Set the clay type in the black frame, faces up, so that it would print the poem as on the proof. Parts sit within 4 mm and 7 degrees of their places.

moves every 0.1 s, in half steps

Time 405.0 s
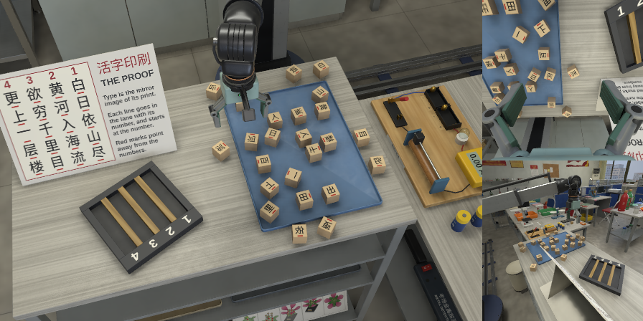C555 R496736443500600500404500474096e498684468

hold
R500494500
R500482500e500482500
R500462500e500462500
R500446500e500446500
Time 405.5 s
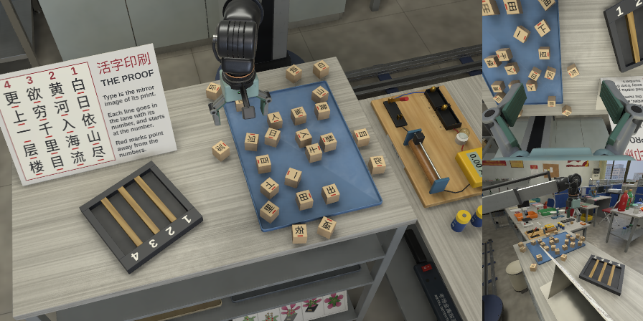C555 R496734443500600500404500474096e498681468

R500438500e500438500
R500440500e500440500
R500450500e500448500
R500466500
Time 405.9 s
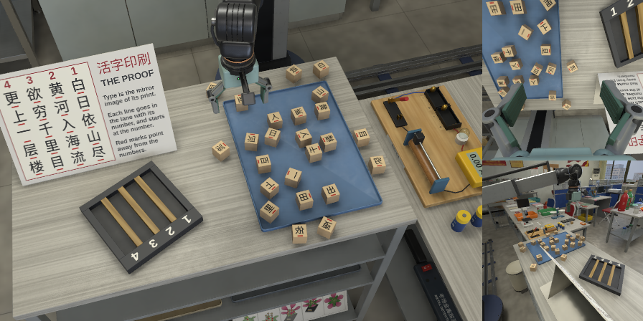C555 R496723443500600500404500474096e498671468

hold
hold
hold
B500499500
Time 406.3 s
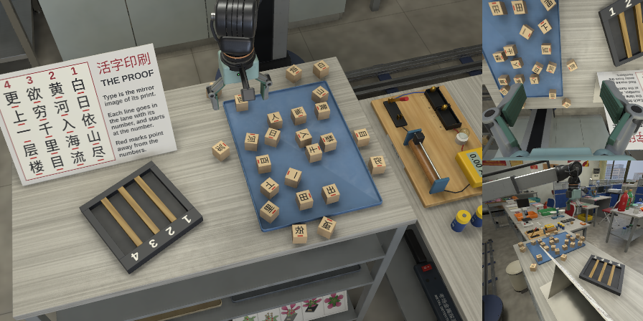C555 R496721443500600500404500474096e498669468

B500491500
B500478500
B500464500
B500453500
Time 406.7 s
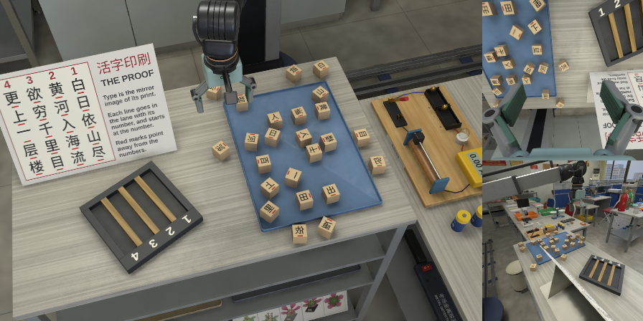C555 R485721440500600500404500474096e490669466

B500445500
B500441499
B500441499
B500446500
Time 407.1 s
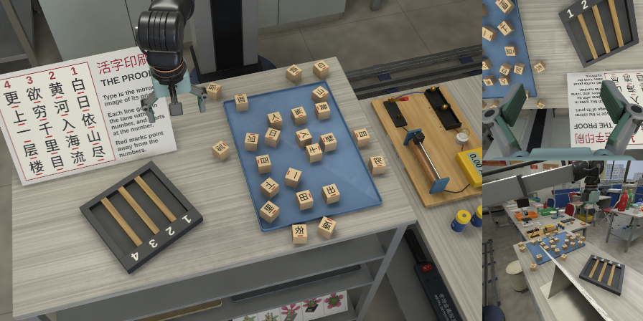C555 R463721434500600500404500474096e465669459

B500455500
B500466500
B500480500
hold
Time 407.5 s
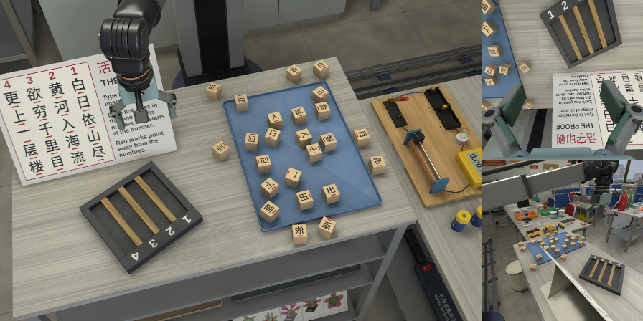C555 R447722430500600500404500474096e450669455

hold
hold
hold
hold
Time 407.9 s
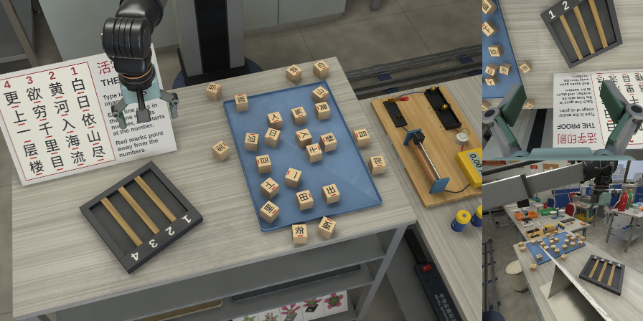C555 R448721430500600500404500474096e450669455

hold
R509504510500498500460
R521508523500496500460
R544516546500494500460
R565522567500494500500
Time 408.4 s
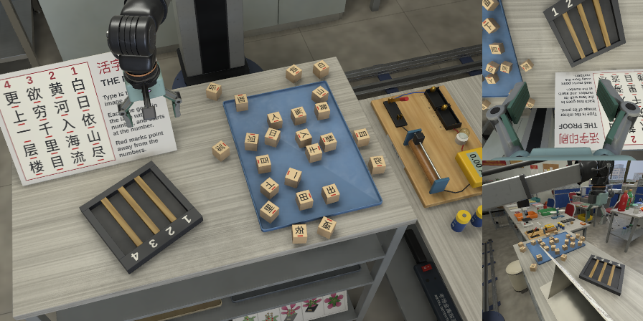C555 R451723434500600500404500472080e453670458

R581530587500494500468
R592534598500492500500
R598538605500492500500
R600540605500492500500
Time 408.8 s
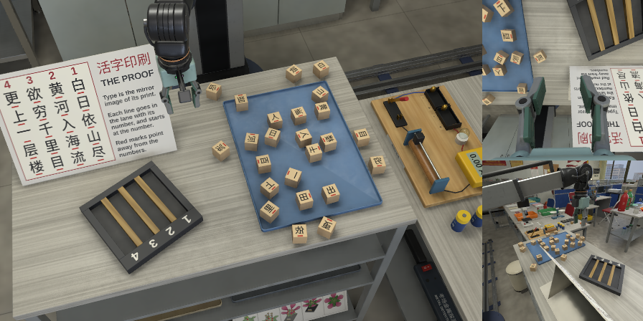C555 R466728449500600500405500468048e466676474

R599542607500492500500
R600542605502492499500
R598542605502492499500
R598544605502492499500
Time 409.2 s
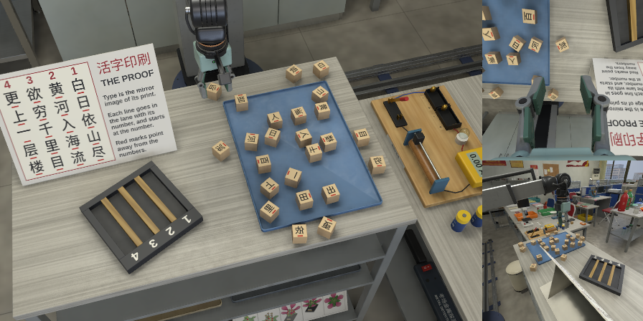C555 R483735467499600500407499463048e481682492

R598546605499492498500
R598548605499492498500
R598548605499492498500
R598550603500492500500
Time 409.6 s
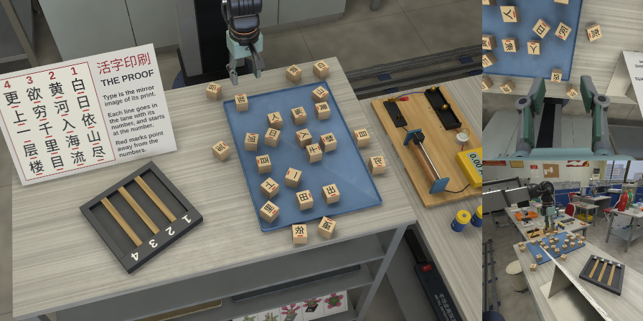C555 R500743485500600500409500459048e495690510

R598552603502492499500
R598554603502492499500
R597556601502492499500
R595560602500492500500
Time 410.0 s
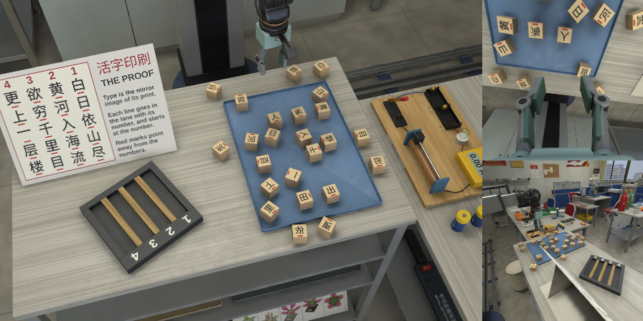C555 R517753503499600500411499455048e509698526

R595562600499492498500
R593566600499492498500
R592568598501492498500
R590572597502492499500
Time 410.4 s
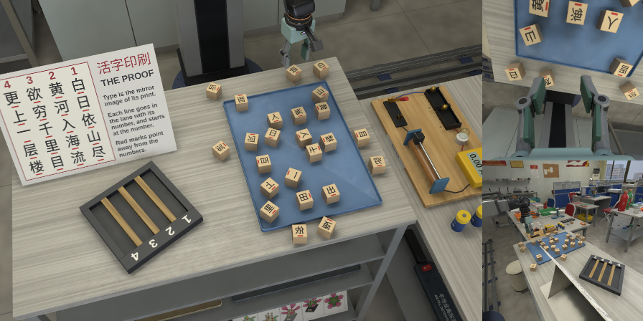C555 R533764520500600500413499451048e521707542

R589574595502492499500
R586578592500492500500
R577574582499492498500
R563566567499492498500
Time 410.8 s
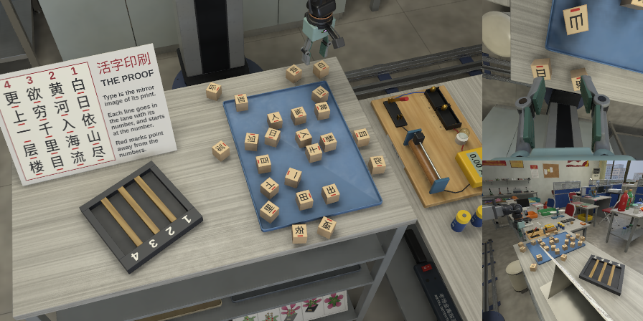C555 R548777536499600500415499447048e533718556

R544548546
R527532528
R513516515
hold
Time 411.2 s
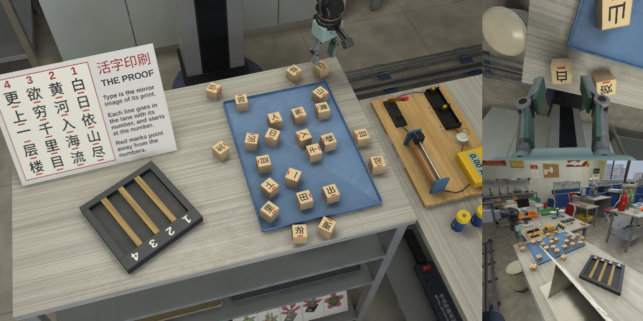C555 R553784542500600500417499445048e538723561

hold
hold
R499520502
R497540505
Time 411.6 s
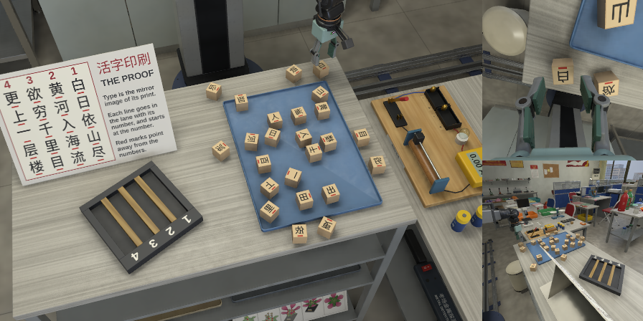C555 R554784542500600500417500445048e538724561

R497552503
R497550503
R498538501
R500526500500500500460
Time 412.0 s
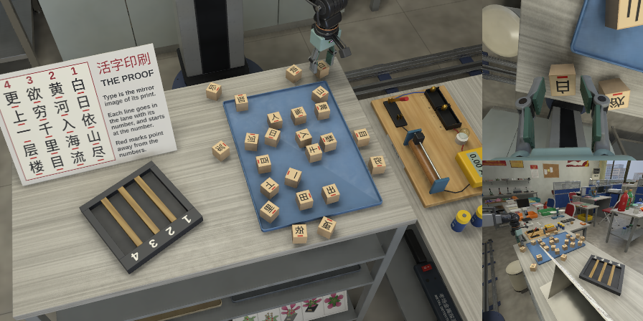C555 R553793543500600500417500445048e537731562

R500514500500500500460
R500506500500498500460
R500502500500498500460
R500500500500500500466
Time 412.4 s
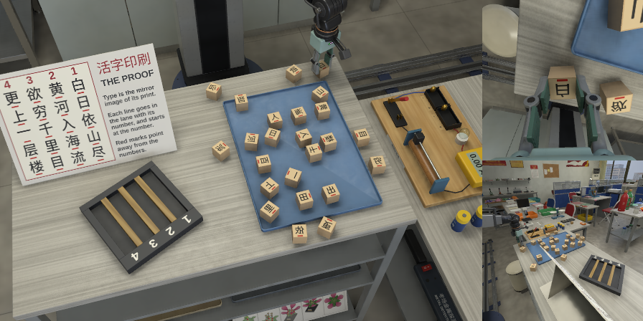C555 R553794543500600500417500444033e537732562

hold
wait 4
R500486500
R500468500
R495434495
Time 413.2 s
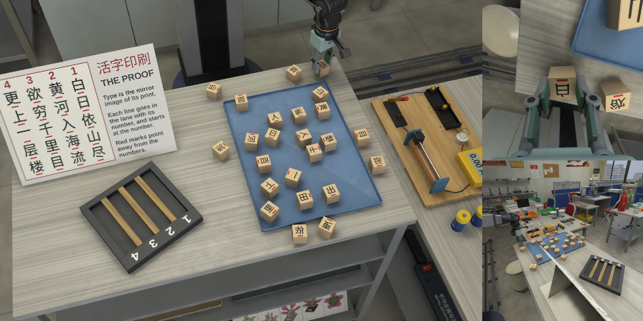C555 R553792543500600500417500445033e537730562

R487408483500502500500
R464406454500514500500
R440420421500532500500
R420446396500554500500
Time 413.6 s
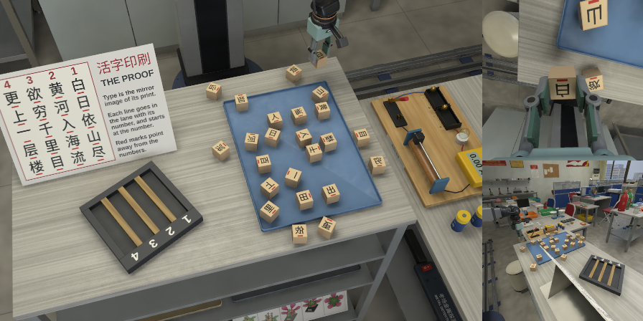C555 R548778536500600500413500451033e533718556

R408466383500574500500
R405482379500584500500
R403492378501588502500
R402498376501588502500
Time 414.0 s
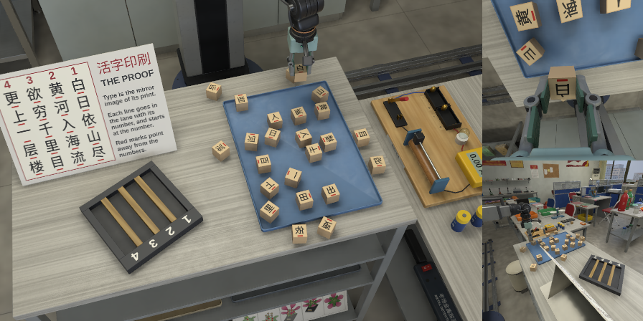C555 R533773516501600500400501494033e521715538

R402500376501588502500
R404500375498588501500
R404500375498588501500
R405500377498588501500
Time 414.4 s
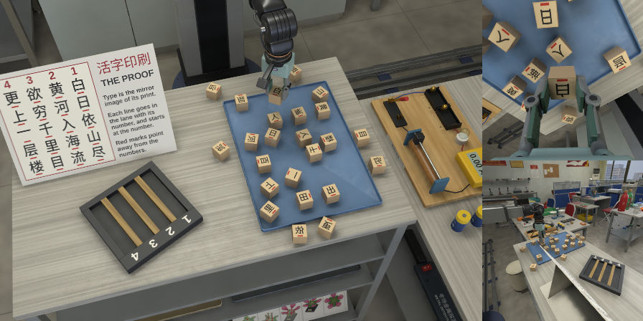C555 R516773495501600500411500545033e508715519

R403500378501588502500
R403500378501590502500
R404498375499590502500
R404498375498588501500
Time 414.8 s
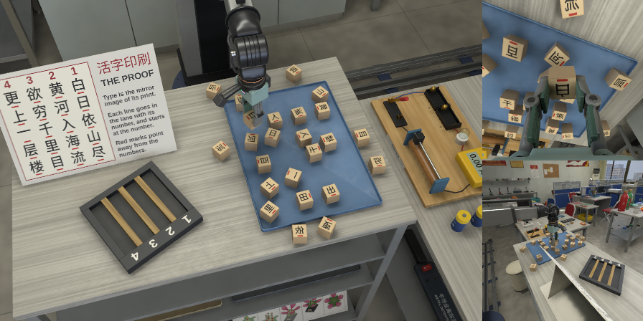C555 R502773477500600501440500580033e495715498

R405498377498588501500
R403500378500588500500
R405500377500588500500
R405500377500588500500
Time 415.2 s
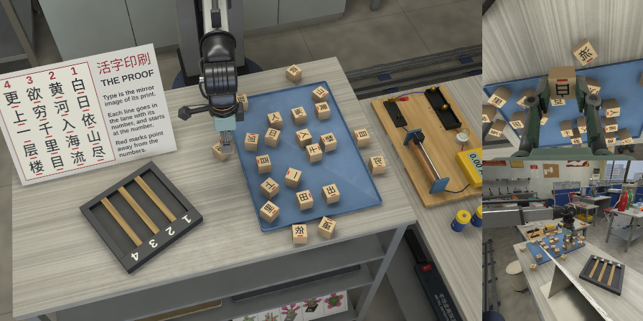C555 R484773453501600501494499600033e481715477

R405502377499588502500
R403504378499590502500
R405510379499588502500
R415518391500584500500
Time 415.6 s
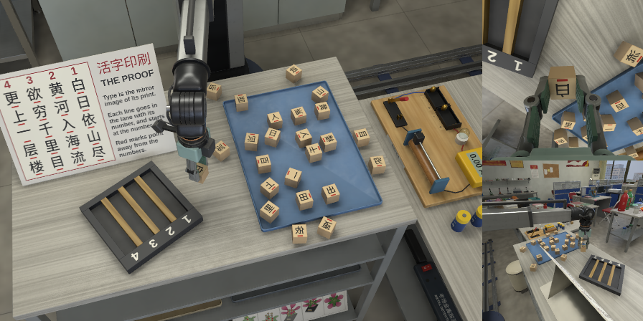C555 R469774435500600500539500592033e467716457

R429526410500576500500
R451528439498556501500
R474526466498536501500
hold
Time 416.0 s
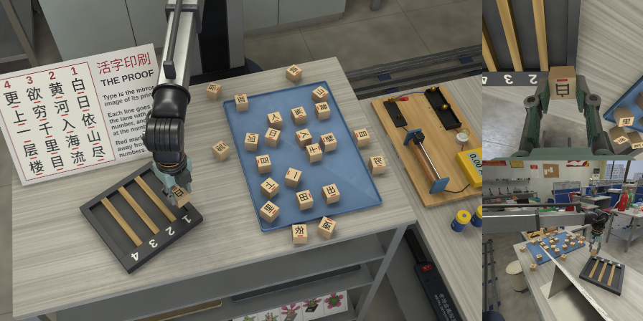C555 R458778420500600500574500567033e459720444

R497508497
hold
hold
hold
R494502500
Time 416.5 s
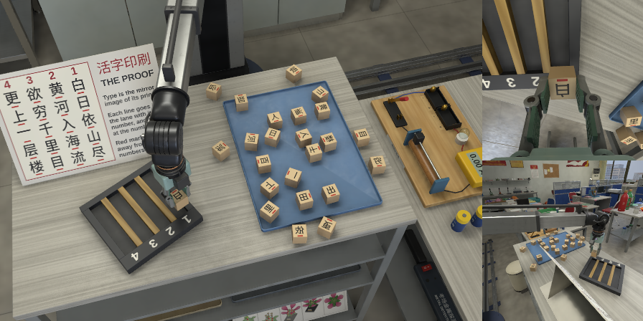C555 R457780419500600500576500565033e458721444

R488506501500498500500
R488518501
R492532500
R498542501
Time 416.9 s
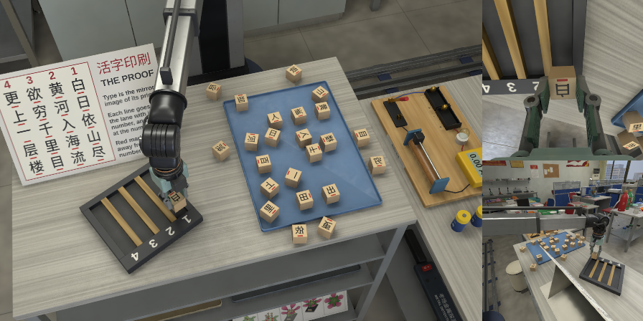C555 R456783419500600500576500566033e457723444

R501546498
R501544498
R502540499
R500528500
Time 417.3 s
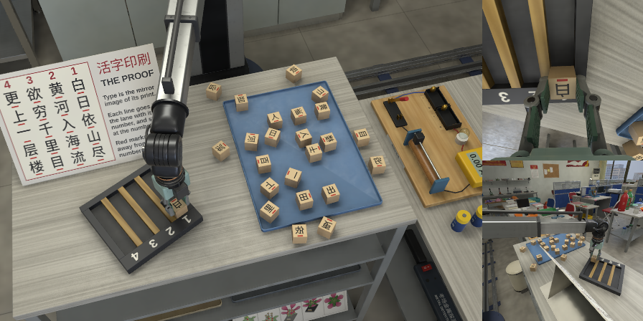C555 R456791419500600500575500566033e457730444

R500518500500500500510
R500510500500500500504
hold
hold
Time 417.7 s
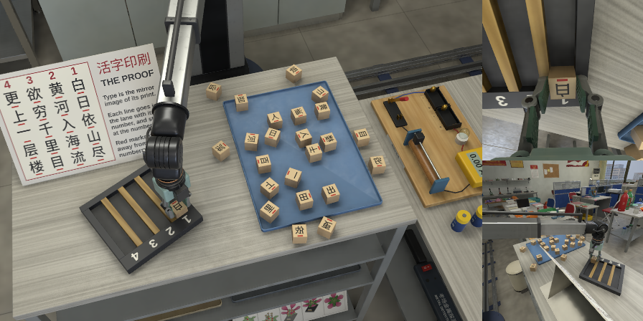C555 R456792419500600500576500566037e457732444

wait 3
R500480500
R503456503500498500500
R517430516500484500500
R535418534500466500511
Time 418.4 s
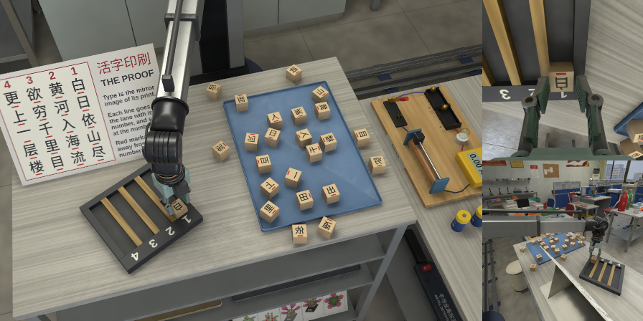C555 R456787420500600500574500567037e458727445

R560428558500442500500
R578446578500424500500
R592468590500414500500
R598482595500410500500
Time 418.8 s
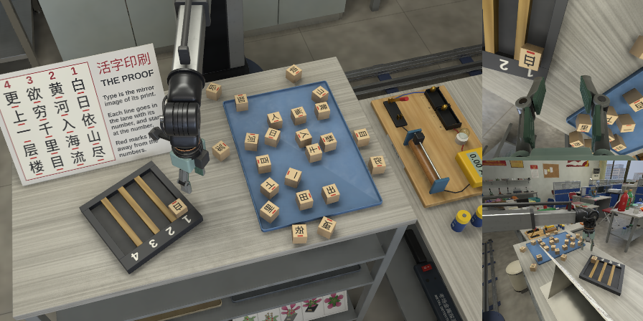C555 R466777429500600500548500588048e468718456

R600492596500408500500
R600496596502408499500
R600498596502408499500
R598500597502408499500
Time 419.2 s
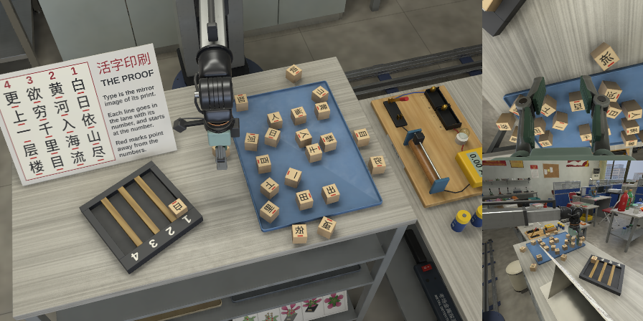C555 R485775448500600500489500599048e483717473

R598502597500408500500
R600506596500408500500
R600512596500408500500
R597520593502408499500
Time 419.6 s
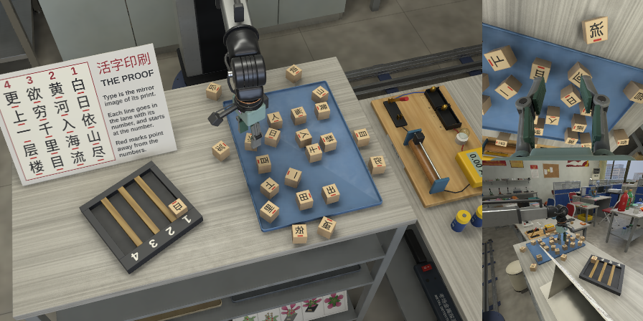C555 R502776464499600500439500580048e498717489

R584530582502414499500
R566540564502422499500
R541538540499442498500
R521530521499462498500
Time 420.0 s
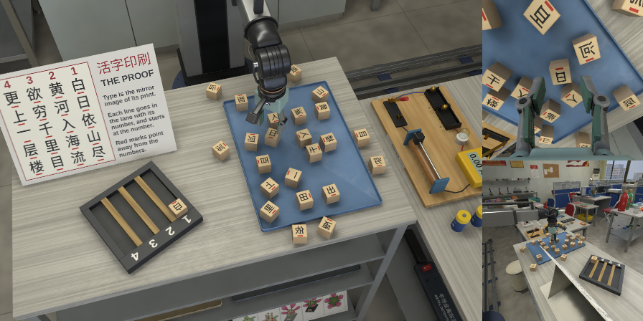C555 R515782476500600500410500544048e508722500

hold
R502506501
hold
hold
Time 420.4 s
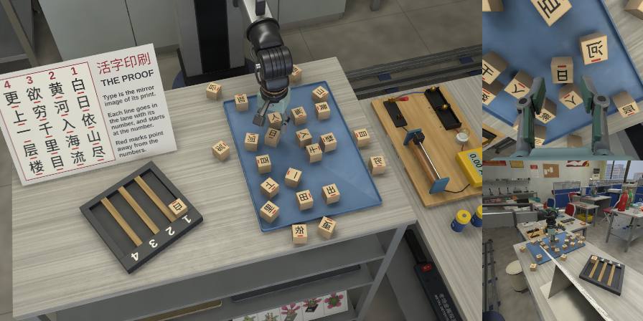C555 R516784477500600500407500536048e509724501

hold
R501518502
R502534501
R502546501
R501546502
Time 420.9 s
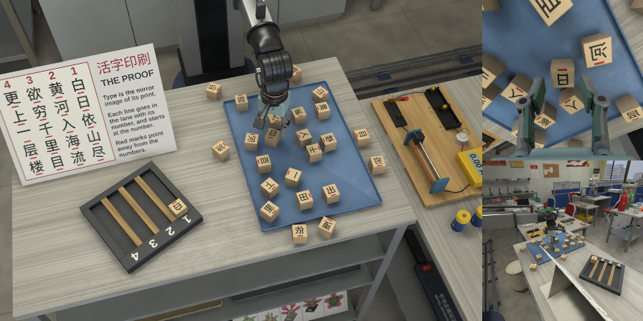C555 R516787477500600500407500537048e509728501

R501538502
R500526500500500500460
R500516500500498500460
R500506500500498500460
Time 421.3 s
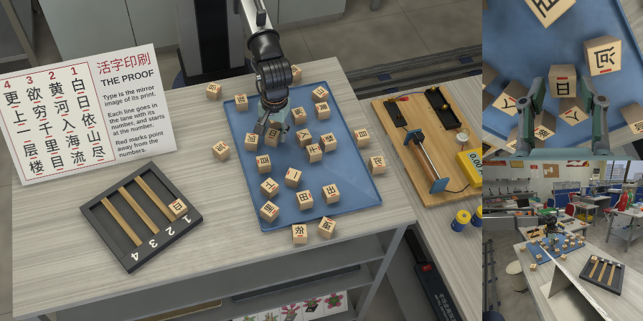C555 R516793477500600500407500536046e509732501

R500502500500498500460
R500500500500500500466
hold
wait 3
R500486500
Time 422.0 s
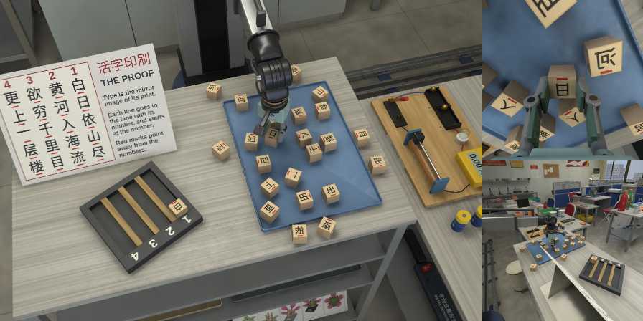C555 R516794477500600500407500536033e509733501

R500470500
R495440497
R487420491500502500500
R463418471500516500500
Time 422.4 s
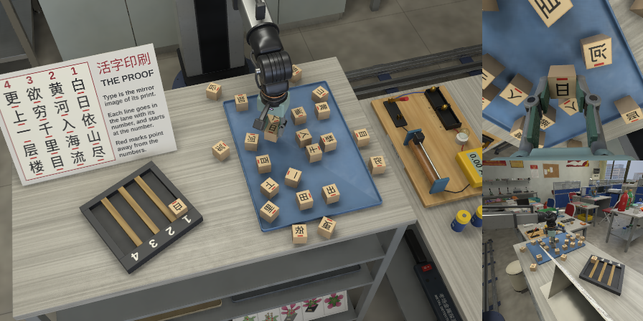C555 R515785477500600500407500536033e508725501

R439430453500534500500
R419450434500558500500
R408468426500576500500
R403482423501586502500
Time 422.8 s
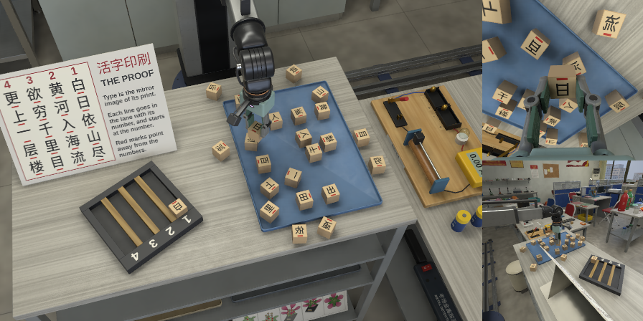C555 R503776467500600500421501561033e498717492

R401492422501590502500
R398496421500592500500
R398498421500592500500
R401498422500592500500
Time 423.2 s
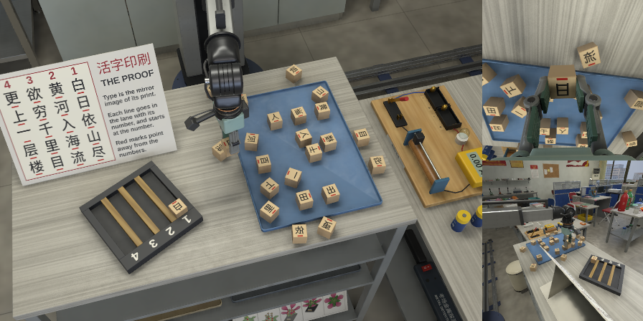C555 R486774454500600500463500593033e483716479

R401500422500592500500
R401500422500592500500
R399502423499592502500
R401506422499592502500
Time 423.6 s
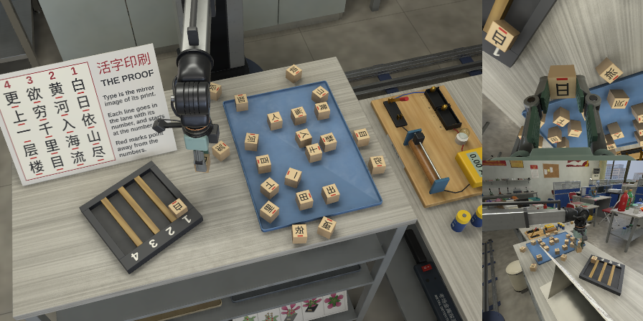C555 R469775441501600500517499599033e469716465

R403512423501592502500
R411520430500588500500
R424526438500580500500
R447528459498558501500
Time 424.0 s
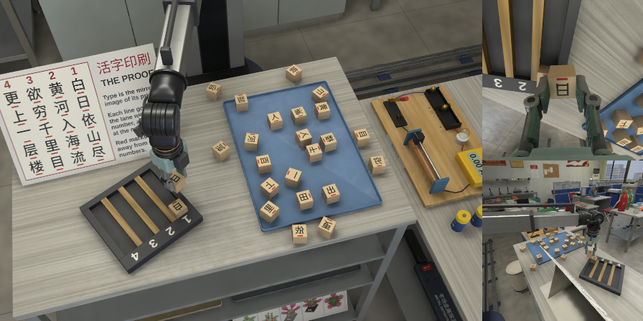C555 R454777428500600501564499577033e455719453

R471524477498536501500
R488514493498518501500
R498506499
hold
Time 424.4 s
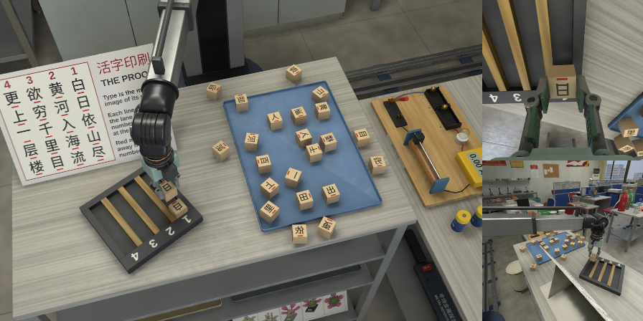C555 R450781425500600500575500566033e452722451

hold
hold
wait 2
R500514500
R500528500
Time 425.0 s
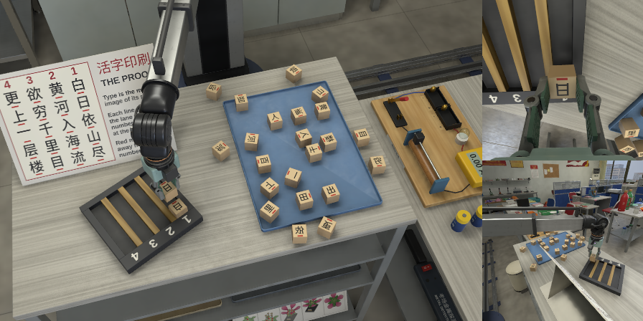C555 R450781425500600500576500566033e452722451

R501540498
R501544498
R501544498
R502540499
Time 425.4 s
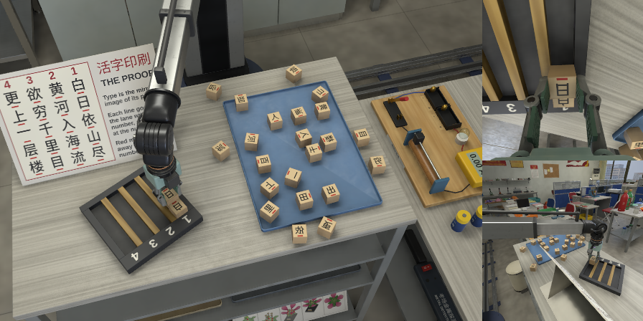C555 R450788425500600500576500566033e452729450

R500528500
R500520500500500500510
R500510500500500500504
hold
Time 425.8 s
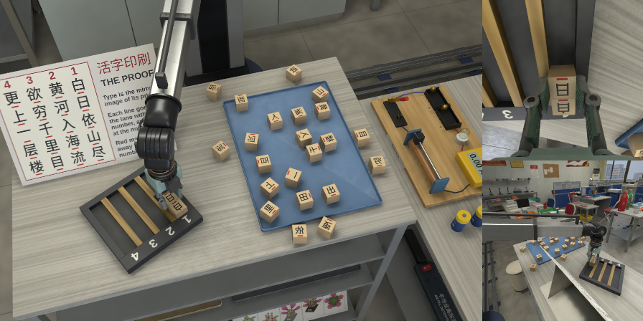C555 R450793425500600500576500566033e452732450

hold
hold
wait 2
R500480500
R504458499500498500500
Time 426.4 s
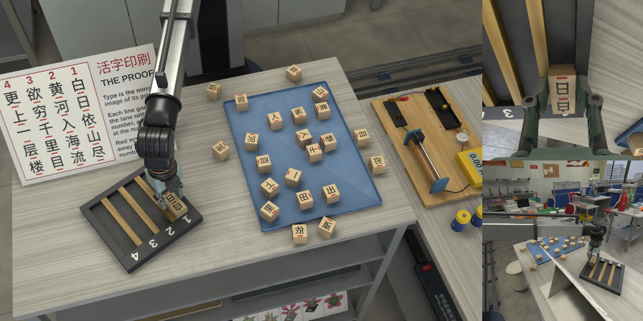C555 R450791425500600500576500566037e452732450

R519434495500482500500
R541422490500464500511
R570432482500438500500
R591450476500420500500
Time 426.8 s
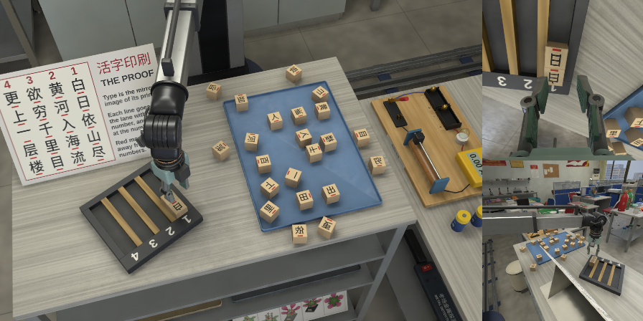C555 R458779423500600500558500582046e457722449

R608468469500408500500
R614482470501404502500
R616490469500402500500
R616494469500402500500
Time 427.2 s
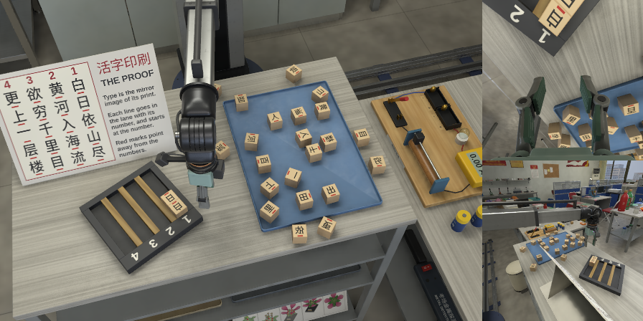C555 R477776418500600500505500600048e474718444

R616498469500402500500
R616498469500402500500
R616500469500402500500
R616500469500402500500
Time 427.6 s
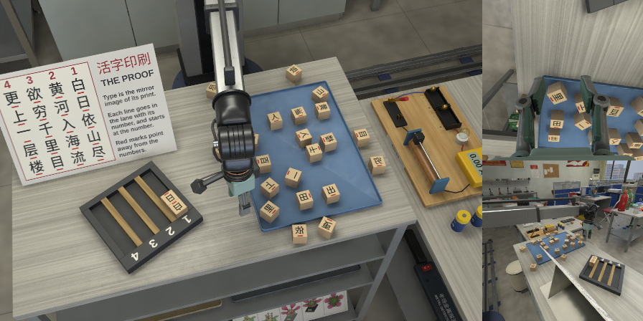C555 R497776413500600500449500586048e492717438

R616504469500402500500
R616506469500402500500
R614512470502402499500
R612518470502402499500
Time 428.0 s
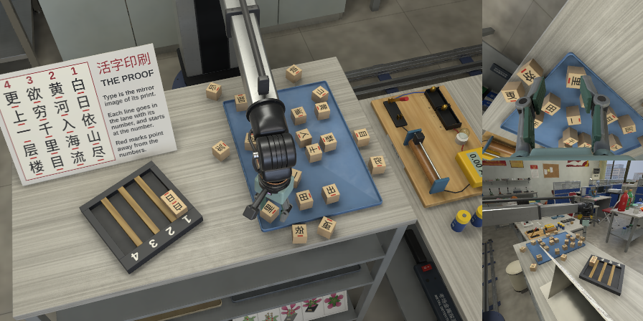C555 R517777407499600500410499544048e510718433

R601530473500406500500
R585540478499416498500
R556538486499438498500
R529530492499462498500
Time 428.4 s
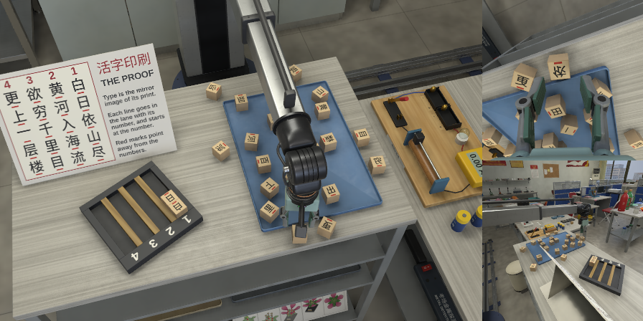C555 R530782404500600500400500503048e523724428

R510516497500480500500
R502508499500492500500
hold
R500500500
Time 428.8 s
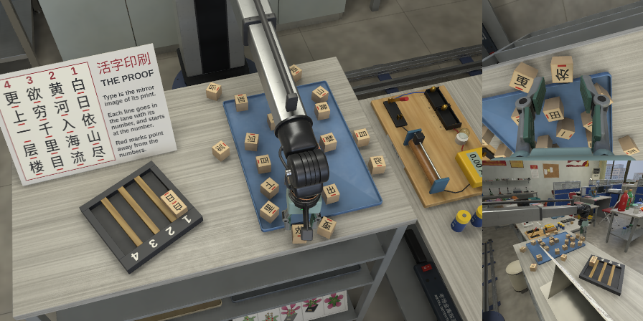C555 R531785404500600500400500495048e525726428

hold
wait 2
R502518499
R501536498500502500500
R501548498
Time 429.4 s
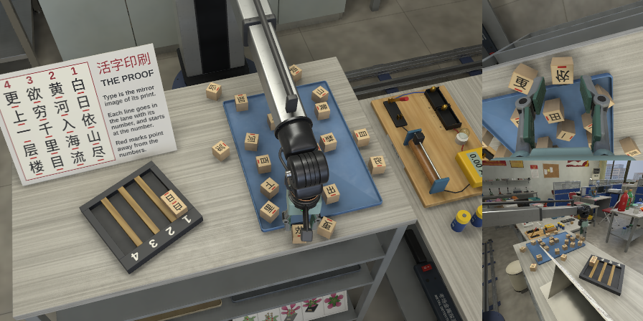C555 R531787404500600500400500495048e525728428

R499548498
R500538500
R500528500500500500460
R500516500500500500460
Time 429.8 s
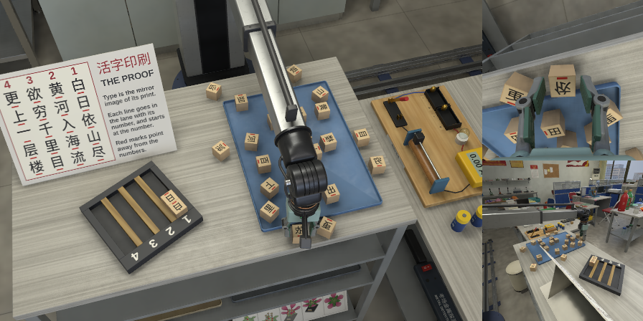C555 R531794403500600500400500496046e525734427

R500506500500500500460
R500502500500500500467
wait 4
R500490500
R498472501
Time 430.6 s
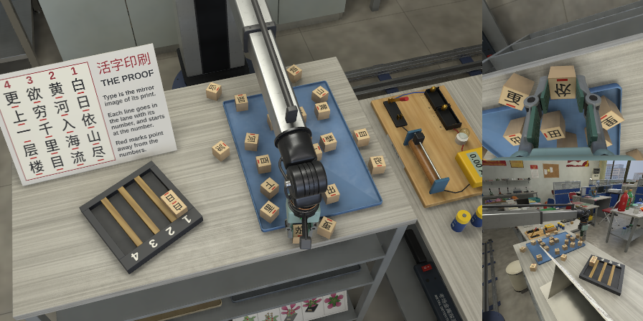C555 R531794403500600500400500496033e525734427

R496440501
R487416506500504500500
R462412513500518500500
R432424524500536500500
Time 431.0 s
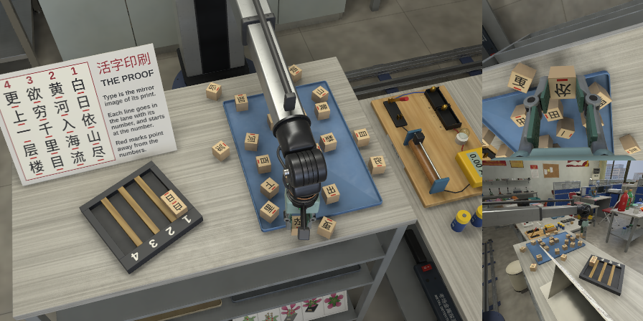C555 R530784404500600500400500497033e523724428

R405444531500560500500
R391462535500580500500
R388478538500592500500
R386486539500596500500
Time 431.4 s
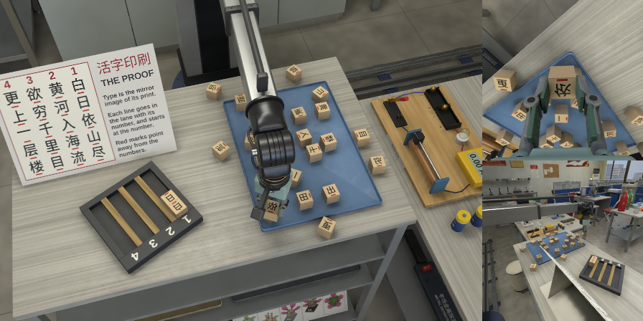C555 R512775410500600500408500539033e507717434

R384494539500598500500
R384496539500598500500
R382500538500598500500
R384500539500598500500
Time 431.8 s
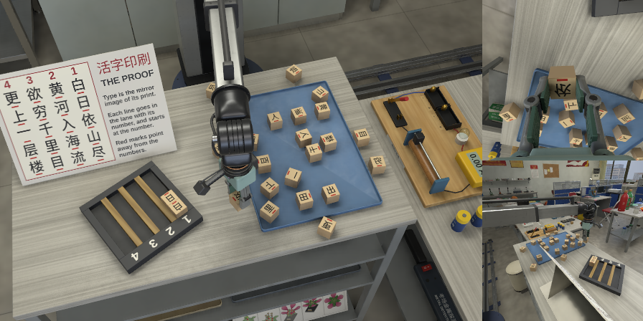C555 R492774416500600500444500583033e489716441

R382500540501598502500
R384500539501598502500
R384500539500596500500
R384502539500596500500
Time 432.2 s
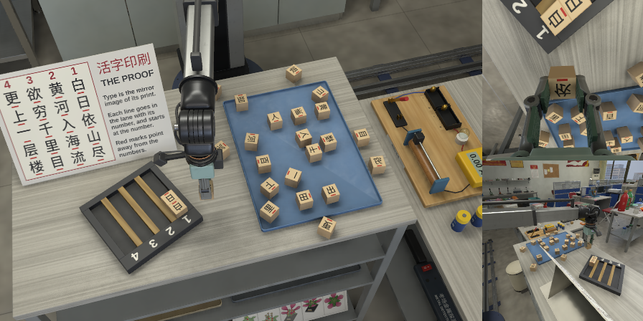C555 R472774423500600500499500600033e472716448

R384506539500598500500
R386510539500598500500
R393520534500592500500
R407526531501584502500
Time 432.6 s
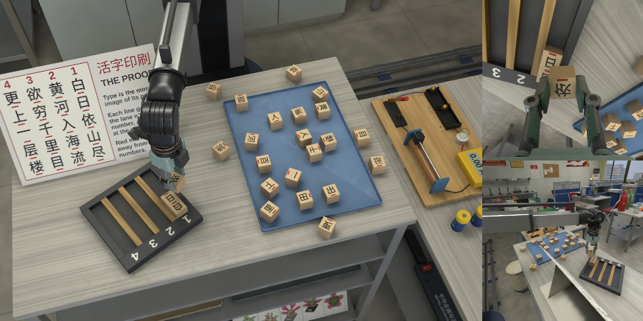C555 R453776429500600500553500585033e454717455

R437528520501562502500
R466524512501540502500
R485516506
hold
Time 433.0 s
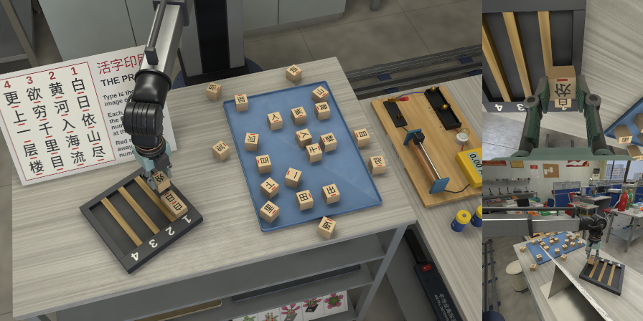C555 R445780432500600500574500567033e447721457

hold
hold
R500512500
R502528499
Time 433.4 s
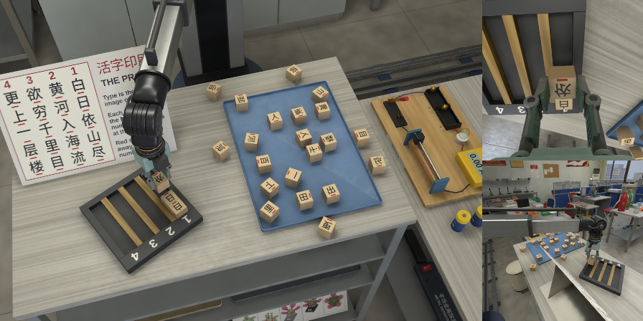C555 R444781432499600500575500566033e447722457

R501540498
R501546498
R501544498
R502540499
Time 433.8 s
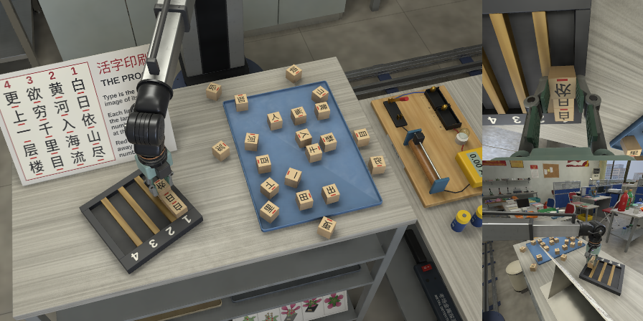C555 R444789432499600500575500566033e447728457

R502528499
R500520500499500498510
R500510500499500498504
hold
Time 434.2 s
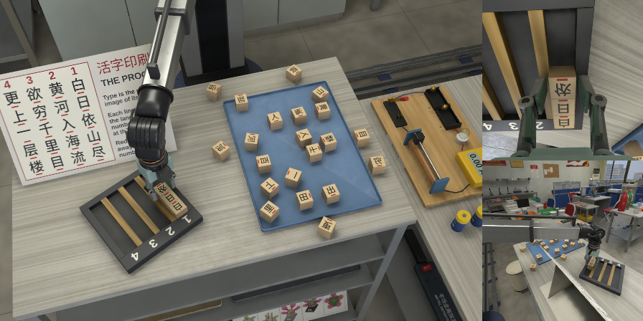C555 R445792432500600500575500566043e447732457

hold
hold
hold
hold
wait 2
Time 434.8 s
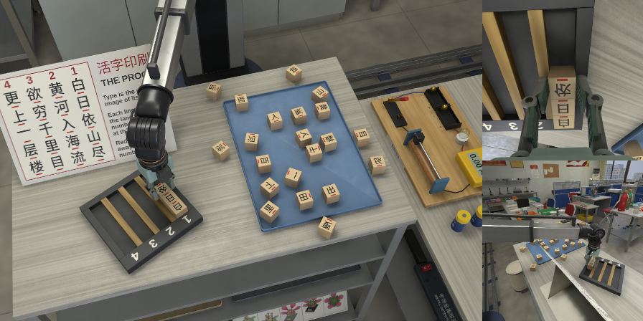C555 R445792432500600500575500566037e447732457

R500478500
R503456503500498500500
R519430515500484500500
R540420532500466500511
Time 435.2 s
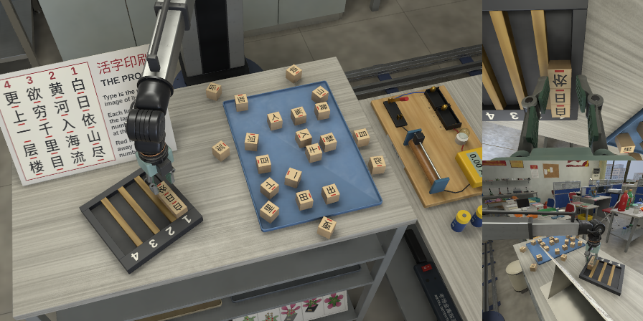C555 R446784433500600500572500569037e448727457

R569428553500442500500
R591448572500424500500
R605468583500414500500
R608484588500410500500
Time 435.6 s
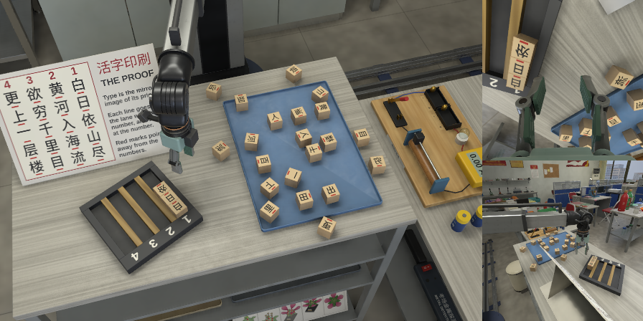C555 R461776445500600500536500593048e460718468

R610492587500408500500
R612496587500408500500
R613498589500408500500
R613500589502408499500
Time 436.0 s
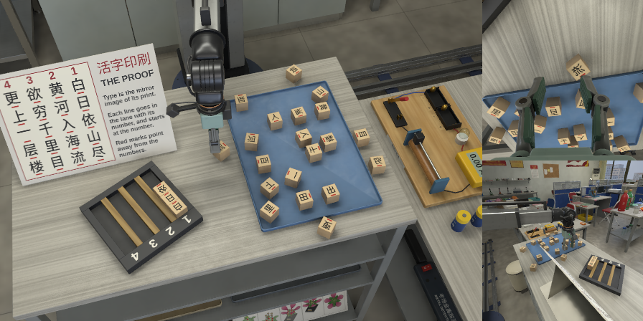C555 R480775460500600499482501598048e477716483

R611500589502406499500
R610502587502406499500
R611500589500408500500
R613500589500408500500
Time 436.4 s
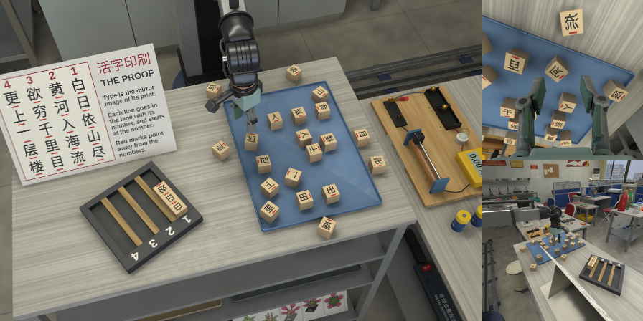C555 R499775475500600500433500575048e493716498

R613500589500408500500
R612500587502408499500
R610500587502408499500
R611500589502408499500
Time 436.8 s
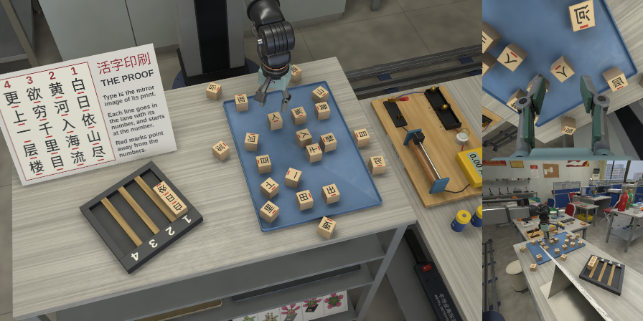C555 R518775490499600500404499529048e509716512

R611502589501408498500
R613506589501406498500
R612512587500406500500
R608518586500408500500
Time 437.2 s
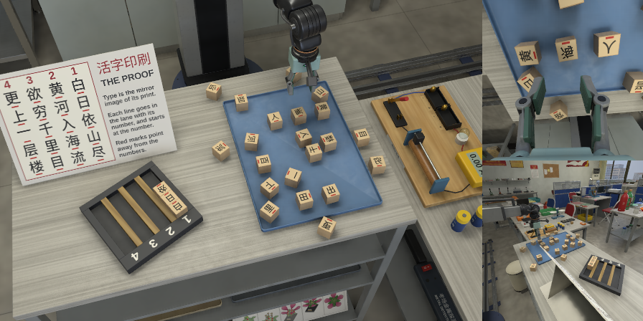C555 R537776505499600500403499475048e525717526

R594530575500414500500
R576538562501422498500
R548538538501442498500
R526530520502462499500
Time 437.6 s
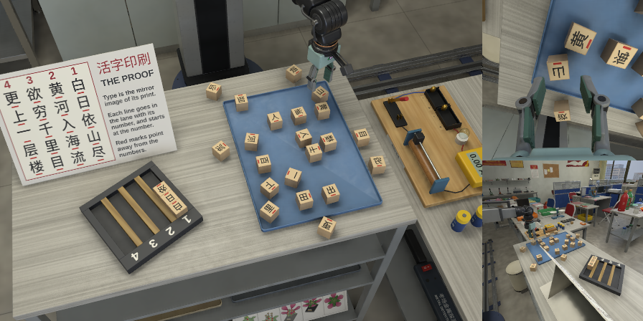C555 R549782515500600500421500439048e536722536

R510518507
hold
hold
hold
R499516498
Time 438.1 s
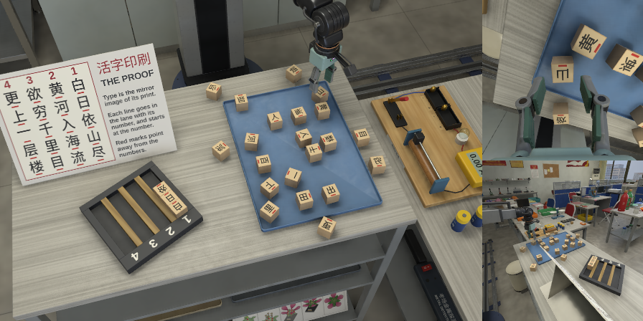C555 R550784516500600500426500433048e537724536

R501532498
R501544498
R502546499
R500538500
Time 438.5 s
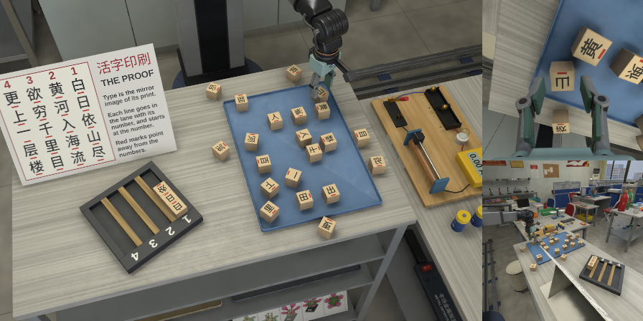C555 R550789515500600500426500433048e537729536

R500526500500500500460
R500514500500500500460
R500506500500502500460
R500502500500502500460
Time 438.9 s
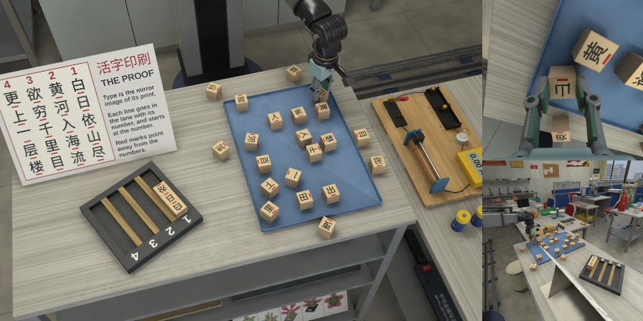C555 R550793515500600500426500433033e537732536

hold
hold
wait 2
R500488500
R500472500
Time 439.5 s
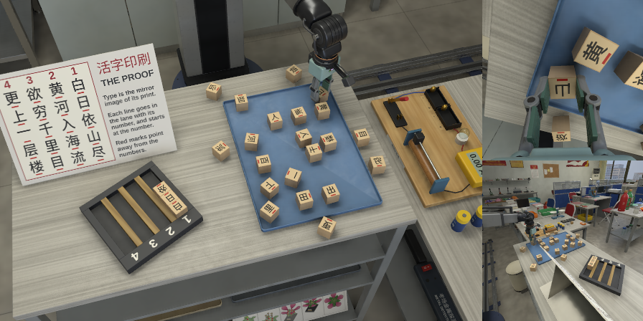C555 R550793515500600500425500434033e537732536

R495440497
R485416490500502500500
R454412469500518500500
R423426447500538500500
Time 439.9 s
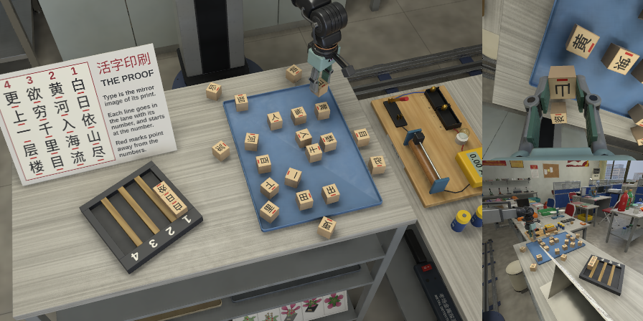C555 R548781513500600500423500436033e535721534

R397450430500562500500
R384470421500582500500
R378484416498594501500
R376492417498600501500
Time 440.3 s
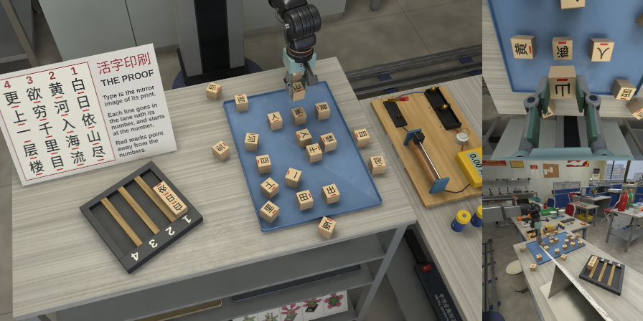C555 R529774501500600500404501473033e519716523

R376496417499600502500
R376498417501602502500
R376500417501602502500
R378500416500602500500
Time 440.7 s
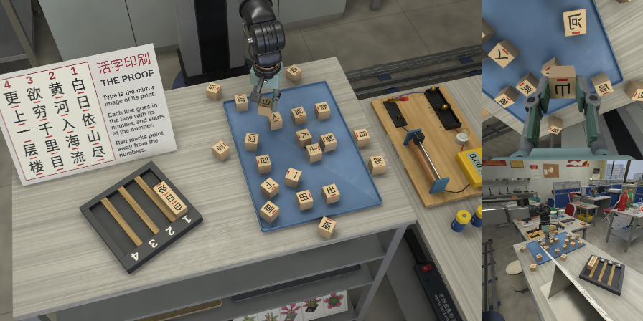C555 R508774486500600500405500533033e502715510

R378500416498600501500
R378500416498600501500
R376500417501600502500
R376500417500602500500
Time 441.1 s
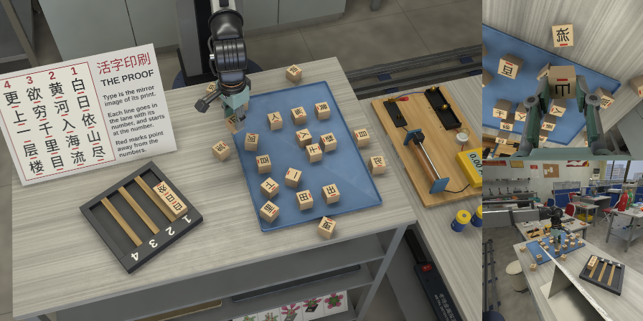C555 R490774474500600500434500575033e484716497

R376500417500602500500
R376500417498602501500
R376500417501600502500
R376502417501600502500
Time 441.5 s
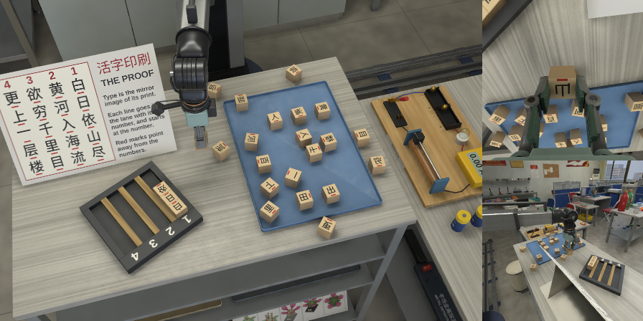C555 R467774458501600500496500600033e466716483

R376506417501600502500
R381510417498600501500
R394520428498596501500
R412526440500588500500
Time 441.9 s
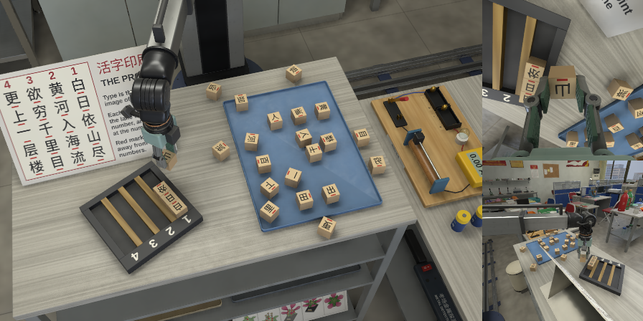C555 R446776444501600500552500586033e449717469

R441528461501564502500
R469524478501540502500
R488514493499520502500
hold
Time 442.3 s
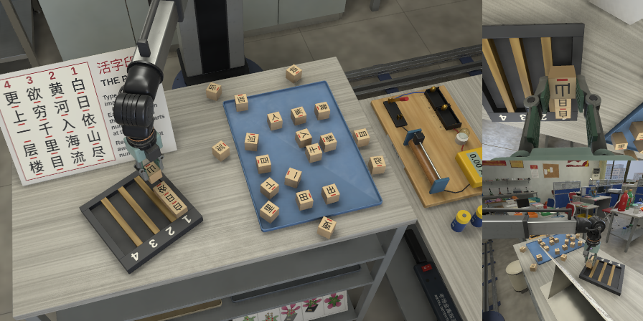C555 R439780439500600500575500566033e442721463

hold
R500500500
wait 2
R500514500
R502528499
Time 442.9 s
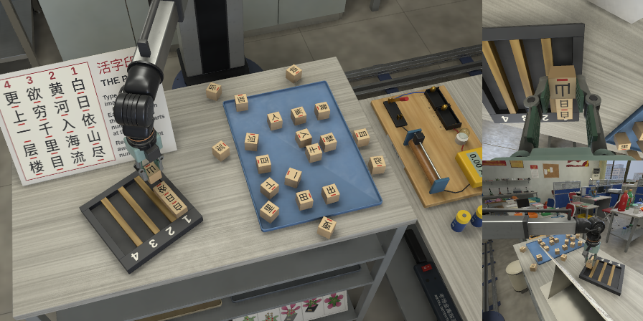C555 R439780439499600500576501565033e442722464

R502542499
R501546498
R501544498
R501538498
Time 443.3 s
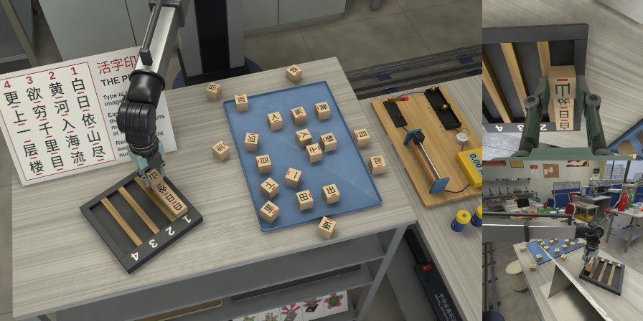C555 R439788438500600500576500566033e442728463

R500528500
R500520500500500500510
R500512500500500500504
R500504500
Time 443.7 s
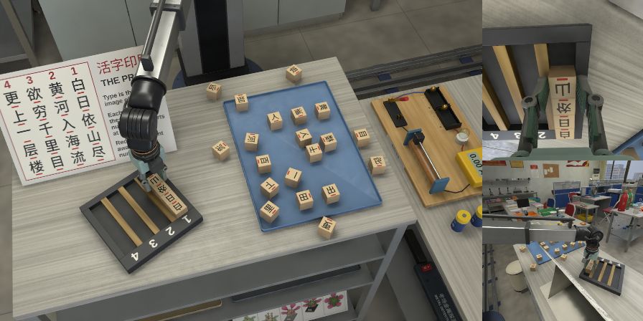C555 R439792438499600500576501566043e443732463

hold
hold
hold
hold
R500478500
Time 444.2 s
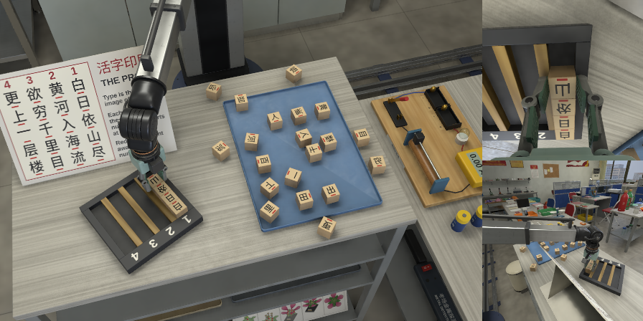C555 R439792438499600500576501566037e443732463

R503454503
R522428519500496500500
R546418537500492500511
R574428564500486500500
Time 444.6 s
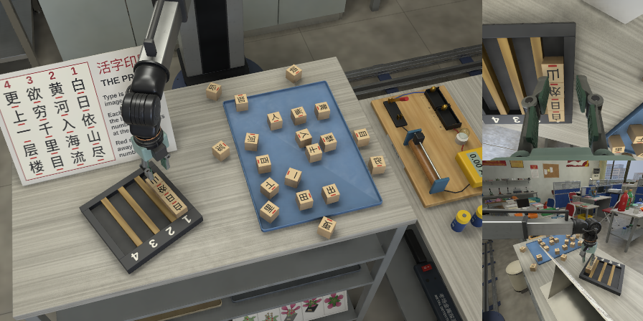C555 R443781442499600500574501568038e445723466

R591448586502482499500
R598470605502480499500
R597484614502480499500
R589494622499480498500
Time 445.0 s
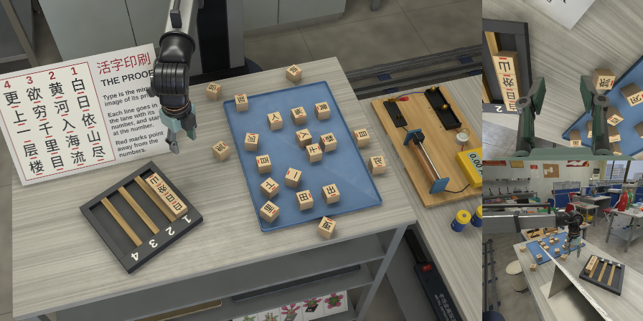C555 R460775460499600500565500576048e459717482

R580498629499480498500
R568500637500480500500
R559500641500478500500
R545502645502478499500
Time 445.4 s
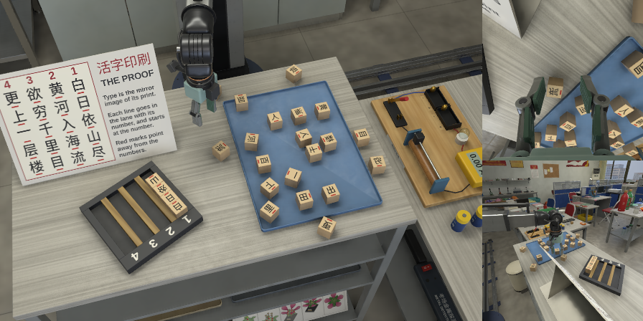C555 R470775480499600499557501582048e470716505

R534504648502478499500
R522510650502480499500
R515516648500480500500
R506528629500480500500
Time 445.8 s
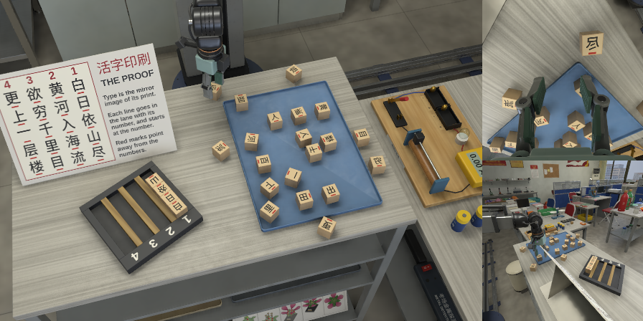C555 R475777508499600500545501589048e474717530

R498540604500482500500
R496540568502488499500
R497532534502492499500
R499518513
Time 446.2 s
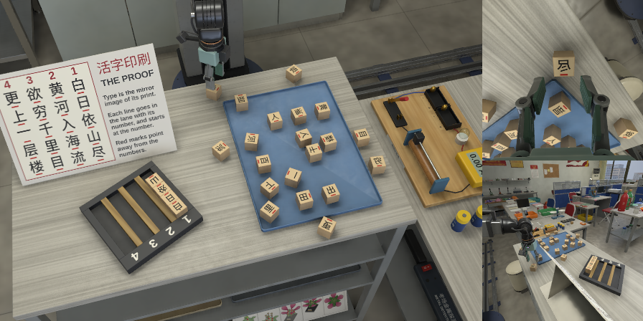C555 R475783519500600500538500592048e474722544

hold
hold
hold
R493512504500502500500
R486524508
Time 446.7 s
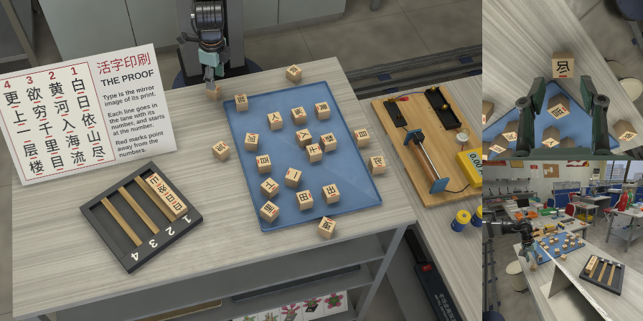C555 R475784520500600500538500593048e473723544

R488530508
R493530504500502500500
R498534501
R500538500
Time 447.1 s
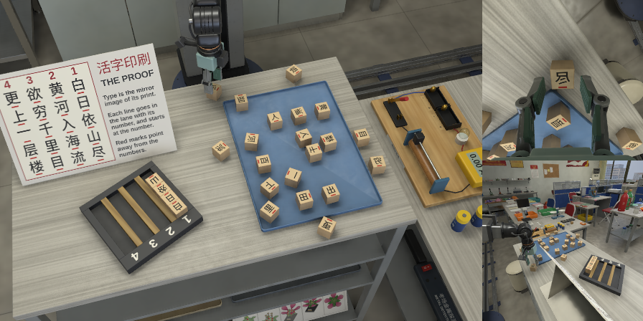C555 R473789520500600500539500592048e472728545

R500534500
R500526500500500500460
R500514500500500500460
R500506500500500500460
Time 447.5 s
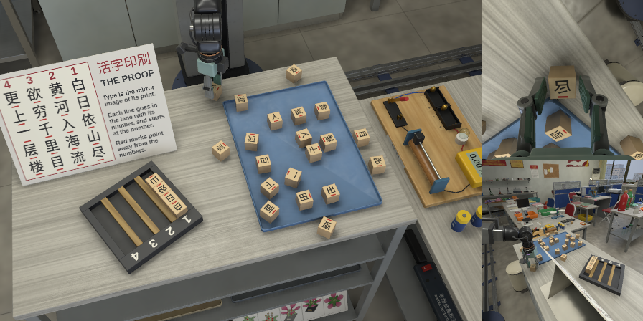C555 R473794520500600500539500592037e472732545

R500502500500502500463
hold
hold
hold
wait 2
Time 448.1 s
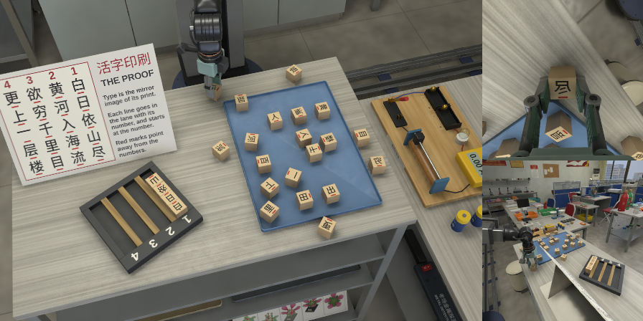C555 R473794520500600500540500592033e472732545

R500488500
R500472500
R501442496
R503420489500496500500
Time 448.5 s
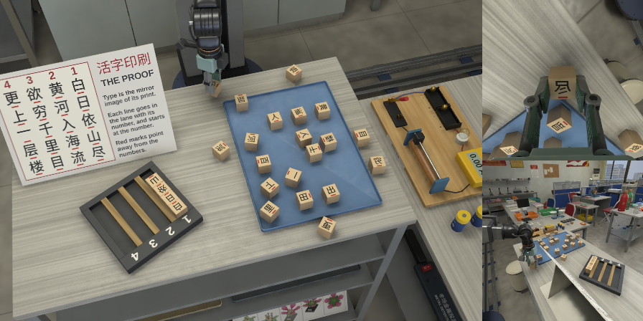C555 R473788520500600500540500592033e472728545

R507416465500482500500
R511426437500464500500
R512446411500440500500
R512464395500422500500
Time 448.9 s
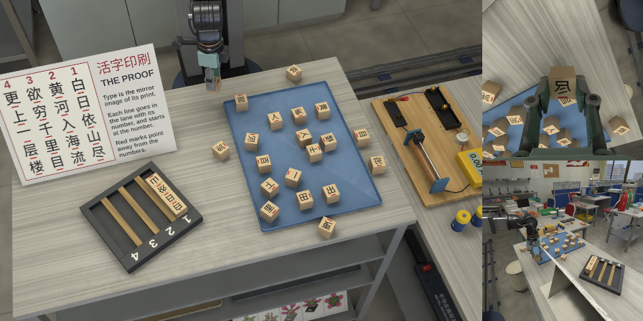C555 R475777509500600500517500599033e473718536

R506478388500410500500
R501486385500406500500
R491492386500406500500
R483496388500406500500
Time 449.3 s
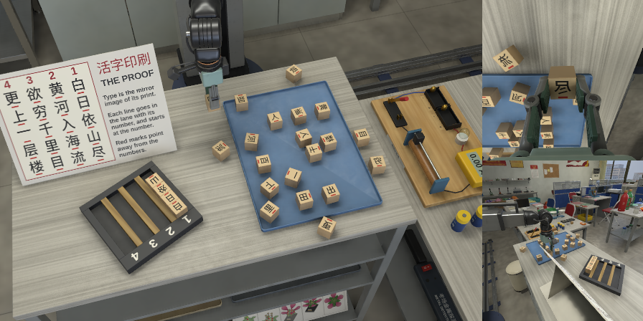C555 R475774492500600500470500595033e474716517

R473498389499404498500
R463500392499404498500
R452500397500404500500
R441500402498404501500
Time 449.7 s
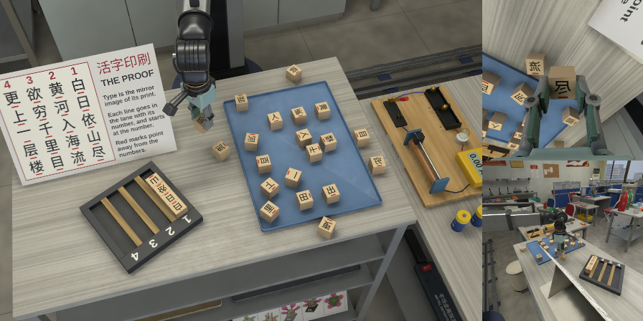C555 R468774472500600501419500559033e469716499

R433500409498404501500
R423500414498404501500
R415502422500404500500
R411502428500404500500
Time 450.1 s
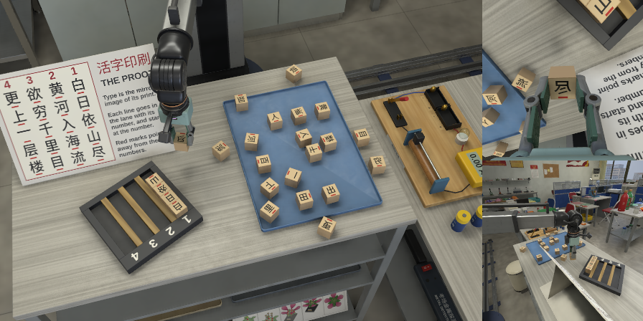C555 R455774457500600500400500507033e458716484

R407506435500404500500
R403510442498404501500
R407520452498410501500
R416526461499418502500
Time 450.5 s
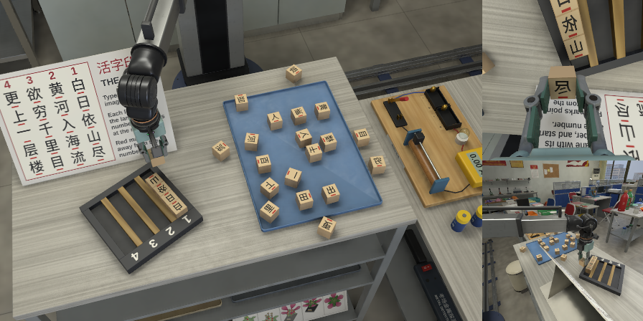C555 R439777448501600500411501454033e444718473

R441526475501438502500
R467522486501460502500
R486514496
hold
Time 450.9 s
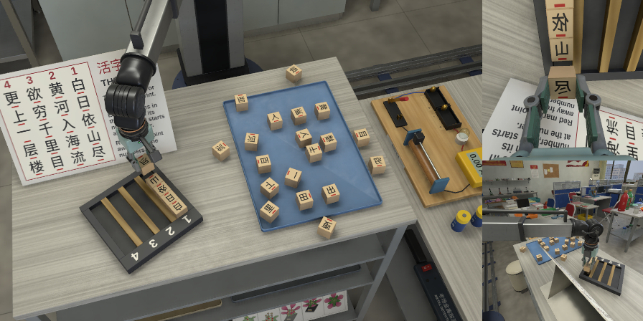C555 R433780445500600500424500435033e437721470

hold
hold
R500516500
R500532500
R502544499
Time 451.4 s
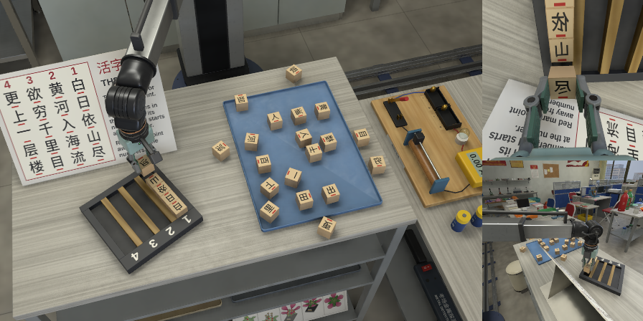C555 R433782445500600500424500435033e437723470

R501546498
R501544498
R501538498
R500528500
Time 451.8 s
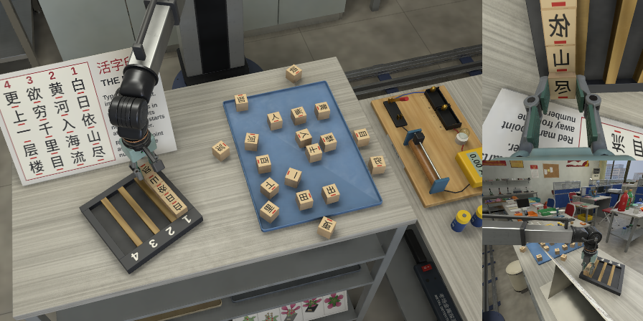C555 R433790445500600500424500435033e438730469

R500520500500500500510
R500510500500500500504
R500504500
hold
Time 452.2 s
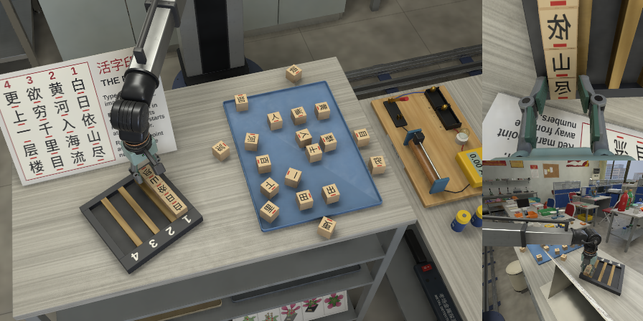C555 R433793445500600500424500435040e438732469

hold
hold
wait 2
R500478500
R505454503500498500500
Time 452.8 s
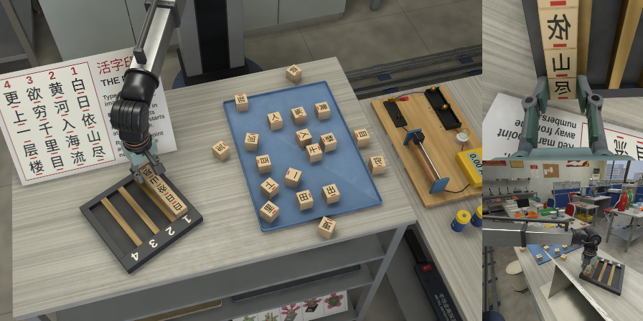C555 R433792445500600500424500435037e438732469

R524428512500492500500
R551416525500486500511
R584426541500478500500
R610446552500472500500
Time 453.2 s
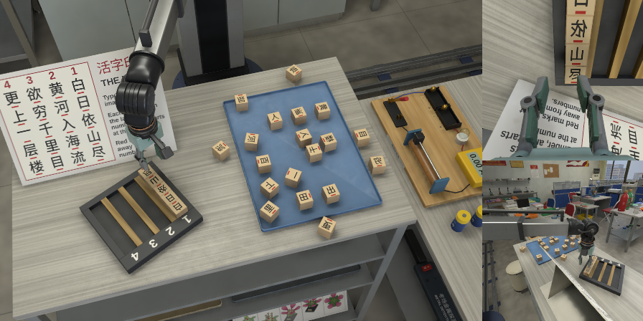C555 R440779448500600500429500430046e444720473

R627468560500466500500
R635482564500464500500
R635492566499464498500
R635498566499466498500
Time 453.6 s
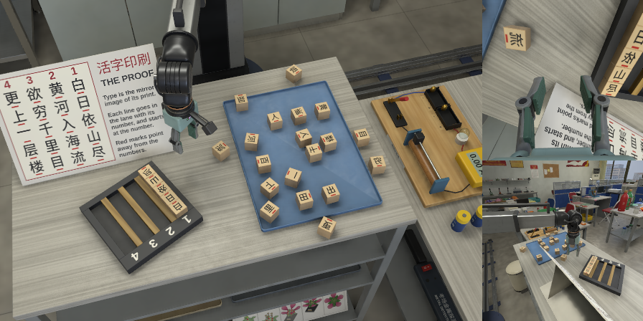C555 R462775459499600500445499417048e463717484

R635500566501466498500
R637500565502464499500
R637500565502464499500
R637500565500464500500
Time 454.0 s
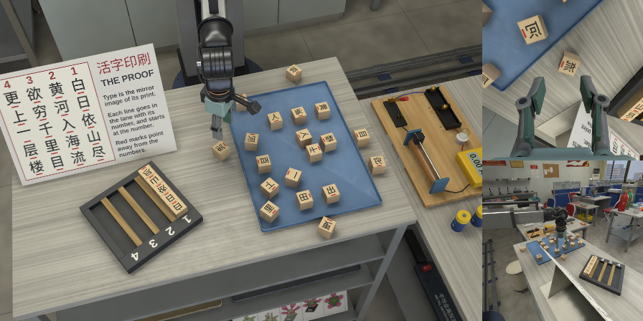C555 R483775469500600500461500408048e483716495

R637500565500464500500
R637500565499464498500
R637502565499464498500
R636502567501466498500
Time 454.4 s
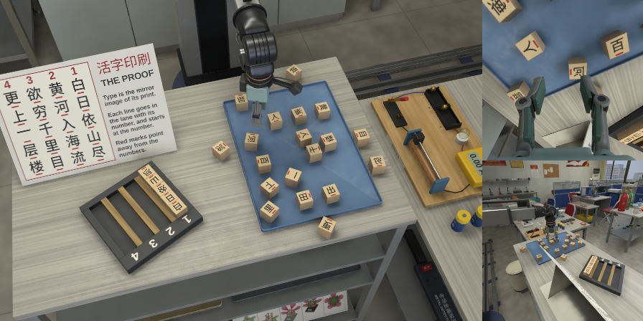C555 R509775481500600500484499401048e503716505

R638502567502464499500
R637504565502464499500
R637510565500464500500
R632518562499466498500
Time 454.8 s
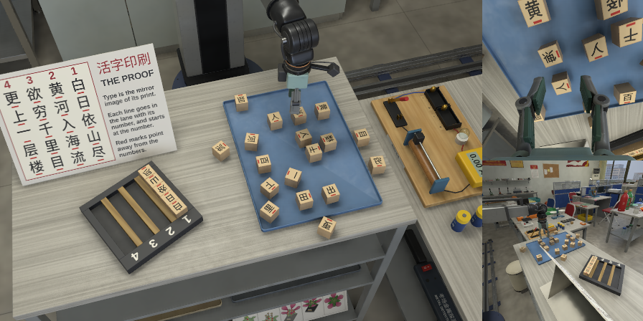C555 R532776492499600500505500400048e523717515

R616530556499468498500
R592538545501470498500
R558538527502478499500
R531532514500486500500
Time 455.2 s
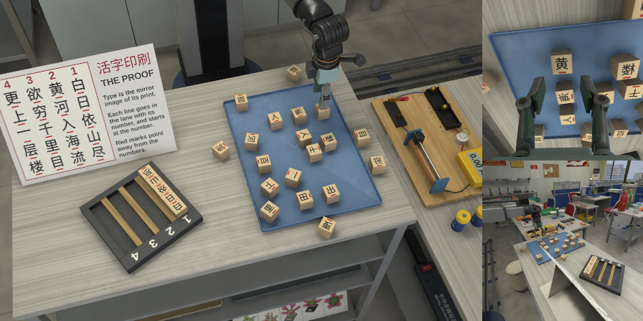C555 R549781500500600500522500403048e537722522

hold
hold
R500502500
hold
hold
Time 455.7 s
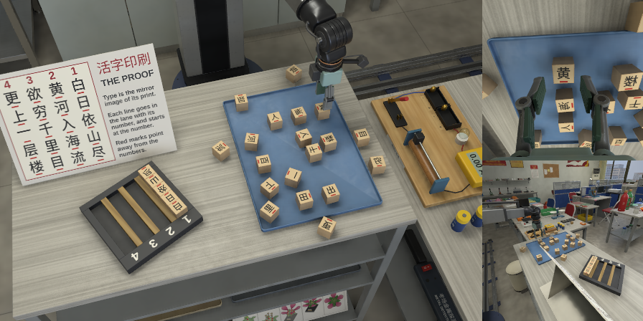C555 R551784501500600500525500403048e539724523

hold
R499516498
R501534498
R501546498
R502546499
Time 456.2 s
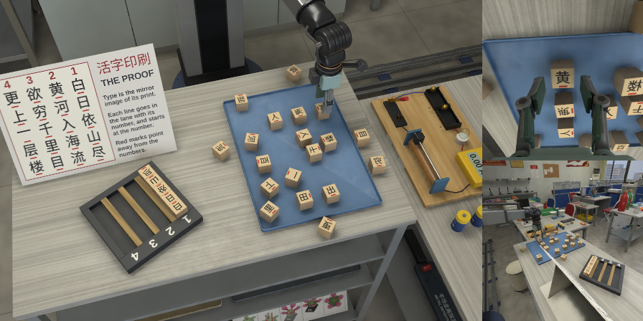C555 R551788501500600500525500403048e539728522

R500536500
R500526500500500500460
R500516500500500500460
R500506500500500500460
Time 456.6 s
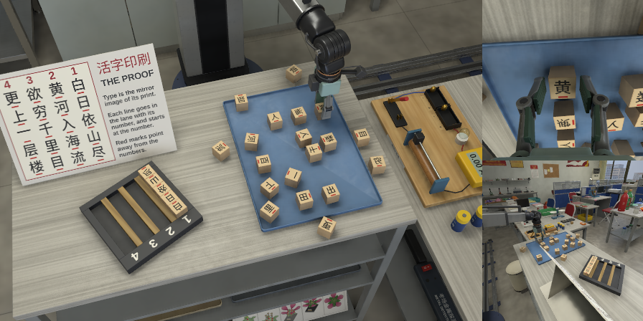C555 R551793501500600500525500403041e539732522

R500502500500502500460
hold
hold
hold
hold
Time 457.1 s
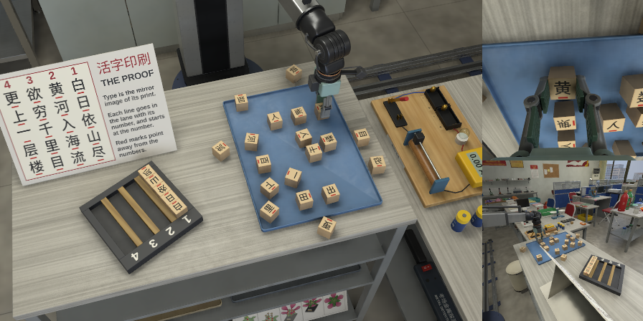C555 R551794501500600500524500403033e539732522

hold
R500488500
R499470498
R495438495
R484414486
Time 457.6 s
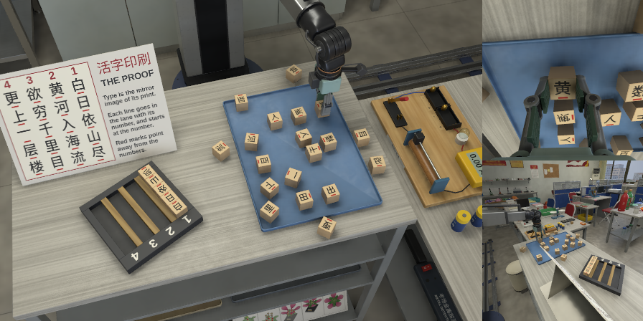C555 R551789500500600500524500403033e539728522

R454414463500506500500
R426428436502512499500
R401454416502522499500
R390472406500528500500
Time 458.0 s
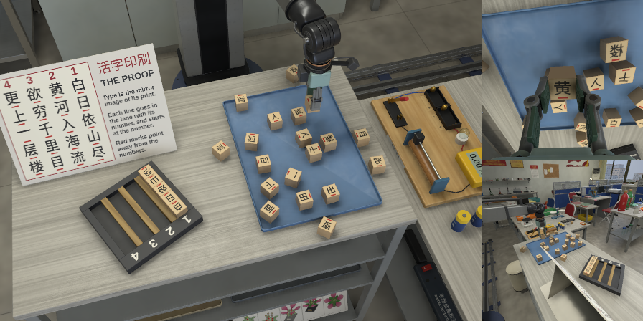C555 R540776492500600500518500402033e530718514

R387486403500534500500
R385494404498534501500
R385498402498536501500
R385500402498536501500
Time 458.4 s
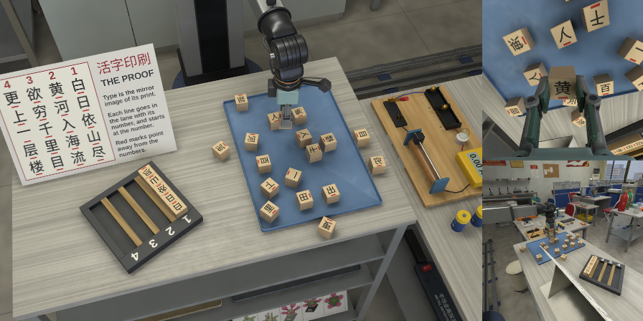C555 R521775475500600500498500400033e513716499

R385498402501536502500
R385500402501534502500
R385500402501534502500
R385500404498534501500
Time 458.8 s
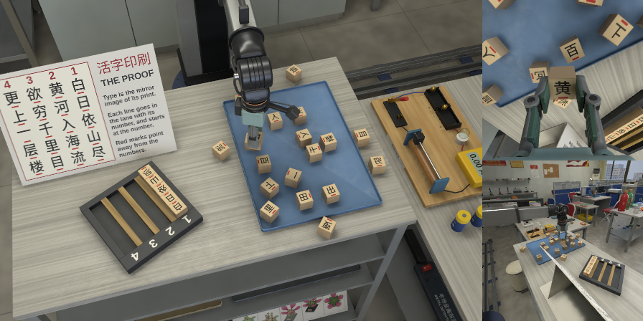C555 R502775458500600501478501402033e497716482

R385500404498536501500
R385498404498536501500
R385498402500536500500
R385500402500536500500
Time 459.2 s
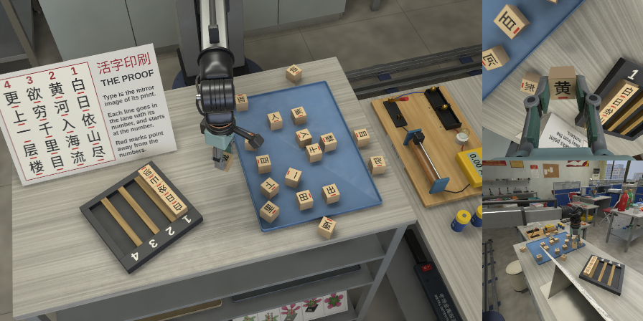C555 R482775442500600500458500409033e480716466

R385500402500536500500
R385502402501534502500
R385506404501534502500
R388510405498534501500
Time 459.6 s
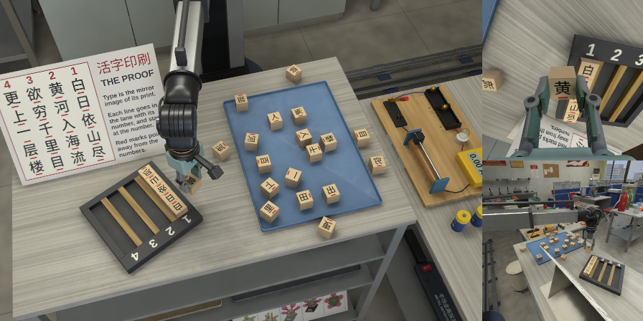C555 R462775425500600501440501420033e463717449

R399520416498534501500
R416526430498530501500
R445528453500522500500
R470524475500514500500
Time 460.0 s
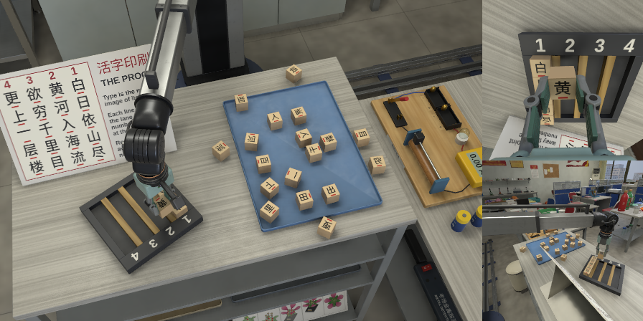C555 R447779412500600500427500432033e449720437

R489516491
hold
hold
hold
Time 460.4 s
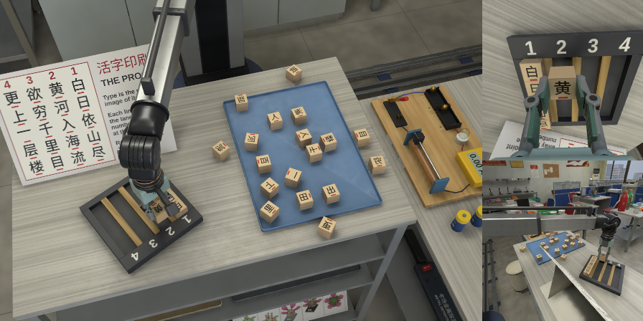C555 R446781411500600500425500434033e448722436

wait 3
R502498499
hold
hold
R501512502
R501528502
R501540502
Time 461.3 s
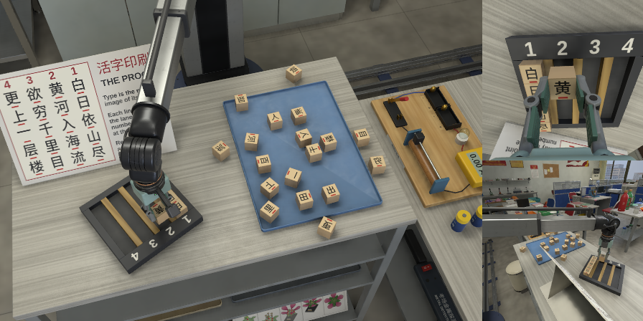C555 R446784411500600500425500434033e448724436

R501544498
R501542498
R501540498
R500530500
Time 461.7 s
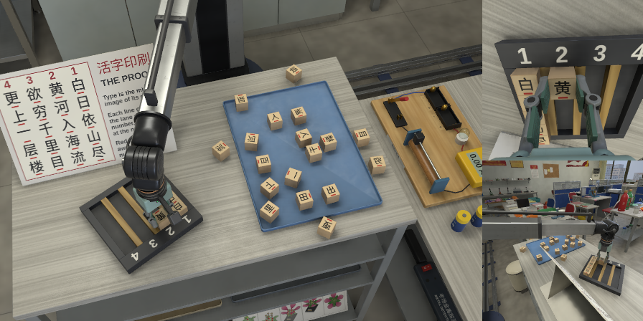C555 R446791411500600500425500434033e448730435

R502520499500500500510
R500510500500500500504
hold
R500502500
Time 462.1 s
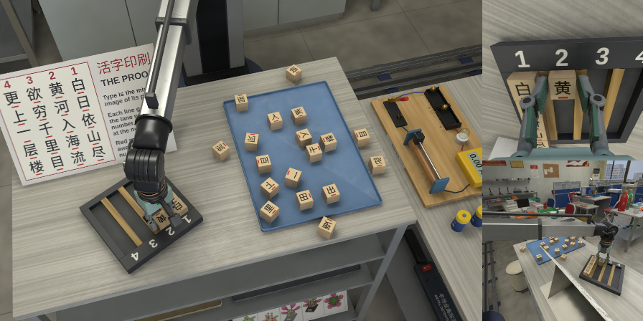C555 R446792411500600500425500434037e448732435

hold
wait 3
R500476500
R504452505500502500500
R521424523500508500500
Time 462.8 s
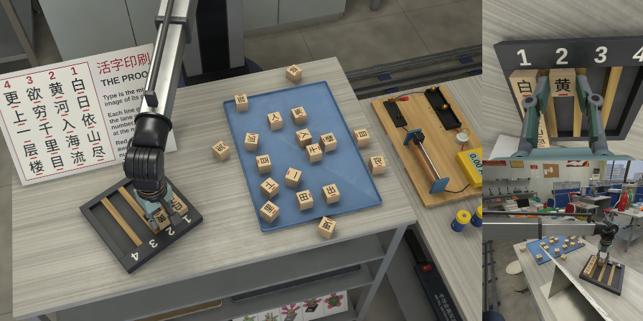C555 R446789411500600500425500434037e449730436

R543414548500518500511
R567426576500530500500
R586448598500538500500
R598470611500544500500
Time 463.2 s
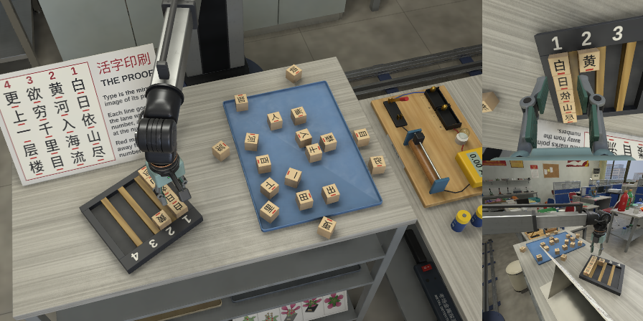C555 R456777422500600500416500446047e457718447

R604486616500546500500
R604494618500546500500
R604498618500546500500
R604500618502546499500
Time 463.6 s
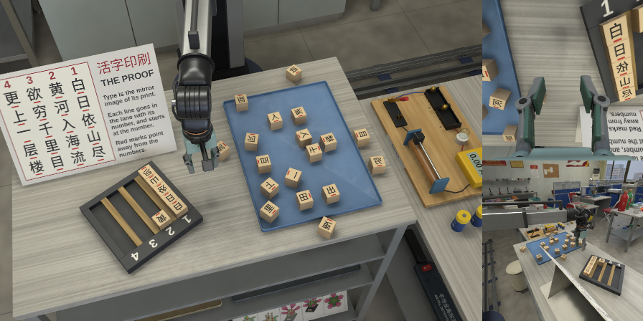C555 R474775442500600499404500471048e473717467

R604504618502546499500
R604510618502546499500
R601516615500546500500
R589530601500544500500
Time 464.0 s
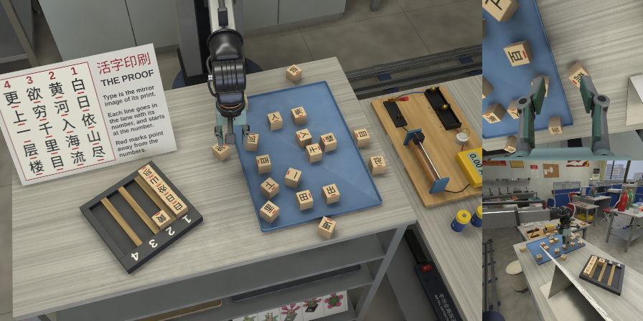C555 R489776459499600500400499494048e489718486

R574540583499540498500
R548540553501530498500
R527532528501518498500
R509520510502510499500
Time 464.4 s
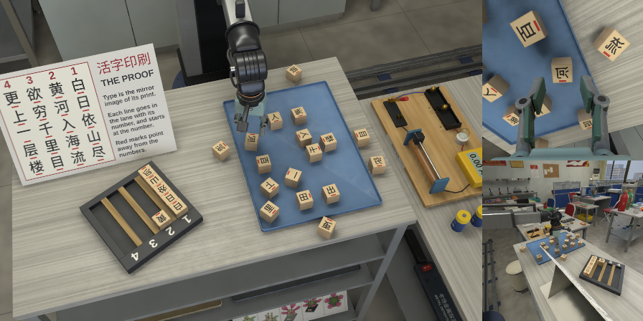C555 R501782472500600500401500516048e497723497

R503510503500504500500
hold
hold
hold
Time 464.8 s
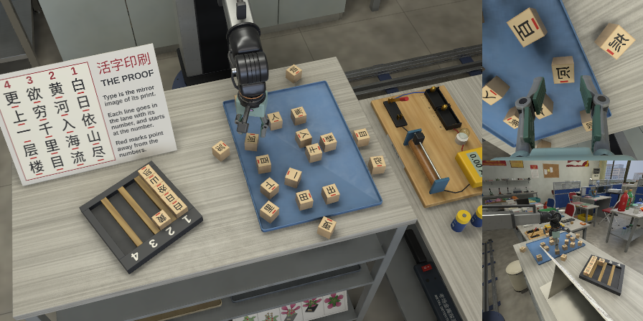C555 R502784473500600500402500519048e497724498

R500516500500496500500
R498532501500494500500
R498544499
R499546498
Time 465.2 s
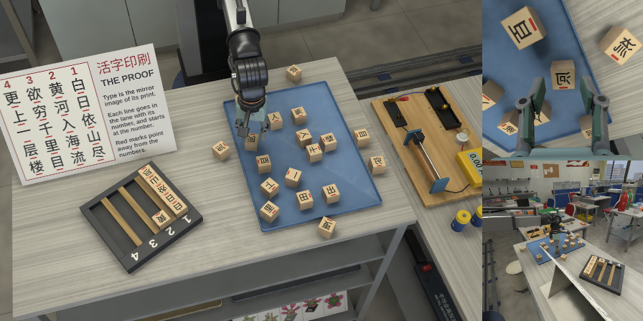C555 R502788473500600500401500516048e497728498

R500538500
R500528500500500500460
R500516500500498500460
R500506500500498500460
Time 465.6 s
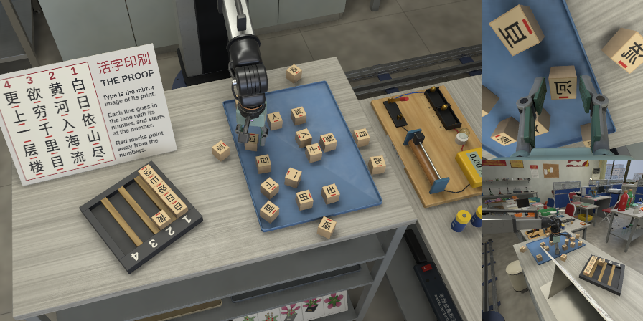C555 R502794473500600500401500516039e497732497

R500502500500498500460
R500500500500500500466
hold
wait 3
R500488500
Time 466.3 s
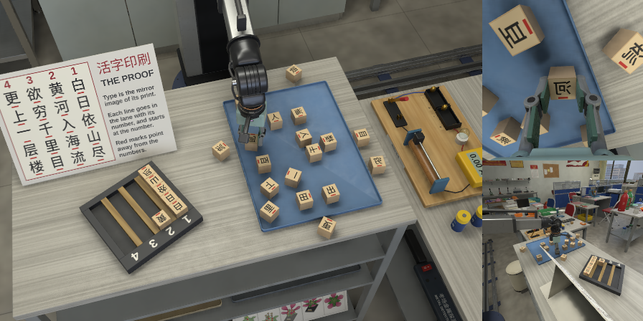C555 R502794473500600500401500516033e497732497

R500470500
R497440497
R487418491500498500500
R461414465500492500500
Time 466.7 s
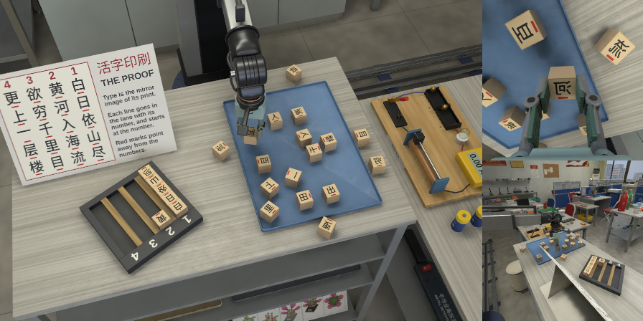C555 R500783472500600500401500515033e496725497

R433428440500484500500
R409450416500472500500
R398470406500462500500
R392482404500458500500
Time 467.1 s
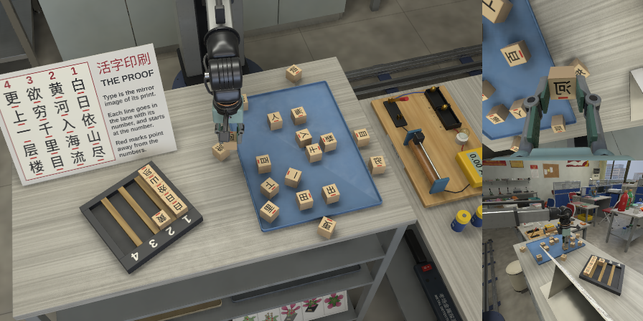C555 R486775458500600500400500498033e485717485

R391492402500456500500
R391496402500456500500
R391500402501456502500
R391500402499456502500
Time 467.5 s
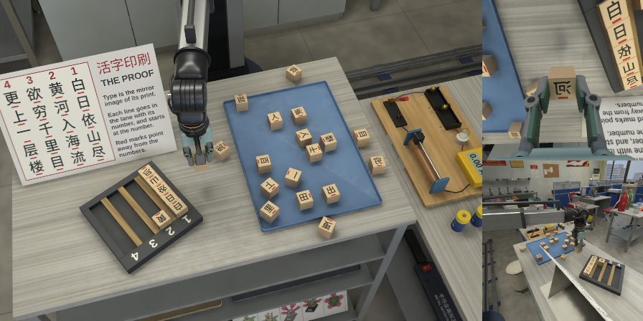C555 R467774442500600501404500472033e469716468

R391502402498454501500
R392506404498454501500
R394512405500456500500
R408520416500458500500
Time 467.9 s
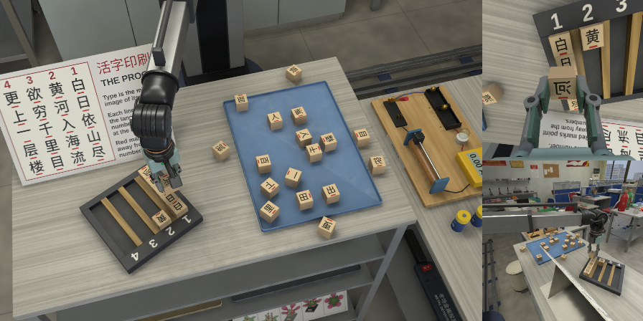C555 R449776425500600500415500448033e453717452

R425526432500462500500
R452528455498472501500
R473524477499482502500
hold
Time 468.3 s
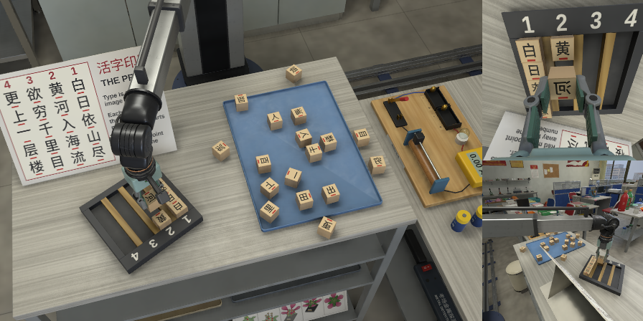C555 R441780418500600500424500436033e444721443

R498506499
hold
hold
R500514500
R500528500
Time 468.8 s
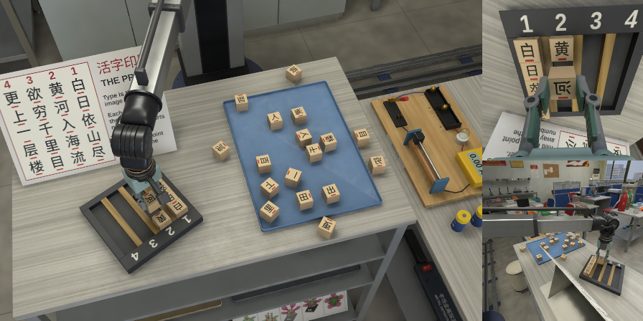C555 R440781418499600500425500434033e444722442

R502542499
R501544498
R501544498
R501540498
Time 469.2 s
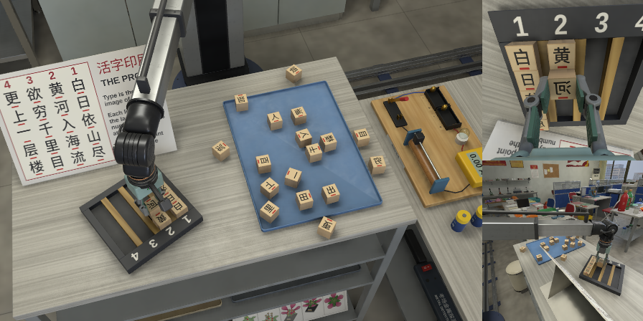C555 R441788417500600500424500434033e444729442

R500530500
R500520500499500498510
R500510500499500498504
hold
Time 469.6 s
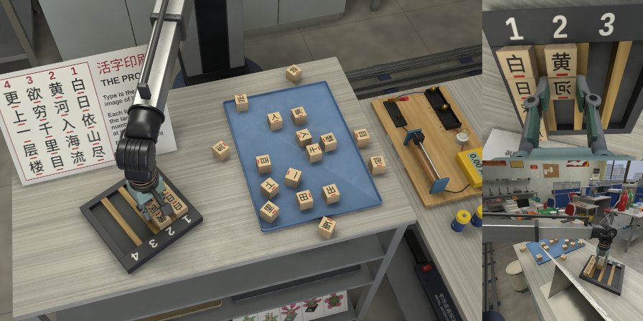C555 R441793417500600500424500435033e443732442

hold
hold
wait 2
R500476500
R505450503500498500500
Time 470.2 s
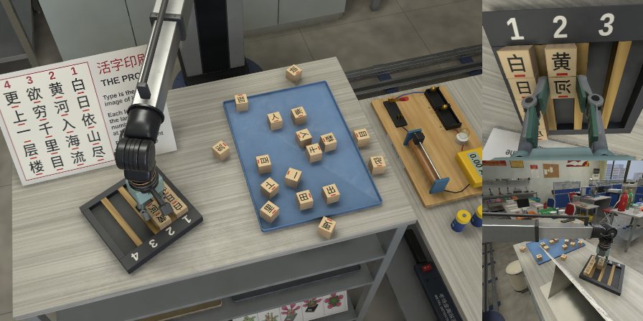C555 R441791417500600500424500434037e443732442

R528424517500490500500
R558414536500482500505
R593428557501470502500
R616450571501460502500
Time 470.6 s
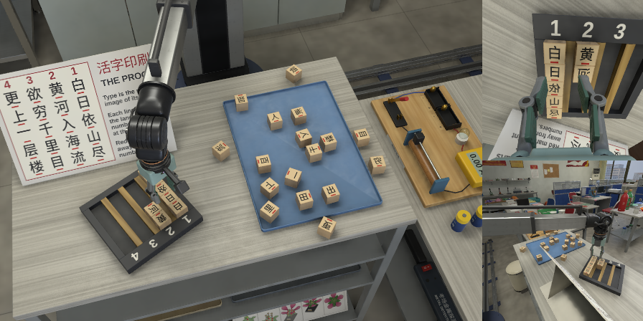C555 R451778424500600500433500426042e451720447

R629474580500454500500
R634488583500452500500
R636494584500452500500
R638498583502452499500
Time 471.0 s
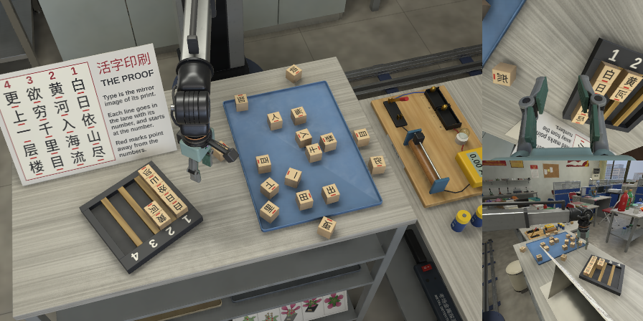C555 R474775438499600499456499410042e471717461

R638500583502452499500
R636500584502450499500
R636500584499450498500
R636500584499452498500
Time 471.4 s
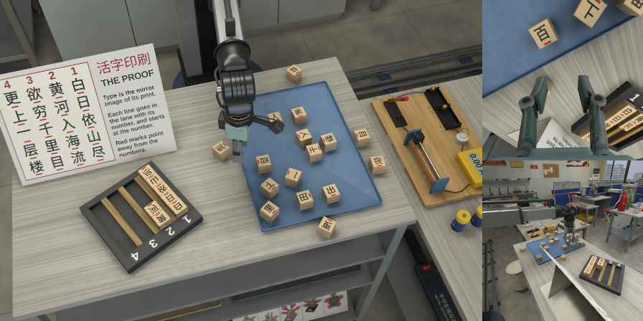C555 R494775450499600500481500402042e491717475

R636502582499452498500
R636504582502452499500
R636508584502452499500
R634516583502452499500
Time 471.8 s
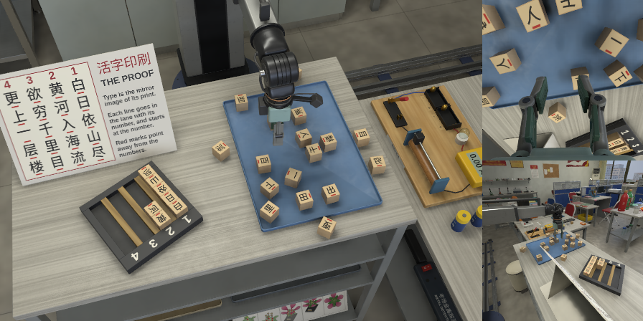C555 R521776466500600500512500401042e511717488

R619528574500454500500
R598540559500458500500
R565540540499470498500
R535534521499480498500
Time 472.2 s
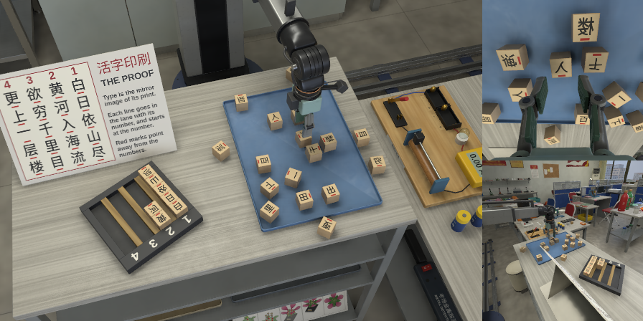C555 R536782476499600500534500406042e526722498

hold
hold
R502502499
hold
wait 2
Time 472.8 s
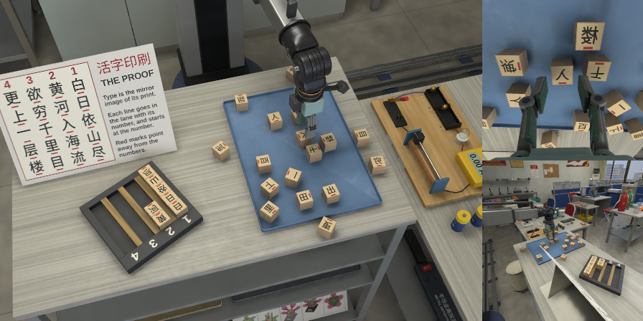C555 R537784476500600500537500407042e528724499

R498516501
R498532501
R498544501
R500544500
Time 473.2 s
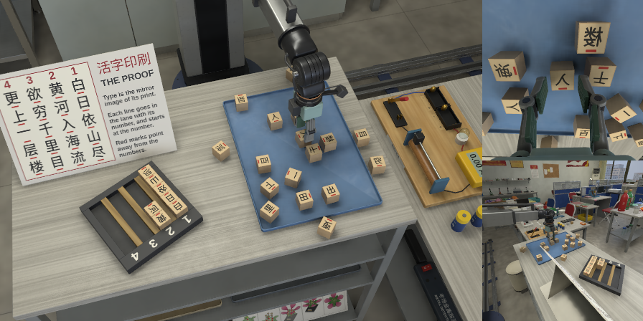C555 R537789476500600500537500407042e527728499

R500536500
R500526500500500500460
R500514500500502500460
R500508500500502500460
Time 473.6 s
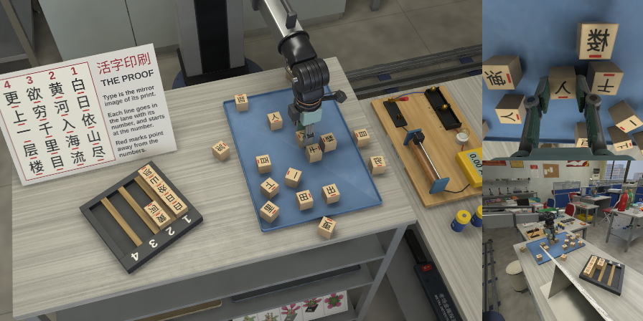C555 R537793476500600500537500407033e527732499

R500504500500502500490
R500504500502500499490
R500504500502500499490
hold
R500504500500500500500
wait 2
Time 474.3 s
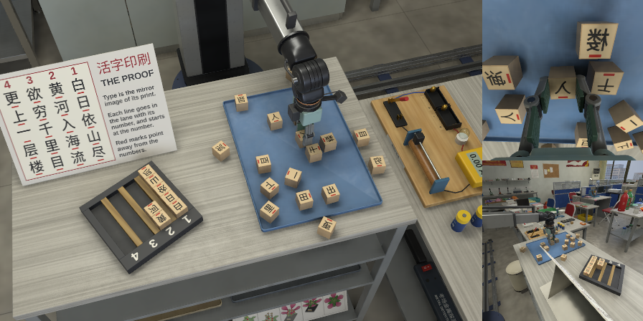C555 R537793476500600500536500407033e527732499

hold
R500490500
R500472500
R493438496
R481412491500502500500
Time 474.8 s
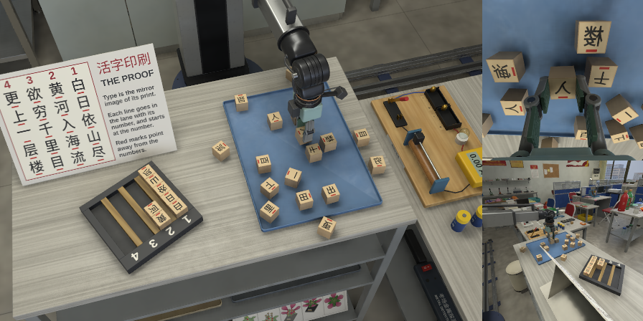C555 R537789476500600500536500407033e527729499

R447410474500508500500
R410426455500518500500
R381450440500530500500
R369470433500540500500
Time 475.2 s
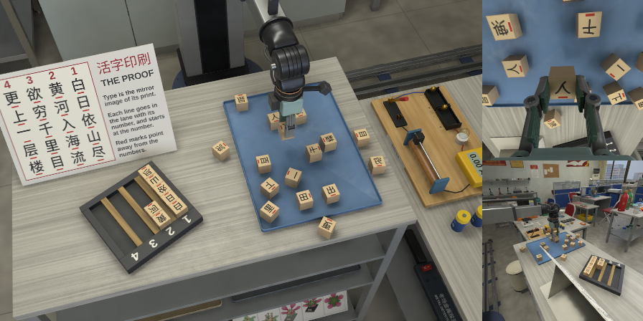C555 R524776470500600500528500404033e516717494

R366486432501546502500
R364494431501548502500
R364498431501548502500
R362498431500548500500
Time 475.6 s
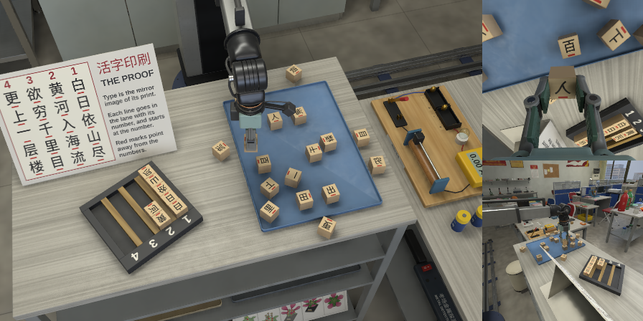C555 R501774458500600500501500400033e497716482

R364498431500548500500
R364498431498548501500
R364500431499548502500
R362500431501548502500
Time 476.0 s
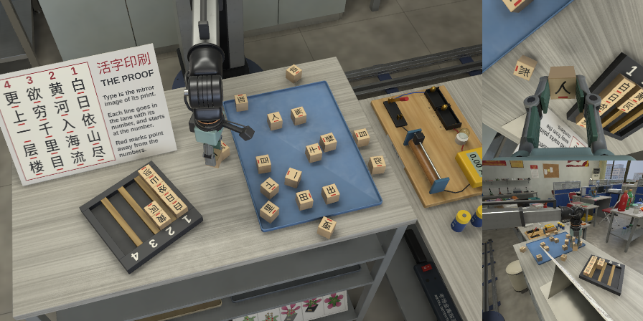C555 R475774445500600500469500405033e476716471

R361500429500548500500
R361502429500548500500
R364506431500548500500
R367510434501548502500
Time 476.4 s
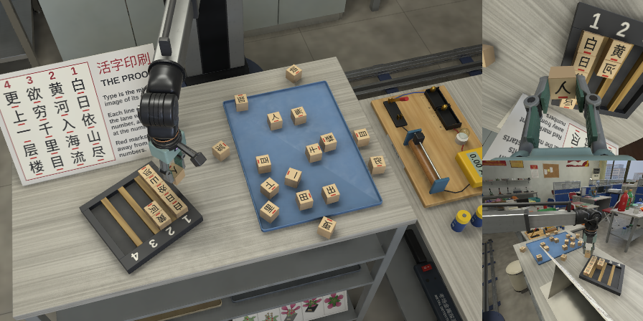C555 R452775433501600500444501417033e456716459

R381520440499546502500
R400526449499542502500
R434528467498530501500
R463524481500520500500
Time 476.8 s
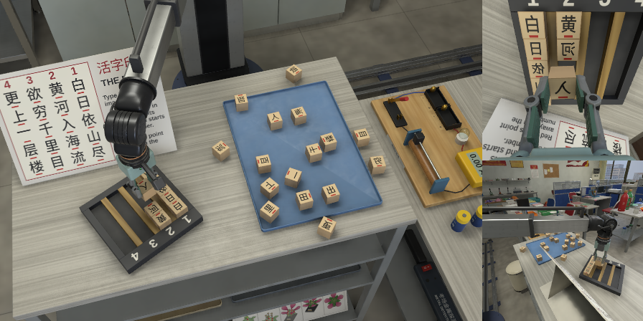C555 R436779424500600500426500432033e440720450

R486516494
hold
hold
R500500500
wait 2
R500514500
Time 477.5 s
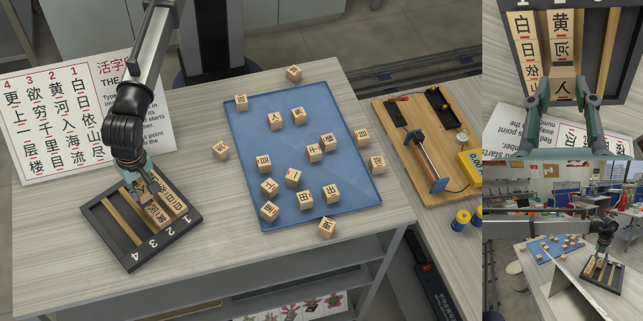C555 R435780424500600500425500434033e438722449

R500528500
R501540498
R501544498
R501544498
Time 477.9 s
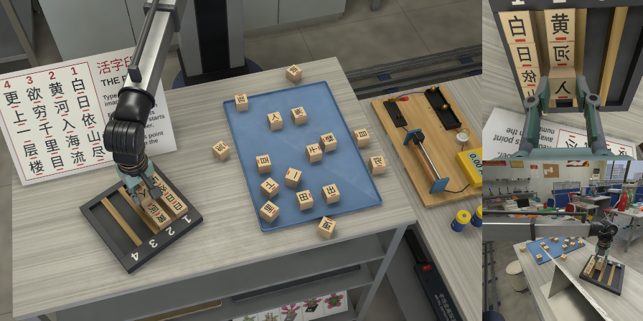C555 R435786424500600500425500434033e438726448

R502540499
R502530499
R500518500500500500510
R500510500500500500504
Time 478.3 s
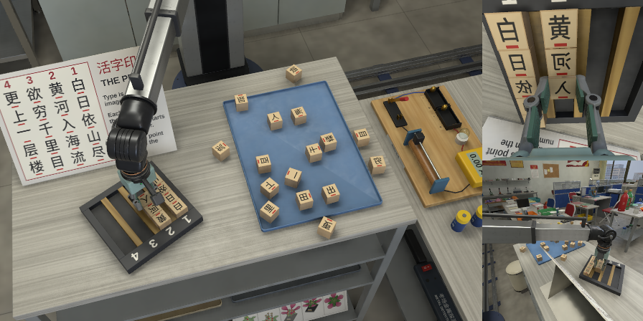C555 R435792424500600500425500434033e439732448

hold
hold
hold
hold
hold
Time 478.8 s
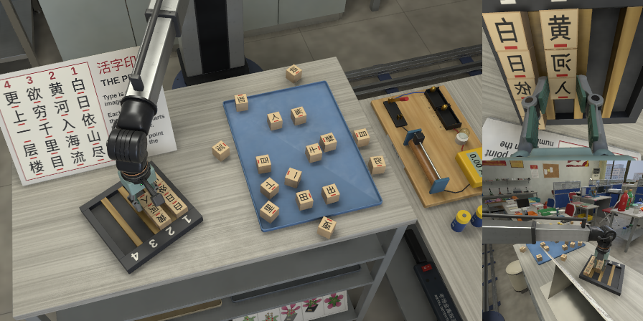C555 R435792424500600500425500434037e439732448

R500478500
R505454503
R526426518500502500500
R553416539500504500511
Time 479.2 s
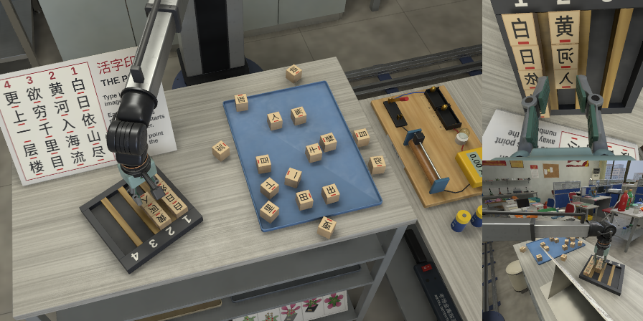C555 R437784425500600500424500435037e440727449

R584428561500508500500
R605452578500512500500
R618474587500514500500
R624488592500514500500
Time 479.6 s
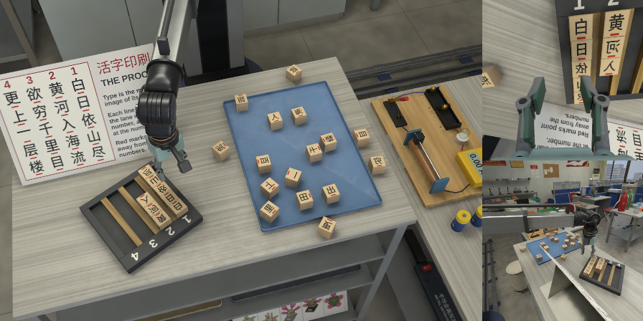C555 R455776438500600500420500440048e454718461

R626494593500514500500
R626498593500514500500
R626500593500514500500
R626500591499512498500
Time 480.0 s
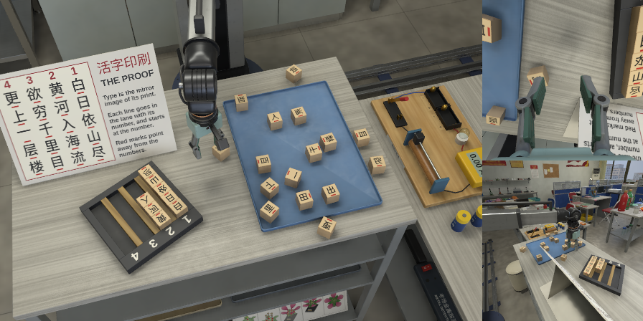C555 R476775454499600500415499447048e473717477

R626500591501512498500
R626500593501514498500
R626500593502514499500
R626500593500514500500
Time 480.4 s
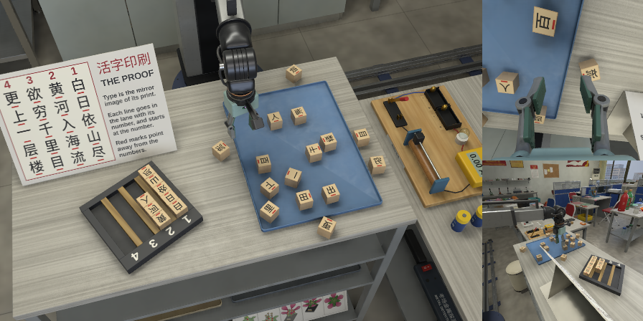C555 R498775470500600500411500454048e492717492

R626502591500514500500
R626504591500514500500
R624508592501514498500
R621516590501512498500
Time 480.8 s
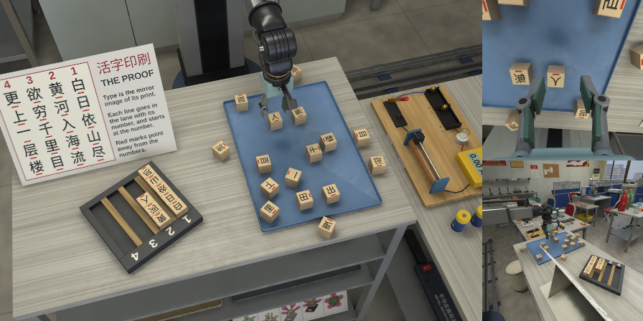C555 R517776483499600500408499460048e510717507

R608530581501512498500
R589540566500512500500
R558540542
R531532522
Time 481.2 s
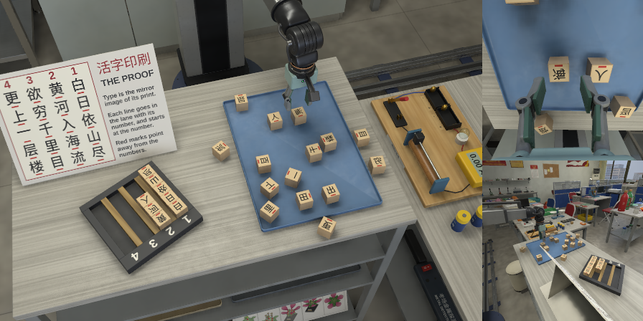C555 R533782496499600500406499467048e523722518

R510518507501502498500
hold
R500504500
R500502500500500500500
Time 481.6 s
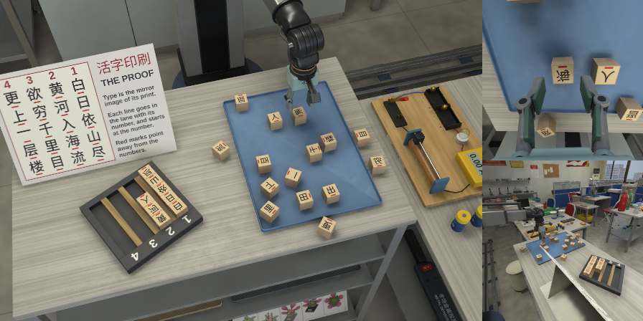C555 R534784496500600500405500468048e524724519

hold
hold
R500516500
R500530500500502500500
R500542500
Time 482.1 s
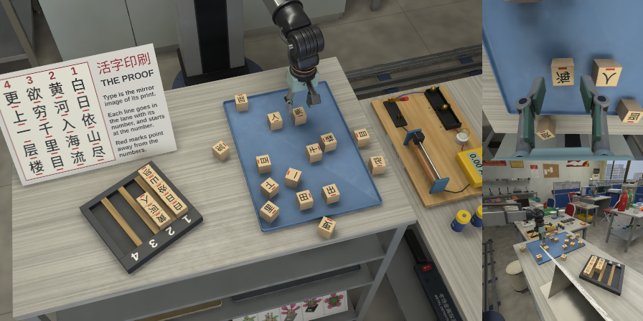C555 R534786496500600500405500468048e524726519

R500544500
R500536500
R500528500500500500460
R500514500500498500460
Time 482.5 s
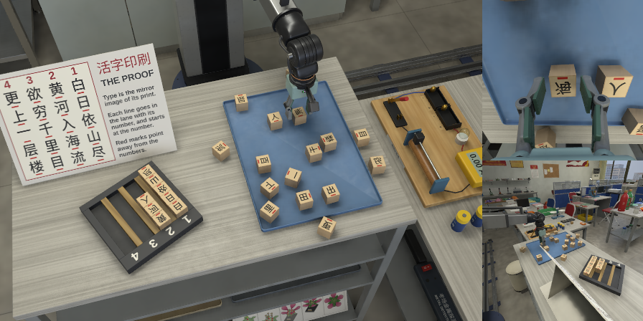C555 R534792496500600500405500468048e524732519

R500506500500498500460
R500502500500498500460
R500502500500500500466
hold
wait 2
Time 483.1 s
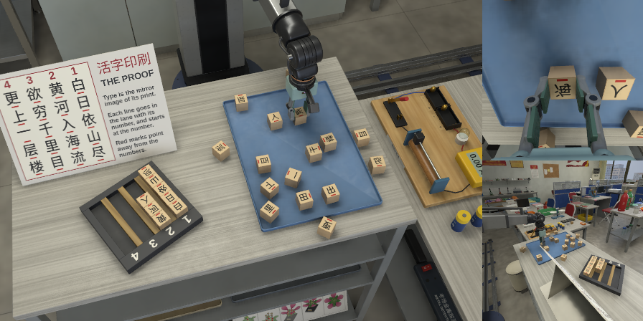C555 R534794496500600500405500468033e524732519

hold
R500488500
R499470498
R495438495
R483414490500502500500
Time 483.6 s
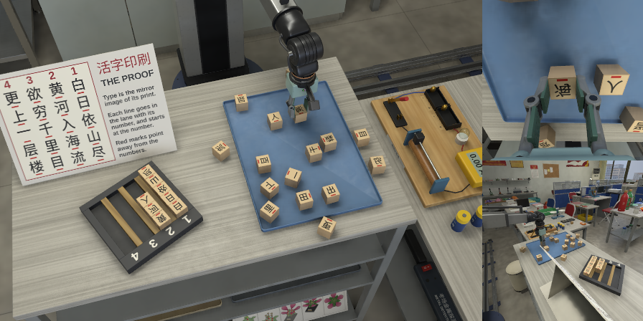C555 R534789496500600500405500468033e524728519

R452414470500516500500
R419426450500536500500
R392450433500562500500
R379470424500580500500
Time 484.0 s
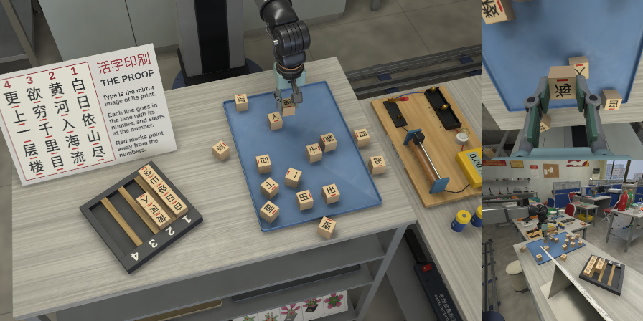C555 R525777491500600500402500480033e514717512

R374484422500592500500
R373494420500596500500
R374498422501596502500
R374500422501596502500
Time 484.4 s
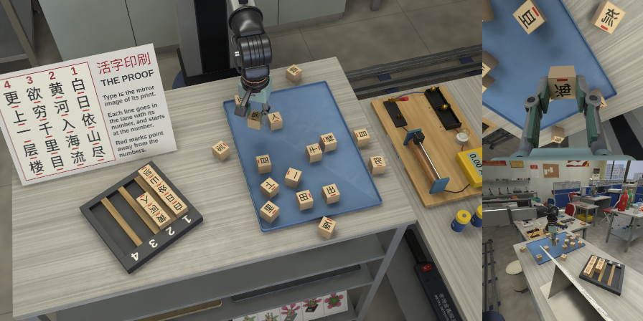C555 R501774475501600500408500539033e496716500

R372500422501598502500
R371500420498598501500
R371500420498598501500
R374500422499598502500
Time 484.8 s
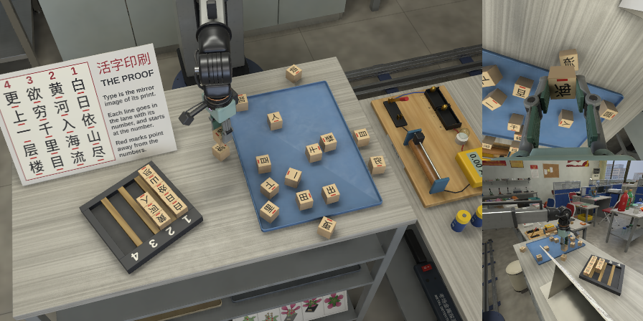C555 R480774462501600500444500583033e478716487

R374500422501598502500
R374500422500598500500
R371500420500596500500
R371500420500596500500
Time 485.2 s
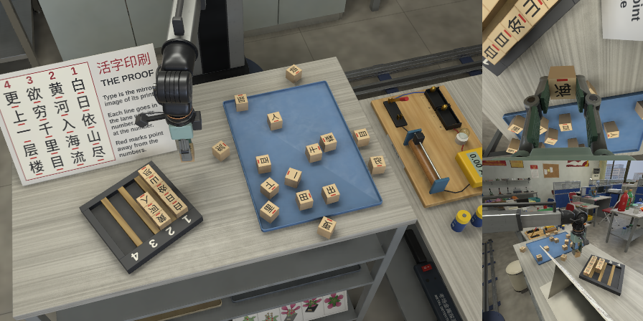C555 R458774448501600500499500600033e459716473

R374504422501598502500
R376510423499598502500
R389520432499592502500
R409528445498584501500
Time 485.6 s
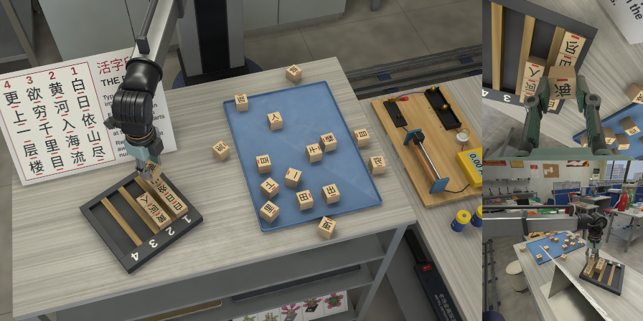C555 R437776435500600500553500585033e441718460

R440528463500562500500
R467524480500538500500
R488514493500518500500
hold
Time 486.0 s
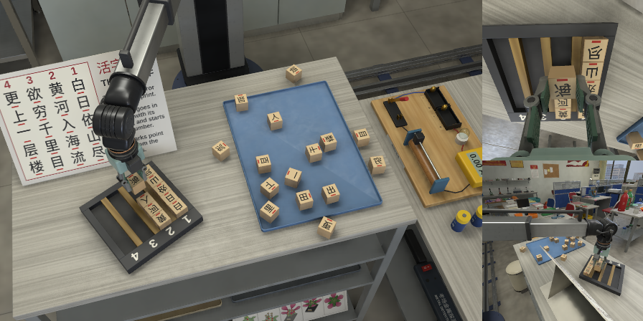C555 R429780430500600500574500567033e433721455

hold
R500500500
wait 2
R500514500
R499528498
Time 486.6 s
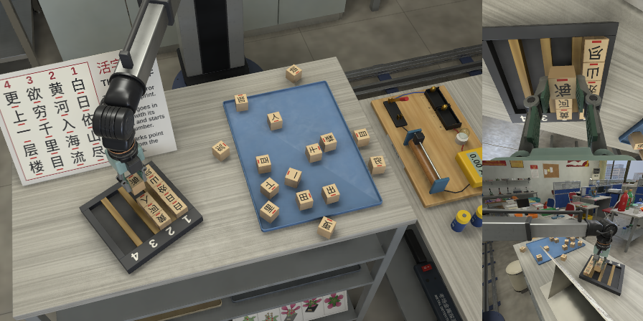C555 R429781430500600500575500566033e433722455

R499542498
R501544498
R501544498
R502538499
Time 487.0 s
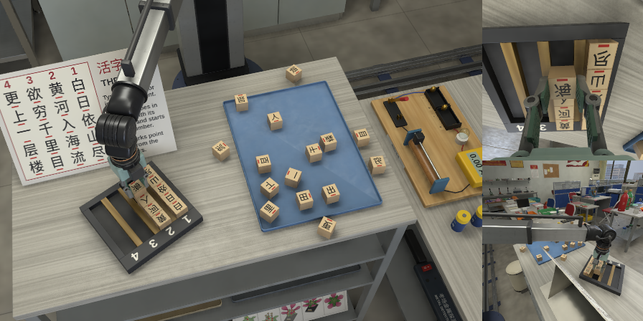C555 R429788430500600500575500566033e433729455

R500528500
R500520500500502500510
R500512500500502500504
hold
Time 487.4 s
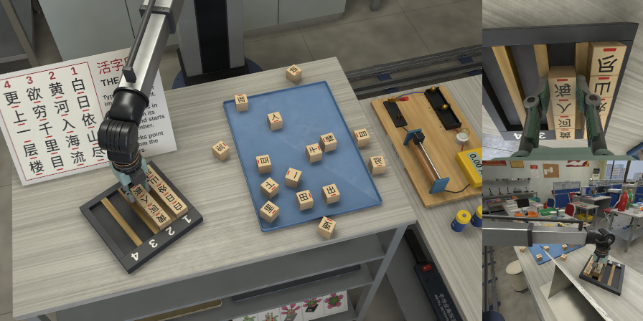C555 R429792430500600500576500565035e433732454

hold
hold
hold
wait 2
R500478500
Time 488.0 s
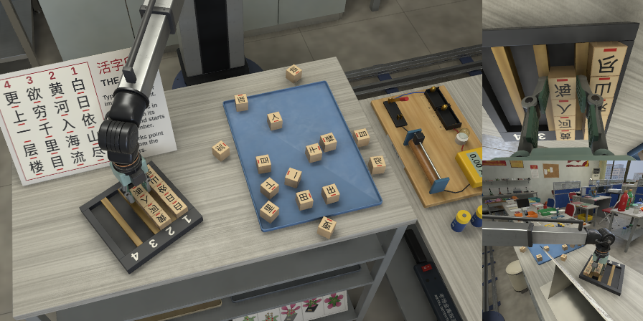C555 R429792430500600500576500565037e433732454

R504456501500496500500
R520428513500482500500
R544416529500464500511
R575424551500438500500
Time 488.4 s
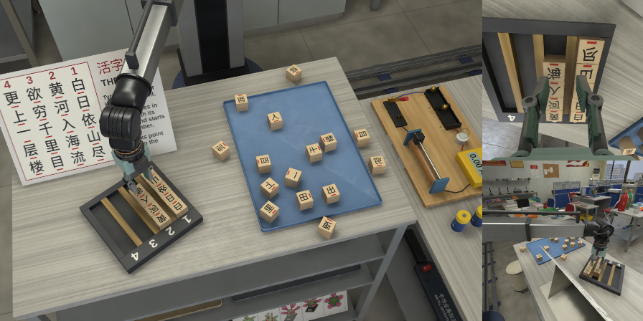C555 R434781433500600500567500575037e436723456

R598446568500420500500
R614468578500408500500
R621484582500404500500
R624494583500402500500
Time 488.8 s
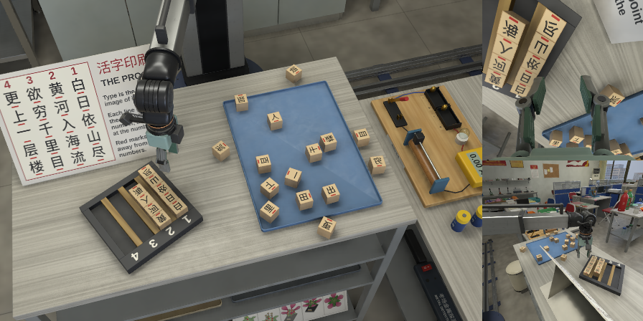C555 R453775446500600500519500598048e452717469

R624502583500402500500
R622510584500402500500
R619518581500402500500
R603532570502406499500
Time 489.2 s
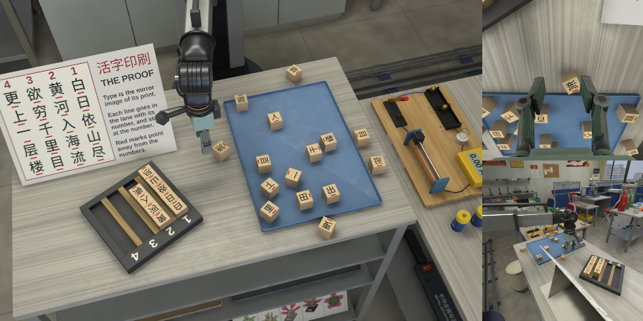C555 R473777460499600499462500593048e471718483

R582540556502414499500
R551540533502438499500
R526530518499460498500
hold
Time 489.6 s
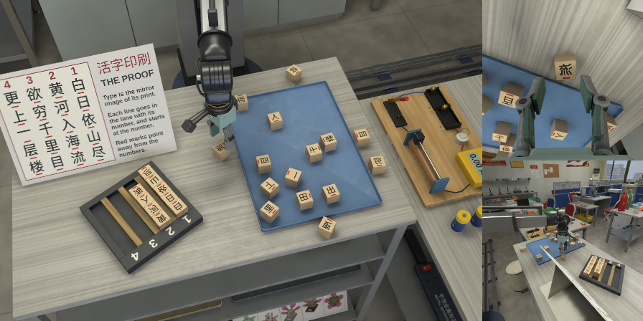C555 R482783466500600500433500574048e480723490

R502508501
R500502500
hold
hold
R492512502
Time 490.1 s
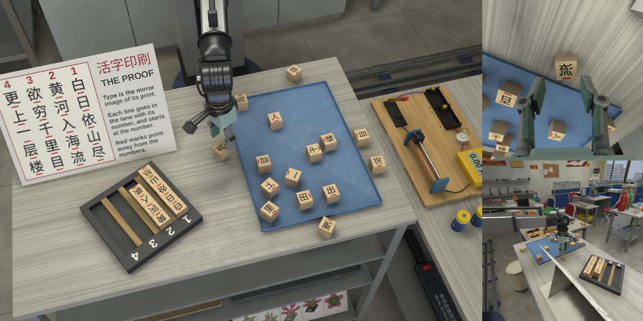C555 R482784466500600500431500573048e480724491

R488524501500498500500
R488530501
R494530502
R498534501
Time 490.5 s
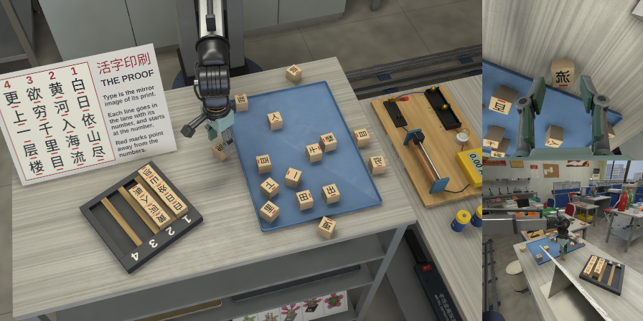C555 R480788466500600500431500572048e479728491

R500538500
R500536500
R500526500500500500460
R500516500500502500460
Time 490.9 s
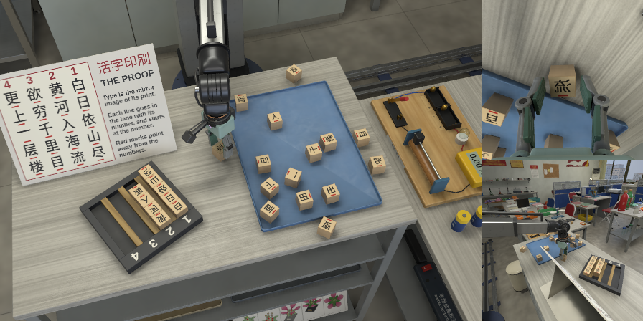C555 R480793466500600500431500572048e479733491

R500506500500502500460
R500502500500502500460
R500500500500500500490
R500500500500500500490
R500500500500500500490
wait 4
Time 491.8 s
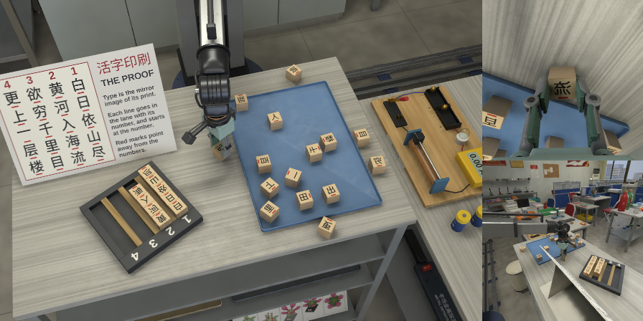C555 R480795466500600500431500573033e478733491

R500488500
R500472500
R498444499
R488420495500498500500
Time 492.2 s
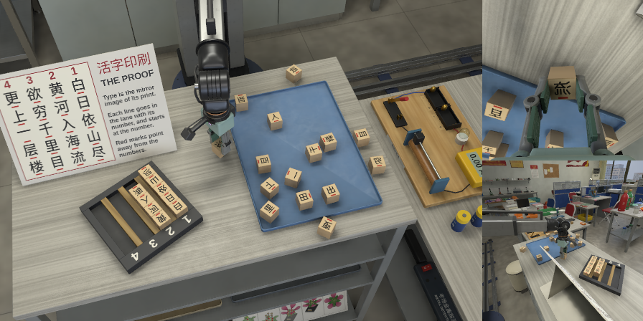C555 R480789466500600500431500573033e478730491

R462414482500484500500
R430420466500466500500
R403442451500442500500
R390462442501424502500
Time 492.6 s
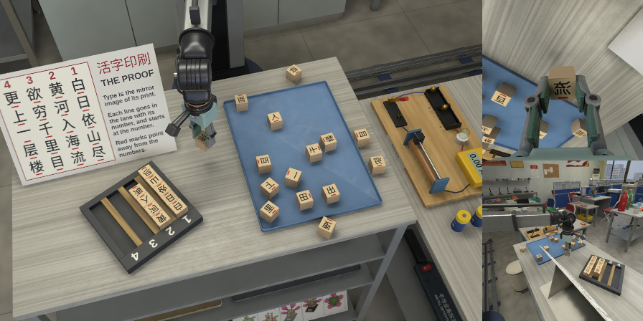C555 R468776460501600500417501555033e470718486

R383478440501412502500
R379490439501408502500
R379496439500406500500
R378502437500406500500
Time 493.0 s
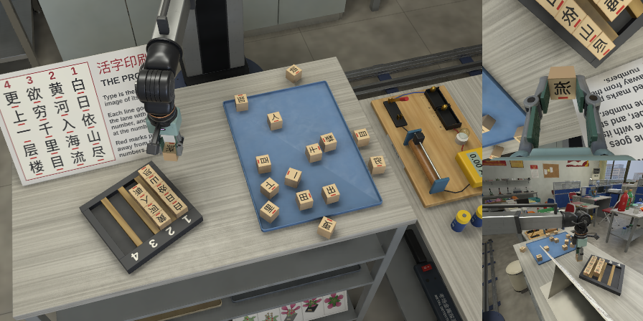C555 R448774450500600500400500505033e453716476

R379506439500406500500
R381512440498406501500
R395520447498410501500
R415528458499420502500
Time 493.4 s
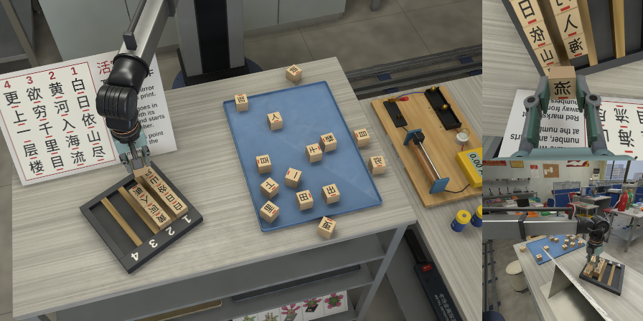C555 R429777440501600500412501453033e435718465

R444528472501440502500
R471522485501462502500
R488512495
hold
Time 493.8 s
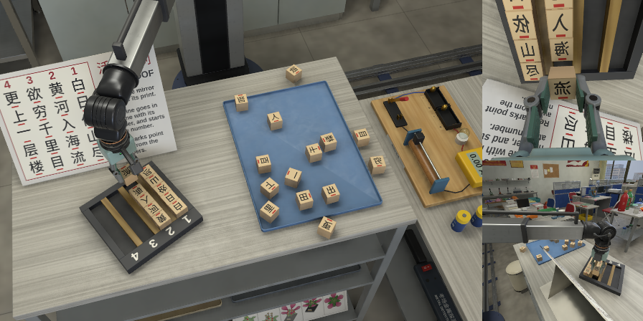C555 R423780437500600500424500435033e429721461

hold
R500500500
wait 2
R502514499
R502530499
R502542499
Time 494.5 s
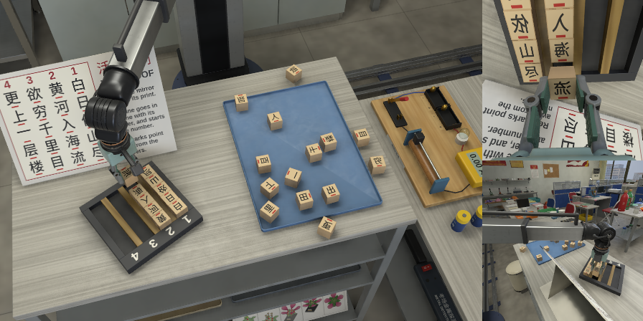C555 R423782437500600500424500435033e429723461

R501546498
R502544499
R502538499
R500528500
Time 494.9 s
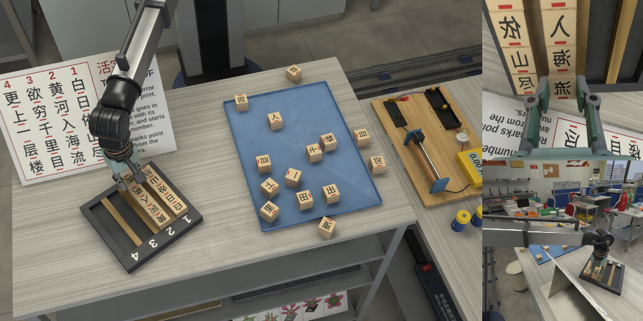C555 R424790437500600500424500435033e429730461

R500520500500500500510
R500512500500500500504
hold
hold
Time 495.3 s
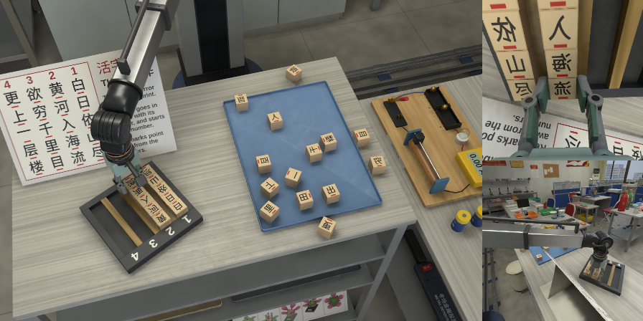C555 R424793437500600500424500435037e429732461

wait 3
R500476500
R505452503
R529428515
R561420531500498500511
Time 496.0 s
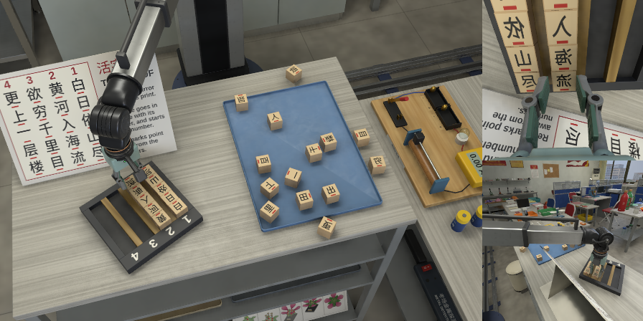C555 R424788437500600500424500435037e430727462

R597432547
R619454562
R632476571
R635488578
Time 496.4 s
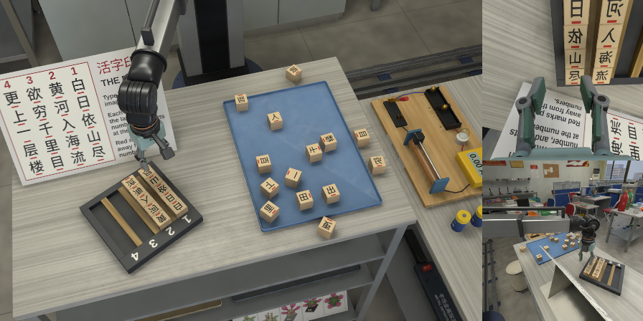C555 R443777447499600500425500434048e447718471

R632496583499498498500
R631498588
R630500592
R627500595502498499500
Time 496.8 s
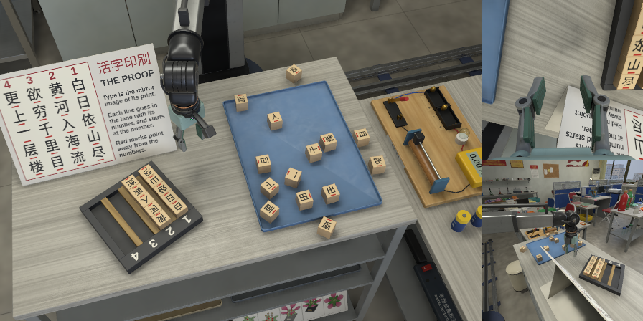C555 R466776461500600500425499433048e466718486

R623500598
R620500601
R617500606
R614500609499498498500
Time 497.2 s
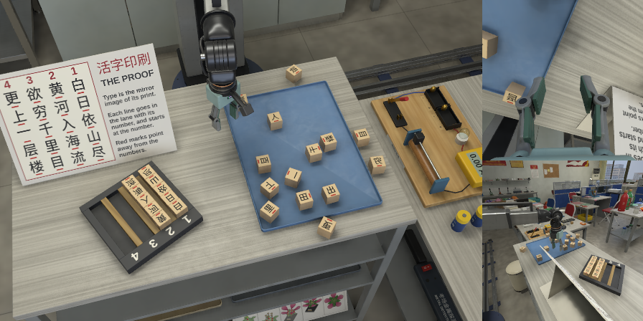C555 R487776478499600500426500433048e484718503

R611500612
R608500615
R602500619
R599500622502498499500
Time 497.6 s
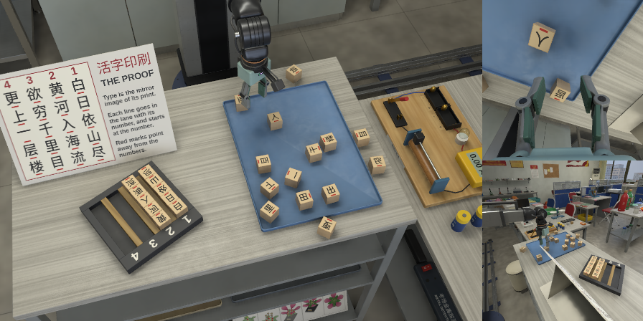C555 R505776498500600500426499432048e499717522

R596500625
R592502628
R589508631500498500500
R583516630
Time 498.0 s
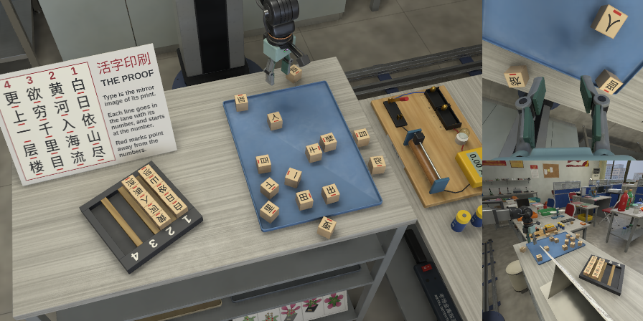C555 R519777517499600500427500432048e512717542

R570530615
R556540596501498498500
R536540562
R520534534
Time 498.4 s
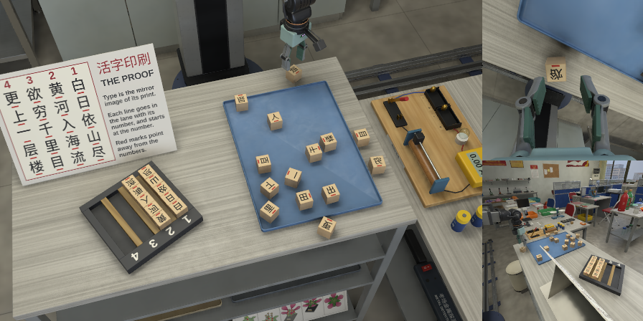C555 R532783537499600500428499431048e519722558

R508520512
hold
hold
hold
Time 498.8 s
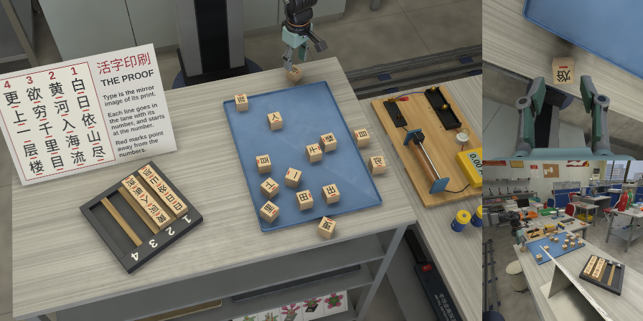C555 R533785538500600500428500431048e520724559

R499516498
R499532498
R499544498
R499544498
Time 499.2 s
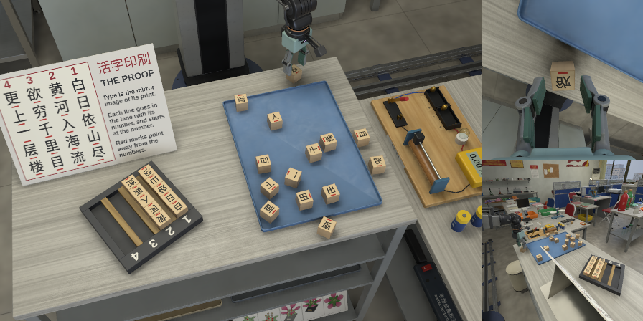C555 R533789538500600500428500431048e520727559

R498536501
R500526500500500500460
R500516500500500500460
R500506500500500500460
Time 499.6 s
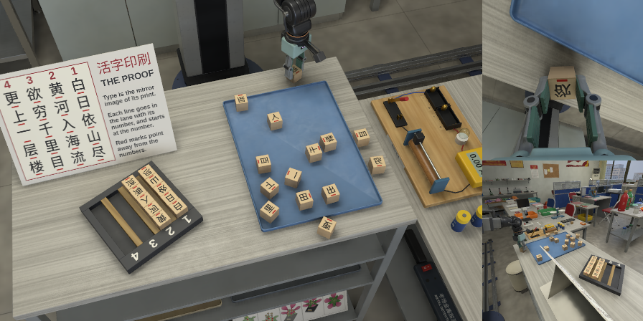C555 R532794538500600500428500431033e520732559

R500502500500500500466
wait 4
R500488500
R499470498
R496436495
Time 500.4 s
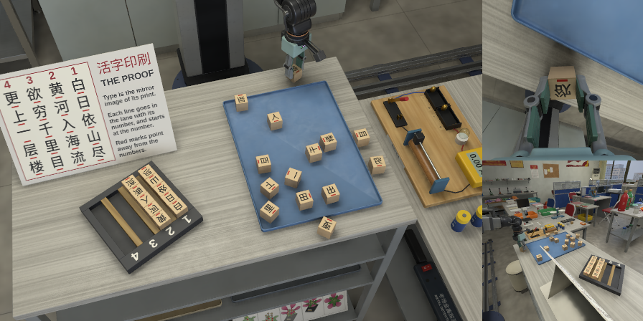C555 R533794538500600500428500431033e520730559

R487412485500504500500
R466408454500516500500
R445422422500532500500
R424446395500554500500
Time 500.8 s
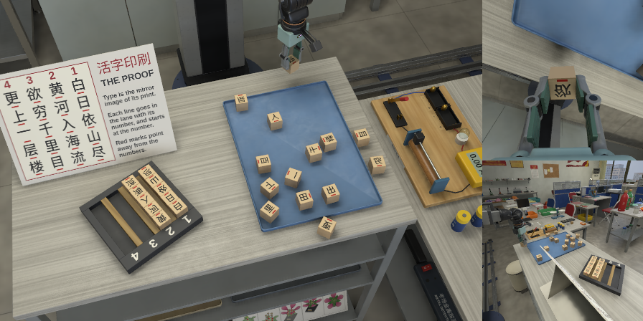C555 R528778532500600500423500437033e516719554

R416468380501570502500
R411484376501580502500
R410492374499584502500
R410498374498586501500
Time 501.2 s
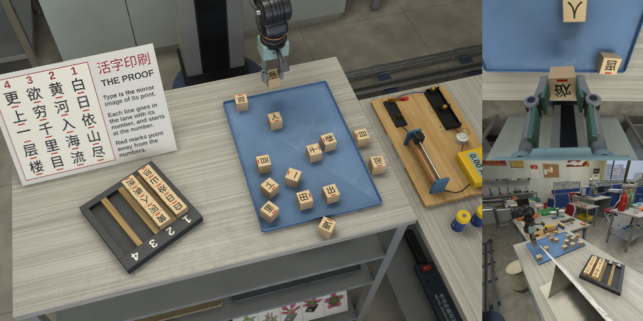C555 R514774511500600501403500475033e505715534

R411500376498586501500
R411500376498586501500
R411500376501586502500
R411500376501586502500
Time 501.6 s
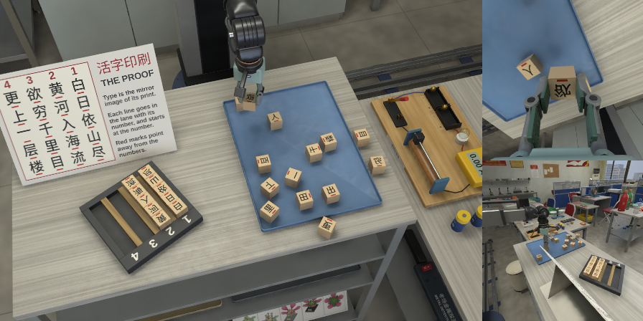C555 R500774493500600500402500520033e493716514

R411500376500586500500
R411500376498586501500
R411500376498586501500
R410500374499586502500
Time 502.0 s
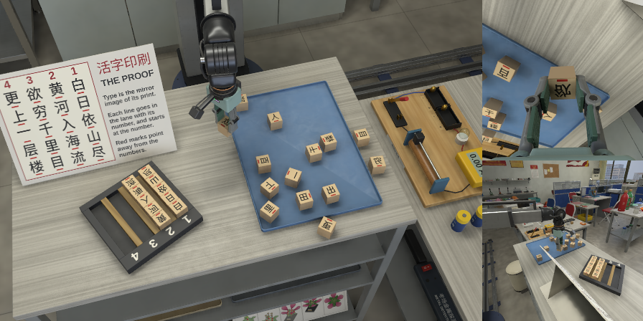C555 R483774469500600500428500570033e481716493

R410500374501586502500
R411498376500586500500
R411498376500586500500
R411498376498586501500
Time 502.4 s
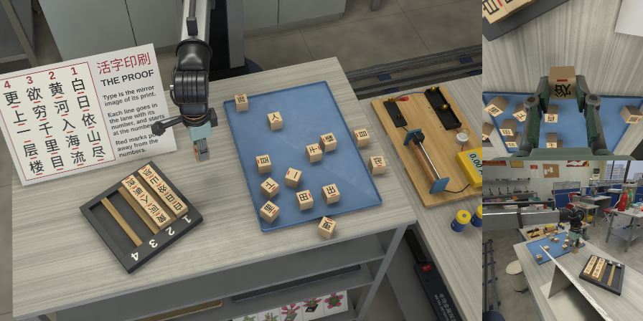C555 R470774450500600501466499594033e468716472

R413500375498586501500
R411500376498586501500
R411502376500586500500
R411504376500586500500
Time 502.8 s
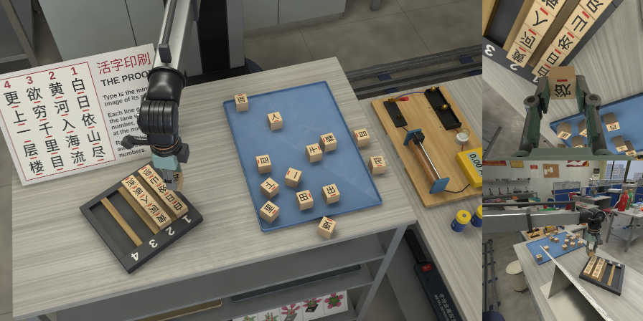C555 R455774429500600500516500599033e454716451

R414510379501584502500
R423518391499580502500
R435526410499574502500
R456528440498554501500
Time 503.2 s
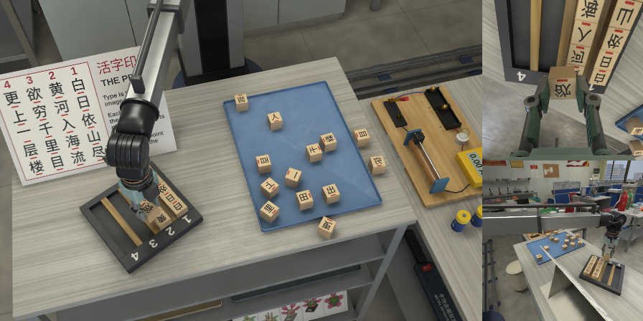C555 R439777407500600500565500576033e442719431

R476524467500534500500
R492516488500516500500
R497508497
hold
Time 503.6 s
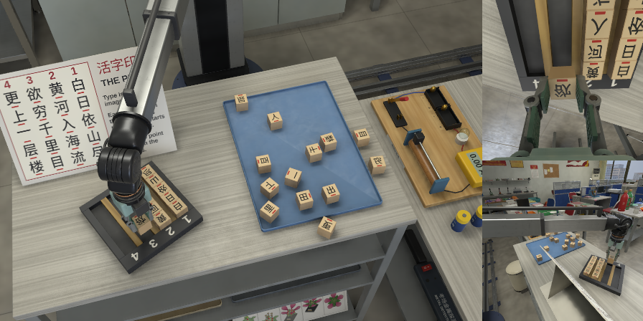C555 R436780403500600500575500566033e440722427

hold
hold
R500514500
R500530500
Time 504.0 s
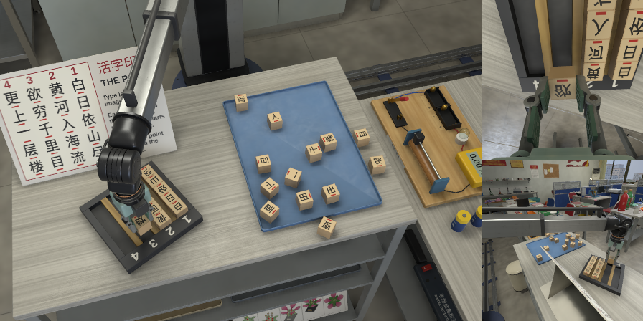C555 R436781403500600500575500566033e439722427

R499542498
R501544498
R501542498
R502538499
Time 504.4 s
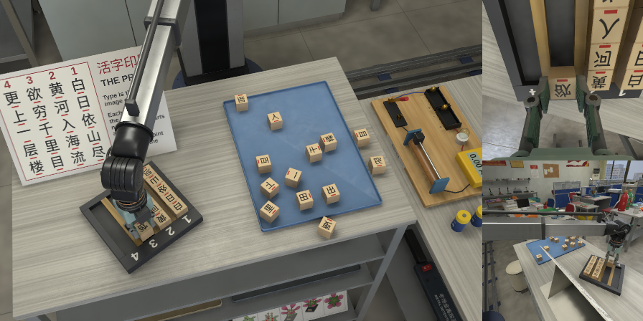C555 R436789402500600500575500566033e440729427

R500530500
R500520500500500500510
R500510500500500500504
hold
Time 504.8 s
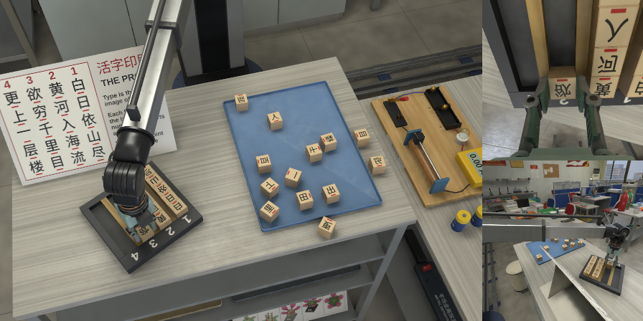C555 R436792402500600500575500566034e440732427

hold
hold
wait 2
R500478500
R504456501
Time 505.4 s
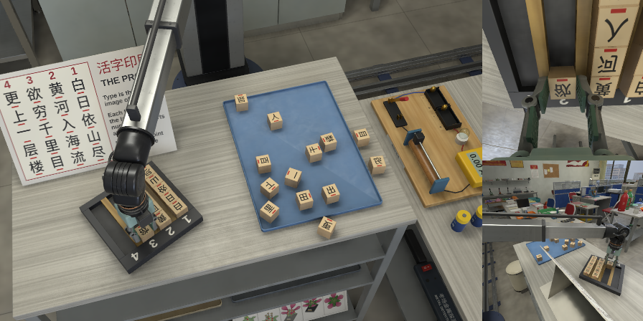C555 R436792402500600500575500566037e440732427

R527430509500488500500
R558422521500474500511
R593434534500456500500
R618452543500444500500
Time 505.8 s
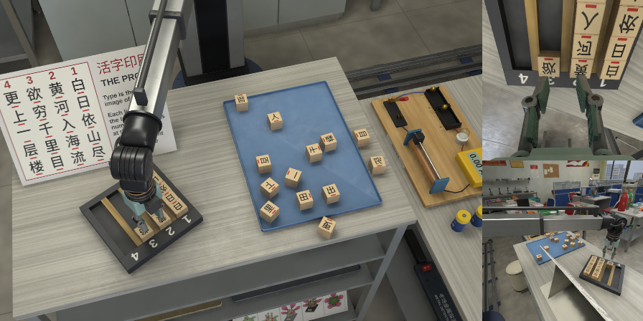C555 R442781404500600500569500572037e447721430

R634474547500436500500
R641488549500432500500
R643494551500430500500
R641498551500430500500
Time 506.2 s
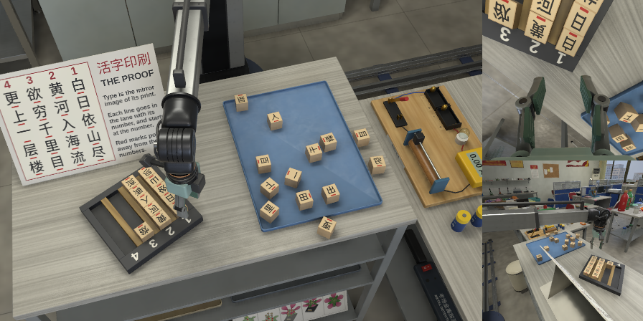C555 R468776413499600500533500594048e468718438

R641500551499432498500
R641500551501432498500
R643500551502432499500
R643500551500432500500
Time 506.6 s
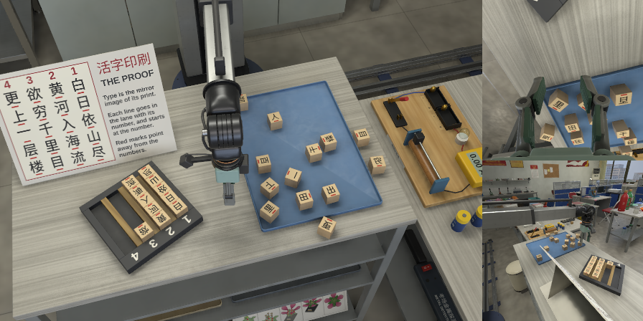C555 R492776422500600500493500600048e489718447

R643500551500432500500
R641500551499430498500
R641500551502430499500
R641500551502432499500
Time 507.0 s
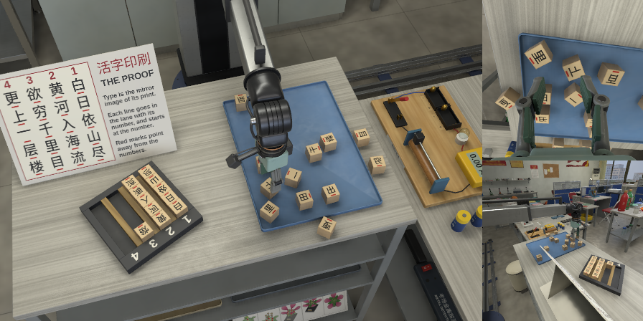C555 R516776431500600500453500588048e511718455

R643500551500432500500
R643500551499432498500
R643500551499432498500
R641500551500430500500
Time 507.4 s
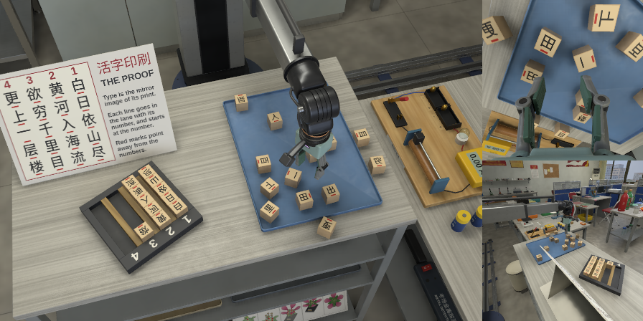C555 R541776440500600500422500563048e532718463

R641502551500430500500
R641504551502432499500
R641510551502432499500
R639518550502432499500
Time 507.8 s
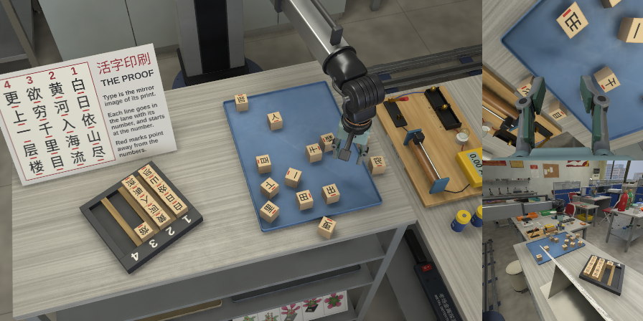C555 R565777448500600500404500527048e554719471

R620530543500434500500
R597540535499442498500
R562540522499458498500
R532532512499474498500
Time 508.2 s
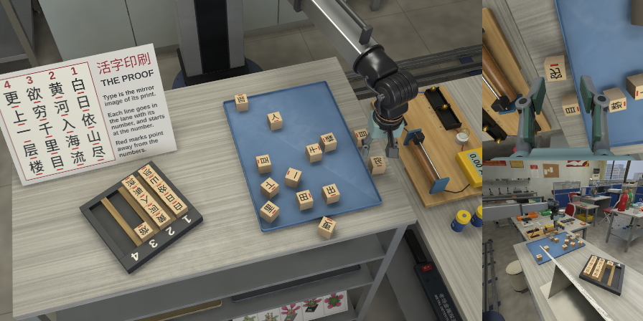C555 R582783455500600500400500492048e570724476

R512518505500486500500
hold
hold
hold
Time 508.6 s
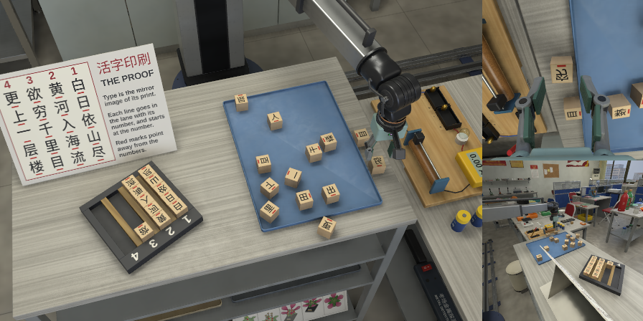C555 R584785455500600500401500486048e571726477

R501516498
R503532495
R503544495
R501546498
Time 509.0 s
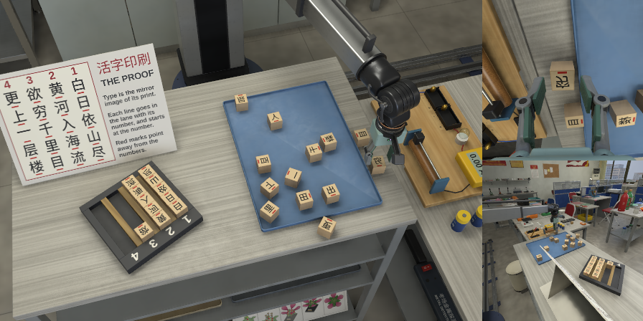C555 R584790455500600500401500486048e572730476

R500536500
R500526500500502500460
R500516500500500500460
R500506500500500500460
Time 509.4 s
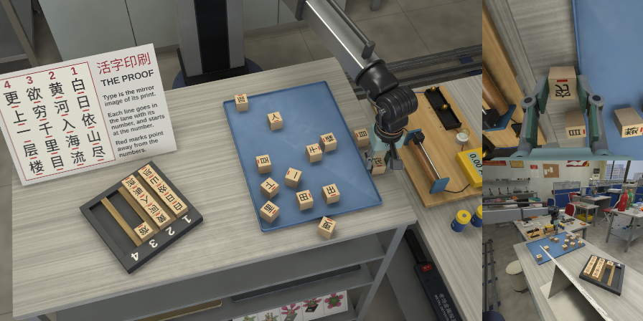C555 R584795455500600500401500486033e572734476

R500502500500498500461
hold
hold
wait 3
R500486500
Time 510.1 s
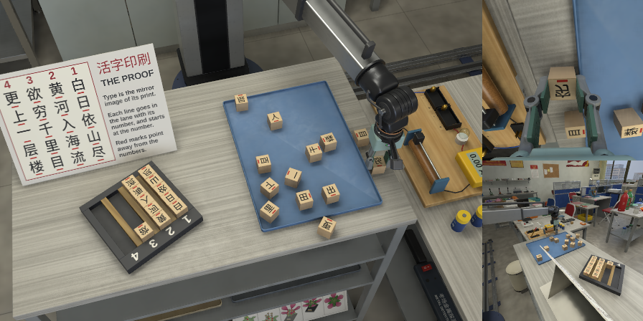C555 R584795455500600500401500486033e572734476

R498466501
R491432498
R475408493500502500500
R436408481500514500500
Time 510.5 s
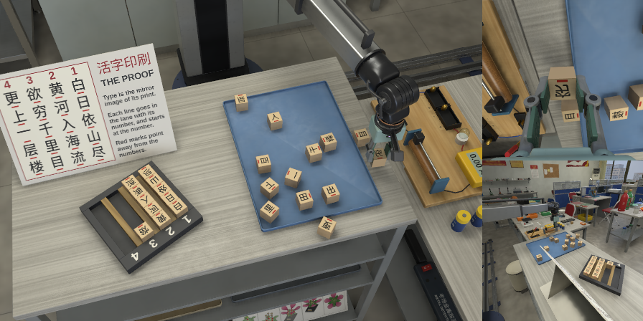C555 R582783454500600500401500486033e570726476

R398424471500528500500
R369450462500548500500
R355470458500562500500
R350486455500570500500
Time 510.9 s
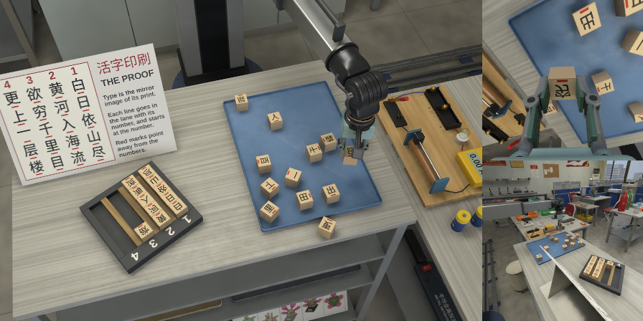C555 R560775448500600500401500515033e553717471

R348494454500574500500
R346498454500576500500
R346498456500576500500
R348498456500574500500
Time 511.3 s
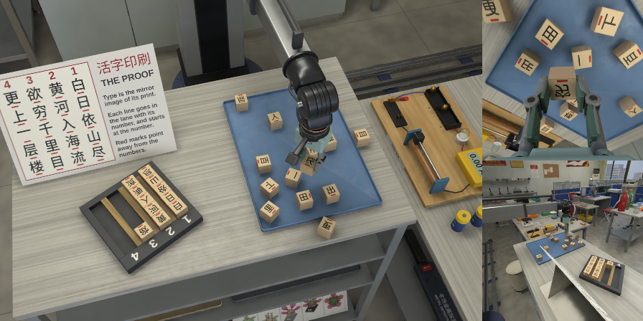C555 R534774440500600500417500556033e529716464

R348500456500574500500
R348500454501574502500
R348500454501576502500
R348500456501576502500
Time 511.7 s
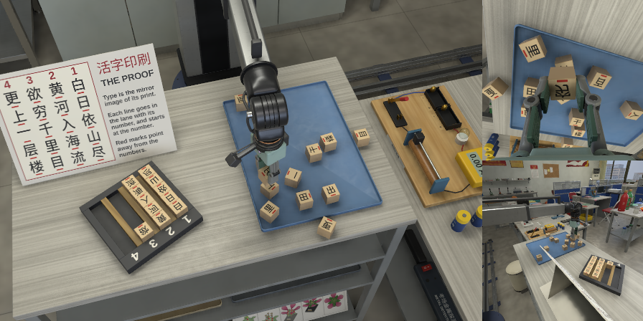C555 R508774432500600500449500586033e506716457

R346500456498574501500
R346500456498574501500
R348498456500574500500
R348498456501576502500
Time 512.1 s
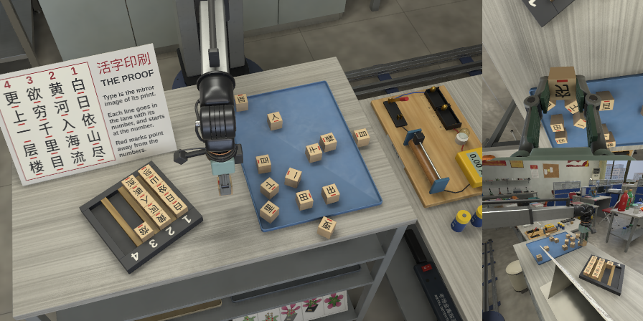C555 R486774425501600500485500599033e483716450

R348500454501576502500
R348500456501574502500
R348502456500574500500
R348504456500574500500
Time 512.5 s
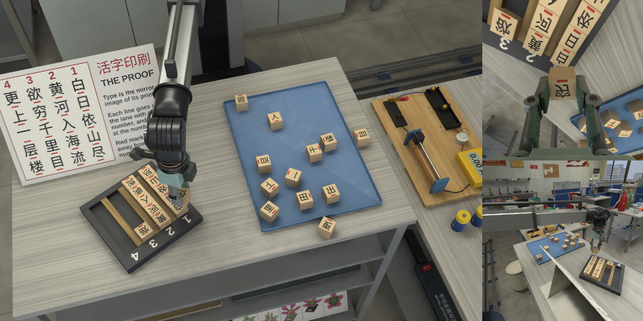C555 R456775417500600500535499594033e460716442

R351510457498574501500
R364518460499570502500
R384526466501564502500
R423528476500548500500
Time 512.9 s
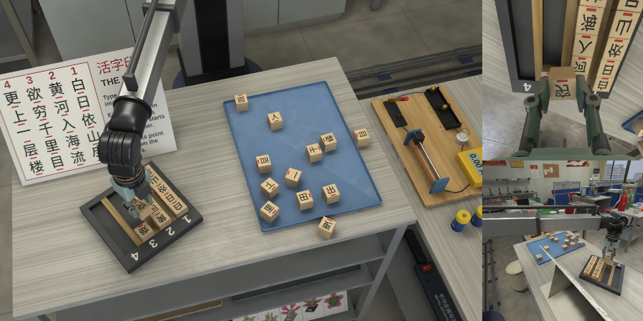C555 R434778410500600500569500572033e439719435

R457526487500530500500
R482516497
R496508499
hold
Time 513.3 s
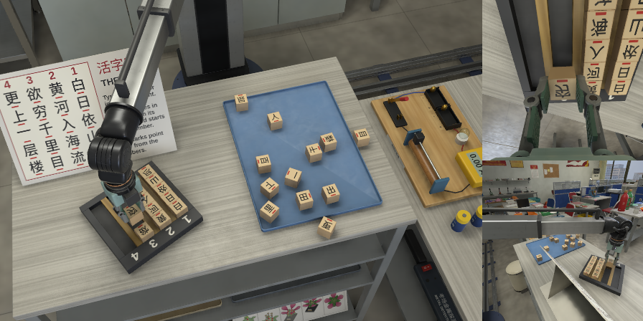C555 R431781409500600500575500566033e434722434

R500500500
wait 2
R500514500
R500528500500502500500
R502542499
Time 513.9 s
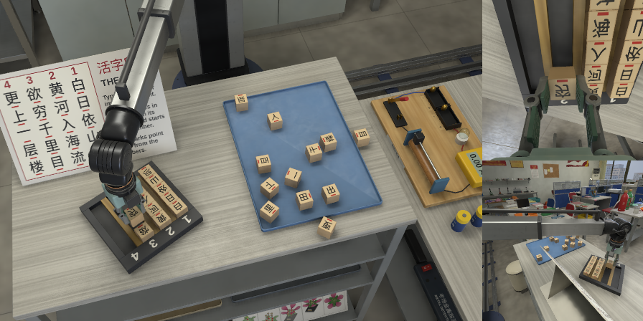C555 R430784409500600500576500566033e434724434

R501544498
R501542498
R501540498
R500530500
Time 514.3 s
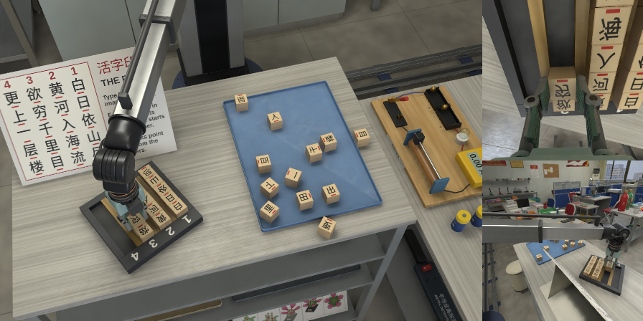C555 R431791409500600500576500565033e434730433

R500520500500500500510
R500510500500500500504
hold
hold
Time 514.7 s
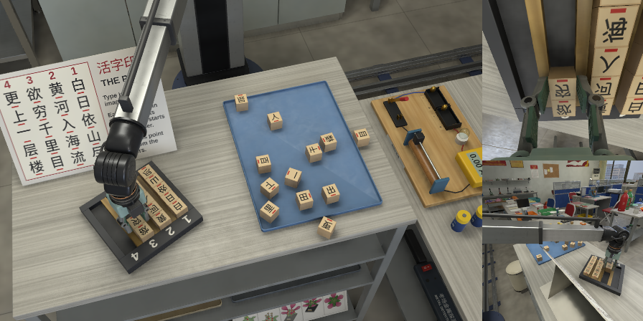C555 R431793409500600500576500565037e434733433

hold
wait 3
R500476500
R505452503500498500500
R529424515500492500500
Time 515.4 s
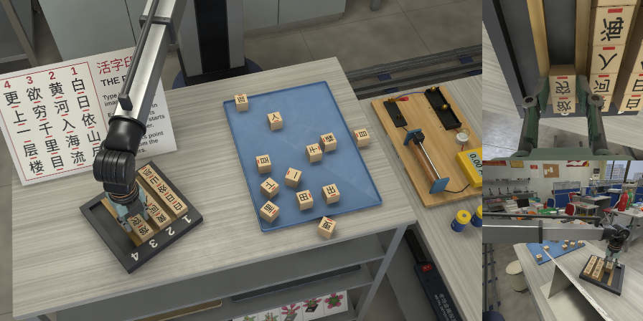C555 R431790409500600500576500565037e435730433

R558414529500484500511
R594428546500474500500
R619450560500466500500
R636474567500462500500
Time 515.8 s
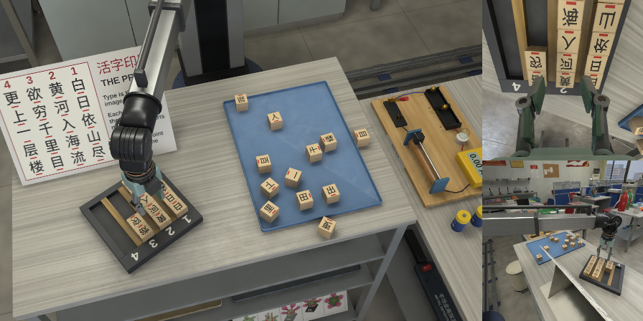C555 R444777415500600500567500575048e447719440

R640486568500460500500
R642494570500458500500
R642498570500458500500
R642500570500458500500
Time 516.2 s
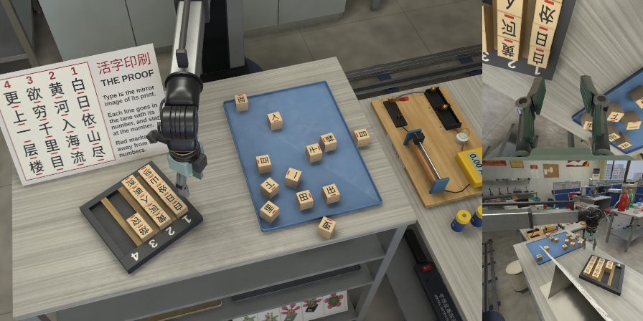C555 R465775426500600500549500587048e468717452

R642500570500458500500
R642500570502458499500
R642500570501460498500
R642500570501460498500
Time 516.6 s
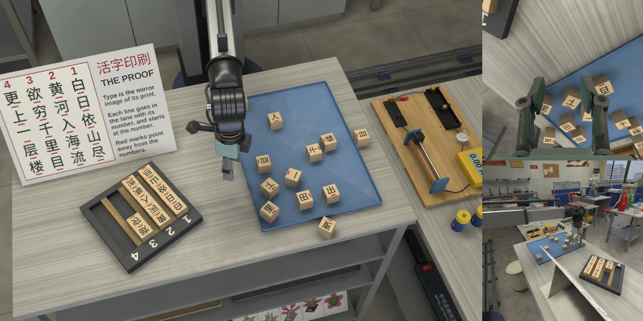C555 R490775438499600500526500596048e490717464

R642500570499460498500
R642502570500458500500
R642504570500458500500
R642508570500458500500
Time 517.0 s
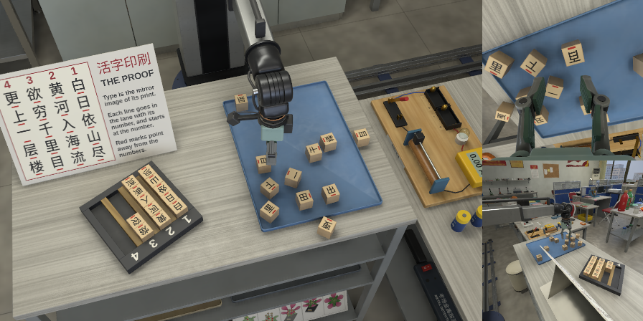C555 R517776451499600500499500600048e511717475

R638516569502460499500
R623530561502462499500
R602540550501464498500
R566540533499474498500
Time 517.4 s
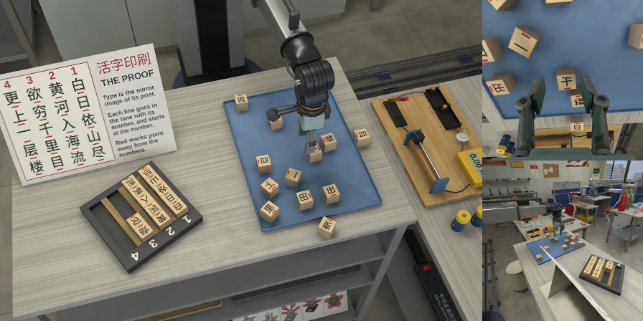C555 R539780462499600500476500597048e530721485

R535532519499484498500
R512520507
hold
hold
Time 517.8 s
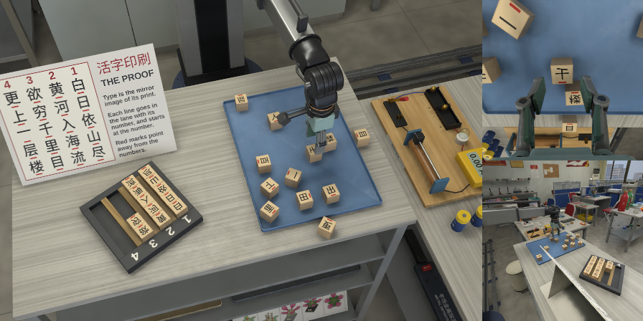C555 R543784464500600500469500595048e533725487

R500500500
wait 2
R500516500
R499532498
R499544498
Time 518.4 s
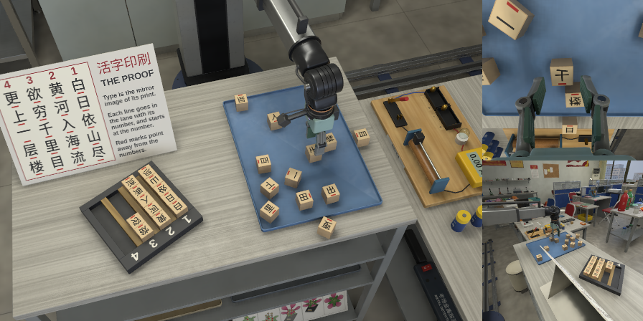C555 R543786464500600500469500595048e533727487

R499544498
R500536500
R500526500500500500460
R500514500500500500460
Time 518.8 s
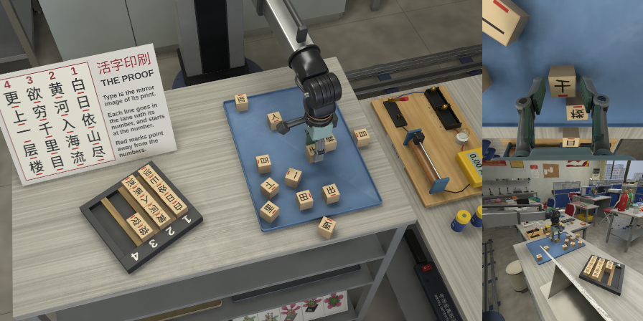C555 R543792464500600500469500595048e533732487

R500506500500500500460
R500502500500500500460
R500502500500500500467
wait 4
R500488500
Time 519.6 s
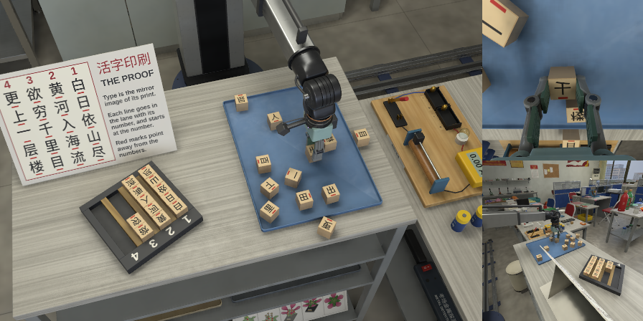C555 R543794464500600500469500595033e533733487

R500470500
R493436498
R479412491500498500500
R443412477500488500500
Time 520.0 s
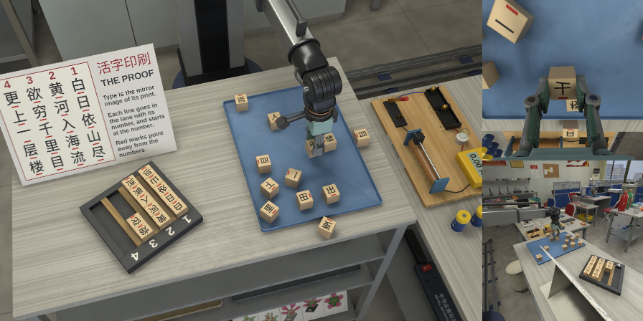C555 R542785463500600500469500595033e532725486

R408426462500474500500
R378452451500458500500
R366470445500444500500
R359486444501434502500
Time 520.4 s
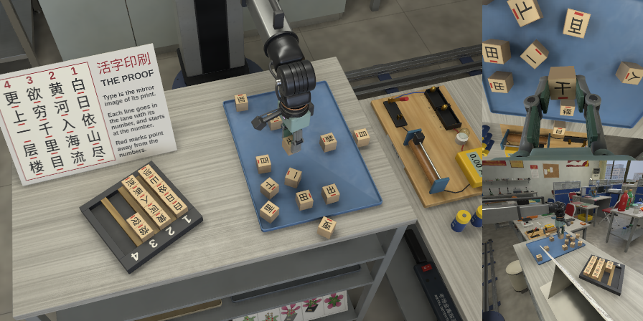C555 R524775456501600500450500587033e516717480

R359494442501430502500
R357498443501430502500
R359500442500430500500
R359500442498430501500
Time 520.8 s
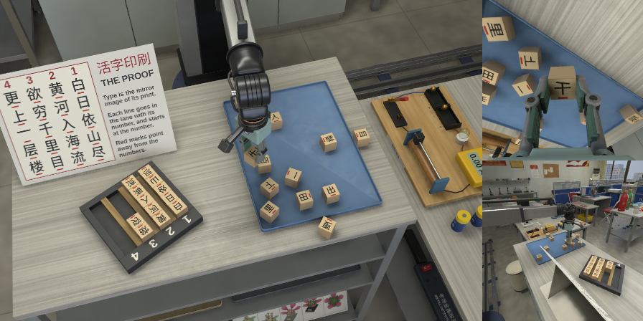C555 R503774447500600500423500564033e496716470

R359500442498430501500
R357498443498430501500
R357498443501430502500
R359500442501430502500
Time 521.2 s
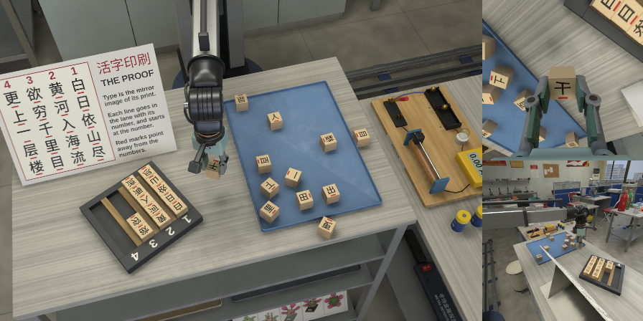C555 R476774436500600500403500522033e474716461

R359500442501428502500
R359500442500428500500
R357502443500430500500
R357506443498430501500
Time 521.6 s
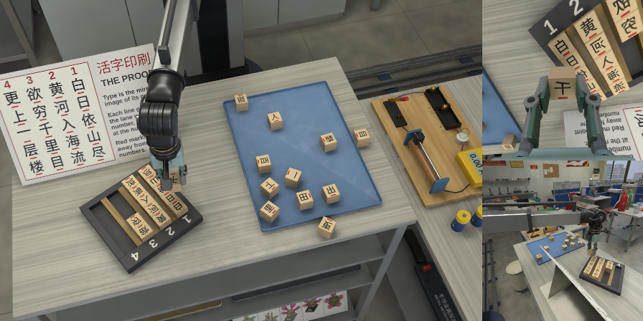C555 R452774426500600501402500481033e453716451

R361510444498430501500
R376518450498434501500
R397526459500440500500
R432528472501456502500
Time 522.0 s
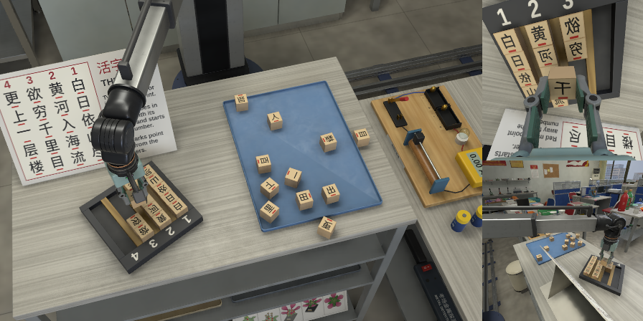C555 R430777418501600500417501445033e434719442

R462526484501472502500
R486516494
R496508499500494500500
hold
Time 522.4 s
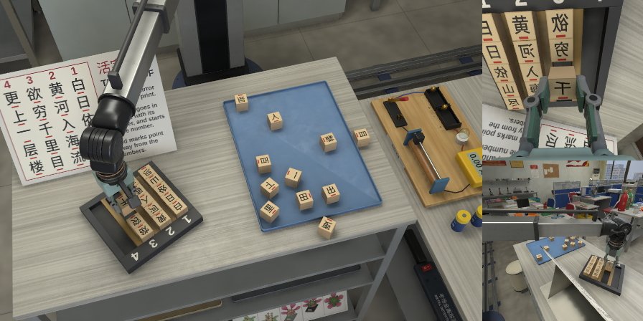C555 R425780415500600500424500435033e430722440

hold
hold
R502514499
R502528499
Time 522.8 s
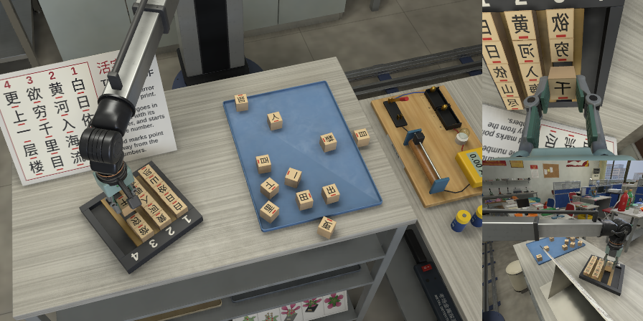C555 R425781416500600500425500434033e429722440

R502542499
R501544498
R502544499
R502540499
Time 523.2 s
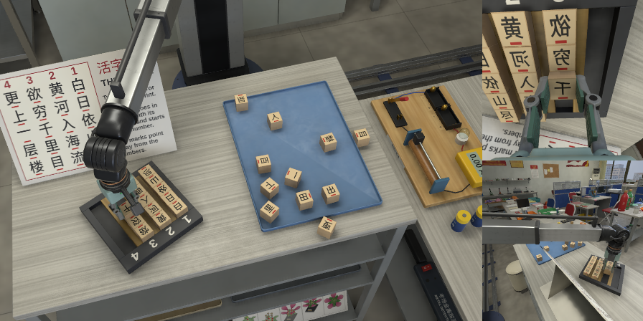C555 R425789415500600500424500434033e430729440

R502530499
R500518500498500501510
R500510500500500500504
hold
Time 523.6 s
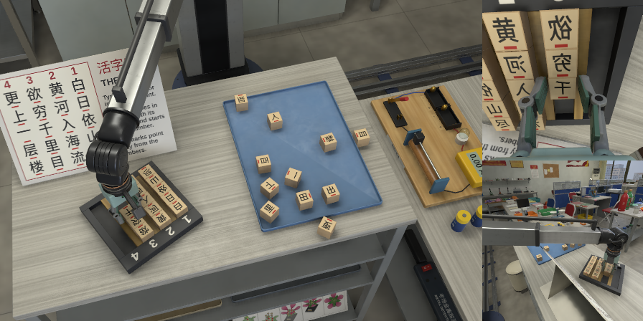C555 R425792415500600500424500434043e430732440

R500502500500500500500
hold
hold
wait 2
R500480500
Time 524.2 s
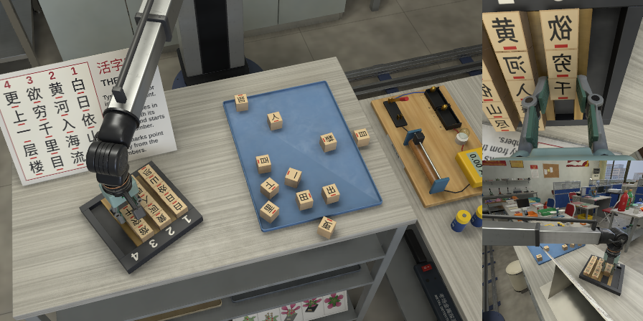C555 R425793415500600500424500434037e430733440

R504456499
R525430501
R551416502500498500511
R588426504500496500500
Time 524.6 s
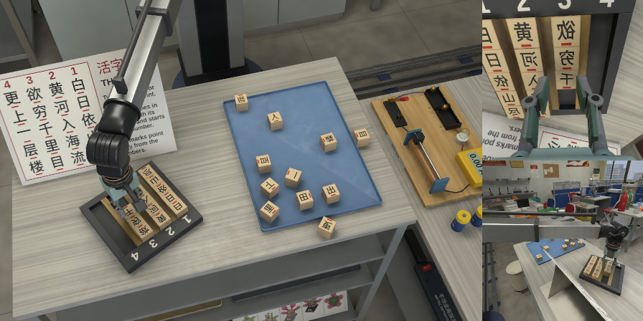C555 R429783415500600500425500434037e433724440

R616446505500494500500
R637468505500492500500
R645484505500492500500
R647492504500492500500
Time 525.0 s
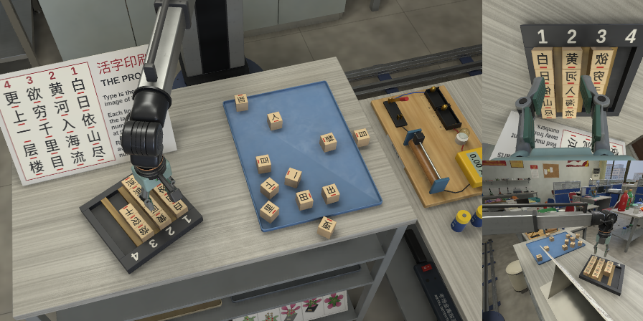C555 R450776416500600500427500431048e452718441

R647496504500492500500
R647498504500492500500
R647500504
R647502504499494498500
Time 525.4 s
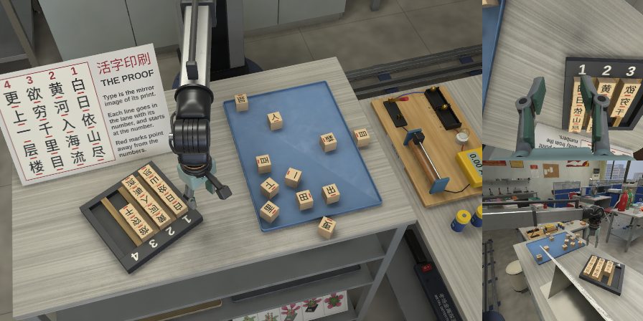C555 R472775417499600500430499428048e475717442

R647506504501492498500
R645512505502492499500
R641520506500492500500
R622530505500494500500
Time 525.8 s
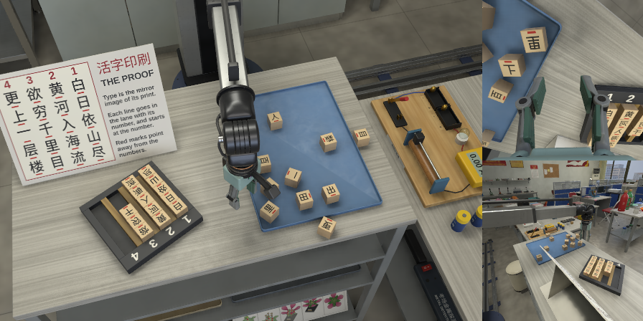C555 R500777418499600500434500425048e497719442

R597540504499494498500
R561538501
R532532501
R511516501500498500500
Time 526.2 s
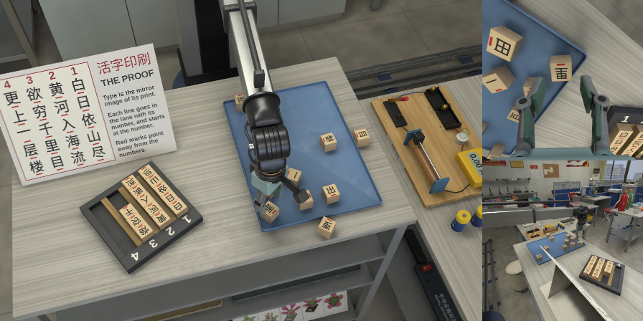C555 R513783418500600500436500424048e508724443

hold
R502502499
hold
hold
hold
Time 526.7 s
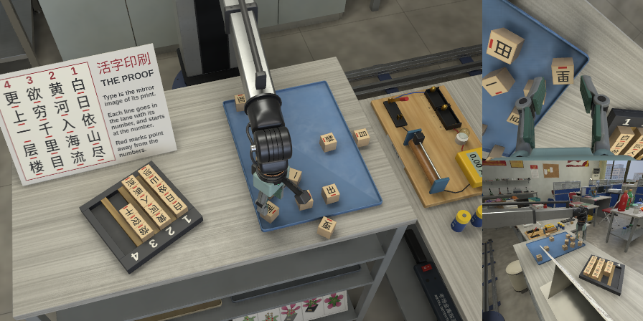C555 R513784418500600500436500423048e508725443

R498516501
R498532501
R498544501
R500546500
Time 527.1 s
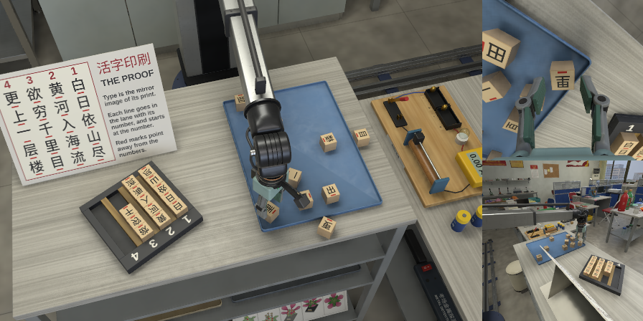C555 R513789418500600500436500423048e508729443

R500538500
R500526500500500500460
R500514500500500500460
R500506500500500500460
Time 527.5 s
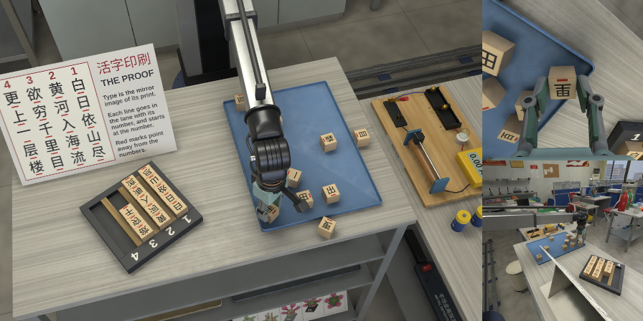C555 R513793418500600500436500423033e508733442

R500502500500500500461
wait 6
R500488500
R500472500
R498444501
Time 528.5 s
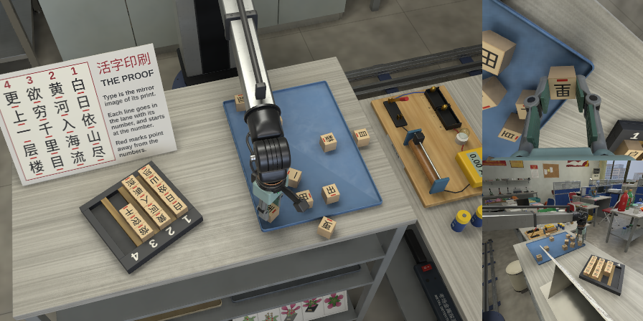C555 R513792418500600500436500423033e508732442

R492426500500504500500
R471424502500518500500
R449434502500536500500
R430450501500560500500
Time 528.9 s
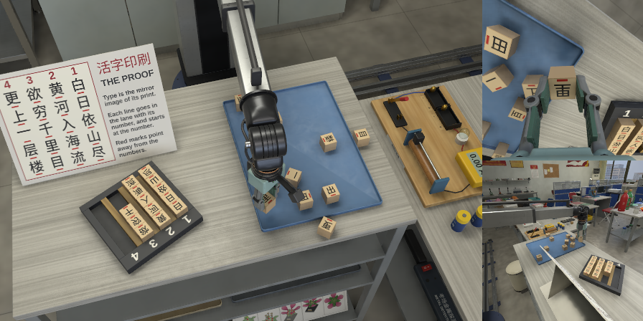C555 R509780418500600500430500429033e505721443

R418464503500578500500
R412478504500590500500
R408484505500596500500
R407490503500596500500
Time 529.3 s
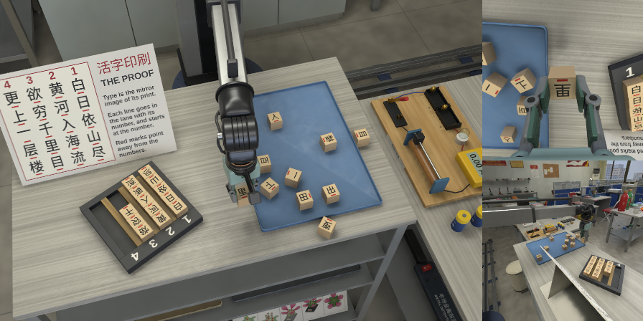C555 R495775419500600500404500471033e492717444

R407494503500596500500
R407496503500596500500
R405498504500596500500
R407498503500598500500
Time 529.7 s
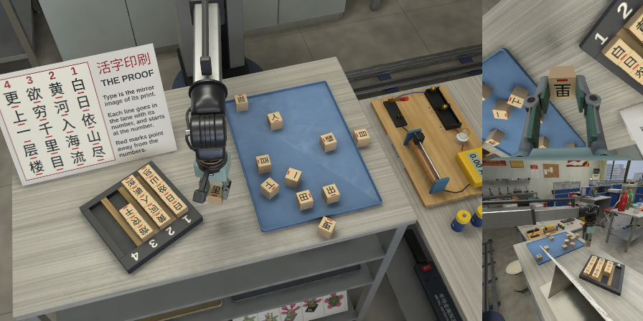C555 R479774420500600500404500527033e477716444

R407500503501598502500
R408500505501598502500
R406500506501596502500
R406498506500596500500
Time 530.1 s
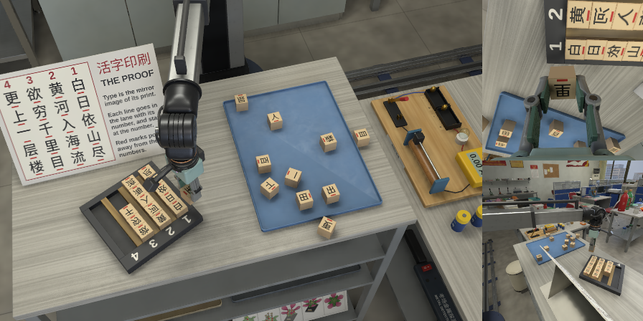C555 R463774420500600500434500575033e464716445

R407500503500596500500
R407500503500596500500
R407500503500596500500
R405502504498598501500
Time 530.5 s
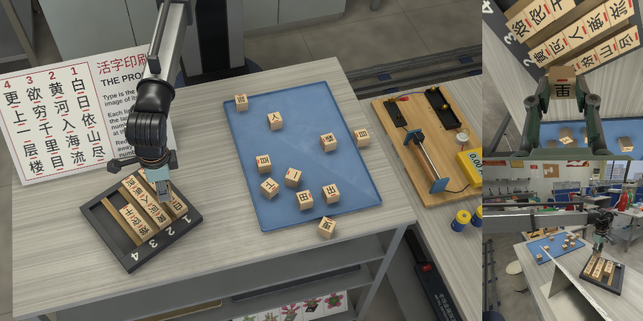C555 R447774421500600500485500599033e449716446

R407504503498598501500
R407506503501598502500
R410510505500596500500
R412518504500592500500
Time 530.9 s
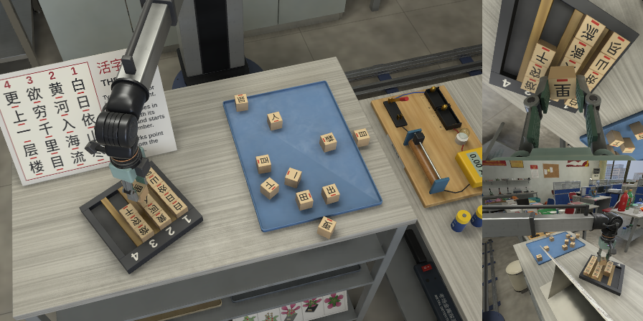C555 R433775421500600500535500594033e435717446

R418524505500582500500
R440526502500560500500
R465524502501538502500
R485516500501520502500
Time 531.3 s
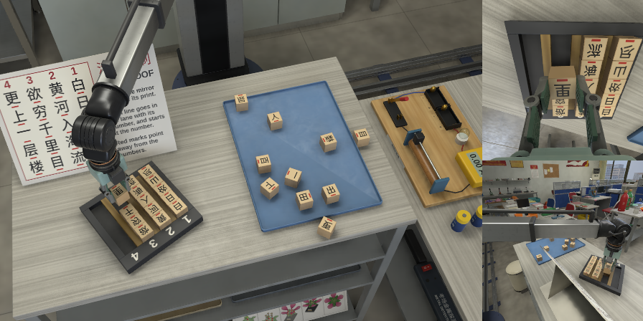C555 R421779422500600500572500570033e425721446

hold
R500502500500502500500
hold
hold
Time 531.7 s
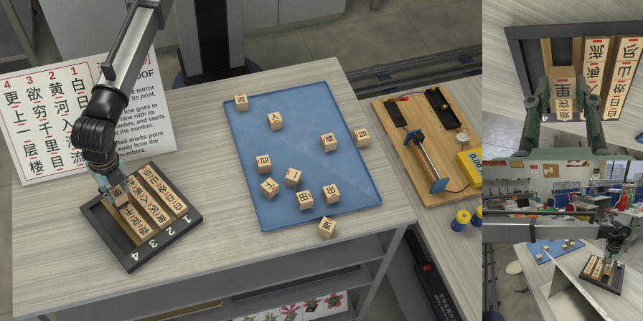C555 R420781422500600500576500566033e425722446

R500514500
R500528500
R499540498
R499544498
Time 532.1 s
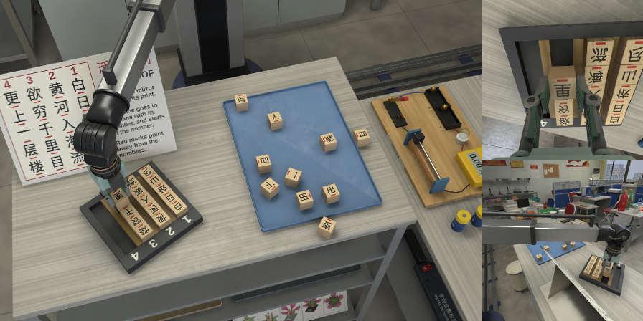C555 R420784422500600500575500566033e425725446

R501542498
R502540499
R502528499
R500520500500500500510
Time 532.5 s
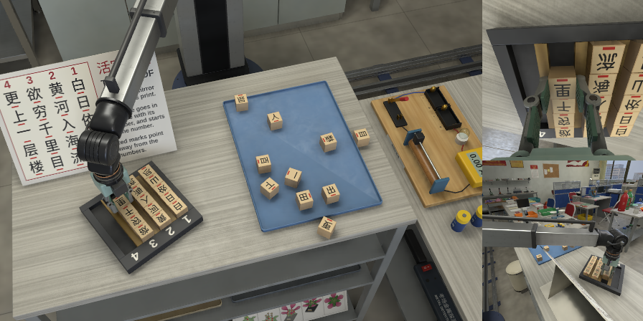C555 R420791422500600500575500566033e425731446

R500510500500500500504
hold
hold
hold
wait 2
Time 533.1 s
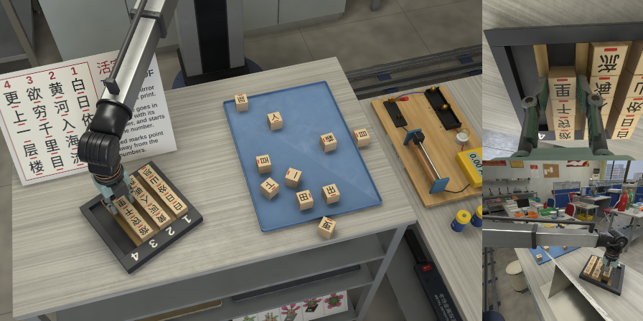C555 R420792422500600500575500566037e425732446

R500476500
R505452503
R532428512500496500500
R565420523500488500511
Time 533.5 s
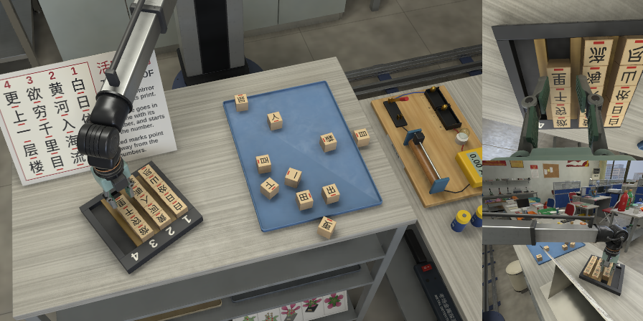C555 R422784423500600500575500567037e426727446

R602434536500480500500
R625454546500474500500
R643476551500472500500
R648490554500470500500
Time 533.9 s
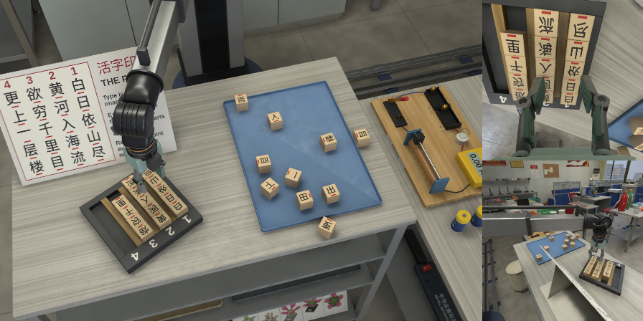C555 R440777429500600500566500575048e444718454

R648496554500470500500
R648498554499470498500
R648500554499470498500
R650500553502470499500
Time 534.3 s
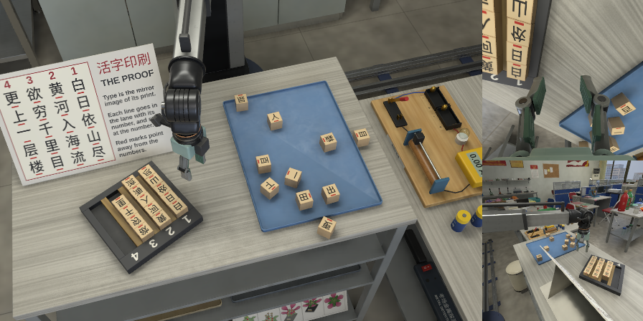C555 R469776439500600500549501587048e466718463

R650500553502470499500
R650500553502470499500
R648500554499470498500
R648500554499470498500
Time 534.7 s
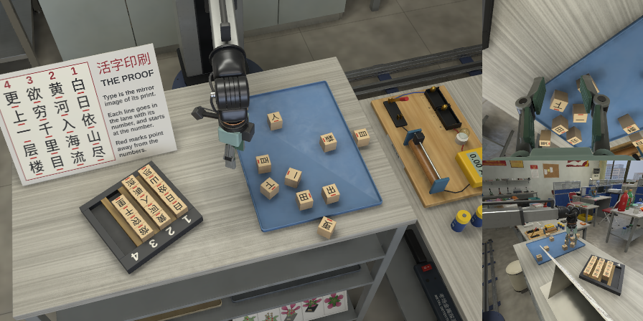C555 R495776448500600500533500594048e489718472

R648500554499470498500
R650500553500470500500
R650500553500470500500
R650500553500468500500
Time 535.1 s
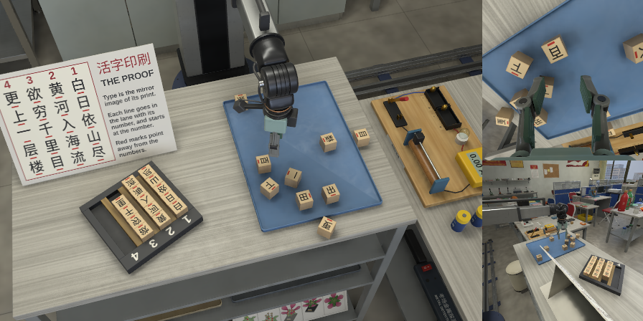C555 R520776457499600500516501599048e511718481

R648500554502468499500
R648502554502470499500
R648502554501470498500
R650504553499470498500
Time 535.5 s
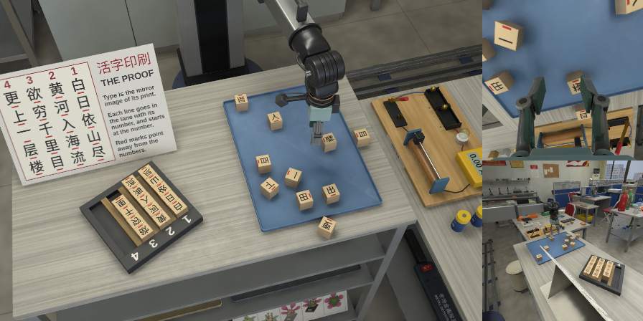C555 R542776465499600500500500600048e533718488

R648508554499470498500
R646516552500470500500
R630530546502472499500
R607540538502474499500
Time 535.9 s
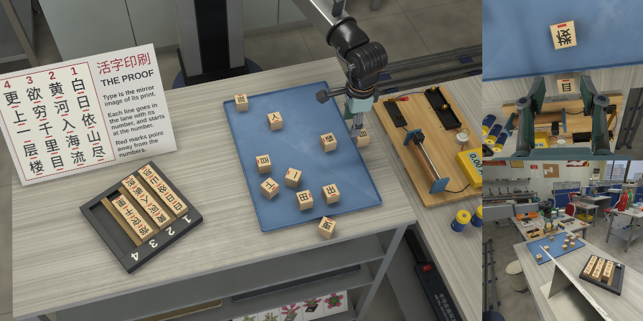C555 R569780475499600500480500598048e555720496

R570540526499480498500
R537532514499488498500
hold
R504510501
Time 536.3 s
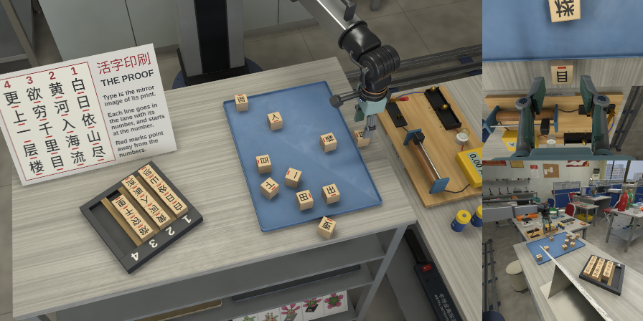C555 R576785477500600500473500596048e562725498

hold
hold
hold
R500514500
R500530500
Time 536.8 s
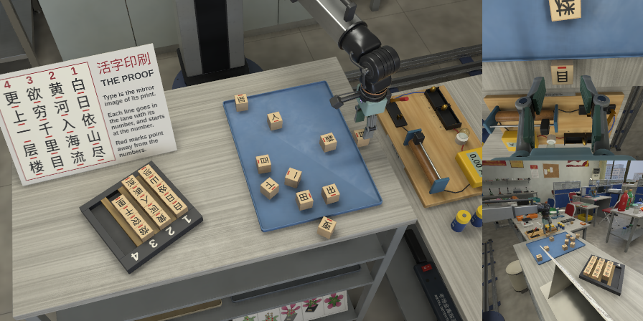C555 R576785477500600500473500596048e563726498

R502544499
R502546499
R500538500
R500526500500502500460
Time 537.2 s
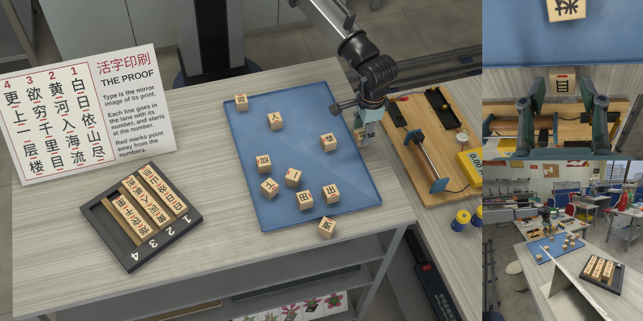C555 R576793477500600500473500596048e563732498

R500514500500502500460
R500506500500502500460
R500504500500500500467
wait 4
R500488500
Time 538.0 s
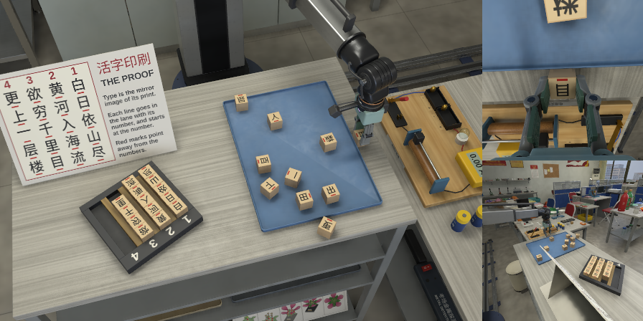C555 R576794477500600500474500597033e563734498

R498470499
R493436496
R477408494500502500500
R441406483500506500500
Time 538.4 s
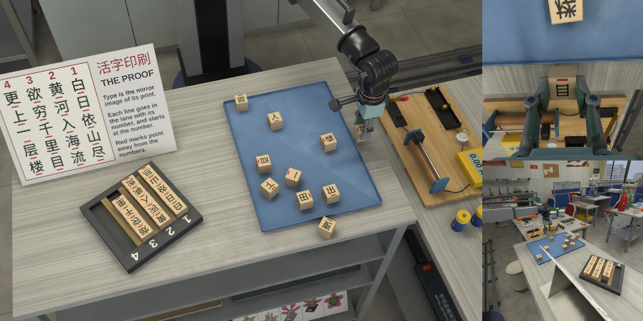C555 R575786477500600500474500597033e562726498

R403420472500512500500
R373448461500518500500
R359468459500524500500
R354486456501528502500
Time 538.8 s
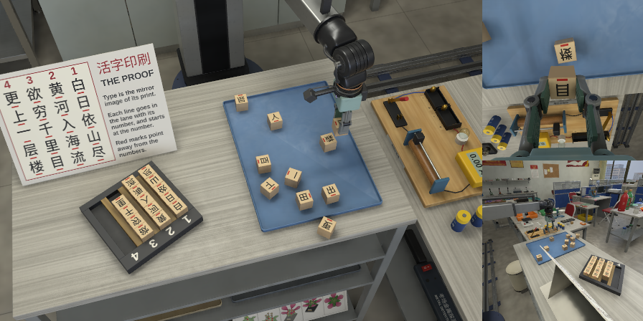C555 R559775472501600500481500598033e545717494

R353492457501530502500
R352496455501530502500
R350498455500530500500
R350500455500530500500
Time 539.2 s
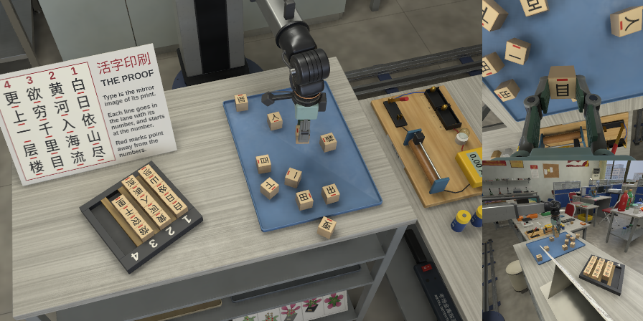C555 R531774464500600500501500600033e523716487

R350500455498530501500
R350500455499530502500
R351500457499530502500
R350500455500530500500
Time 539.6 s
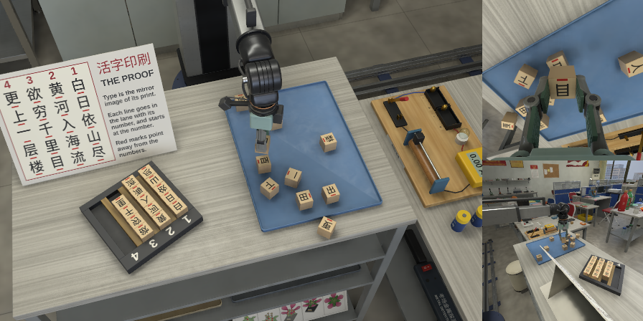C555 R506774456500600500519500598033e501716481

R352500455500530500500
R352500455500530500500
R353500457501530502500
R351498457501530502500
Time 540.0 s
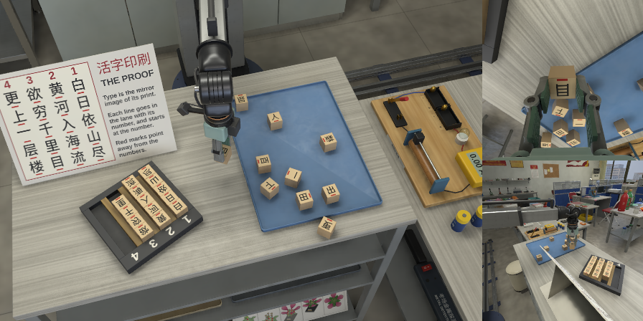C555 R483774449501600500534500594033e478716473

R350498455501530502500
R350498455500530500500
R350500455498530501500
R351500457498530501500
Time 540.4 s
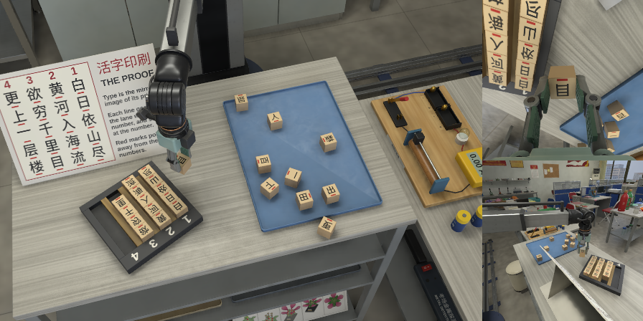C555 R455774441501600500552499586033e456716465

R353502457501530502500
R352506455501530502500
R354510456501530502500
R368518461500528500500
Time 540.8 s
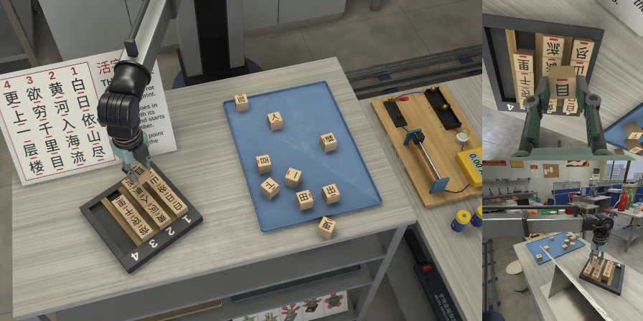C555 R429775433500600500566500575033e434717457

R389526467500526500500
R425528478498518501500
R459526489498512501500
R482516497
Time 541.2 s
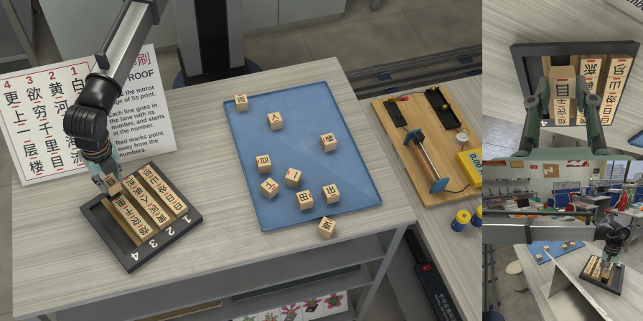C555 R415779429500600500574500567033e420721453

R496508499
hold
hold
hold
R500514500
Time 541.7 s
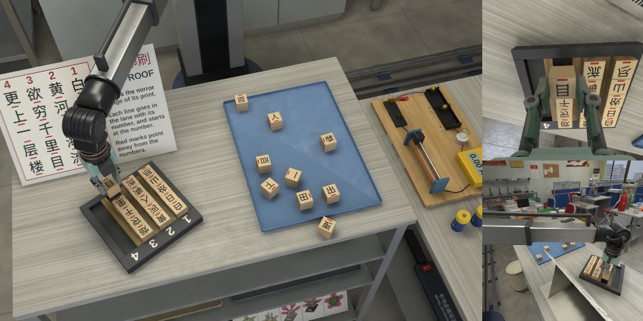C555 R414780428500600500576500566033e420722453

R500528500
R500542500
R501544498
R502544499
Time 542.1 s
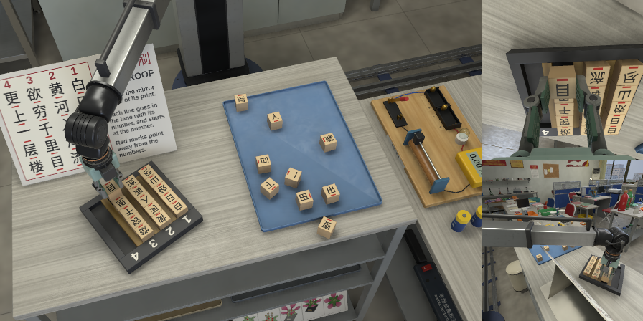C555 R414785428500600500576500566033e420727453

R502538499
R500528500
R500518500500500500510
R500512500500500500504
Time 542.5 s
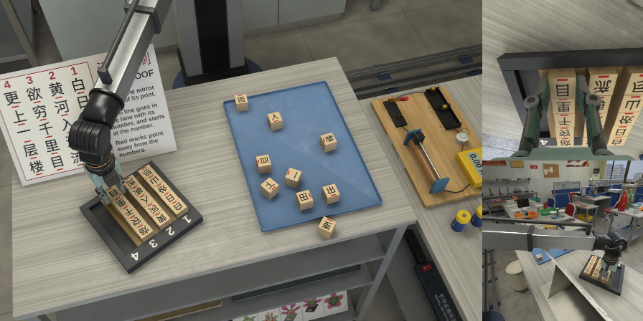C555 R414792428500600500575500566033e420732453

hold
R500502500
hold
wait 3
R500478500
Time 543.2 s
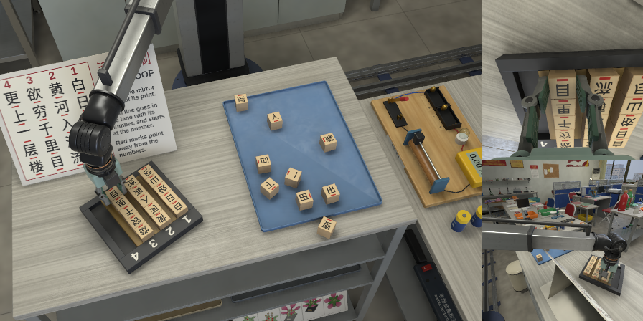C555 R414792428500600500575500566037e420732452

R506454498500498500500
R532430495500490500500
R566420490500478500511
R604432485501462502500
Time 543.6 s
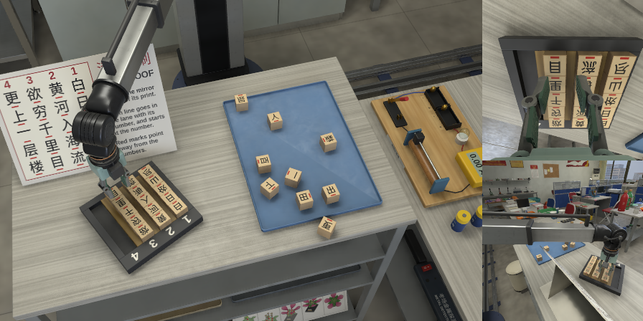C555 R421781427500600500570500571039e424724452

R629454480501450502500
R645476477500442500500
R652490478502438499500
R654496477500438500500
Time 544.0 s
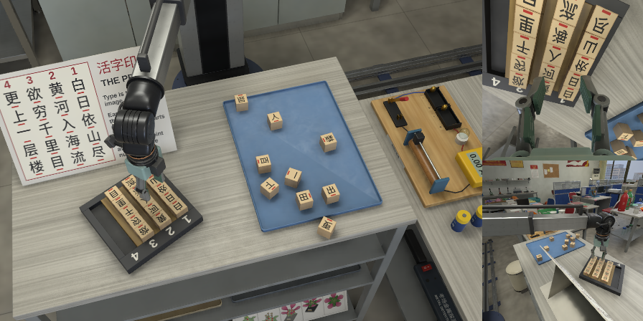C555 R445776424500600500543500591048e445718449

R654498477500438500500
R654500477499438498500
R654500477499438498500
R654500477499438498500
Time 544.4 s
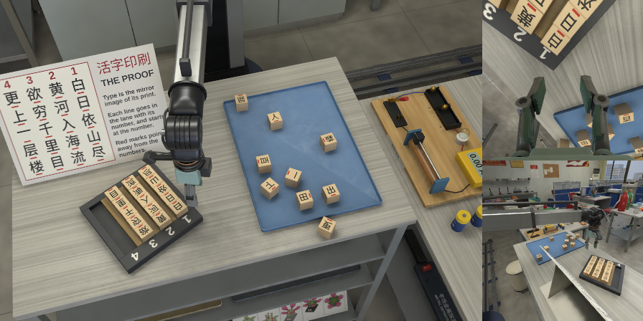C555 R471776420500600500507500600048e468718445

R654500477500438500500
R653500475500438500500
R653500475500438500500
R654500477500438500500
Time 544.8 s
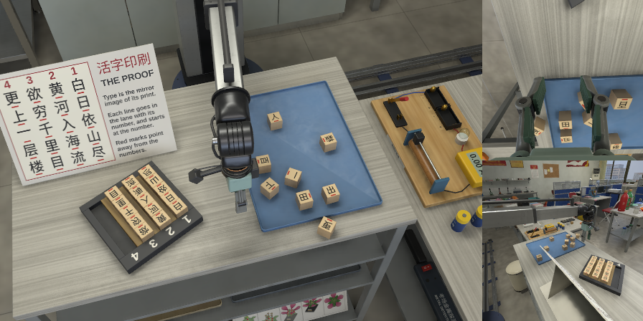C555 R497776416499600500471500596048e491718441

R654500477500438500500
R654500477499438498500
R654502477501438498500
R654508477502440499500
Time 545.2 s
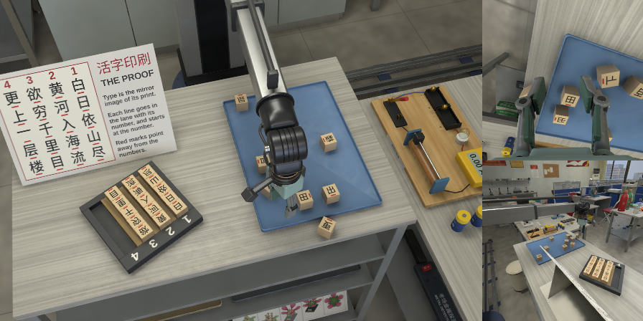C555 R523777412500600500438500578048e515718437

R650518478500440500500
R634530481500442500500
R608540484499448498500
R570540489499462498500
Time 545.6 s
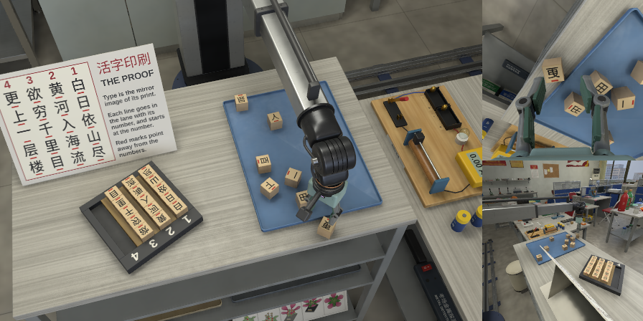C555 R545782408500600500416500554048e536722432

R536534494499476498500
R514520498500488500500
R504508501
hold
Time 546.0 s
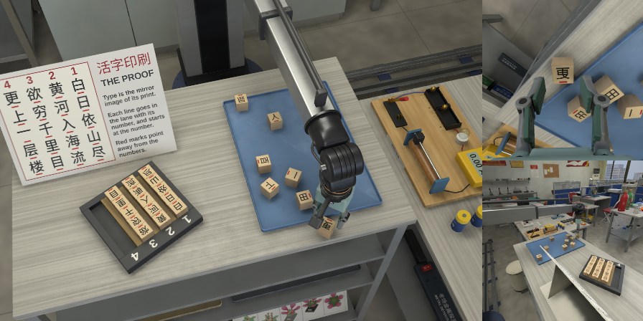C555 R548785408500600500412500547048e540726431

hold
hold
R499516498
R498532499
R498544499
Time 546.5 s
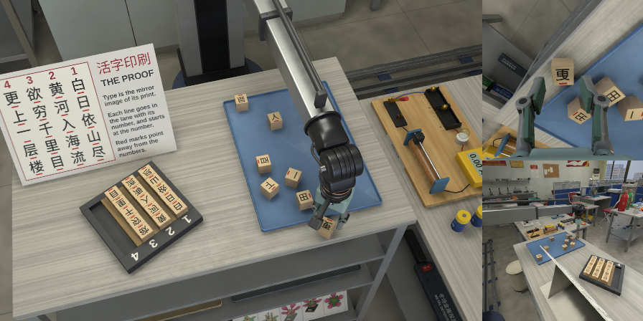C555 R548787408500600500412500548048e540728431

R500546500
R500538500
R500526500500500500460
R500514500500500500460
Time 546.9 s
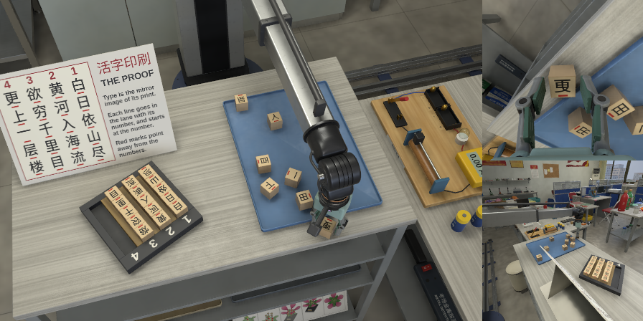C555 R548793408500600500412500548048e540734431

R500506500500500500460
R500502500500500500460
R500502500500500500490
R500502500500500500490
R500502500500500500490
hold
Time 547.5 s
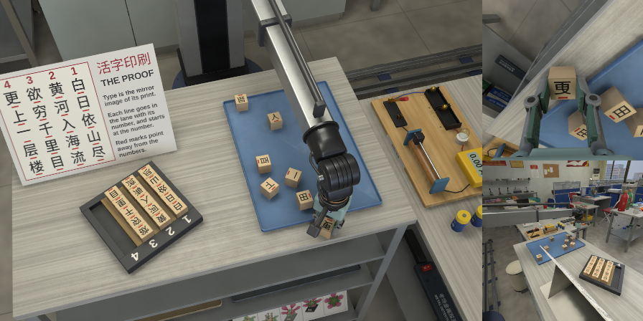C555 R548794408500600500412500548033e540735431

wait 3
R500488500
R500472500
R496438499
R483414499500498500500
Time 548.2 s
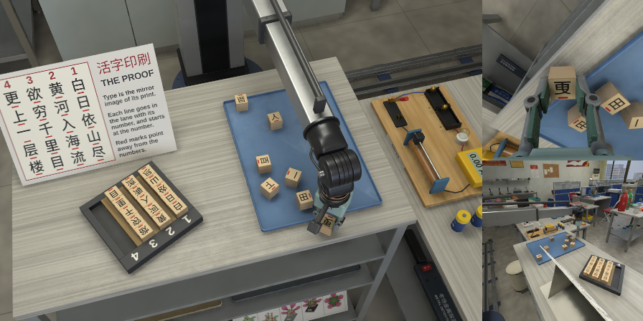C555 R548789408500600500412500547033e540731431

R448408494500492500500
R410420490500484500500
R378442487500474500500
R361464486500466500500
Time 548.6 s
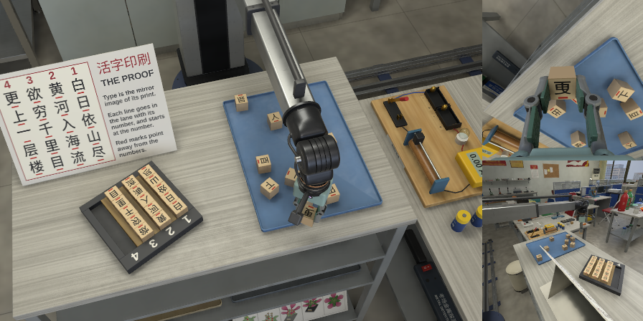C555 R532776406500600500407500538033e528718430

R356482485500460500500
R354492483500458500500
R352496484500456500500
R350498484500456500500
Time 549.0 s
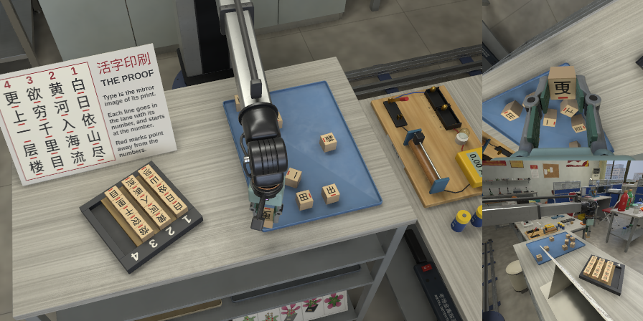C555 R511774404500600500401500517033e506716428

R352500484500458500500
R352500484500458500500
R352500484501458502500
R352500484501458502500
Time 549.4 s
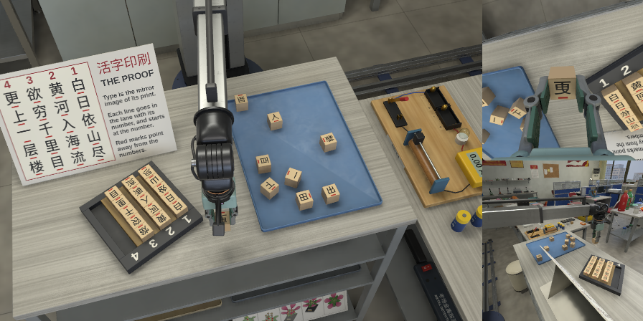C555 R482774401500600500401500489033e483716426

R352500484501458502500
R352500484500458500500
R352500484500458500500
R352502484498456501500
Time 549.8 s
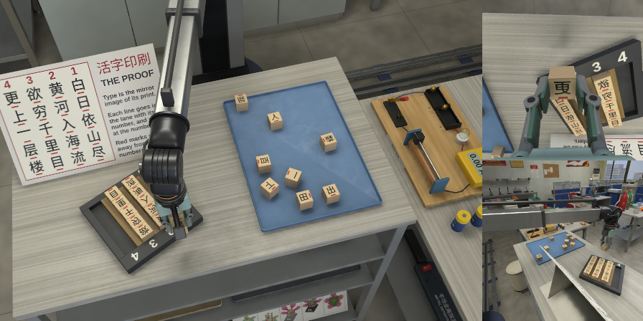C555 R460774398500600501405500467033e460716423

R354506483498456501500
R356510485500458500500
R373518486500460500500
R395526488501464502500
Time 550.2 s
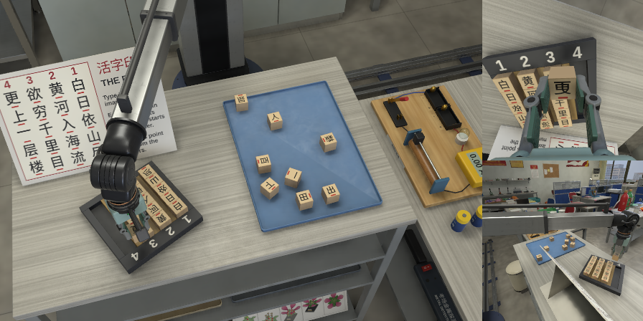C555 R433777395501600500418501443033e438718420

R431528492501472502500
R462524496
R485516498500492500500
hold
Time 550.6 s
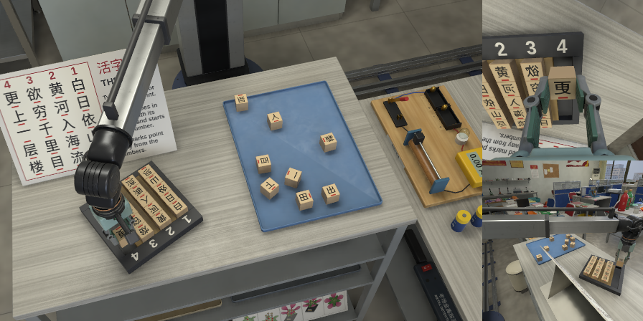C555 R427780394500600501424500435033e431722419

hold
hold
hold
R502514499
R502528501
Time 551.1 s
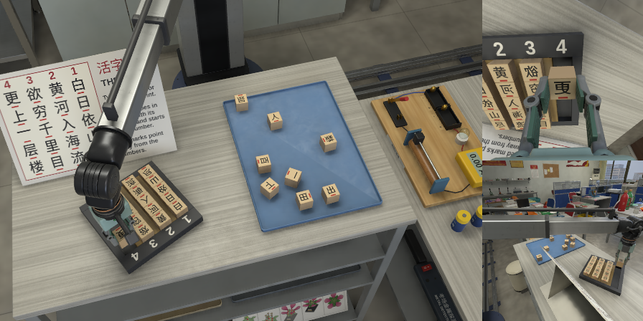C555 R427782394500600500424500434033e430722419

R502540499
R502544499
R501542498
R502538499
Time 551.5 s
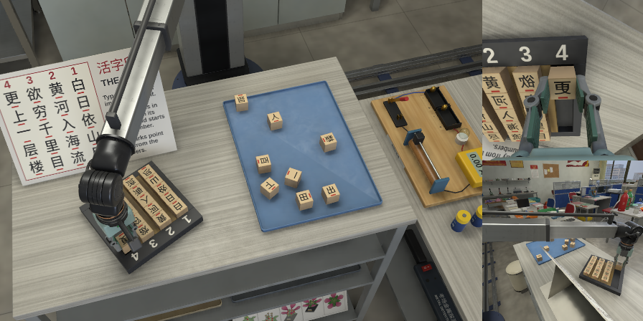C555 R427789394500600500424500434033e431729418

R502530499
R500520500498500501510
R500510500498500501504
hold
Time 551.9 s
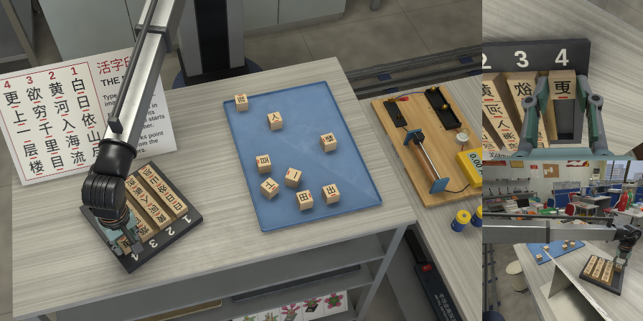C555 R427792394500600500424500434037e431733419

R500500500500500500500
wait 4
R500478500
R505454503
R527426513
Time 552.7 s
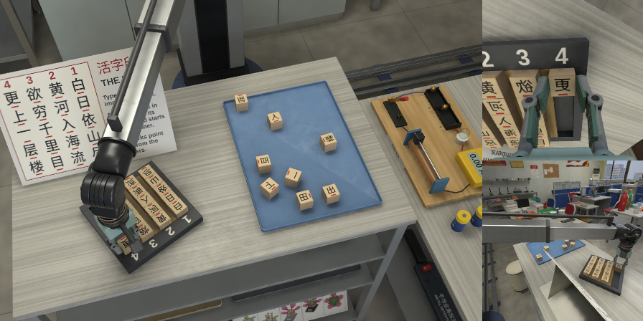C555 R427789394500600500424500434037e431730419

R556416528500498500511
R592430545
R618450558
R633474566500498500500
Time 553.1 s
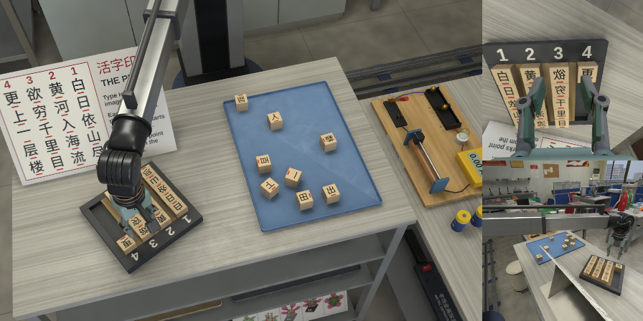C555 R440777400500600500425500434048e443719425

R639486566500496500500
R639492566
R640496568502496499500
R640500568502496499500
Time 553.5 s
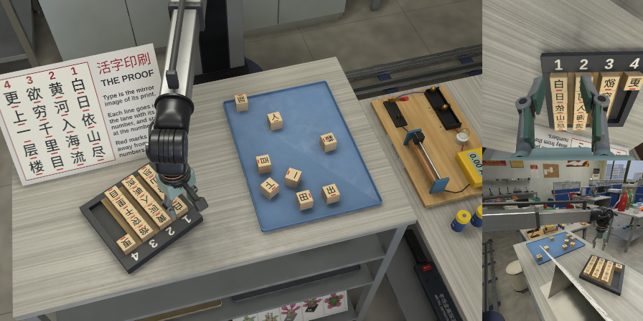C555 R464775412500600500426499432048e464717437

R640500568
R640502568500496500500
R640504568
R640510568499496498500
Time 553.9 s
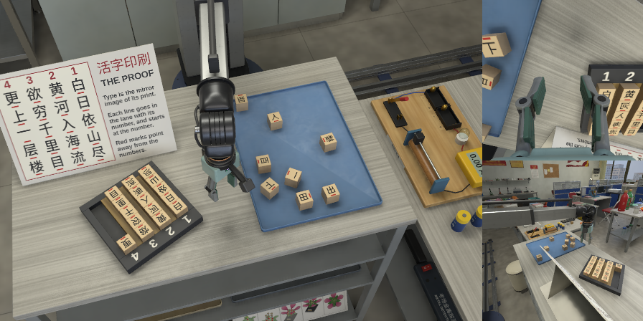C555 R488776424499600500428499431048e486717448

R636516567
R619530560501496498500
R597540549
R563542530
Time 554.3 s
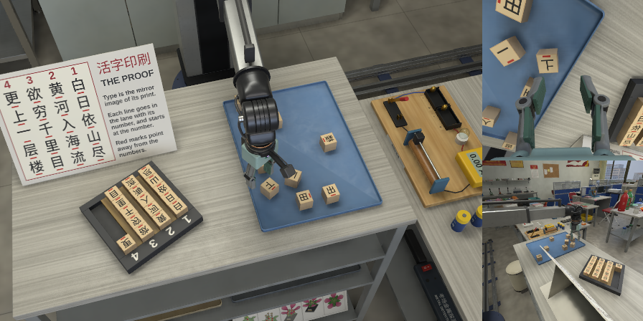C555 R507779433500600500429500430048e504721458

R533532515500498500500
R514518504
hold
R500504500
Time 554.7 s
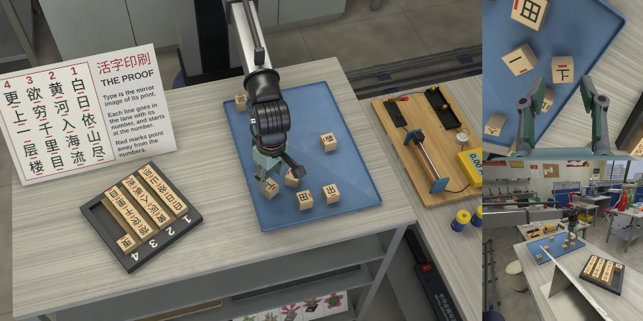C555 R513784436500600500430500429048e508725460

hold
hold
hold
R500516500
R501530498
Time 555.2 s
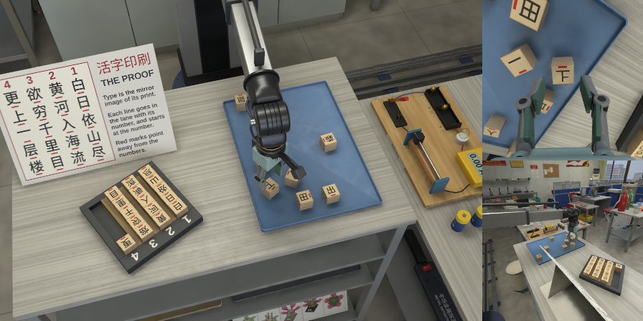C555 R513785436500600500430500429048e508725460

R501544498
R501544498
R500536500
R500526500500500500460
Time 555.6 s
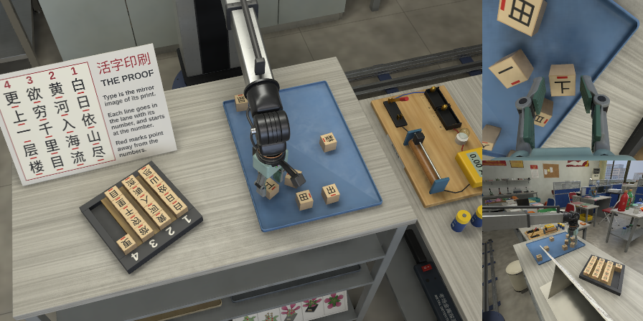C555 R513792436500600500430500429048e508732460

R500516500500500500460
R500506500500500500460
R500502500500500500460
R500500500500500500467
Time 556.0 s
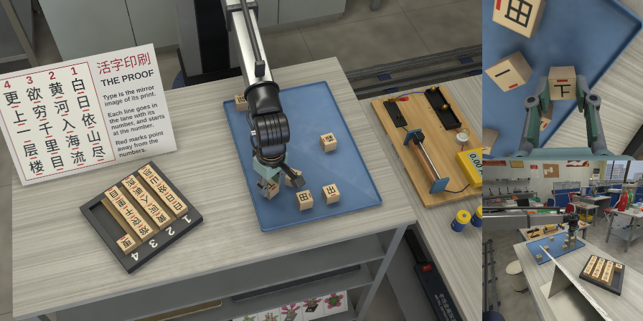C555 R513794436500600500430500429033e508733460

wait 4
R500486500
R500468500
R498442499
R491426496500504500500
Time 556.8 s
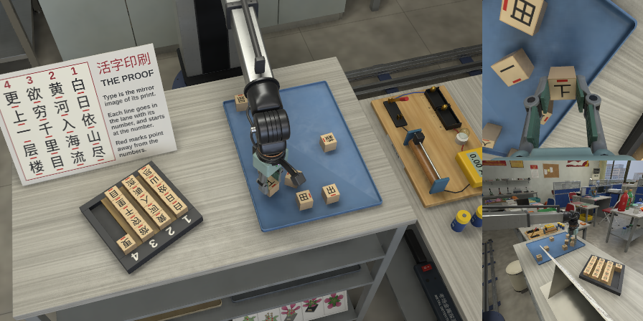C555 R513791436500600500430500429033e508729460

R470424490500516500500
R449434481500534500500
R428452475500558500500
R418466469500578500500
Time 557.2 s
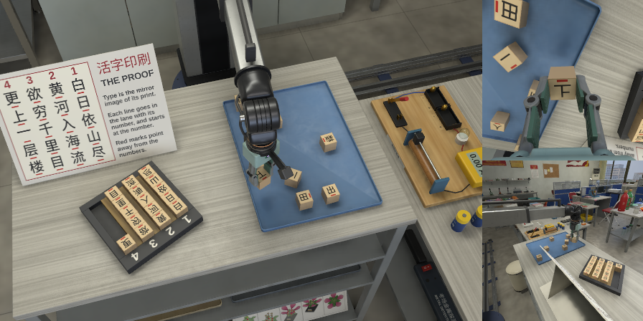C555 R506778433500600500419500442033e501719457

R412478467500588500500
R411486465500592500500
R409492466500594500500
R409494466500594500500
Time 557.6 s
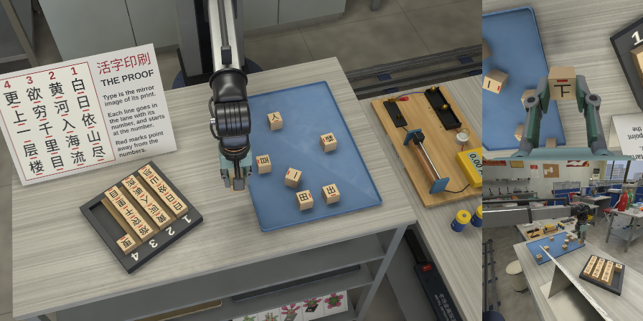C555 R491775427500600500400500491033e488717452

R407496466500594500500
R409498466500594500500
R409500466501594502500
R409500466501594502500
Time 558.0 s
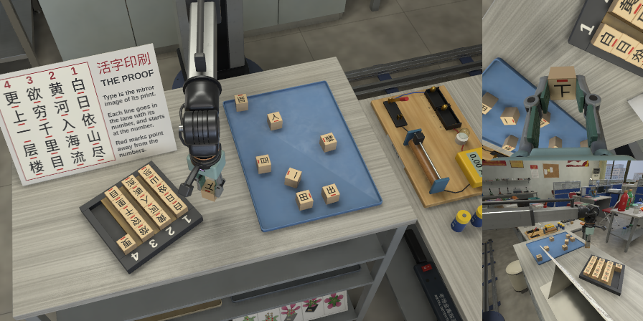C555 R475774421500600500411500545033e474716446

R409500466500594500500
R407500466498594501500
R409500466498594501500
R409498466500594500500
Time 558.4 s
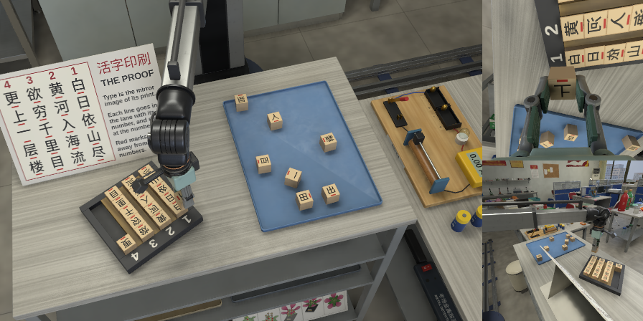C555 R460775415500600500448500586033e460716440

R409498466500594500500
R407500466500596500500
R409502466500596500500
R409504466500594500500
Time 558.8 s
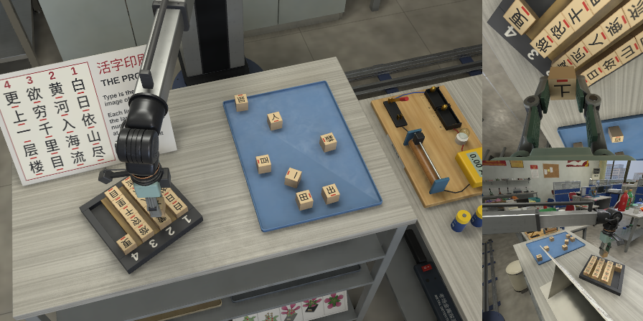C555 R446774410500600500495500600033e446716434

R409506466500594500500
R410510467501594502500
R414518468501590502500
R421526470500580500500
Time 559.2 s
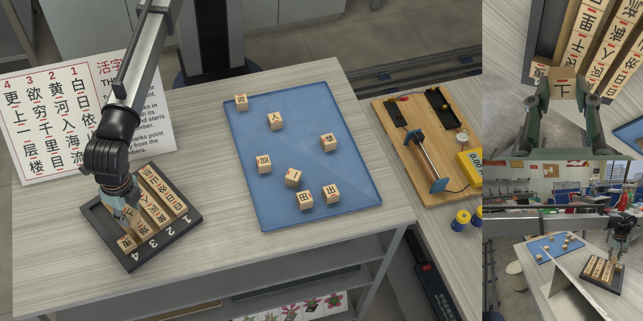C555 R429776404500600500554500584033e433718428

R442526479498560501500
R465524487498538501500
hold
hold
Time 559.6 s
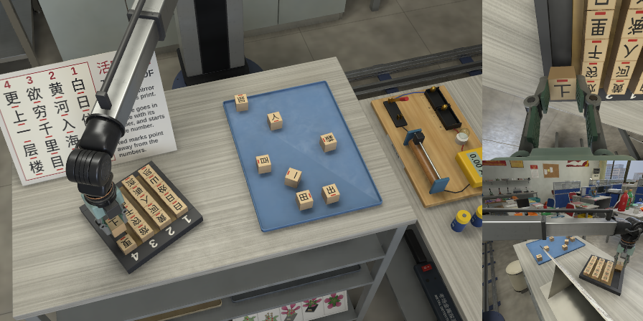C555 R421780401500600500575500566033e426722425

R498502501
hold
hold
hold
R500514500
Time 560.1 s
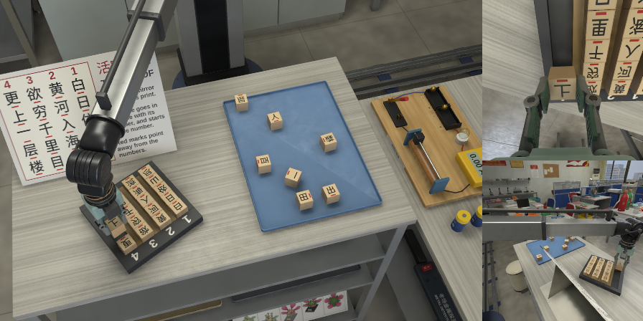C555 R421781401500600500575500566033e426722426

R500530500
R501542498
R501544498
R501542498
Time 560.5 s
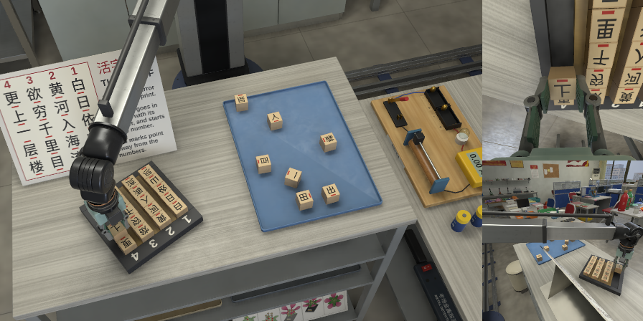C555 R421787401500600500575500566033e426727425

R502538499
R500530500
R500520500500500500510
R500510500500500500504
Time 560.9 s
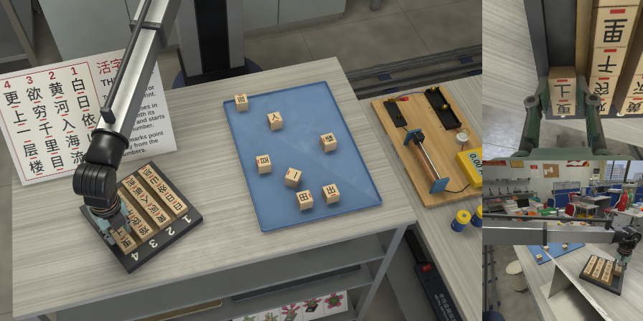C555 R421792400500600500575500566035e426732425

hold
hold
hold
hold
R500478500
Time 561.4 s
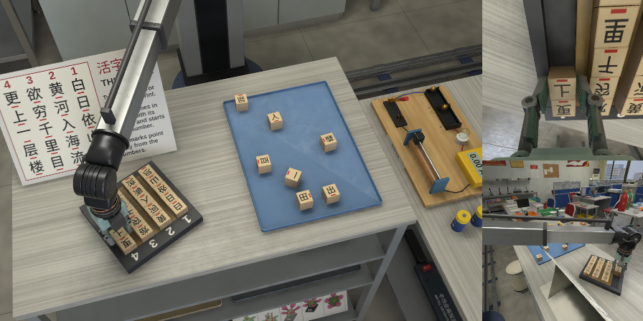C555 R421793400500600500575500566037e426733425

R504456501
R524428510500498500500
R552418521500494500511
R587428536500490500500
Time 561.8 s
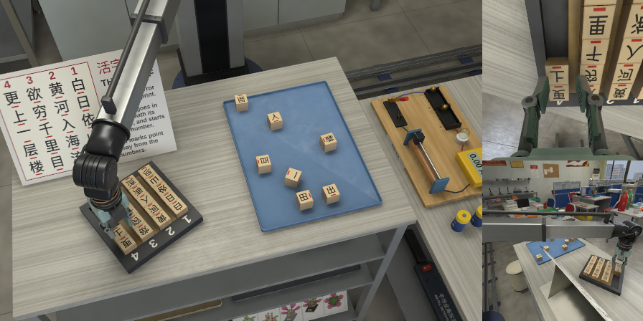C555 R425783402500600500574500567037e429724427

R613446545500486500500
R629470553502484499500
R636484555502484499500
R638492554500484500500
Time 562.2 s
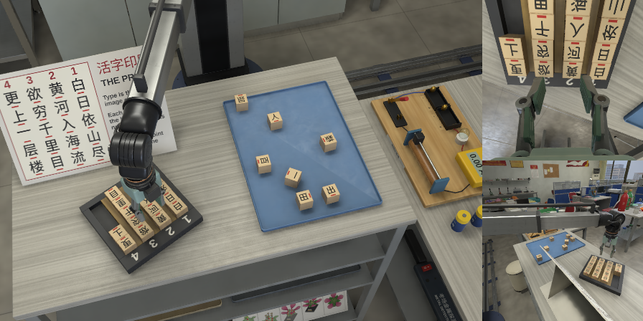C555 R445776410500600500568500573048e448718435

R639496556500484500500
R639498556500484500500
R639500556500484500500
R639500556500484500500
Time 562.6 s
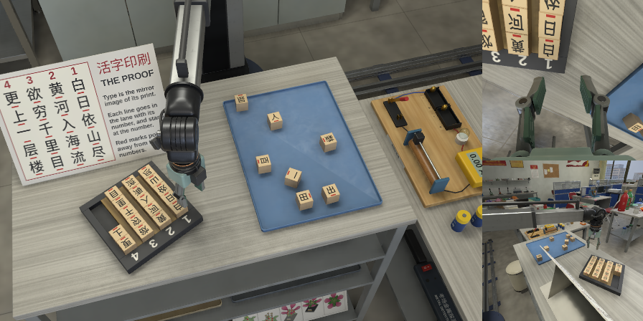C555 R469775420499600500561501579048e469717445

R639500556501484498500
R639500556501484498500
R639502556501484498500
R639502556500484500500
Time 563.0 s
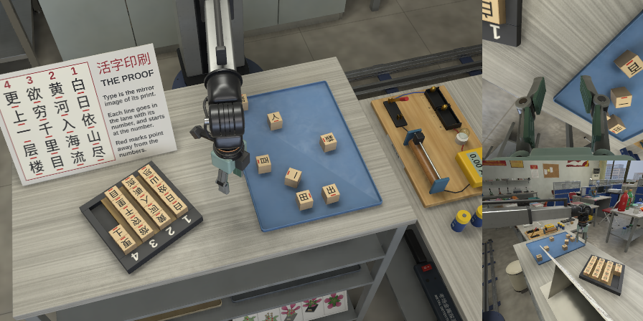C555 R492775429500600500553500585048e490717454

R639504556500484500500
R638510554500484500500
R634518553500484500500
R617532546500486500500
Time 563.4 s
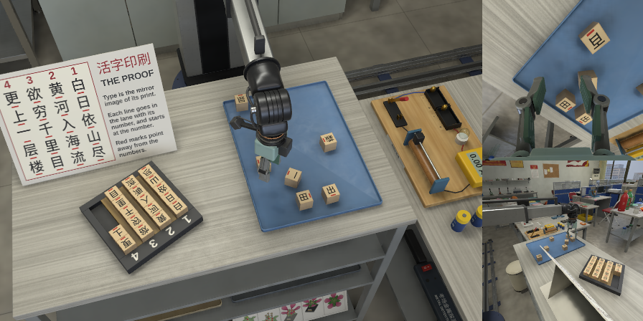C555 R516777439499600500545500589048e510718463

R594540538499486498500
R559540525501490498500
R530530512
R512518505
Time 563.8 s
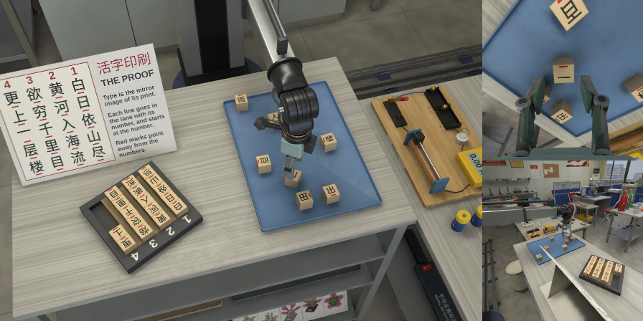C555 R528783444500600500539500592048e521724467

R504508501500498500500
hold
hold
hold
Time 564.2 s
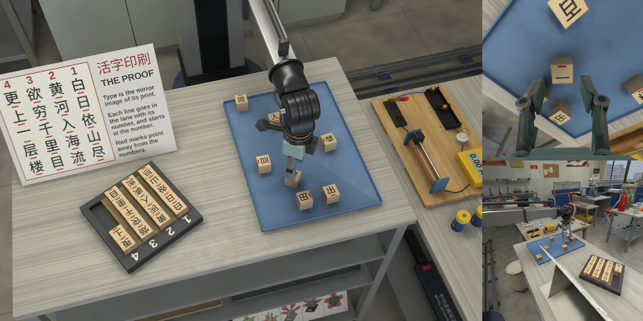C555 R529784444500600500539500592048e522725467

R498516501
R498532501500502500500
R498544501
R500544500
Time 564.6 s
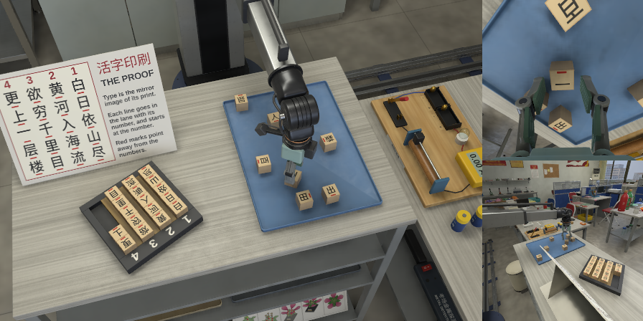C555 R529789444500600500539500592048e521728467

R500536500
R500528500500500500460
R500516500500498500460
R500506500500498500460
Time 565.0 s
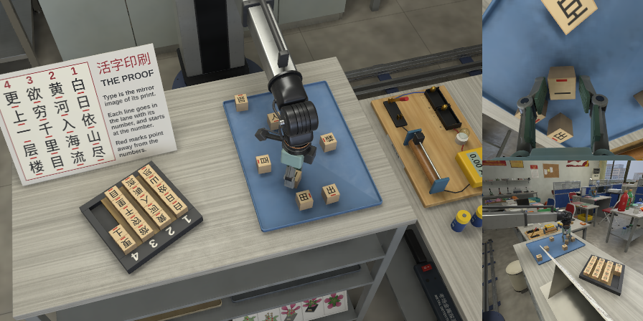C555 R529794444500600500539500592037e521733467

R500500500500498500460
R500500500500500500490
R500500500500500500490
R500500500500500500490
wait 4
R500486500
R498466499
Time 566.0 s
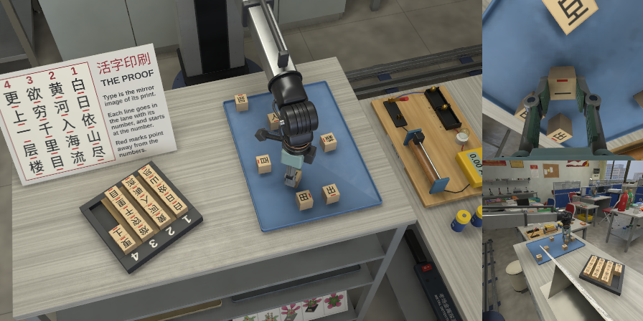C555 R529793444500600500538500592033e521733467

R489434497
R475410493
R436412481500504500500
R399428468500508500500
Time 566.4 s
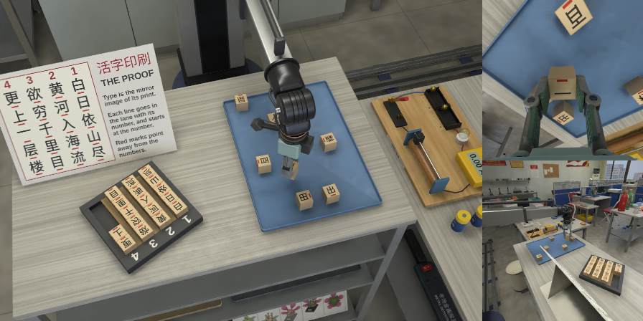C555 R525781442500600500539500592033e518722466

R367456457500512500500
R356474454500514500500
R351488453500516500500
R351494451500518500500
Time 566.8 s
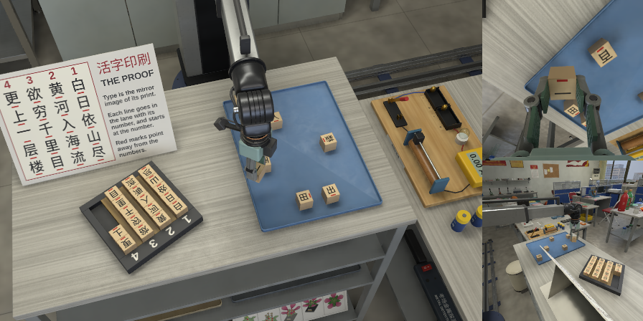C555 R501775435500600500546500589033e497716460

R351498451500518500500
R349500451501518502500
R350500453501518502500
R350498453499518502500
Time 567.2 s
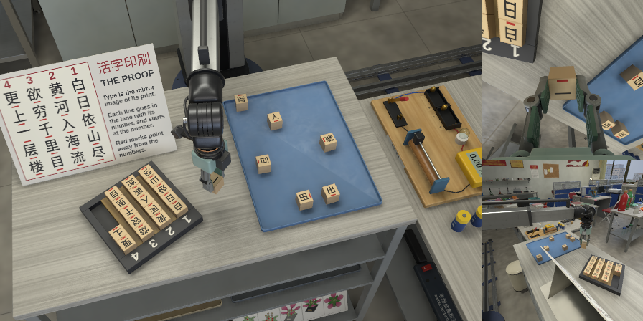C555 R476775427500600501555499583033e475716451

R351498453498518501500
R351498453500518500500
R349500451500518500500
R349502451500518500500
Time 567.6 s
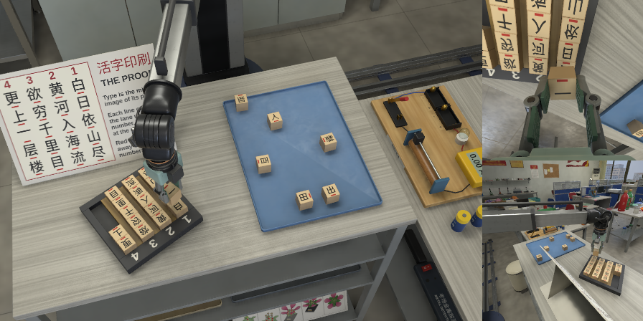C555 R453774419500600500563500578033e452716443

R349506451500518500500
R354510454501518502500
R368520459501518502500
R388526465499516502500
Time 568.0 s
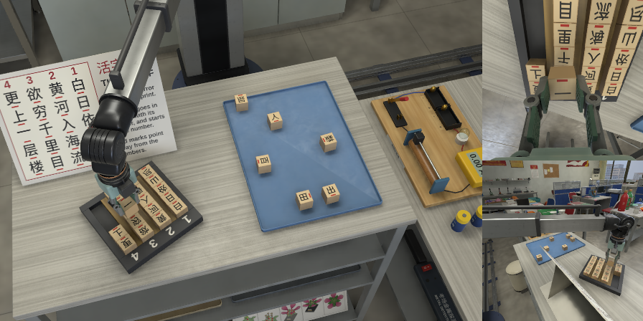C555 R428776411500600501571499571033e430718435

R424528476498512501500
R459524487
R484516494
R496508499
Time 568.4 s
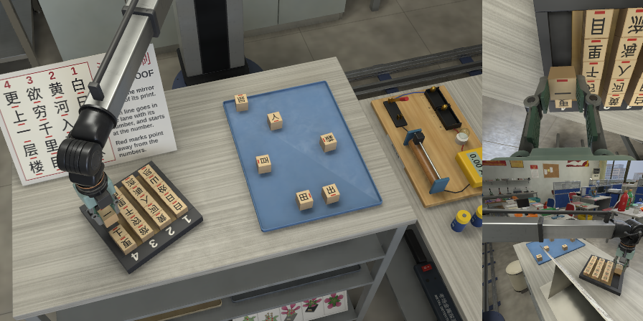C555 R416780407500600500575500566033e421722432

hold
hold
hold
R500514500
R500530500
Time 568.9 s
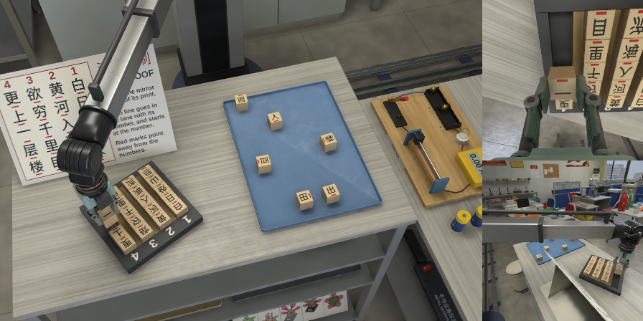C555 R415781407500600500575500566033e421722432

R502542499
R501544498
R501542498
R502538499
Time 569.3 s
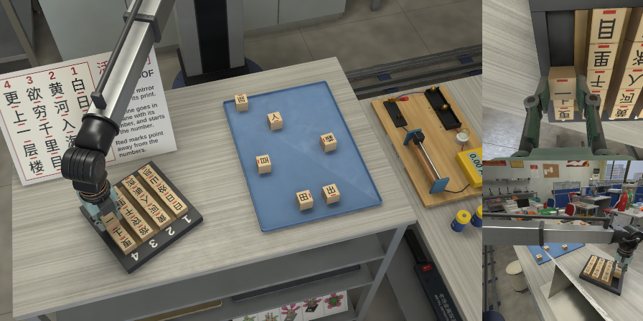C555 R416788407500600500575500566033e421729431

R502530499
R500520500500502500510
R500510500500502500504
hold
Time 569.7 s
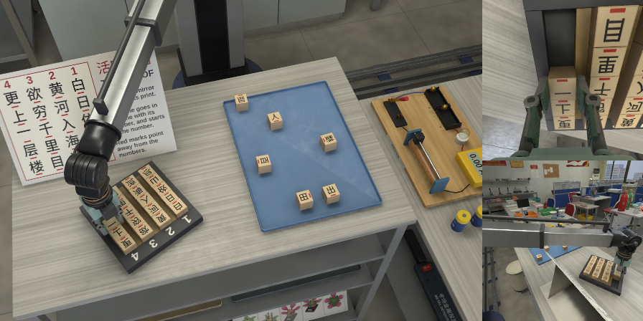C555 R416793407500600500576500565034e421733431

hold
hold
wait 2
R500478500
R503456503500496500500
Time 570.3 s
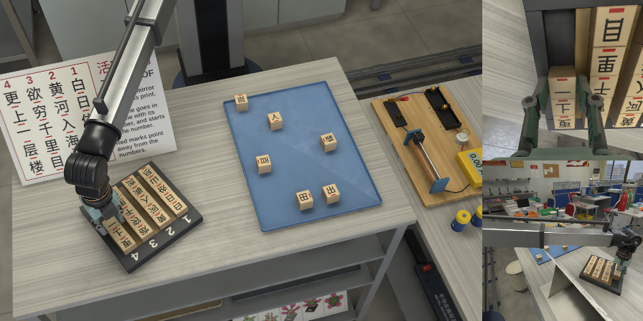C555 R416792407500600500576500565037e421732431

R516428520500484500500
R533416543500468500511
R556428573500448500500
R573446596500432500500
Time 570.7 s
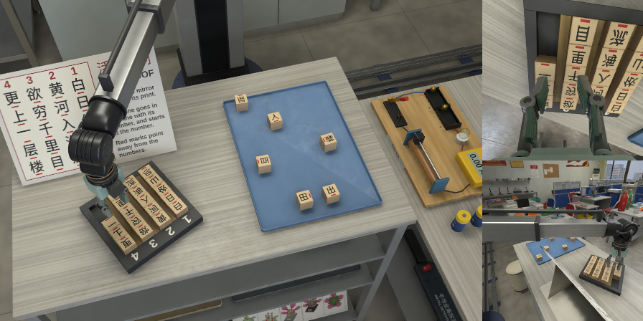C555 R422778415500600500560500580047e425721438

R586470611500422500500
R589484616500418500500
R592492617500416500500
R592496617500416500500
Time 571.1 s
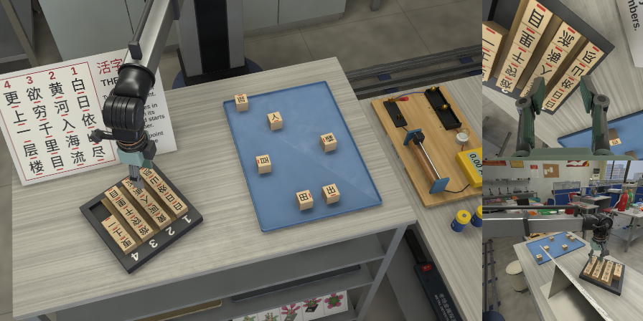C555 R435775432500600499523501597048e439717457

R592500617502416499500
R592500617502416499500
R590500618502416499500
R590500620500416500500
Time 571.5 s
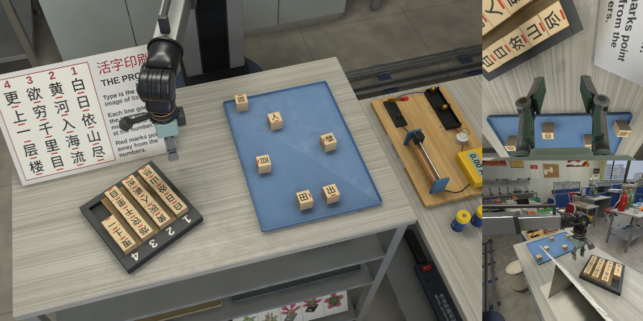C555 R453775455500600500467500595048e453717477

R592500619500416500500
R592502619500416500500
R592500617502416499500
R590500618502416499500
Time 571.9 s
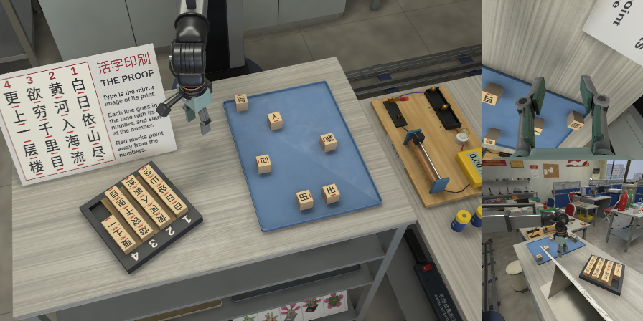C555 R468775475500600500426500567048e467717498

R590502618502416499500
R592504619500416500500
R592510617500416500500
R589518614502416499500
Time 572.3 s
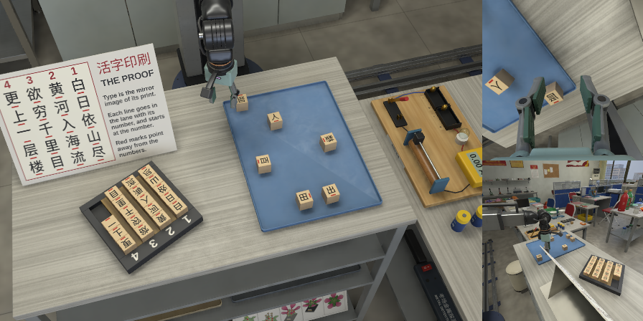C555 R484776495499600499403500524048e480717518

R576530599502420499500
R560540579502428499500
R537540550501448498500
R520530526499468498500
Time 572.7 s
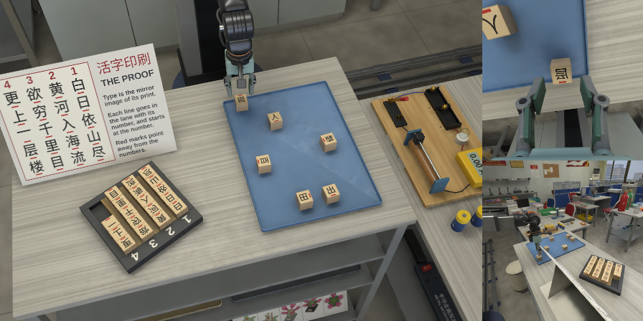C555 R493783508500600500401500485048e489722532

R507518509499484498500
hold
hold
R500500500
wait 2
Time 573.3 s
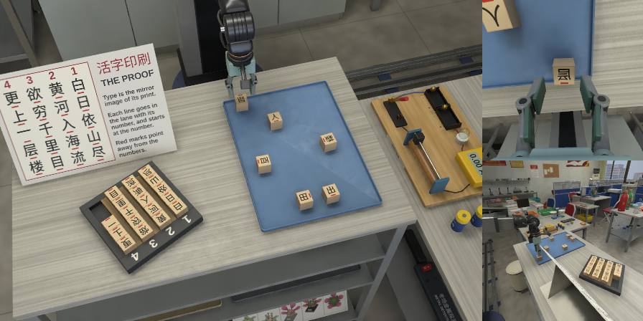C555 R494784509500600500402500480048e489724533

R498516501
R496532501
R496544501
R497544503
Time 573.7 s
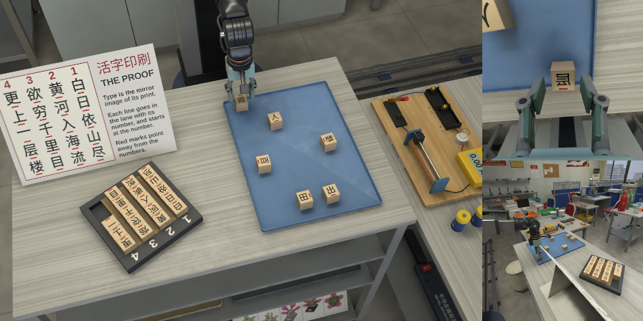C555 R494789509500600500402500480048e489727533

R498536501
R500526500500500500460
R500514500501500502460
R500506500500500500460
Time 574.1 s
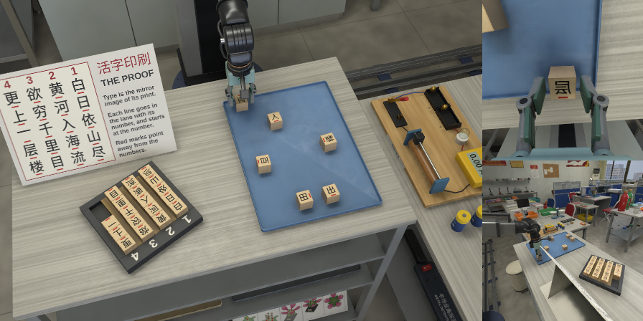C555 R493793509500600500402500480047e489731533

R500502500500500500460
R500500500500500500467
hold
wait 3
R500486500
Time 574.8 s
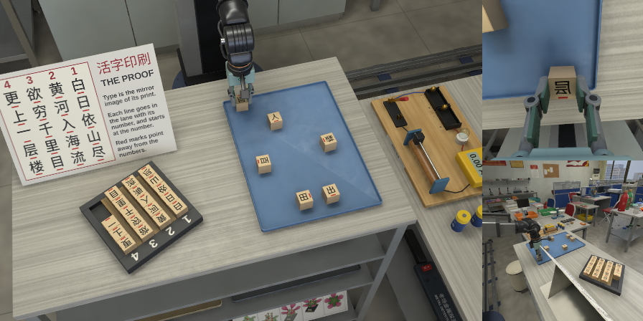C555 R493793509500600500402500480033e489731533

R499470498
R496438493
R489414482
R469412449500498500500
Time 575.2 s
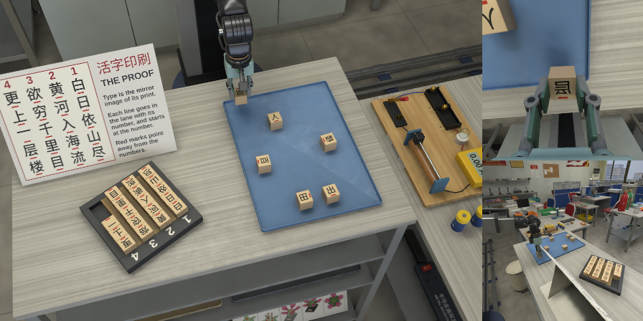C555 R492783507500600500402500480033e488724532

R447428415500494500500
R429454389500488500500
R419472377500484500500
R414486375500482500500
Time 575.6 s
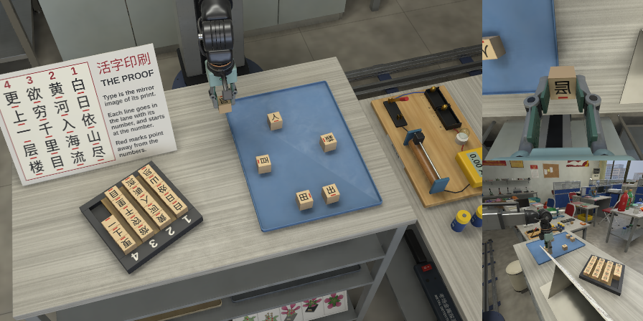C555 R481775489500600500404500474033e480716516

R413492375500482500500
R409498376501482502500
R405500379499482502500
R402500380498482501500
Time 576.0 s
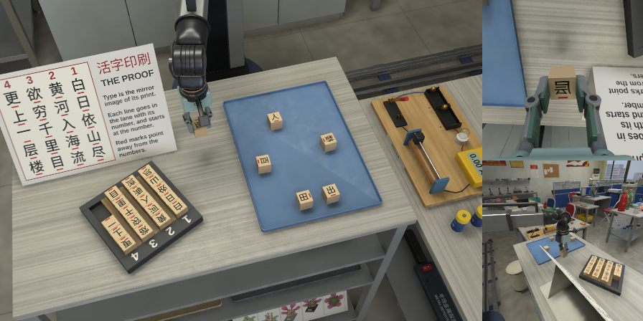C555 R465774468500600500407500463033e467716495

R400500383498482501500
R399500385500482500500
R397500388500482500500
R396498390500482500500
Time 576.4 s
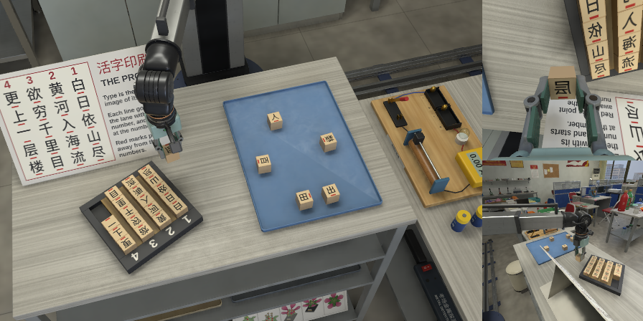C555 R448774448501600501411501454033e452716475

R392498391498482501500
R389500394499482502500
R388502397499482502500
R386506399500482500500
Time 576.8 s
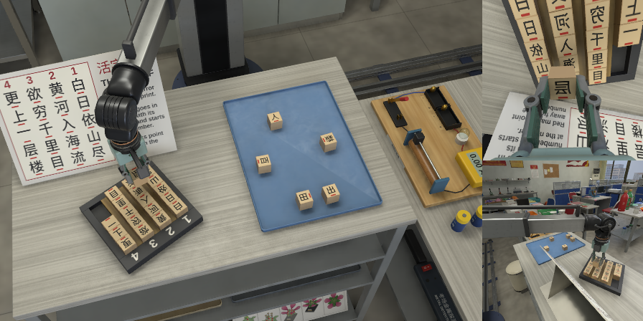C555 R429775430500600500417500444033e436716457

R387510403500482500500
R397518415500482500500
R414526431498484501500
R443528454498488501500
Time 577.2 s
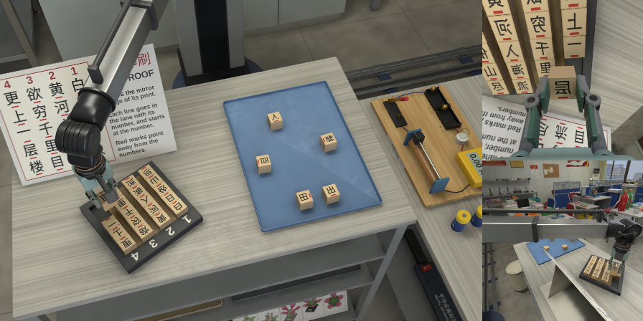C555 R412778416500600500423501436033e419719441

R468524476
R487516491
hold
hold
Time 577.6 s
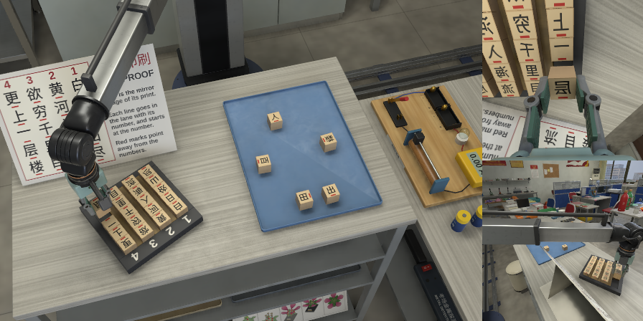C555 R410781414500600500424500435033e416722438

hold
hold
R502514499
R502528499
R501542498
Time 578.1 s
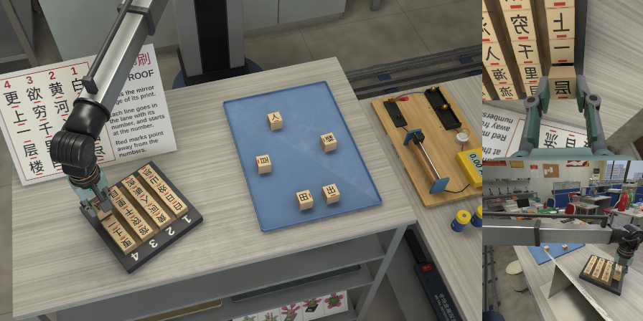C555 R410783414500600500424500435033e416724438

R501544498
R501542498
R502540499
R500530500
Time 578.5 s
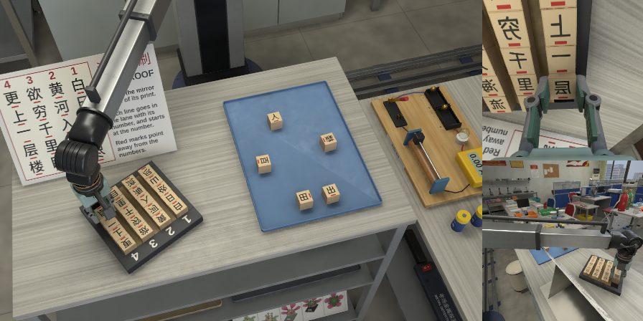C555 R410790414500600500424500435033e416730438

R500520500500498500510
R500510500500498500504
hold
hold
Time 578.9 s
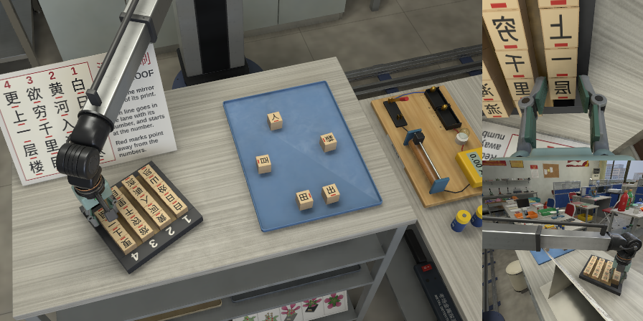C555 R410793414500600500425500434043e416733438

hold
hold
hold
hold
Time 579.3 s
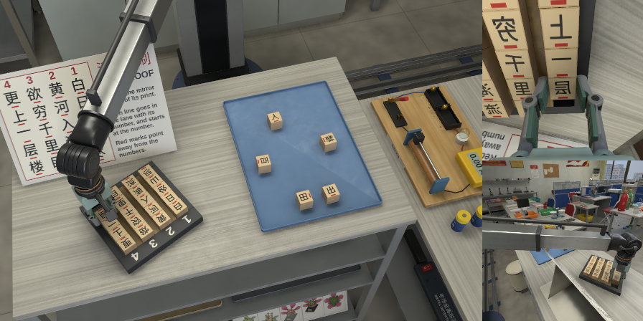C555 R410793414500600500425500434037e416733438

hold
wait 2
R500478500
R504454501
R526428509500496500500
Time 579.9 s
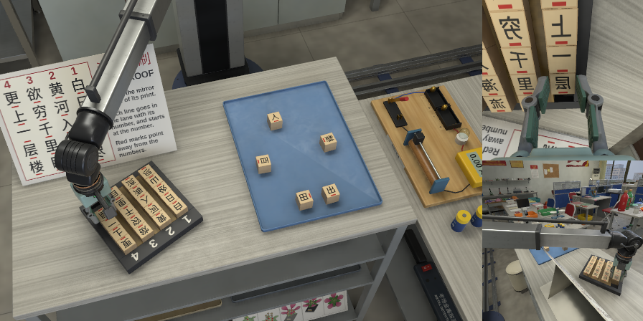C555 R410790414500600500425500434037e416730438

R552416521500488500511
R587428536500480500500
R611448547500474500500
R630470555500470500500
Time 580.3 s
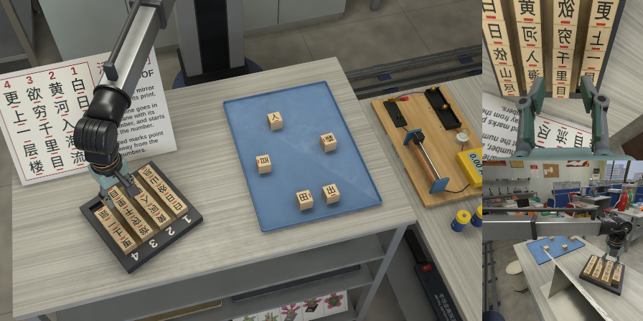C555 R425777420500600500433500426048e427719443

R637484557500468500500
R639492556500468500500
R639498556502468499500
R639500558502468499500
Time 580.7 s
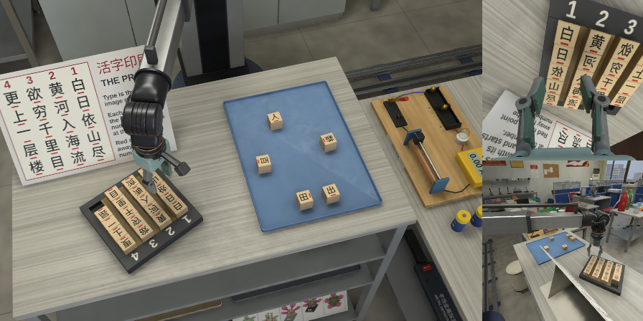C555 R449775429500600500448500414048e448717453

R639500558500466500500
R639500558500468500500
R639500558500468500500
R639500556501468498500
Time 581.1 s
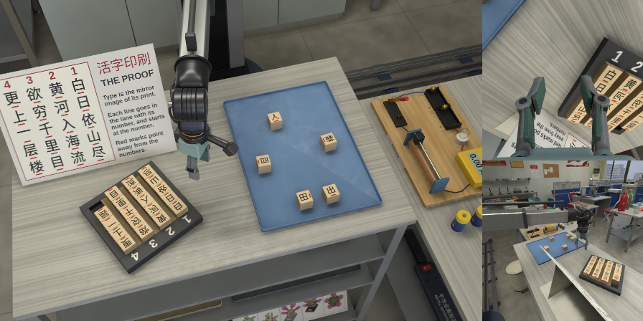C555 R473775439499600500466500406048e470717463

R639500556501468498500
R639500556499468498500
R639500558500468500500
R639500558500468500500
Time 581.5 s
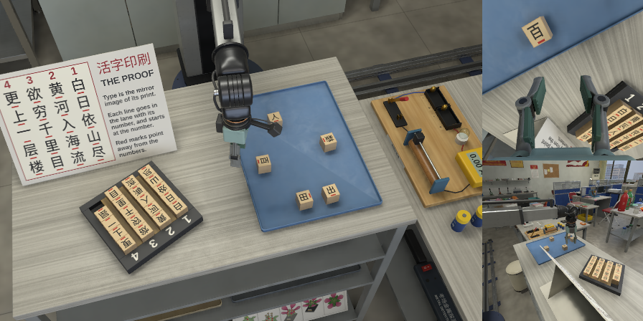C555 R496775449500600500484500401048e490717473

R639500558500468500500
R639502556500468500500
R639502556502468499500
R639502558502468499500
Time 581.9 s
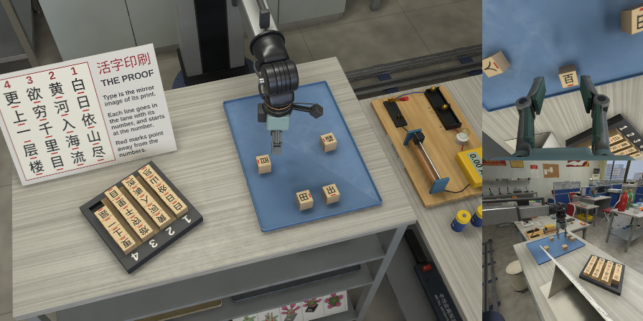C555 R520775459499600500503500400048e511717482

R637504559501468498500
R637510559499468498500
R634518555499468498500
R618530548500468500500
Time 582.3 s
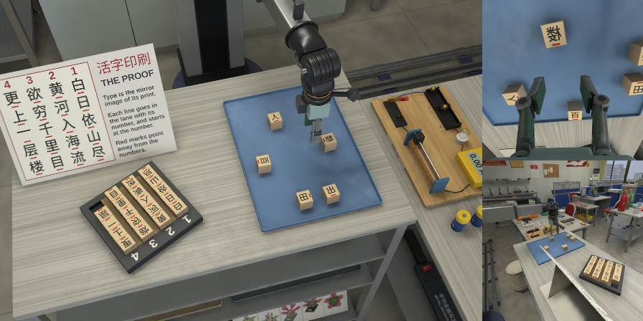C555 R543777469500600500522500402048e531718491

R594540538500472500500
R559538525500480500500
R530530512501488498500
R512518505
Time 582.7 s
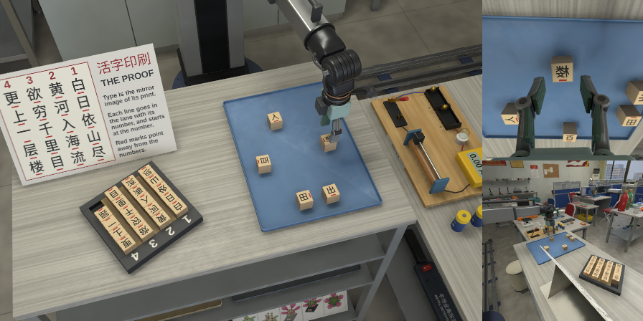C555 R553783473500600500533500406048e542724495

hold
R500502500500498500500
hold
hold
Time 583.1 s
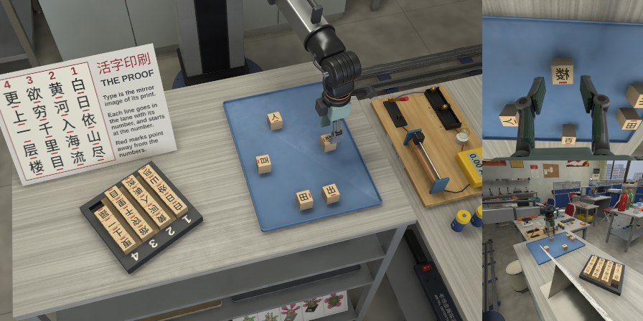C555 R553784473500600500534500406048e542725495

hold
R500516500
R500532500
R500544500
R500544500
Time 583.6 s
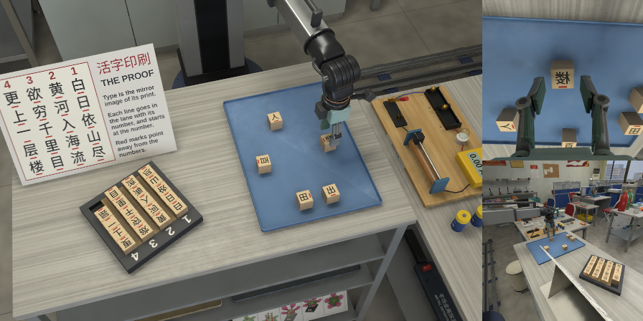C555 R553788473500600500534500406048e542728495

R500538500
R500528500500500500460
R500514500500500500460
R500506500500502500460
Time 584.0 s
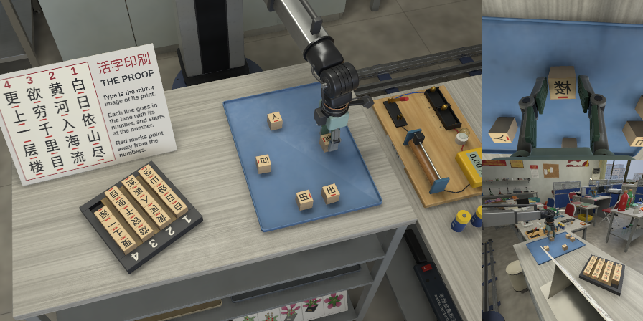C555 R553793473500600500534500406042e542733495

R500502500500502500467
hold
hold
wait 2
R500488500
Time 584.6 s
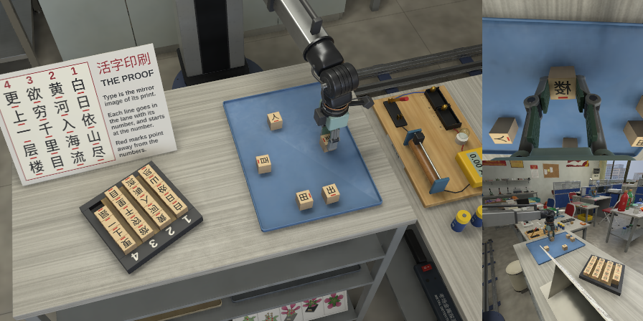C555 R553793473500600500533500406033e542733495

R498468501
R491434496
R475410493
R438410478500506500500
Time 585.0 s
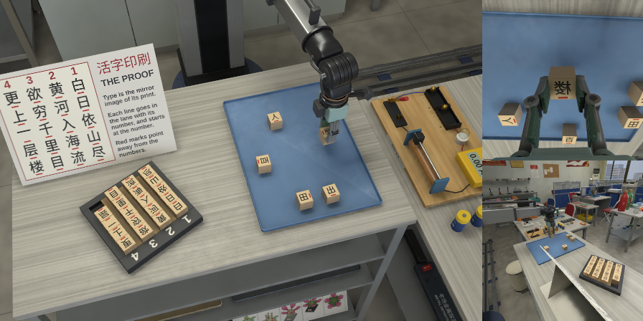C555 R551783472500600500533500406033e541725494

R401428466500512500500
R373454455500522500500
R359472451500528500500
R355488450500534500500
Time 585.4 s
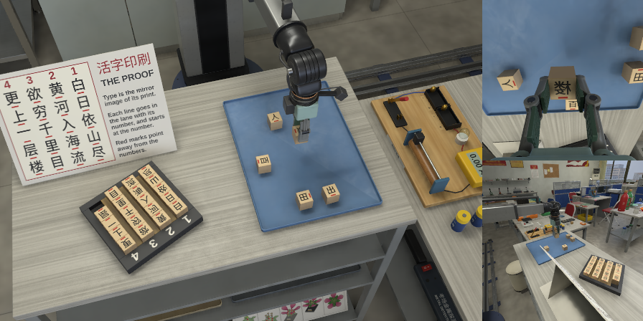C555 R530775464500600500521500402033e524716489

R352494448500536500500
R352498448501536502500
R352498448501534502500
R352500448499534502500
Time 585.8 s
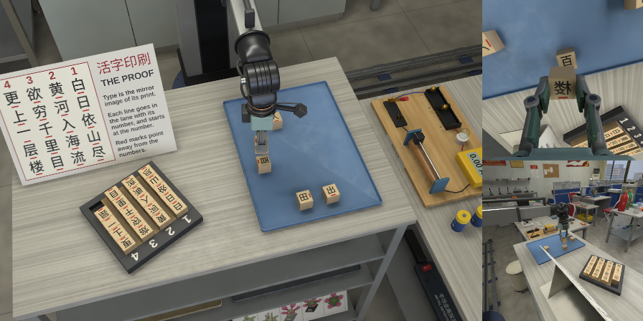C555 R508774457500600501503501400033e502716481

R352500448498534501500
R352500448498534501500
R352500448500536500500
R352500448501536502500
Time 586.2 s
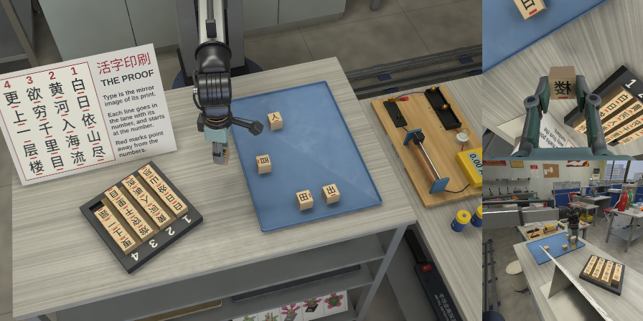C555 R479774447501600500479500402033e480716473

R352500448501536502500
R350498449501534502500
R350498449500534500500
R352498448500534500500
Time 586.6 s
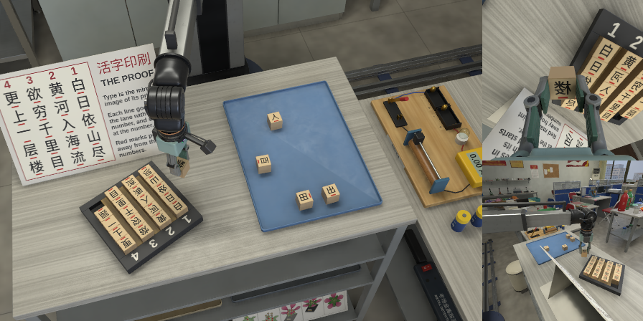C555 R454774438500600500460501408033e458716464

R352500448500536500500
R352500448499536502500
R352502448499536502500
R352504448500534500500
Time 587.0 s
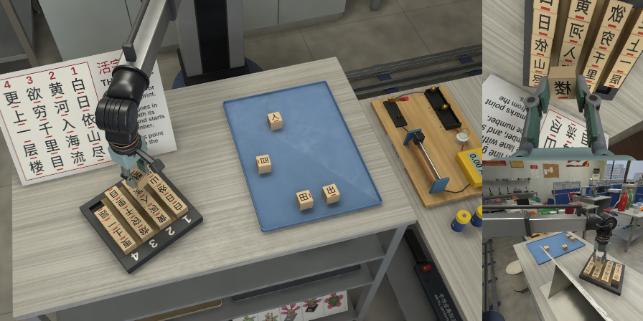C555 R429774429500600500441500419033e436716455

R355510450500534500500
R369520456500532500500
R390526463501530502500
R426528475501522502500
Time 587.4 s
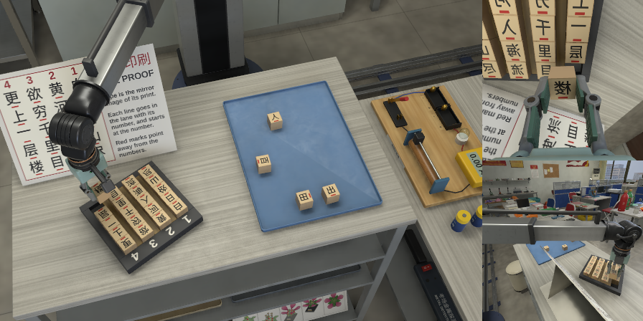C555 R408778421500600501427501431033e415719446

R458526485498514501500
hold
hold
hold
hold
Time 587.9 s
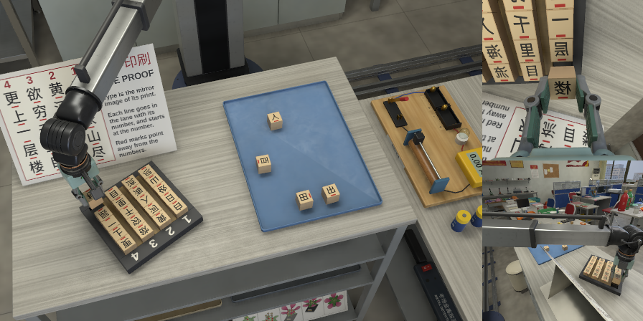C555 R404780420500600500425500434033e411722445

R500514500
R502530499
R502542499
R501546498
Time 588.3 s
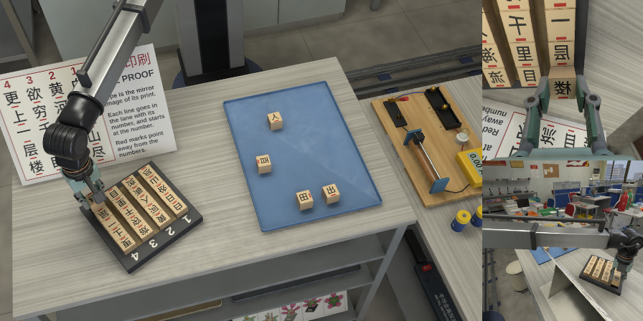C555 R404785420500600500425500434033e411725444

R501542498
R502540499
R502528499
R500518500500500500510
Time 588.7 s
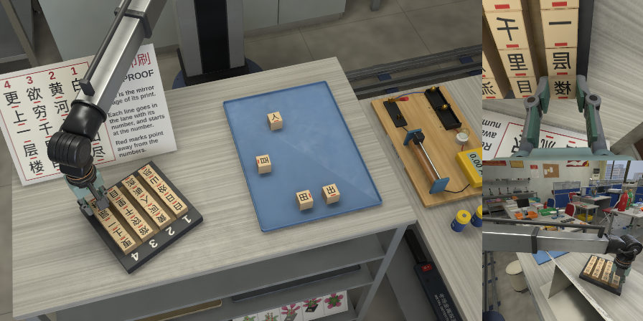C555 R404792420500600500425500434033e411731444

R500510500500500500504
hold
hold
hold
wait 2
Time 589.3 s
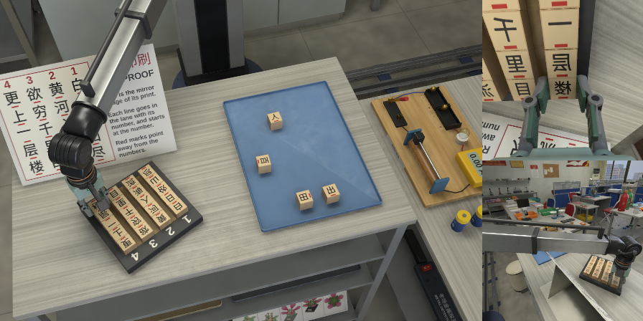C555 R405792420500600500425500434037e411732444

R500480500
R500456500
R500422500
R500394500
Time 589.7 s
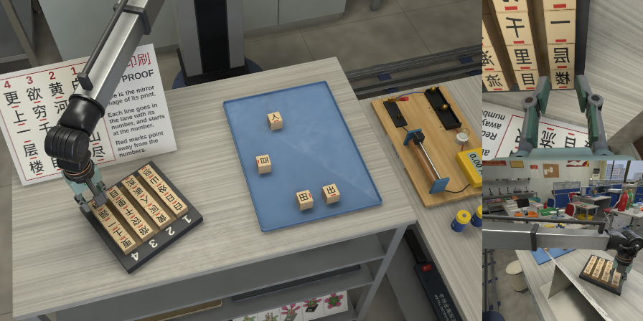C555 R404784420500600500425500434037e411727444

R500376500
R500368500500500500540
R500378500500500500540
R500396500502500499540
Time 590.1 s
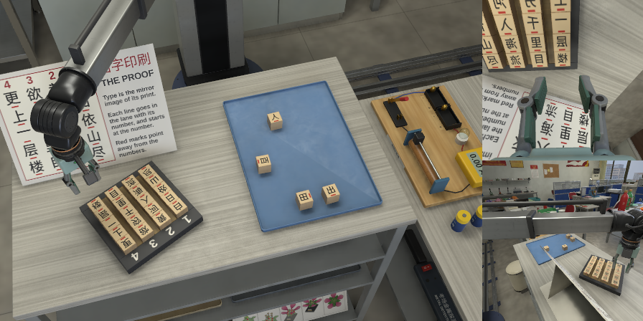C555 R404763420500600499425500434055e411708444

R500428500502500499540
R500456500500500500529
R500480500
hold
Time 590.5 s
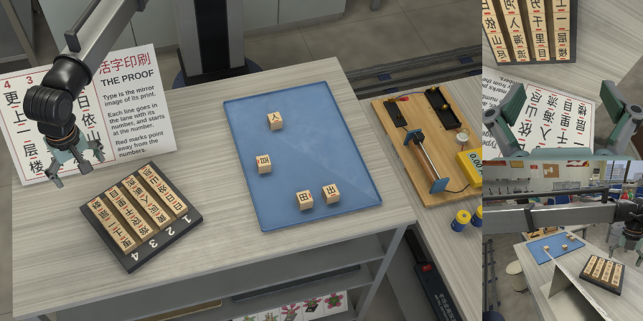C555 R404755420500600500425500434096e411699444

hold
hold
hold
hold
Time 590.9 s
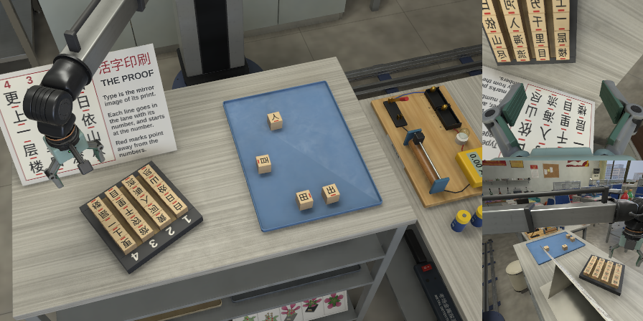C555 R404755420500600500425500434096e411699444

hold
hold
hold
hold
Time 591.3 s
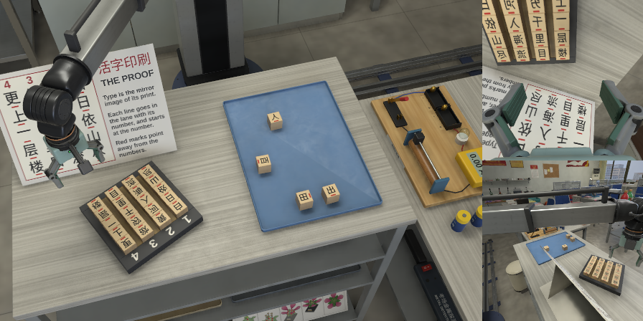C555 R404755420500600500425500434096e411699444

done
